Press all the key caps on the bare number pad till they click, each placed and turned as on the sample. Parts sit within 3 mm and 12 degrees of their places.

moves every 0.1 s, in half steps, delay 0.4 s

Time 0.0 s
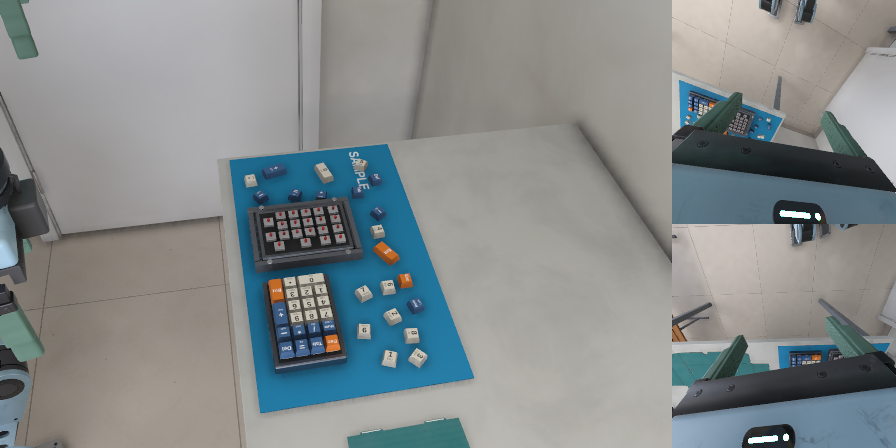C548 R433620335500600501462500593110e401568265 L414601415500600499463501593110e376570478

hold
B502498496
B509492485
B518485471
B525477458
B531471448
B535468441
B537466437
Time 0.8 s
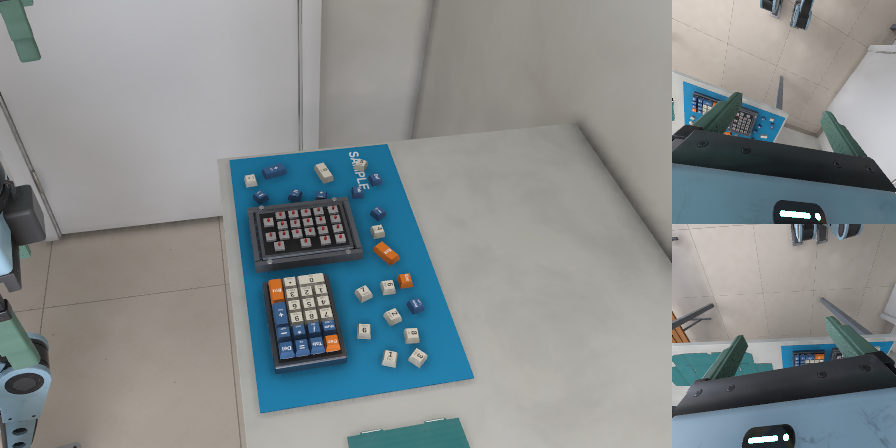C548 R435620330501600500466500594110e401568261 L419601410500600499467501594110e386570475

B536466438
B534468442
B529472449
B523478459
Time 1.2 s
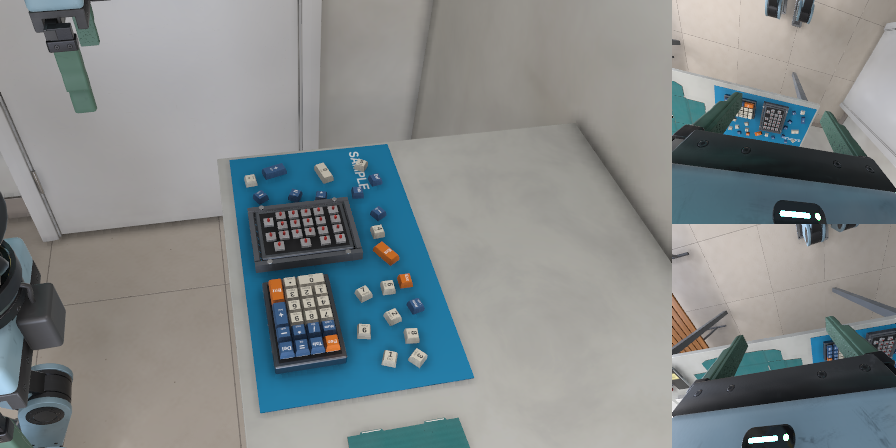C548 R445620305500600500483500599110e399568242 L443601386499600499484501599110e421570456

B516485472
B508493487
hold
hold
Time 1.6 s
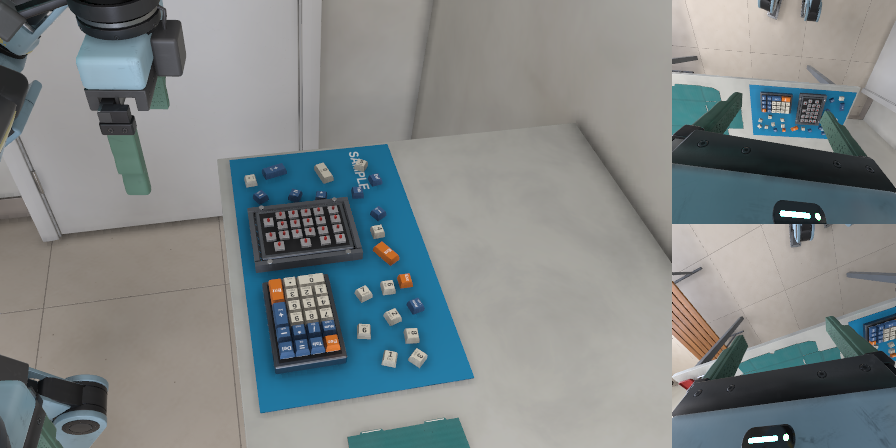C548 R450621280500600501499499600110e394568227 L461601361499600500500500600110e449570434

hold
hold
hold
hold
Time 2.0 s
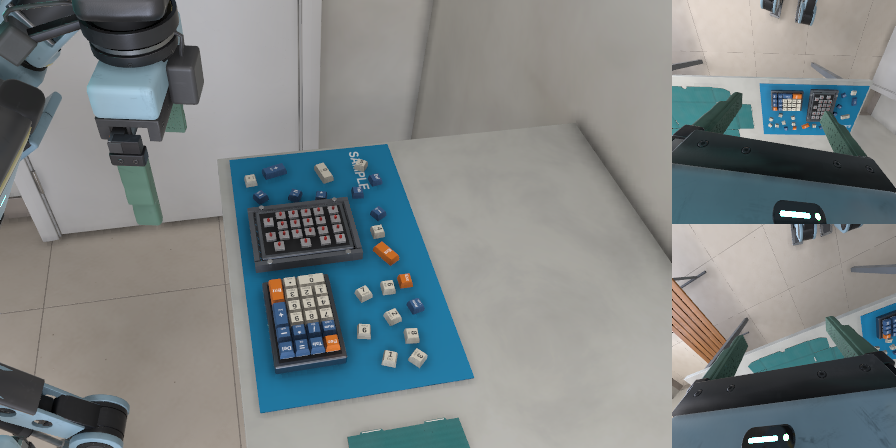C548 R450620277500600500501500600110e393568224 L463601358499600500502500600110e453570431

hold
hold
hold
L509502500500494500460
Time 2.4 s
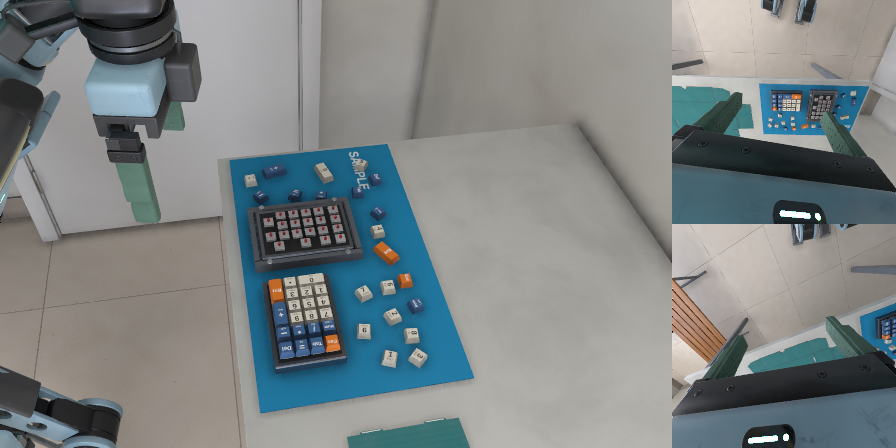C548 R450620277500600500501500600110e393568224 L463601357499600500502500600110e453570431

L521506502500484500460
L546518504500468500460
L563530504500456500460
L574542506500450500460
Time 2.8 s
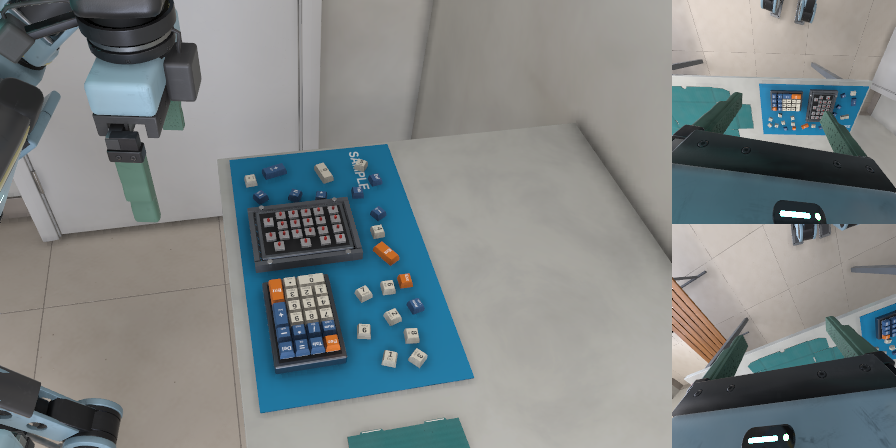C548 R450620277500600500501500600110e394568224 L463601358499600500500500600106e453570431

L576552507500448500463e513516498
L576560507501446498500
L576566507501446498500
L574572506498448499500
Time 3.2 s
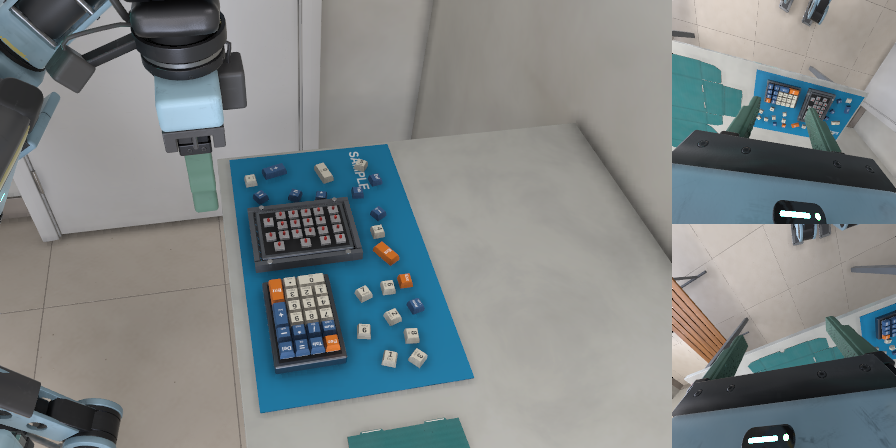C548 R450620277500600500501500600110e394568224 L476607358499600499471500596049e456573430

L575578504498448499500
L576584507501446498500e522532485
L576588507501446498500e524536481
L576592507498448499500e525542479
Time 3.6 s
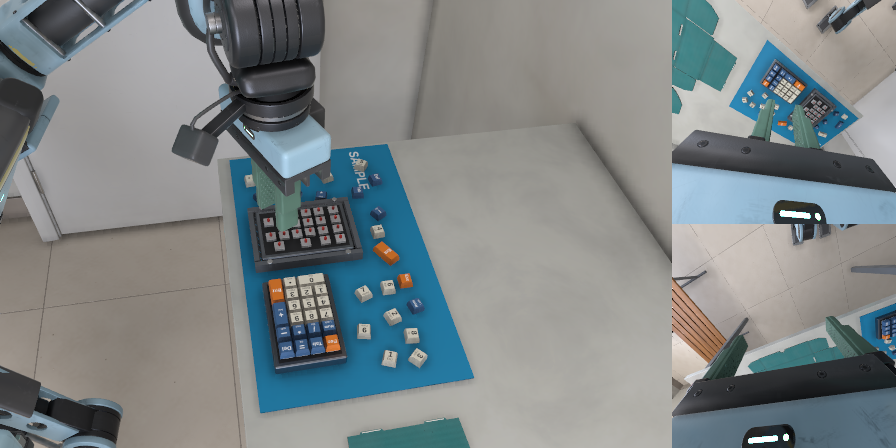C548 R450620277500600500501500600110e393568224 L492622360499600499435500576026e460578429

L577598505498448499500
L577602505501446498500
L572602505501448498500
L565596505499454497500
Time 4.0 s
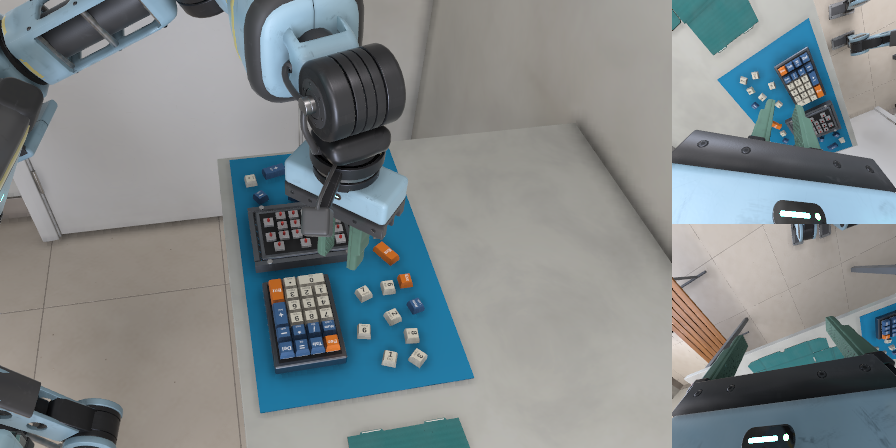C548 R450620277500600500501500600110e394568224 L509641361499600499410500544026e465587425

L554582504499462497500
L536552501500476500500
L519526499500488500500
L507508499
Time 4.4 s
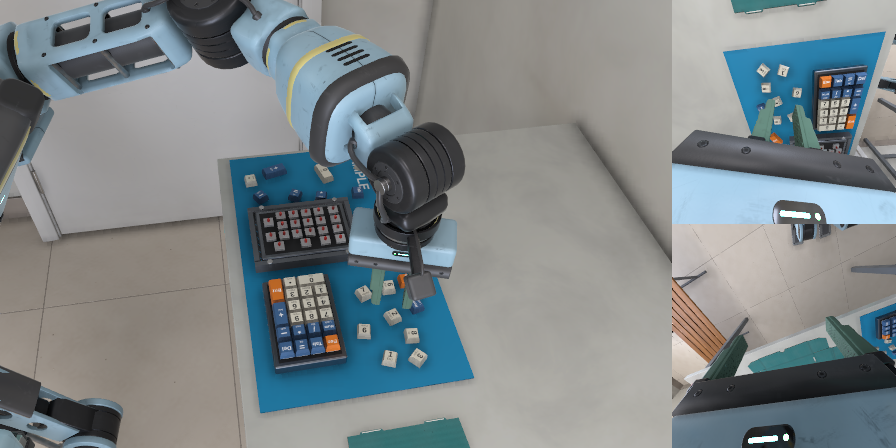C548 R450620277500600500501500600110e393568224 L525663362499600500400500506026e471600417

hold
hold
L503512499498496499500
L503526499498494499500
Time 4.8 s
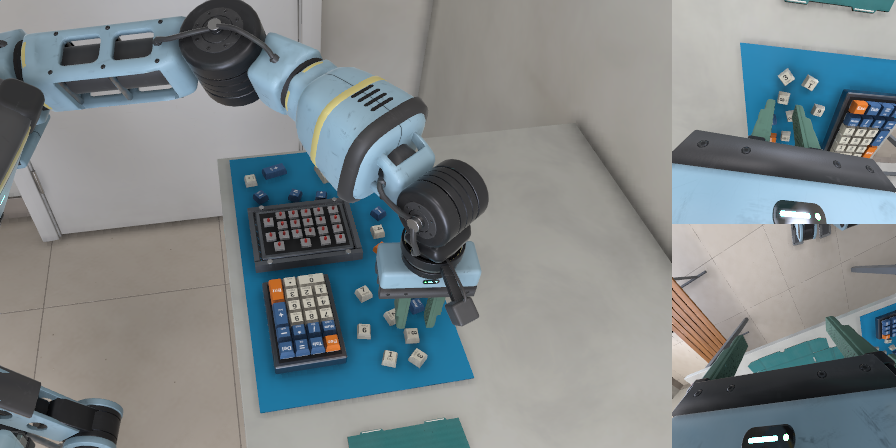C548 R450620277500600500501500600110e393568224 L530671362499600500400499494026e472606413

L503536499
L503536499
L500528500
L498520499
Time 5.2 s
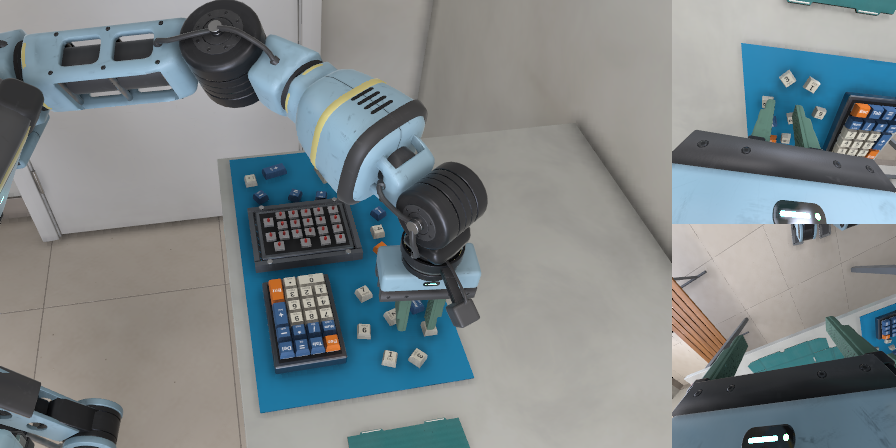C548 R450620277500600500501500600110e393568224 L530673362500600499400500492026e472607413

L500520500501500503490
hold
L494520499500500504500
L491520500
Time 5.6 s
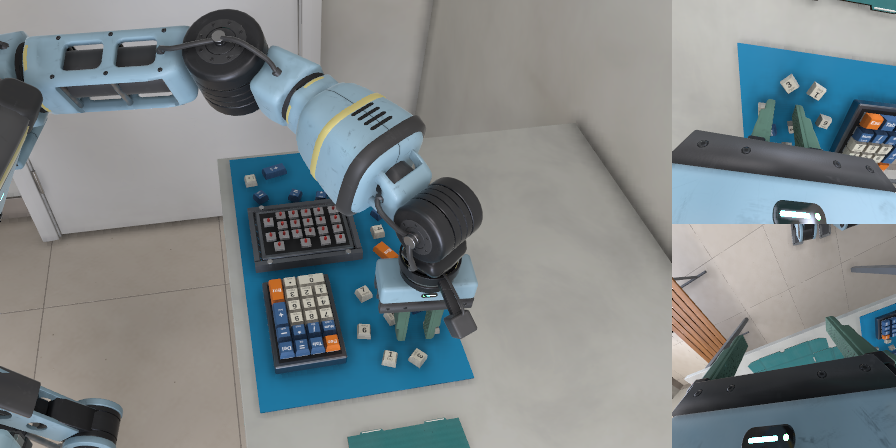C548 R449620277501600500501500600110e393568224 L531677362501600499400501491026e473610413

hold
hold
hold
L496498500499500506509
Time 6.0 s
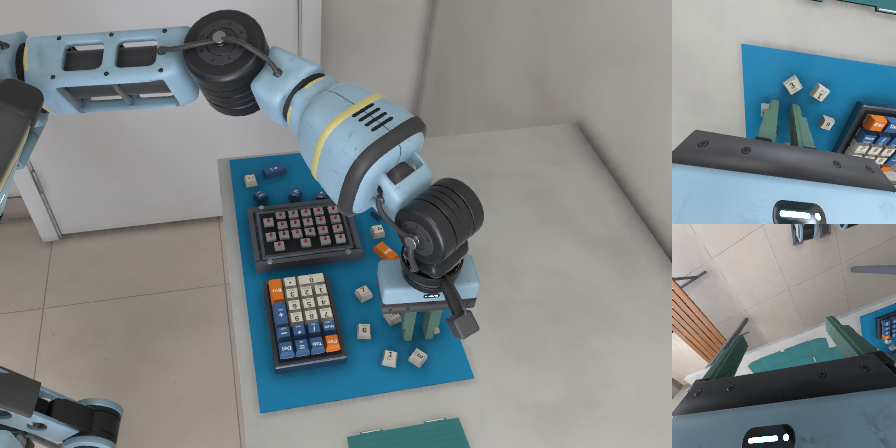C548 R449620277500600500501500600110e394568224 L531677362502600499400502491017e473609413

L500478500
L519464503
L530466507
L533480506
L527492505
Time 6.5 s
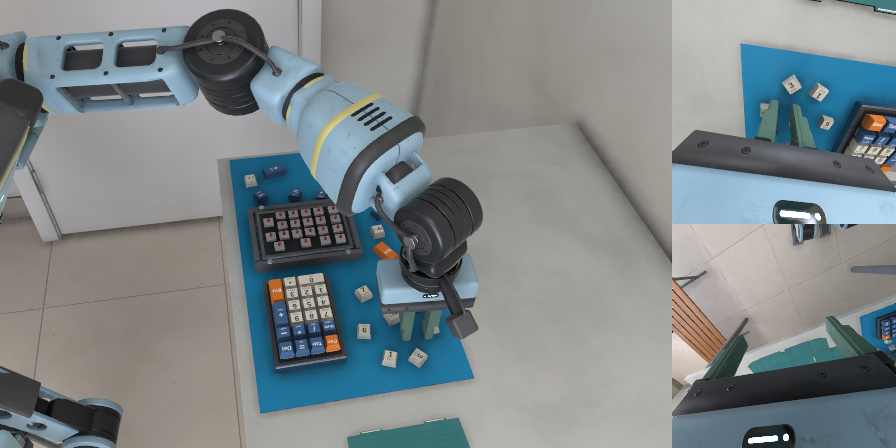C548 R450620277500600500501500600110e393568224 L531676362501600499400501491026e473609413

L514498503
hold
hold
L497498505501496498500
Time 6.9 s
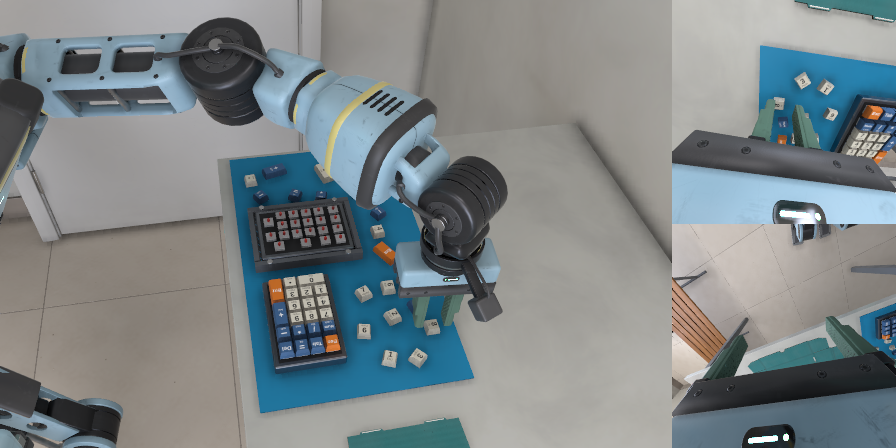C548 R450620277500600500501500600110e393568224 L537671363500600498400499491026e473611406

L494494511500490500500
L493498510500490500500
L494504508500492500500
hold
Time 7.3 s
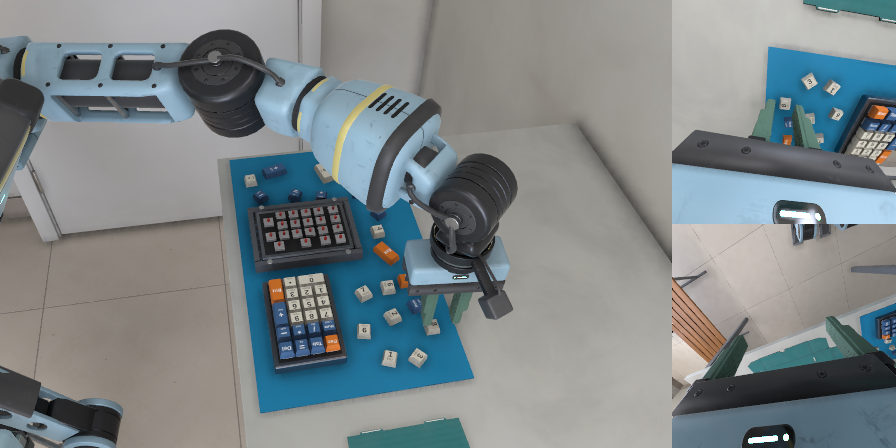C548 R450620277500600500501500600110e393568224 L538670364500600498400500491026e473610406

hold
hold
L500514500500498500500
L500528500500496500500
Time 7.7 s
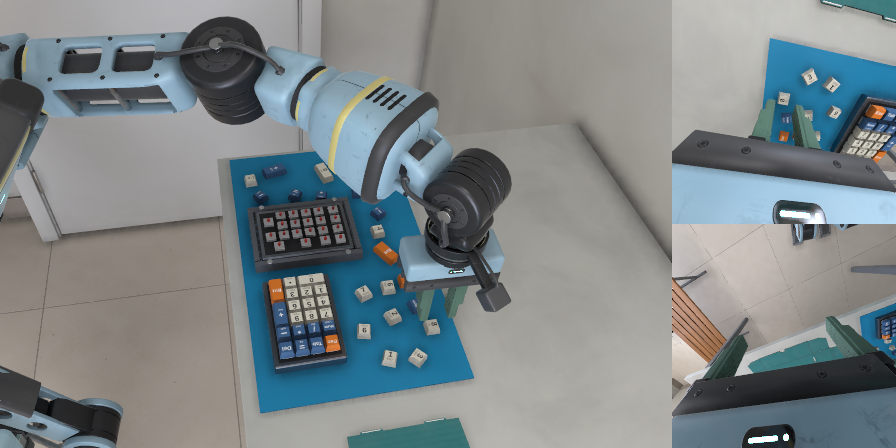C548 R450620277500600500501500600110e393568224 L537670366500600499401500484026e473609409

L500536500502496501500
L500536500
L501530498
L500518500
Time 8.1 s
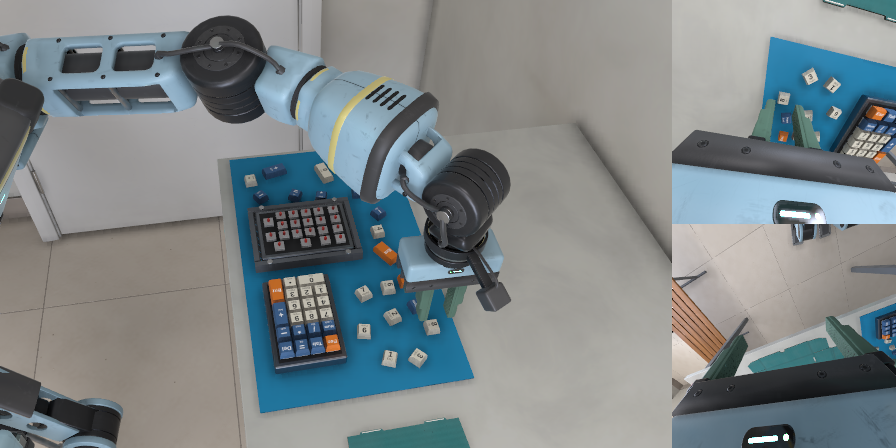C548 R450620277500600500501500600110e393568224 L537672366500600499401500483026e473611409

hold
L500502500
hold
L500500500500500500490
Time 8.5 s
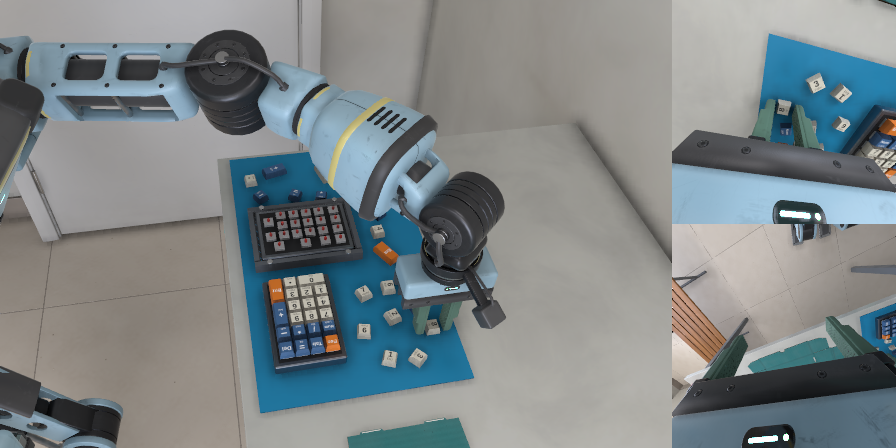C548 R450620277500600500501500600110e393568224 L537679366500600499402500482026e473614409

L500500500
hold
hold
hold
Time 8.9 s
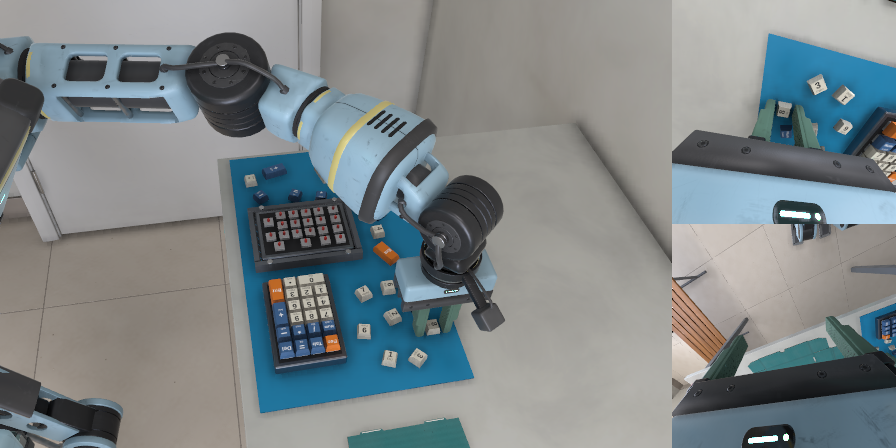C548 R450620277500600500501500600110e393568224 L537679366500600499402500482023e473614409

hold
L500474500
L497450501
L490450510498500499500e497458523
L479468523
L462478541
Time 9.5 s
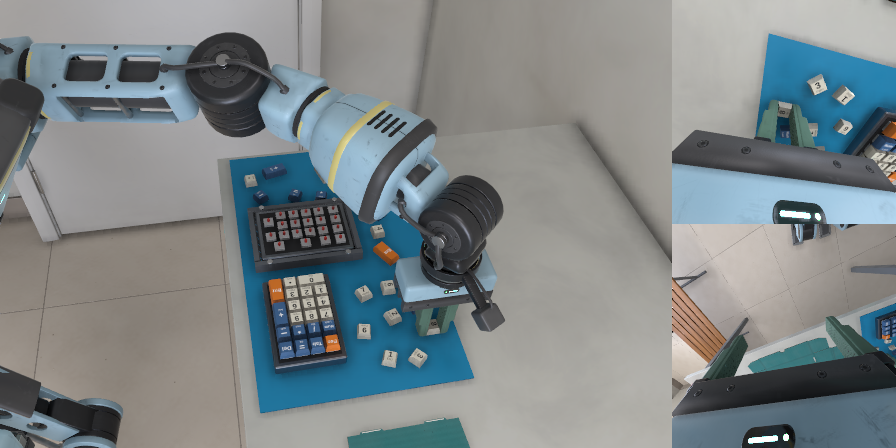C548 R450620277500600500501500600110e393568224 L537678366500600499402500482018e473613409

L444486558
L431486570
L426490574
L425496576
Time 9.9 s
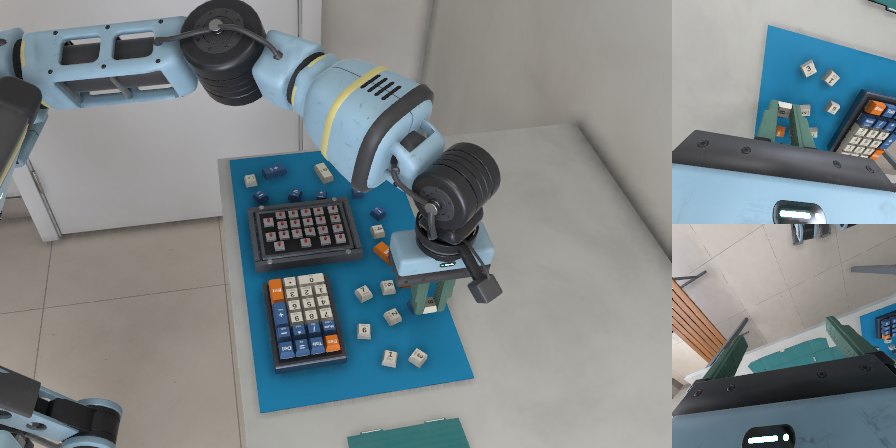C548 R450620277500600500501500600110e394567224 L532669370500600499402500482018e472604419

L424500575
L424502575e450482589
L425504576501500503500
L434504569
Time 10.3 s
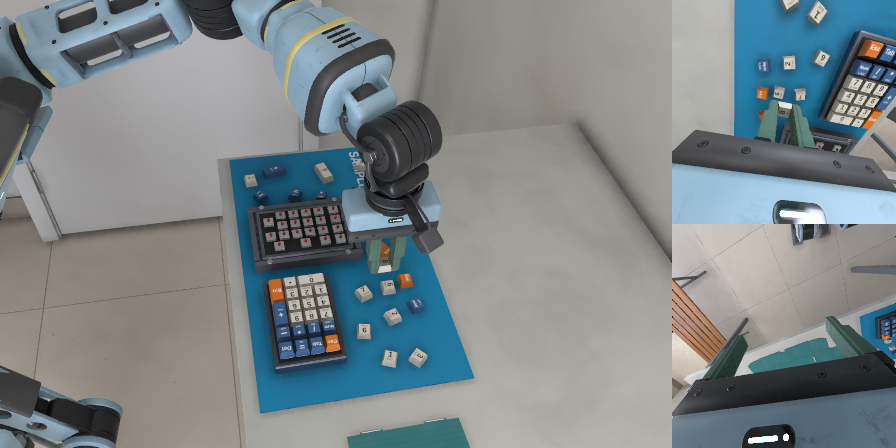C548 R450620277500600501501499600110e394567224 L517667386501600499402501482018e465597443

L444506558
L460506540
L478504520
L494502508
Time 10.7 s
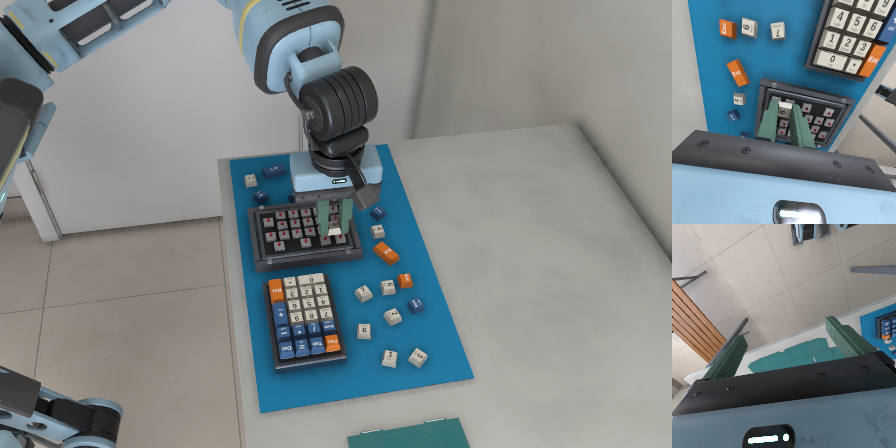C548 R450620277500600500501500600110e393568224 L501668402500600499402500482018e453595461

L499502502
hold
hold
L500506500
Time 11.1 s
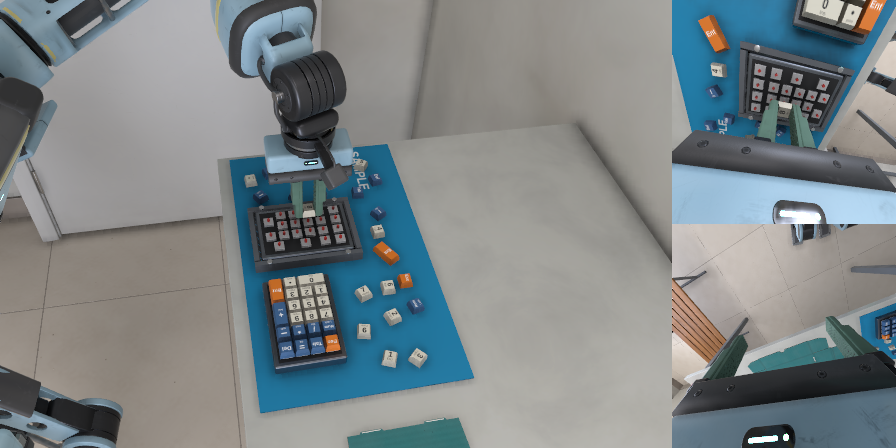C548 R450620277500600500501500600110e393568224 L495669408500600499402500482018e448596468

L502514501
L502516501
L500514500
L500510500
L500506500500498500503
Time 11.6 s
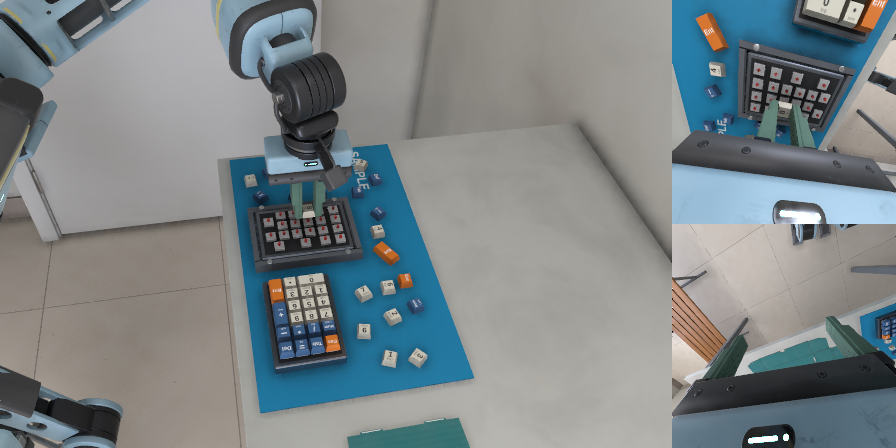C548 R450620277500600500501500600110e394568224 L495670408500600499402500482018e449597468

hold
L500500500500500500500
L500492500
L500484500
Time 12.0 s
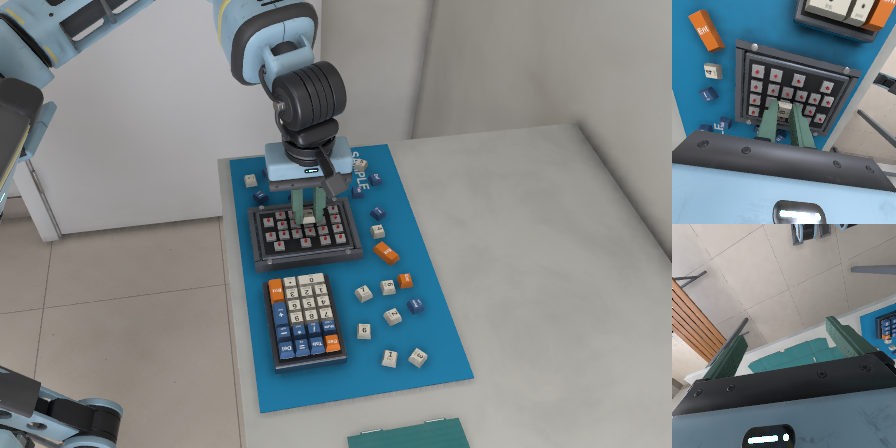C548 R450620277500600500501500600110e394568224 L495672408500600499402500481021e449598468

L500486500
hold
hold
hold
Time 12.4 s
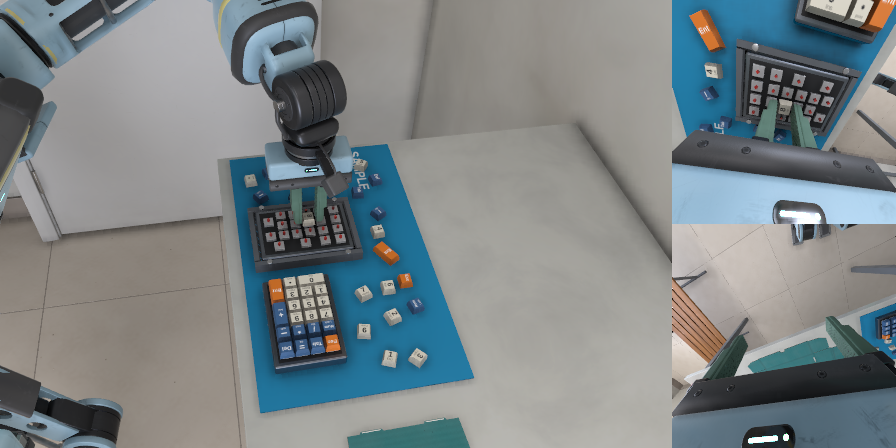C548 R450620277500600500501500600110e394568224 L495671408500600499402500481021e449597468

L500500500500500500480
hold
hold
hold
L500504500
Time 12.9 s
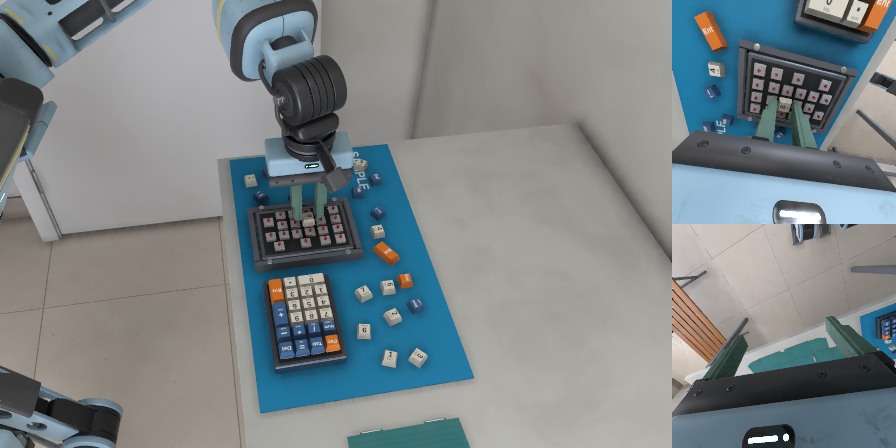C548 R450620277500600500501500600110e394568224 L495670408500600499402500481014e449597468

L501510498e502498496
L499514497e502496496
L498518499
L498520499
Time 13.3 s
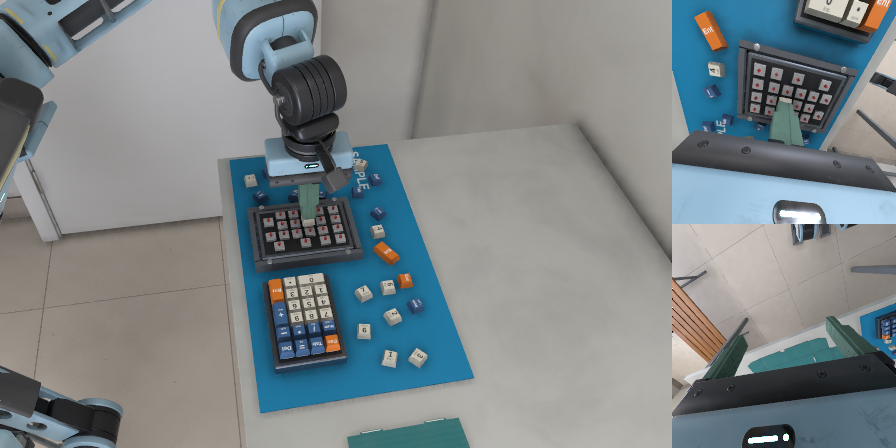C548 R450620277500600500501500600110e394568224 L495670408500600499402500481000e449597468

hold
hold
L498502499
L501488498499500502526
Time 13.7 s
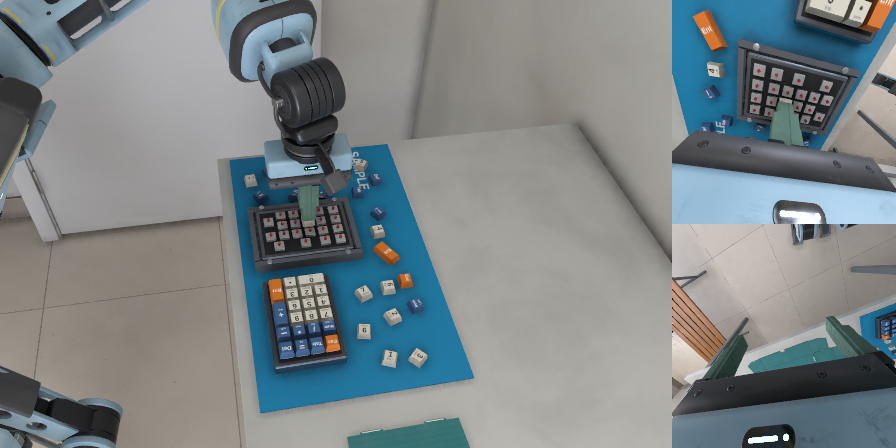C548 R449620277501600500501500600110e394568224 L495671408501600499402500481000e449596467

L509480496500494500500
L523478492500486500500
L549484481500474500500
L571494472500464500500
L582502469500458500500
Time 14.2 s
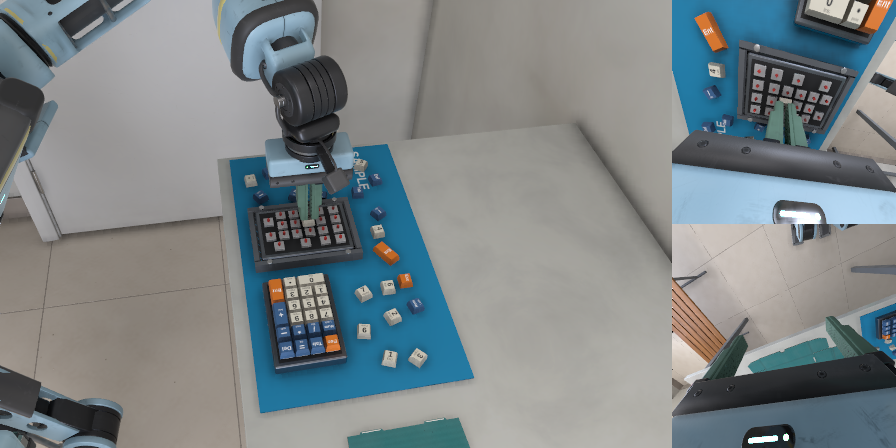C548 R450620277500600500501500600110e394568224 L496669408500600499402500480019e449596467

L582506469500456500500e546506431
L574510472500460500500e540508433
L561512476499468497500
L540512485499478497500
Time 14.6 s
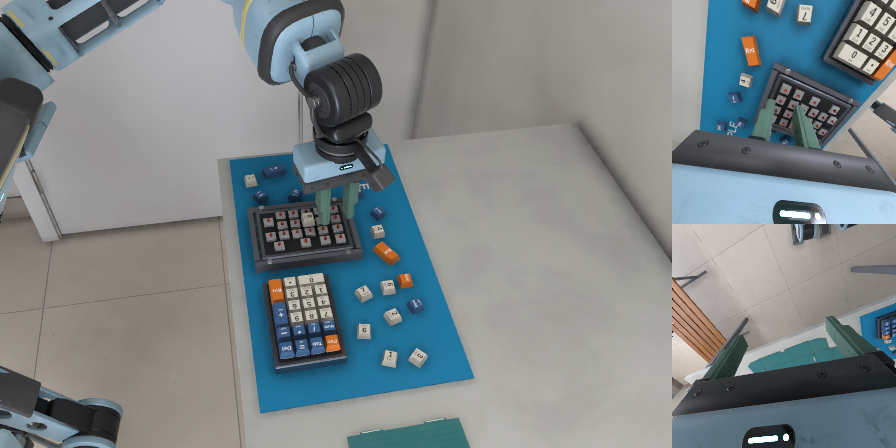C548 R450620277500600500501500600110e393568224 L510667402499600499410499456026e457596457

L520508493501488498500
L508504498
hold
hold
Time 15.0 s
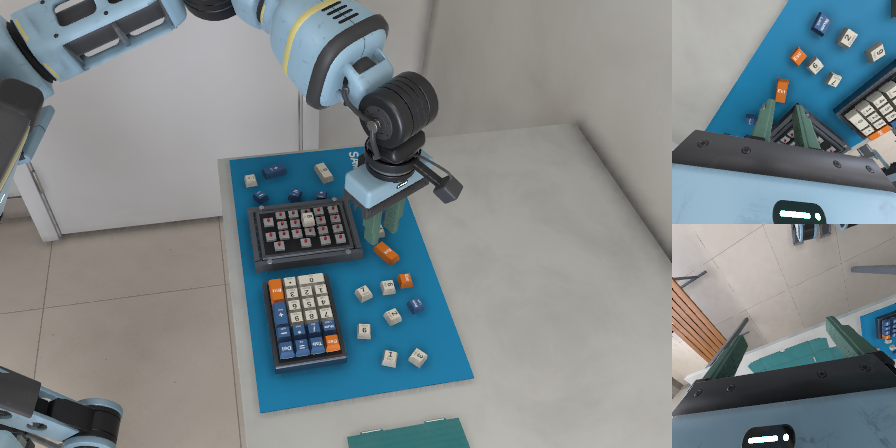C548 R450620277500600500501500600110e393568224 L523670397499600499424499435026e464598445

hold
L499512502
L499524502
L499534502
L500536500
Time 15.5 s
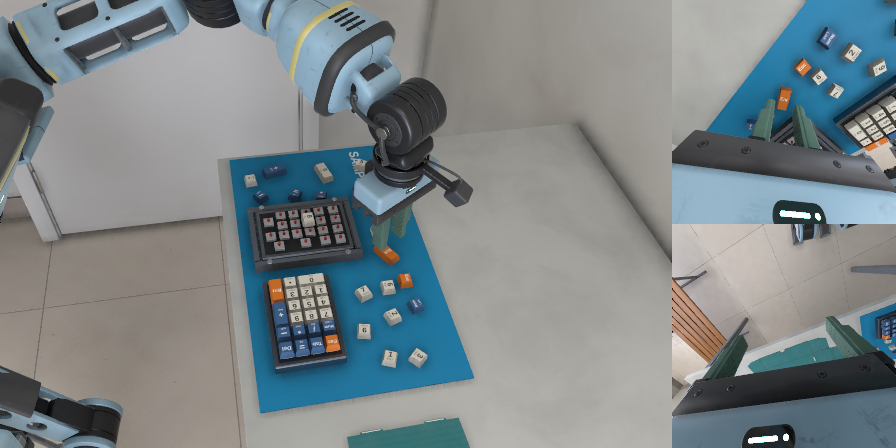C548 R450620277500600500501500600110e393568224 L524670397500600499425499434026e464598444

L500526500
L500516500
hold
hold
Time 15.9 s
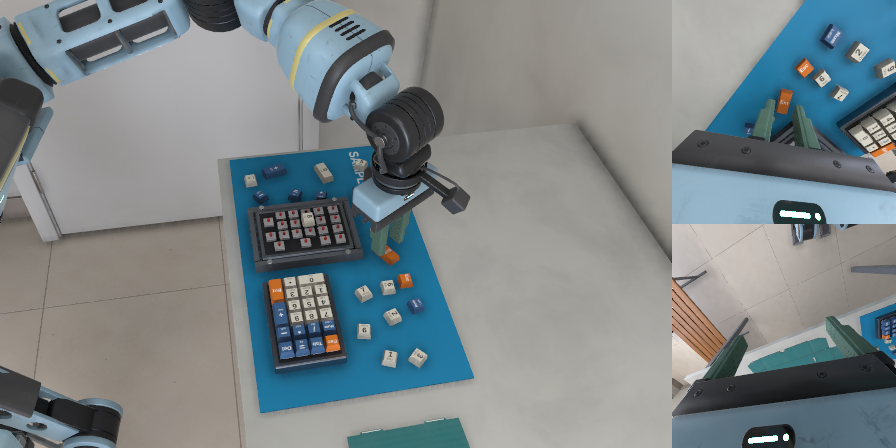C548 R450620277500600500501500600110e393568224 L524676397500600499425500434026e465602444

L500500500500500500490
hold
hold
hold
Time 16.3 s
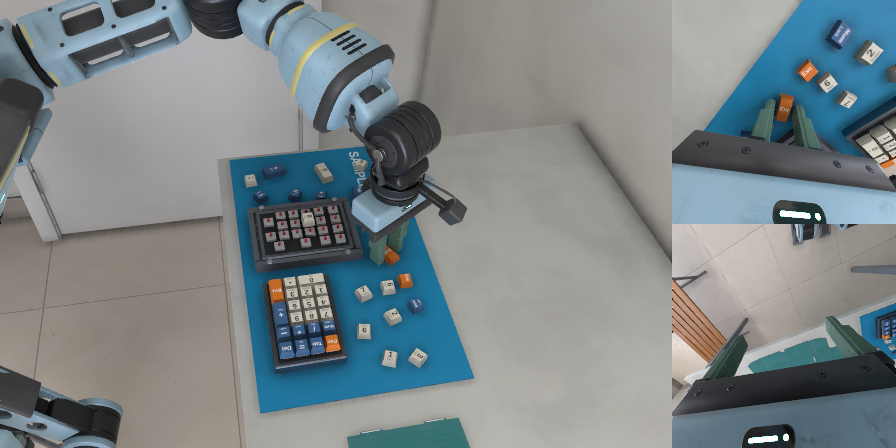C548 R450620277500600500501500600110e393568224 L524679397500600499425499434026e466603444

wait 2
L500476500
L497452501499498502500
L487448500498490499500
L467460498500476500500
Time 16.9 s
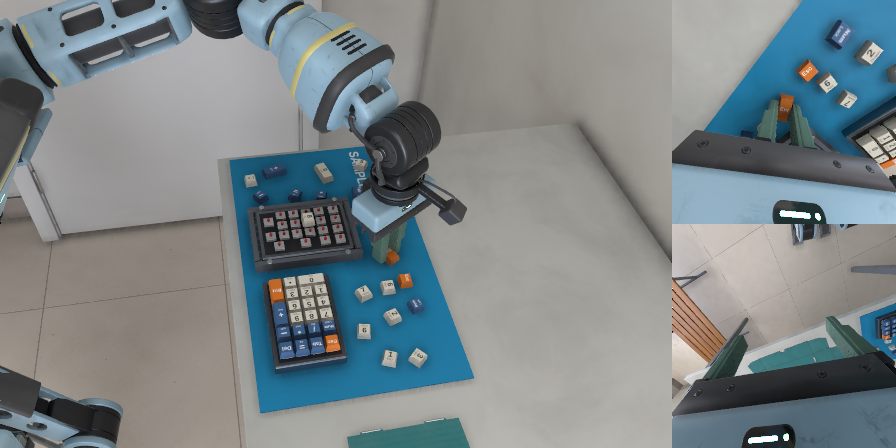C548 R450620277500600500501500600110e393568224 L524679397500600499425499434017e466603444

L437474498500452500500e471456528
L411488498499430502500
L394494498499420502500
L392498499499418502500
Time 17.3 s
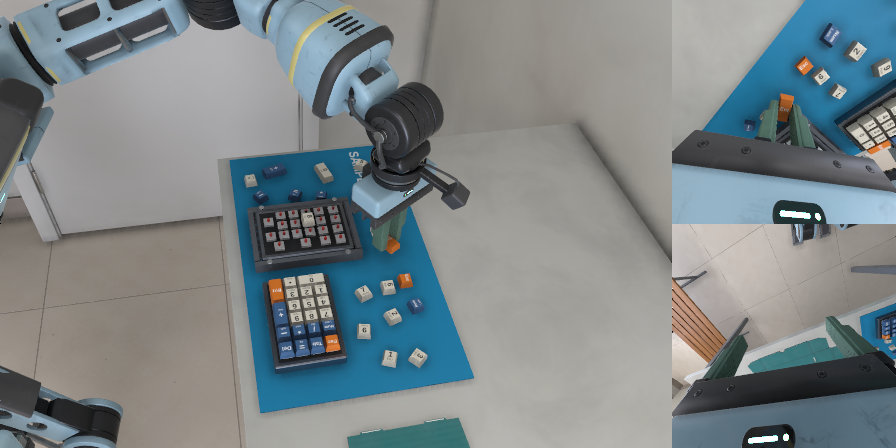C548 R450620277500600500501500600110e393568224 L522670397500600499429499430017e463597447

L401502499499424502500e466484538
L413506497501432503500e477508540
L440506497501452503500e487520532
L469506499500474500500e496522520
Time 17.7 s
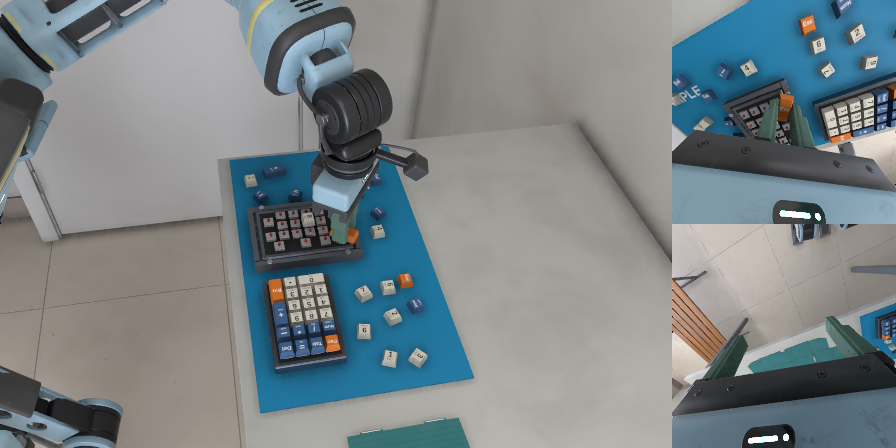C548 R450620277500600500501500600110e394568224 L502667397500600499473499404017e454588456

L488504501500490500500
hold
hold
L501508498
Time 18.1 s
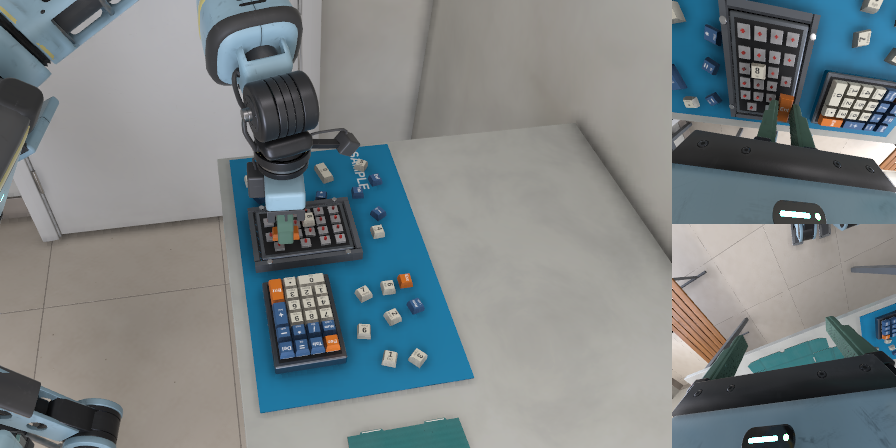C548 R450620277500600500501500600110e393568224 L486668396500600499516499401017e450591462

L501514498e506514501
L500516500e506522506
L500516500e506524506
L500512500
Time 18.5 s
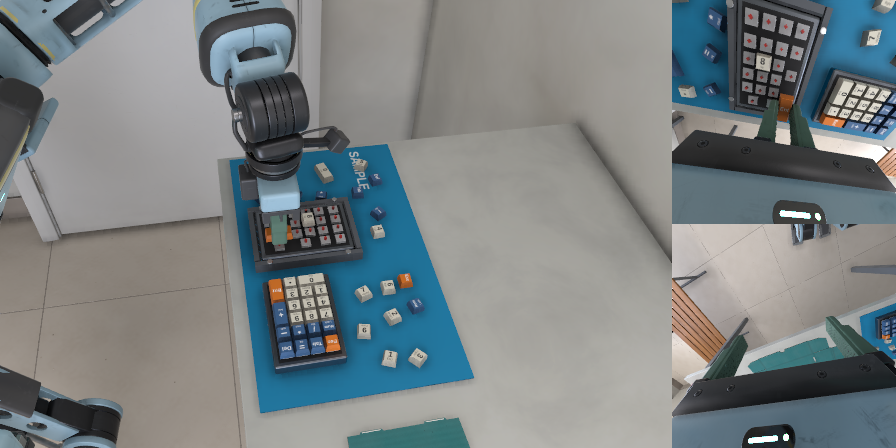C548 R450620277500600500501500600110e393568224 L485668396500600499518499402017e451591463

L500506500500498500503
hold
hold
L500492500
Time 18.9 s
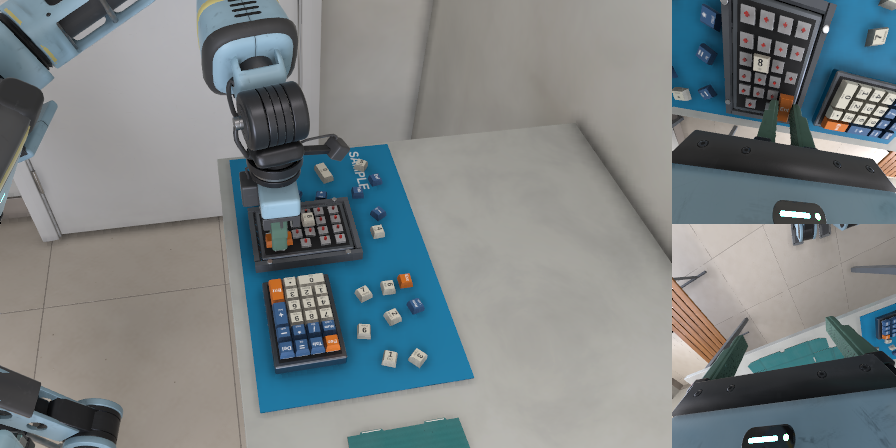C548 R450620277500600500501500600110e394568224 L485672396500600499518499402017e452596463

L500484500
L500486500
hold
hold
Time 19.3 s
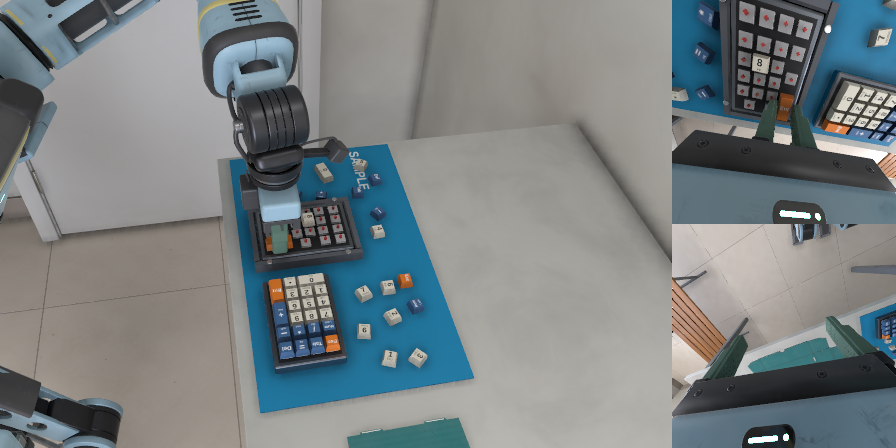C548 R450620277500600500501500600110e393568224 L485672396500600499519499402020e452595464

hold
L500500500500500500480
hold
hold
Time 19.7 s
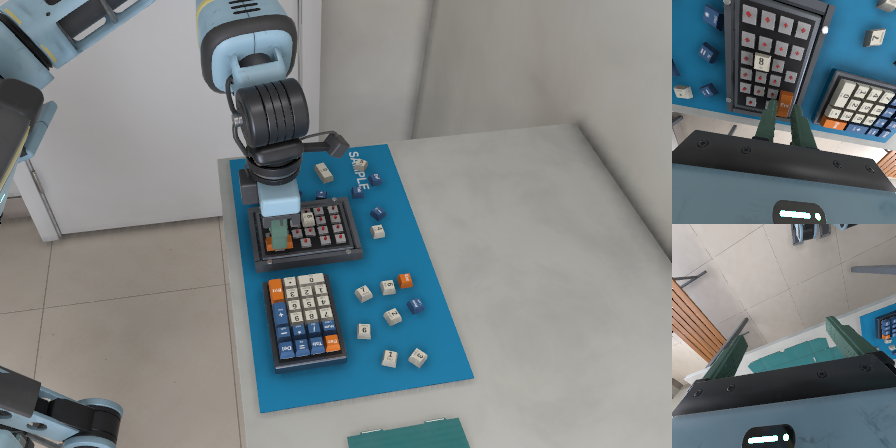C548 R450620277500600500501500600110e393568224 L485670396500600499519499402020e451595464

hold
L500504500
L502510501
L502514501
L502514501
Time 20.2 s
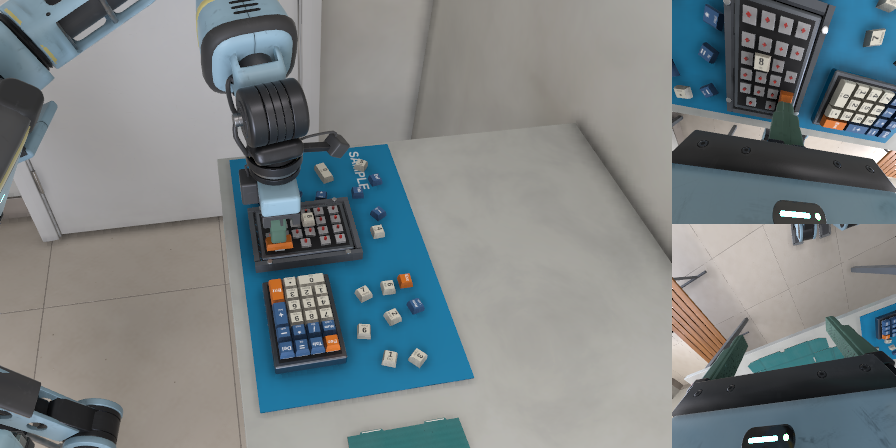C548 R450620277500600500501500600110e393568224 L485670396500600499519499402000e451595464

L502516501
L502516501502500501500
hold
hold
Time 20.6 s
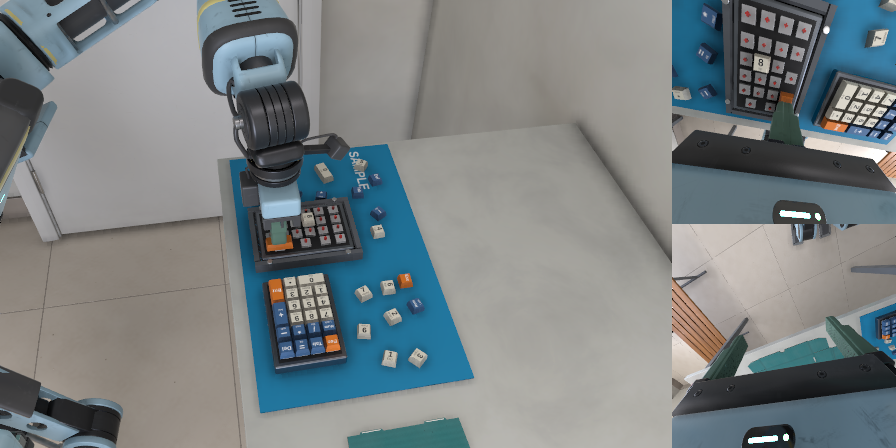C548 R450620277501600500501500600110e393568224 L485671396500600499519499402000e452595464

L500502500
L503488499500500500526
L511478492500496500500
L524476485500492500500
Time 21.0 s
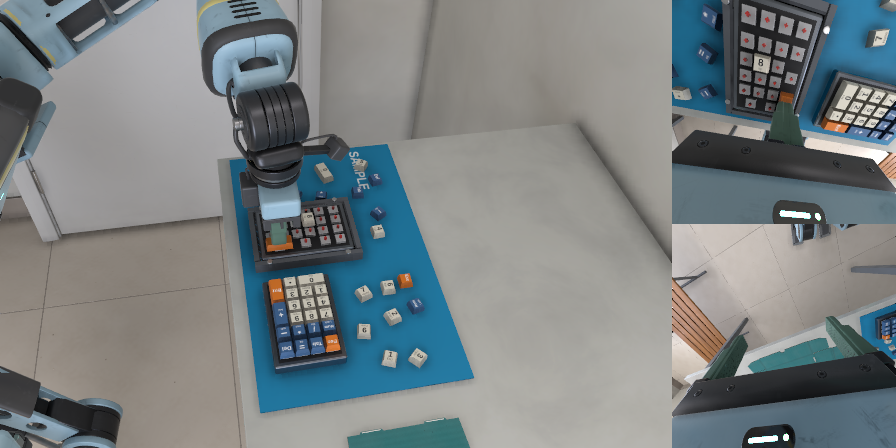C548 R449620277500600500501500600110e394568224 L485671396500600500519500402000e452595463

L550484470500484500500
L575494458500476500500
L585502450500474500500e546504427
L586508449500474500500e543508423
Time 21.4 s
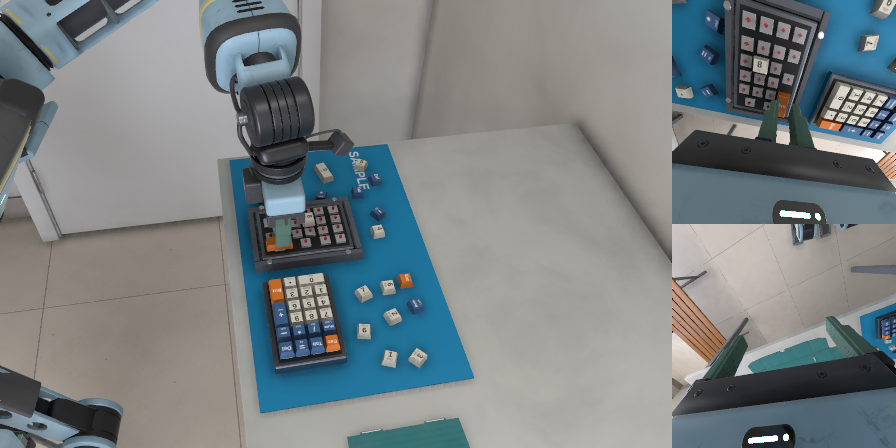C548 R450620277500600500501500600110e394568224 L488667395499600500522500402026e453594461

L576512455501476498500e536510429
L563514463501478498500
L542510477498486499500
L520508488498494499500
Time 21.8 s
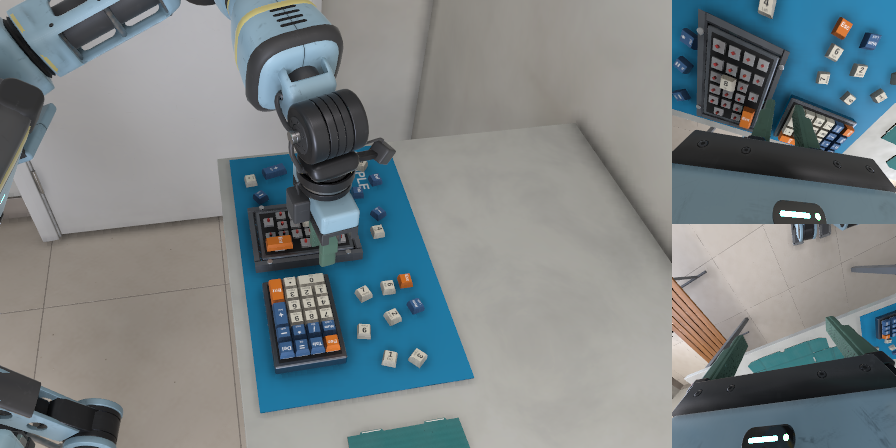C548 R450620277500600500501500600110e393568224 L505667384499600499539500408026e462595447

L509504496
hold
hold
hold
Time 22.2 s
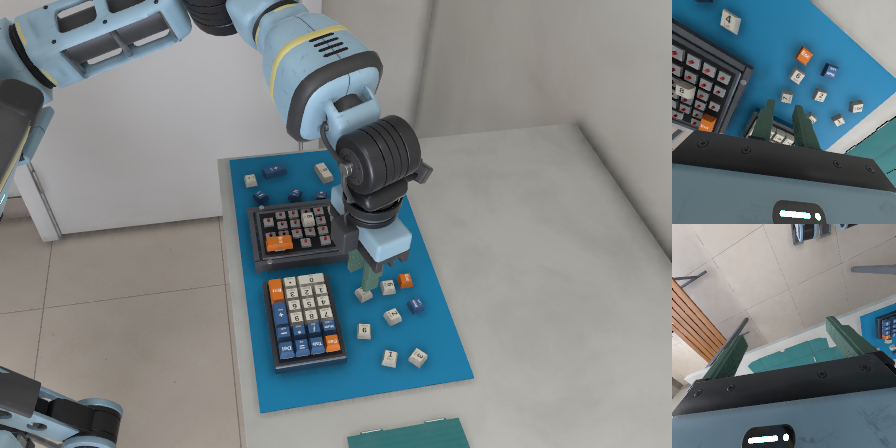C548 R450620277500600500501500600110e393568224 L515670379499600499549500413026e467598437

L499512502
L499524502
L500534500
L501534498
L498528499
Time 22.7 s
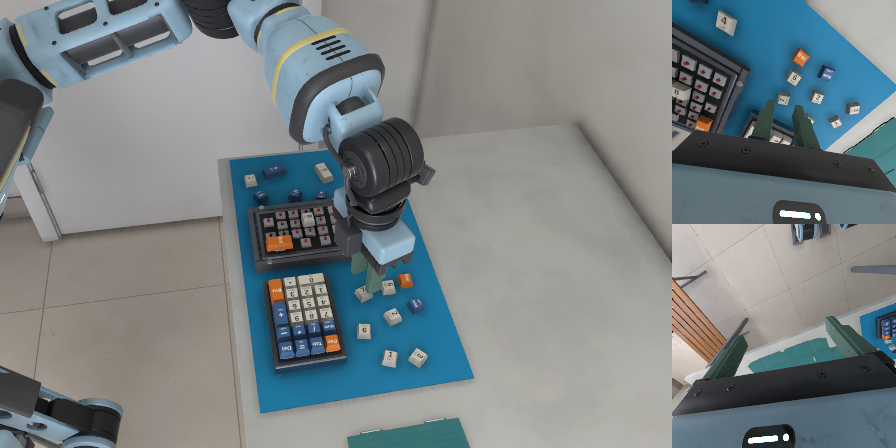C548 R450620277500600500501500600110e393568224 L515671379499600499549499413026e467598437

L500516500
L500506500
L500502500
L500500500500500500490
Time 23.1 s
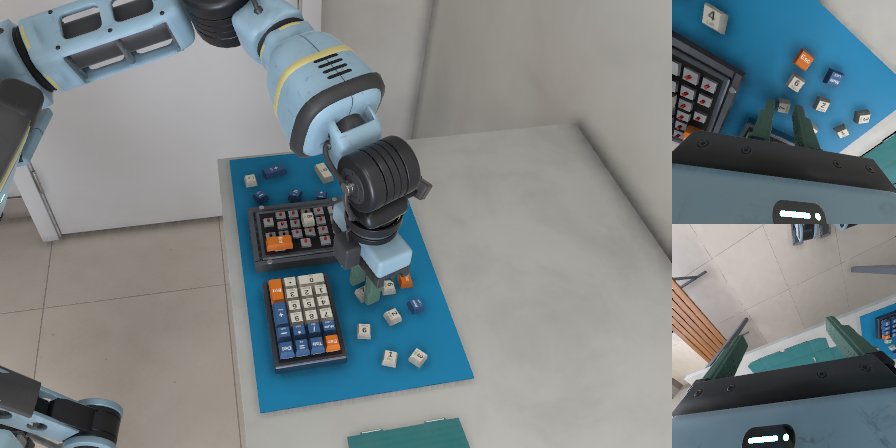C548 R450620277500600500501500600110e393568224 L515678379499600499549500413026e468602437

hold
hold
hold
hold
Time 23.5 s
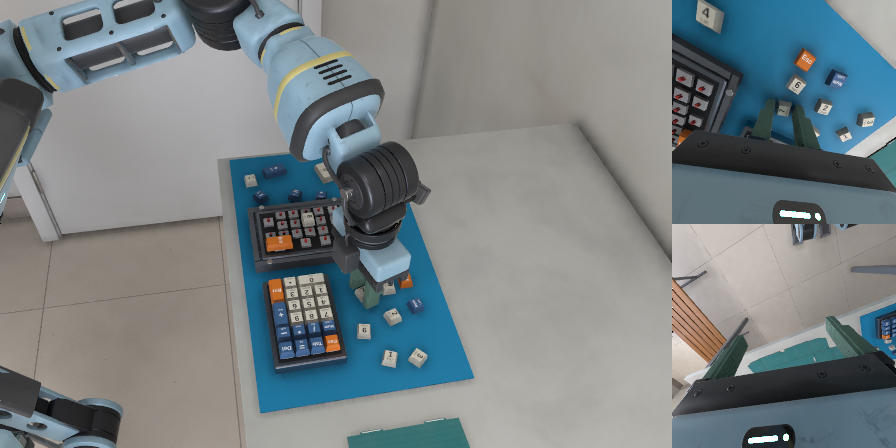C548 R450620277500600500501500600110e393568224 L515679379499600499549499413021e468602437

hold
L500476500
L499454502
L497456505500510500500
L491474513500524500500
L482482529500546500500
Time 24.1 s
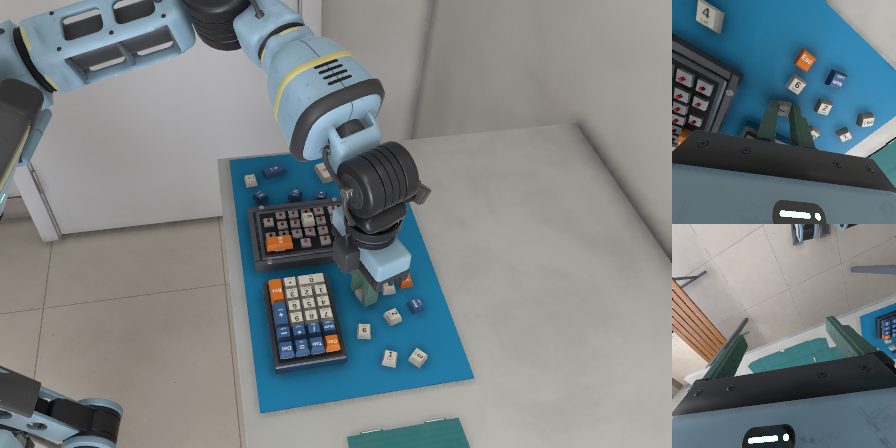C548 R450620277500600500501500600110e393568224 L515677379499600499549500413018e468601437

L475484543500568500500
L471486550500578500500e476494553
L468490551500580500500
L468494551502582501500
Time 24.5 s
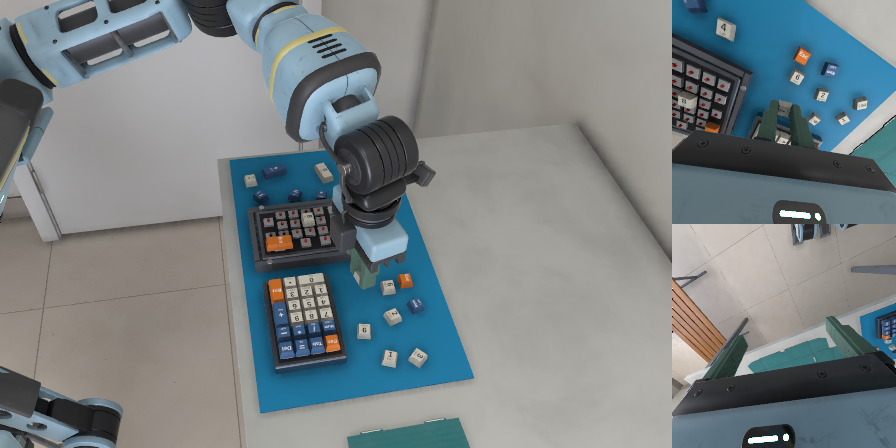C548 R450620277500600500501500600110e393568224 L513669382500600499532499405018e465598442

L468498551502582501500
L469500549500582500500
L469502549500582500500e469510549
L468502551499584502500e466506547
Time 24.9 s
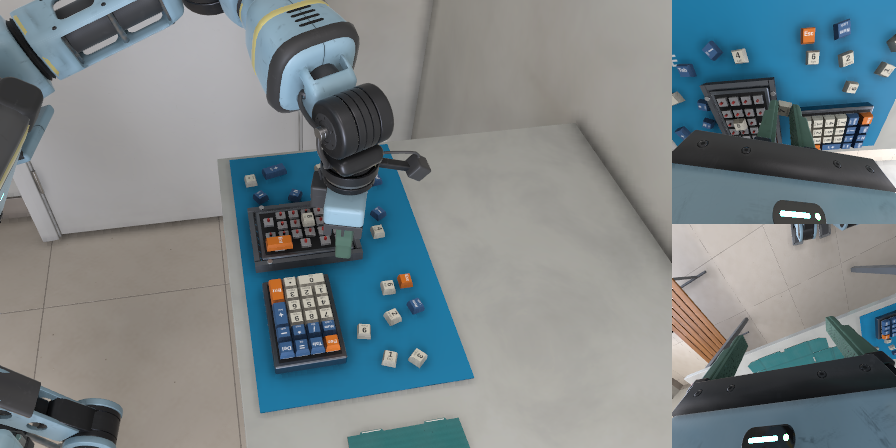C548 R450620277500600500501500600110e393568224 L506667393500600500472500404018e460598454

L471502550499582502500
L474504545502572501500
L478506536502560501500
L486504522500540500500
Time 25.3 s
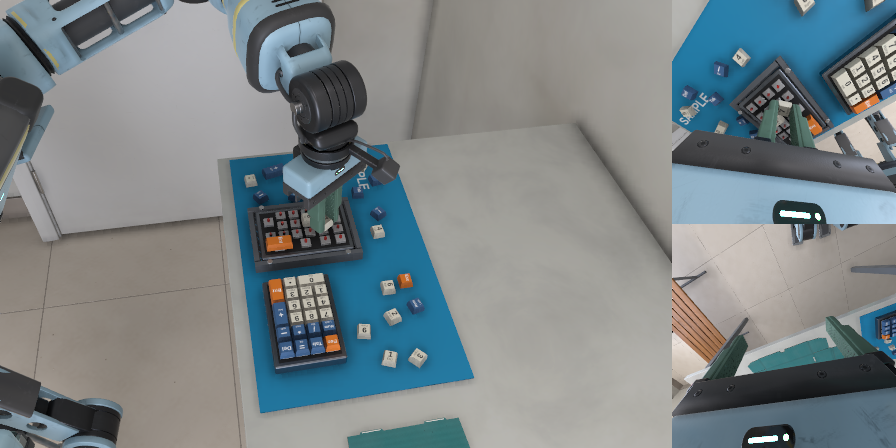C548 R450620277500600500501500600110e394568224 L499667404500600499421499438018e452600465

L493502510500520500500
L498502504
hold
L500500500
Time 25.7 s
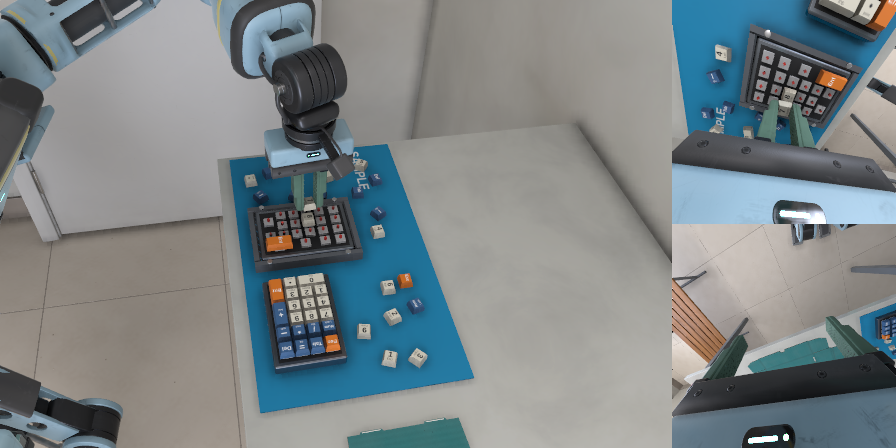C548 R450620277500600500501500600110e393568224 L495668412500600499402500478018e447603472

hold
L500500500
L500506500
L500510500
L500514500
L500514500
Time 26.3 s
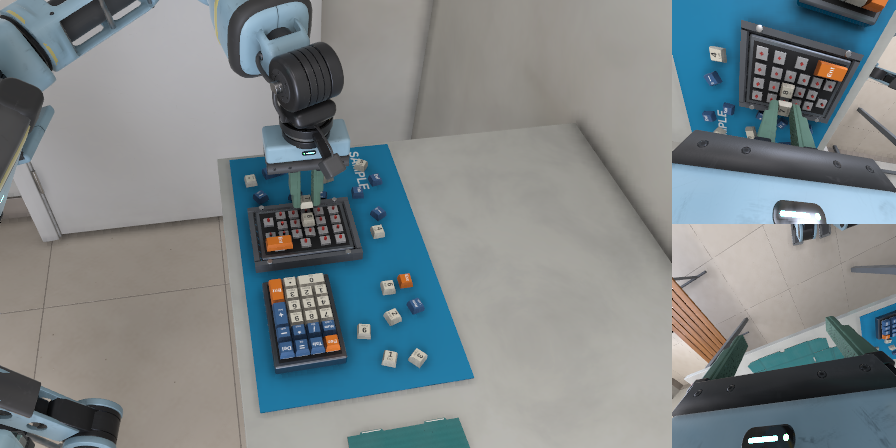C548 R450620277500600500501500600110e393568224 L494668413500600500402500481018e446604473

L500510500500502500500
L500504500500502500503
L500502500
L500500500
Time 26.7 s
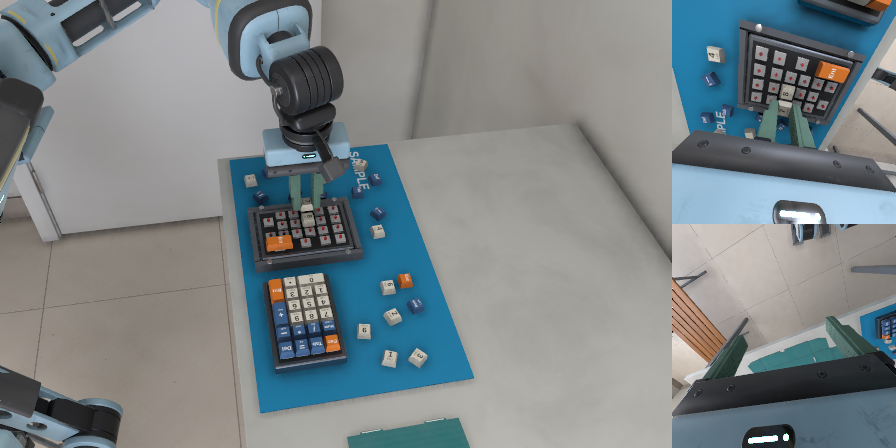C548 R450620277500600500501500600110e394568224 L494671413500600500402500481018e447605473

L500492500
L500486500
L500490500
hold
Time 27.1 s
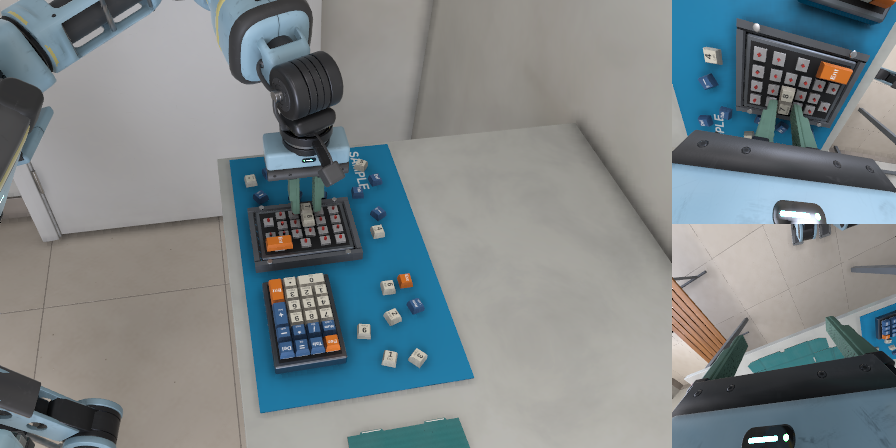C548 R450620277500600500501500600110e393568224 L494672413500600500402500482021e447605473

hold
L500500500500500500480
hold
hold
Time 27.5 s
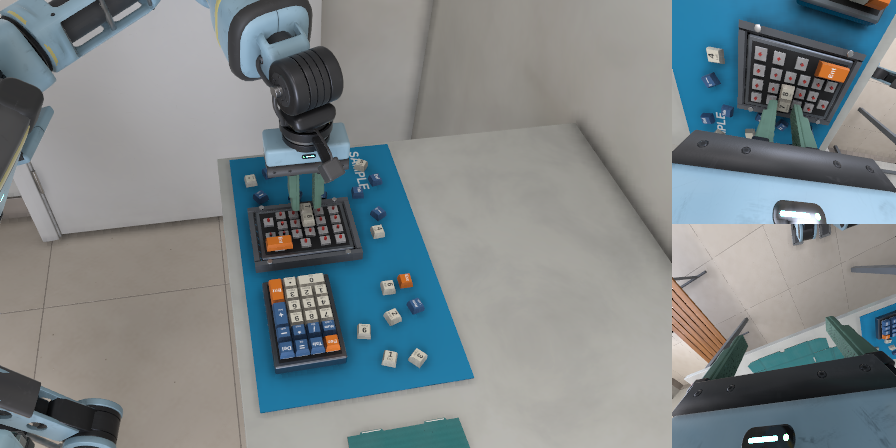C548 R450620277500600500501500600110e393568224 L494670413500600500402500482021e447604473

hold
hold
L500508500
L500514500
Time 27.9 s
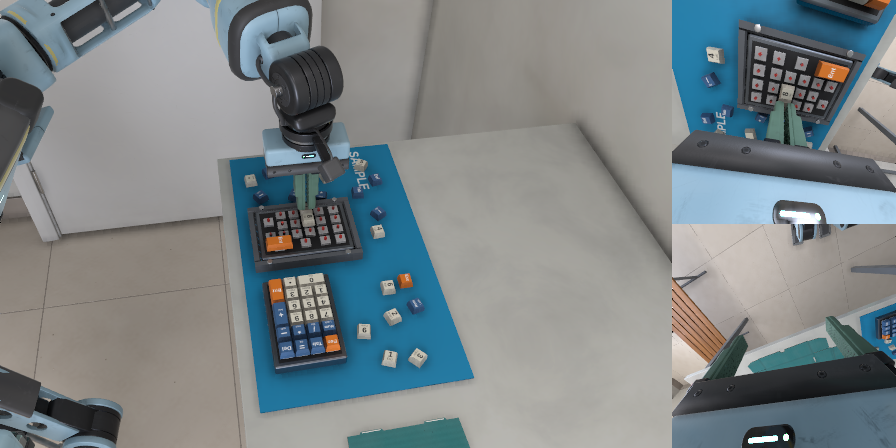C548 R450620277500600500501500600110e393568224 L494670413500600500402500482000e447604473

L500516500
L500514500
hold
hold
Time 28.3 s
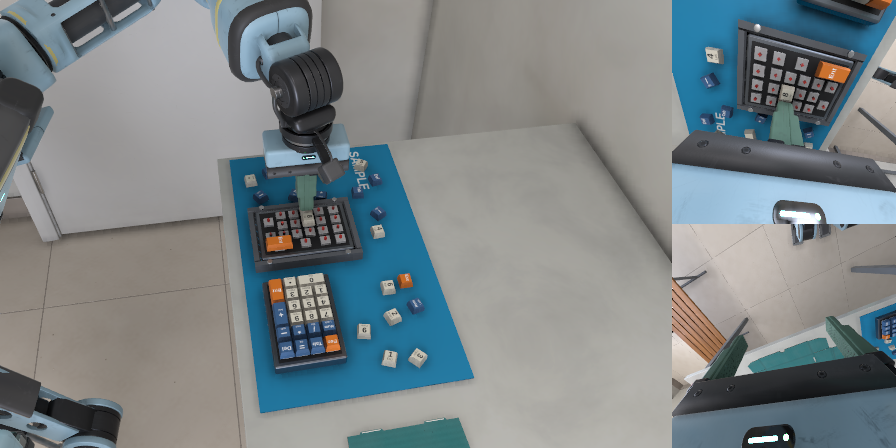C548 R450620277500600500501500600110e394568224 L494671413500600500402500482000e447605473

L500500500
L501488503499500502526e496486500
L504478514498496499500e491488504
L506476531500490500500e484494514
L515488565500480500500e472506526
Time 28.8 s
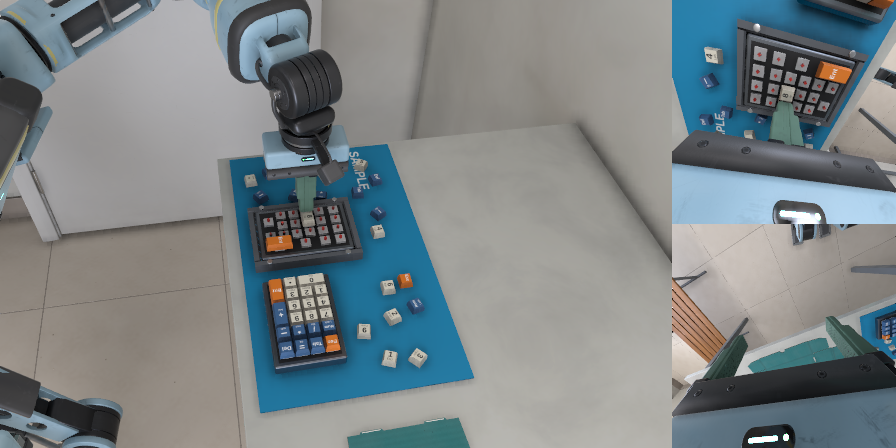C548 R450620277500600500501500600110e394568224 L494671413500600500402500482000e447605473

L522500594500472500500e464512533
L522508598500470500500e465514531
L521510584500474500500
L515512553500484500500
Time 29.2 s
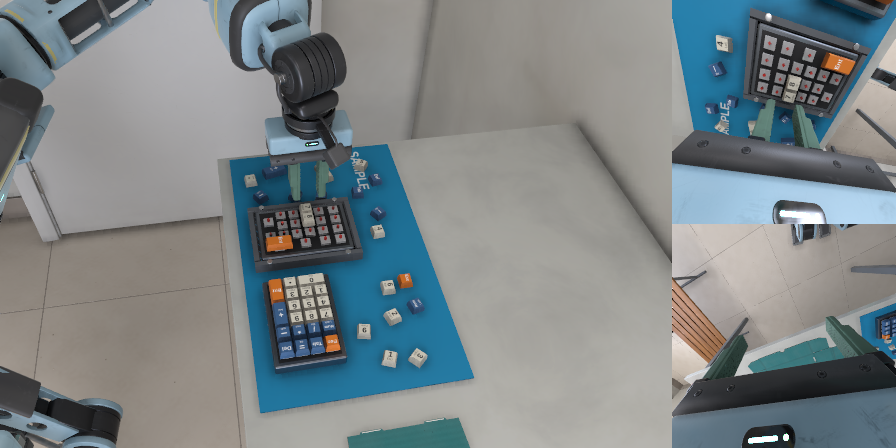C548 R450620277501600500501500600110e393568224 L496667420500600499403500474026e443604476

L506510526500492500500
L502506508
L501502503
hold
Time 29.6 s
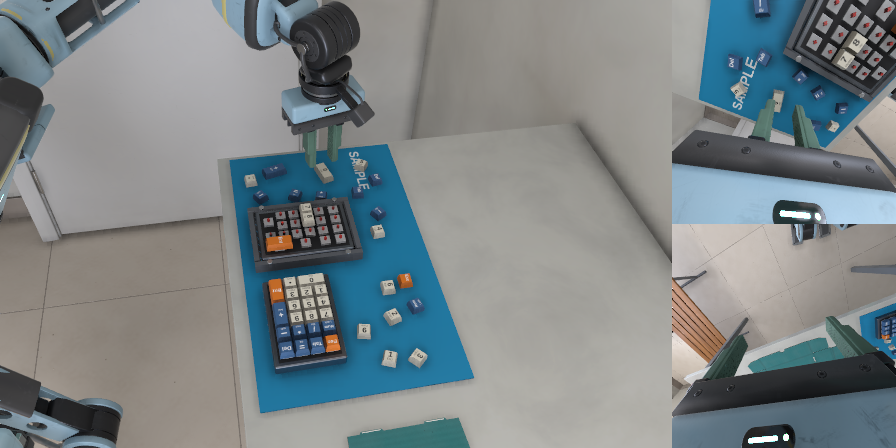C548 R450620277500600500501500600110e393568224 L501669437500600499410499457026e437607481

hold
L500512500
L501524498
L500534500
L500536500
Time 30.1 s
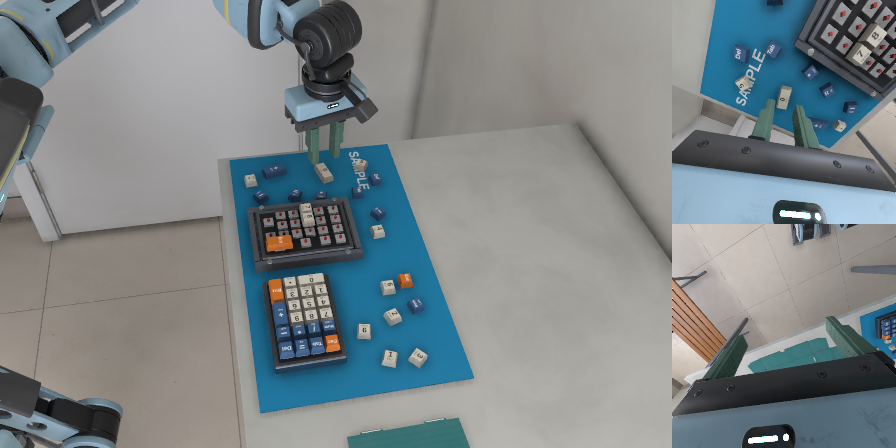C548 R450620277500600500501500600110e393568224 L501670439500600499410499456026e437607482

L500528500
L500514500
L501506498501502498500
hold
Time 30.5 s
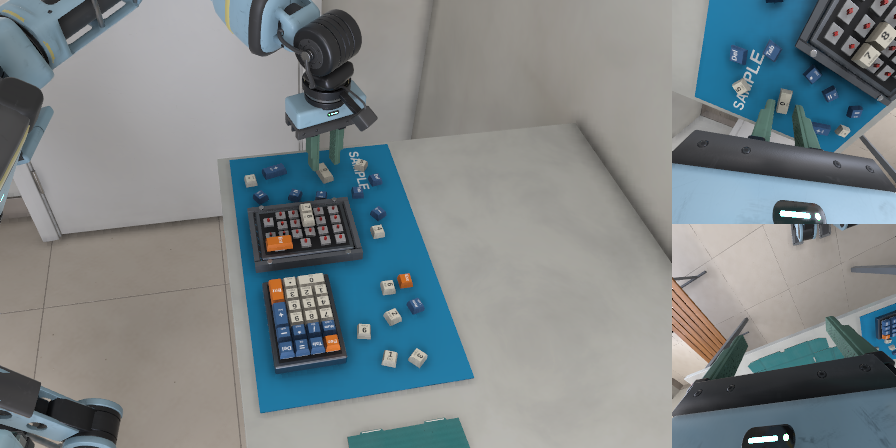C548 R450620277500600500501500600110e394568224 L501675439500600499410499456026e437610482

L500500500500500500500
L500498500500500500490
hold
L500500500
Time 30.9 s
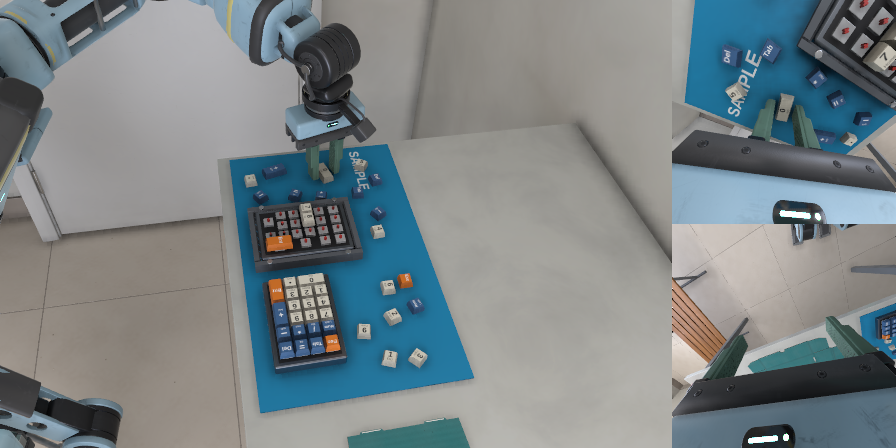C548 R450620277500600500501500600110e393568224 L501678438500600499410500456026e438610482

hold
hold
hold
L500476500
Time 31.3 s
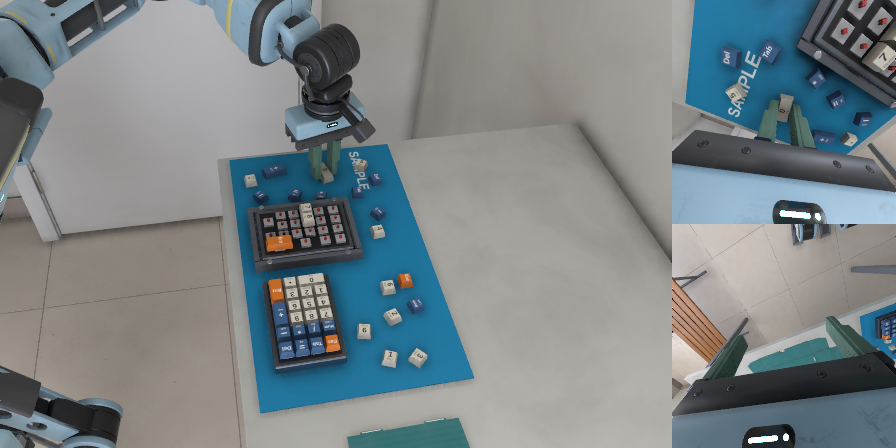C548 R450620277500600500501500600110e394568224 L501678438501600499410500456018e437610482

L498454499
L490454488499502502500
L483466473501506503500e500480496
L467476446502514501500e504480493
L452484424500518500500e507482490
L444492413500520500500
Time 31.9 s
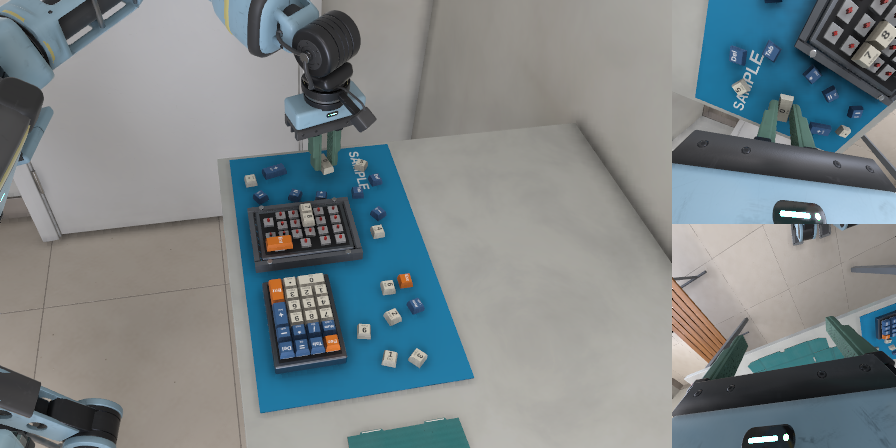C548 R450620277500600500501500600110e394568224 L500671438500600499410500457018e437608482

L443498411500522500500
L448502420499520502500
L456504433499516502500
L471506457500512500500
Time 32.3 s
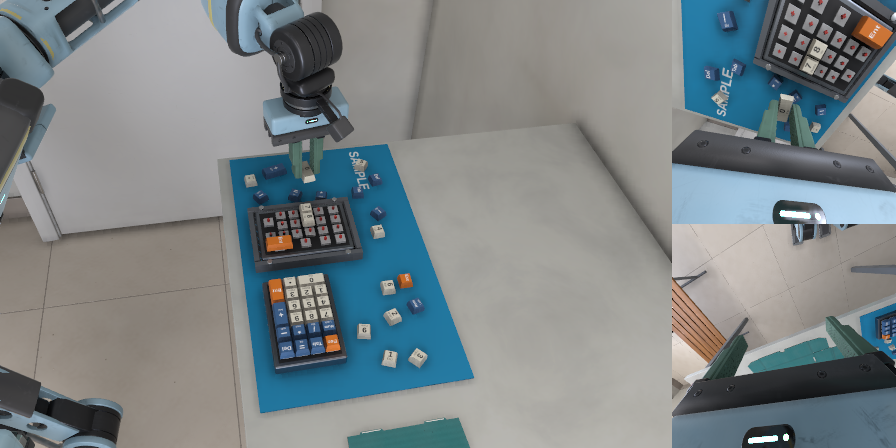C548 R450620277500600500501500600110e393568224 L491667423500600500405500468018e438604480

L487504477
L496502491
L499502497497500501500
hold
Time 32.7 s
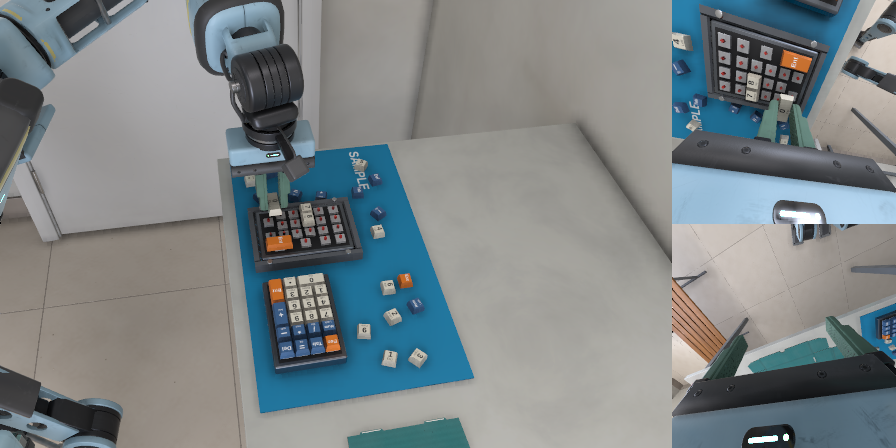C548 R450620277500600500501500600110e394568224 L481668409500600500402500481018e443603475

hold
L499506502
L499512502
L500514500e501496498
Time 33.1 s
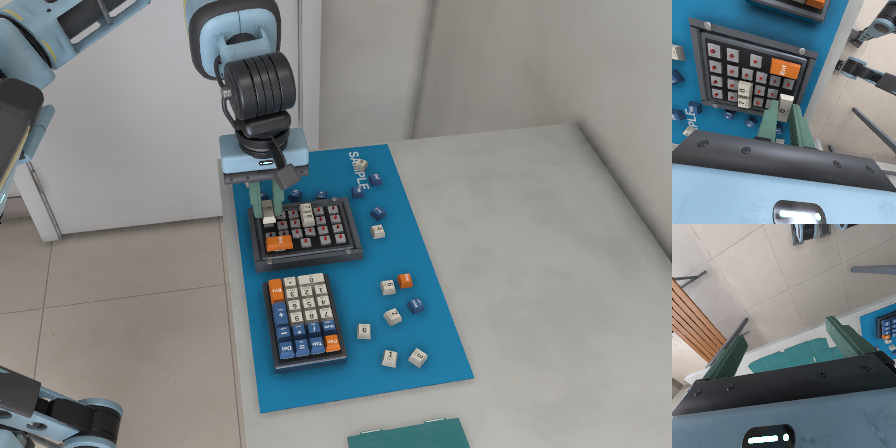C548 R450620277500600500501500600110e394568224 L481668407500600499402500481018e444603475

L500514500e501496498
L500510500e501500498
L500506500500500500503e504506497
hold
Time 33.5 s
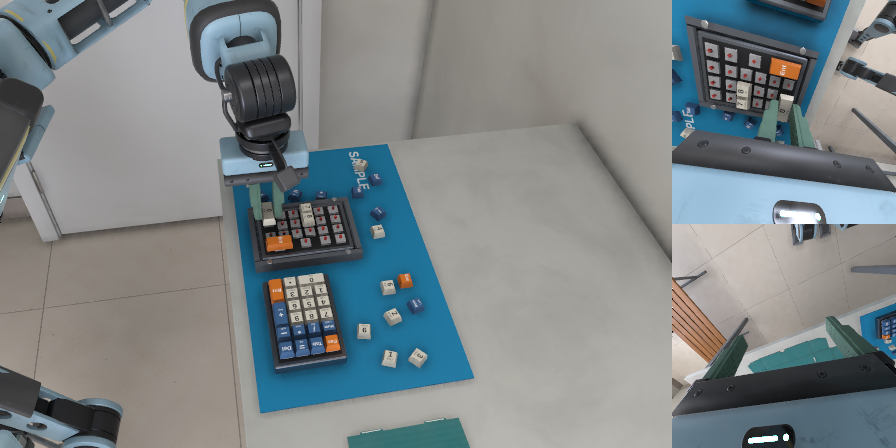C548 R450620277500600500501500600110e394568224 L481670408499600499402499481018e444603475

hold
L500494500
L500484500
L500486500
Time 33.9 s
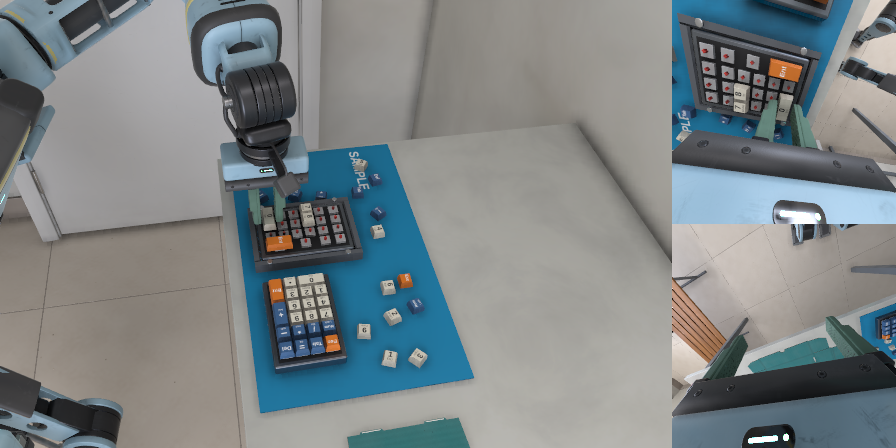C548 R450620277501600500501500600110e393567224 L481672407500600499402499481021e444604475

hold
hold
hold
L500500500500500500480
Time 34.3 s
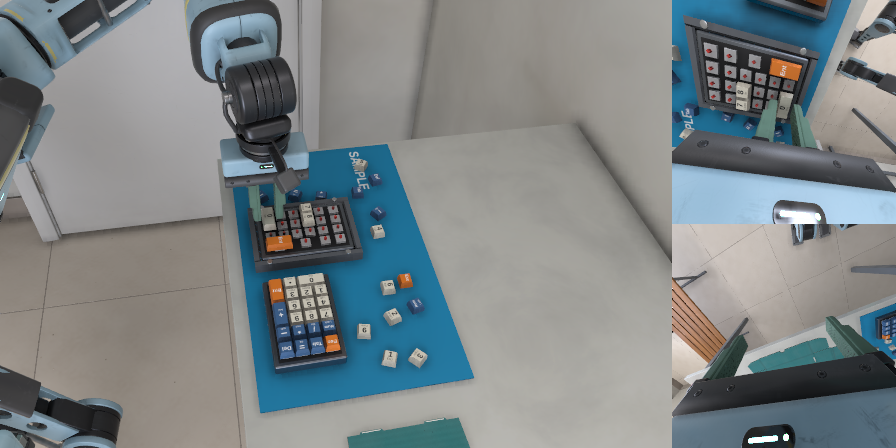C548 R450620277500600500501500600110e394568224 L481670407500600499402499481021e444603475

hold
hold
hold
L500504500
L500512500
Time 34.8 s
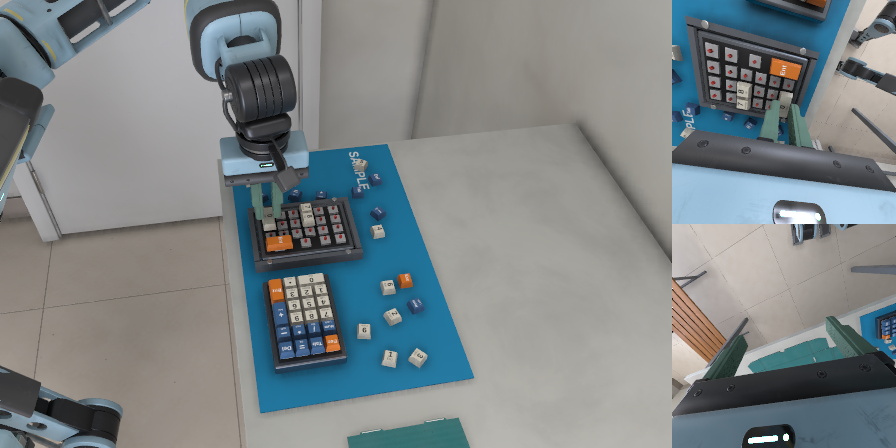C548 R450620277500600500501500600110e394568224 L481669407500600499402499481000e444603475

L499516502
L500514500
L500516500
hold
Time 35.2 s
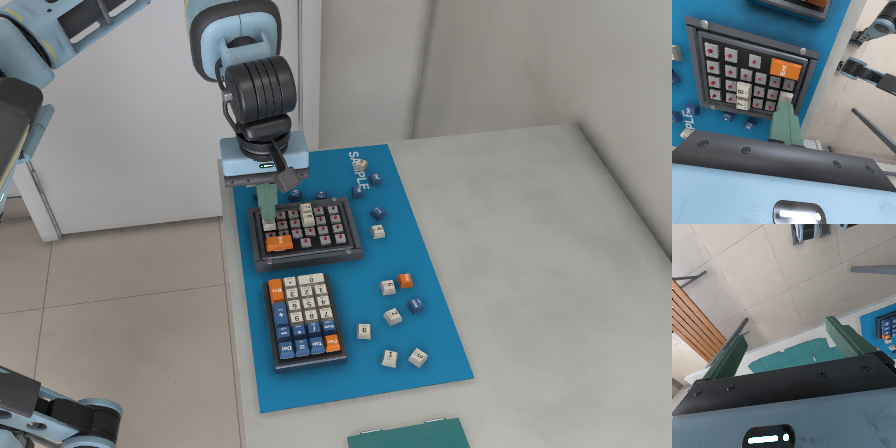C548 R450620277500600500501500600110e394568224 L481671408500600499402499481000e444604475

hold
L500500500
L499488506502494501526
L491482538500464500500
L480484571500432500500e437502550
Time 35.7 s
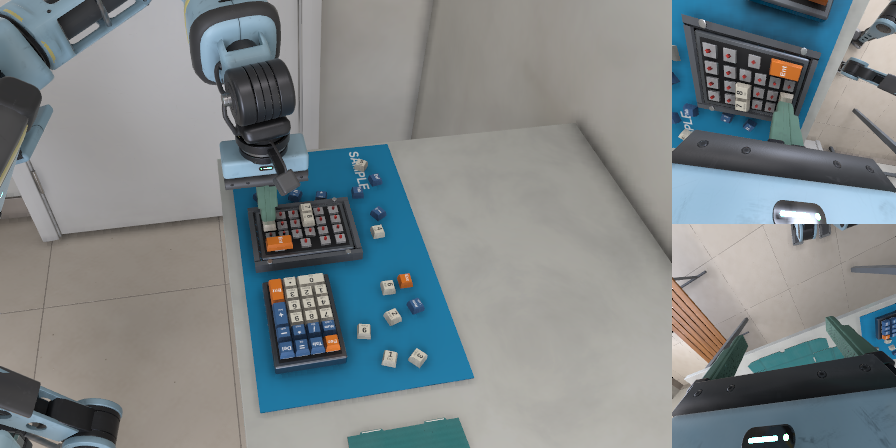C548 R449620277500600500501500600110e394568224 L481671408500600499402500481000e444604475

L478498579500426500500e431510552
L482510563500440500500e444516541
L491510534500466500500
L499504511
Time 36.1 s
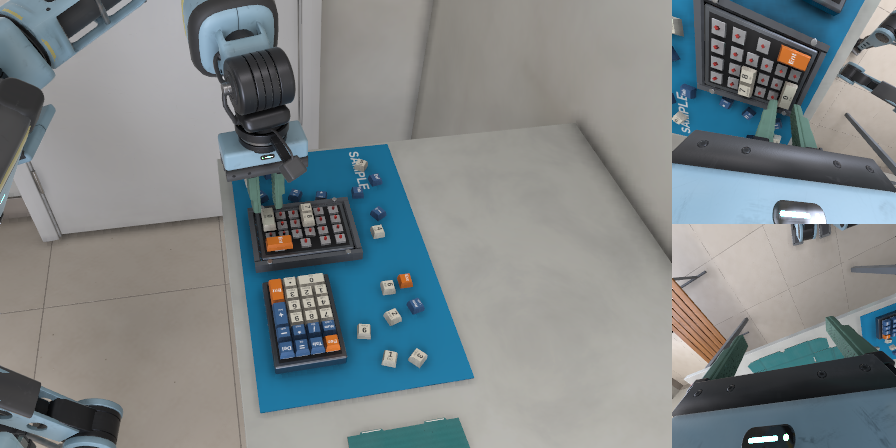C548 R450620277500600501501499600110e394568224 L479668415500600500410499456026e437604480

hold
L500500500
L500502500
L500512500
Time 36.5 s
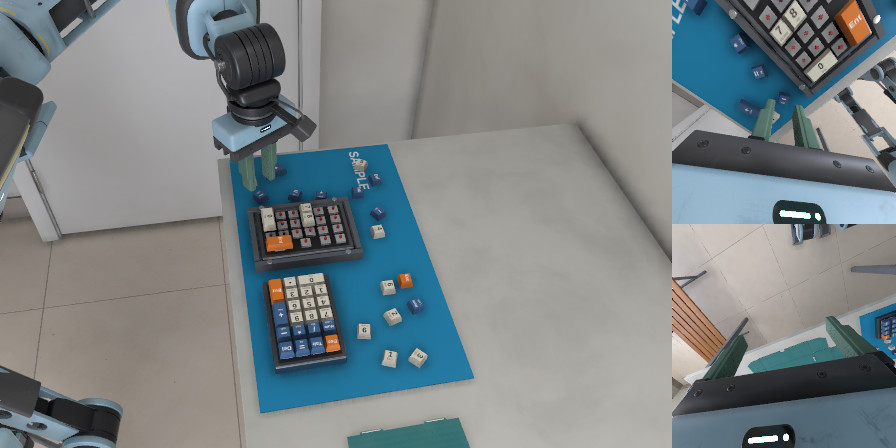C548 R450620277500600500501500600110e393568224 L477670424500600499426499432026e430607486

L500524500
L498532499
L500534500
L500526500
L500516500
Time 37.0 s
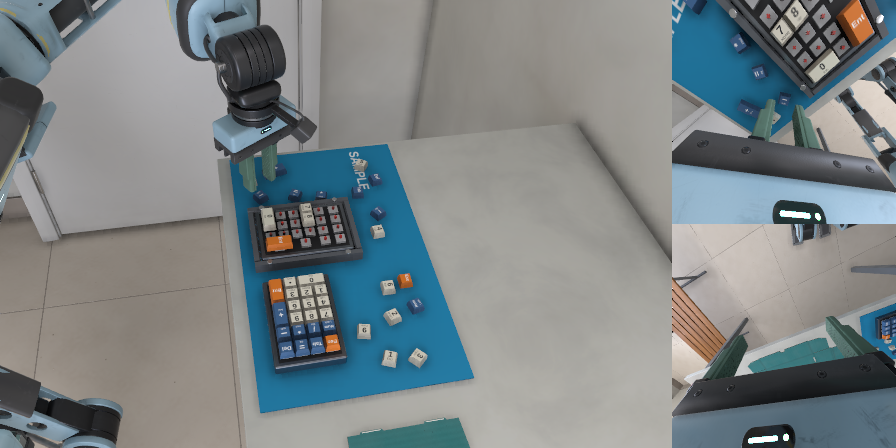C548 R450620277500600500501500600110e393568224 L477671424500600499426500433026e430608486

hold
hold
L500500500500500500490
hold
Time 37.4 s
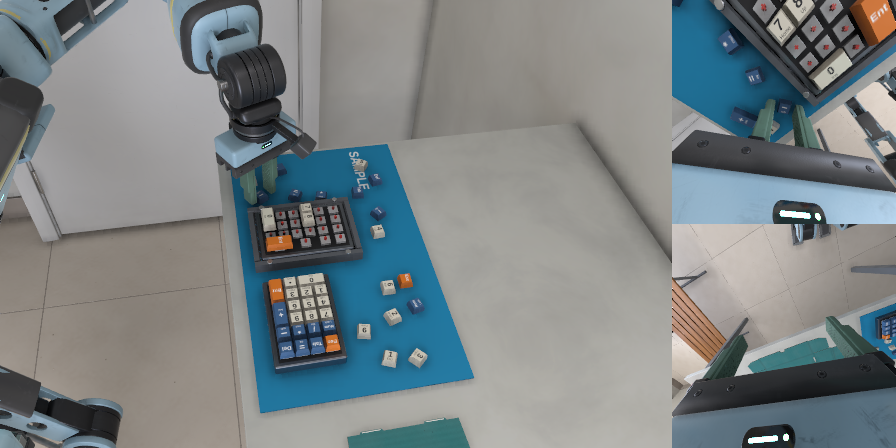C548 R450620277500600500501500600110e394568224 L476678424500600499426499433026e431610486

hold
hold
hold
hold
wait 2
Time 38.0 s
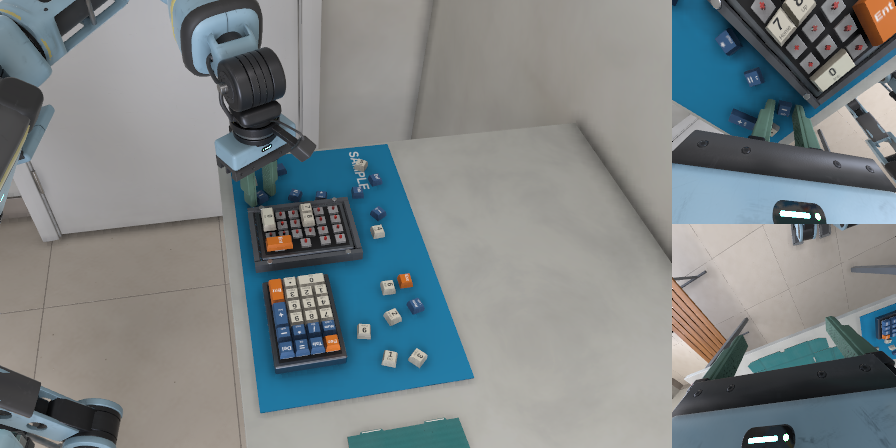C548 R450620277500600500501500600110e394568224 L476678424500600499426500433018e431610486

L500476500
L501454498500498500500
L510450490500490500500
L520462479500476500500e522470480
L542476459502450501500
L564488439502428501500
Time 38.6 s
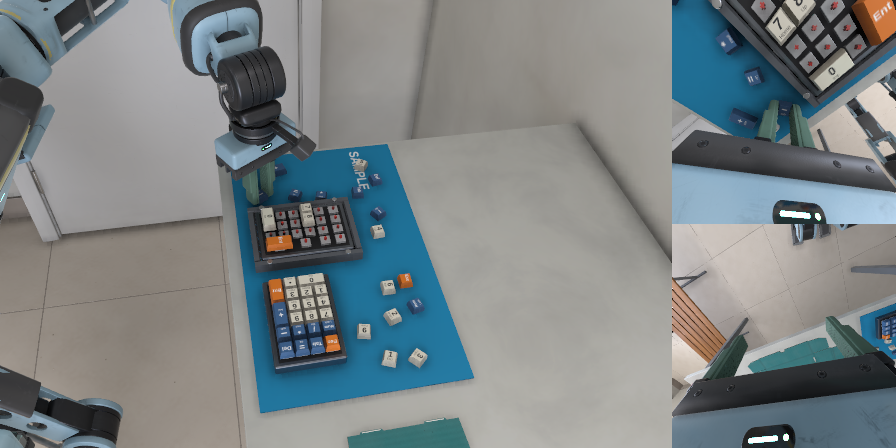C548 R450620277500600500501500600110e394568224 L477675424500600499426499432017e430608486

L573496428500418500500
L573500428498418499500
L565502437501424498500e559484432
L553504447501436498500e546484439
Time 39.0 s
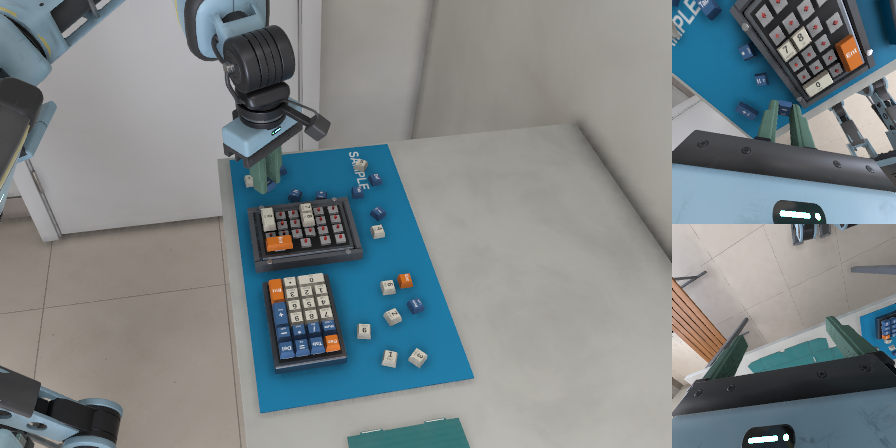C548 R450620277500600500501500600110e393568224 L483667418499600500448500415017e440602477

L536504467499458497500
L517504484498478499500
L507502495
hold
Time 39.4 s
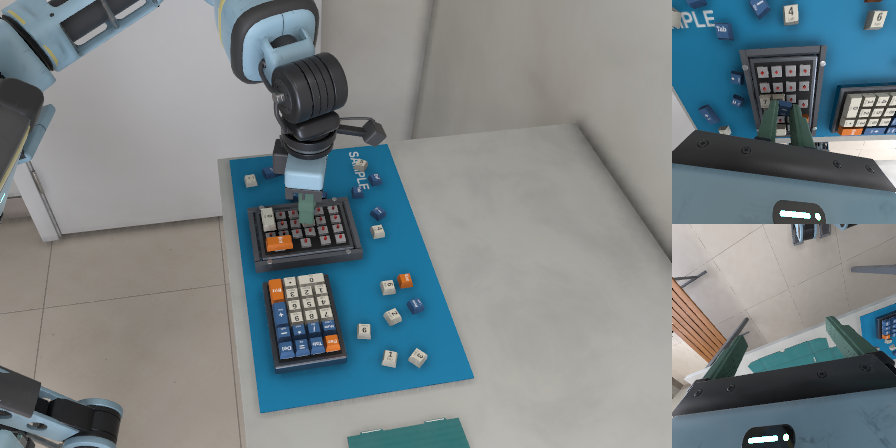C548 R450620277500600500501500600110e393568224 L498668403499600500504500400017e454599462

hold
hold
L497508501
L497514501
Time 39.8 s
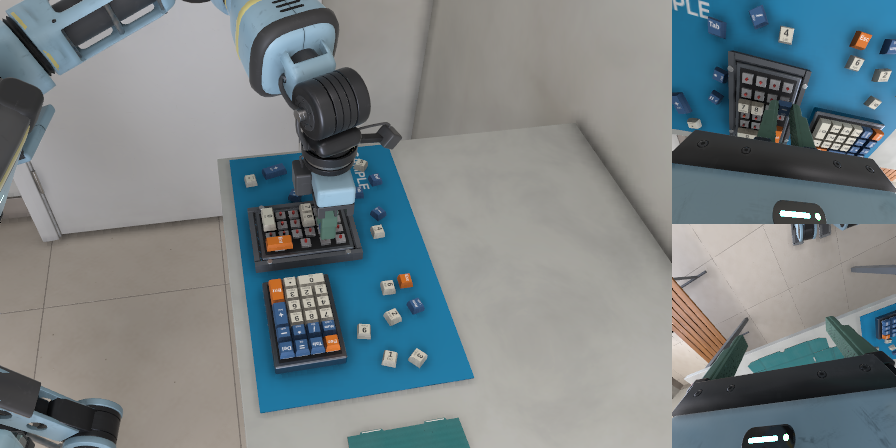C548 R450620277500600500501500600110e393568224 L502668399500600499519499402017e456599460

L499516502
L500514500
L500510500
L500506500500500500503
hold
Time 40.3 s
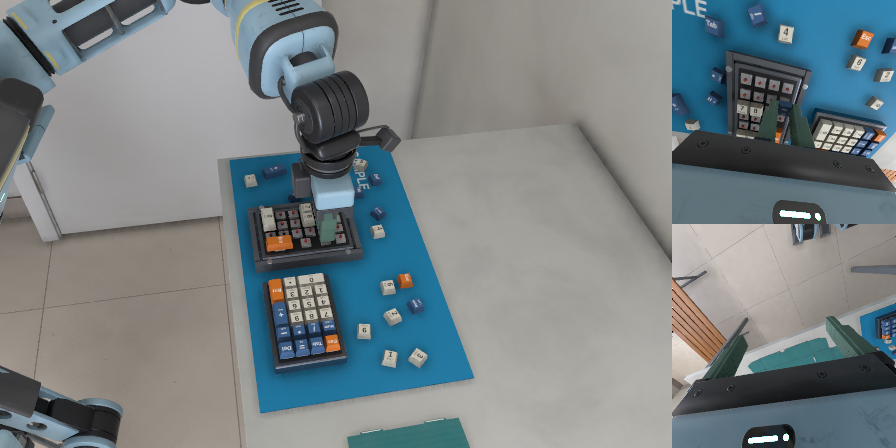C548 R450620277500600500501500600110e393568224 L502670399500600499518499402017e456600460

hold
L500490500
L500482500
hold
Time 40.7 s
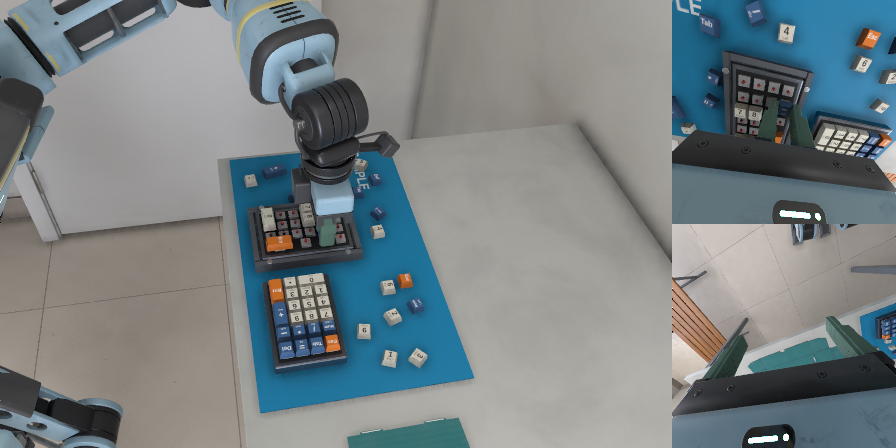C548 R450620277500600500501500600110e393568224 L501672399499600499518499402020e456601460

L500496500
hold
hold
L500500500500500500480
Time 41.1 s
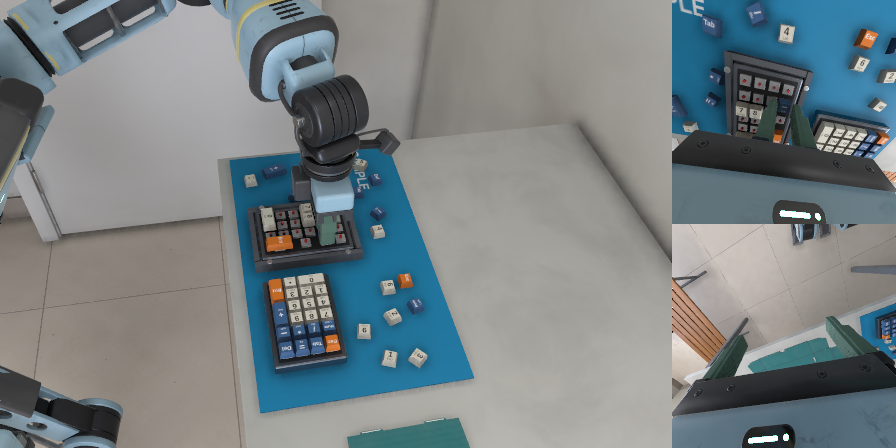C548 R450620277500600500501500600110e393568224 L502670399500600499518499402020e456600460

hold
hold
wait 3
L500504500
L500512500
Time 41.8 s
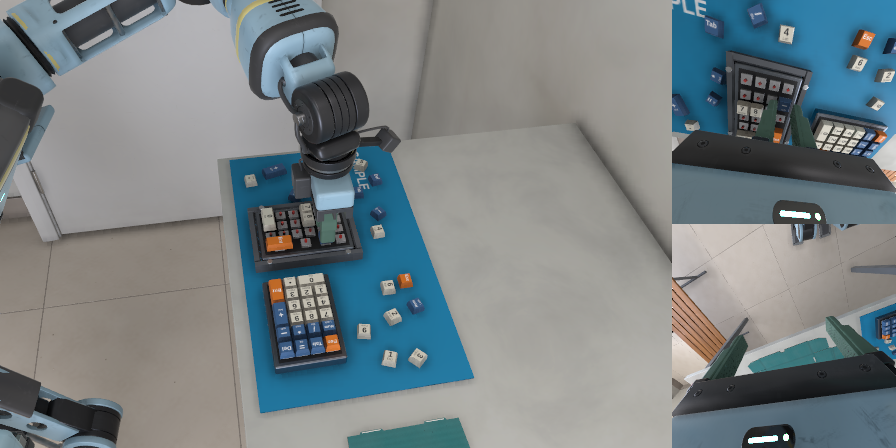C548 R450620277500600500501500600110e393568224 L502670399500600499518499402011e456600460

L500516500
L501514498
L500516500
hold
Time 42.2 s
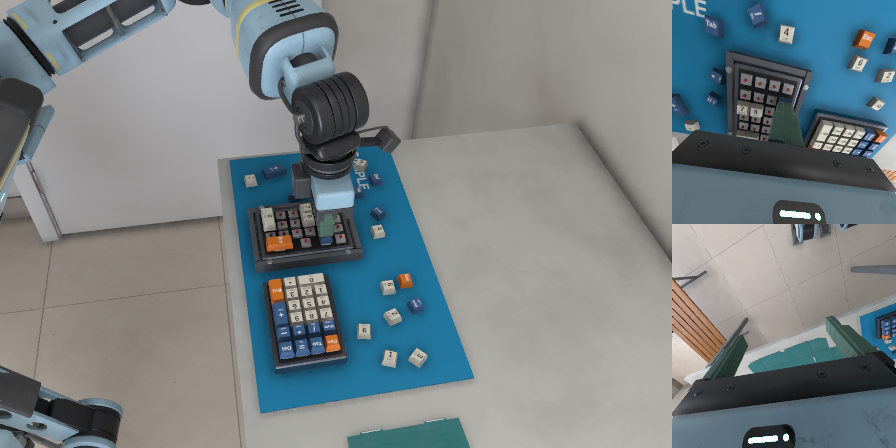C548 R450620277500600500501500600110e393568224 L502670399500600499519499402000e456600460

hold
L500502500
L501488498500500500526
L510478494500500500500
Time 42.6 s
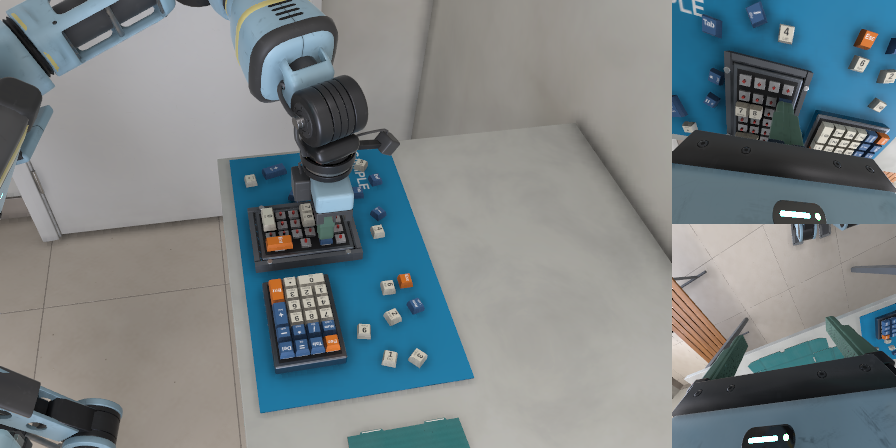C548 R449620277501600500501500600110e394568224 L502671399500600499519499402000e456600460

L523476487
L547486475
L569494464e538502438
L582502458500502500500e541504424
L582508458
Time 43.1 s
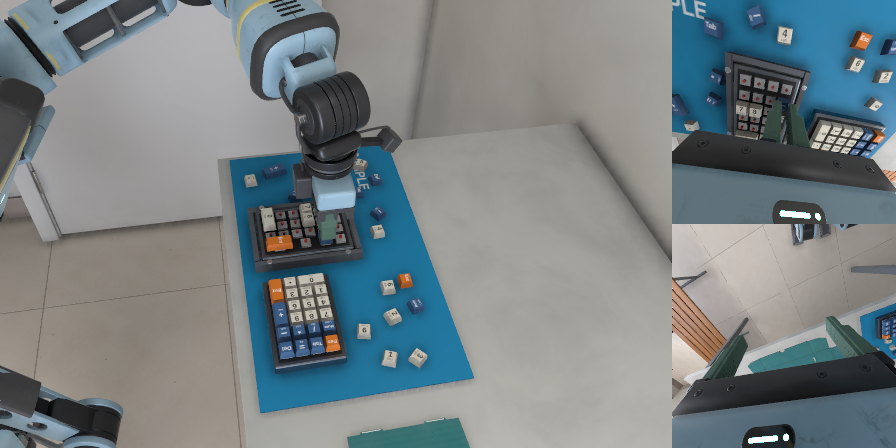C548 R450620277500600500501500600110e393568224 L503668398500600499518499402023e457599458

L573512462
L560512469
L540512481
L521508491
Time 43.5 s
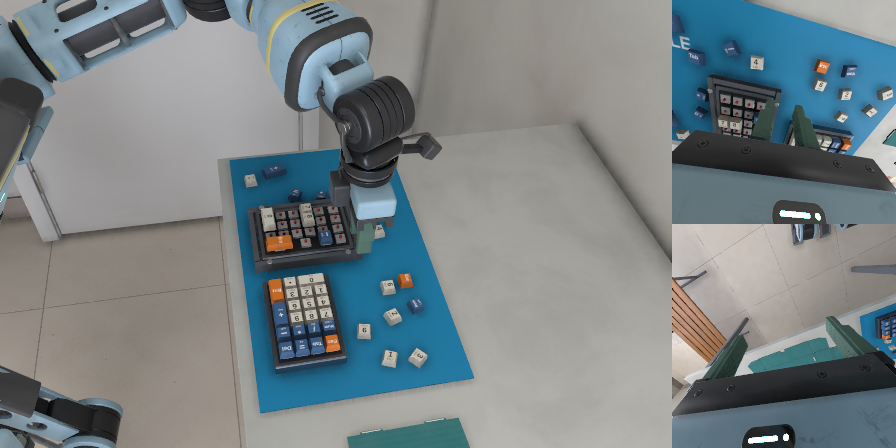C548 R450620277500600500501500600110e394568224 L518667391499600499518499402026e466601443

hold
hold
L500500500
hold
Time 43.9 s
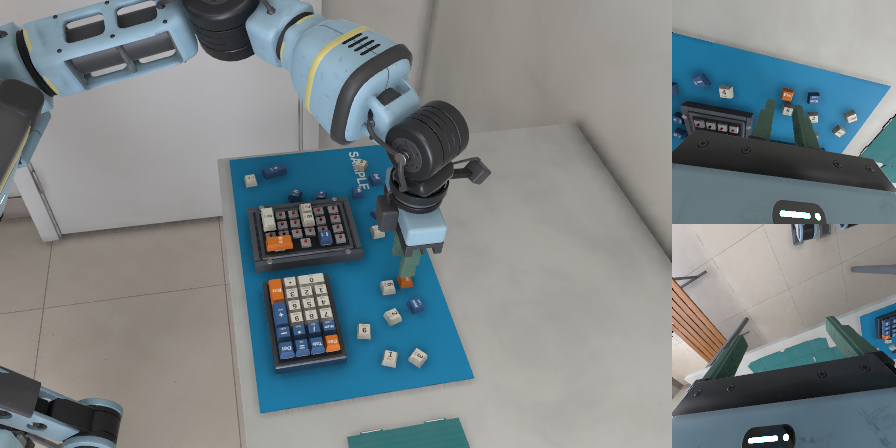C548 R450620277500600500501500600110e393568224 L529670385499600499518499402026e470605433

L500502500
L500512500
L500524500
L500534500
L500536500
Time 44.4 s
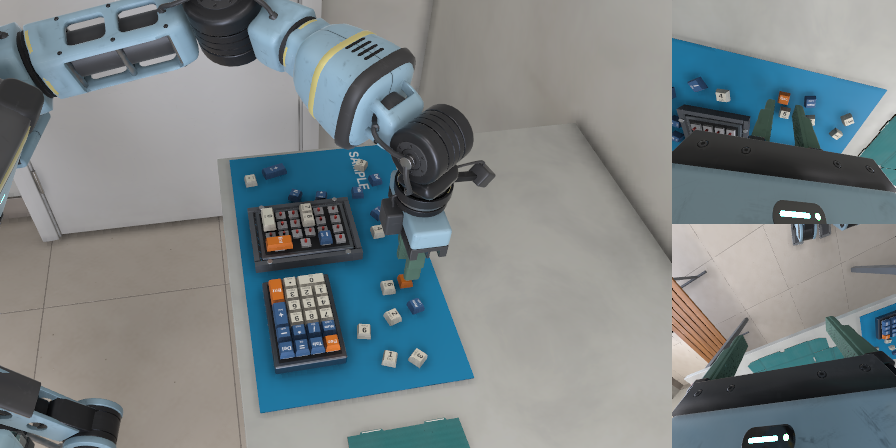C548 R450620277500600500501500600110e393568224 L530670384500600499518499402026e470605433

L500528500
L500514500
L500506500
hold
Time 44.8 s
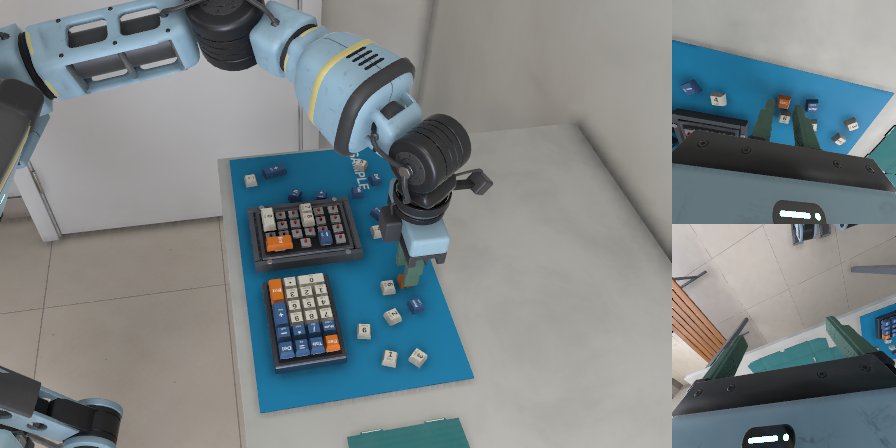C548 R450620277500600500501500600110e393568224 L530676384500600499518499402026e470608433

hold
L502500501500500500490
hold
hold
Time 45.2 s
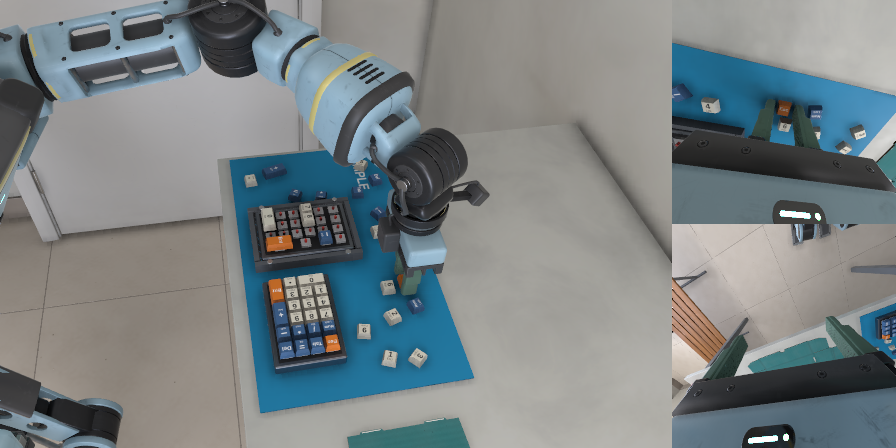C548 R450620277500600500501500600110e393568224 L530679384500600499518499402026e471609433

hold
hold
hold
L500476500
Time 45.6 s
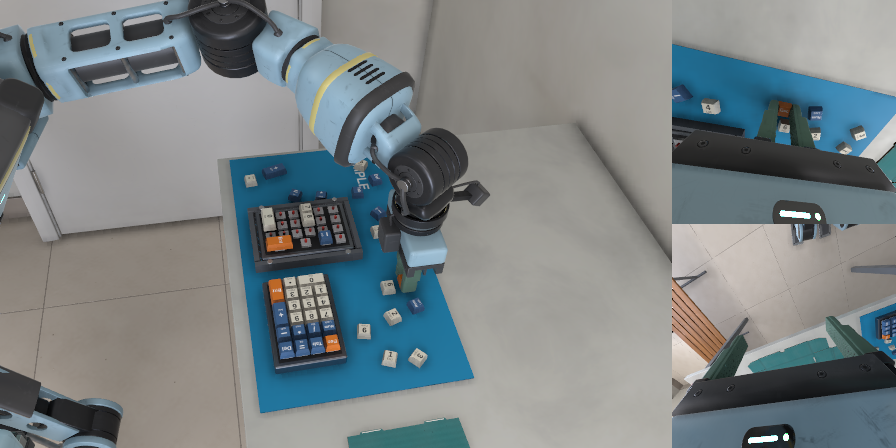C548 R450620277500600500501500600110e393568224 L530679384500600499518499402017e471609433

L499452502
L492450511
L478464524
L457476550
L438484573
L429490587
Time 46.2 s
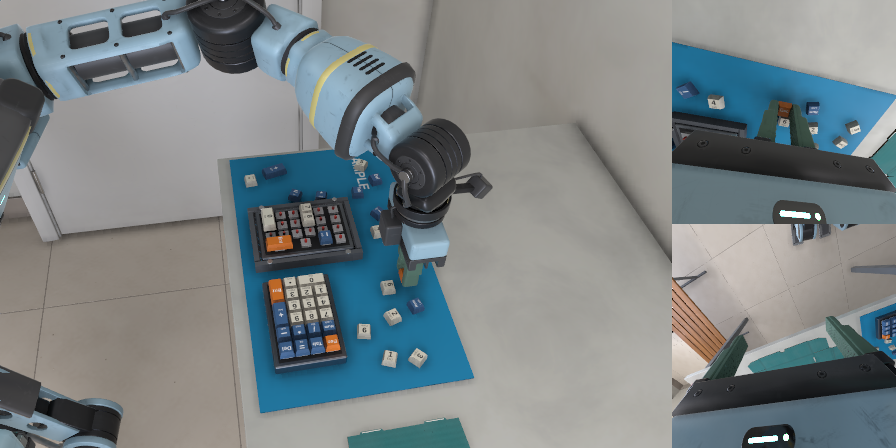C548 R450620277500600500501500600110e393568224 L530672385500600499518499402017e470606434

L426496587e441484598
L433502578
L445506564
L464508542
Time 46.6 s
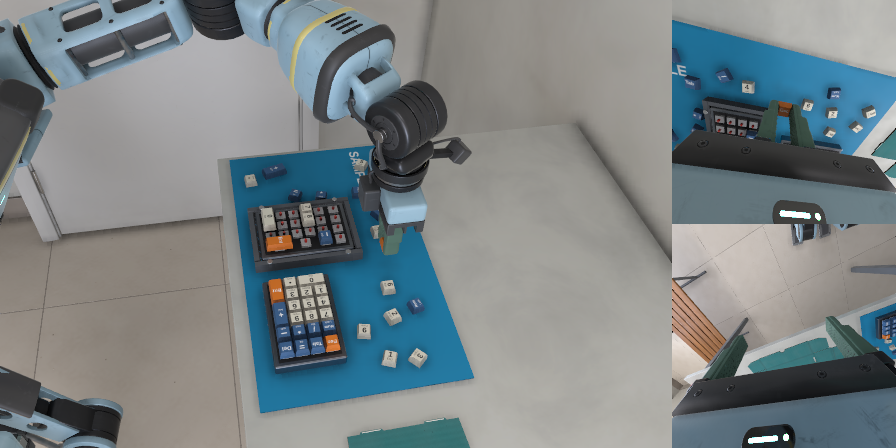C548 R450620277500600500501500600110e394568224 L519667397500600499518499402017e461601453

L482506520
L494502506
hold
hold
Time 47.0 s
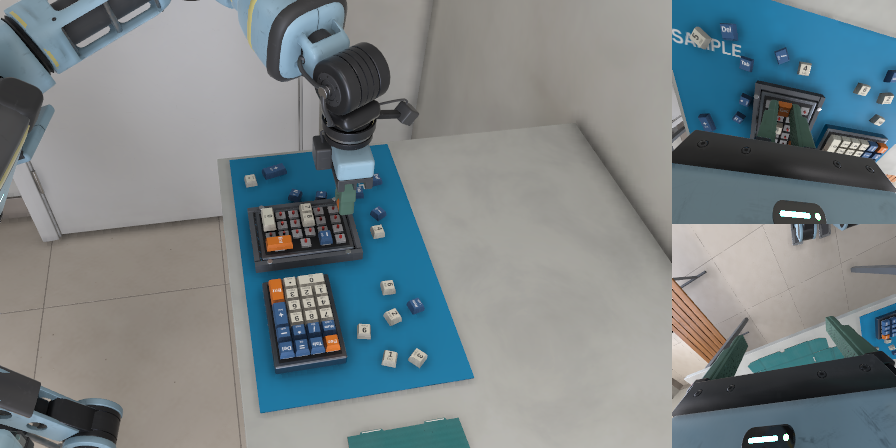C548 R450620277500600500501500600110e393568224 L506668413500600499518499402017e451601467

hold
L500508500
L500514500500498500500
L499516502
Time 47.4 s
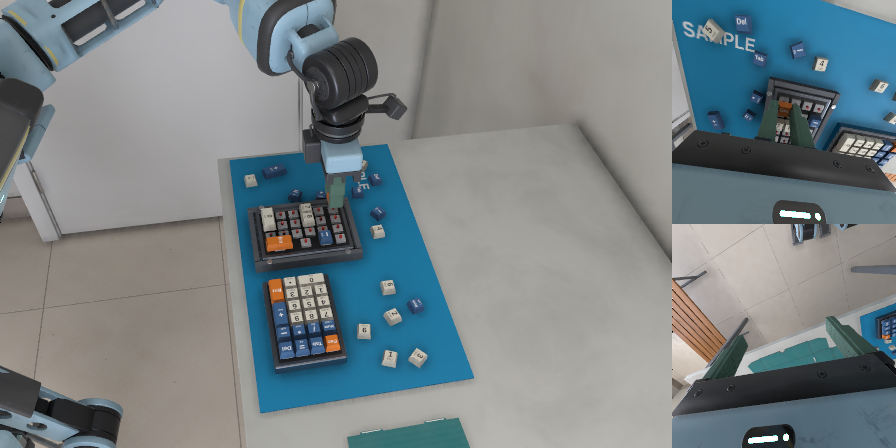C548 R450620277500600500501500600110e393568224 L505668414500600499518499402017e450601468

L499516502
L500512500
L501508498500500500503
hold
L500498500
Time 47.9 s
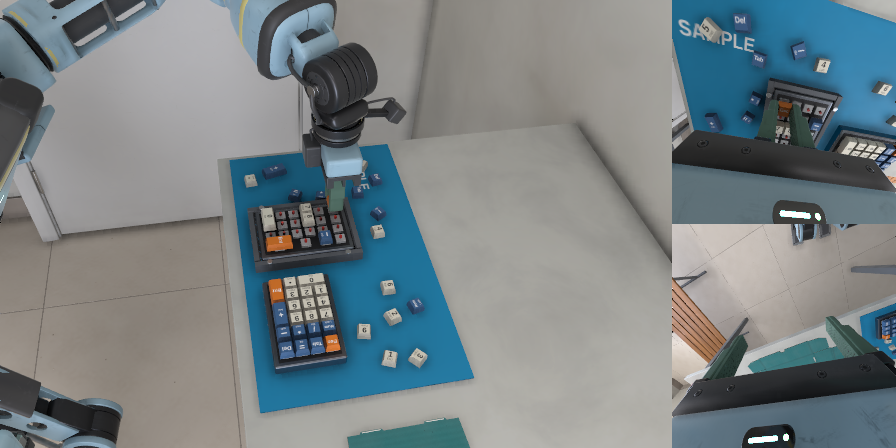C548 R450620277500600500501500600110e394568224 L505671414500600499519499402017e450602468

L500490500
L500482500
L500486500
hold
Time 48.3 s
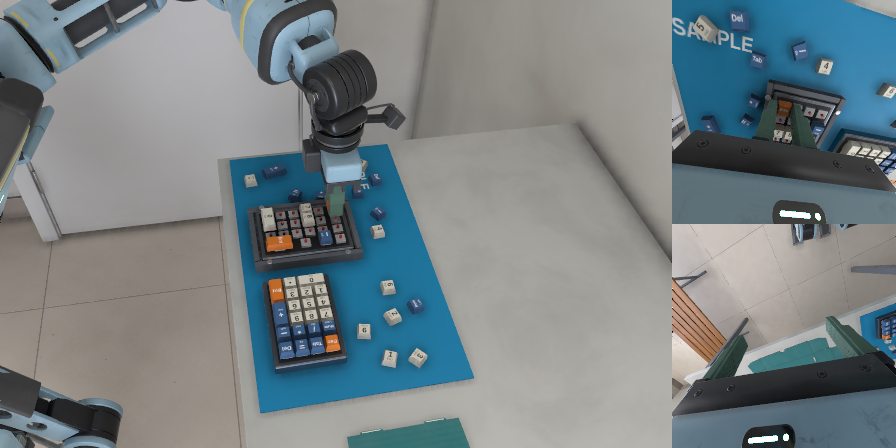C548 R450620277500600500501500600110e393568224 L505672414500600499519499402020e451603468

hold
L500500500500500500480
hold
hold
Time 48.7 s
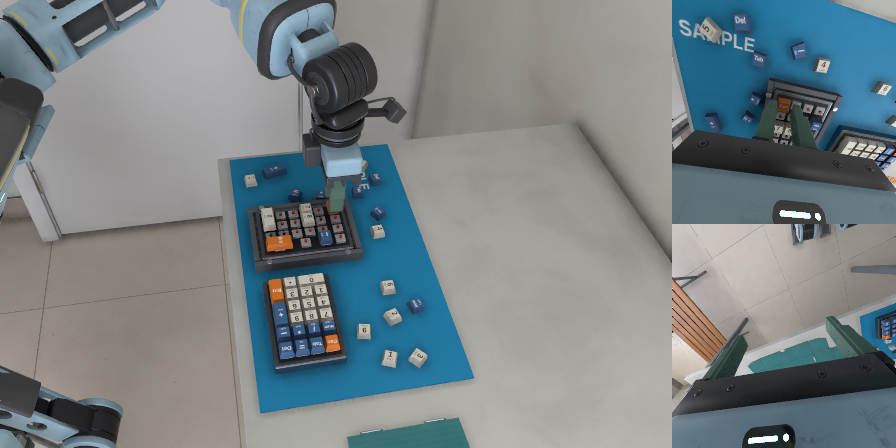C548 R450620277500600500501500600110e393568224 L505670414500600499519499402020e450602468

hold
L500502500
L499508502
L499514502
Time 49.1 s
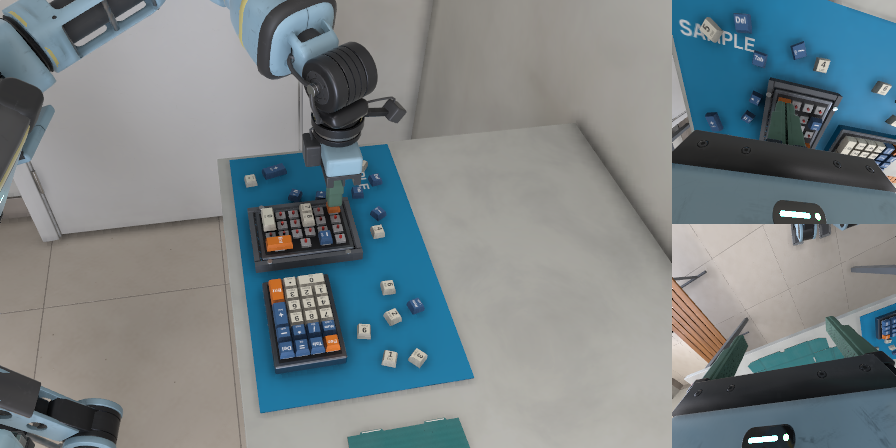C548 R450620277500600500501500600110e394568224 L505670414500600499519499402000e450602468

L500516500
L500516500
L500516500
hold
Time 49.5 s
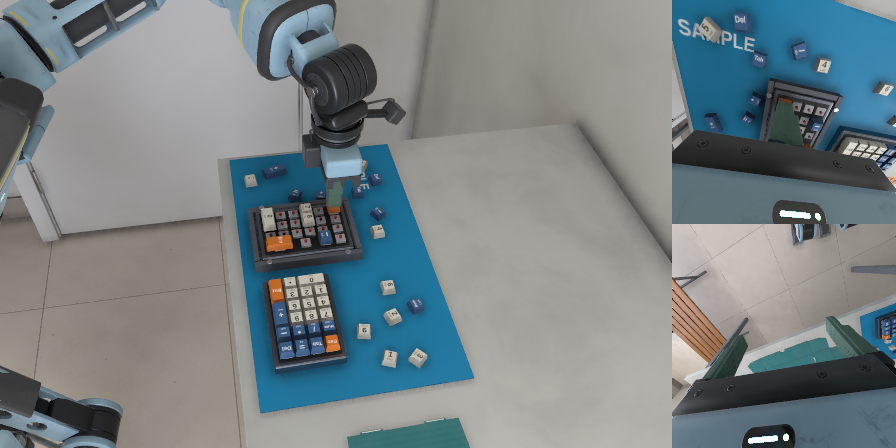C548 R450620277500600500501500600110e394568224 L505671414500600499519499402000e450602468

hold
L500500500
L502488501499500502526
L510478510500498500500
L521476525500494500500e496486500
L542488552500488500500
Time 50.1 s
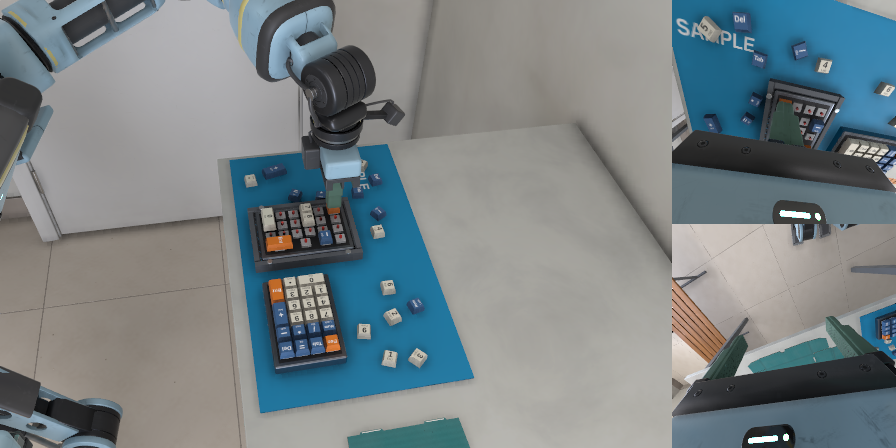C548 R450620277500600500501500600110e394568224 L505671414500600499519499402000e450603468

L561500573500484500500
L563508577500482500500
L554512565500484500500
L535512541501490498500
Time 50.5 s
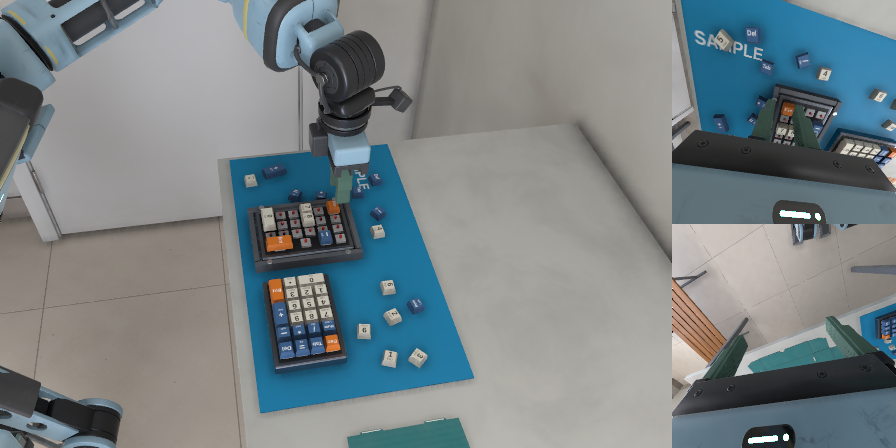C548 R449620277501600500501500600110e393568224 L510667420500600499523499403026e450601468

L518510521
L507504508
hold
hold
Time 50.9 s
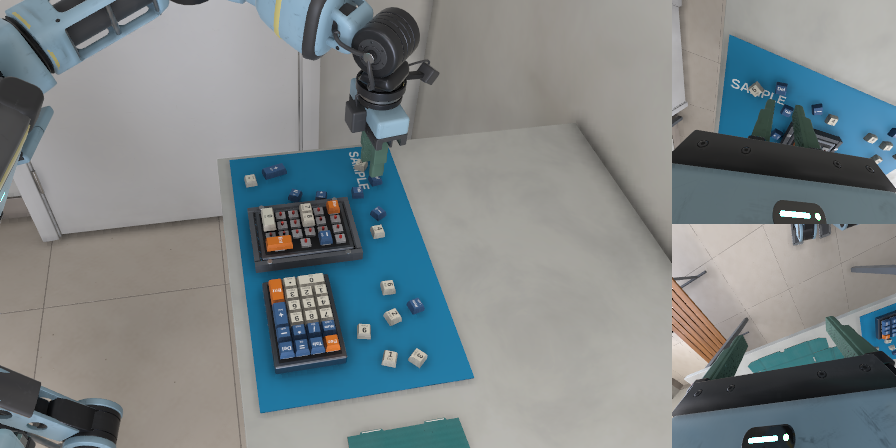C548 R450620277500600500501500600110e394568224 L521669434500600499534499406026e452605468

hold
L501512498
L501526498500498500500
L500534500
L500534500
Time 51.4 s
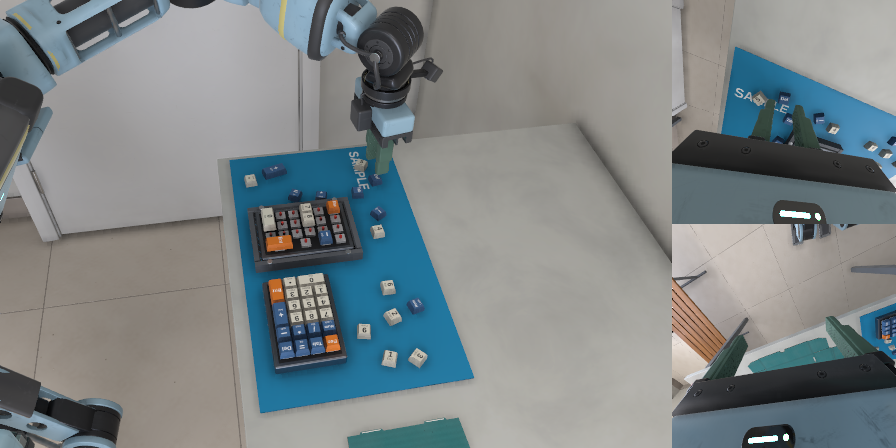C548 R450620277500600500501500600110e393568224 L522670435500600499534499406026e452605467

L500528500
L500516500
hold
hold
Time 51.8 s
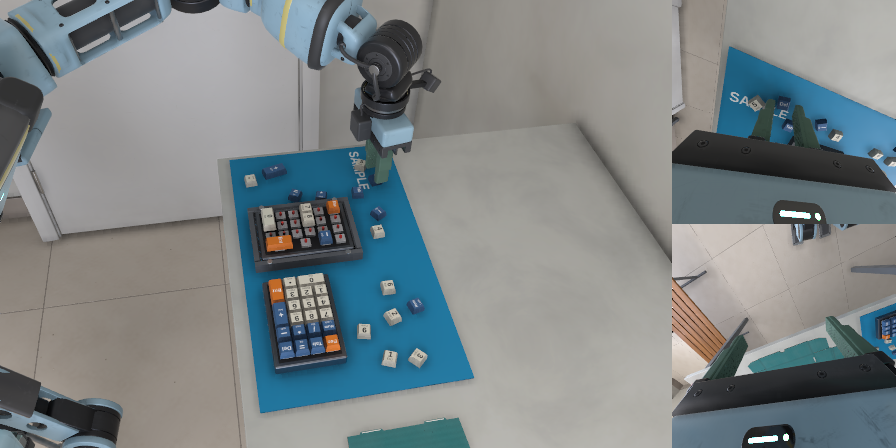C548 R450620277500600500501500600110e394568224 L522676435500600499535499406026e453608467

L500500500500500500490
hold
hold
hold
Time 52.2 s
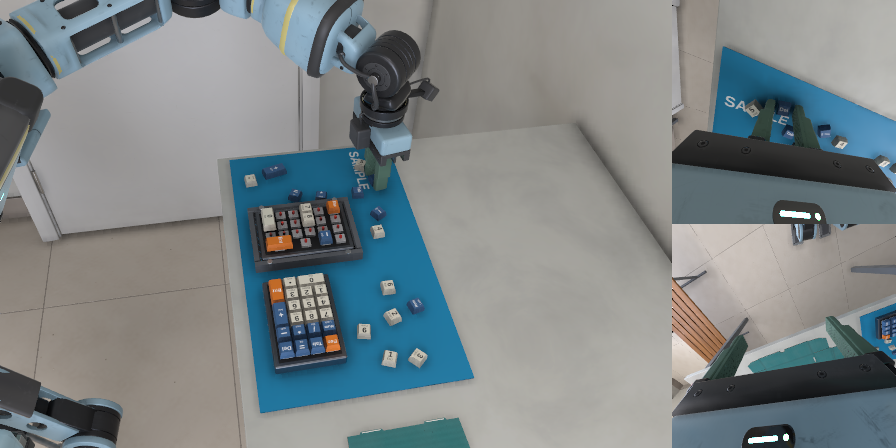C548 R450620277500600500501500600110e394568224 L522678435500600499535499406026e453609467

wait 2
L500476500
L499454497
L495454488500502500500e498472495
L486466472500504500500e498474495
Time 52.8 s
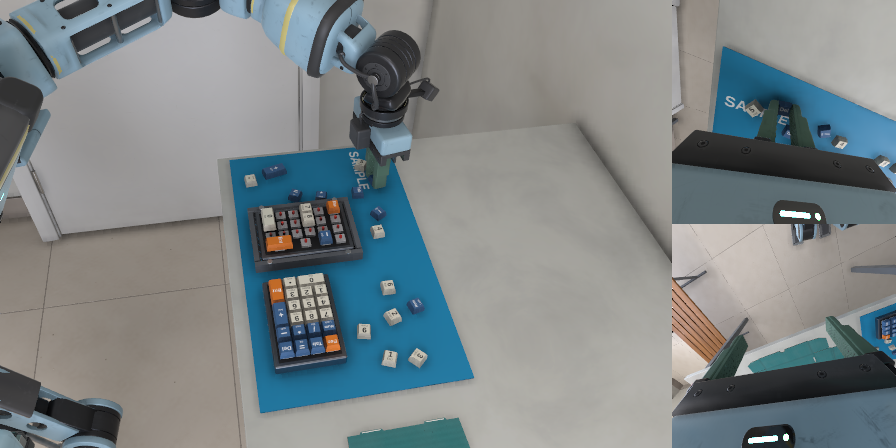C548 R450620277500600500501500600110e394568224 L522678435500600499535499406017e453609467

L475476441500508500500
L467482414500512500500
L460492401501514503500
L458496400500514500500
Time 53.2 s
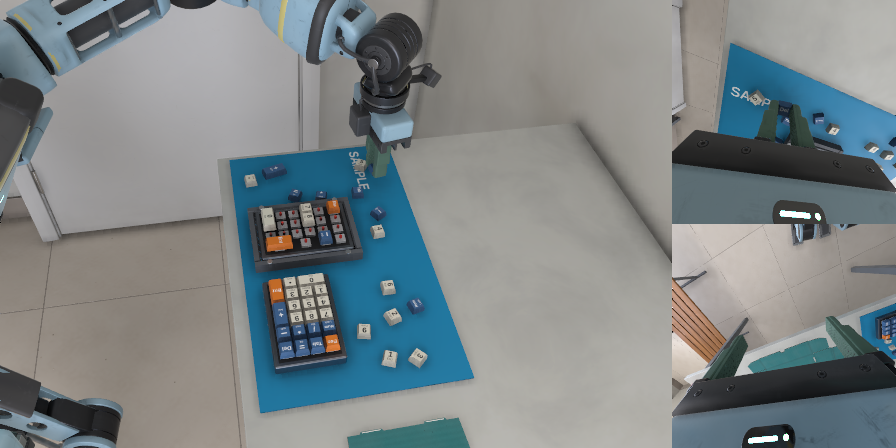C548 R450620277500600500501500600110e394568224 L520670432500600499533499406017e452604467

L461502411500512500500
L469504427499510502500
L481506451499508502500e510492481
L491506475
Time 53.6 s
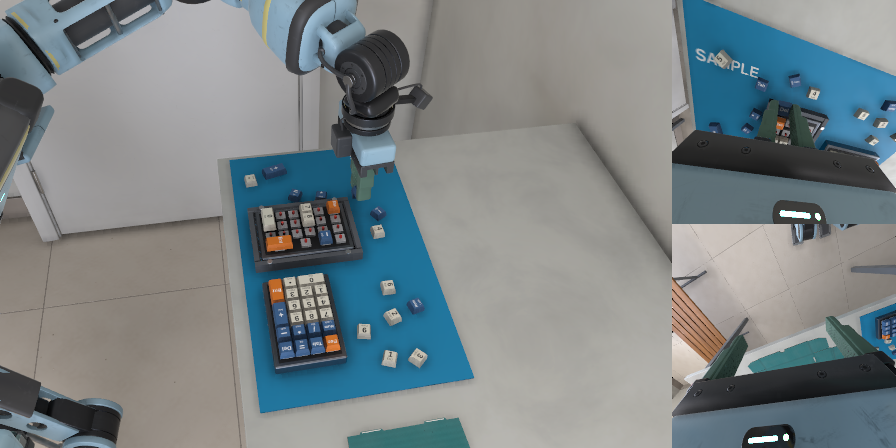C548 R450620277500600500501500600110e394568224 L512667412500600500524500403017e454601463

L496502491
hold
hold
hold
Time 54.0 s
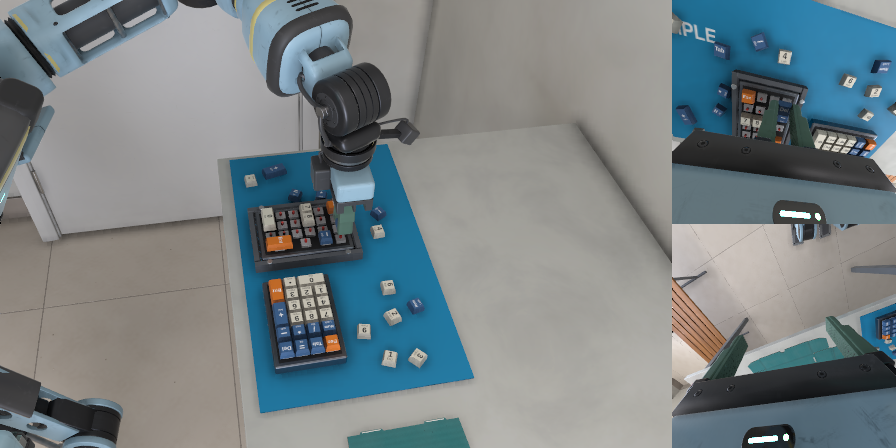C548 R450620277500600500501500600110e394568224 L507668401499600500518500402017e457599458

L500508500
L500514500
L499516502
L500514500
L500510500
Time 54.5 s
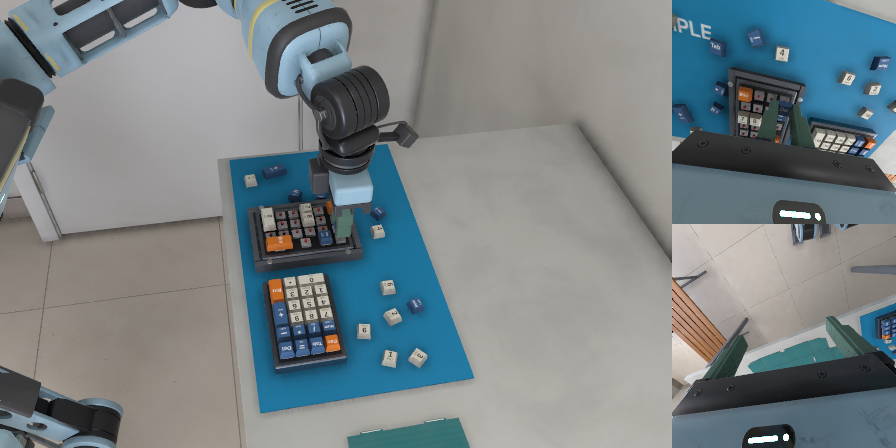C548 R450620277500600500501500600110e393568224 L507669400499600500519500402017e457600458

L500506500500500500503
hold
L500500500
L500492500
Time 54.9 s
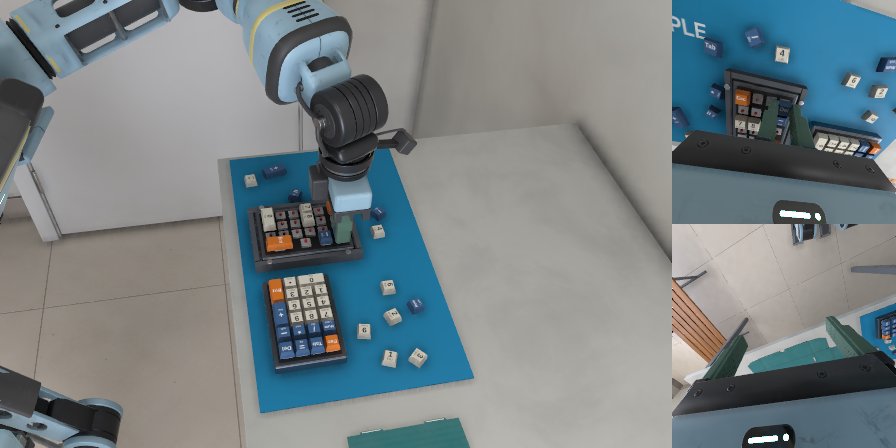C548 R450620277500600500501500600110e393568224 L507672400499600500519500402017e458601458

L500484500
L500486500
hold
hold
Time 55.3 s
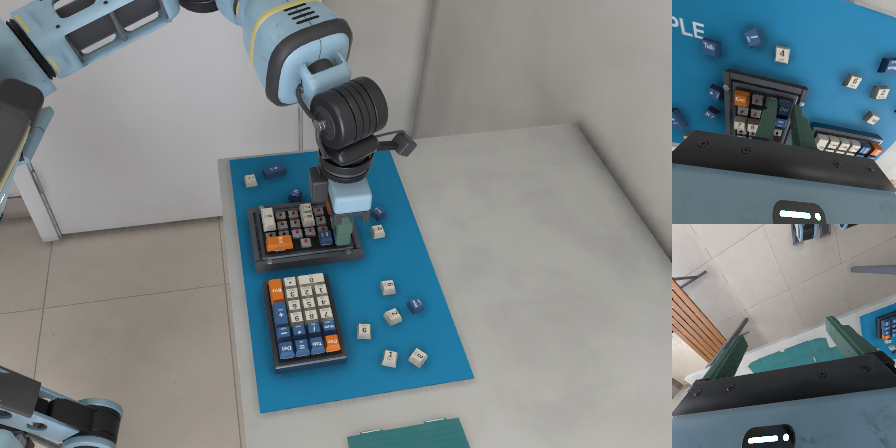C548 R450620277500600500501500600110e393568224 L507671400499600500519500402020e458601458

hold
L500500500500500500480
hold
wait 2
L500504500
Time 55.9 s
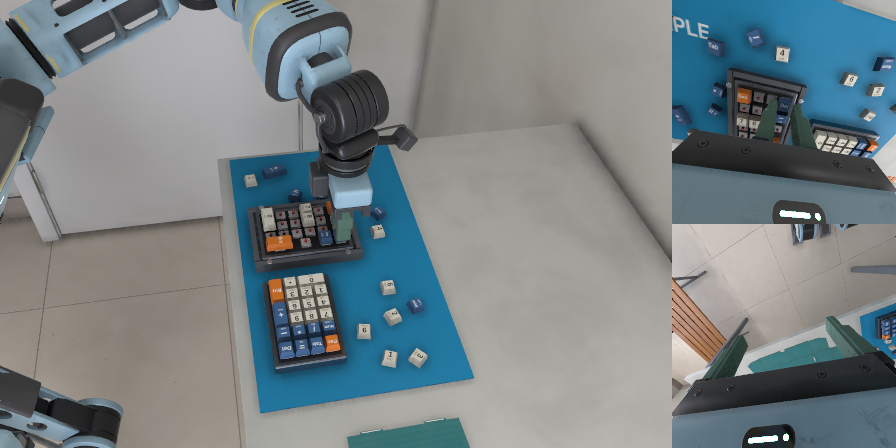C548 R450620277500600500501500600110e393568224 L507670400499600499519500402020e457600458

L500512500
L500516500498500499500
L500514500
L500516500500500500500
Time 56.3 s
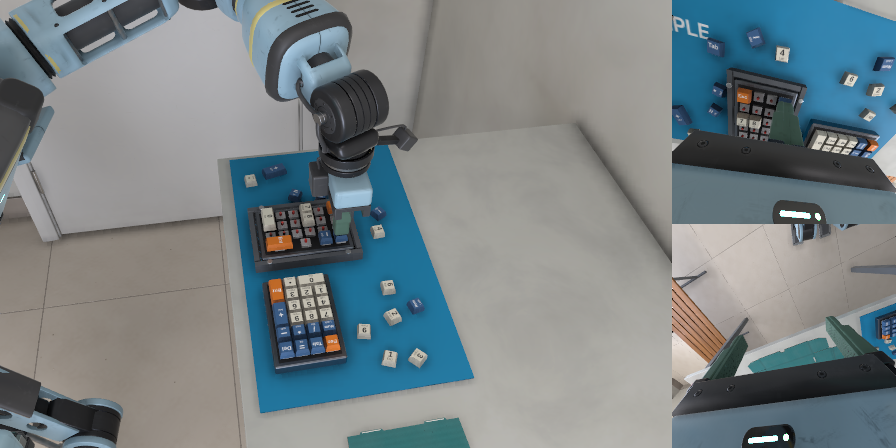C548 R450620277500600500501500600110e393568224 L507670400499600499519500402000e458600458

hold
hold
L500502500
L501488498500500500526
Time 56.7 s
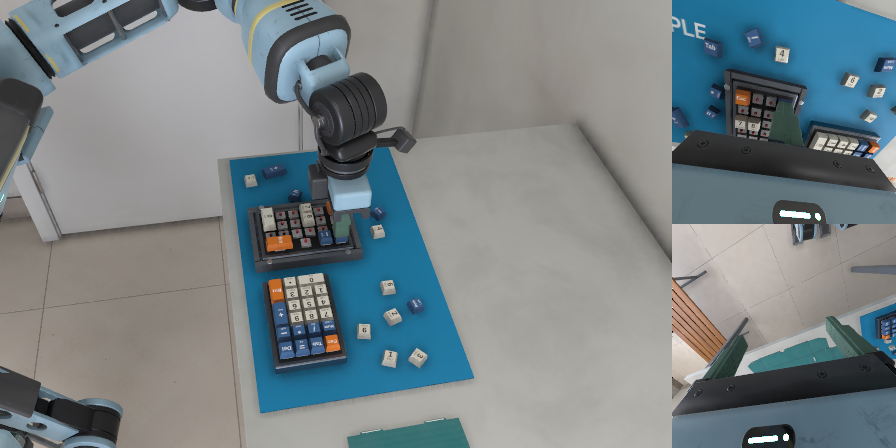C548 R449620277501600500501500600110e394568224 L507671400500600499519499402000e457601459

L507478488500498500500
L512476473500494500500
L528484447500486500500
L544492426500480500500e540494421
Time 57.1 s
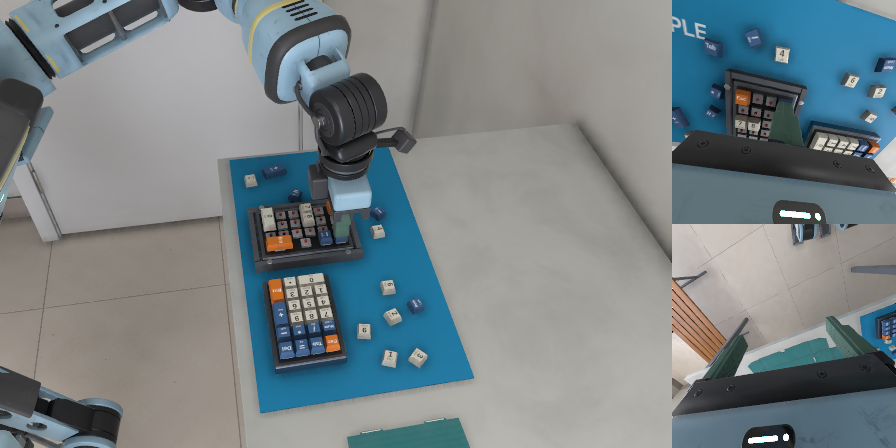C548 R450620277500600500501500600110e394568224 L507670400500600499519499402005e457601458

L549502413500476500500e540496408
L550508411500476500500
L545510420500480500500
L538512434500484500500
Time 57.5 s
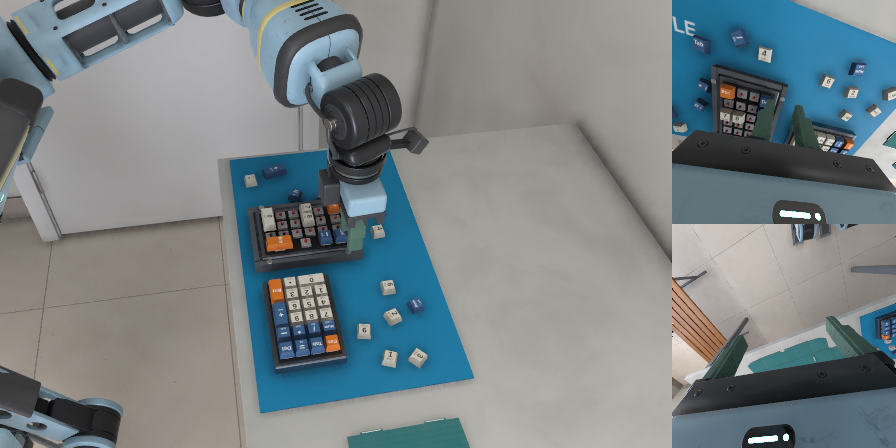C548 R450620277500600500501500600110e393568224 L513667390500600499528499404026e463599448

L524512459499488497500
L511510479499494497500
L504504493
hold
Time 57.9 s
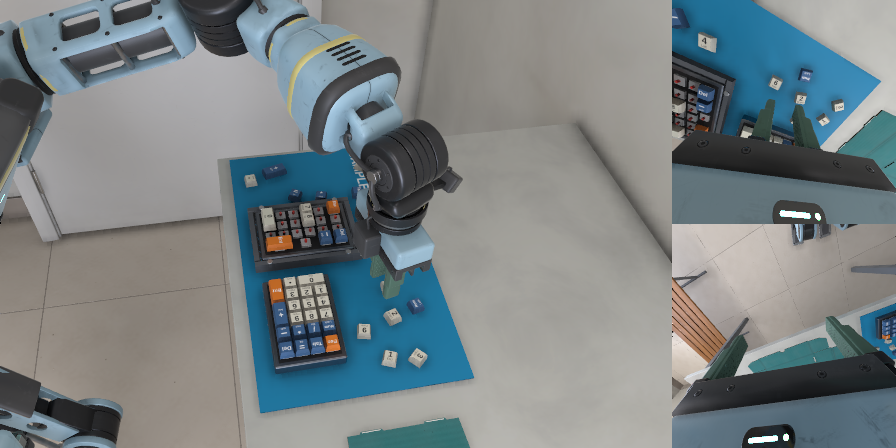C548 R450620277500600500501500600110e393568224 L523669372499600499542500409026e470602428

L502500501500500500500
hold
hold
L499512502
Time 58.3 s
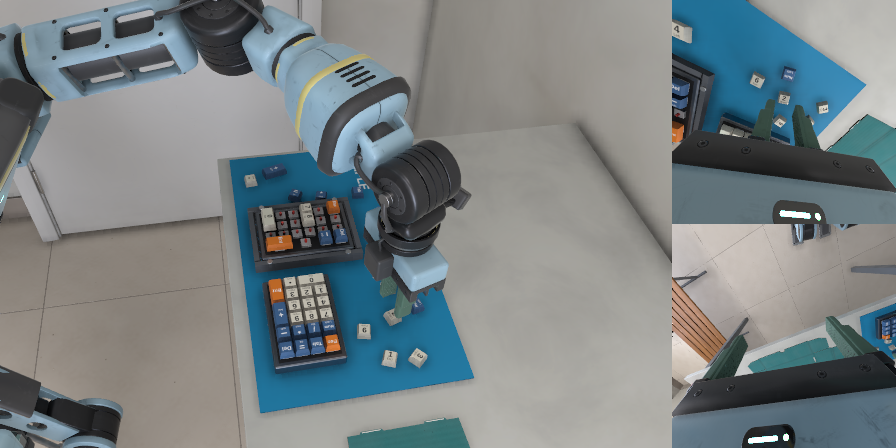C548 R450620277500600500501500600110e393568224 L524670369500600499545499411026e471603425

L499524502
L500534500
L500536500
L500528500
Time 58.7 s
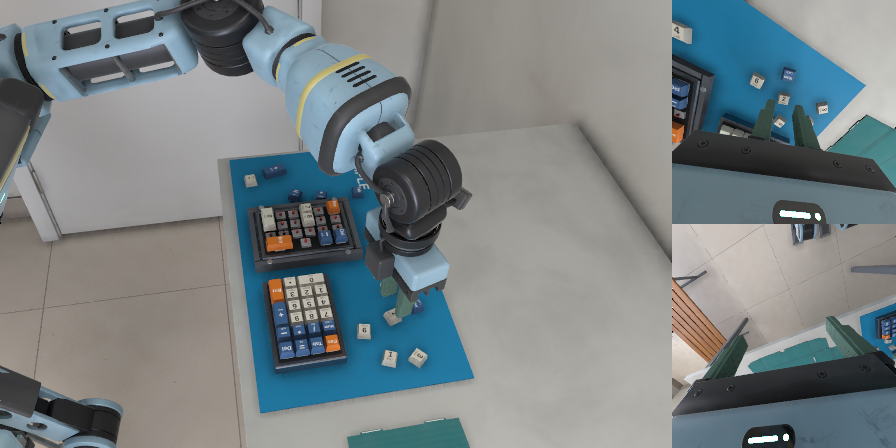C548 R450620277500600500501500600110e393568224 L524671369500600499545499411026e471604425

L500516500
hold
hold
L500500500500498500490
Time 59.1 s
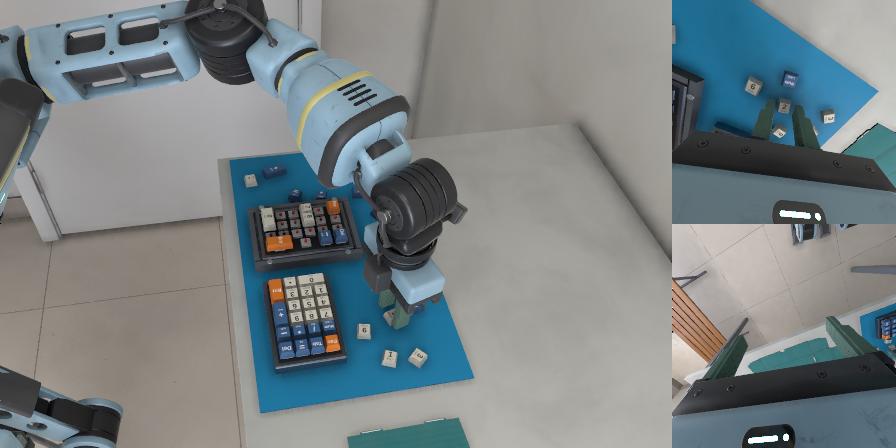C548 R450620277500600500501500600110e393568224 L524678370500600499545499411026e472607425

hold
hold
hold
hold
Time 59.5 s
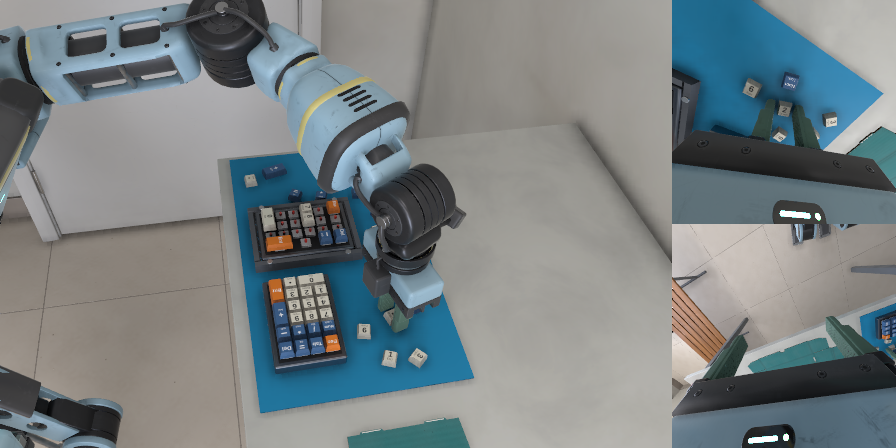C548 R450620277500600500501500600110e393568224 L524679369500600499545499411017e472608425

hold
L500476500
L499452502
L490450510500502500500
L473466524500506500500
L449476548500512500500
L429482569499516502500
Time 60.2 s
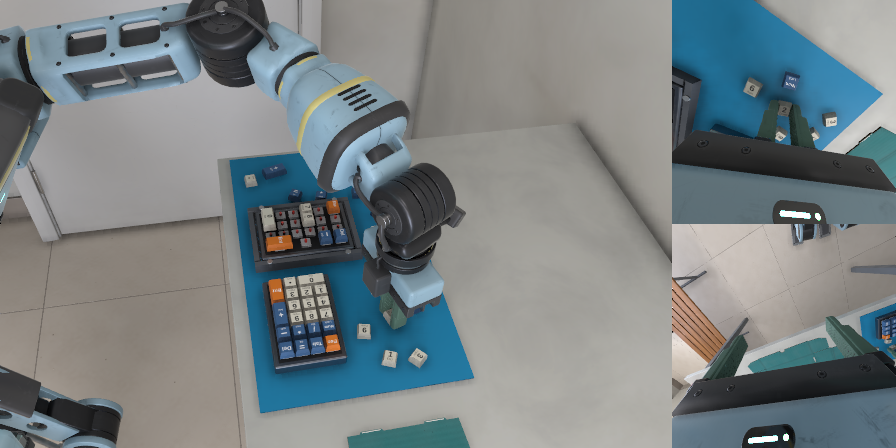C548 R450620277500600500501500600110e394568224 L524675369500600499546499411017e471605425

L419488579499516502500
L415494582502518501500e449478600
L414500581502520501500
L415504579499518502500
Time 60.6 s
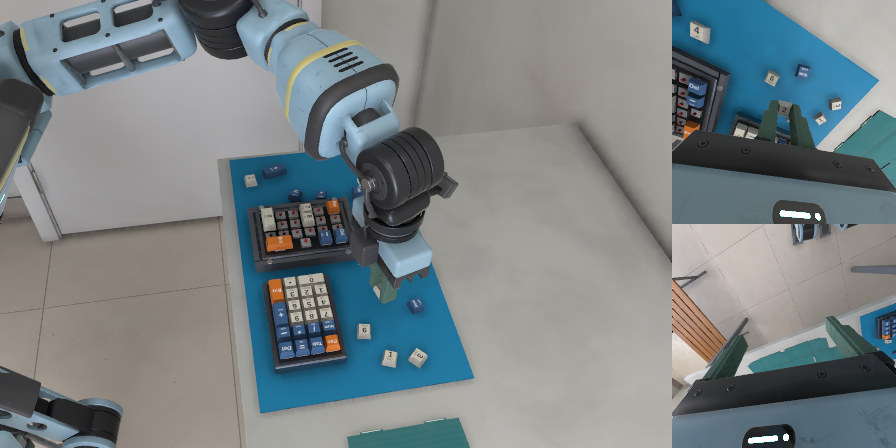C548 R450620277500600501501499600110e394568224 L516668377500600499540499408017e466599440

L423506572499516502500
L436508561502514501500
L459508539502510501500
L479506518
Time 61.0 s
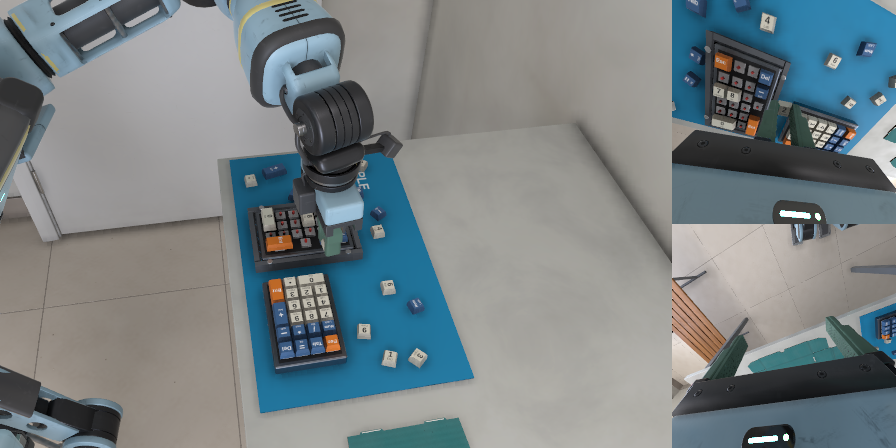C548 R450620277500600501501499600110e393568224 L498667395500600499527499404017e454597461

L492504507
hold
hold
hold
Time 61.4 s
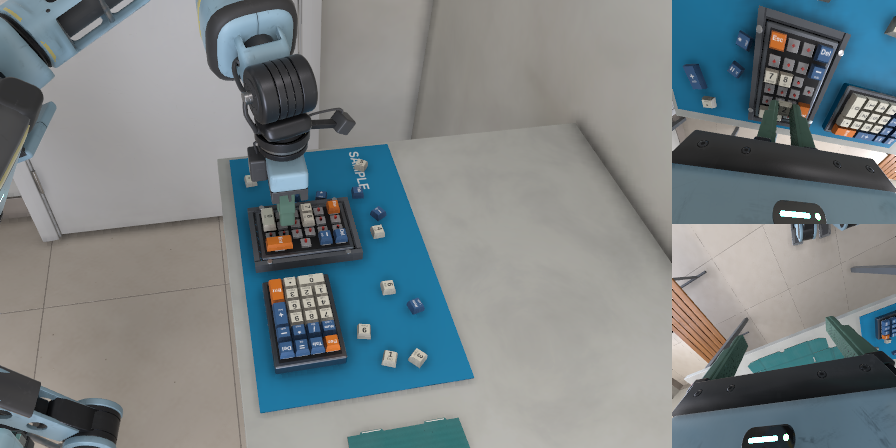C548 R450620277500600500501500600110e393568224 L486668406501600499519499402017e446599471

L501504498
L501510498
L500514500
L500514500
L500510500
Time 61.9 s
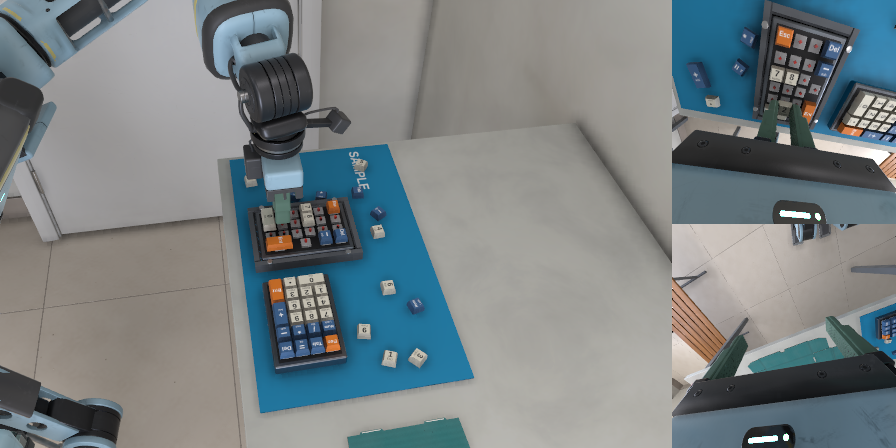C548 R450620277500600500501500600110e394568224 L486668406500600499519499402017e446599472

L500504500500500500503
hold
hold
L500494500
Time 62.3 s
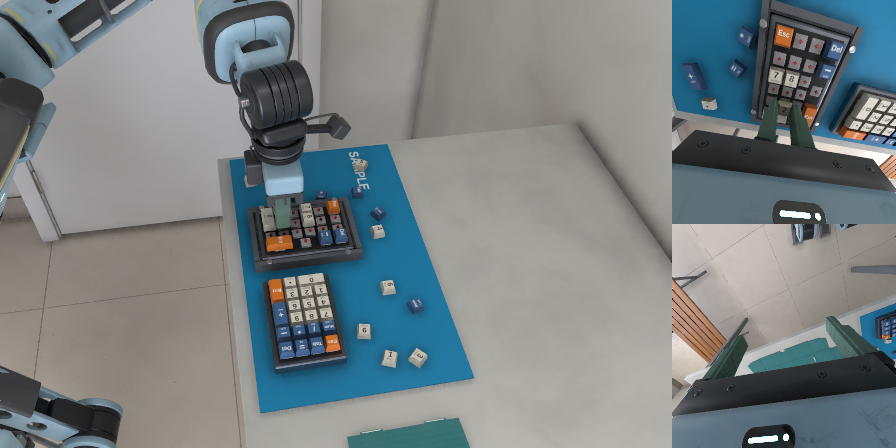C548 R450620277500600500501500600110e394568224 L486671406500600499519499402017e447600471

L500488500e496488498
L500490500
hold
hold
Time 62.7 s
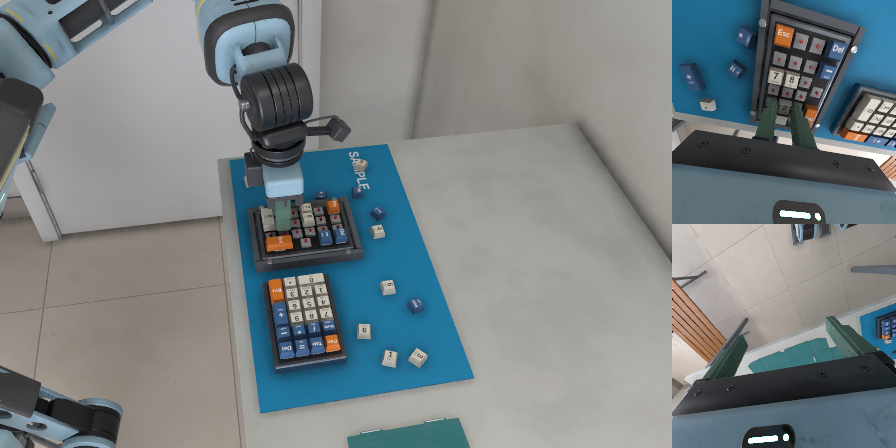C548 R450620277500600500501500600110e393568224 L486671406500600499519499402020e447600471

hold
L500500500500502500480
hold
hold
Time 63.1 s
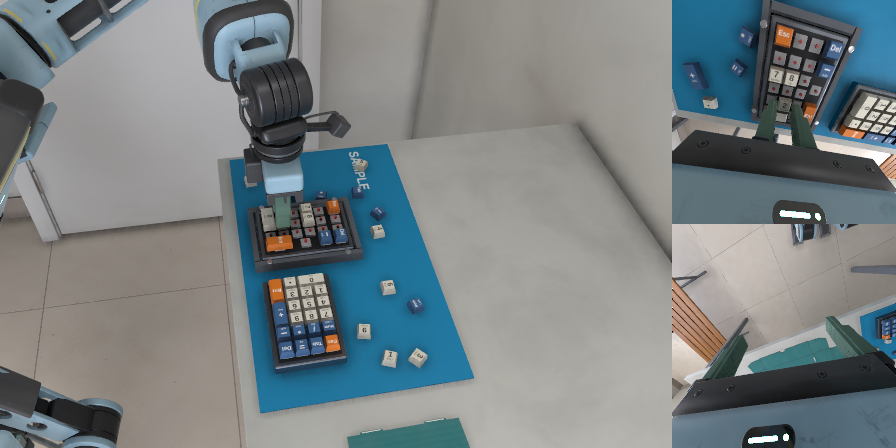C548 R450620277500600500501500600110e393568224 L486670406500600499519499402020e446599471

hold
L500504500
L500510500
L500514500
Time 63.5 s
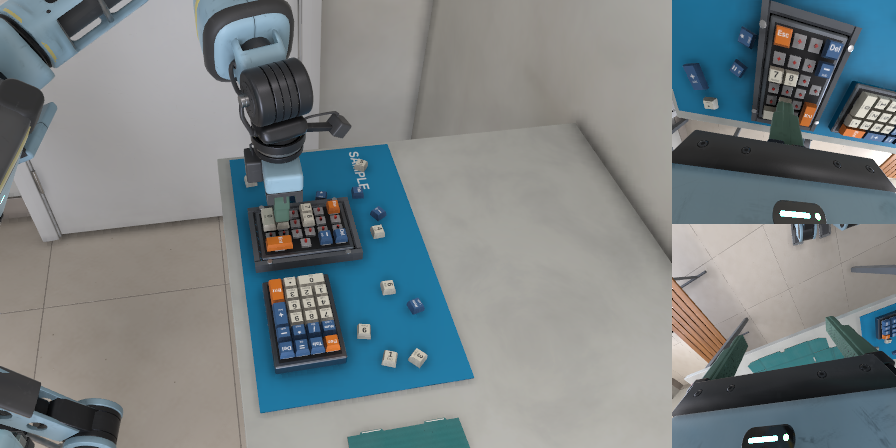C548 R450620277500600500501500600110e393568224 L486670406500600499518499402000e446599471

L500514500
L500516500
L502514501499498502500
hold
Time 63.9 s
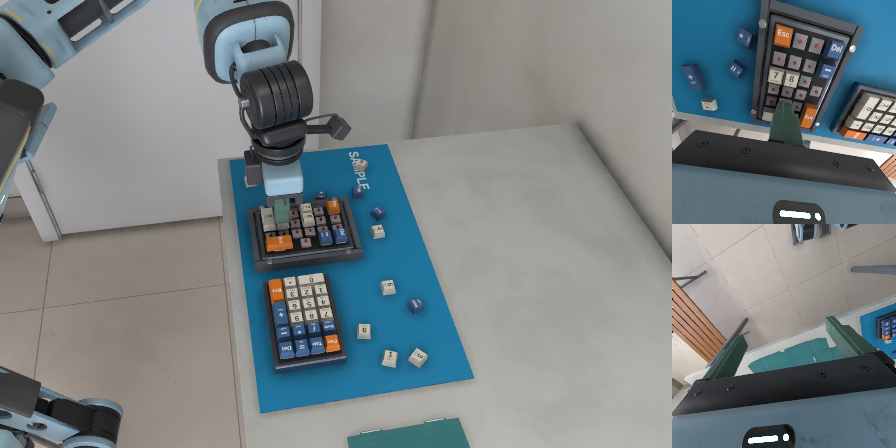C548 R450620277500600500501500600110e393568224 L486671406500600499518499402000e446599471

hold
L500500500
L502488508500506500524
L510480544500534500500
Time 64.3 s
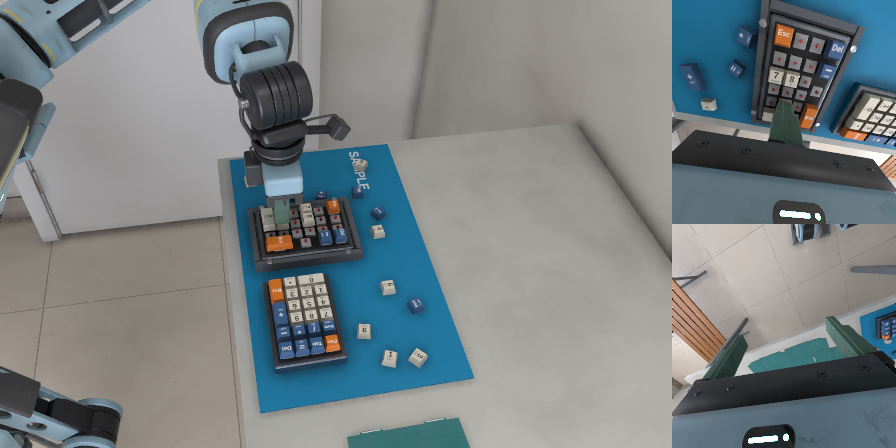C548 R449620277500600500501500600110e393568224 L486671406500600499518499402000e446600471

L515482583500560500500
L515498590500564500500e453518545
L514512576500552500500
L510512541500530500500
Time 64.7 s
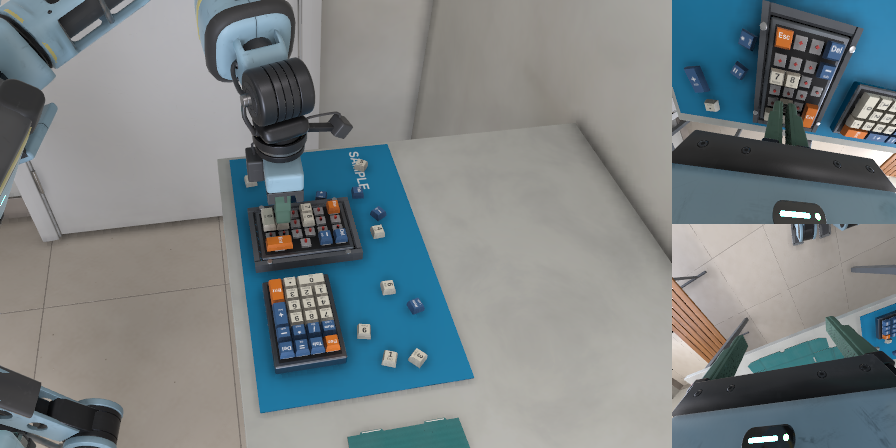C548 R450620277500600500501500600110e394568224 L487669410499600499507499400020e444600474

L502506513
L500500500503502499500
hold
L500500500500500500500
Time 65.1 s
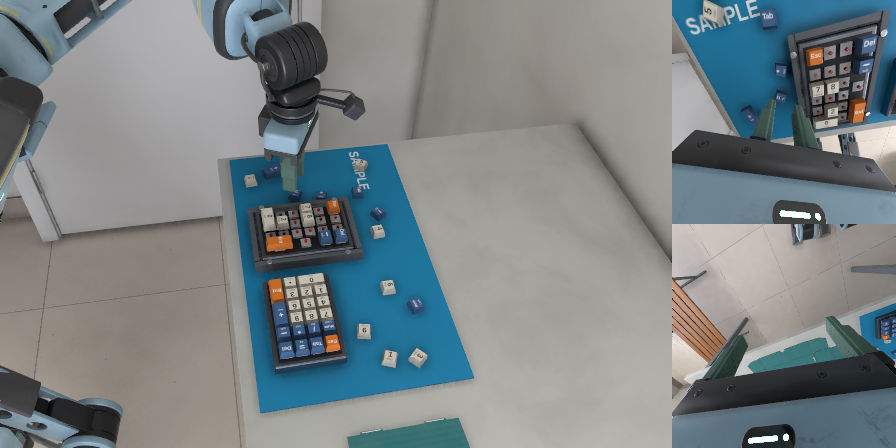C548 R450620277500600500501500600110e393568224 L490670426499600499471499404024e436604481

hold
L500502500
L498512499
L498524499
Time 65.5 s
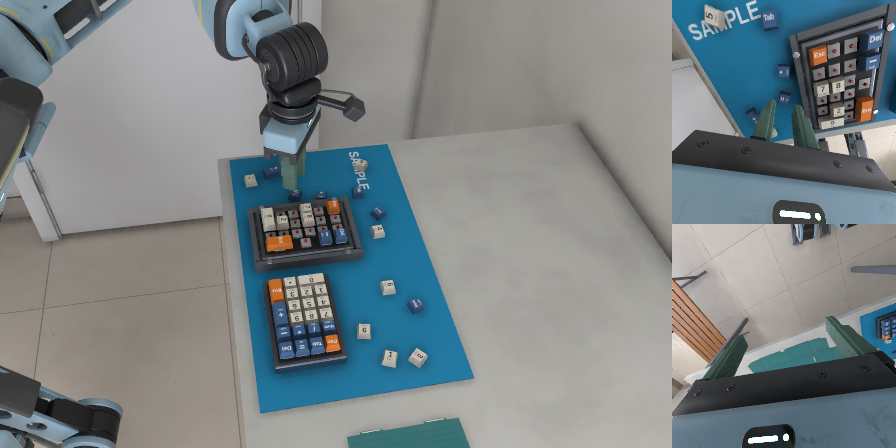C548 R450620277500600500501500600110e393568224 L490670426500600500470500405024e436604481

L500532500
L500534500
L500528500
L500516500
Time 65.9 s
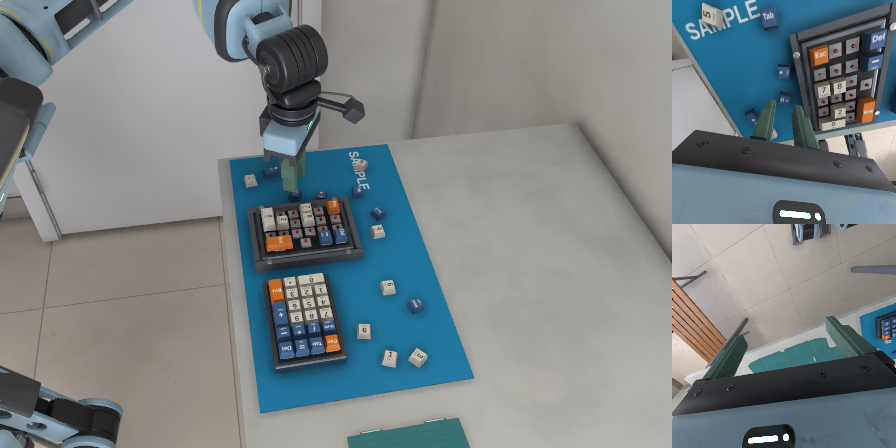C548 R450620277500600500501500600110e393568224 L489672426500600500470499405024e437605481

hold
hold
L500500500500500500492
hold
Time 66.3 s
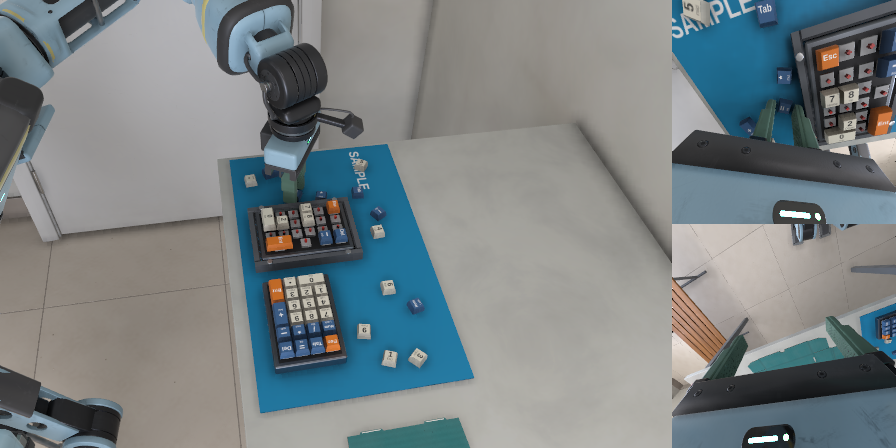C548 R450620277500600500501500600110e394568224 L489678426500600499470499405024e438607481

hold
hold
hold
hold
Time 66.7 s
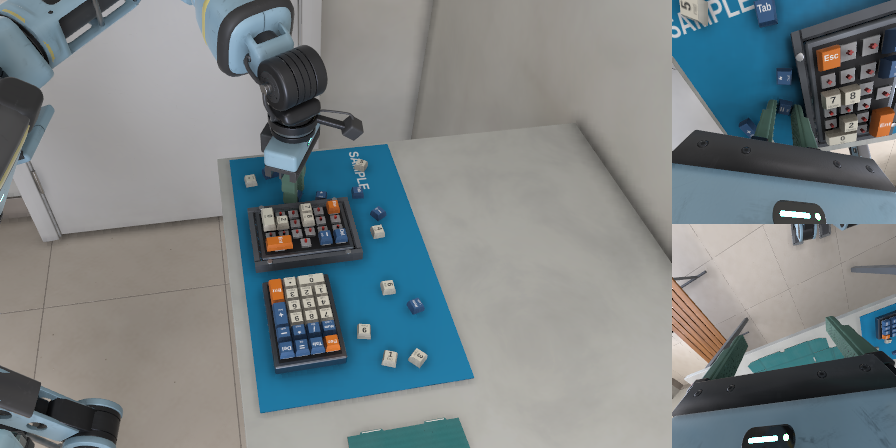C548 R450620277500600500501500600110e393568224 L489678426500600499470499405017e437607481

L500476500
L501454498500502500500
L506450492498512499500e502478492
L516460483500526500500e512478486
L530478466500552500500e535484469
L541494449500576500500e550492457
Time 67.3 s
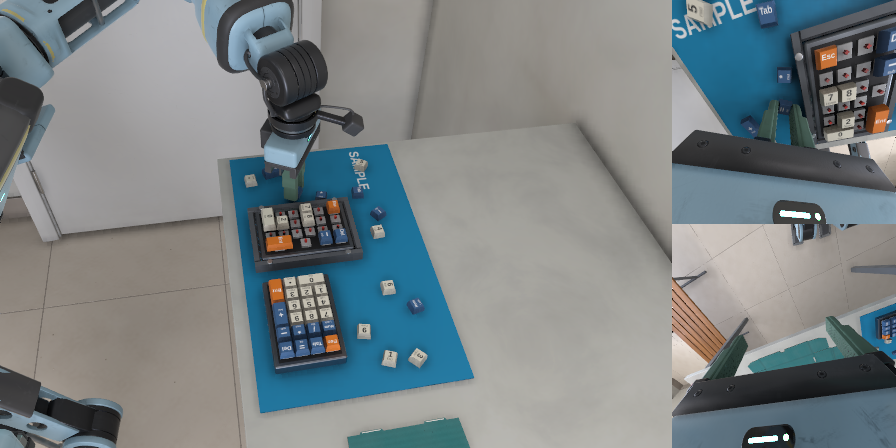C548 R450620277500600500501500600110e394568224 L490673426500600499469499405018e437606481

L546500443500586500500e553494451
L548498444500588500500
L543500448500580500500
L534502457500568500500
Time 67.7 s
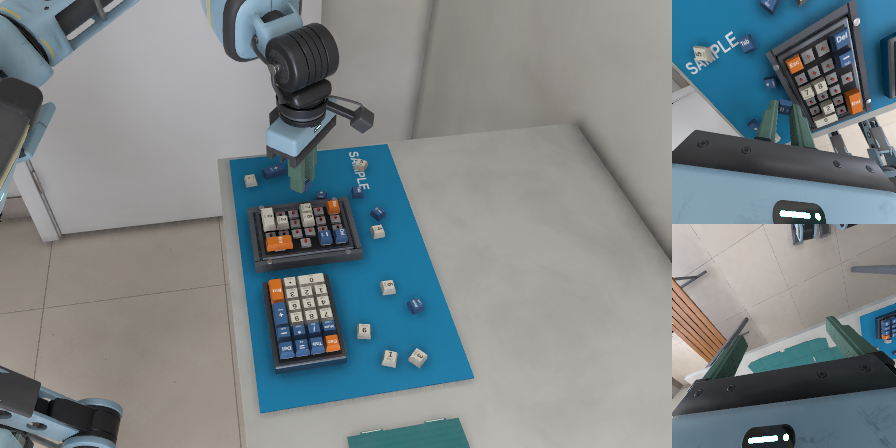C548 R450620277500600500501500600110e394568224 L495668418500600499437499422018e443602475

L524502472499546497500
L512502486499524497500
L505502496
hold
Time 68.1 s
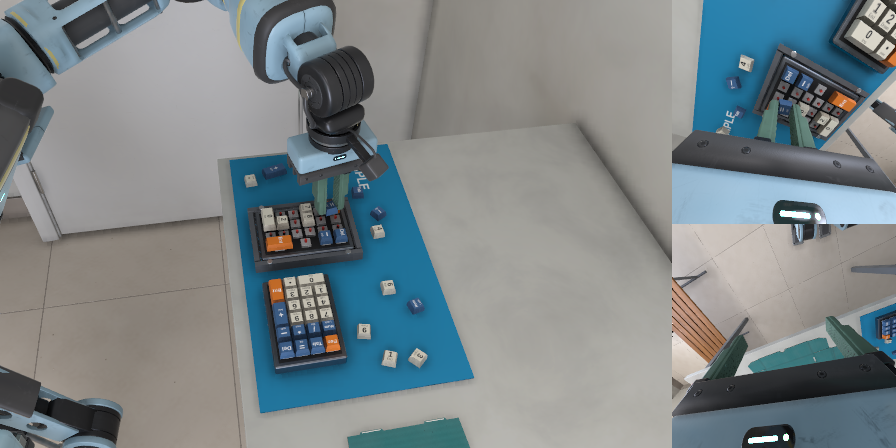C548 R450620277500600500501500600110e393568224 L505668407499600500404499471018e454603465

hold
hold
L499506502
L499512502
L499516502
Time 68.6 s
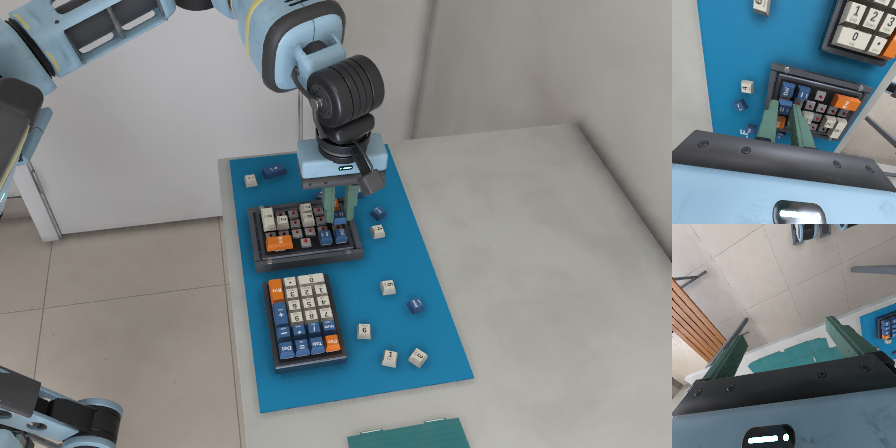C548 R450620277500600500501500600110e393568224 L506668405500600499402500482018e455603463

L500516500
L500512500
L500506500500500500503
hold
hold
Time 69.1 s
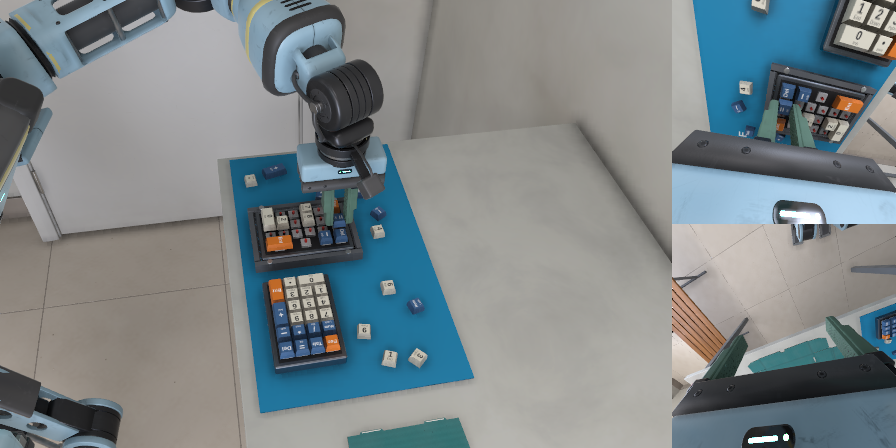C548 R450620277500600500501500600110e394568224 L506671406500600499402500482018e455605463

L500492500
L500484500
L500486500
hold
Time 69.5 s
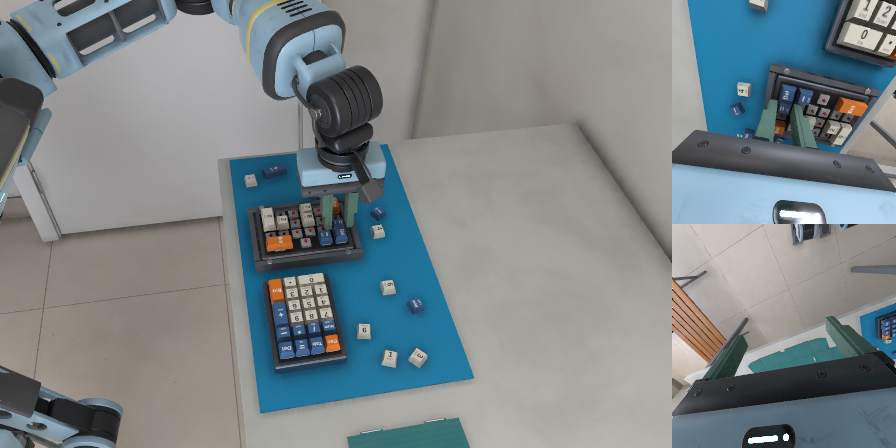C548 R450620277500600500501500600110e393568224 L506672406500600499402500482021e455605463

hold
hold
L500500500500500500480
hold
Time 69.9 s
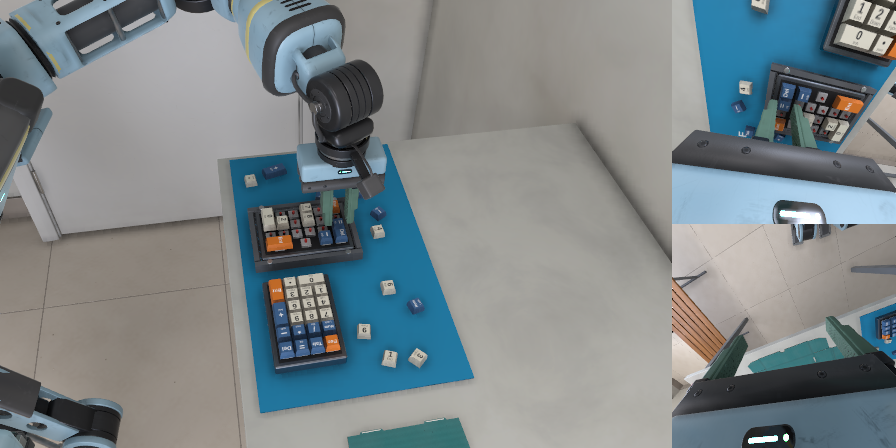C548 R450620277500600500501500600110e393568224 L506670406500600499402500482021e455604463

hold
hold
L501504498
L500510496e503496495
L500514496
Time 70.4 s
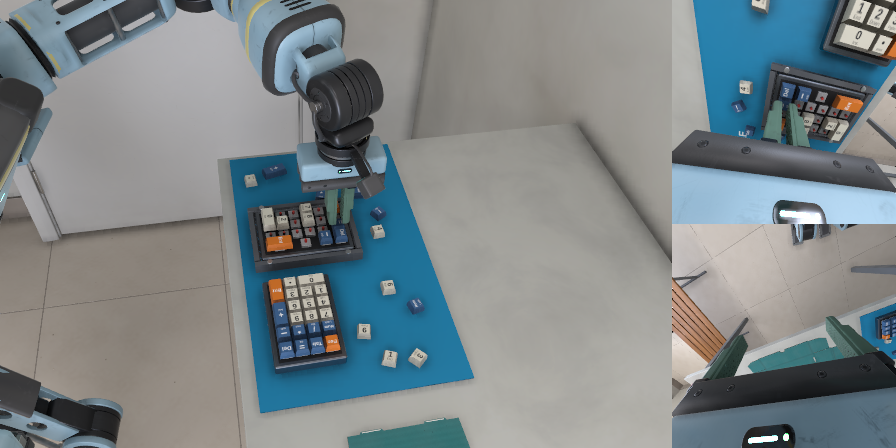C548 R450620277500600500501500600110e393568224 L506670406500600499402500481000e455604463

L501514498
L501516498
hold
hold
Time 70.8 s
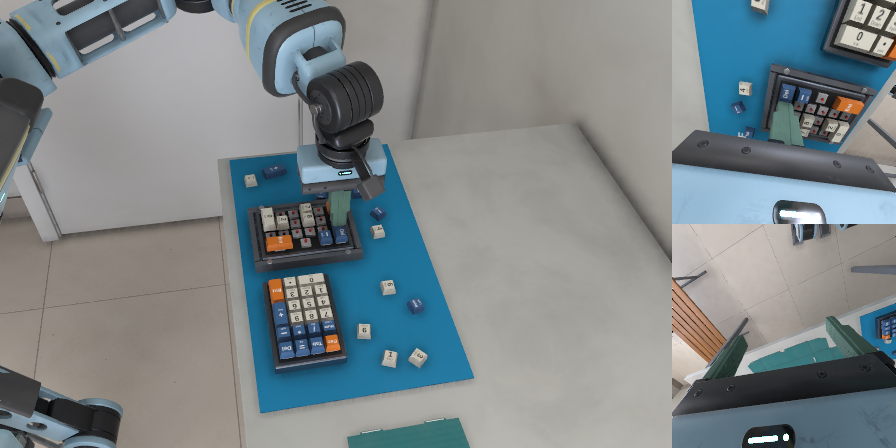C548 R450620277500600500501500600110e394568224 L506671405500600499402500481000e455604463

L500500500
L501488503499502502526
L505478512
L509478525500502500500
L518488555500506500500
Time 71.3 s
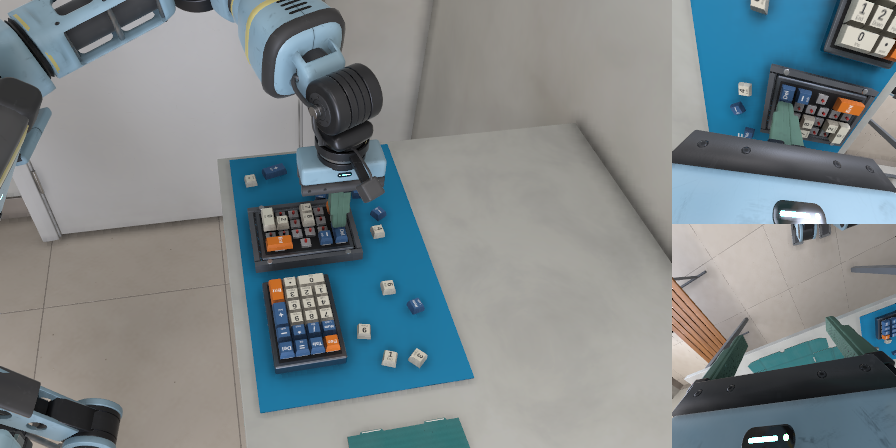C548 R449620277500600500501500600110e394568224 L506671405500600499402500481000e455604463

L530500580500508500500
L530508584500508500500
L525512572500508500500
L517510548e493504510
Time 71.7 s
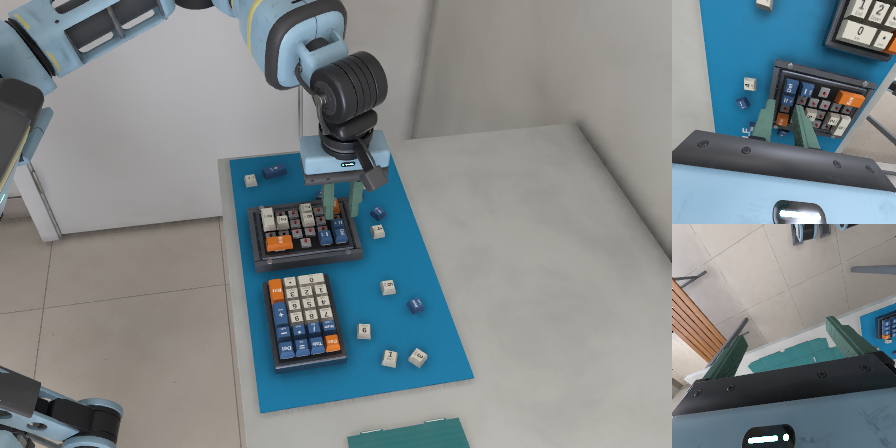C548 R450620277500600500501500600110e393568224 L508667409500600499401499483026e453604465

L510508524
L503504506501502498500
hold
L500500500
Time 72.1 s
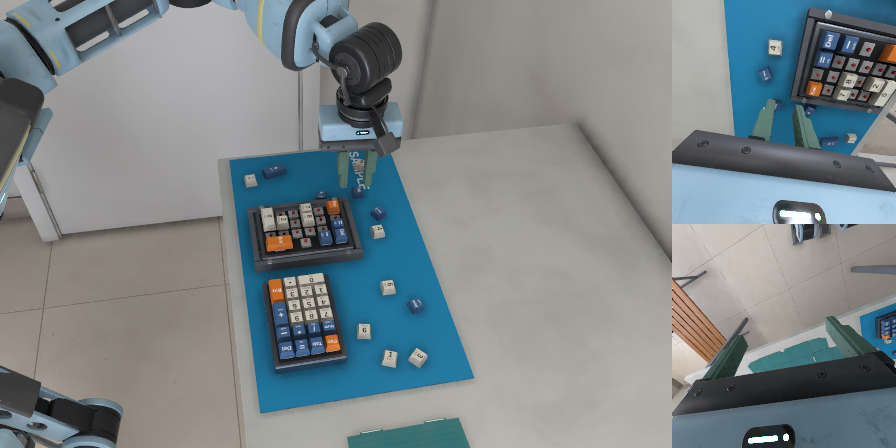C548 R450620277500600500501500600110e393568224 L514669426499600499401499489026e450606470

hold
L500502500
L500512500
L500524500
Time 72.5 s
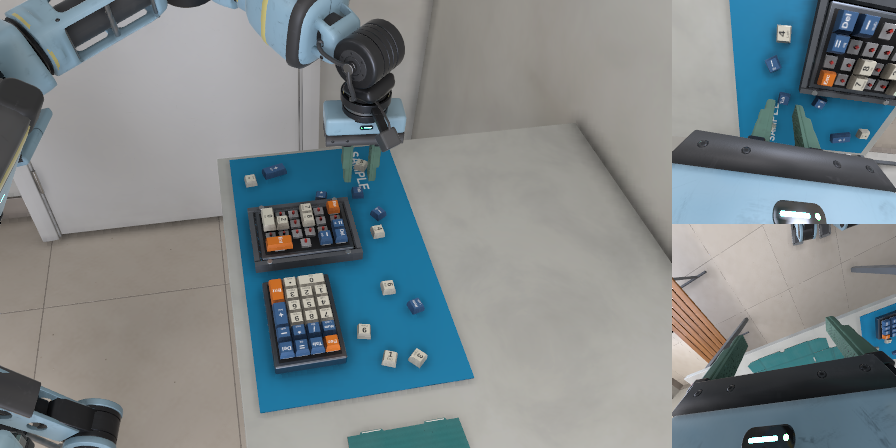C548 R450620277500600500501500600110e393568224 L515670428500600499400500490026e450606470

L500534500
L500536500
L500528500
L500516500
hold
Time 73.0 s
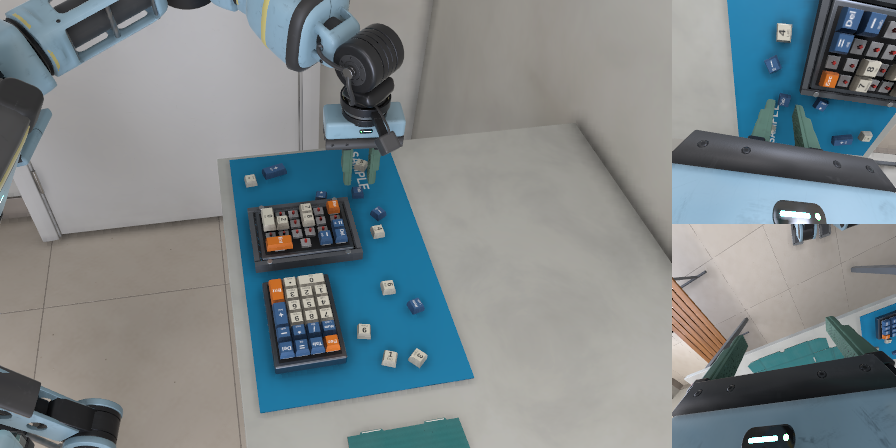C548 R450620277500600500501500600110e393568224 L515673428500600499400500490026e450608470

hold
L500500500500500500490
hold
hold
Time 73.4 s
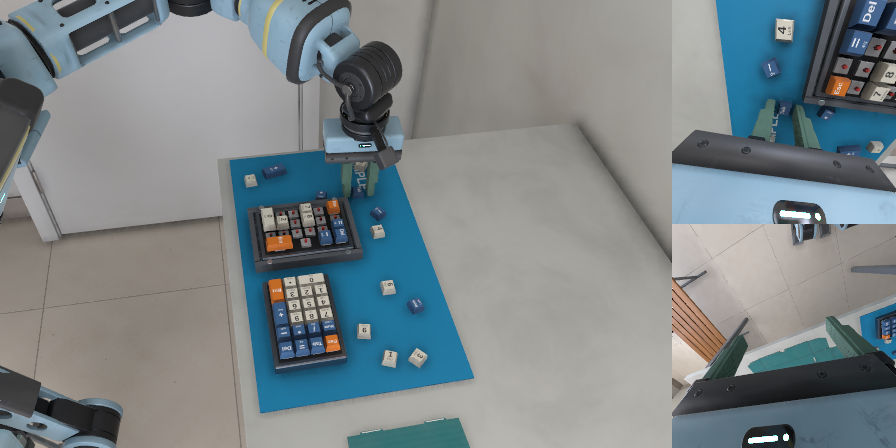C548 R450620277500600500501500600110e393568224 L515678428500600499400500490026e451610470

hold
hold
hold
L500476500
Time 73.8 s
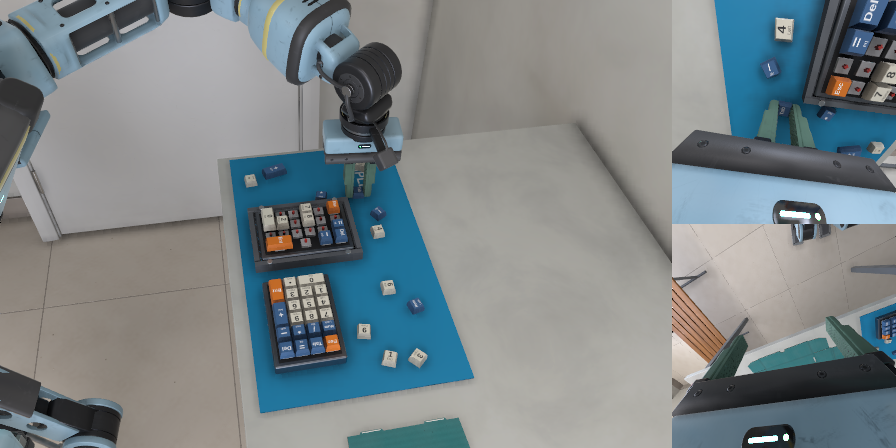C548 R450620277500600500501500600110e393568224 L515678428500600499400500490018e451610470

L497452496
L490450481500498500500
L481462460499494502500
L468478433499490502500e508478484
L460492417502488501500e515478476
L469500436502492501500
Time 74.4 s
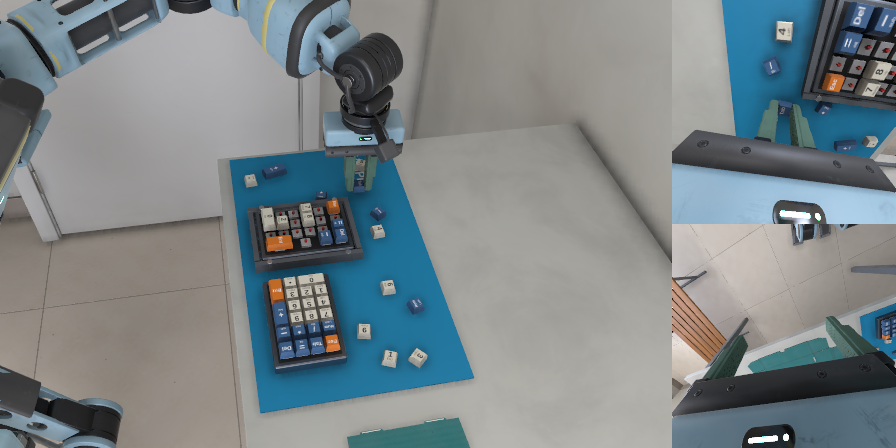C548 R450620277500600500501500600110e394568224 L514672427500600499401500490018e450607470

L483502464500496500500
L491502486
hold
hold
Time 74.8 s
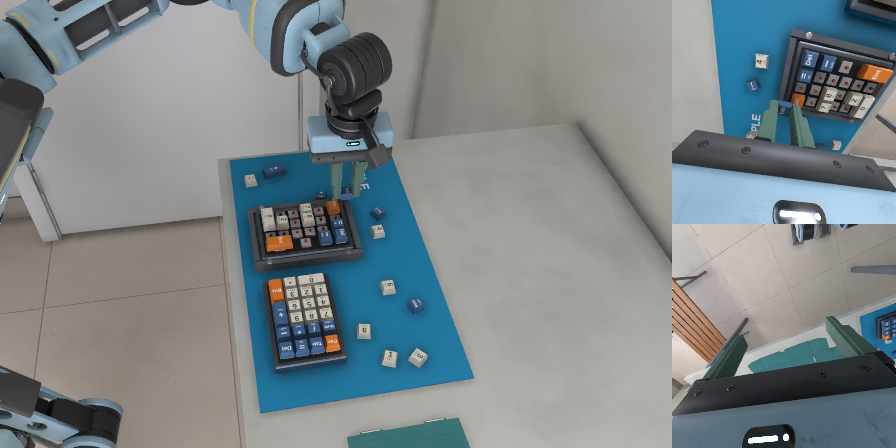C548 R450620277500600500501500600110e393568224 L507668413499600500401499483018e452603466

hold
L502506501
L502512501
L500514500
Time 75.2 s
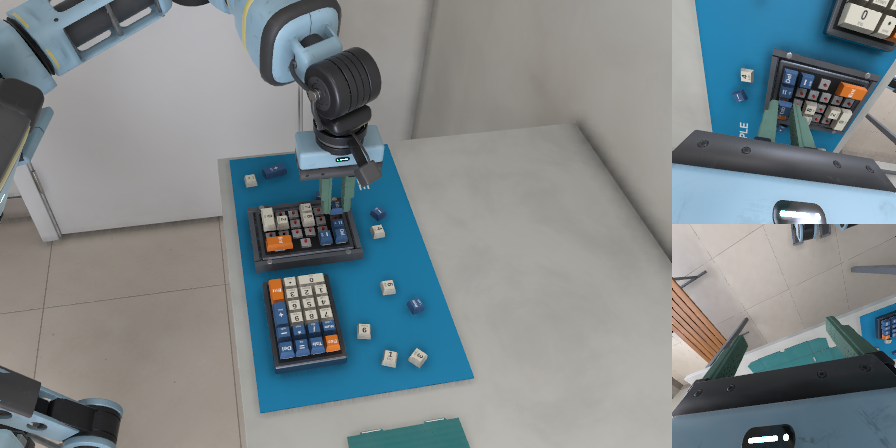C548 R450620277500600500501500600110e393568224 L505668410499600500402499482018e453603466

L500512500498500499500
L500510500
L500506500500500500503
hold
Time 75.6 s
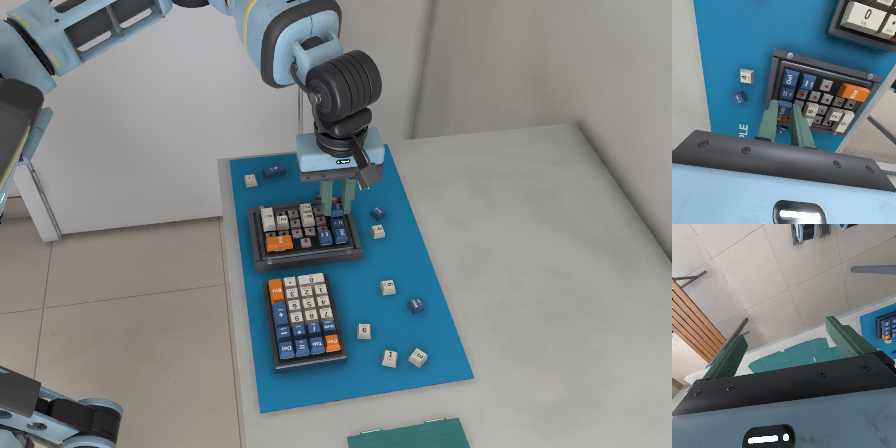C548 R450620277500600500501500600110e393568224 L505670410499600499402499482018e453604466

hold
L500492500
L500486500
hold
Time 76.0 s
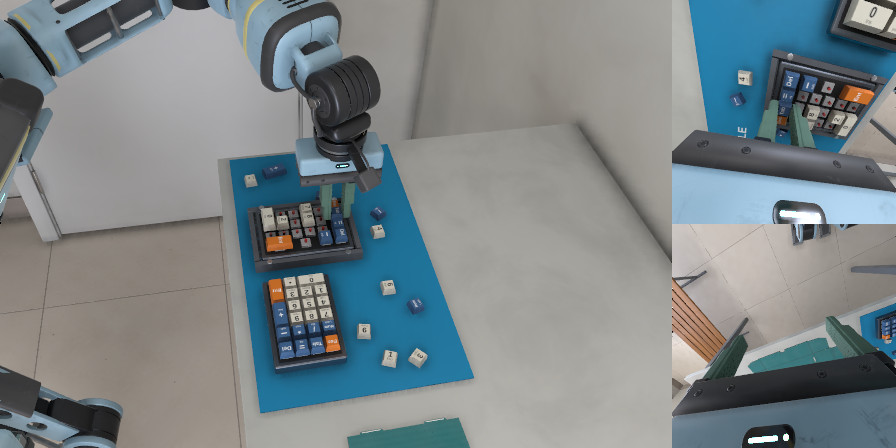C548 R450620277500600500501500600110e393568224 L505671410500600499402499482018e453605466

hold
hold
hold
hold
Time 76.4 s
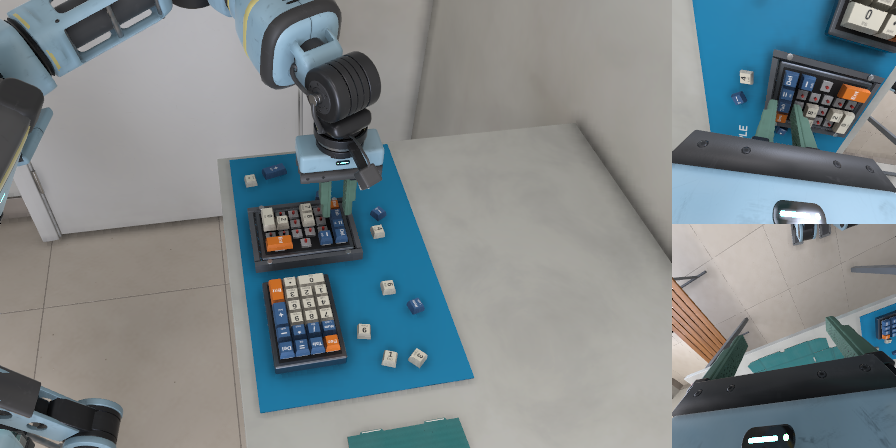C548 R450620277500600500501500600110e393568224 L505670410500600499402500482021e453604466

L500500500500500500480
hold
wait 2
L500504500
L500510500
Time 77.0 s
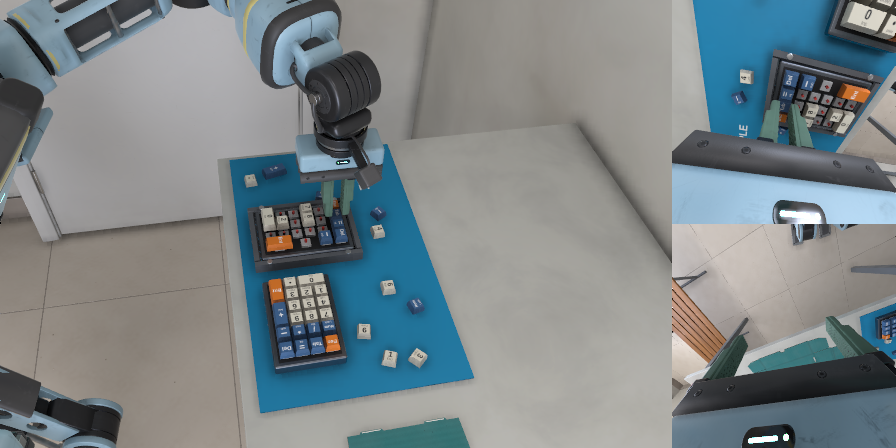C548 R450620277500600500501500600110e393568224 L505670410500600499402499482000e453604466

L500514500
L500514500
L500516500
hold
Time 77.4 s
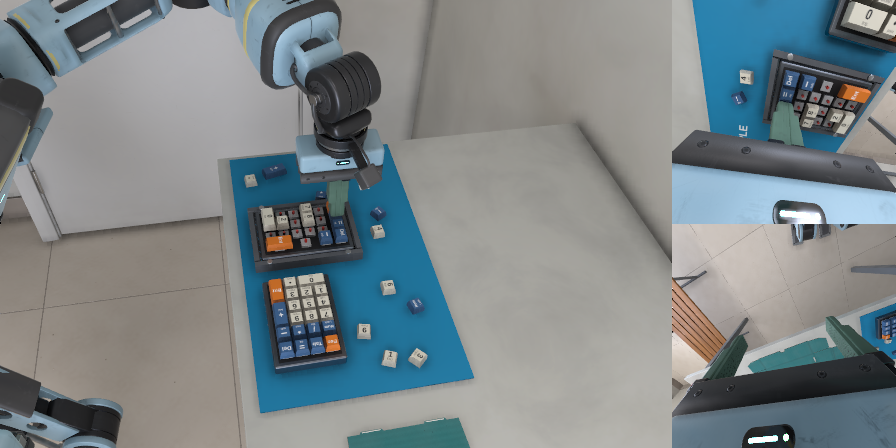C548 R450620277500600500501500600110e393568224 L505671410500600499402499482000e453605466

hold
L500500500
L507488504500494500526
L539482516500464500500
L571484529500434500500e520490472
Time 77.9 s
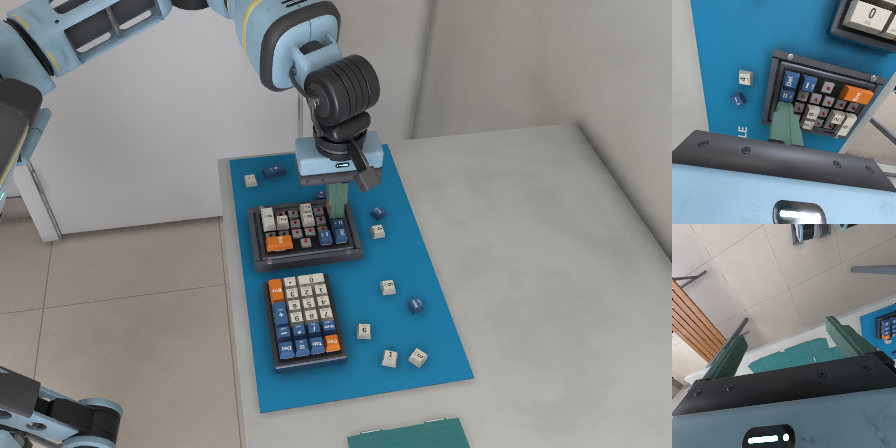C548 R449620277500600500501500600110e394568224 L505671410500600499402500482000e453605466

L576500532500428500500
L564510525500440500500
L534512516500466500500
hold
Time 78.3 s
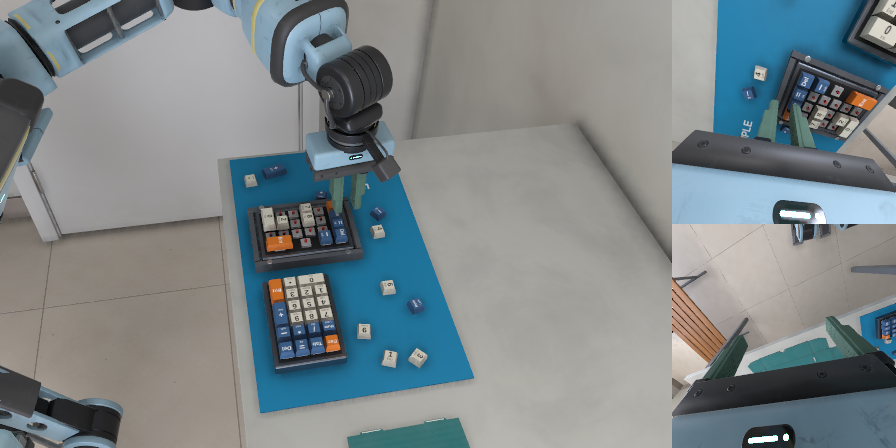C548 R450620277501600500501500600110e393568224 L513668413500600499410499457026e455604463

hold
hold
L500512500500500500500
L501524498
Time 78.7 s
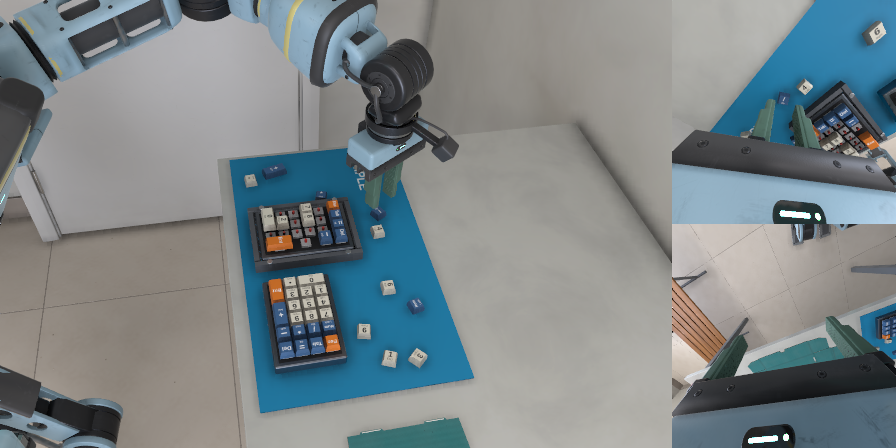C548 R450620277500600500501500600110e394568224 L522670417499600499425499433026e458605459

L500534500
L500534500
L500526500
L500514500
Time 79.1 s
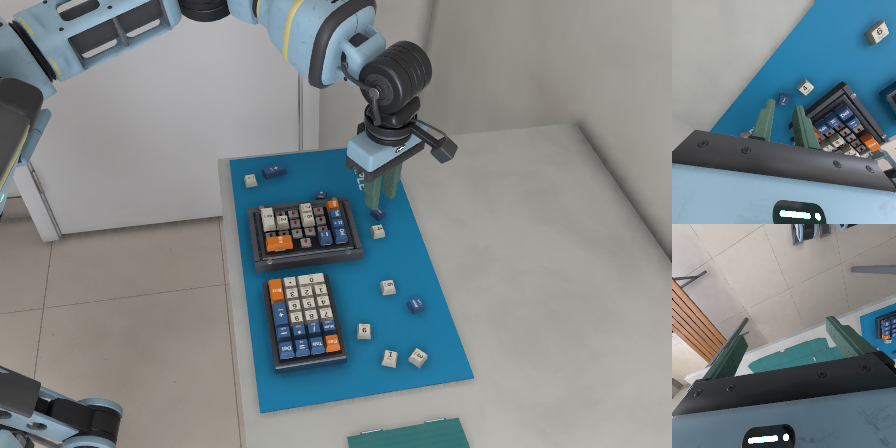C548 R450620277500600500501500600110e393568224 L522673416500600499425499433026e458606459

L500506500
hold
hold
L500500500500500500490
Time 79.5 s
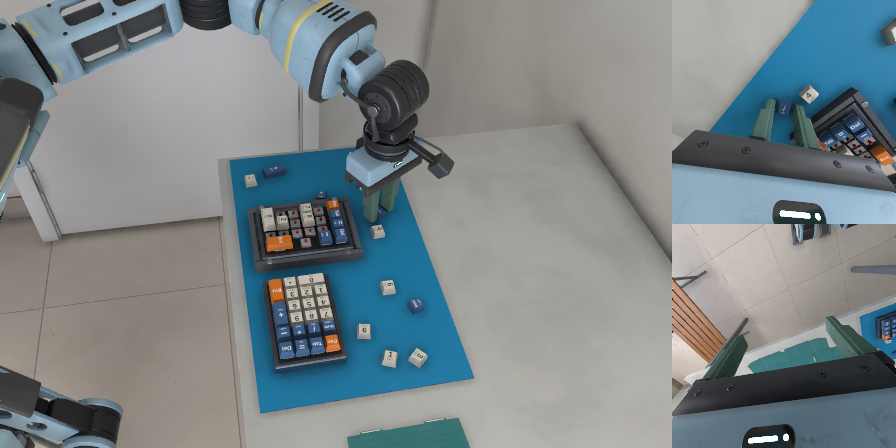C548 R450620277500600500501500600110e393568224 L522678417500600499425499433026e459609459

hold
hold
hold
hold
hold
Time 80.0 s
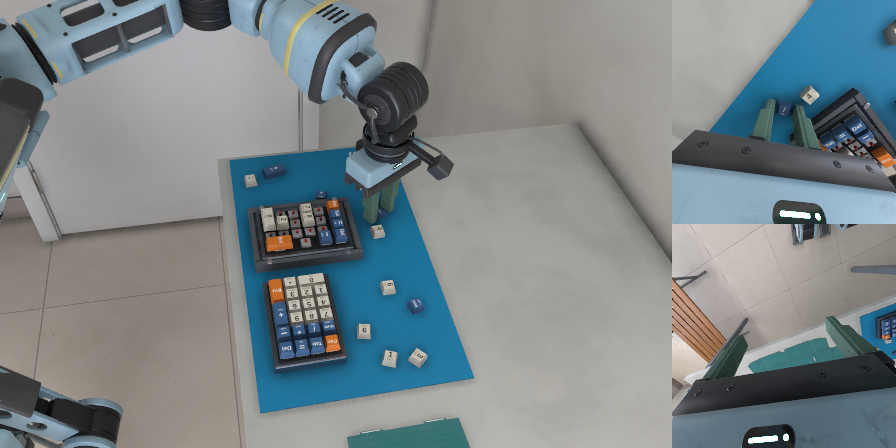C548 R450620277500600500501500600110e393568224 L522678417500600499425499433017e459609459

L500476500
L500454500500498500500
L492450498500488500500
L480462494500474500500e486472509
L464478487500452500500
L447492481500428500500
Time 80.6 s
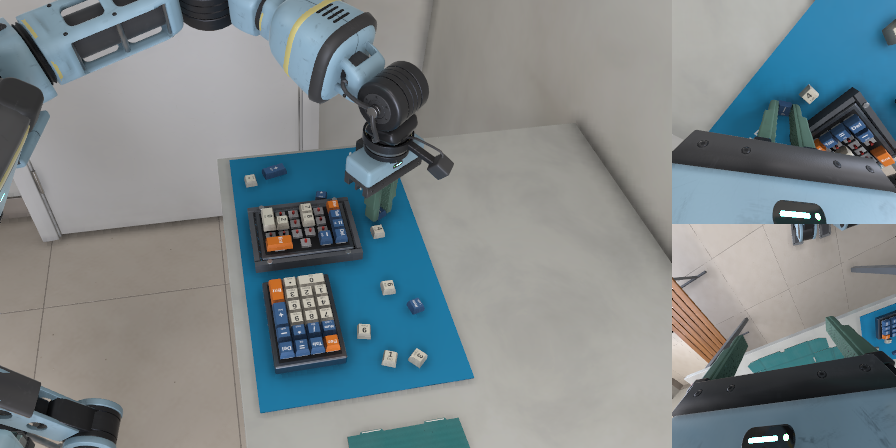C548 R450620277500600500501500600110e394568224 L522675417500600499425499433017e458607460

L437498478500416500500
L436500475500416500500e479480518
L443500479499422502500e481480515
L453500482499436502500
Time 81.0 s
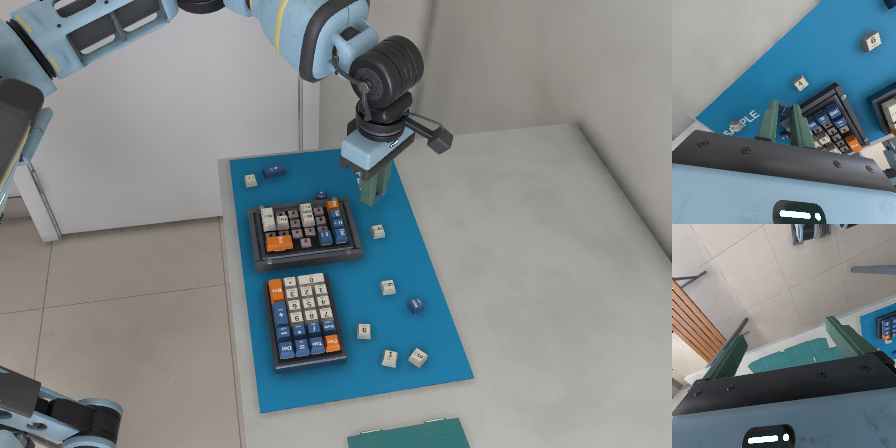C548 R450620277500600500501500600110e393568224 L516668414500600499447499416017e455602463

L470502488500458500500
L484502496500478500500
L494502499499490502500
hold
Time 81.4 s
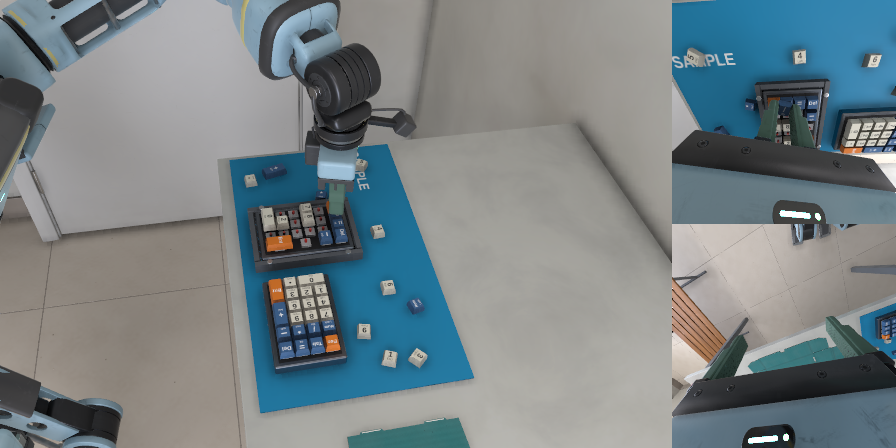C548 R450620277500600500501500600110e394568224 L503668410500600499503499400017e451598466

hold
hold
L500506500
L500510500
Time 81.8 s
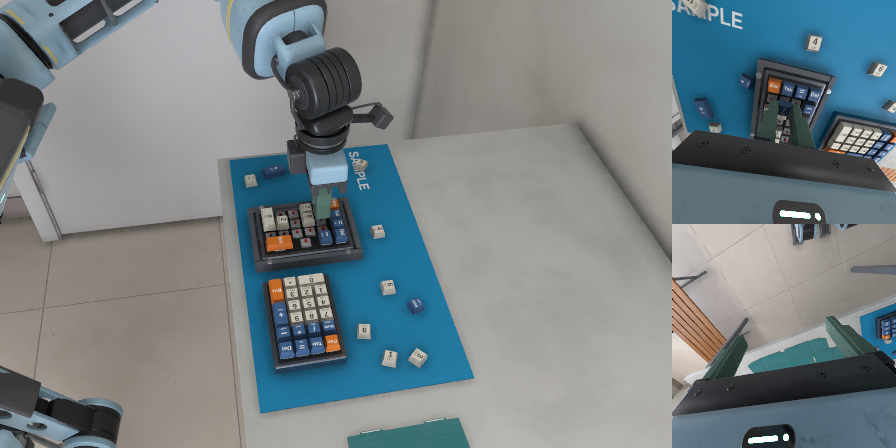C548 R450620277500600500501500600110e394568224 L500668409500600499519499402017e450598467

L500512500502502501500
L501512498
L501510498500500500500
L500506500498500499503
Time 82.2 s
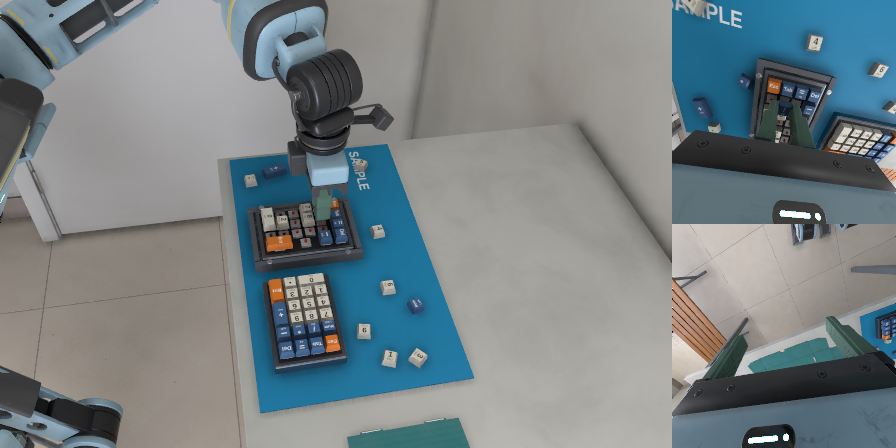C548 R450620277500600500501500600110e393568224 L500669409500600499519499402017e450599467

hold
L500498500500500500500
L500494500
L500488500
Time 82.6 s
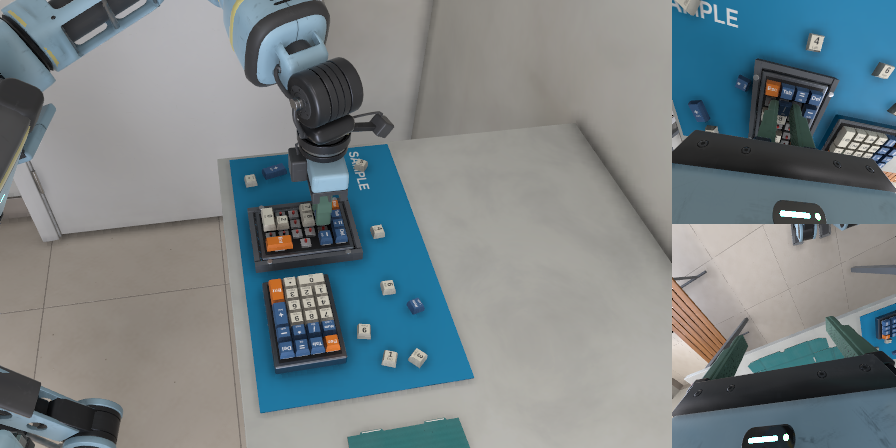C548 R450620277500600500501500600110e393568224 L500671408500600499518499402020e451599466

hold
hold
L500500500
hold
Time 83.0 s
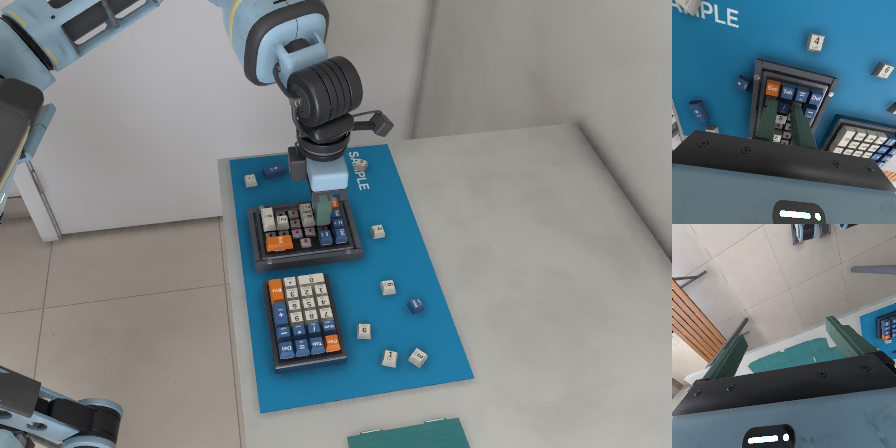C548 R450620277500600500501500600110e393568224 L500670409500600499518499402020e451599467

L500500500500500500480
hold
hold
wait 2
L500506500
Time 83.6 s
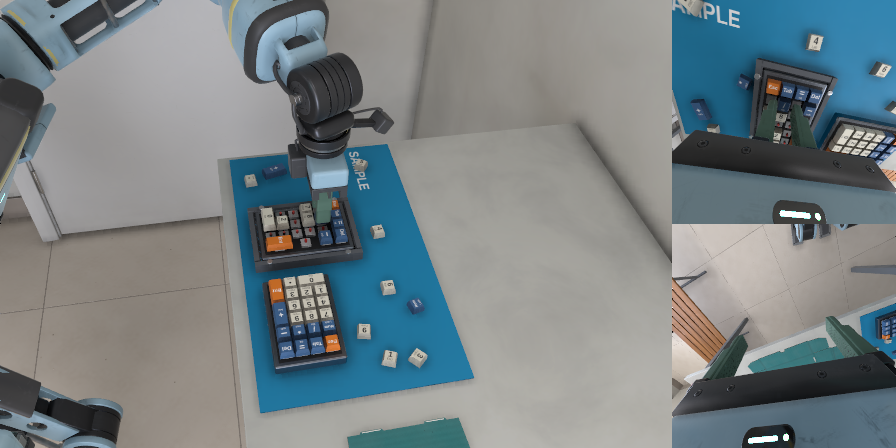C548 R450620277500600500501500600110e393568224 L500670409500600499518499402008e451599467

L500514500
L500516500
L500514500
L500514500
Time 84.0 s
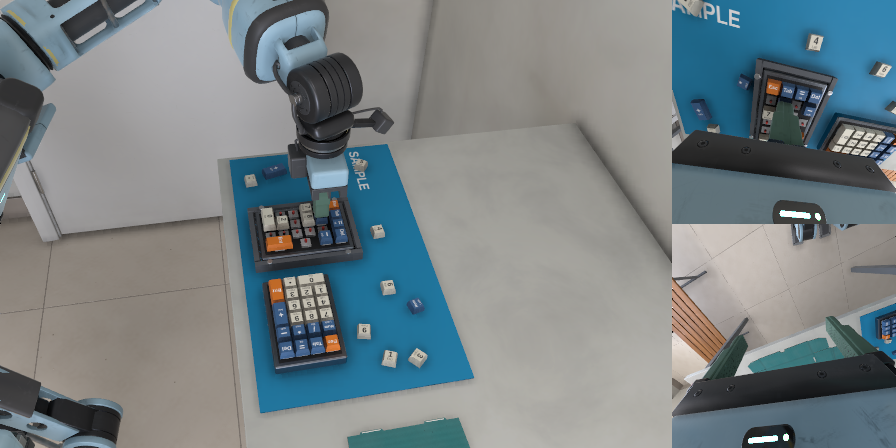C548 R450620277500600500501500600110e393568224 L500670409500600499518499402000e451599467

hold
hold
L500500500
L501488498500500500526
L505478487500502500500
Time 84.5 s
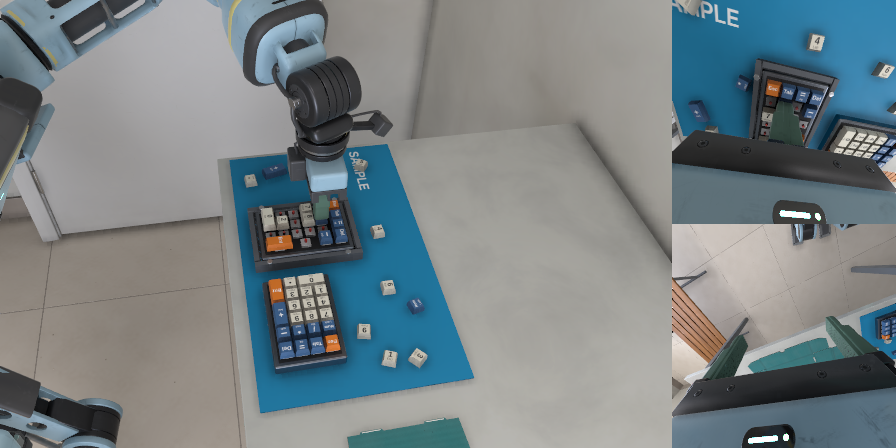C548 R449620277500600500501500600110e394568224 L500671409500600499518499402000e451600467

L511476472500506500500
L523480444500512500500e531480451
L535488417500516500500
L540494404500518500500
L539500401500518500500
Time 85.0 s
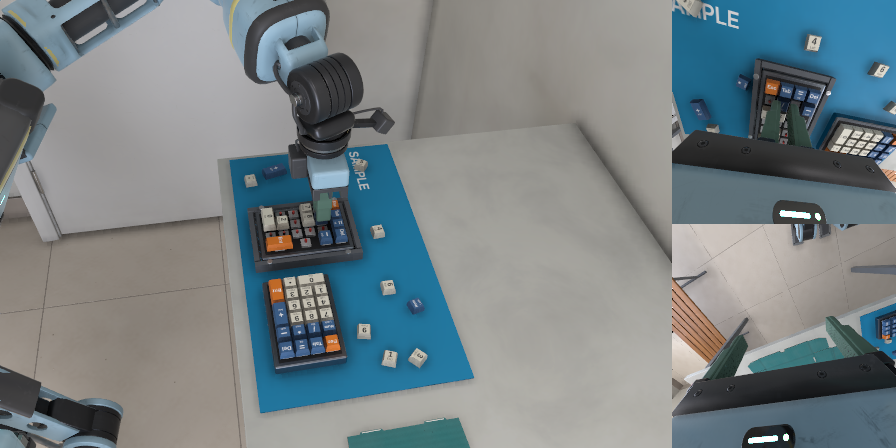C548 R450620277500600500501500600110e393568224 L501668407500600499517499401026e452598464

L539502403500518500500
L540508404500518500500
L541510402500520500500
L540512404501520498500
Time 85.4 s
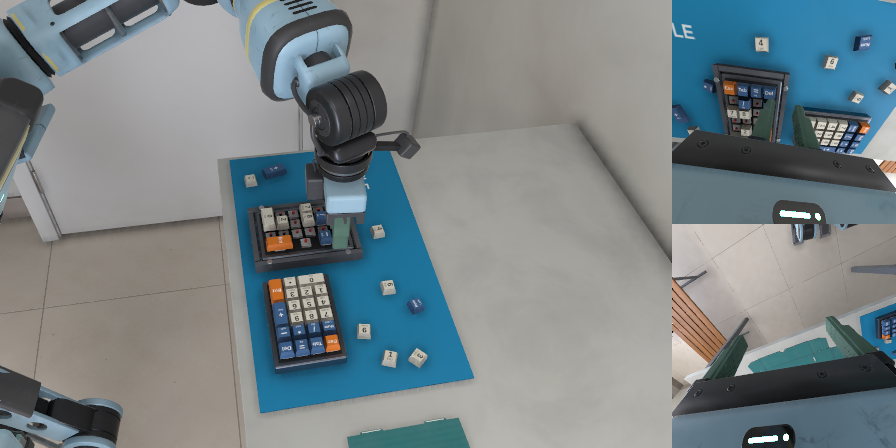C548 R450620277500600500501500600110e393568224 L508666389499600499505499400026e463597447

L535512414499516497500
L528512431498512499500
L519510456498508499500
L511508476501506498500
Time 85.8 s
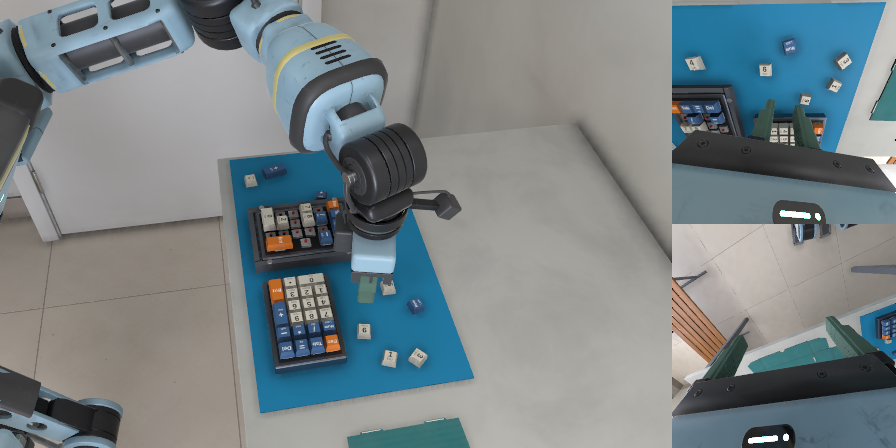C548 R450620277500600500501500600110e393568224 L517667367498600500490500400026e471602425

hold
hold
hold
hold
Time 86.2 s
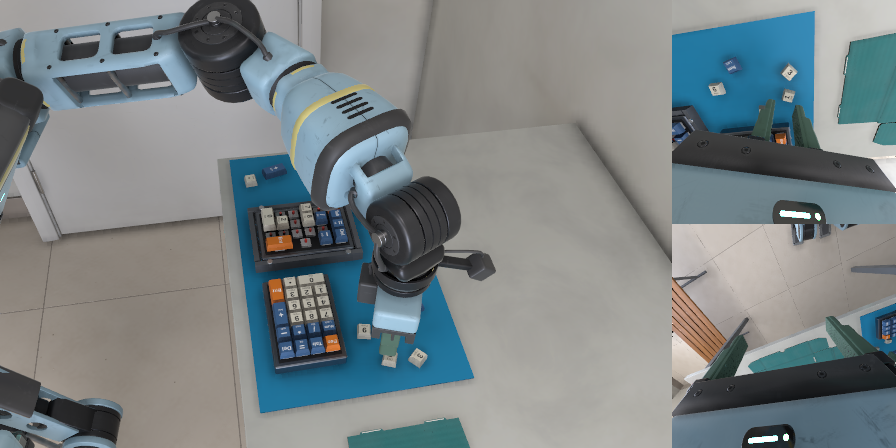C548 R450620277500600500501500600110e393568224 L522670354499600499482499402026e472606412

hold
L500512500
L500524500497500501500
L500534500
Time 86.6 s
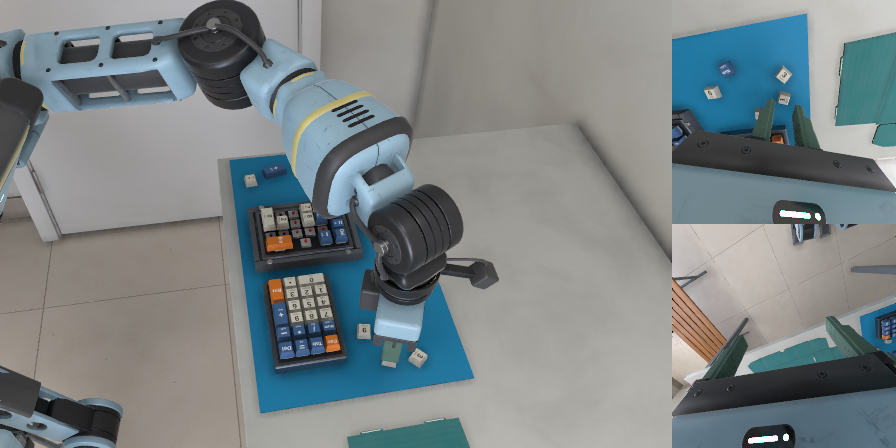C548 R450620277500600500501500600110e393568224 L522670354499600500481500402026e472606412

L502534501
L500526500
L500514500
L500506500
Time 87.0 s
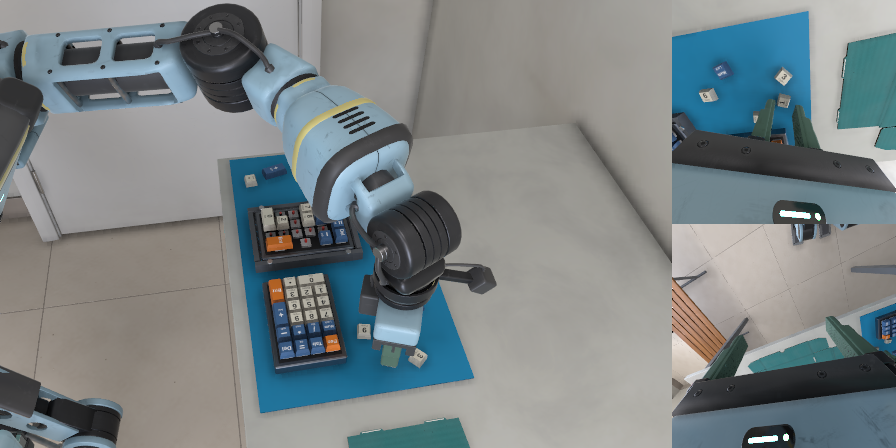C548 R450620277500600500501500600110e393568224 L522675354499600499481499402026e473608412

hold
L500500500500500500490
hold
hold
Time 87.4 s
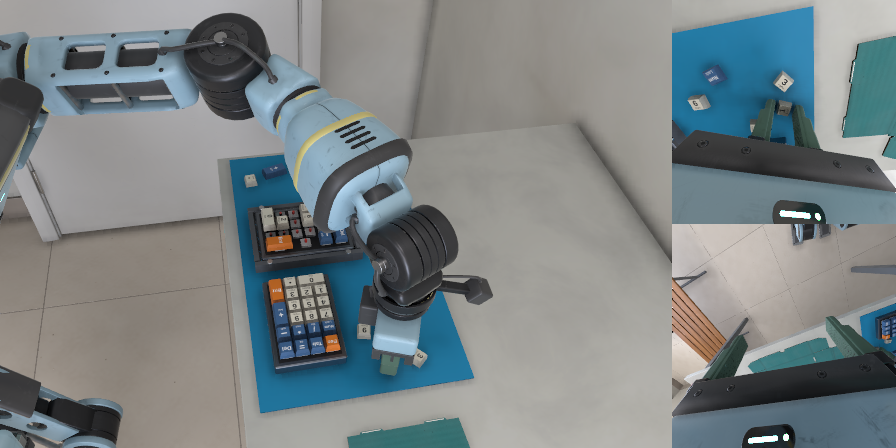C548 R450620277500600500501500600110e393568224 L522679354499600499481498402026e473610412

hold
hold
hold
L500476500e497478496
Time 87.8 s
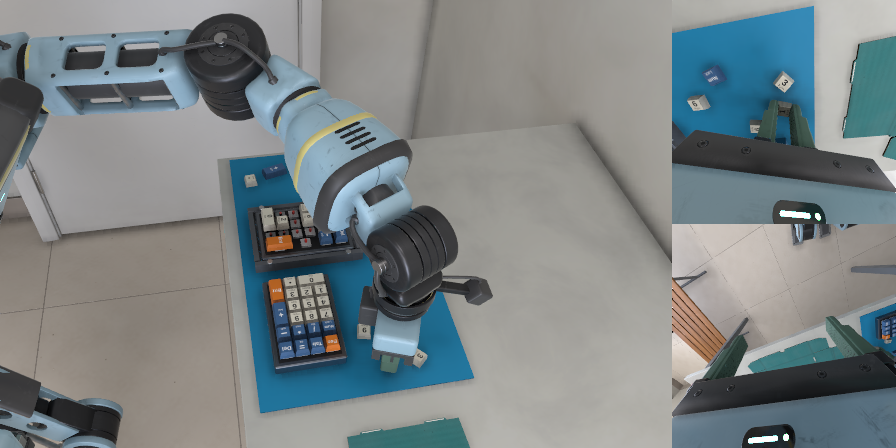C548 R450620277500600500501500600110e393568224 L522679354499600499481498402018e473610412

L499454502501500498500e496468500
L493454512501508498500
L480470528500518500500
L462476559500534500500
L445482586500550500500
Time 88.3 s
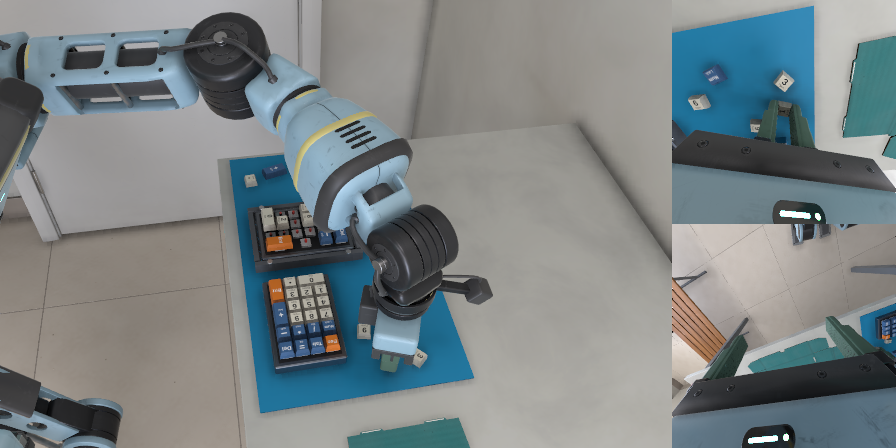C548 R450620277500600500501500600110e394568224 L522675354499600499481499402018e472607412

L435486599500560500500
L432490602501562503500
L432496602501562503500
L432500602502562501500e446496609
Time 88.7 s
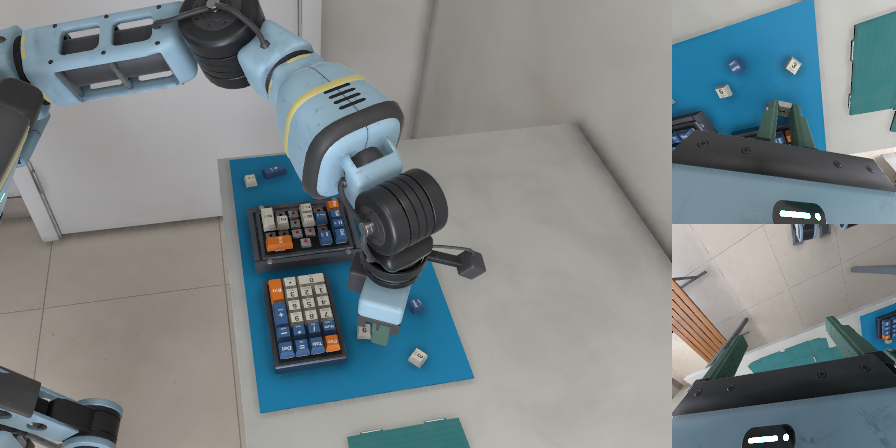C548 R450620277500600501501499600110e394568224 L516668363500600499463499407018e470601429

L431504604502562501500e438504607
L433504600501562503500e432510602
L441506589499556502500
L451506574500546500500
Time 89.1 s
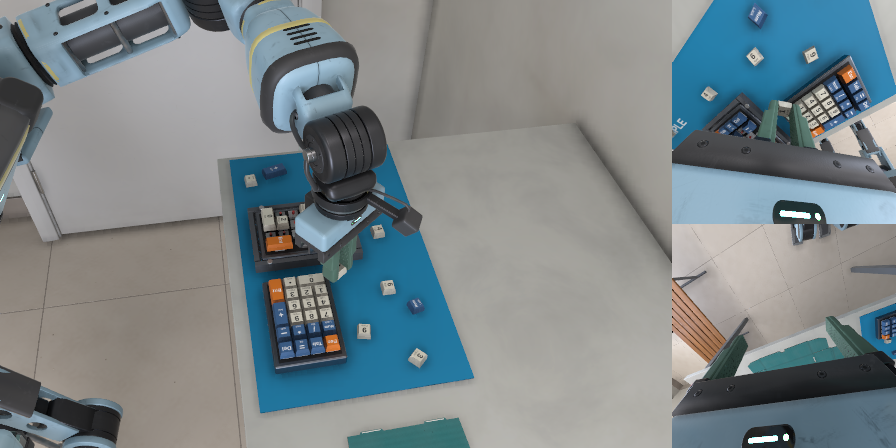C548 R450620277500600501501499600110e393568224 L502666385500600499425500434018e460600454

L469506549502530501500
L484506526501514503500
L493504510501506503500
hold
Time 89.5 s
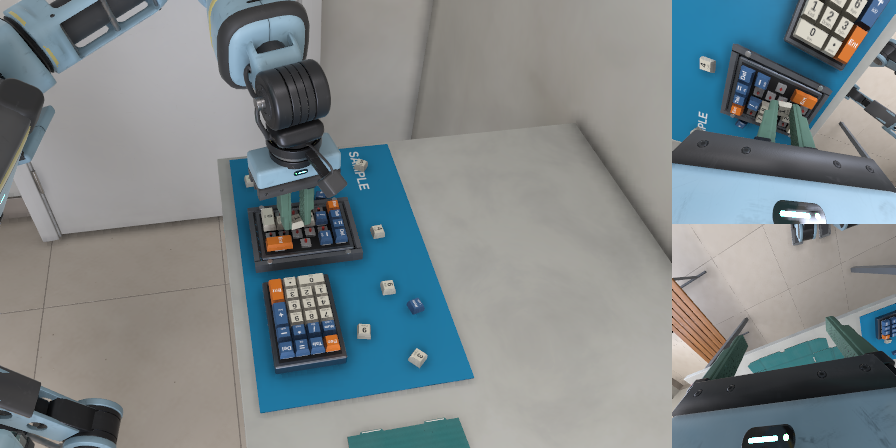C548 R450620277500600500501500600110e393568224 L488667405501600499404500471018e446603473

L500500500
hold
hold
L500508500
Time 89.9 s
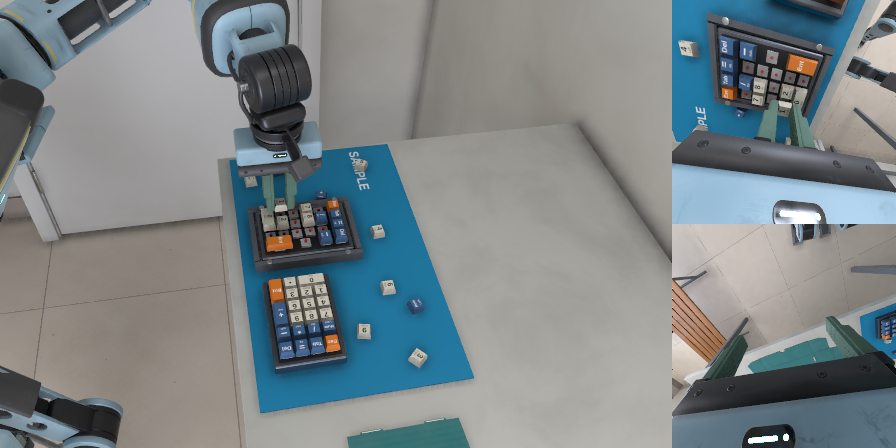C548 R450620277500600500501500600110e393568224 L485668411500600499402499482018e443604476

L502514501
L502514501
L500508500501498498503
L498504499
L500500500500500500500
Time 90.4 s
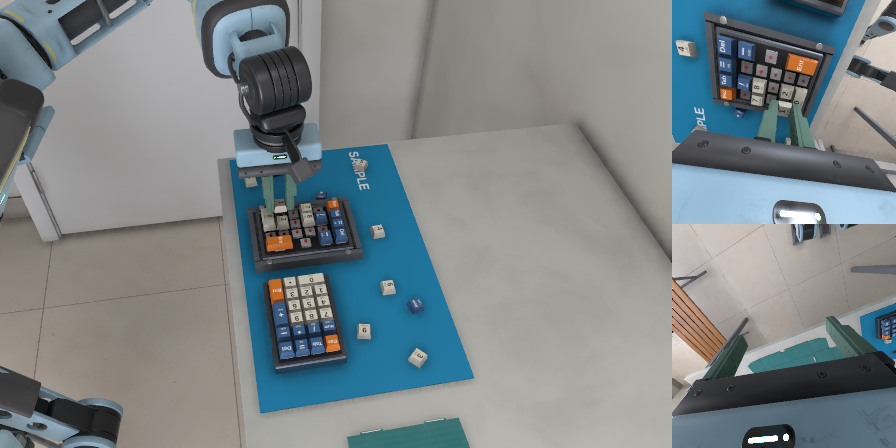C548 R450620277500600500501500600110e393568224 L485670411499600499402499482018e444605476

L500496500
L500492500
L500492500
hold
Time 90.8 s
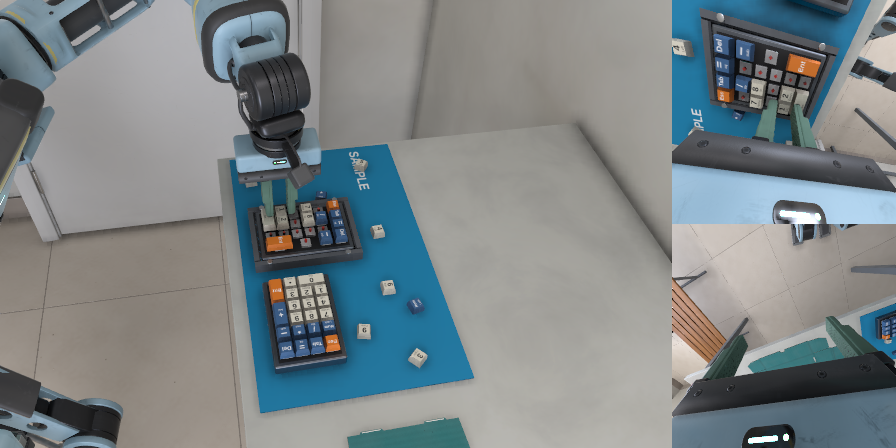C548 R450620277500600500501500600110e393568224 L485671411500600500402500481021e444605476

hold
hold
L500500500500500500480
hold
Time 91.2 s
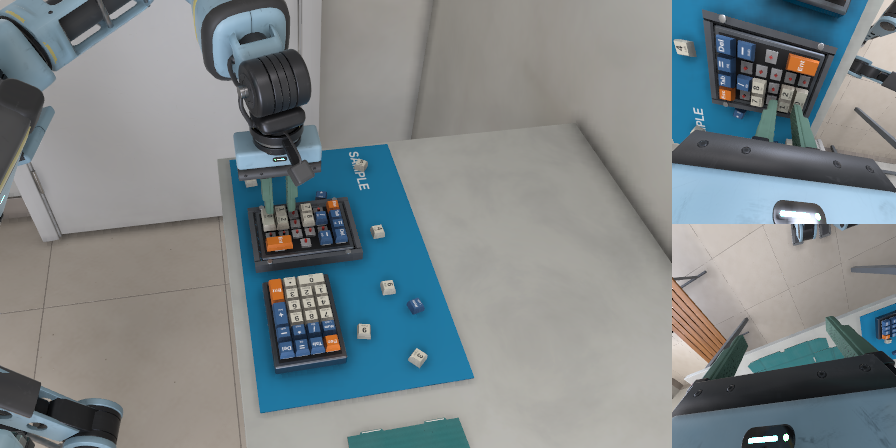C548 R450620277500600500501500600110e393568224 L485670411500600500402500481021e444605476

hold
hold
L500504500
L500512500
L500516500
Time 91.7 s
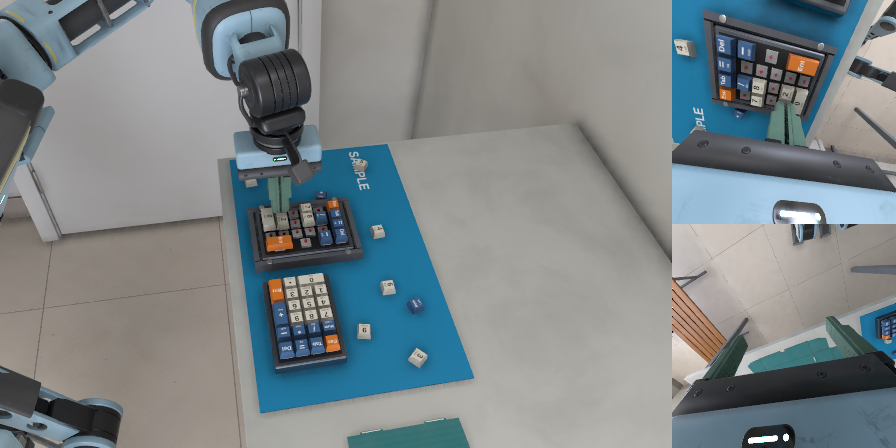C548 R450620277500600500501500600110e393568224 L485669411500600500402500481000e444605476

L500514500
L500514500
hold
hold
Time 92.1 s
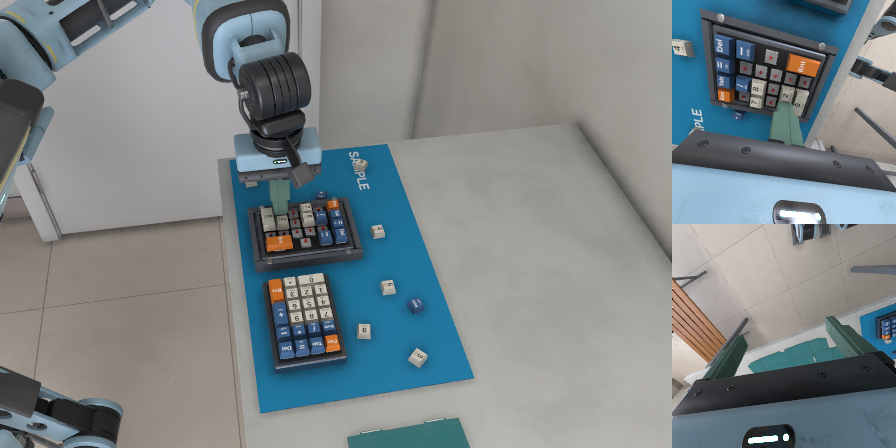C548 R450620277500600500501500600110e393568224 L485671411500600500402500481000e444606476

L500502500
L502488501499500502526e497492501
L509476509500504500500e495488502
L518474521500510500500e490488506
L539482541500522500500
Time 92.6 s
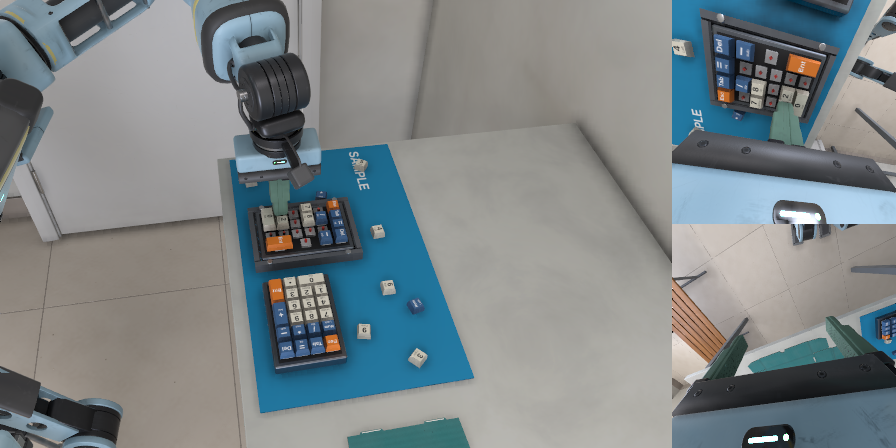C548 R450620277500600500501500600110e394568224 L485671411500600500402500481000e444606476

L558490561500532500500
L567496570500536500500
L570502574500538500500
L570506574501538498500
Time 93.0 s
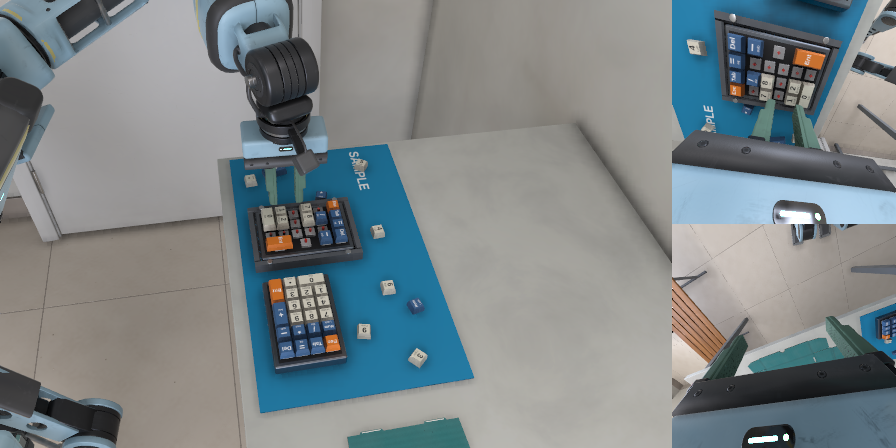C548 R450620277500600500501500600110e394568224 L490666416500600499401500490026e442604476

L568512573501538498500
L561514564501534498500
L550514554500528500500
L534510534500520500500e510498490
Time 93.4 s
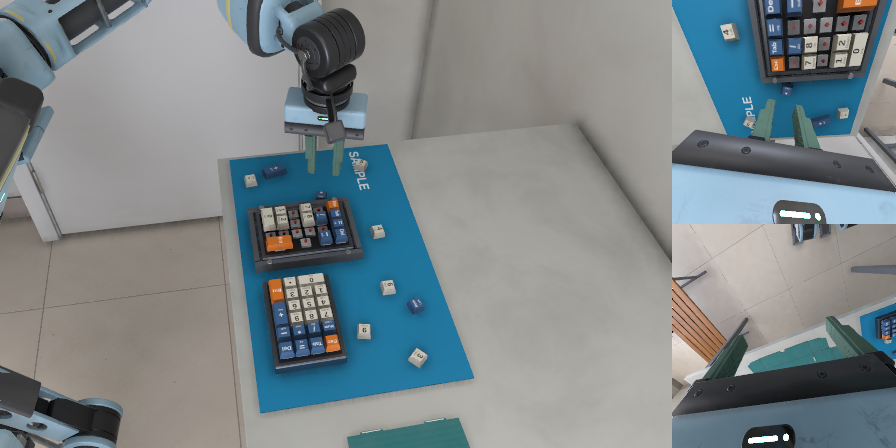C548 R450620277500600500501500600110e393568224 L505666431500600499402500518026e442607477

L517508516501510498500e506494494
L506504506501504498500e500502500
hold
hold
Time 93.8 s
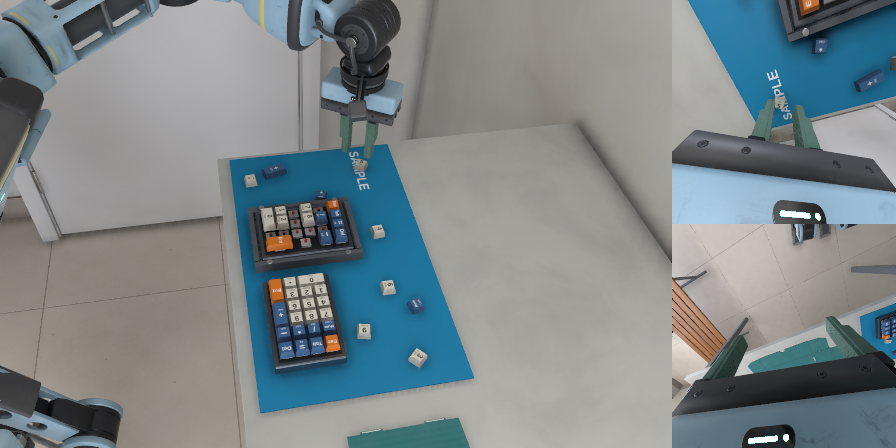C548 R450620277500600500501500600110e393568224 L516669443499600499407500538026e445609475

hold
L500510500
L500524500
L500534500
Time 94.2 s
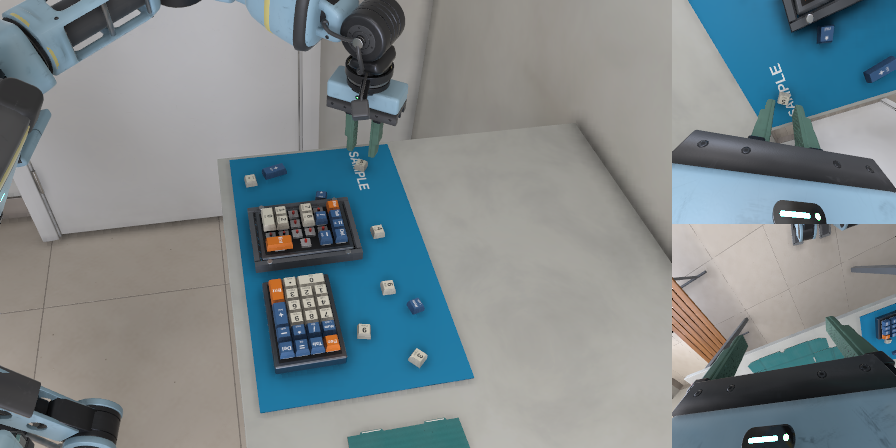C548 R450620277500600500501500600110e393568224 L516670443500600499408501540026e446609475

L500536500
L500526500
L500514500
L500506500
hold
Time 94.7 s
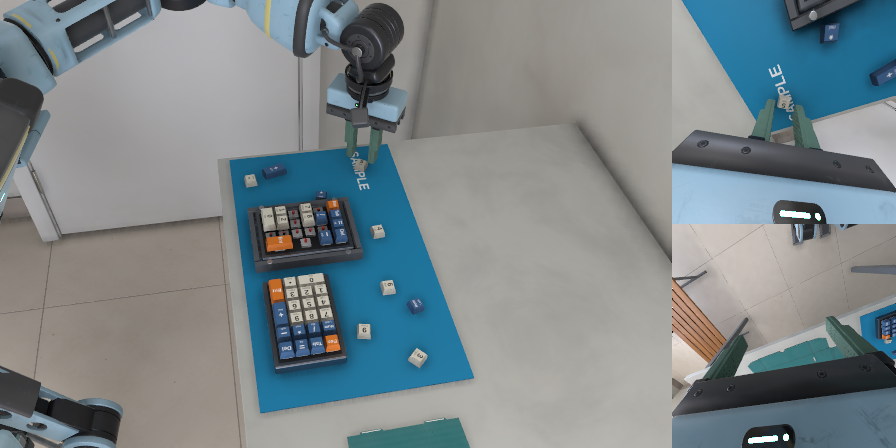C548 R450620277500600500501500600110e393568224 L517675443500600499408501539026e446612475

hold
L500500500500500500490
hold
hold
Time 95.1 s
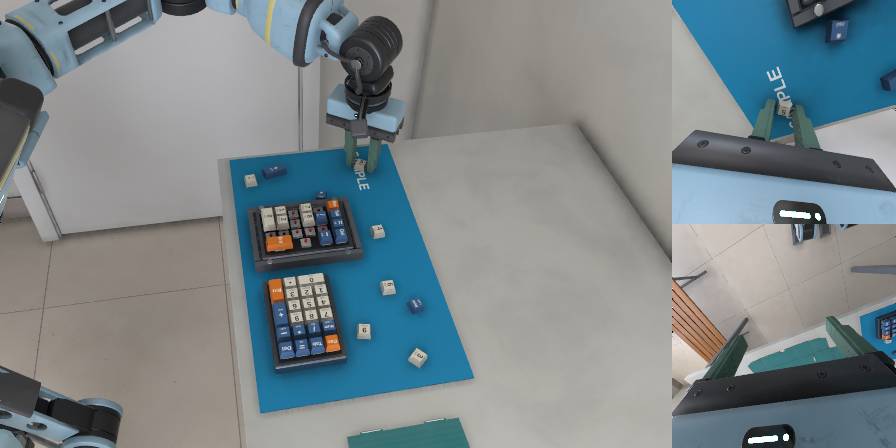C548 R450620277500600500501500600110e393568224 L517678443500600499408501539026e446613475

hold
hold
hold
L500476500
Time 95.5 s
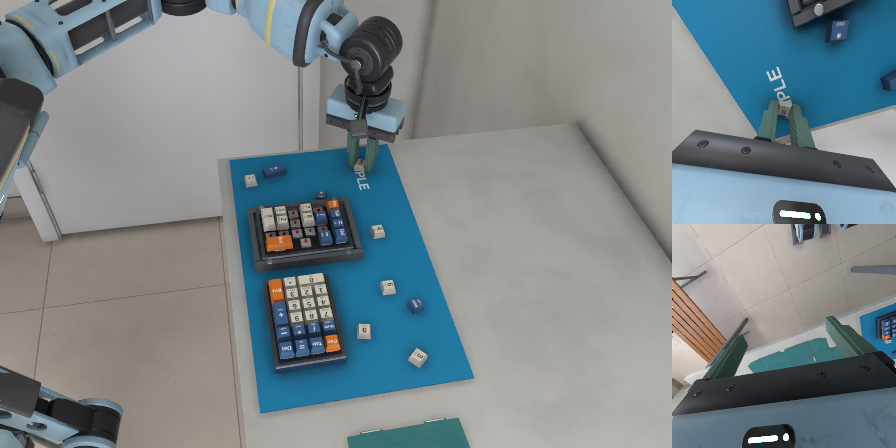C548 R450620277500600500501500600110e393568224 L517678443500600499408501539017e446613475

L499454497
L492454489500508500500
L483466477502518501500
L468476453502536501500
L454482433500552500500e495486502
L445488421500560500500e496482500
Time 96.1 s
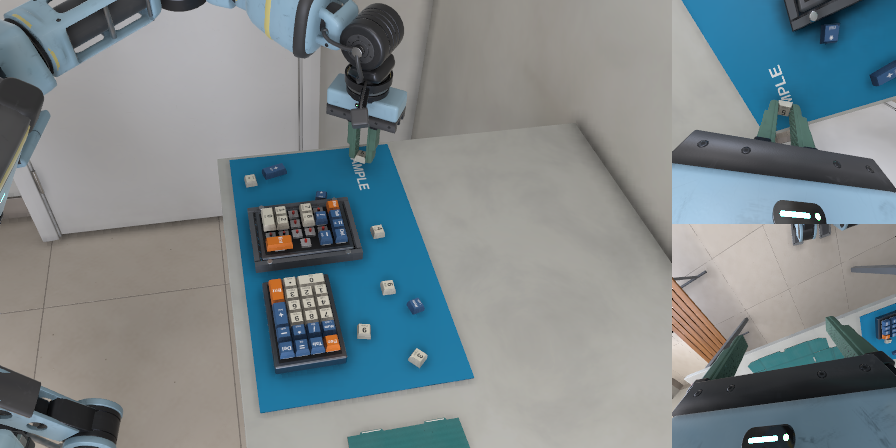C548 R450620277500600500501500600110e393568224 L516671442500600499409501542017e445610475

L441494419500562500500
L444500418499562502500
L445506421499560502500
L450504428499554502500
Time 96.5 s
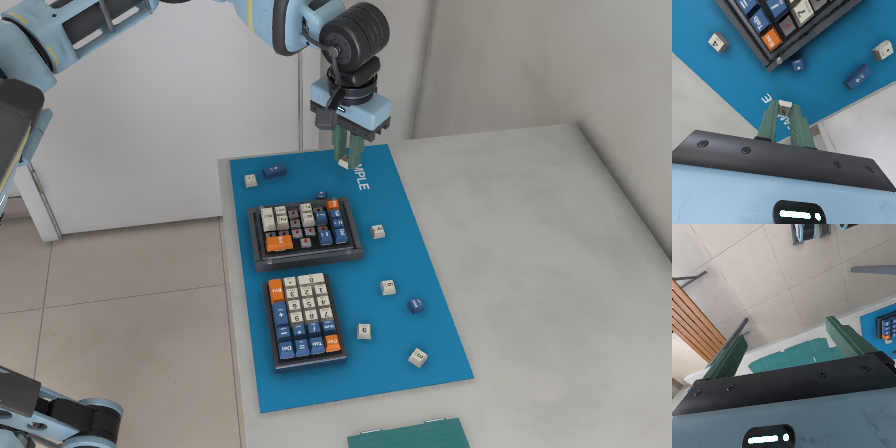C548 R450620277500600500501500600110e394568224 L507667429500600500429500571017e444607476

L459506442500546500500
L473506461500530500500
L488506480499514502500
L495504493499506502500
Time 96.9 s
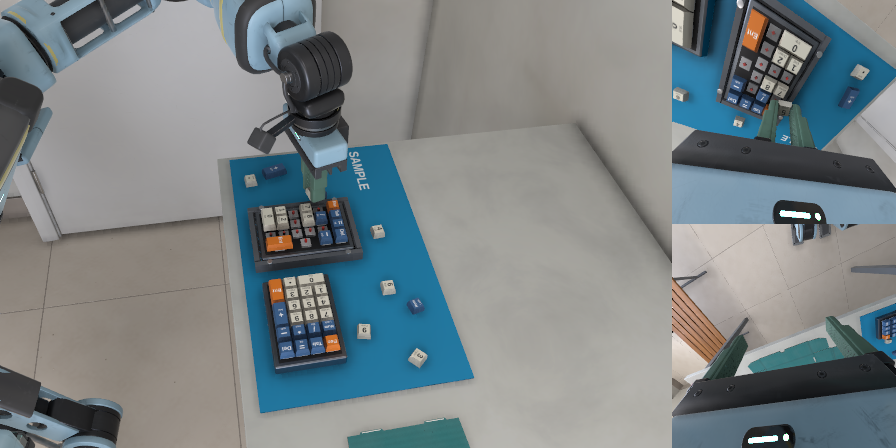C548 R450620277500600500501500600110e394568224 L495667412500600500467500594017e447606473

hold
hold
hold
L501504503
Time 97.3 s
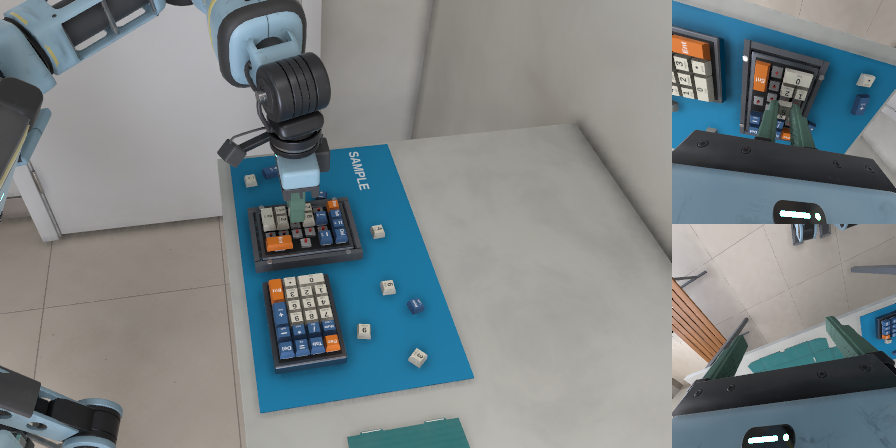C548 R450620277500600500501500600110e394568224 L491668407500600500482500598017e448607472

L501510503
L502514501
L500512500e501498498
L500508500
L501504498498500499503
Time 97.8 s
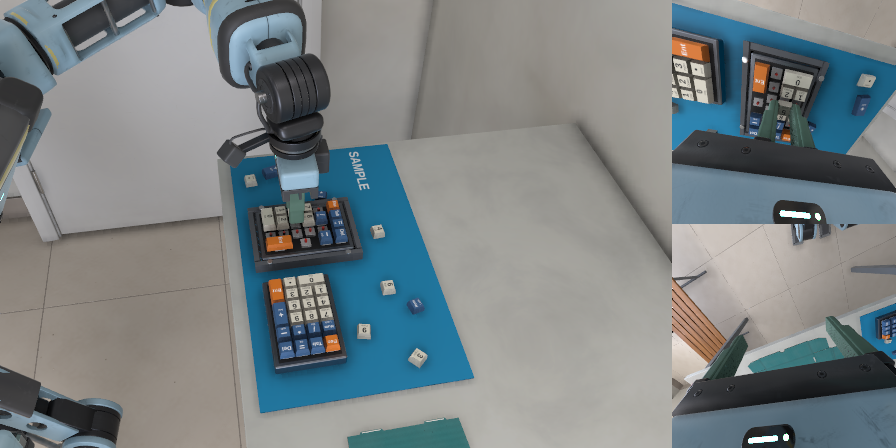C548 R450620277500600500501500600110e393568224 L491669407500600500482500598017e448607472

L500502500
hold
L500494500
L500488500
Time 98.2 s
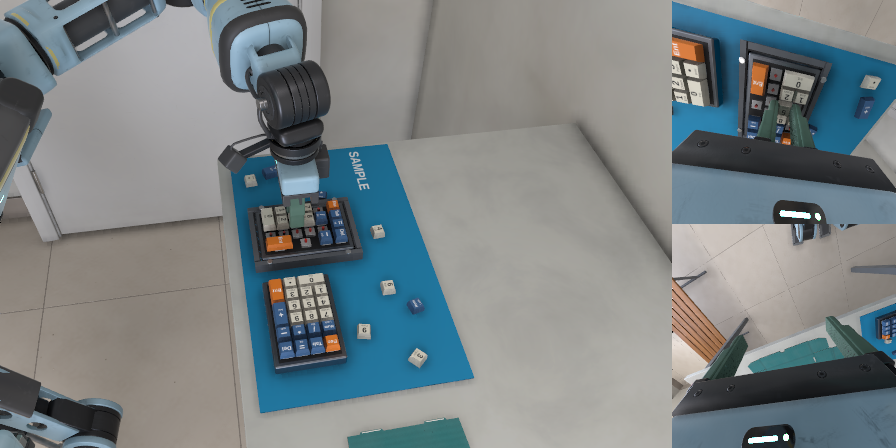C548 R450620277500600500501500600110e393568224 L491671407500600499482501598020e448607472

L500490500
hold
hold
L500500500500500500480
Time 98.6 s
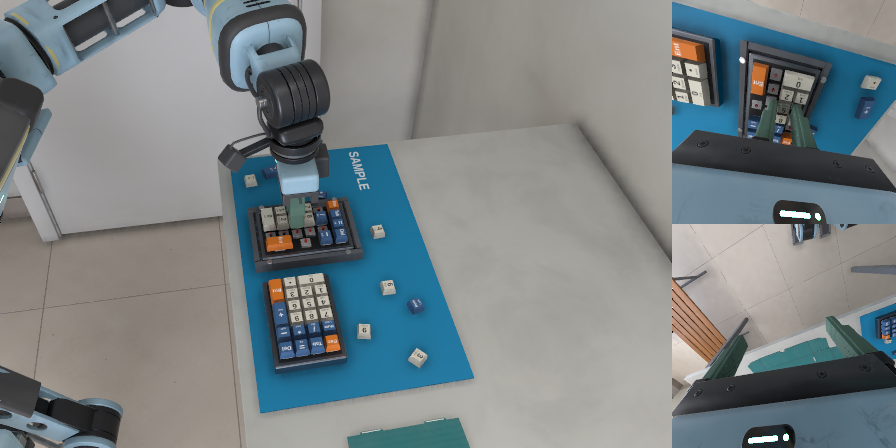C548 R450620277500600500501500600110e393568224 L491670407500600499482501598020e448607472

hold
hold
hold
hold
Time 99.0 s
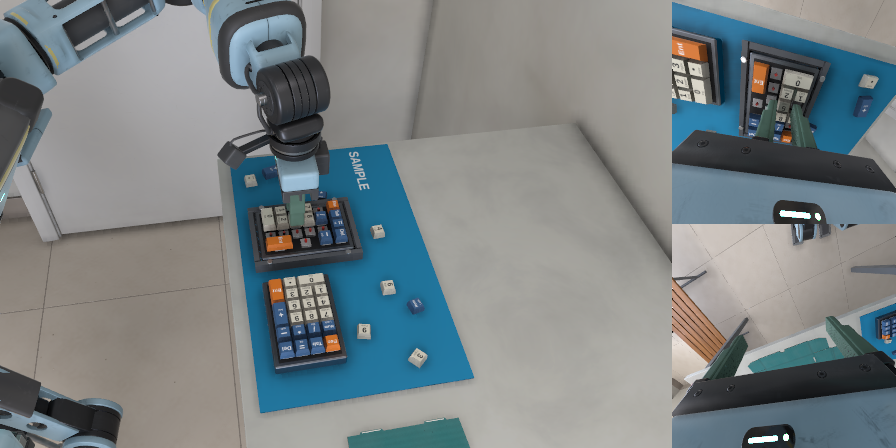C548 R450620277500600500501500600110e393568224 L491670407500600499482501598011e448607472

L500508500
L500514500
L500516500
L500514500
L500514500502500501500
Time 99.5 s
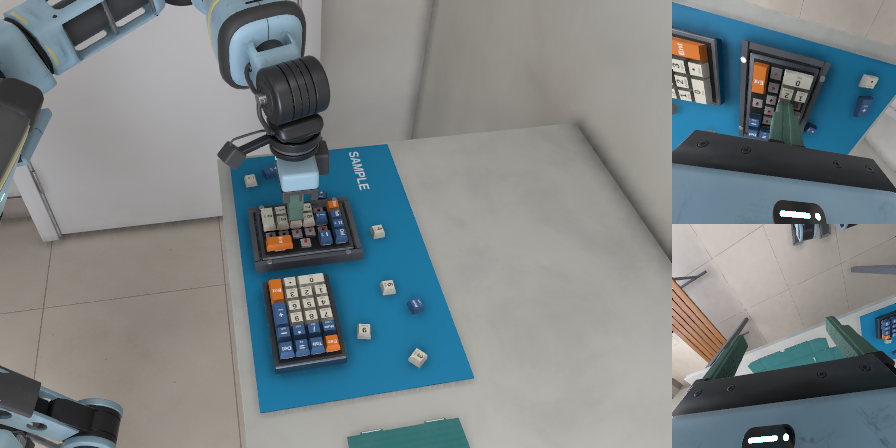C548 R450620277500600500501500600110e393568224 L491670407500600499482501598000e448607472

hold
hold
L500500500
L499488502500498500526
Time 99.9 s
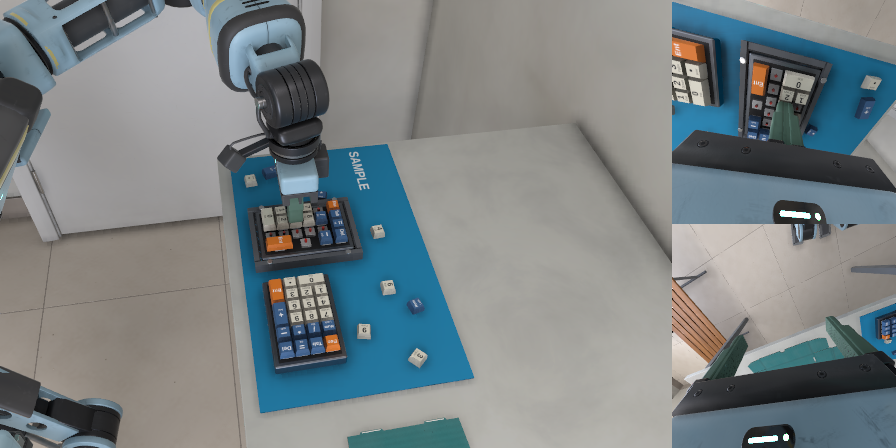C548 R449620277501600500501500600110e394568224 L491671407500600499481501598000e448607472

L496478512500496500500
L492476528500494500500
L485484553500488500500
L476492578500482500500e438504553
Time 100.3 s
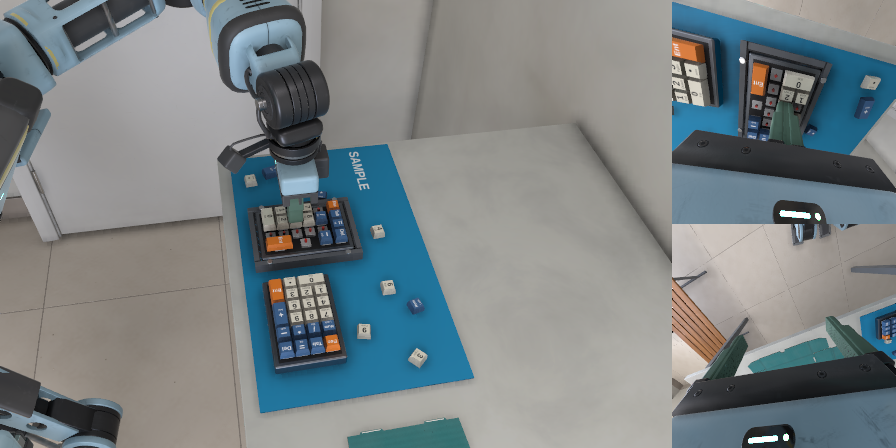C548 R450620277500600500501500600110e394568224 L491671407500600500481500598000e448607472

L472500591500478500500e427508556
L470506590500478500500
L474510582500480500500
L479514568500482500500
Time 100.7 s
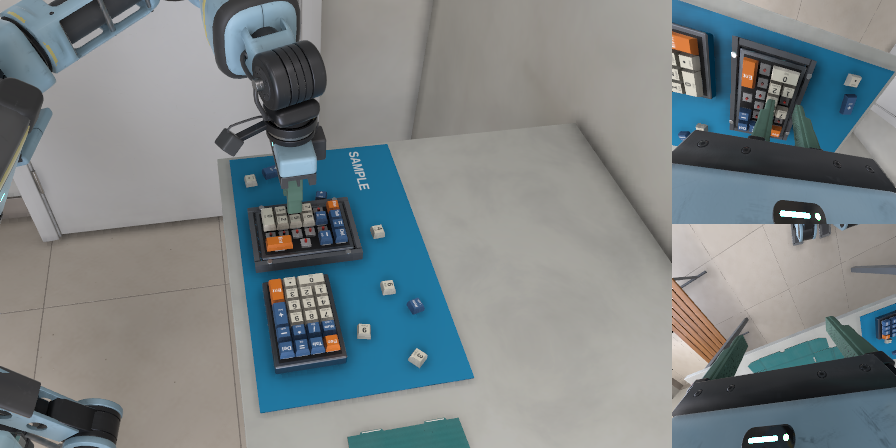C548 R450620277500600500501500600110e393568224 L488667416500600500474500597026e440607479

L488512544500488500500
L493508521
L498504508
L499502502
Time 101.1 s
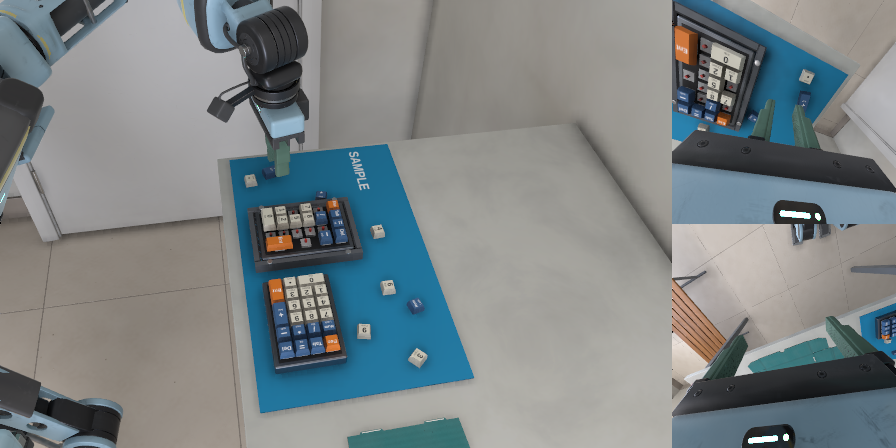C548 R450620277500600500501500600110e393568224 L482668434501600499459501591026e425612489

hold
hold
L500512500
L500524500
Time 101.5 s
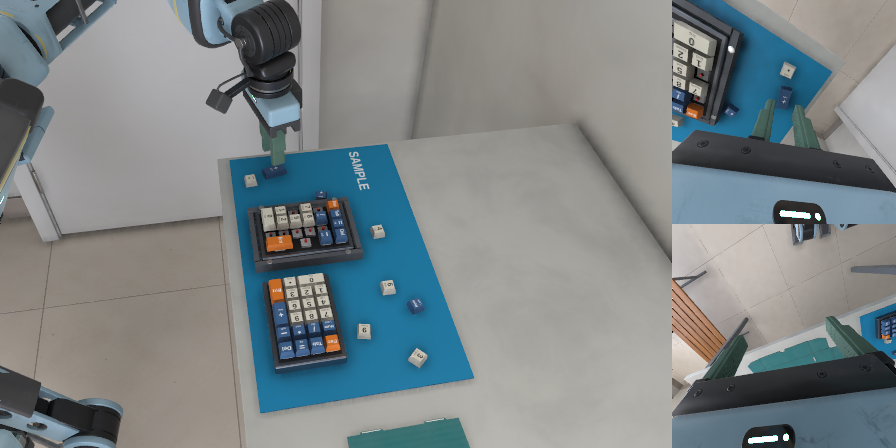C548 R450620277500600500501500600110e393568224 L481669439501600499456501590026e422613490

L500534500
L500536500
L500528500
L500516500500500500500
L500506500
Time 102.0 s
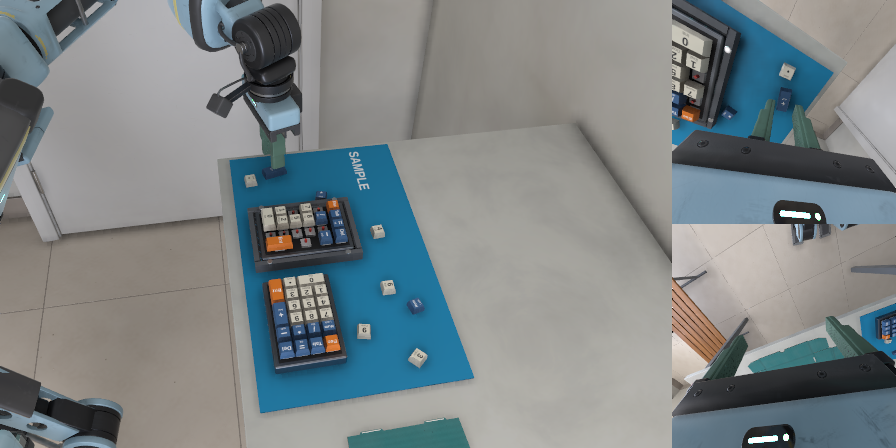C548 R450620277500600500501500600110e393568224 L481673439500600500456501590026e423614490

hold
L500500500500500500490
hold
hold
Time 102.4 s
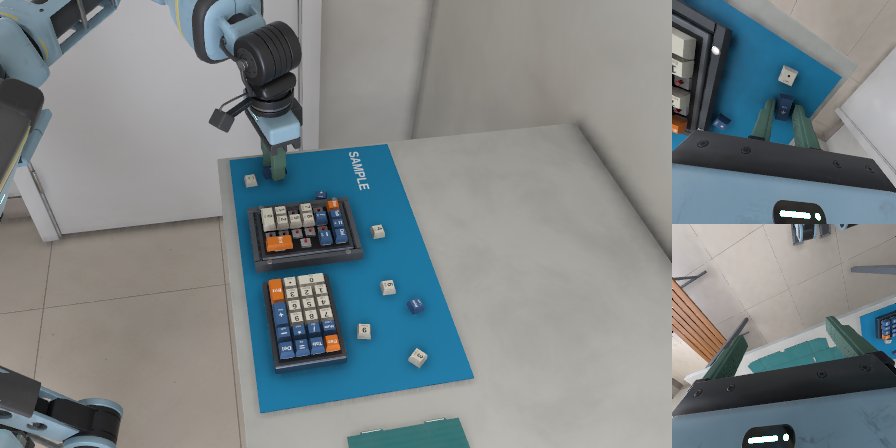C548 R450620277500600500501500600110e393568224 L481678439500600500456500590026e423616490

hold
hold
hold
L500476500
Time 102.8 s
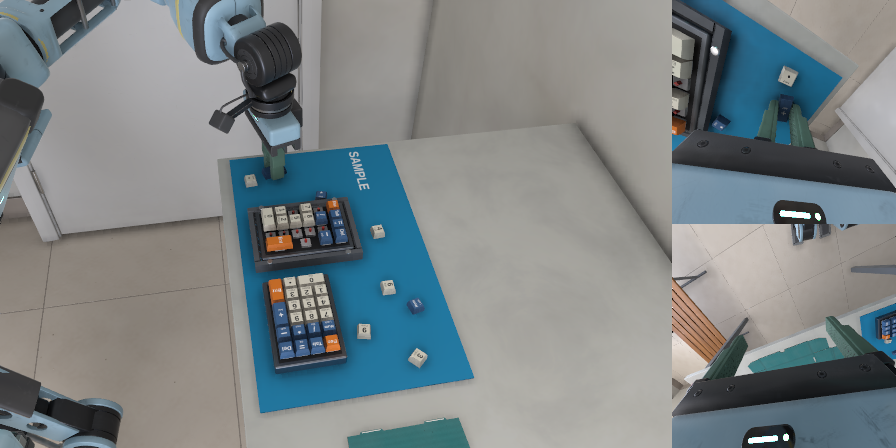C548 R450620277500600500501500600110e393568224 L481678439500600500456500590017e423616490

L499454497
L504454488500502500500e508478493
L510466473499504502500
L519476447499510502500
L527482424500514500500
L531490412500516500500
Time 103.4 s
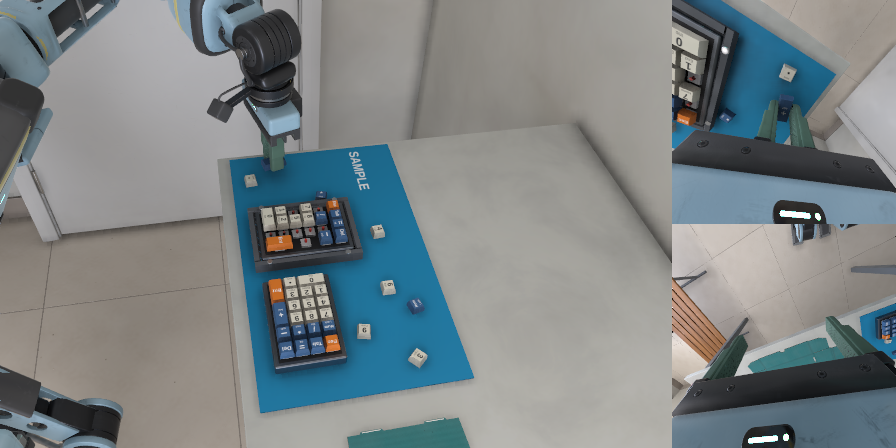C548 R450620277500600500501500600110e393568224 L481671438500600500457501590017e423613490

L530494410500518500500
L530500410500518500500e571478440
L529502411500516500500
L526504421500514500500
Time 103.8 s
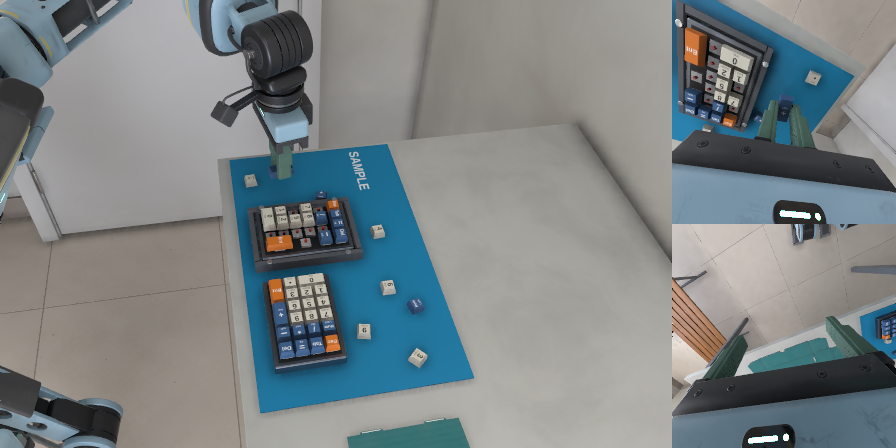C548 R450620277500600500501500600110e393568224 L486667423500600499465500594017e436609482

L522506434498512499500
L515506458498508499500
L509504480
L504502493500502500500
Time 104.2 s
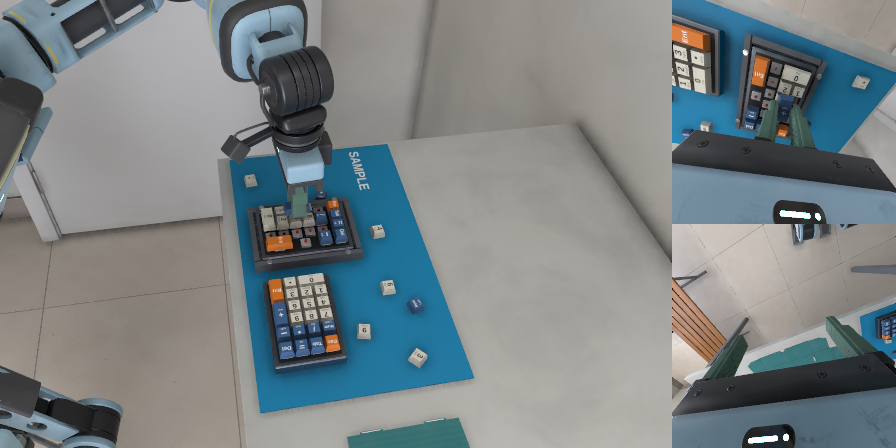C548 R450620277500600500501500600110e393568224 L492667404499600500477500597017e451605469

hold
hold
L500506500499500497500
L499512502
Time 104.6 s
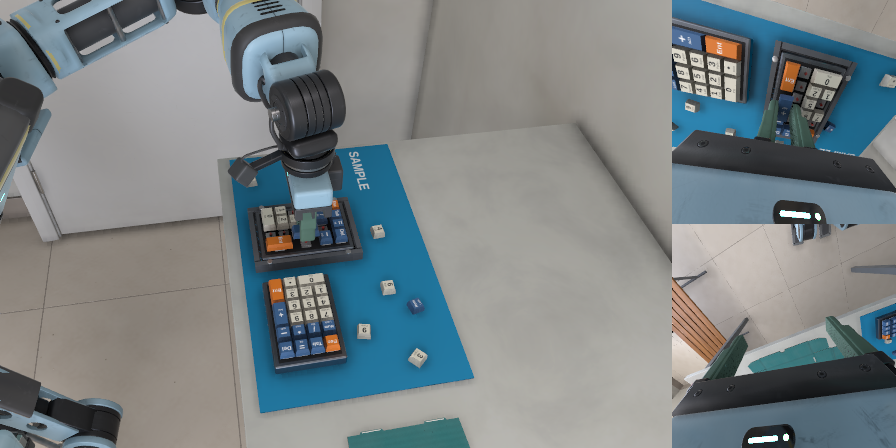C548 R450620277500600500501500600110e394568224 L495668398499600499481500598017e455606464

L499516502
L500516500
L498512499
L500506500500500500503
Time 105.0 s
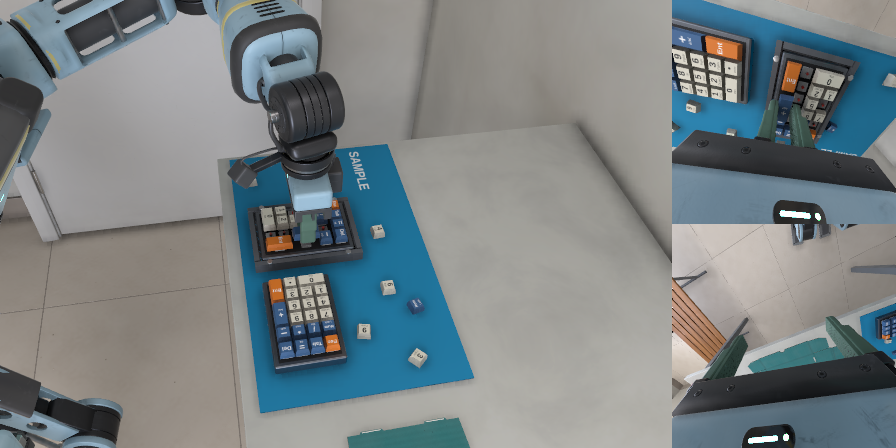C548 R450620277500600500501500600110e393568224 L495669398500600499481501598017e455606464

L500502500
hold
L500492500
L500484500
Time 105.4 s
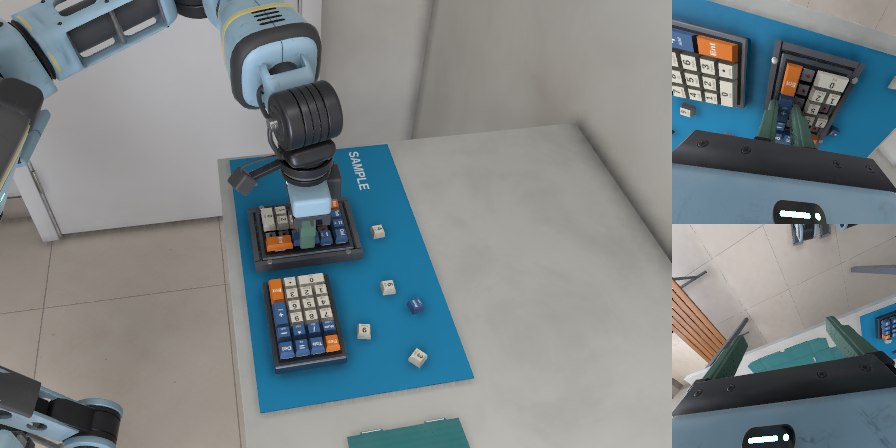C548 R450620277500600500501500600110e393568224 L495672398500600499481501598021e455607464

L500486500
hold
hold
hold
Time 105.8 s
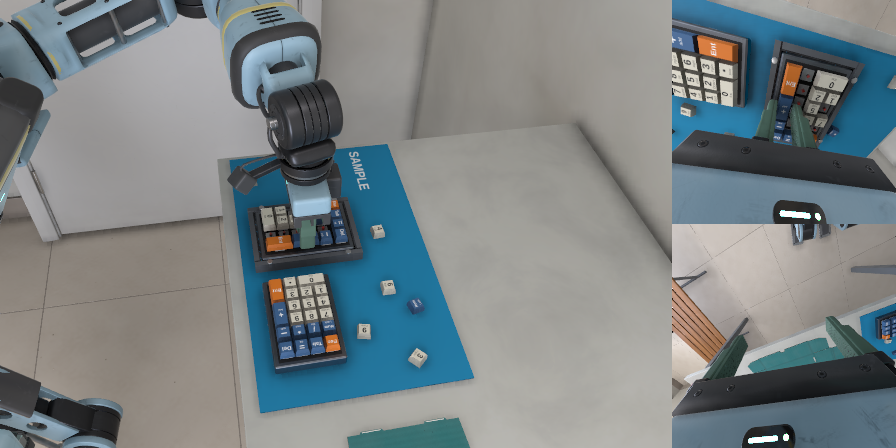C548 R450620277500600500501500600110e393568224 L495670398500600499481501598020e455607465

L500500500500500500480
hold
hold
hold
L500504500
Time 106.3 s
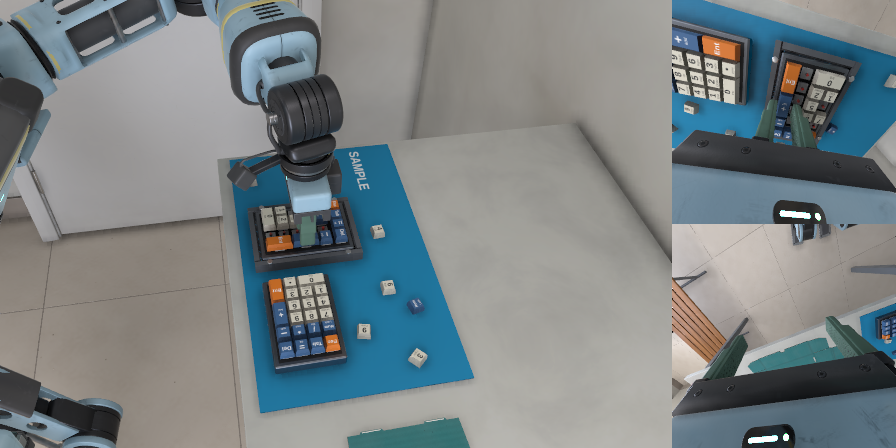C548 R450620277500600500501500600110e394568224 L495670398500600499481501598019e455607465

L500512500e502498496
L500516500
L500514500
L500516500
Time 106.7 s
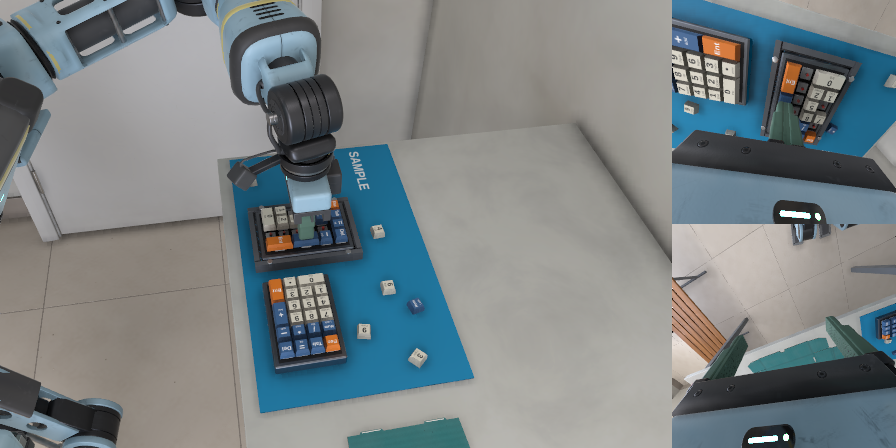C548 R450620277500600500501500600110e394568224 L495670398500600499481501598000e455607465

L500516500501500503500
hold
hold
L500502500
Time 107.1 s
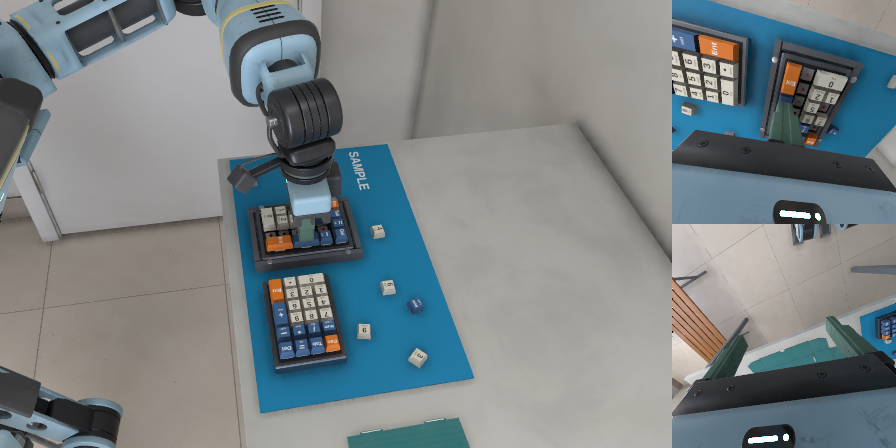C548 R449620277501600500501500600110e394568224 L495671398501600499481501598000e455606464

L501488498500500500526
L508476486500502500500
L516472470500504500500
L533482443500510500500
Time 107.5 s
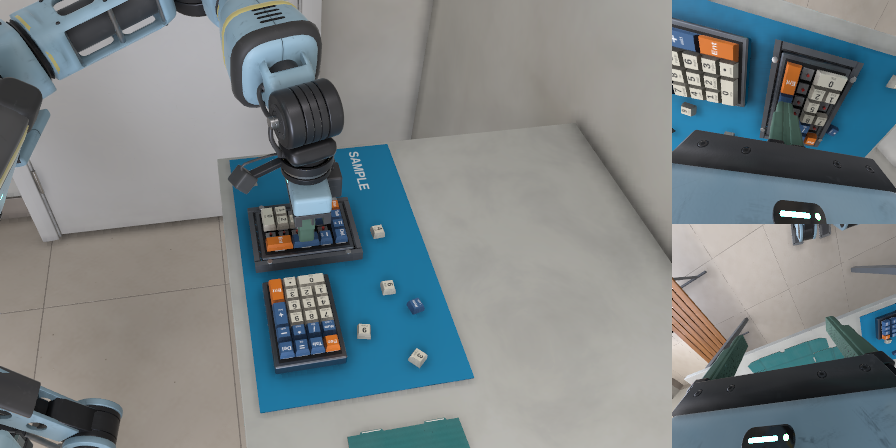C548 R450620277500600500501500600110e394568224 L495671398499600500481500598000e455606464

L550494415500516500500
L557502401500518500500e551496400
L557508401500516500500
L552512412498514499500
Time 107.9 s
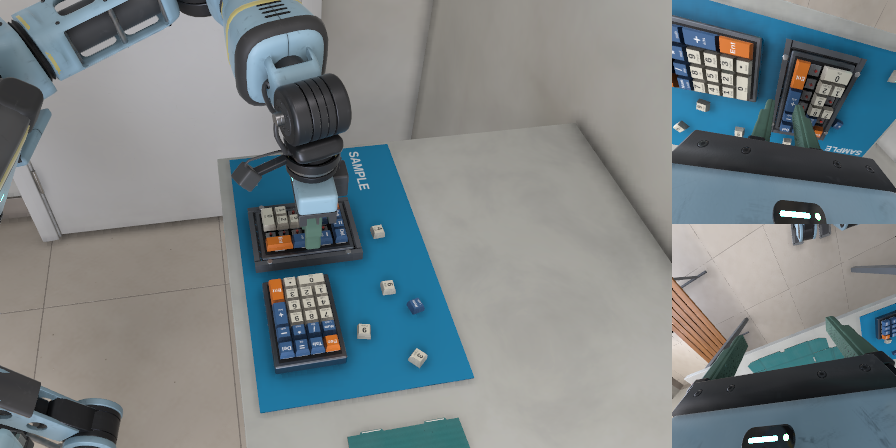C548 R449620277501600500501500600110e393568224 L498666391499600499485500599026e459604458

L541516427498512499500
L528514452499508497500
L516510474501506498500
hold
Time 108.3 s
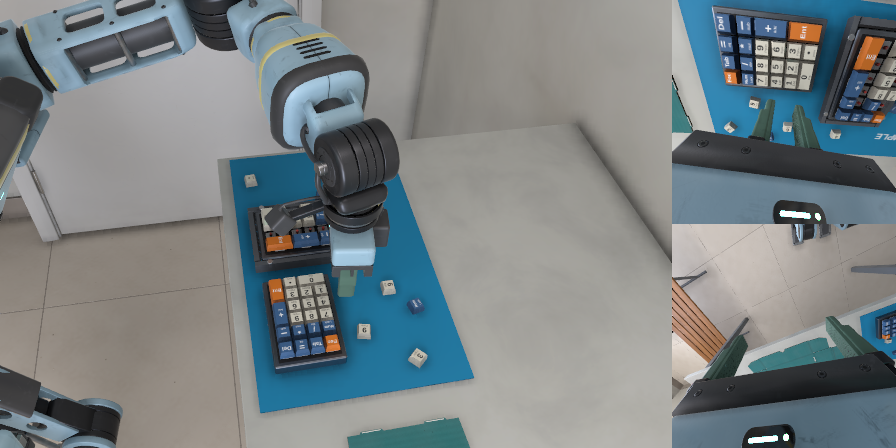C548 R450620277500600500501500600110e394567224 L510668370499600499497501600026e469606436

hold
hold
hold
L500512500
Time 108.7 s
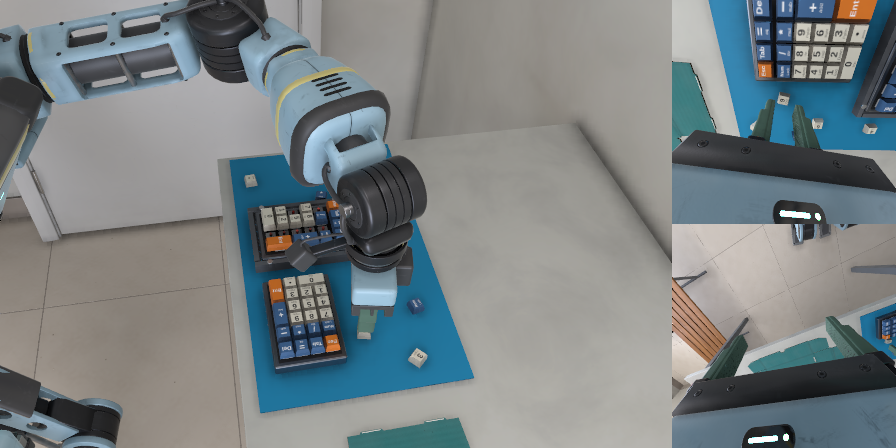C548 R450620277500600500501500600110e394567224 L514670363499600500502500600026e471608427

L500526500498498499500
L502534501
L502534501500500500500
L500528500
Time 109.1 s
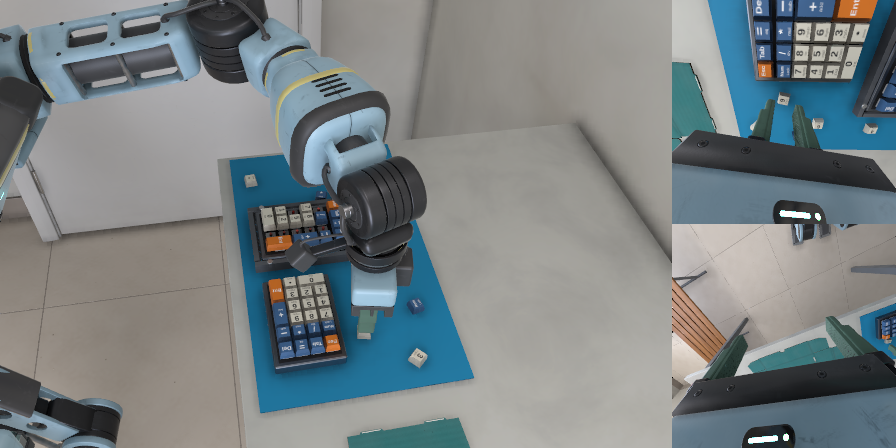C548 R450620277500600500501500600110e393567224 L514671364499600500502500600026e471608428

L498516499
L500506500
L500502500
hold
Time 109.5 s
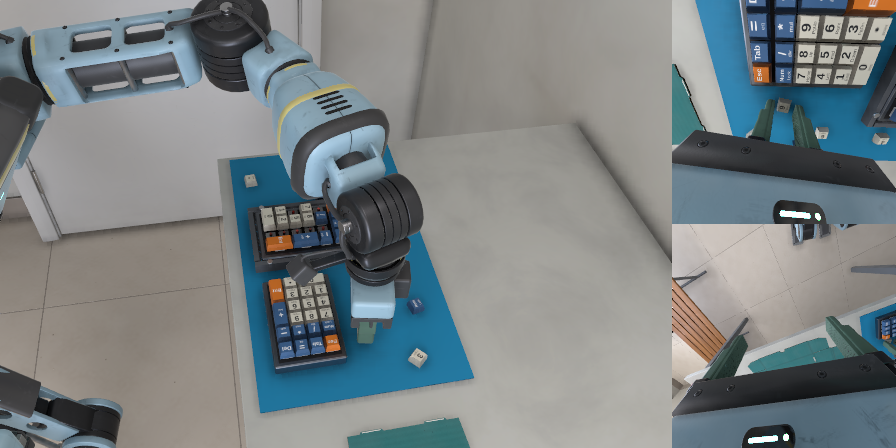C548 R450620277500600500501500600110e394567224 L514678364499600499502501600026e472612428

L500500500500500500490
L500500500
hold
hold
hold
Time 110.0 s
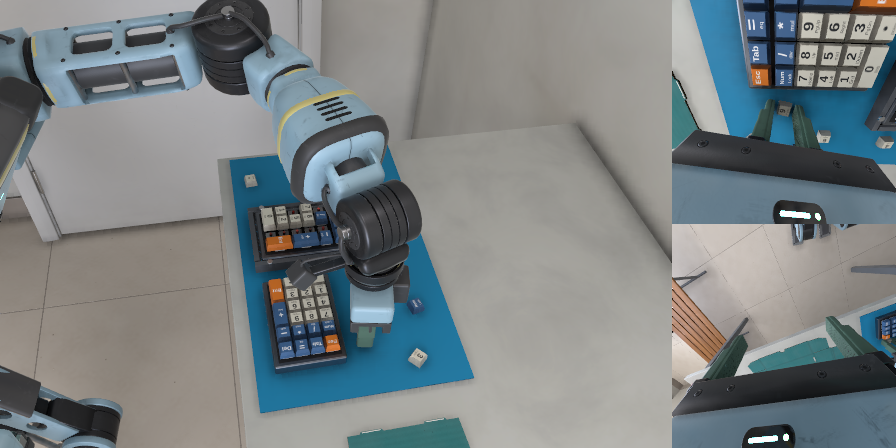C548 R450620277500600500501500600110e394567224 L514678364500600499502501600026e472612428

hold
L500476500
L499454502500498500500
L495450509500488500500
L490460519500474500500
Re500502500 L483476541500448500500e486472543
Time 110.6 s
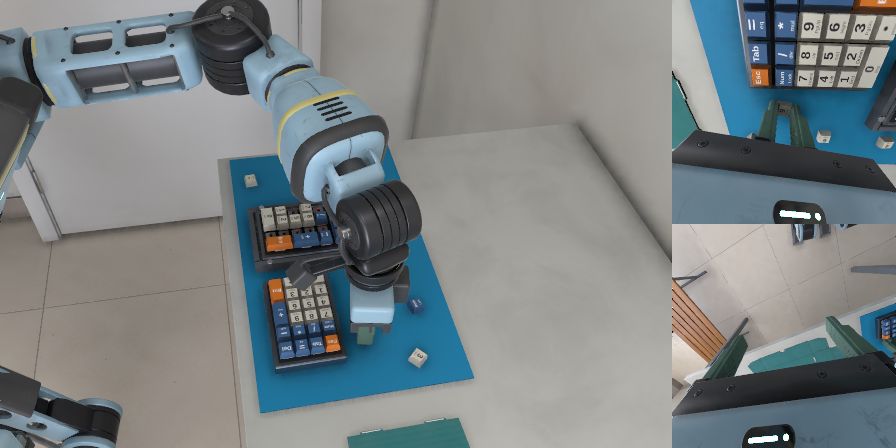C548 R450620277500600500501500600110e394567224 L514678364499600499502501600018e472612428

L475490559500424500500e479474561
L468494569499414502500e474480570
L467492571499410502500
L467496571500408500500
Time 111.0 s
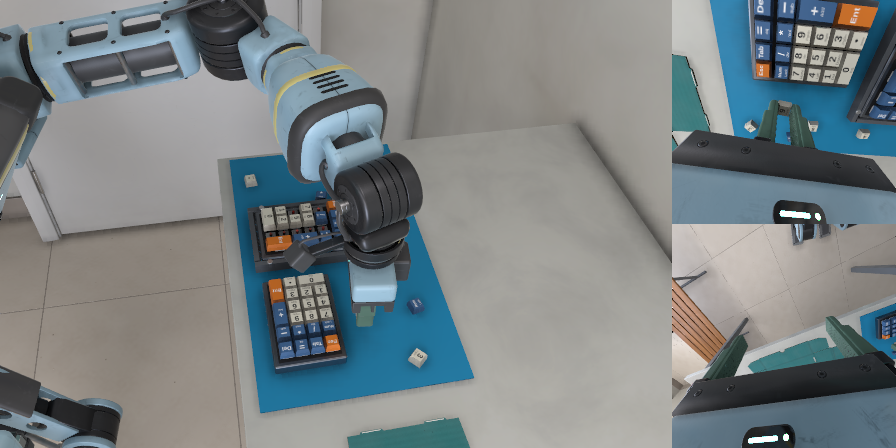C548 R450620277500600500501500600110e394568224 L513668367500600499487501599018e470606433

L468498569500408500500
L467504571499408502500e462488563
L468504569500410500500
L470504561502420501500
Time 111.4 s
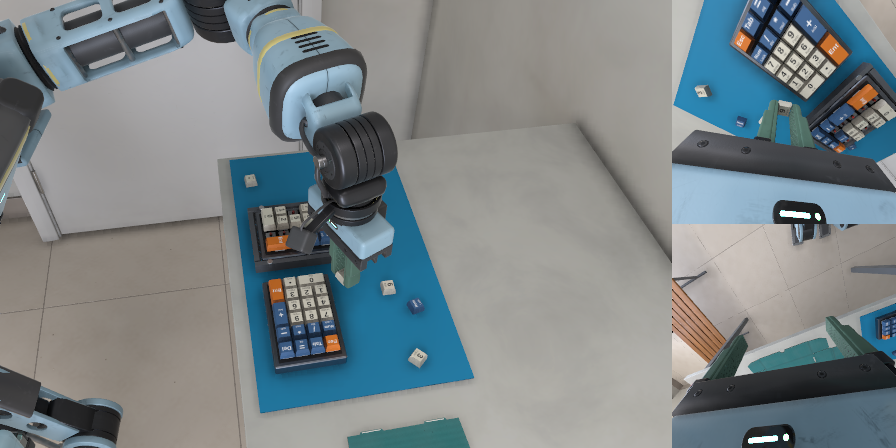C548 R450620277500600500501500600110e393568224 L506667382500600499429501570018e463602449

L474506552501434503500
L485504533500456500500
L493504517500478500500
L497504505500492500500
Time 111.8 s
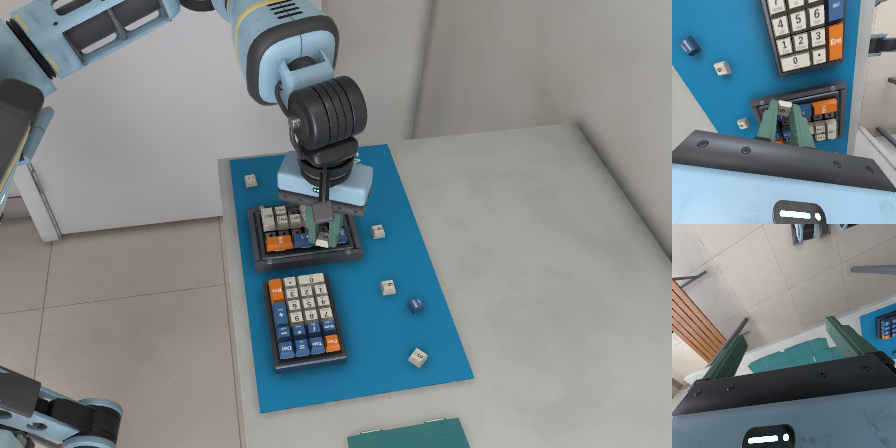C548 R450620277500600500501500600110e393568224 L499667397500600499401500510018e455600462

L499502502
hold
hold
L501504498
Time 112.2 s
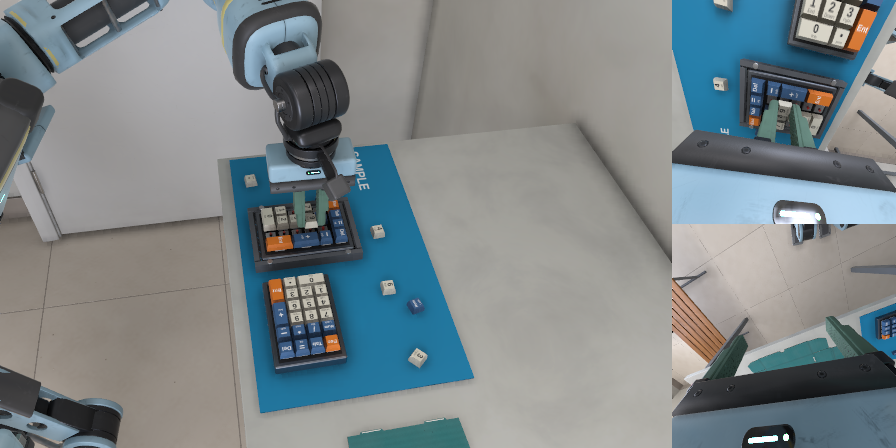C548 R450620277500600500501500600110e393568224 L496668403500600499402500482018e452601466

L501510498502500501500
L500514500
L500512500
L500508500
L500504500500500500503
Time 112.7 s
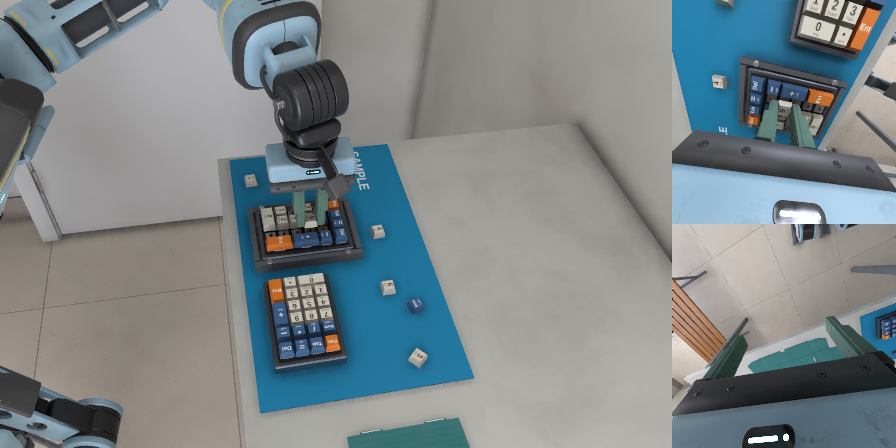C548 R450620277500600500501500600110e394568224 L496669403500600499402500482018e452601466

hold
hold
L500494500
L500488500
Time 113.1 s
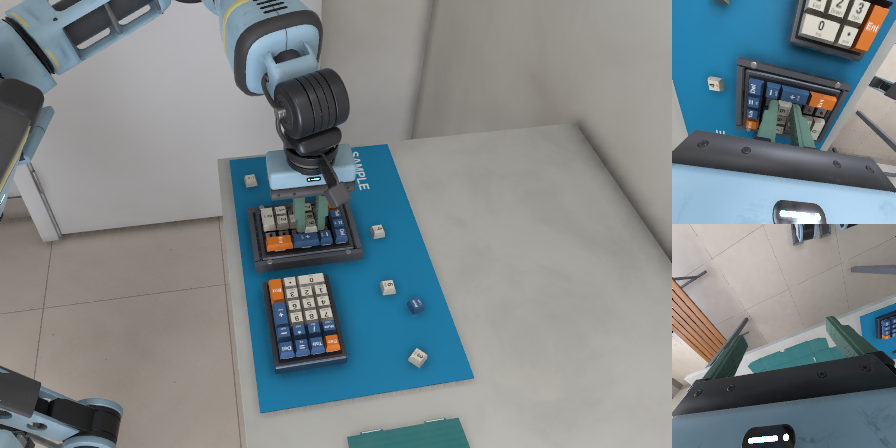C548 R450620277500600500501500600110e394568224 L496671403500600500402500482019e452602466

hold
hold
hold
L500500500500500500480
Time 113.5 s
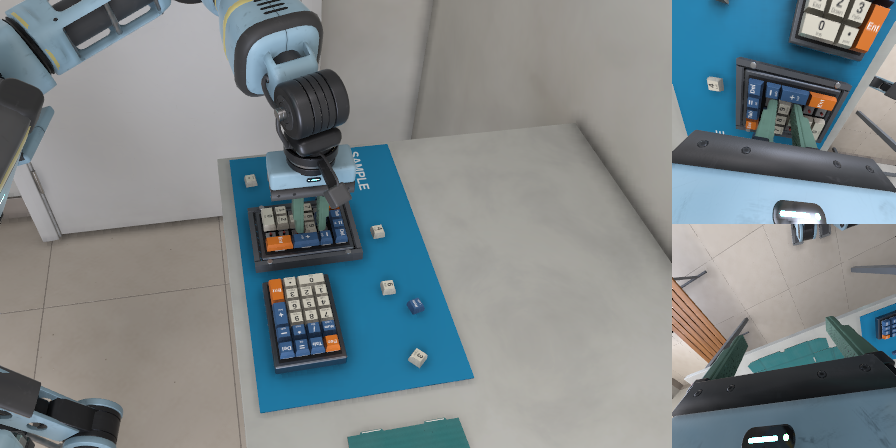C548 R450620277500600500501500600110e394568224 L496671403500600500402499482021e452602466

hold
hold
hold
L500504500
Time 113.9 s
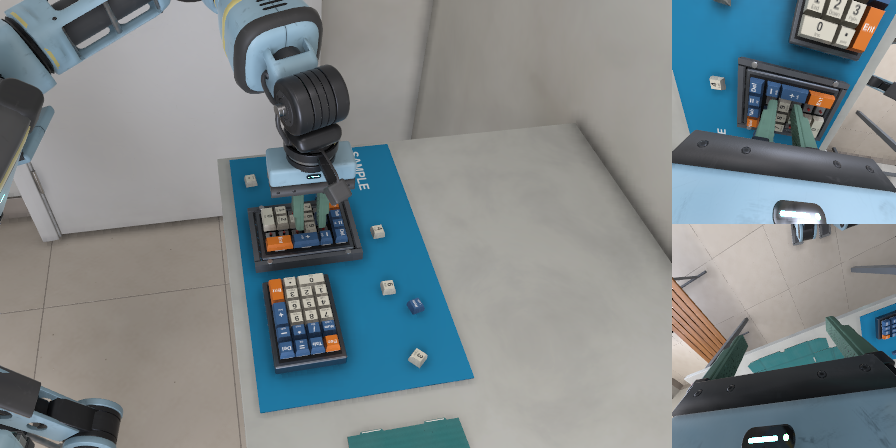C548 R450620277500600500501500600110e394568224 L496670403500600500402500482019e452602466

L500510500
L500514500e501498498
L500514500
L500516500
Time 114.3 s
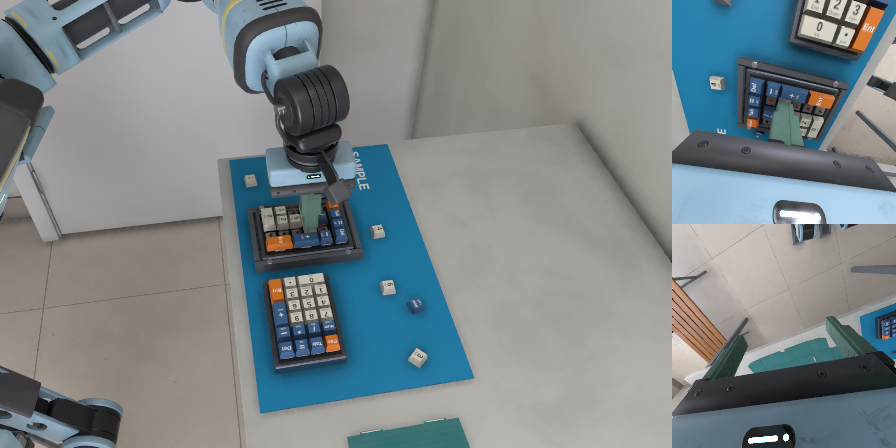C548 R450620277500600500501500600110e394568224 L496670403500600500402500482000e452602466

hold
L500516500499500502500
hold
hold
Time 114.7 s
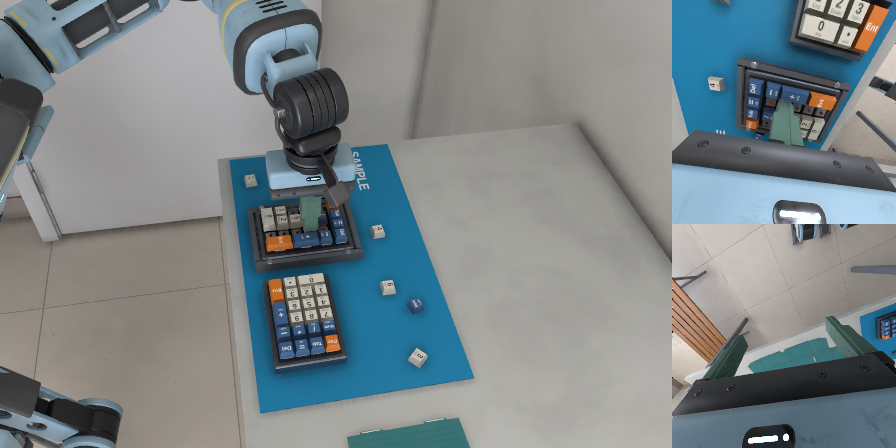C548 R449620277501600500501500600110e394568224 L496671403500600500402500482000e452601466

L500502500
L501488498500500500526
L508478489500506500500
L516476474500512500500
L535482448500524500500
L555488427500536500500
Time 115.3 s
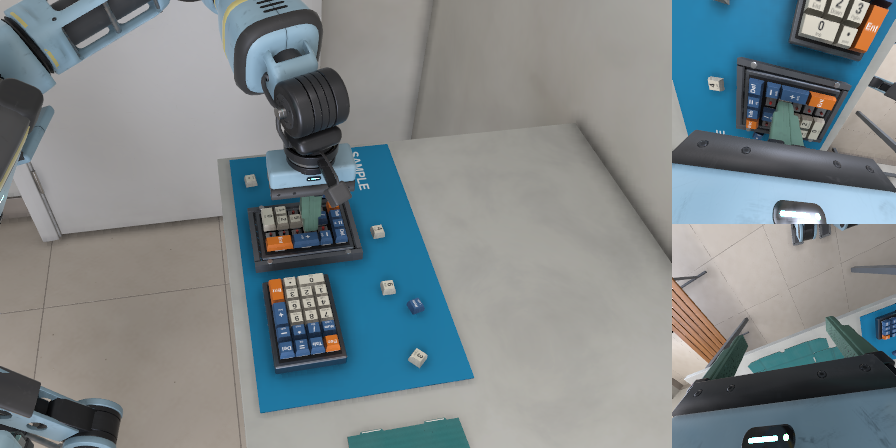C548 R450620277500600500501500600110e394568224 L496670403500600499402500482000e452601466

L561494415500542500500
L562500413500542500500e549504404
L562504413500542500500
L563508411500542500500
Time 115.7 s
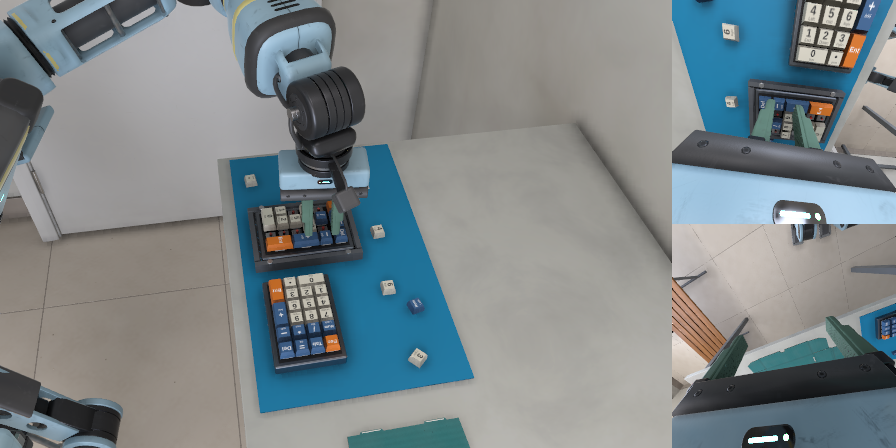C548 R450620277500600500501500600110e393568224 L504666393500600499400500499026e459600455

L565512412498542499500
L563512416499542497500
L557512424501538498500
L546512436501532498500
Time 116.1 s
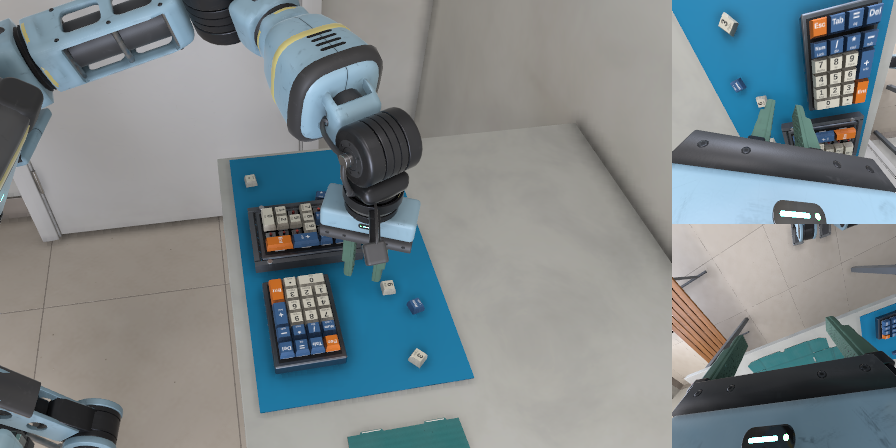C548 R450620277500600500501500600110e393568224 L517667373498600500405499531026e469603433

L531510460498520499500
L517506482498510499500
L507504495
hold
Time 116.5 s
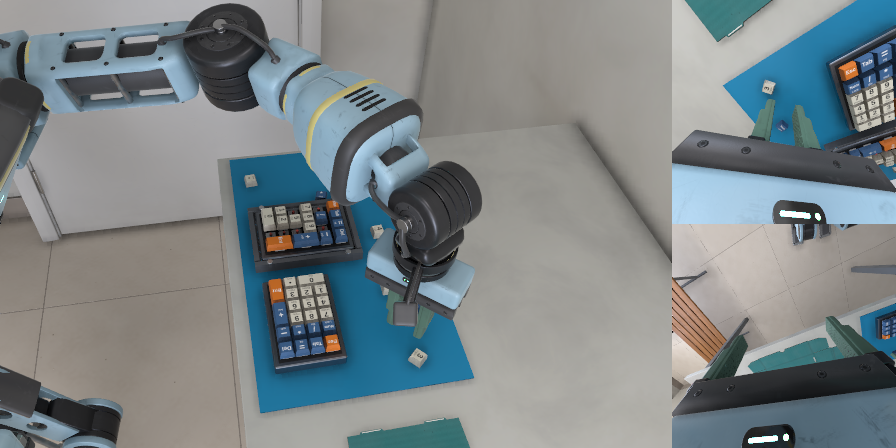C548 R450620277500600500501500600110e394568224 L529669357498600500418499557026e473610409

hold
hold
L502510501
L502524501501500498500
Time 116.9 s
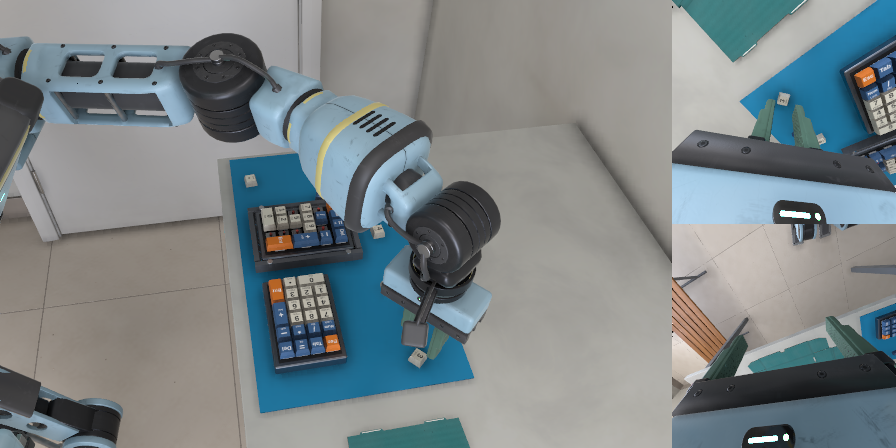C548 R450620277500600500501500600110e394568224 L531671354499600499420500560026e473612404

L500534500
L500534500
L500526500
L500514500
L500506500
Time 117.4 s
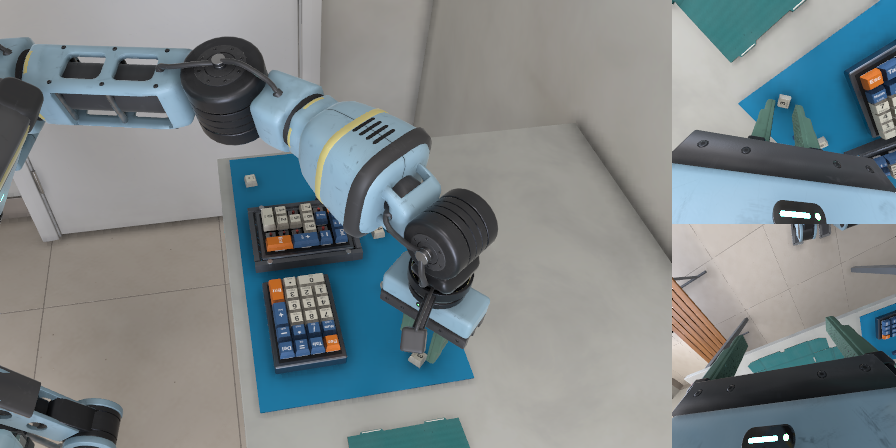C548 R450620277500600500501500600110e394568224 L531675354500600499420500560026e473614405

hold
L500500500500500500490
hold
hold
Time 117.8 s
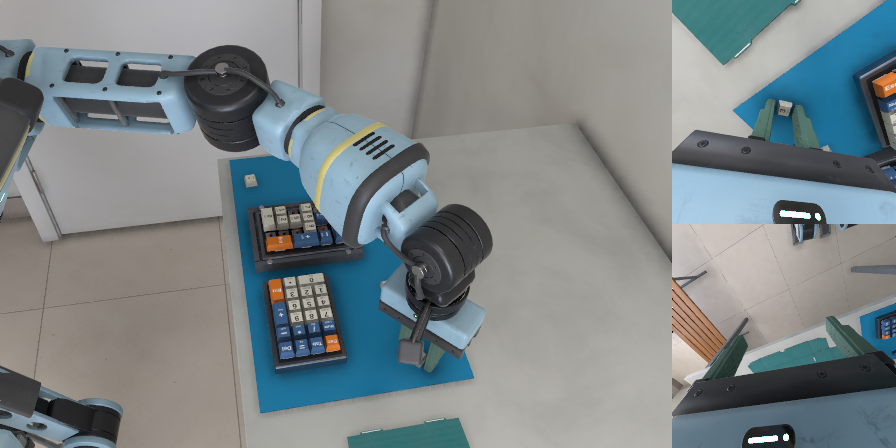C548 R450620277500600500501500600110e394568224 L531679354500600499420500560026e473616405

L500500500
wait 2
L500476500
L499454502
L490454510500494500500
L479468523500488500500
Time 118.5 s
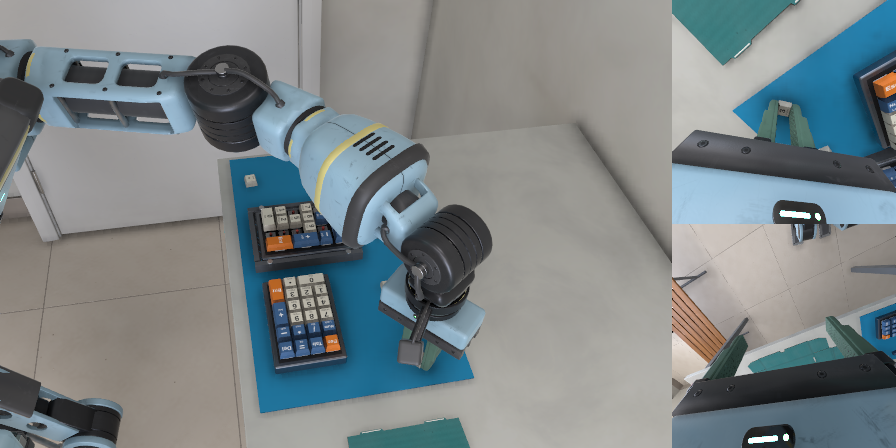C548 R450620277500600500501500600110e394568224 L531679354500600499420500560018e473616405

L461478543500478500500
Re498500499 L445484561499470502500e491462602
L432488572499464502500
L424490579500460500500
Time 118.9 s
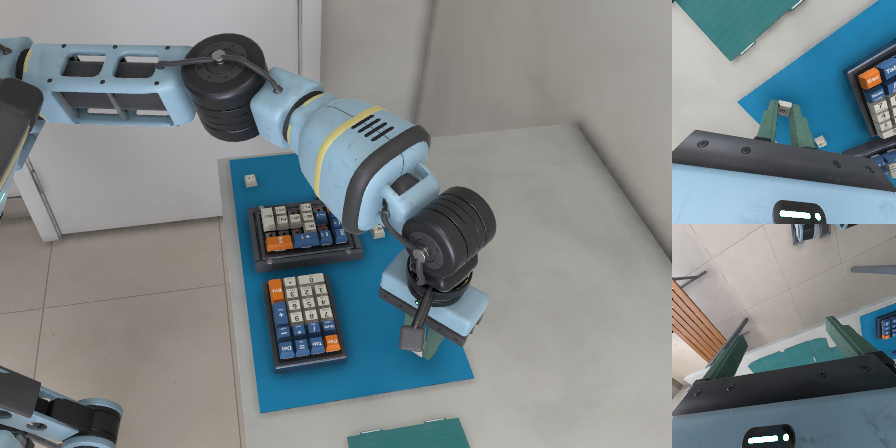C548 R450620277500600500501500600110e394568224 L530671356500600499418500558018e473610410

L419494584500458500500
L418498585499456502500
L420502586499456502500
L420504586501458503500e445486595
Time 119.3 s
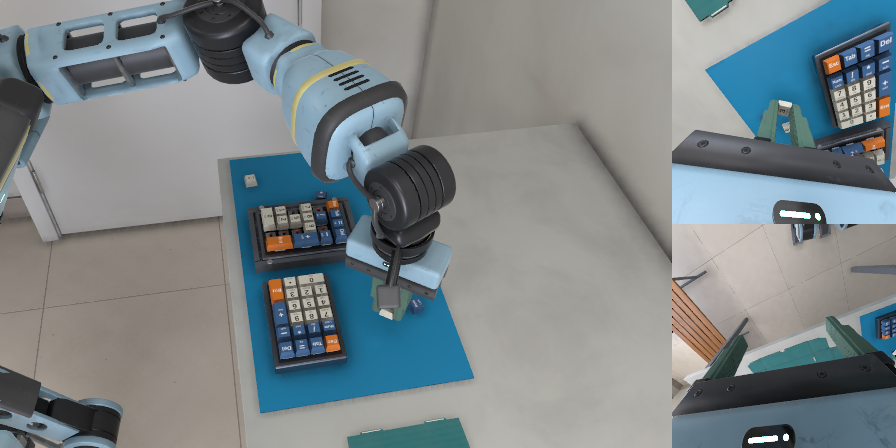C548 R450620277500600500501500600110e393568224 L517667369500600499407500537018e469603433

L424506579501460503500e444490583
L434506569499464502500e449500570
L453506550500474500500e459500551
L474506527502486501500e480504525
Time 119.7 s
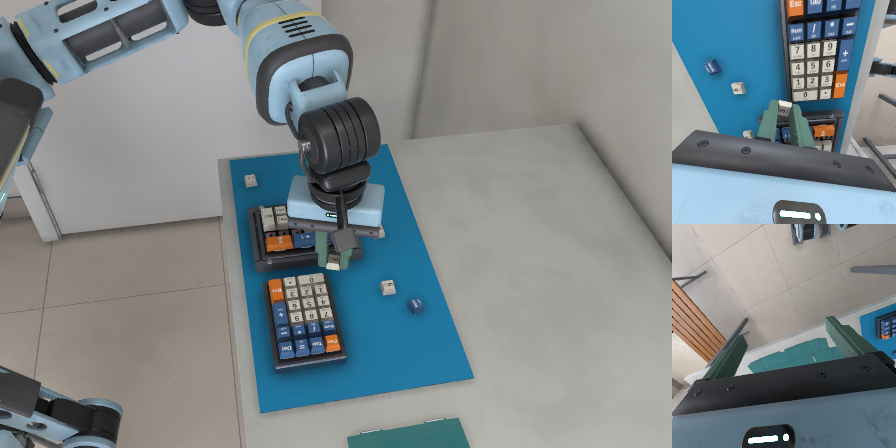C548 R450620277500600501501499600110e393568224 L500667388500600499400501506018e458599456

L490504510e494502508
L498502504
hold
hold
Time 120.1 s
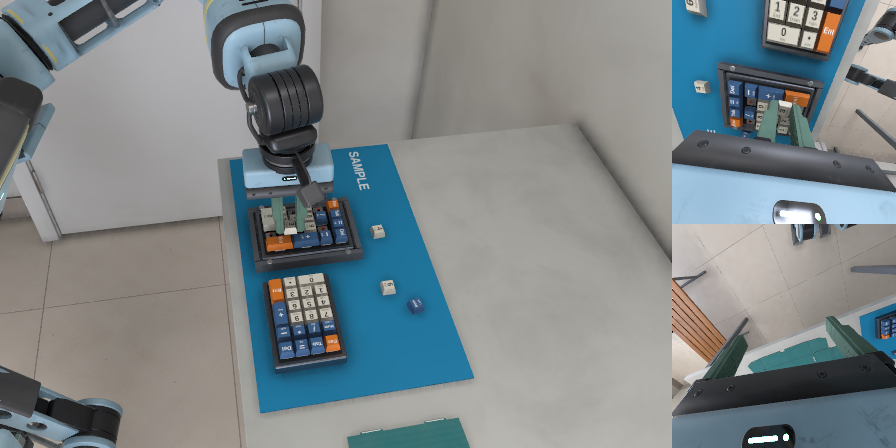C548 R450620277500600500501500600110e393568224 L487668401501600499401500483018e450599468

L500506500
L500510500
L500514500
L500514500
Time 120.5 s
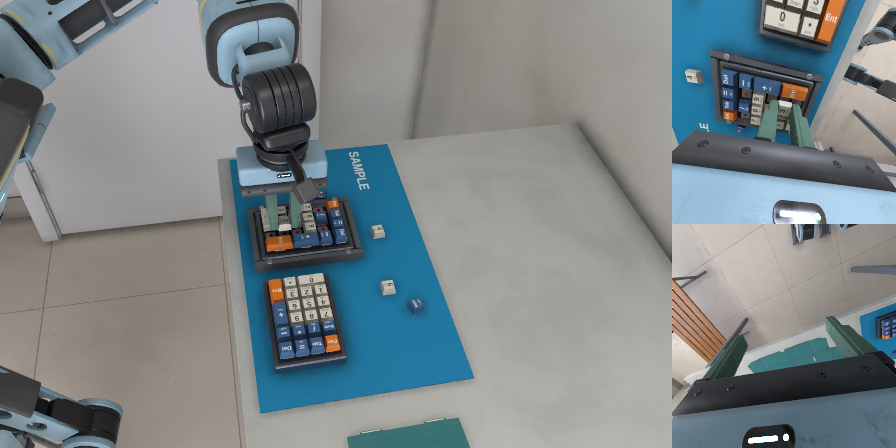C548 R450620277500600500501500600110e393568224 L487668402500600499402500482018e449599468

L500510500
L500504500500498500503
hold
hold
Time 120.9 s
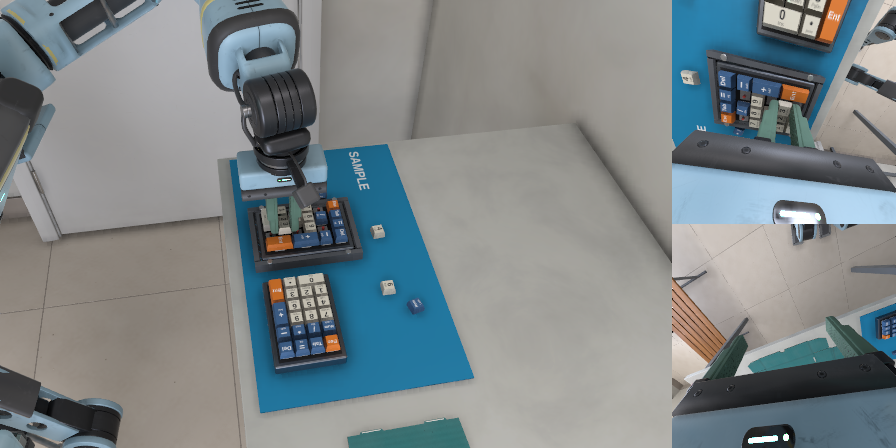C548 R450620277500600500501500600110e393568224 L487671402500600499402500482018e450600468

L500494500
L500488500
L500490500
L500496500
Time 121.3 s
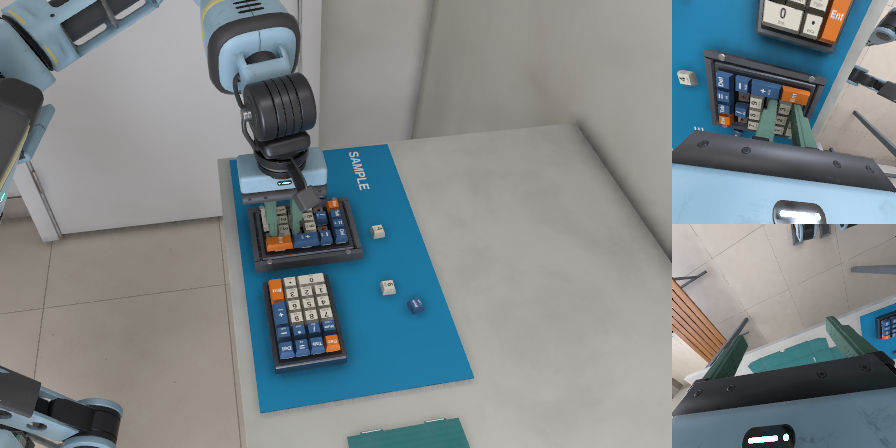C548 R450620277500600500501500600110e393568224 L487671401500600499402500481021e450601468

hold
hold
L500500500500500500480
hold
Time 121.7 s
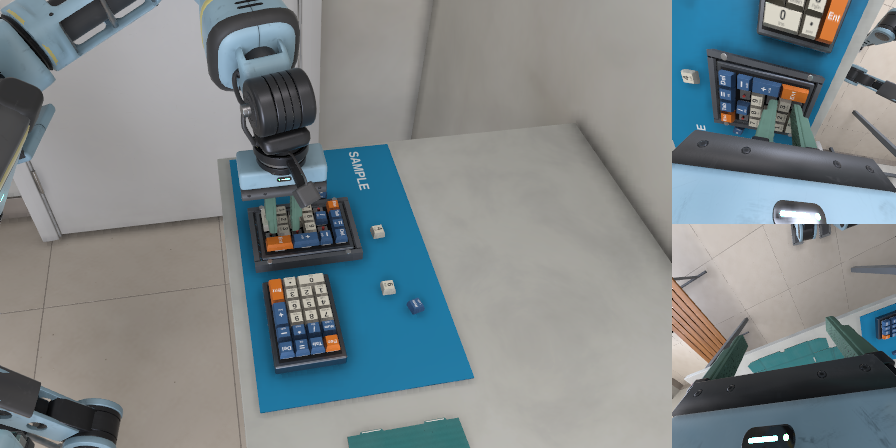C548 R450620277500600500501500600110e393568224 L487670401500600500402500481021e450600468

hold
hold
L500504500
L500510500
L500514500
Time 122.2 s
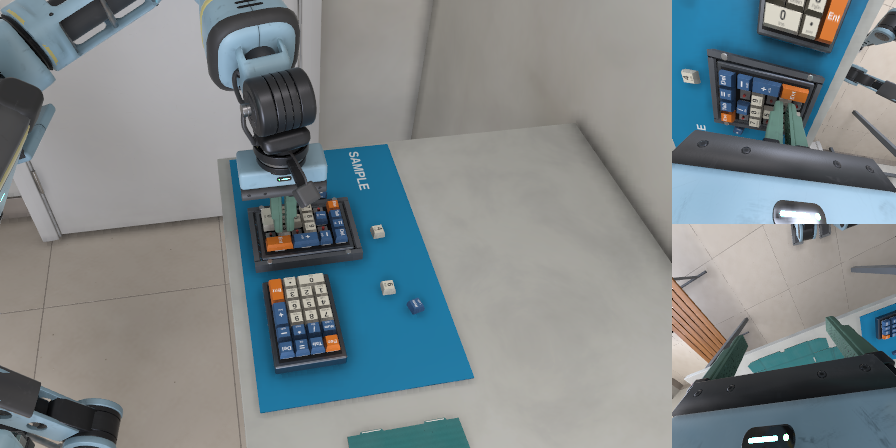C548 R450620277500600500501500600110e393568224 L487670401500600500402500481000e450600468

L500514500
L500516500
hold
hold
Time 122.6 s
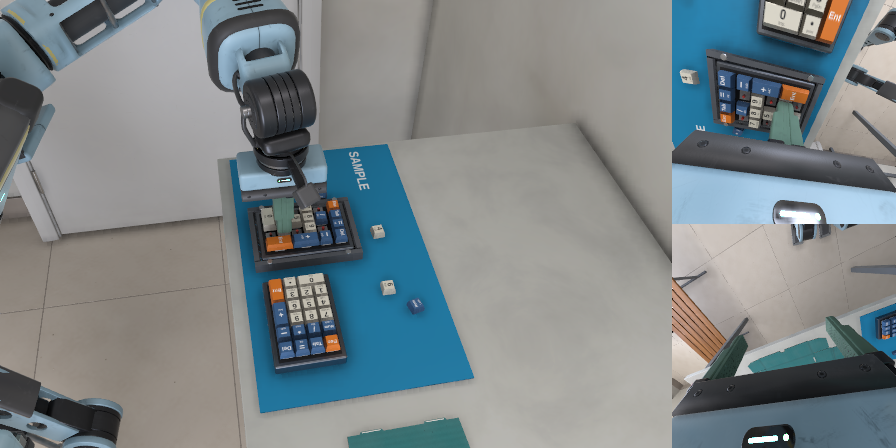C548 R450620277500600500501500600110e393568224 L487671401500600499402500481000e450601468

L500500500
L501488503499500502526
L507478513500504500500
L516476529500510500500
L532486558500520500500
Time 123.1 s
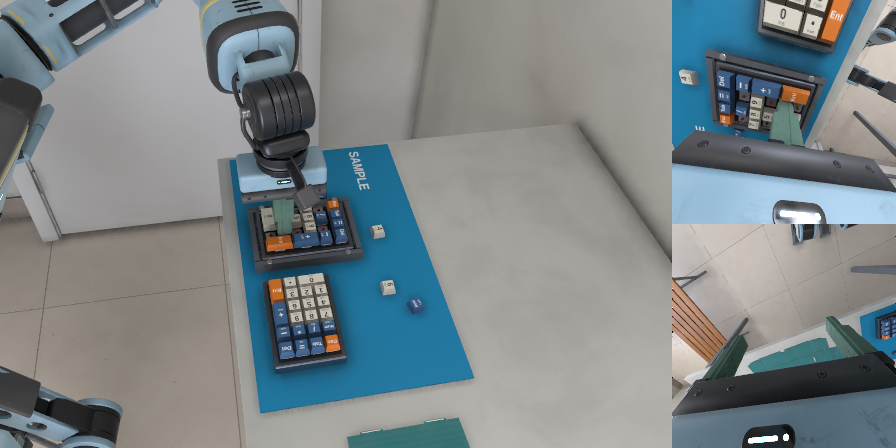C548 R449620277500600500501500600110e394568224 L487671401500600500402500481000e450601468

L547498586500528500500e472512531
L548508592500530500500e473512529
L543512577500526500500
L526514548500516500500
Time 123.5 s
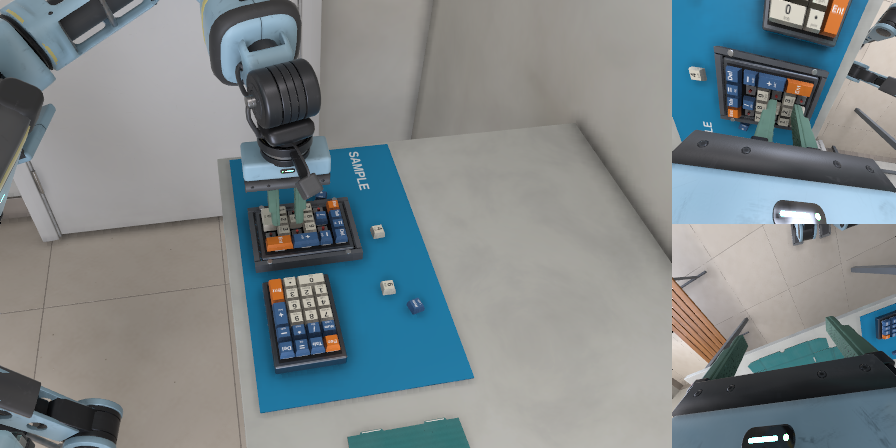C548 R450620277500600500501500600110e393568224 L489667406500600500401500487026e447601471

L514510525500508500500
L506504510
hold
hold
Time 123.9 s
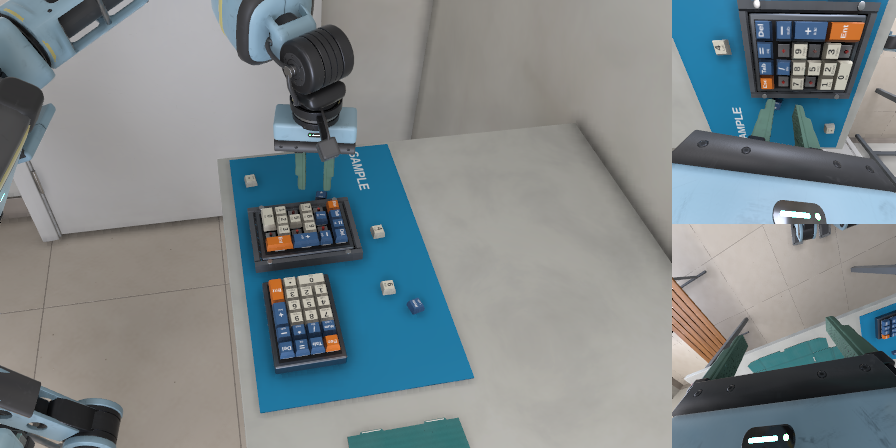C548 R450620277500600500501500600110e393568224 L499669424499600499400499506026e443604476

L500504496501492498503
L499510493501484498500
L498518495500484500500
L499526497500486500500
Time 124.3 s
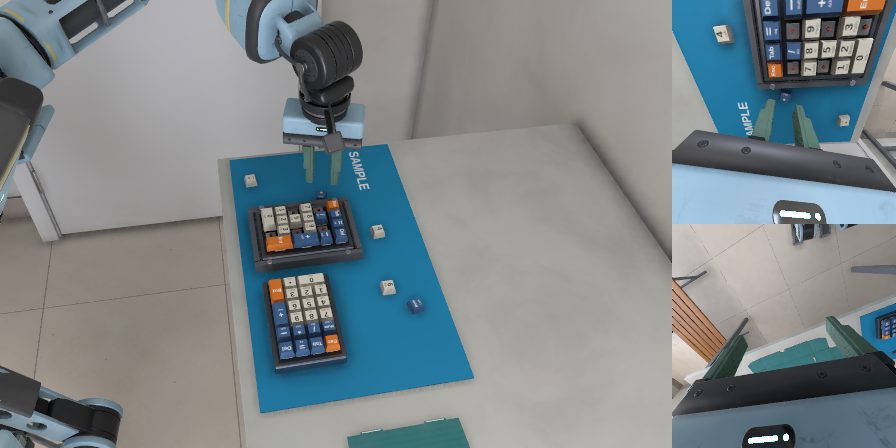C548 R450620277500600500501500600110e393568224 L500670426499600499400499509026e442605477

L501530498
L501530498
L498522499
L500512500
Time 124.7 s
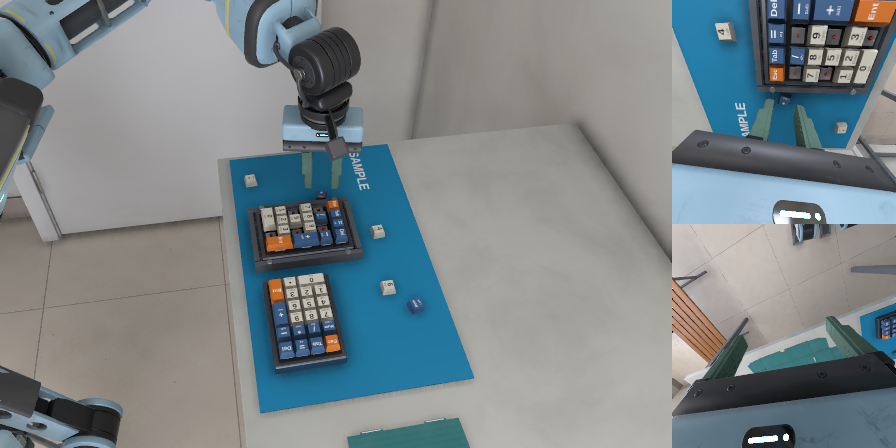C548 R450620277500600500501500600110e393568224 L500673425500600499400500499029e443606476

hold
hold
L500500500500500500487
hold
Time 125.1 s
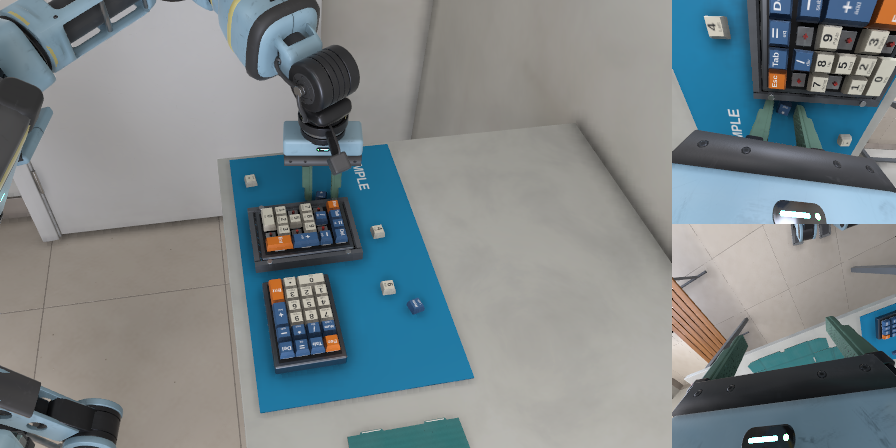C548 R450620277500600500501500600110e393568224 L500678425500600499400500497029e444608476

hold
hold
hold
hold
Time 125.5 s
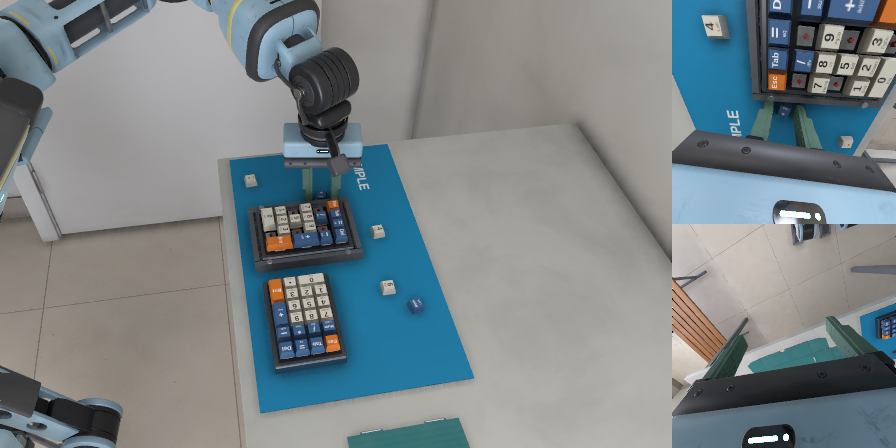C548 R450620277500600500501500600110e393568224 L500678425500600499400500497017e444608476

L500480500
L500460500
L500452500
L499454497500502500500e497480496
L499468493499512502500e501482494
L500480487499526502500
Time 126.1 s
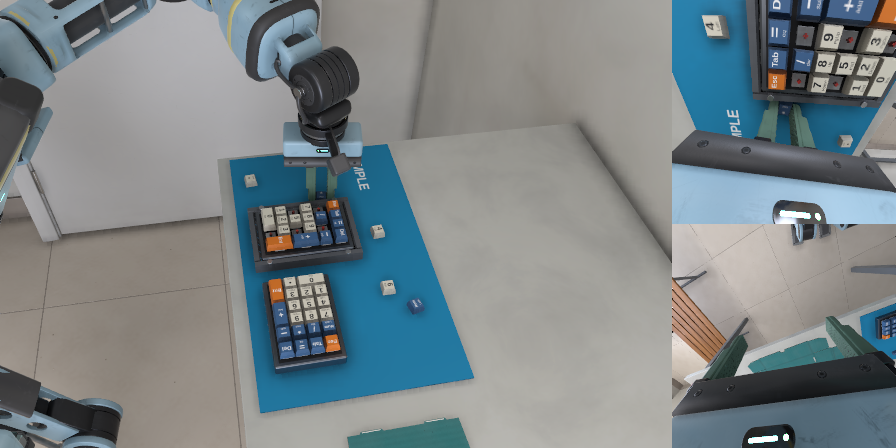C548 R450620277500600500501500600110e393568224 L500675425500600499400500497017e443607476

L503490474500550500500
L502494462500574500500
L503498456500588500500e524496477
L504502454500590500500e525496475
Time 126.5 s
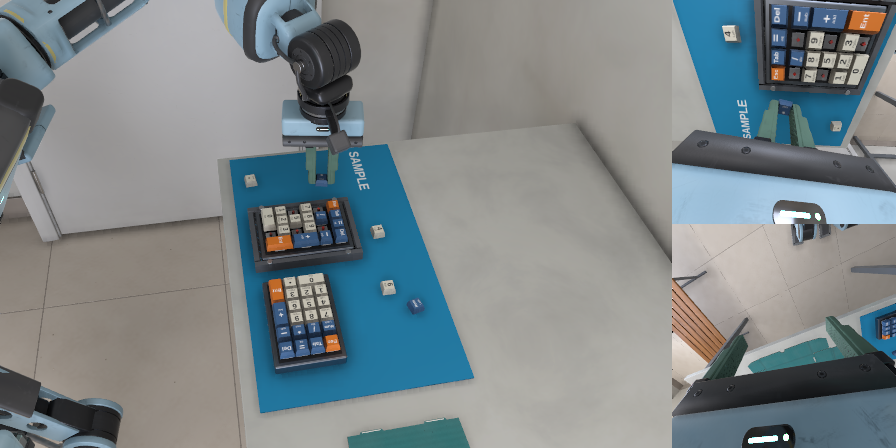C548 R450620277500600500501500600110e393568224 L500667424500600499400500503017e443603475

L502504454500590500500e525500475
L501506455500590500500e524506477
L503508461500580500500e521504477
L502508467500566500500
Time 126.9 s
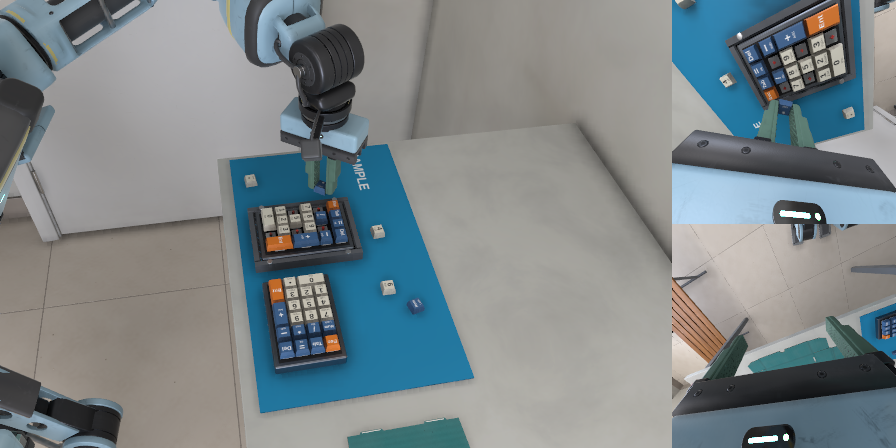C548 R450620277500600500501500600110e393568224 L501666415500600499417500556017e448603471

L502506479500544500500
L501504489500522500500
L499504497500508500500
hold
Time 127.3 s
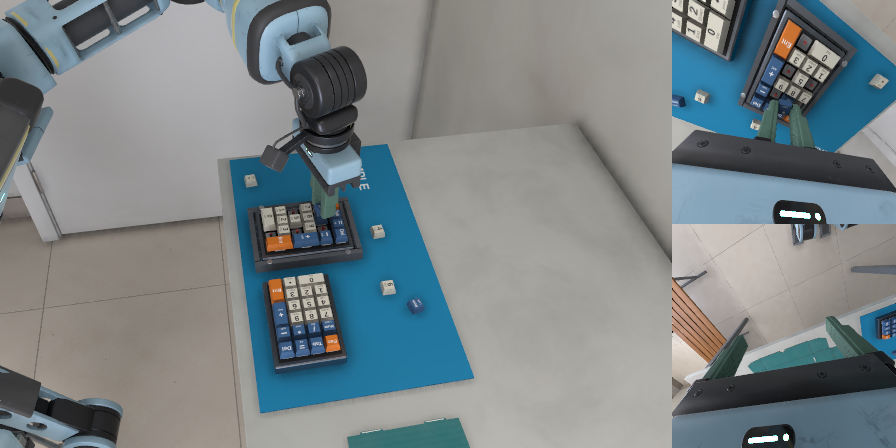C548 R450620277500600500501500600110e393568224 L501668406499600499466500594017e453604466

hold
L500506500
L500514500
L500514500
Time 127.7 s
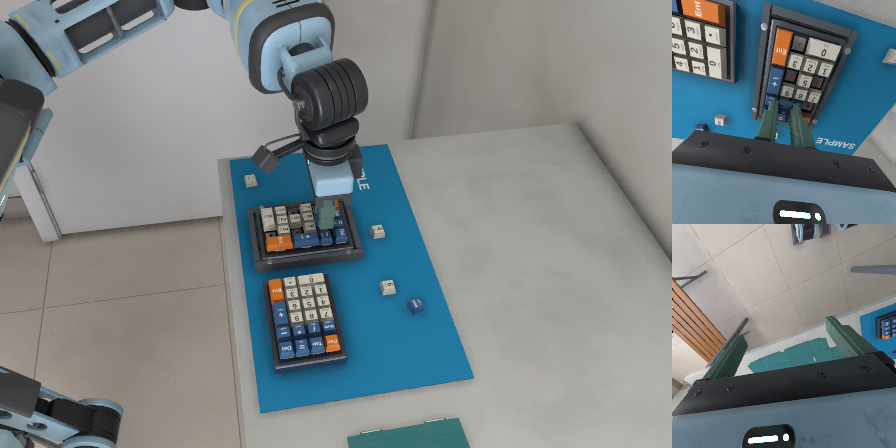C548 R450620277500600500501500600110e393568224 L501668404499600499482500598017e454604465

L500508500498500499503
L500504500
L500500500
L500496500
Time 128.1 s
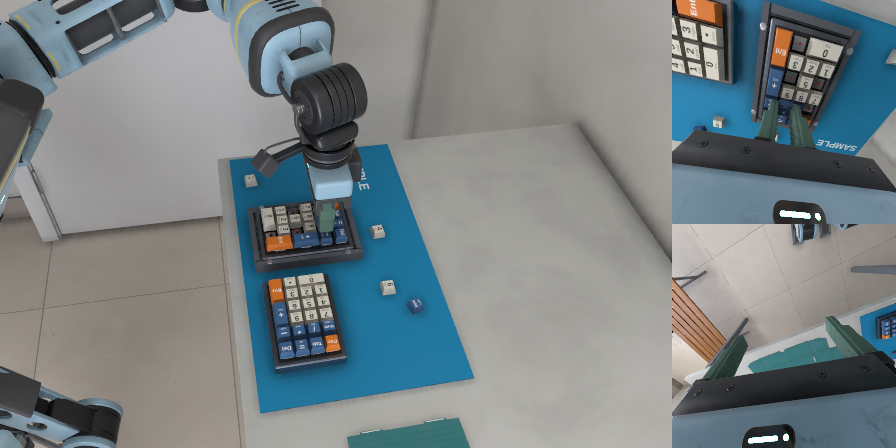C548 R450620277500600500501500600110e393568224 L501670404499600499481500598017e454605465

L500492500
L500492500
hold
hold
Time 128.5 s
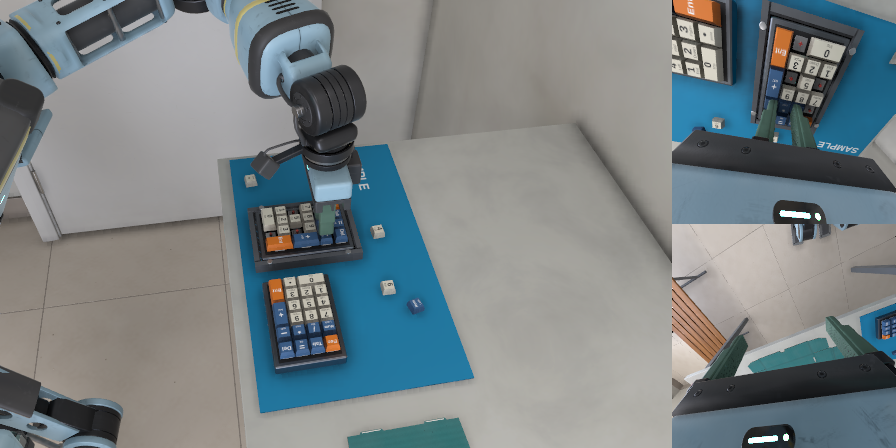C548 R450620277500600500501500600110e393568224 L501671404500600499481501598020e454606465

hold
L500500500500500500480
hold
hold
hold
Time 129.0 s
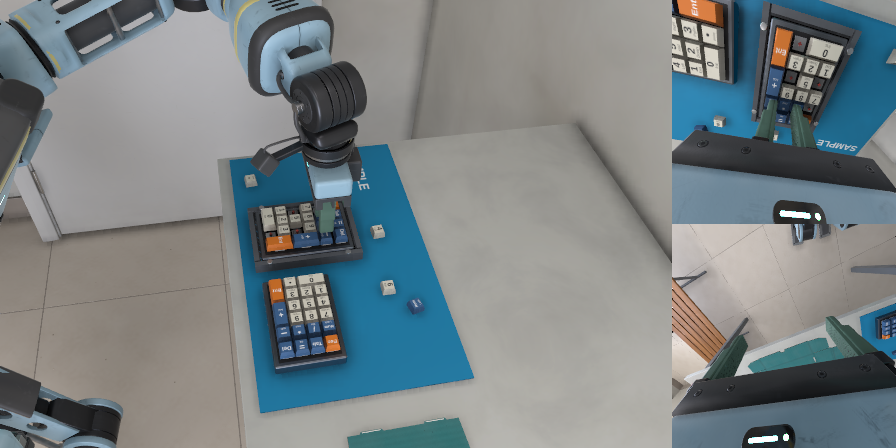C548 R450620277500600500501500600110e393568224 L501670404500600499481501598020e454605465

L500504500
L498512499
L498516499
L499514502
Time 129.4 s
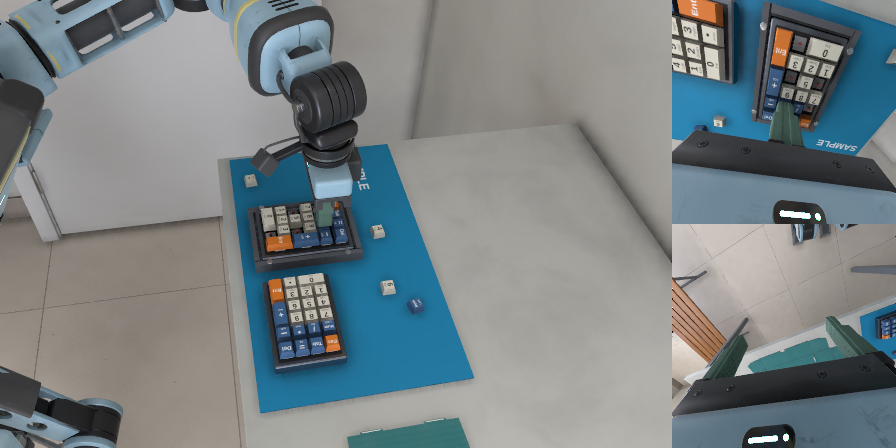C548 R450620277500600500501500600110e393568224 L501670404500600499481501598000e454605465

L500514500502500501500
hold
hold
L500500500
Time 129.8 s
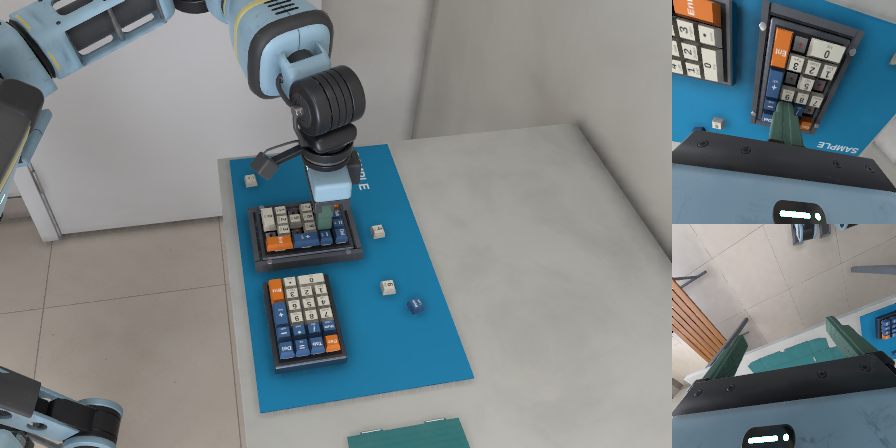C548 R450620277501600500501500600110e393568224 L501671404500600499481501598000e454606465

L501488498500500500526
L509478491
L519476481
L538484463500502500500
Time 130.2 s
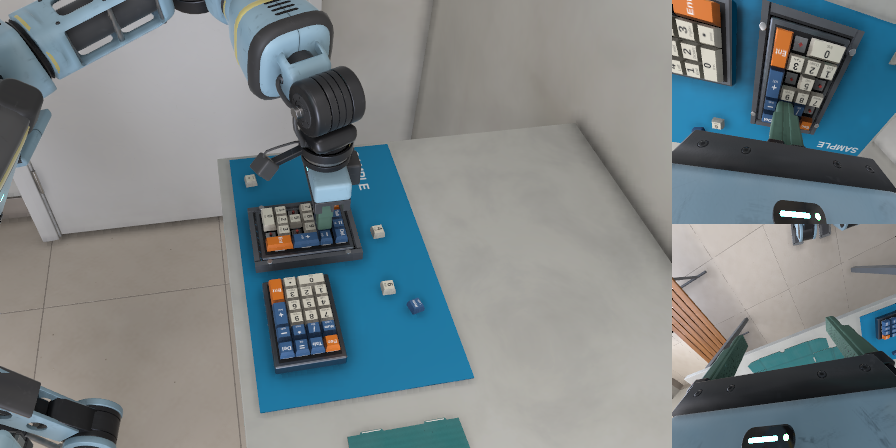C548 R450620277500600500501500600110e393568224 L501671404500600500481500598000e454606465

L556494446e541494436
L564502435e548498419
L564508435500502500500e543508419
L558512443e536512424
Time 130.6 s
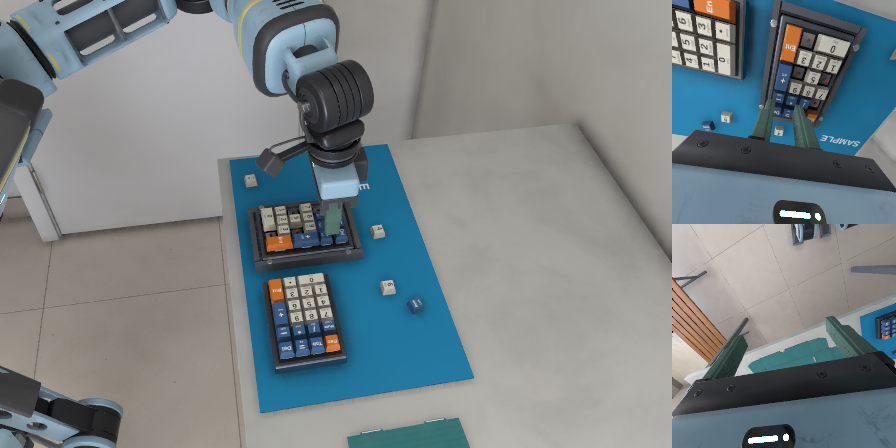C548 R449620277500600500501500600110e393568224 L505667400500600499482501598026e457604460

L548512453
L532510470
L517510484
hold
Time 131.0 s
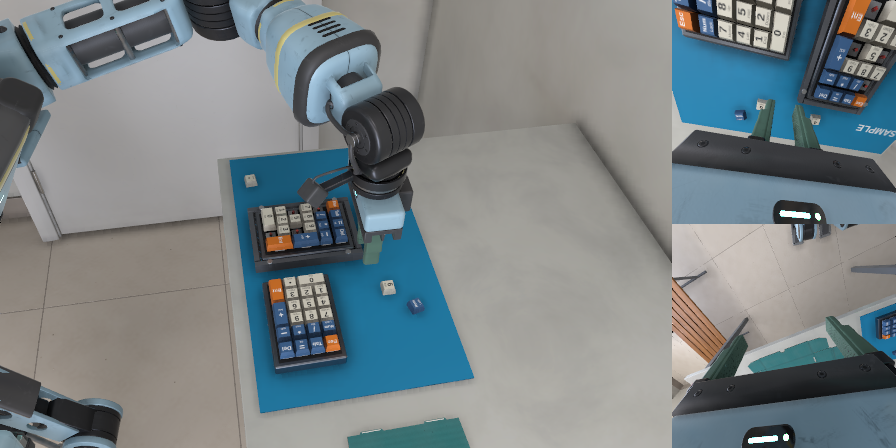C548 R450620277500600500501500600110e393568224 L519668386499600499483500599026e467605443

hold
hold
hold
L500512500
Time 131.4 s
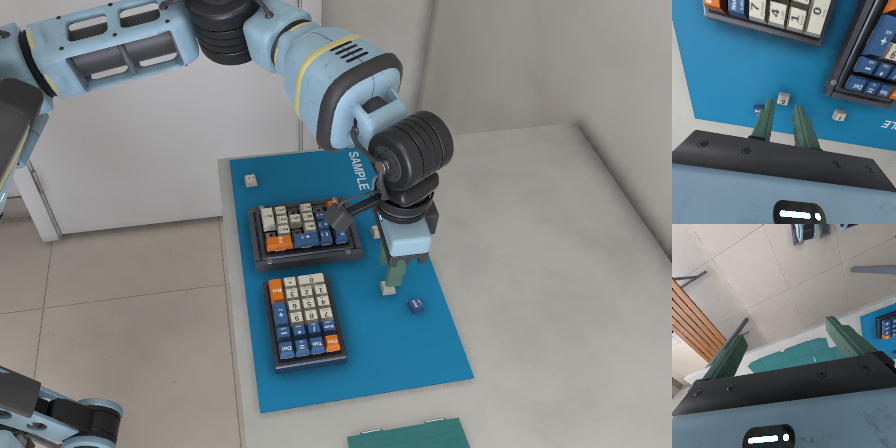C548 R450620277500600500501500600110e393568224 L523670381499600499483501599026e469607436

L500524500
L500534500
L500536500
L500528500
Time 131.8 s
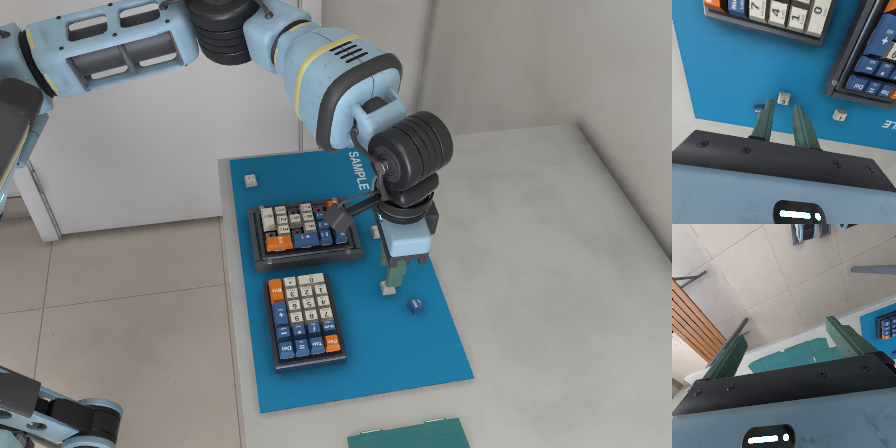C548 R450620277500600500501500600110e393568224 L523671381500600499483501599026e469607436

L500514500
L500506500
hold
L500500500500502500490
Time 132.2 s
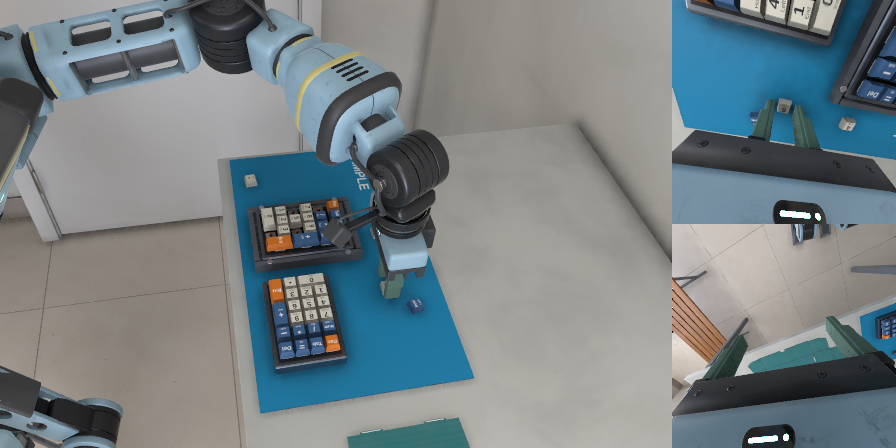C548 R450620277500600500501500600110e393568224 L523678381500600499483501599026e470611436

hold
hold
hold
hold
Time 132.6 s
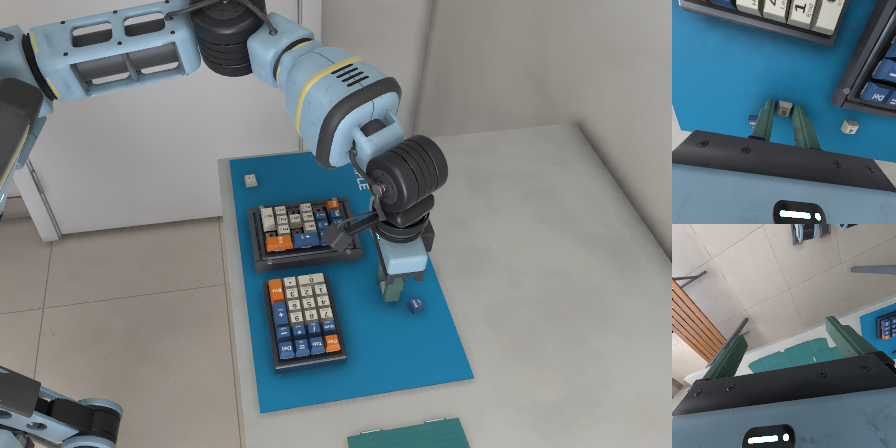C548 R450620277500600500501500600110e393568224 L523678381500600499483501599018e470611436

hold
L500476500
L499454502
L487454507
L473466517
L444476536500498500500
L421482551e460476583
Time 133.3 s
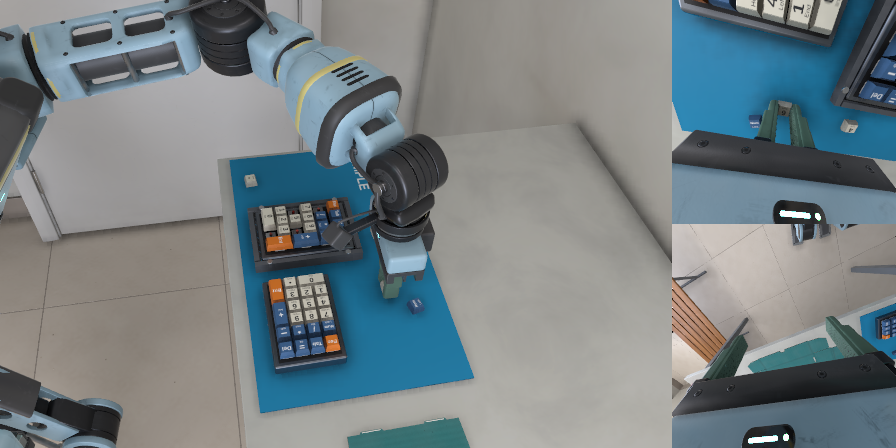C548 R450620277500600500501500600110e393568224 L524675381500600499484501599017e469609437

L407492559e448478593
L407498559499498502500
L417502553
L431504545
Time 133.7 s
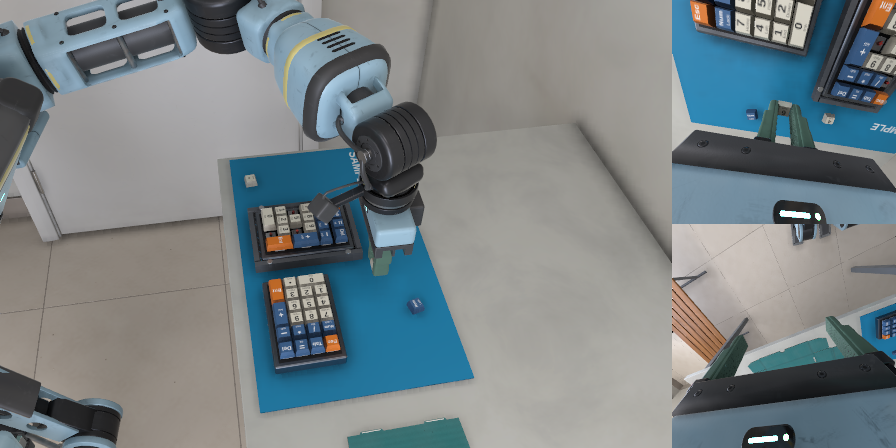C548 R450620277500600500501499600110e394568224 L515668387500600499483501599017e464604449

L453506529
L476506515
L491504504
L497502501500498500500
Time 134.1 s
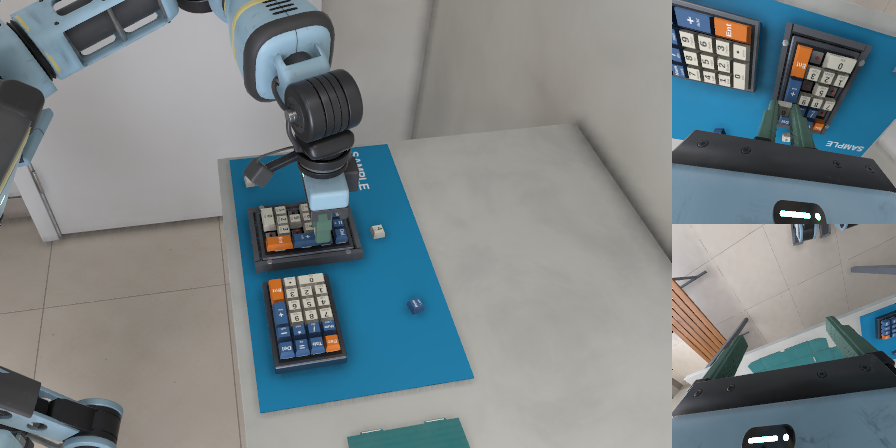C548 R450620277500600500501500600110e393568224 L496667399500600499482501598017e453603466

L500500500
hold
hold
L500508500
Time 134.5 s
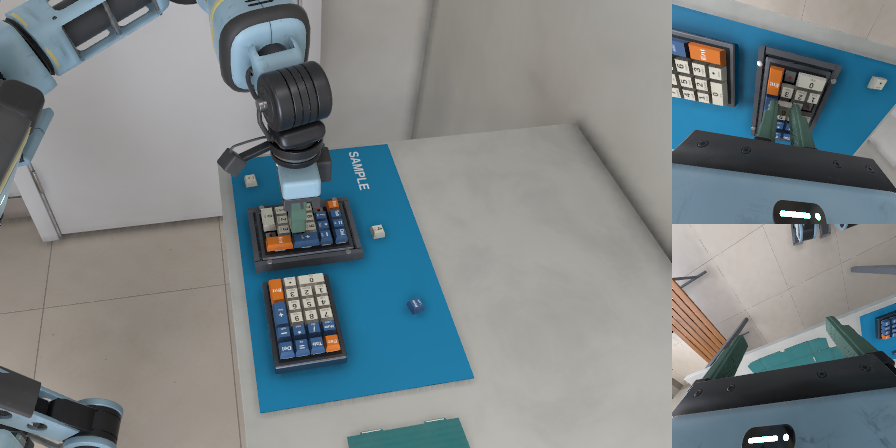C548 R450620277500600500501500600110e393568224 L491668402500600499482501598017e451604468

L500514500
L500514500
L500508500502500501503
L500504500
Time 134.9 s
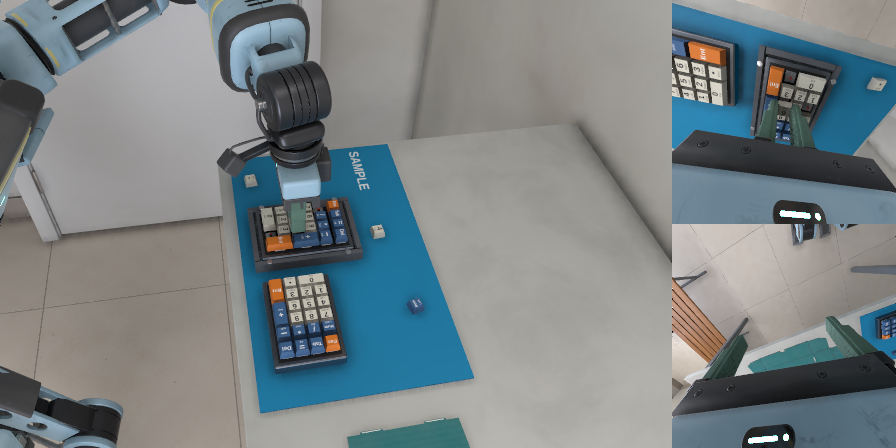C548 R450620277500600500501500600110e393568224 L491669402500600499481501598017e451604468

hold
L500496500
L500492500
hold
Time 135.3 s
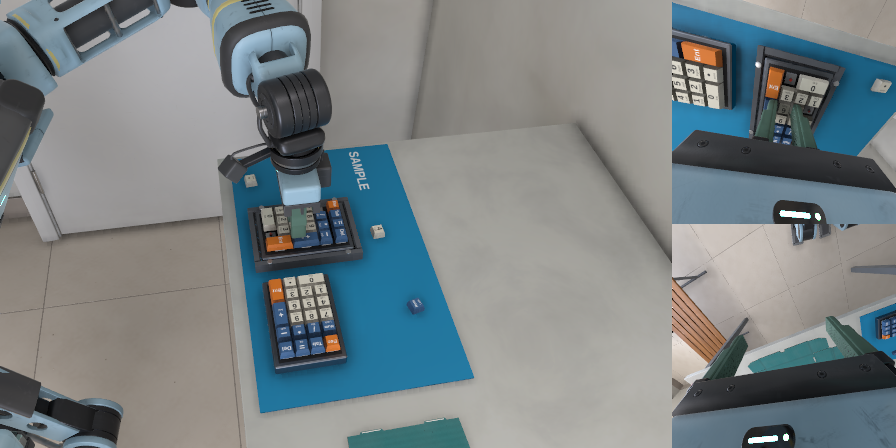C548 R450620277500600500501500600110e393568224 L491671402500600500481500598020e451605468

L500498500
hold
hold
L500500500500500500480
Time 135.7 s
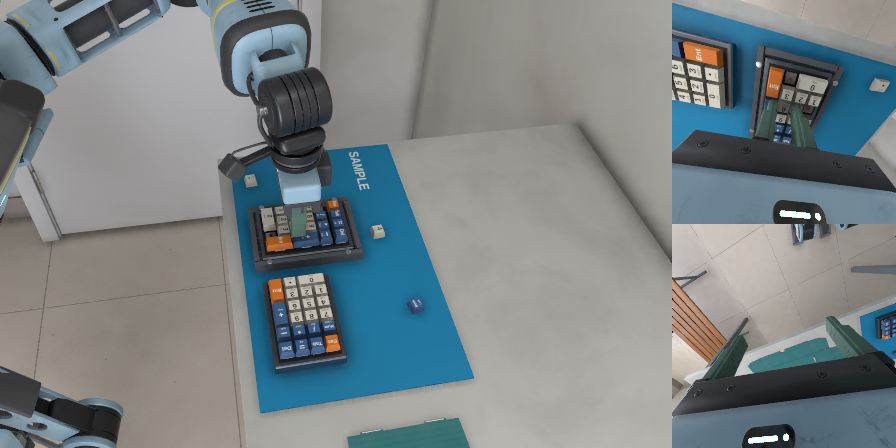C548 R450620277500600500501500600110e393568224 L491670402500600500481500598020e451605468

hold
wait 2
L500504500
L502510501
L502514501
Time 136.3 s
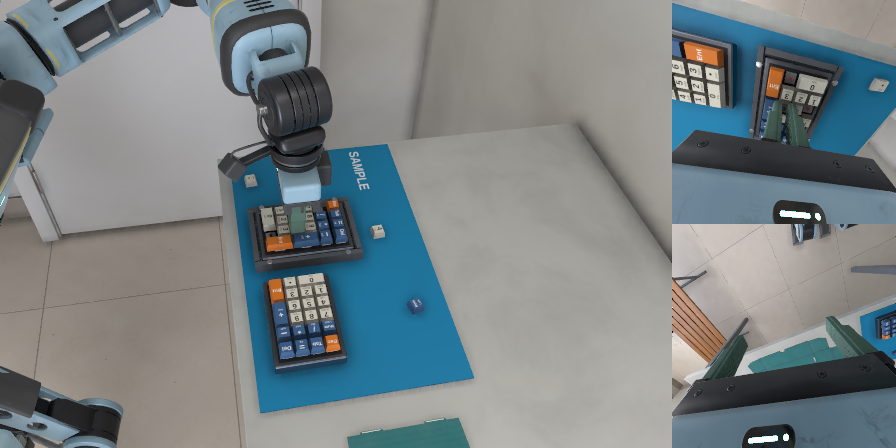C548 R450620277500600500501500600110e393568224 L491670402500600500481500598000e451605468

L500514500
L500516500
Le501496498
hold
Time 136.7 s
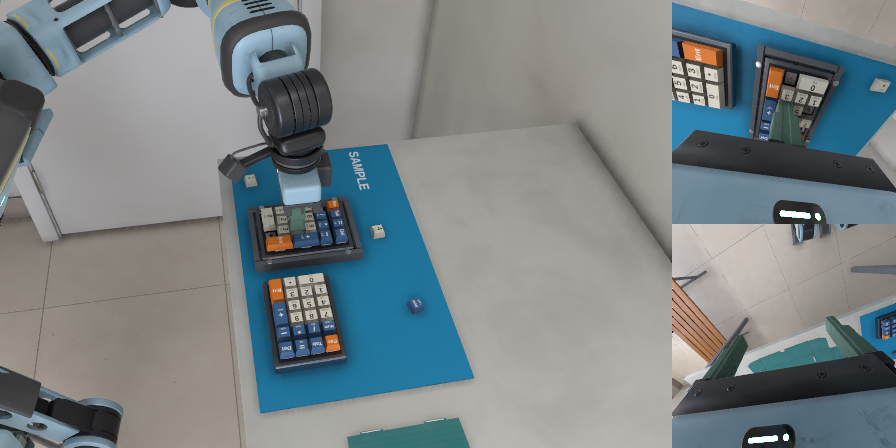C548 R450620277500600500501500600110e393568224 L491671402500600500481500598000e451605468

hold
hold
L500500500
L503486499500500500526
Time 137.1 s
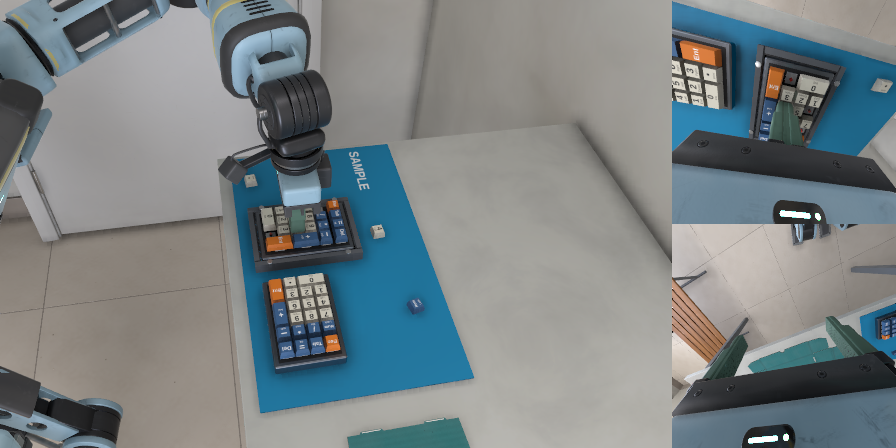C548 R449620277501600500501500600110e393568224 L491671402500600500481500598000e451604468

L511476492498498499500
L526474482498496499500
L551480464500492500500
L576488448500488500500
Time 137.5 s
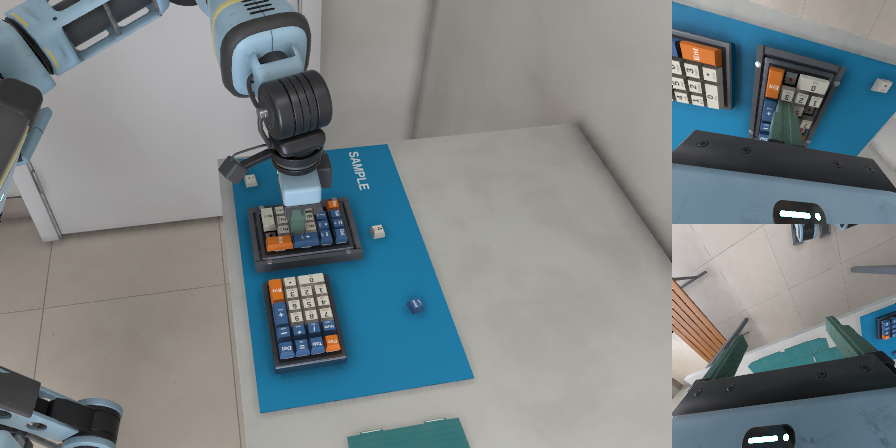C548 R450620277500600500501500600110e393568224 L491671402500600500481500598000e451604468

L589498439500486500500
L590504437500486500500e554502404
L590508437500484500500
L589512439501484498500
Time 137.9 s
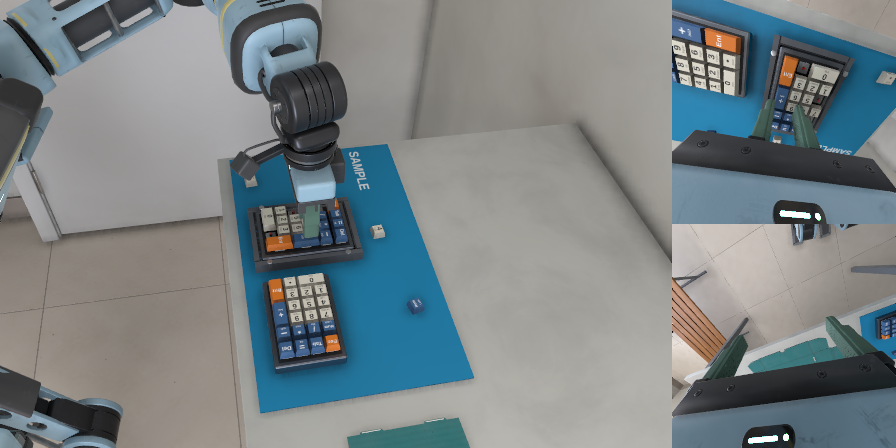C548 R449620277501600500501500600110e393568224 L500666397500600499477501597026e458603458

L582514444501488498500
L568514453501490498500
L543512471499492497500
L523510487
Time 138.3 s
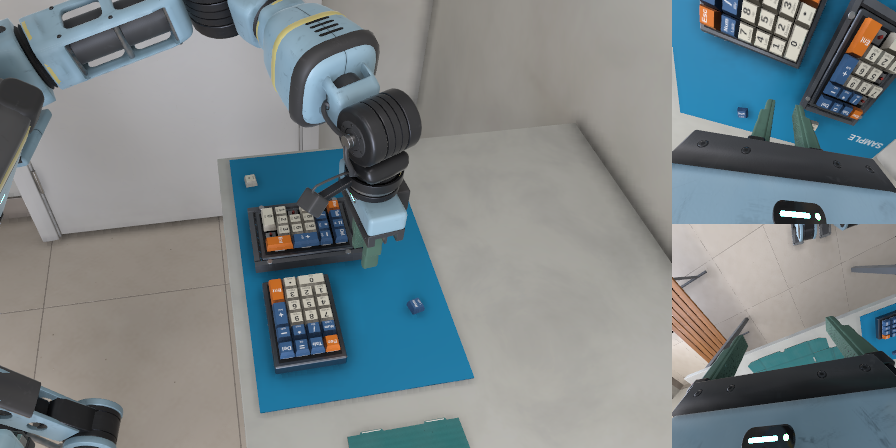C548 R450620277500600500501500600110e393568224 L519667383499600499466500594026e469605437

hold
L503502499500500500500
hold
hold
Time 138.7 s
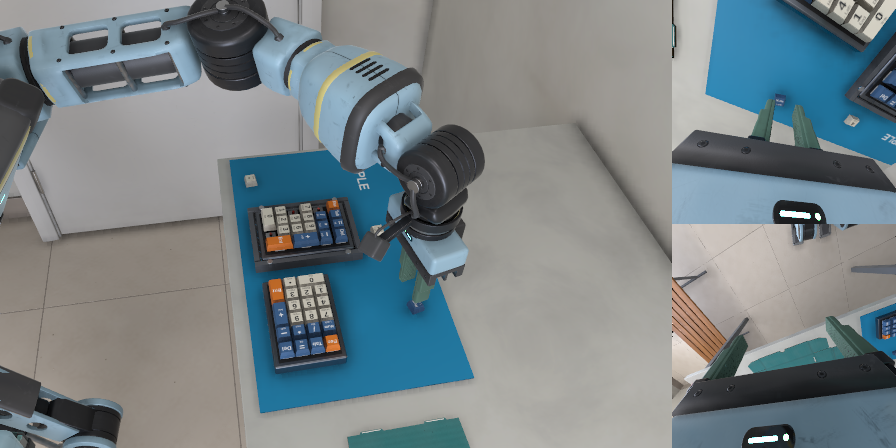C548 R450620277500600500501500600110e393568224 L532670374499600499459501591026e472609423

L500512500
L500524500
L500534500
L500536500
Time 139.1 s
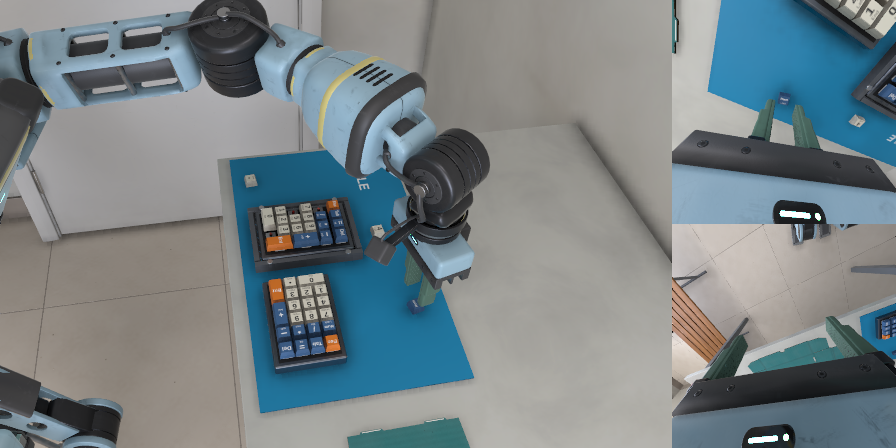C548 R450620277500600500501500600110e393568224 L532670374500600499459501591026e472609423

L500526500
L500514500
L500506500
hold
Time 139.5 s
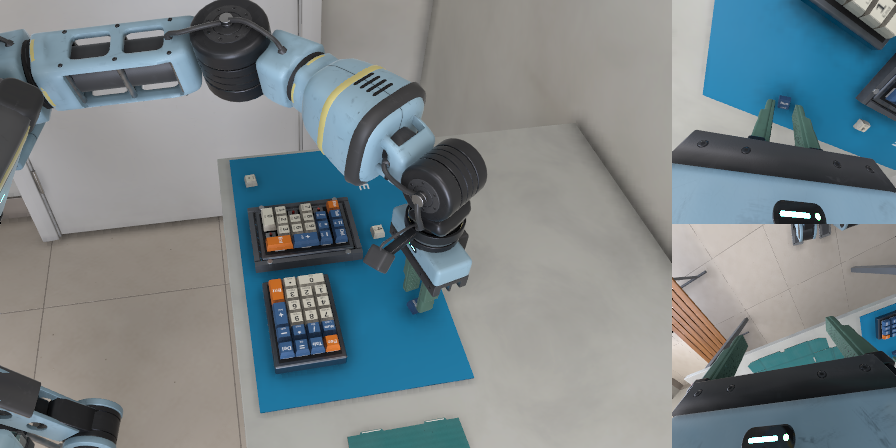C548 R450620277500600500501500600110e393568224 L532676374500600499459501591026e473613423

L500500500500498500490
hold
L502500501500500500500
hold
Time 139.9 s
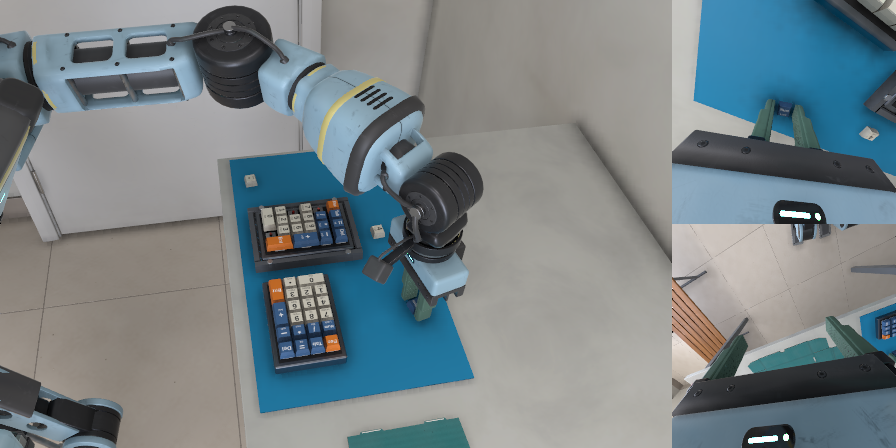C548 R450620277500600500501500600110e393568224 L532678374500600499459501591026e473614423

hold
hold
L500476500
L499456502500498500500
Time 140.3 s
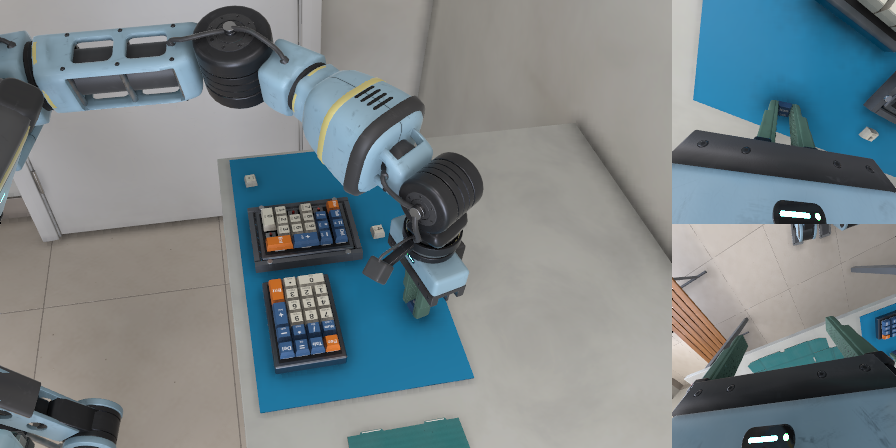C548 R450620277500600500501500600110e393568224 L533678374500600499459501591017e473614423

L494458506500488500500
L489474512500474500500
L478482524500448500500e491474538
L469484538500422500500e485470553
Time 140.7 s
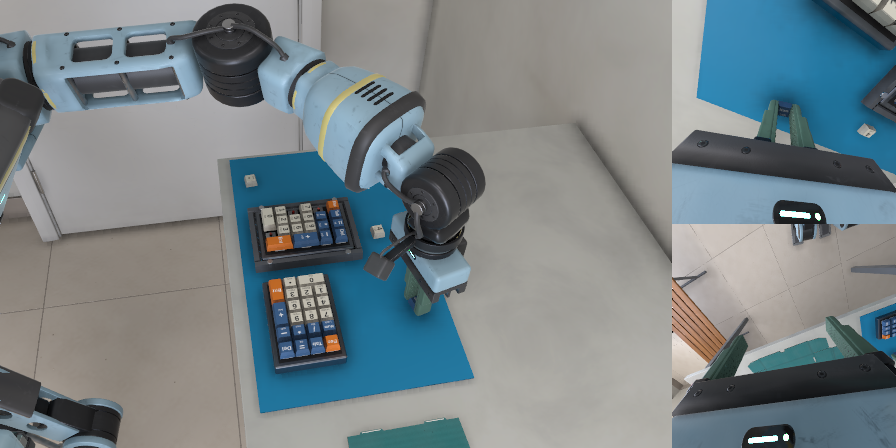C548 R450620277500600500501500600110e393568224 L533674374500600499458501591017e473611423

L463486544500410500500e482472559
L463490544500406500500e478474558
L463492544500404500500e478476554
L463492544500404500500e473474554
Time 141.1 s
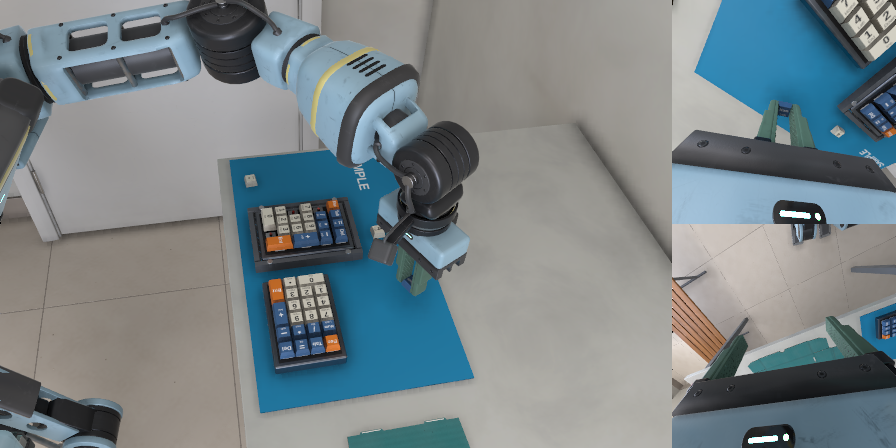C548 R450620277500600500501500600110e393567224 L528669379500600499428500569017e470606431

L462496545499404502500
L462498545497406501500
L463500544500406500500
L463502544500406500500e471480541
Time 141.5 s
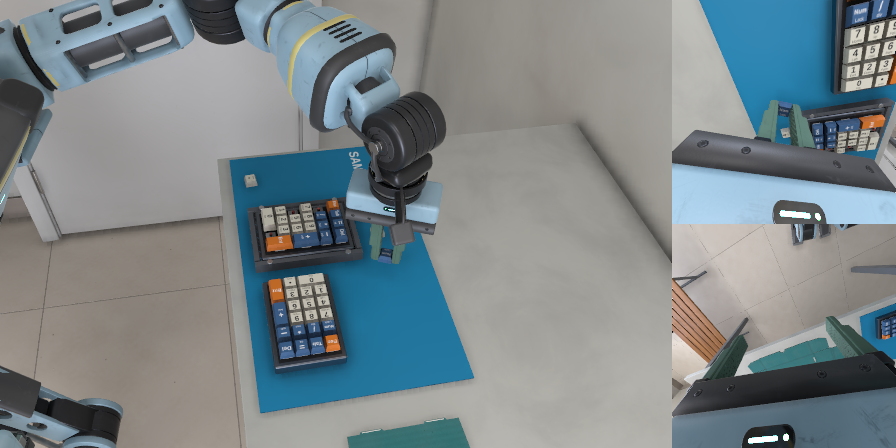C548 R450620277500600500501500600110e393568224 L520667389500600500400500505017e465600443

L463502544500404500500
L462502545500404500500
L463504544500406500500
L463506544499408502500e467502544
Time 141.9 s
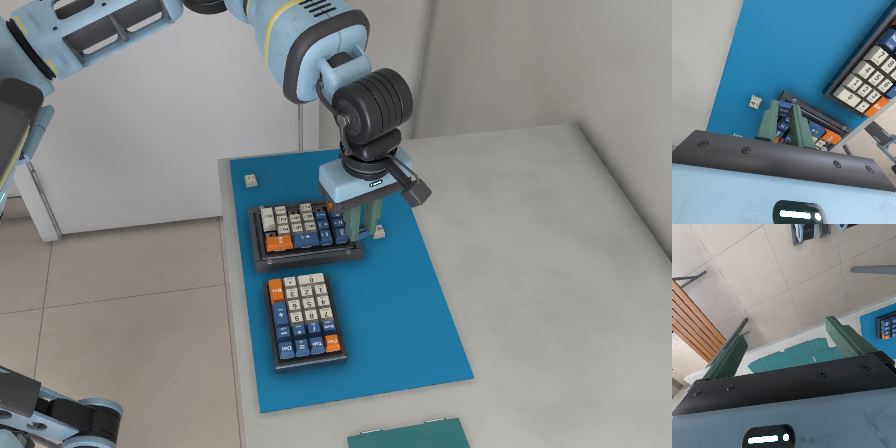C548 R450620277500600500501500600110e393568224 L512667399500600499421500439017e459597454

L469504538499416502500e472510539
L474504531500430500500e473504533
L482502520500454500500
L490502510502476501500
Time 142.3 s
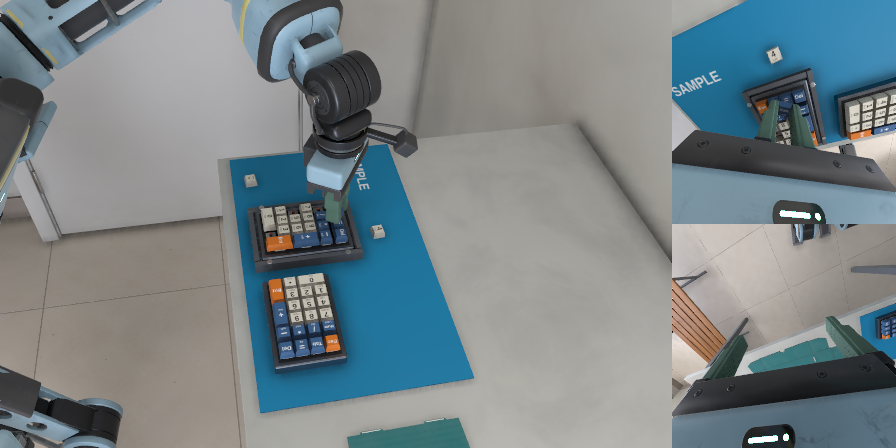C548 R450620277500600500501500600110e393568224 L504667408500600499480499402017e451595464

hold
hold
hold
L499508502
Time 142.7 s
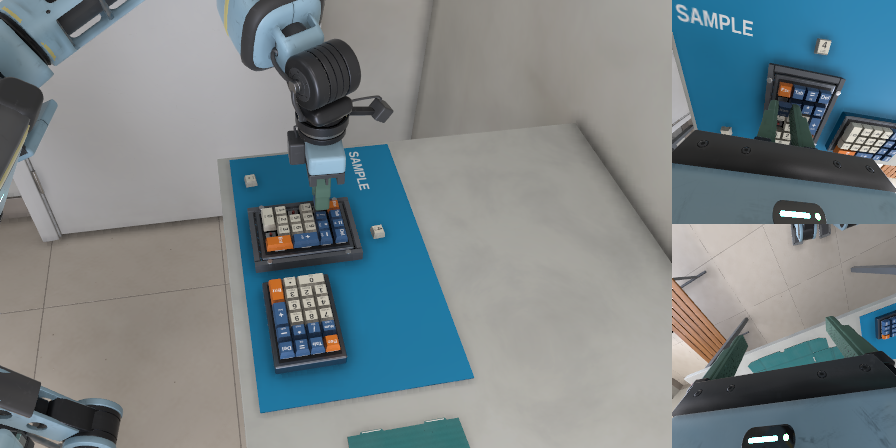C548 R450620277500600500501500600110e393568224 L499668413500600499518499402017e447596469

L498516499499500502500
L500514500
L500508500498500499503
L500504500
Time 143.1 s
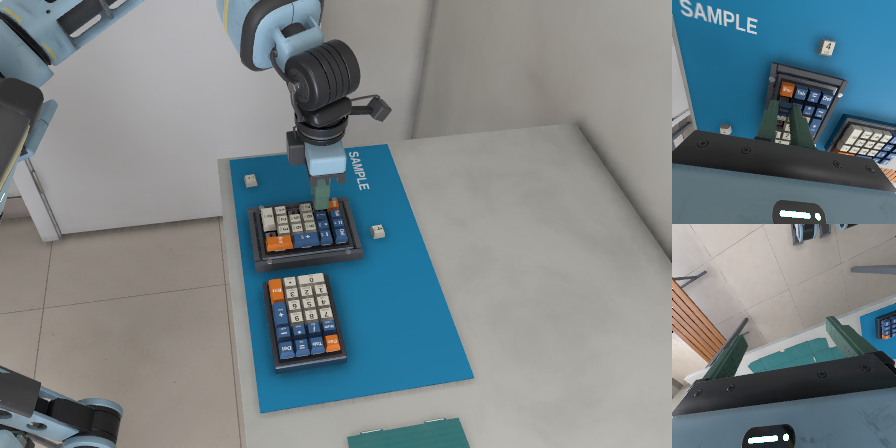C548 R450620277500600500501500600110e393568224 L499669413500600500518500402017e448596468

hold
L500496500
L500492500
hold
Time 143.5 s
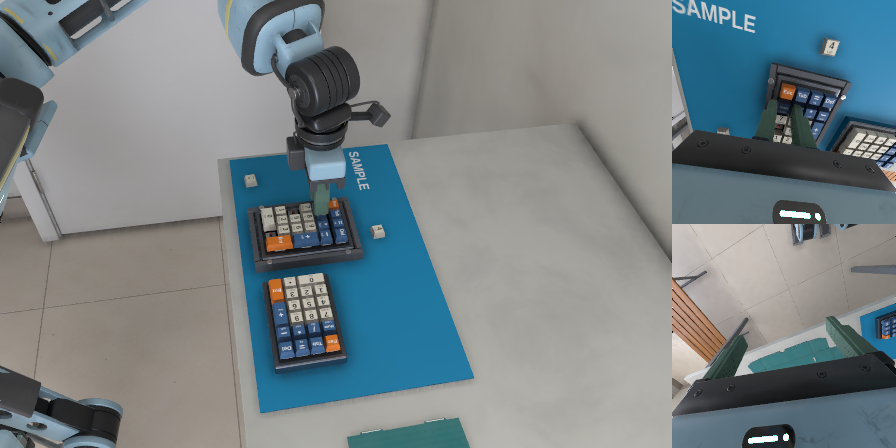C548 R450620277500600500501500600110e393568224 L499671413500600499518499402020e448597469

hold
hold
L500498500500500500480
hold
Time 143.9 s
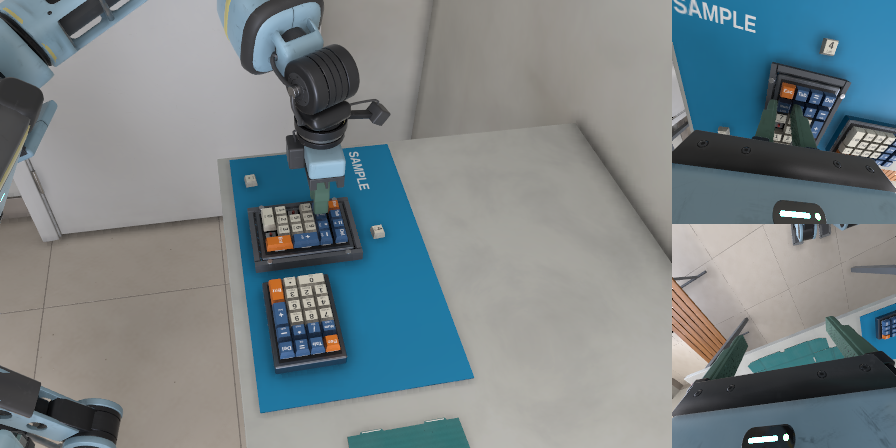C548 R450620277500600500501500600110e393568224 L499670413500600499518499402020e448597469

hold
hold
L500504500
L500512500
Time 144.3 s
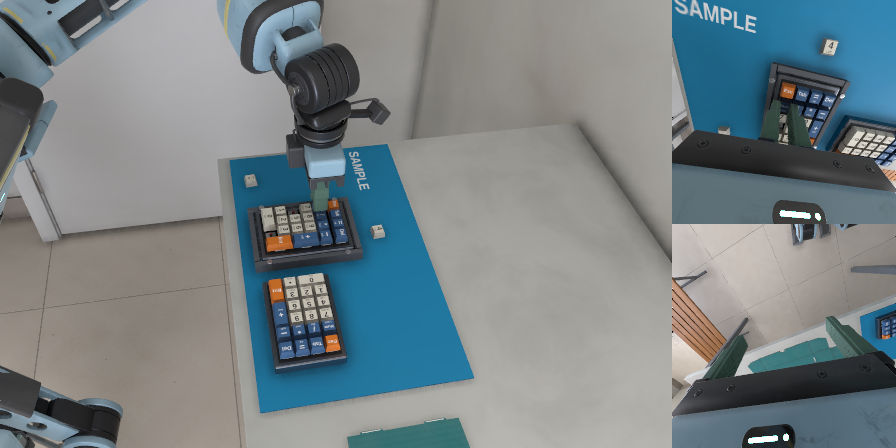C548 R450620277500600500501500600110e393568224 L499670413500600499518499402000e448597469

L498516499
L498514499502500501500
L498514499
hold
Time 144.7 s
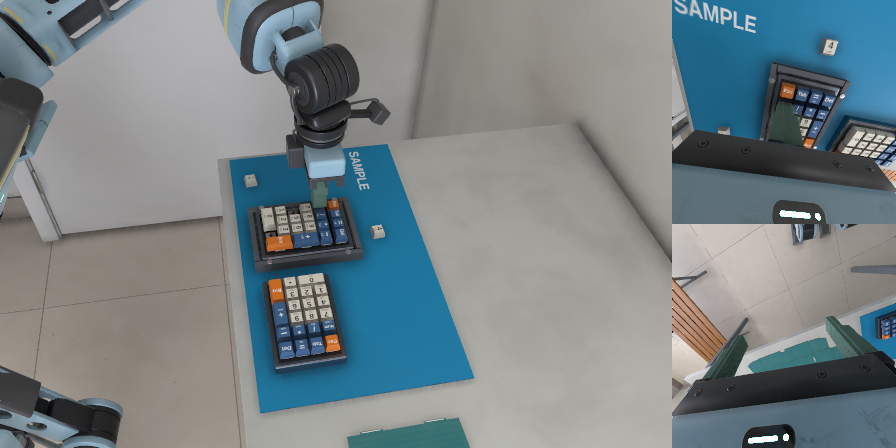C548 R450620277500600500501500600110e393568224 L499671413500600499518499402000e448597469

hold
L500500500
L503488499499500502526
L524478493500498500500
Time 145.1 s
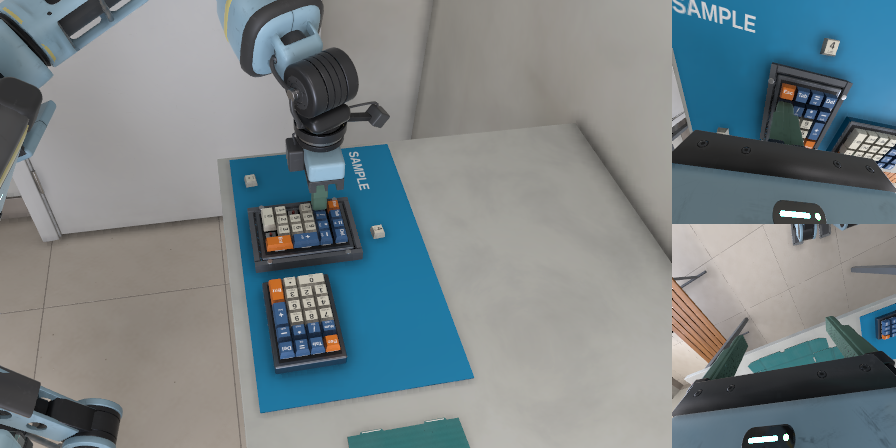C548 R449620277500600500501500600110e393568224 L499671413500600500518500402000e448597469

L549478485500496500500
L580492477500492500500
L600506474500490500500e557510428
L579514479500494500500e543512441
L545512488501496498500e526512464
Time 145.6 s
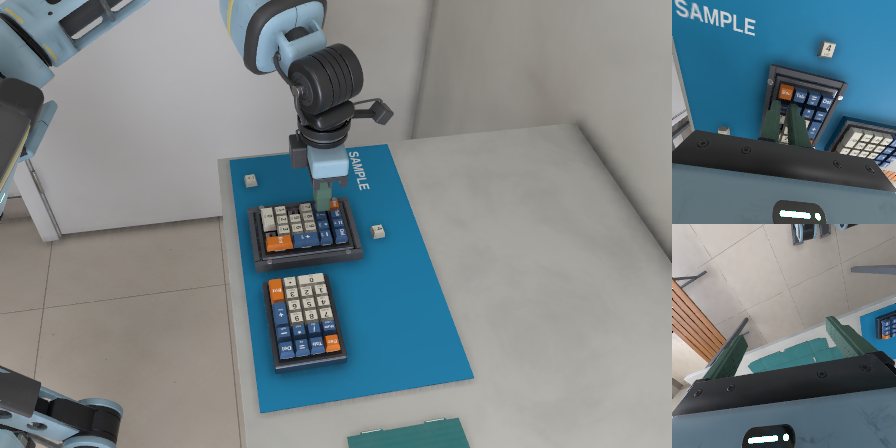C548 R450620277500600500501500600110e393568224 L503668412500600500519500402026e451596465

L519506494499498497500e509506487
hold
hold
hold
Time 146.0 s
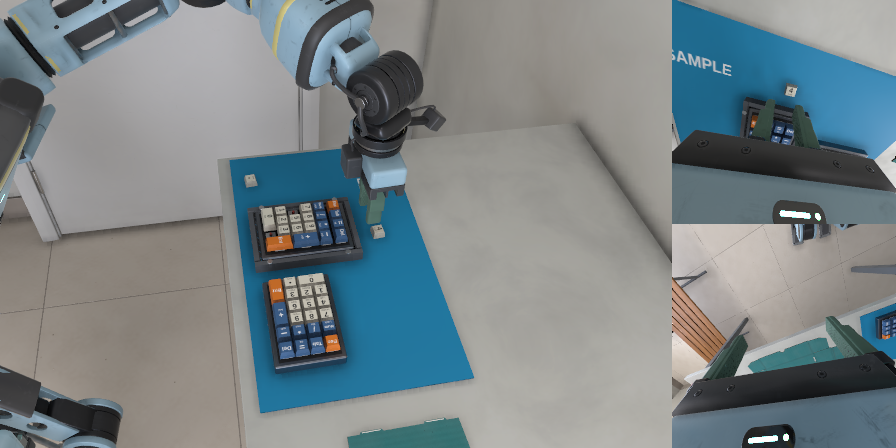C548 R450620277500600500501500600110e394568224 L520669408499600500524500403026e460599453

L502512501
L501524503
L499534502
L498536499
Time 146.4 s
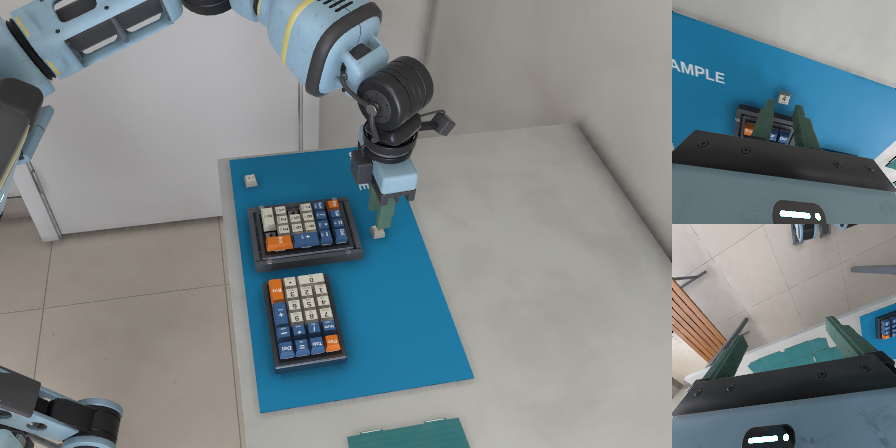C548 R450620277500600500501500600110e393568224 L521670407500600499525499403026e460599453

L500528500
L500516500
hold
hold
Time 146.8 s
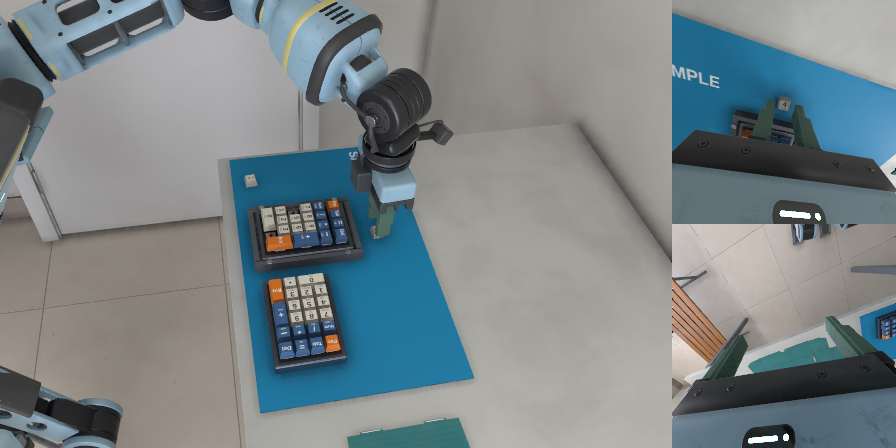C548 R450620277500600500501500600110e393568224 L521676407500600499525499403026e461602453

L500500500500500500490
hold
hold
hold
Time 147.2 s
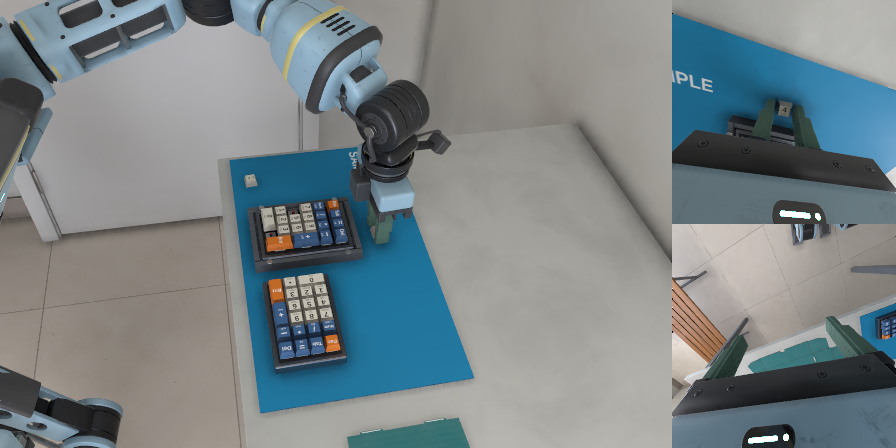C548 R450620277500600500501500600110e393568224 L521678407500600499525499403026e462603453

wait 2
L500476500
L497452501
L487448502
L473462504500502500500
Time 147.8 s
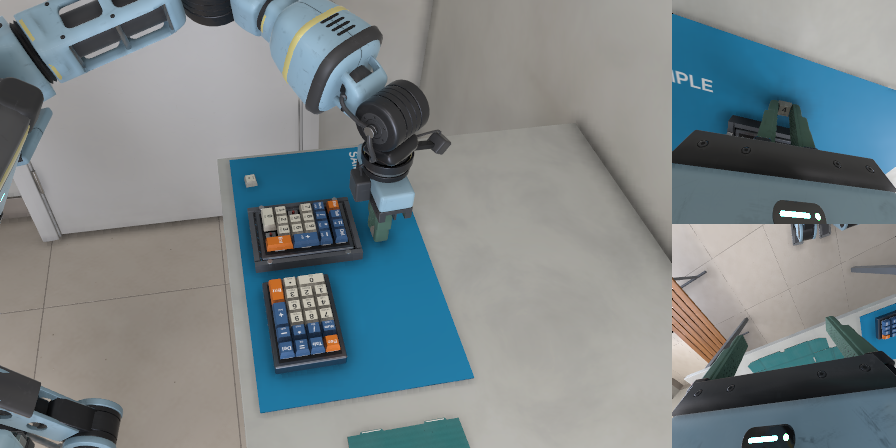C548 R450620277500600500501500600110e393568224 L521678407500600499525499403017e462603453

L449478507500504500500
L425490510500504500500e459476546
L409496513500504500500
L408498512499506502500
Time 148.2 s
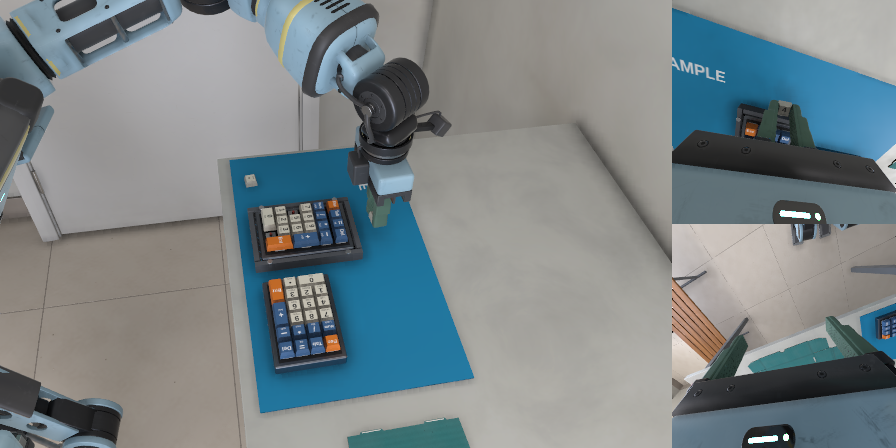C548 R450620277500600500501500600110e393568224 L518669408500600499524499403017e459599455

L419500511499506502500e463514548
L434504510e468520542
L456506506502502501500
L478504502
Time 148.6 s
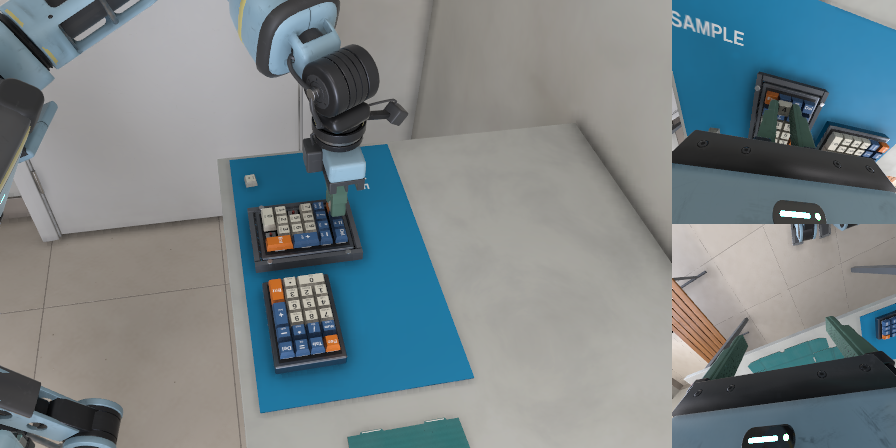C548 R450620277500600500501500600110e393568224 L500667410500600499521499402017e449595466

L493502501
L497500501499500502500
hold
hold
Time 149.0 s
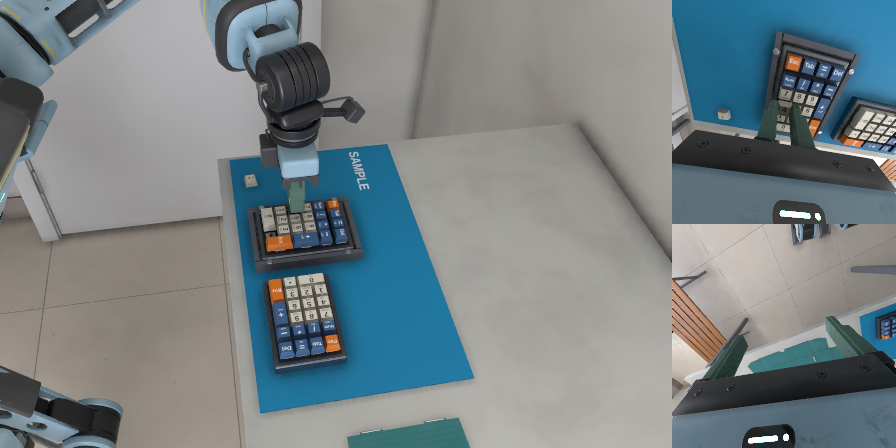C548 R450620277500600500501500600110e393568224 L490668412500600500519500402017e444598472

L501508498
L501516498
L500514500
L500508500500500500503
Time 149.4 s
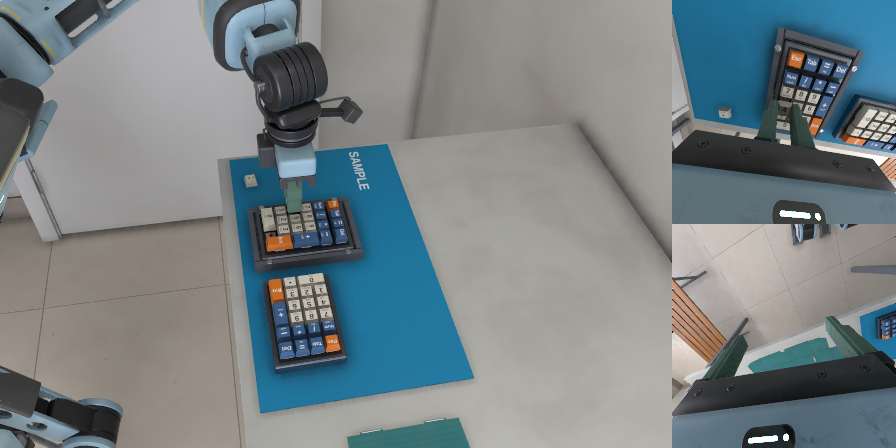C548 R450620277500600500501500600110e393568224 L490668412500600499519499402017e444598473

L500504500
hold
L500496500
L500492500
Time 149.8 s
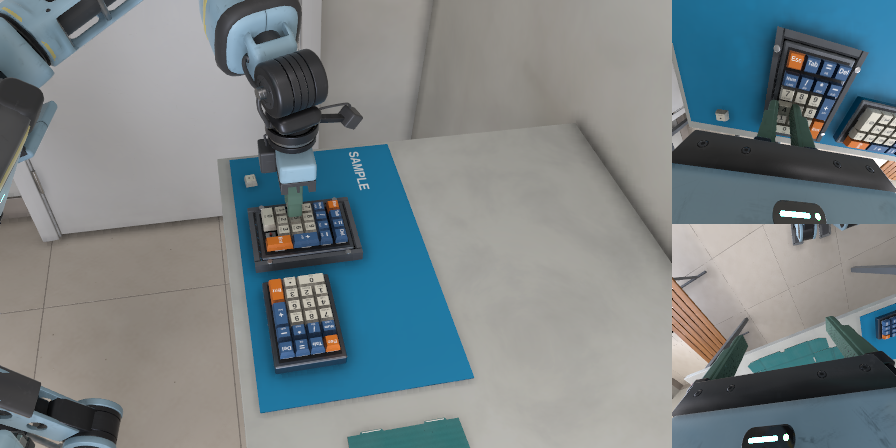C548 R450620277500600500501500600110e393568224 L490671412500600500519500402018e445599473

L500492500
hold
hold
hold
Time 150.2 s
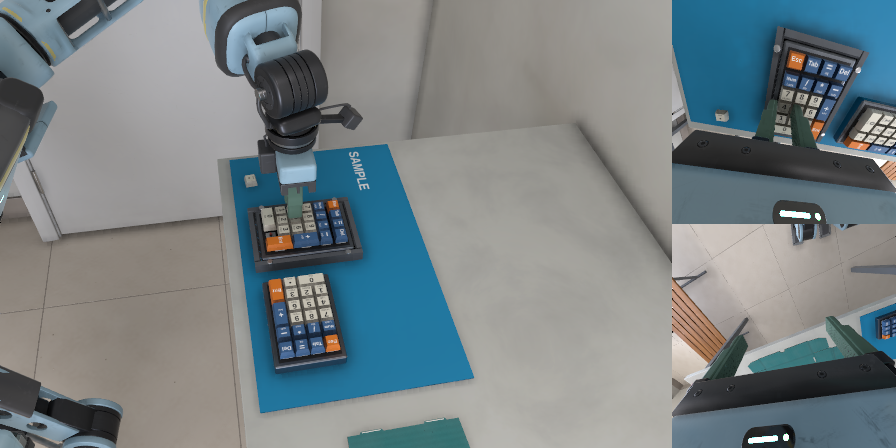C548 R450620277500600500501500600110e393568224 L490670412500600500519500402020e445599473

L500500500500500500480
hold
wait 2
L500504500
L500512500
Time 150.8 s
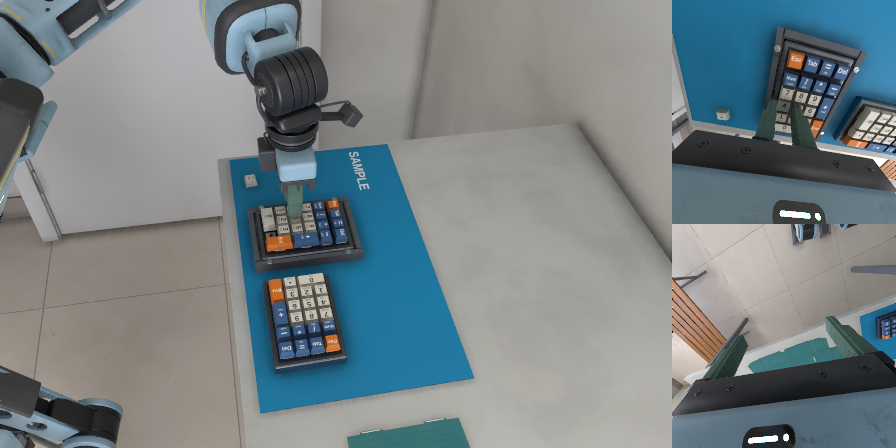C548 R450620277500600500501500600110e393568224 L490670412500600499519500402012e444598473

L500516500
L500514500
L500514500
hold
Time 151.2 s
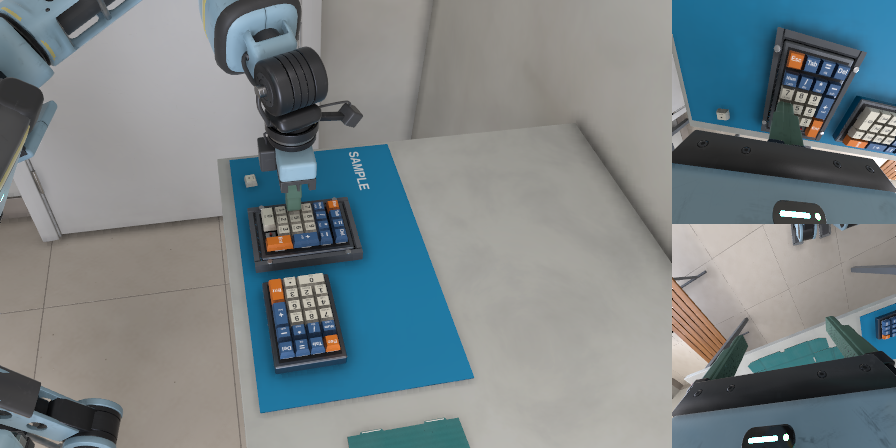C548 R450620277500600500501500600110e393568224 L490670412500600499519500402000e445599473

hold
L500500500
L498488504500500500526
L492478511
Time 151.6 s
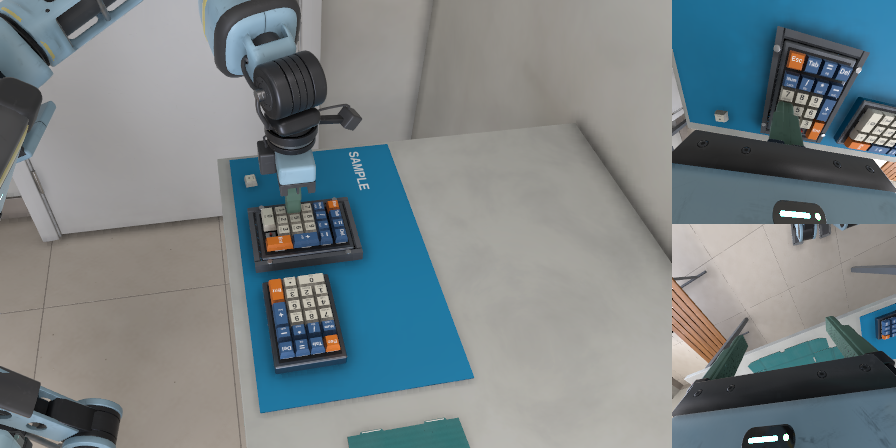C548 R449620277500600500501500600110e393568224 L490671412500600500519500402000e445599473

L477476526500498500500
L454488552500494500500e443518551
L437498575500490500500e420540568
L435506579500490500500e413544565
L444512567500492500500e420546552
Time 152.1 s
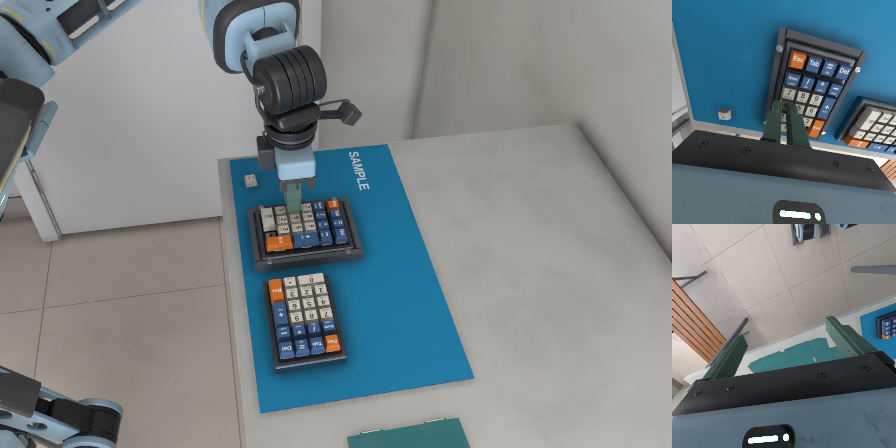C548 R450620277500600500501500600110e393568224 L488668413500600500519500402023e441599475

L463514544e446538533
L483510523501498503500e476524515
L494506508e493510505
hold
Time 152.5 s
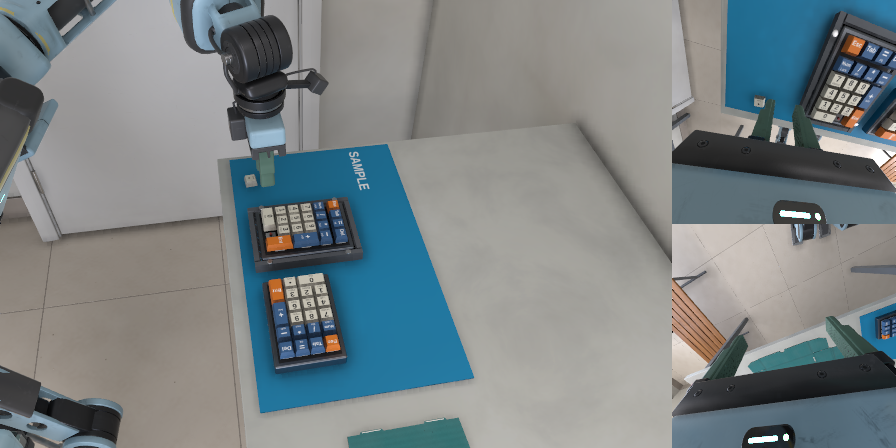C548 R450620277500600500501500600110e393568224 L476668429501600499525499403026e423608489

hold
hold
L502512501
L502524501
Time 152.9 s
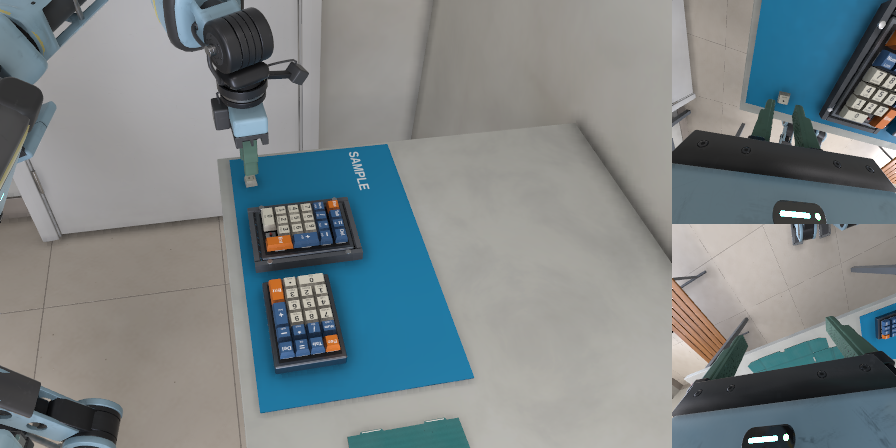C548 R450620277500600500501500600110e393567224 L472670433500600500527500404026e420611491

L500534500
L501534498
L500526500
L500516500
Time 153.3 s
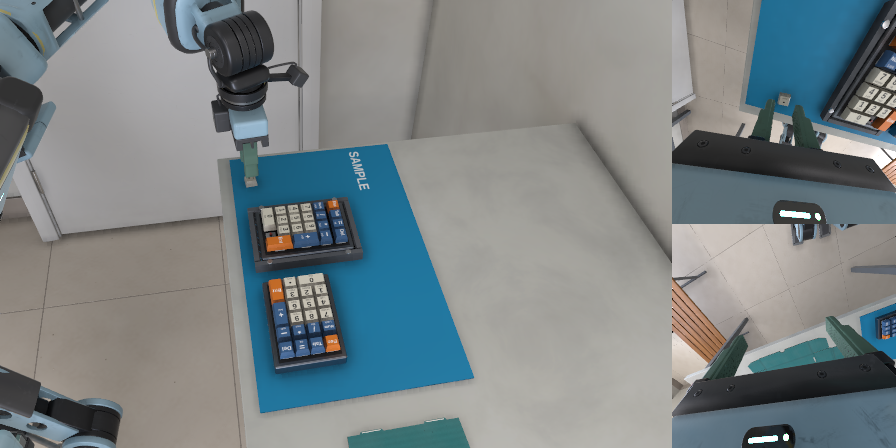C548 R450620277500600500501500600110e393567224 L472672433499600500527500404026e420612491

hold
hold
L500500500501500498490
hold
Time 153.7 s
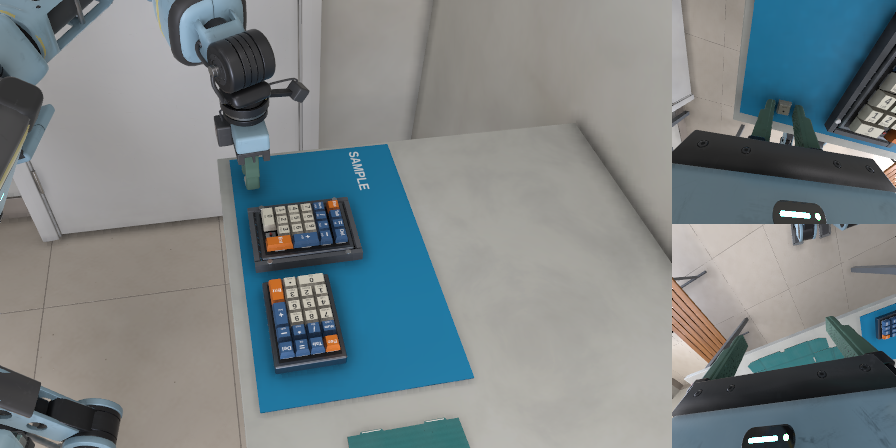C548 R450620277500600500501500600110e393567224 L472678433500600500527500404026e421613491

hold
hold
hold
hold
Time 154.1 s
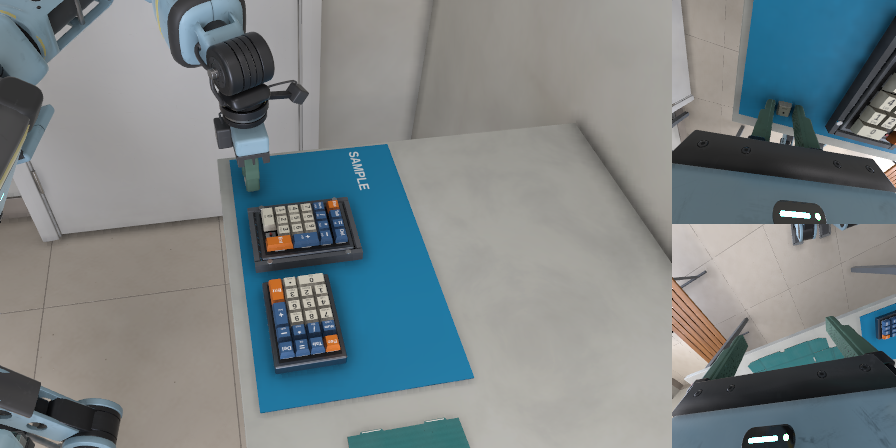C548 R450620277500600500501500600110e393567224 L472678433500600500527500404017e421613491

L500476500
L500454500497502501500
L500460496497512501500
L503478490500526500500
L506486480502552501500e518484492
L508490472500576500500e526480485
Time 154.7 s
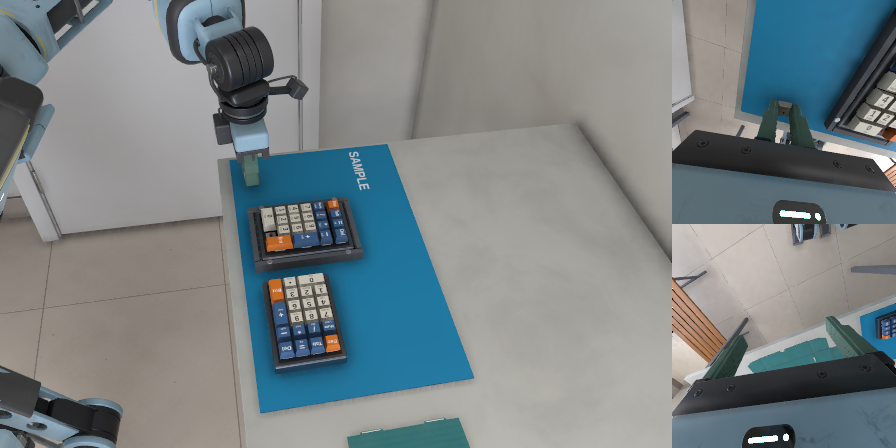C548 R450620277500600500501500600110e393567224 L472673433500600499526499403017e420613491

L511490467500590500500
L511490467500592500500
L511492467500594500500
L511494467500594500500e530490482
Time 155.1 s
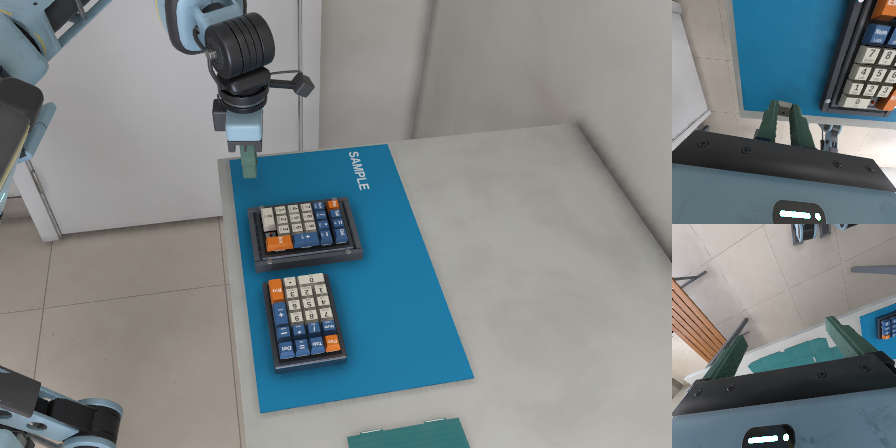C548 R450620277500600500501500600110e393568224 L473669429500600499489499401017e424610489

L511496467500594500500e527486483
L511496467498594499500e527486480
L511498467498594499500
L510500469500592500500
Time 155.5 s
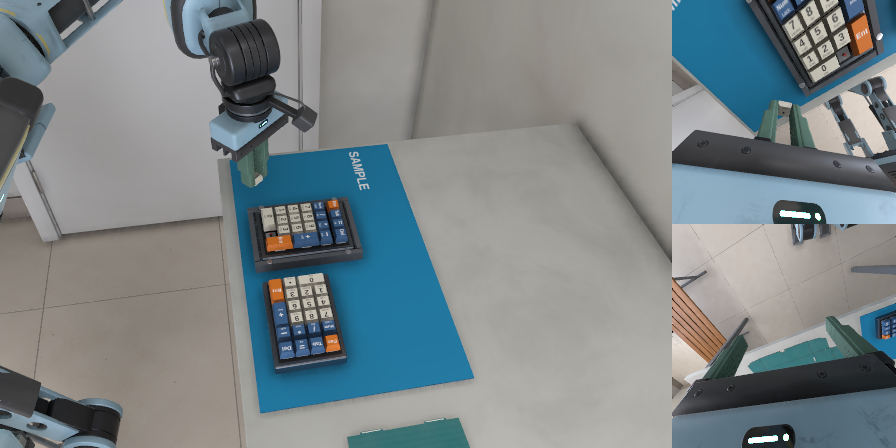C548 R450620277500600500501500600110e393568224 L475668422500600500427499432017e431607485

L510500469500592500500
L511500467500594500500e527494480
L511502467500594500500e527494478
L511502467500594500500e528498477
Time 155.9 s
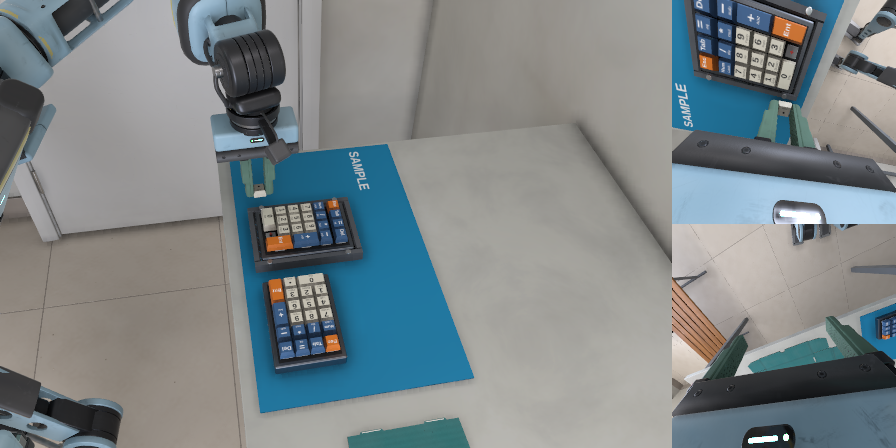C548 R450620277500600500501500600110e393568224 L478667415500600499400500495017e437606481

L510502469500594500500e525498479
L510502469500590500500
L509502471498582499500
L506504476498568499500
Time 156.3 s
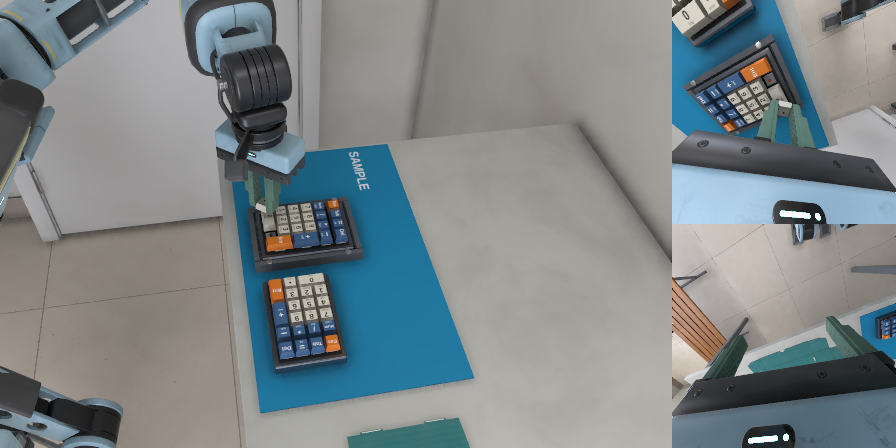C548 R450620277501600500501500600110e393568224 L480667408499600499421500562017e443605476

L506502485501544498500
L504502493500524500500
L501500498500510500500
L500500500
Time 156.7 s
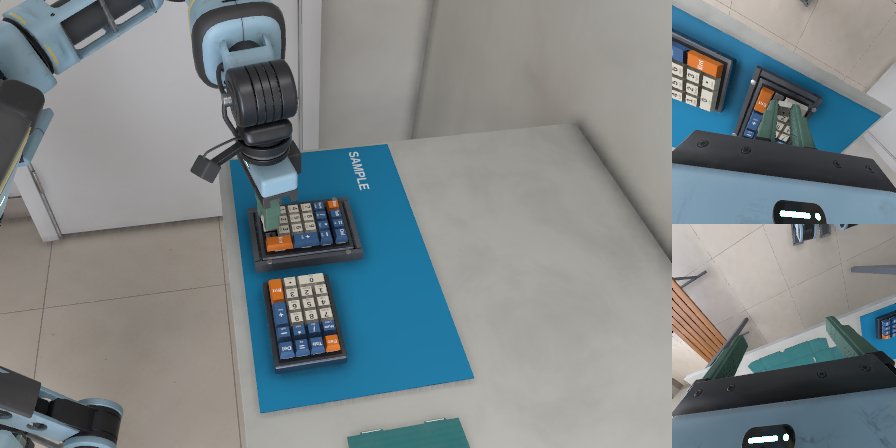C548 R450620277500600500501500600110e393568224 L482668402500600499471501596017e448606472

hold
hold
L498508499
L498514499
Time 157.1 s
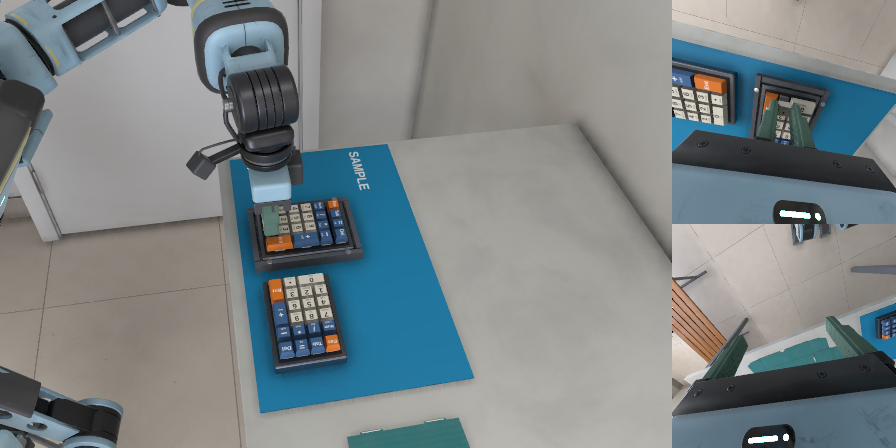C548 R450620277500600500501500600110e393568224 L482668401500600499482501598017e449606471

L500514500
L500508500500500500503
L500504500
hold
L500496500
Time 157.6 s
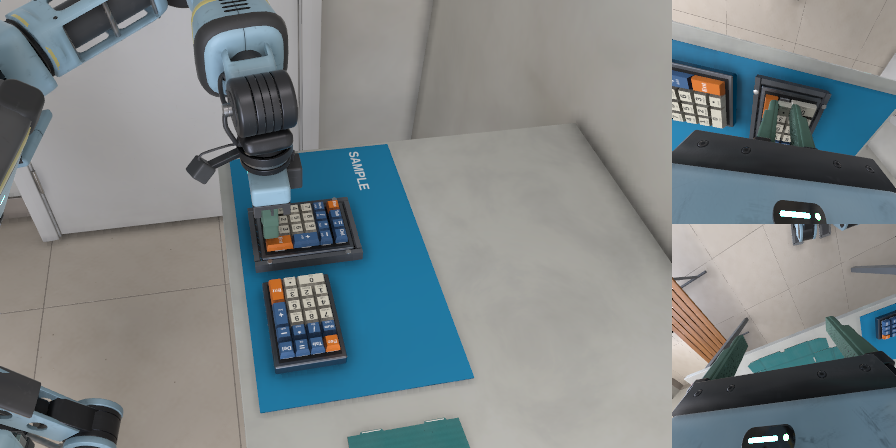C548 R450620277500600500501500600110e393568224 L482670401500600499481501598017e449607471

L500492500
L500492500
hold
hold
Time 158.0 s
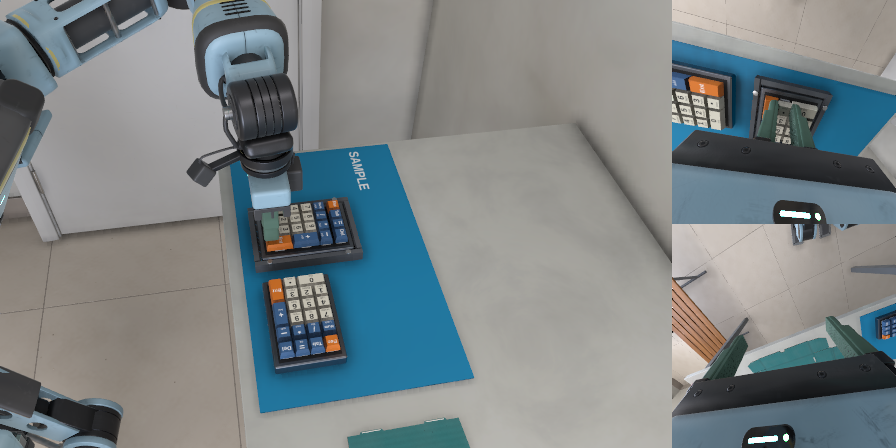C548 R450620277500600500501500600110e393568224 L482670401500600499481501598017e449607471

hold
hold
hold
L500500500500500500480
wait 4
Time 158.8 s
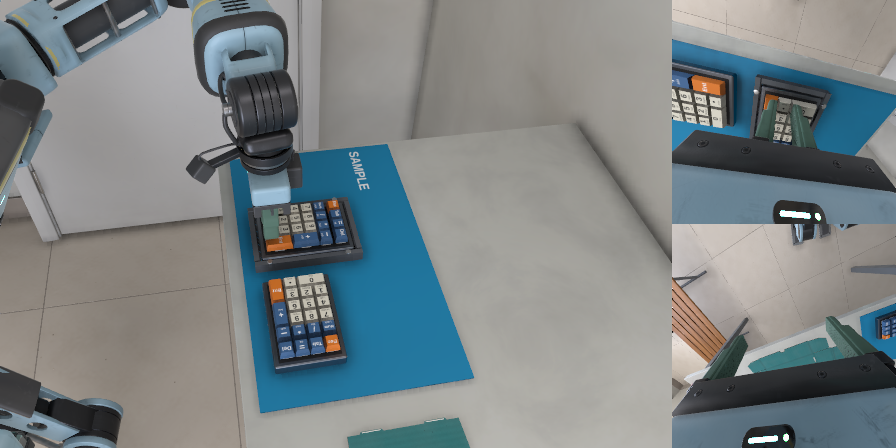C548 R450620277500600500501500600110e393568224 L482669401500600499481501598020e449607471

hold
L502504501e502496496
L502512501e501498498
L500516500
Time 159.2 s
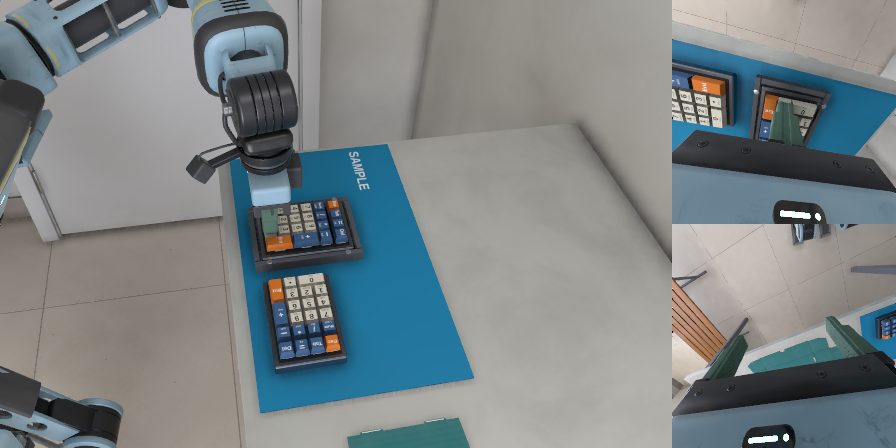C548 R450620277500600500501500600110e393568224 L482669401500600499481501598000e449607471

L498516499
L498514499
hold
hold
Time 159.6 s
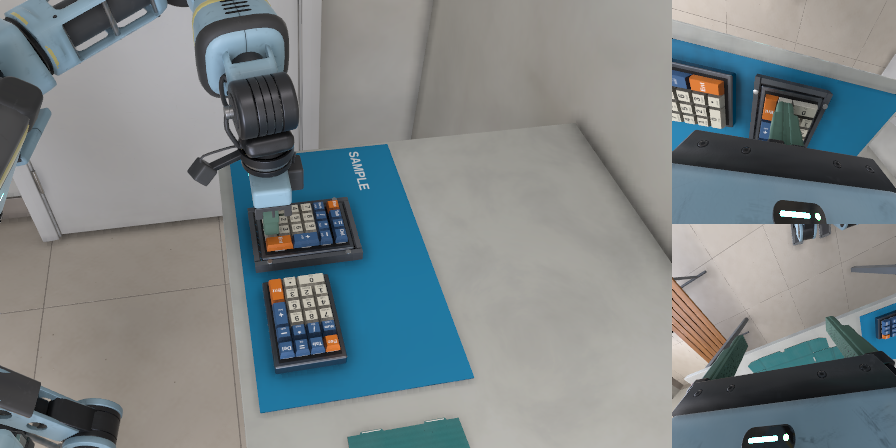C548 R450621277500600500501500600110e394568224 L482671401500600499481501598000e449607471

L500502500
L499478502499500502540
L499424506500500500540
L496382516500500500540e477448506
L491404529500500500540e468460517
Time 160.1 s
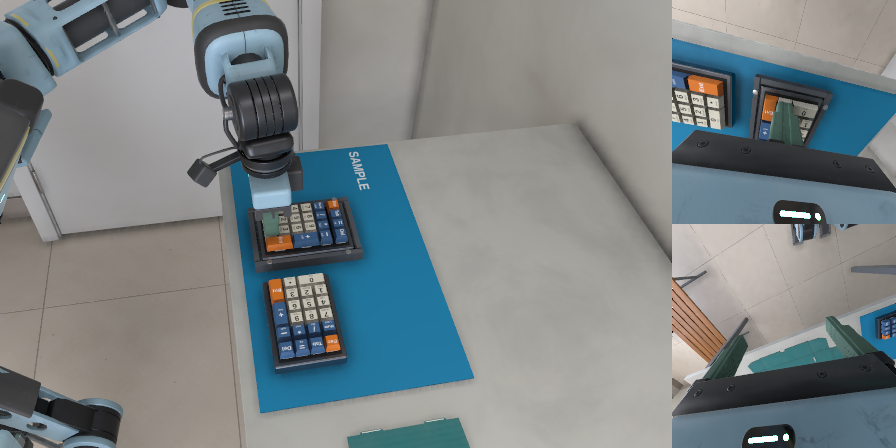C548 R450620277500600500501500600110e393568224 L482671401500600499481501598000e449607471

L488444544500500500538
L486468552
L486470552
L487470545
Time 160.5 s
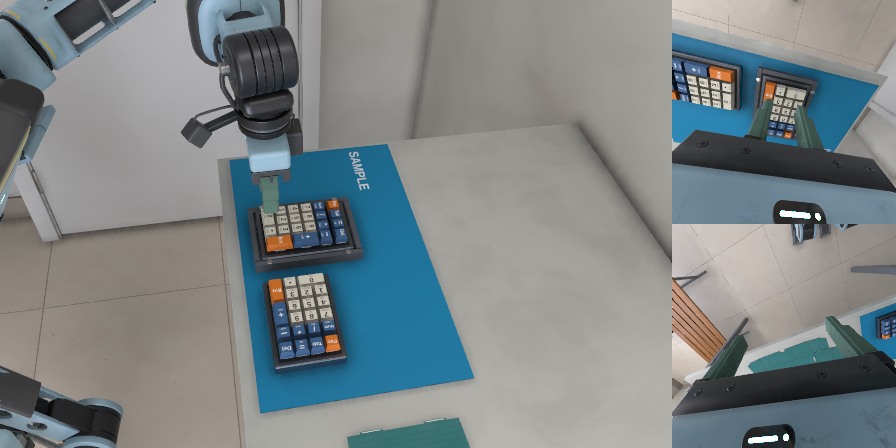C548 R450620277501600500501500600110e393568224 L481652404500600499481501598046e445599473

L489472537
L494480524
L498488512
L500494504
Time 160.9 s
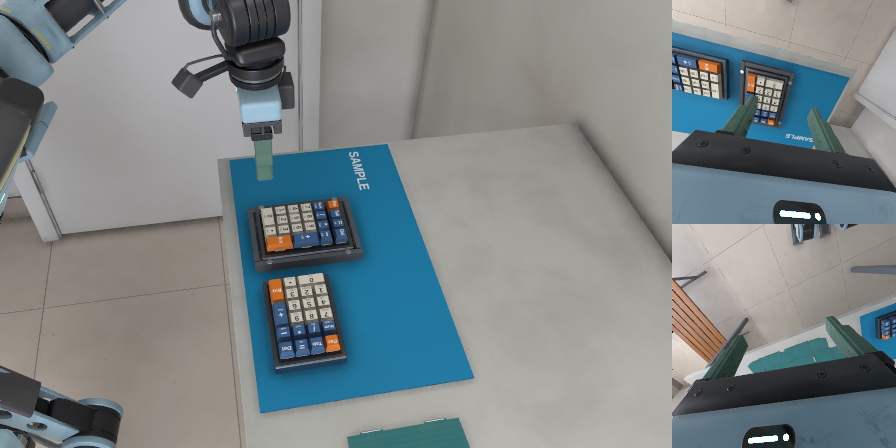C548 R450620277500600500501500600110e393568224 L479645415500600499482501598070e436600480

hold
hold
hold
hold
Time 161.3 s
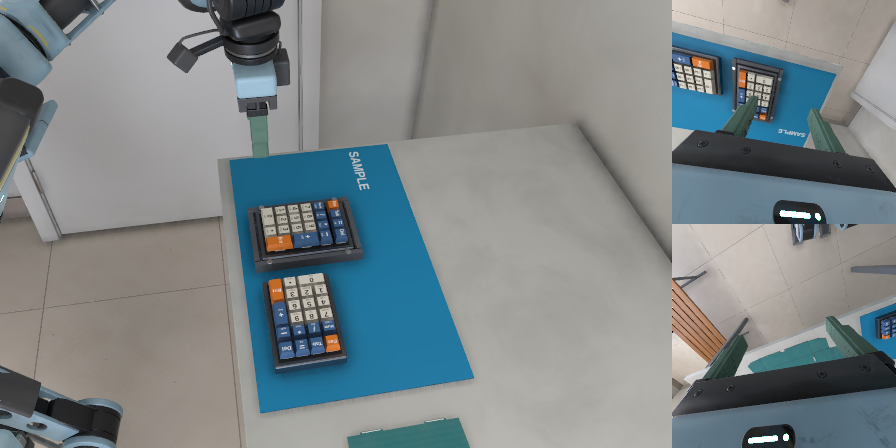C548 R450620277500600500501500600110e393568224 L478642419500600499482501598070e434600481

hold
hold
hold
hold
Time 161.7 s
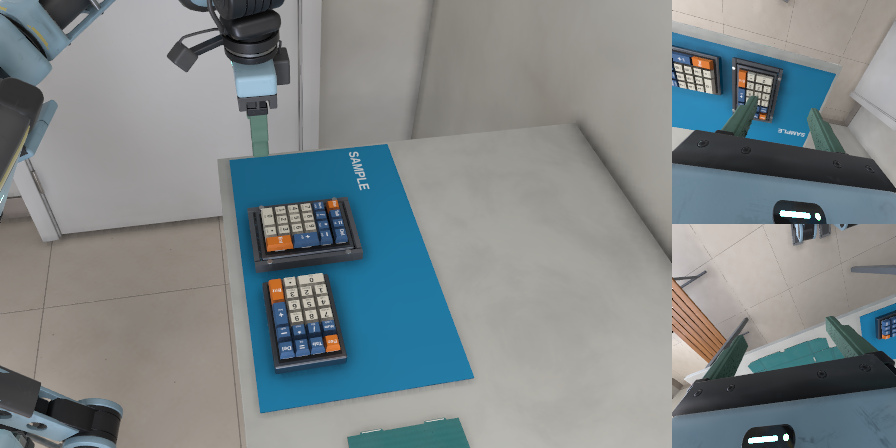C548 R450620277500600500501500600110e393568224 L478642419500600500482501598070e434600481

hold
hold
hold
hold
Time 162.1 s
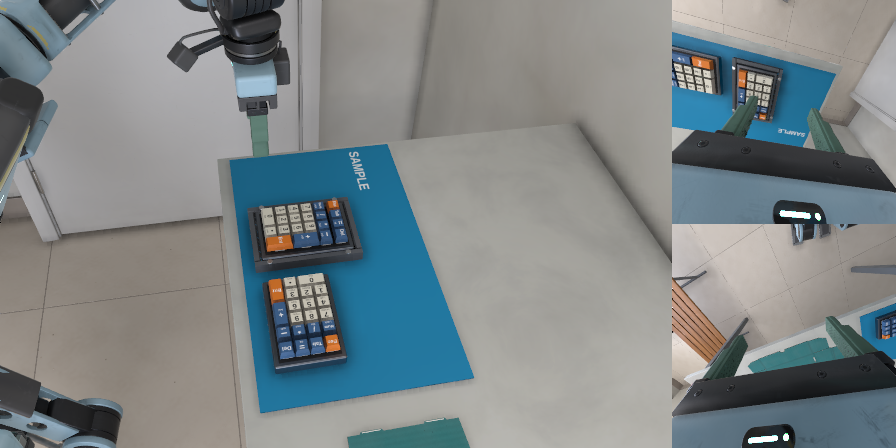C548 R450620277500600500501500600110e393568224 L478642418500600500482500598070e434600481

done
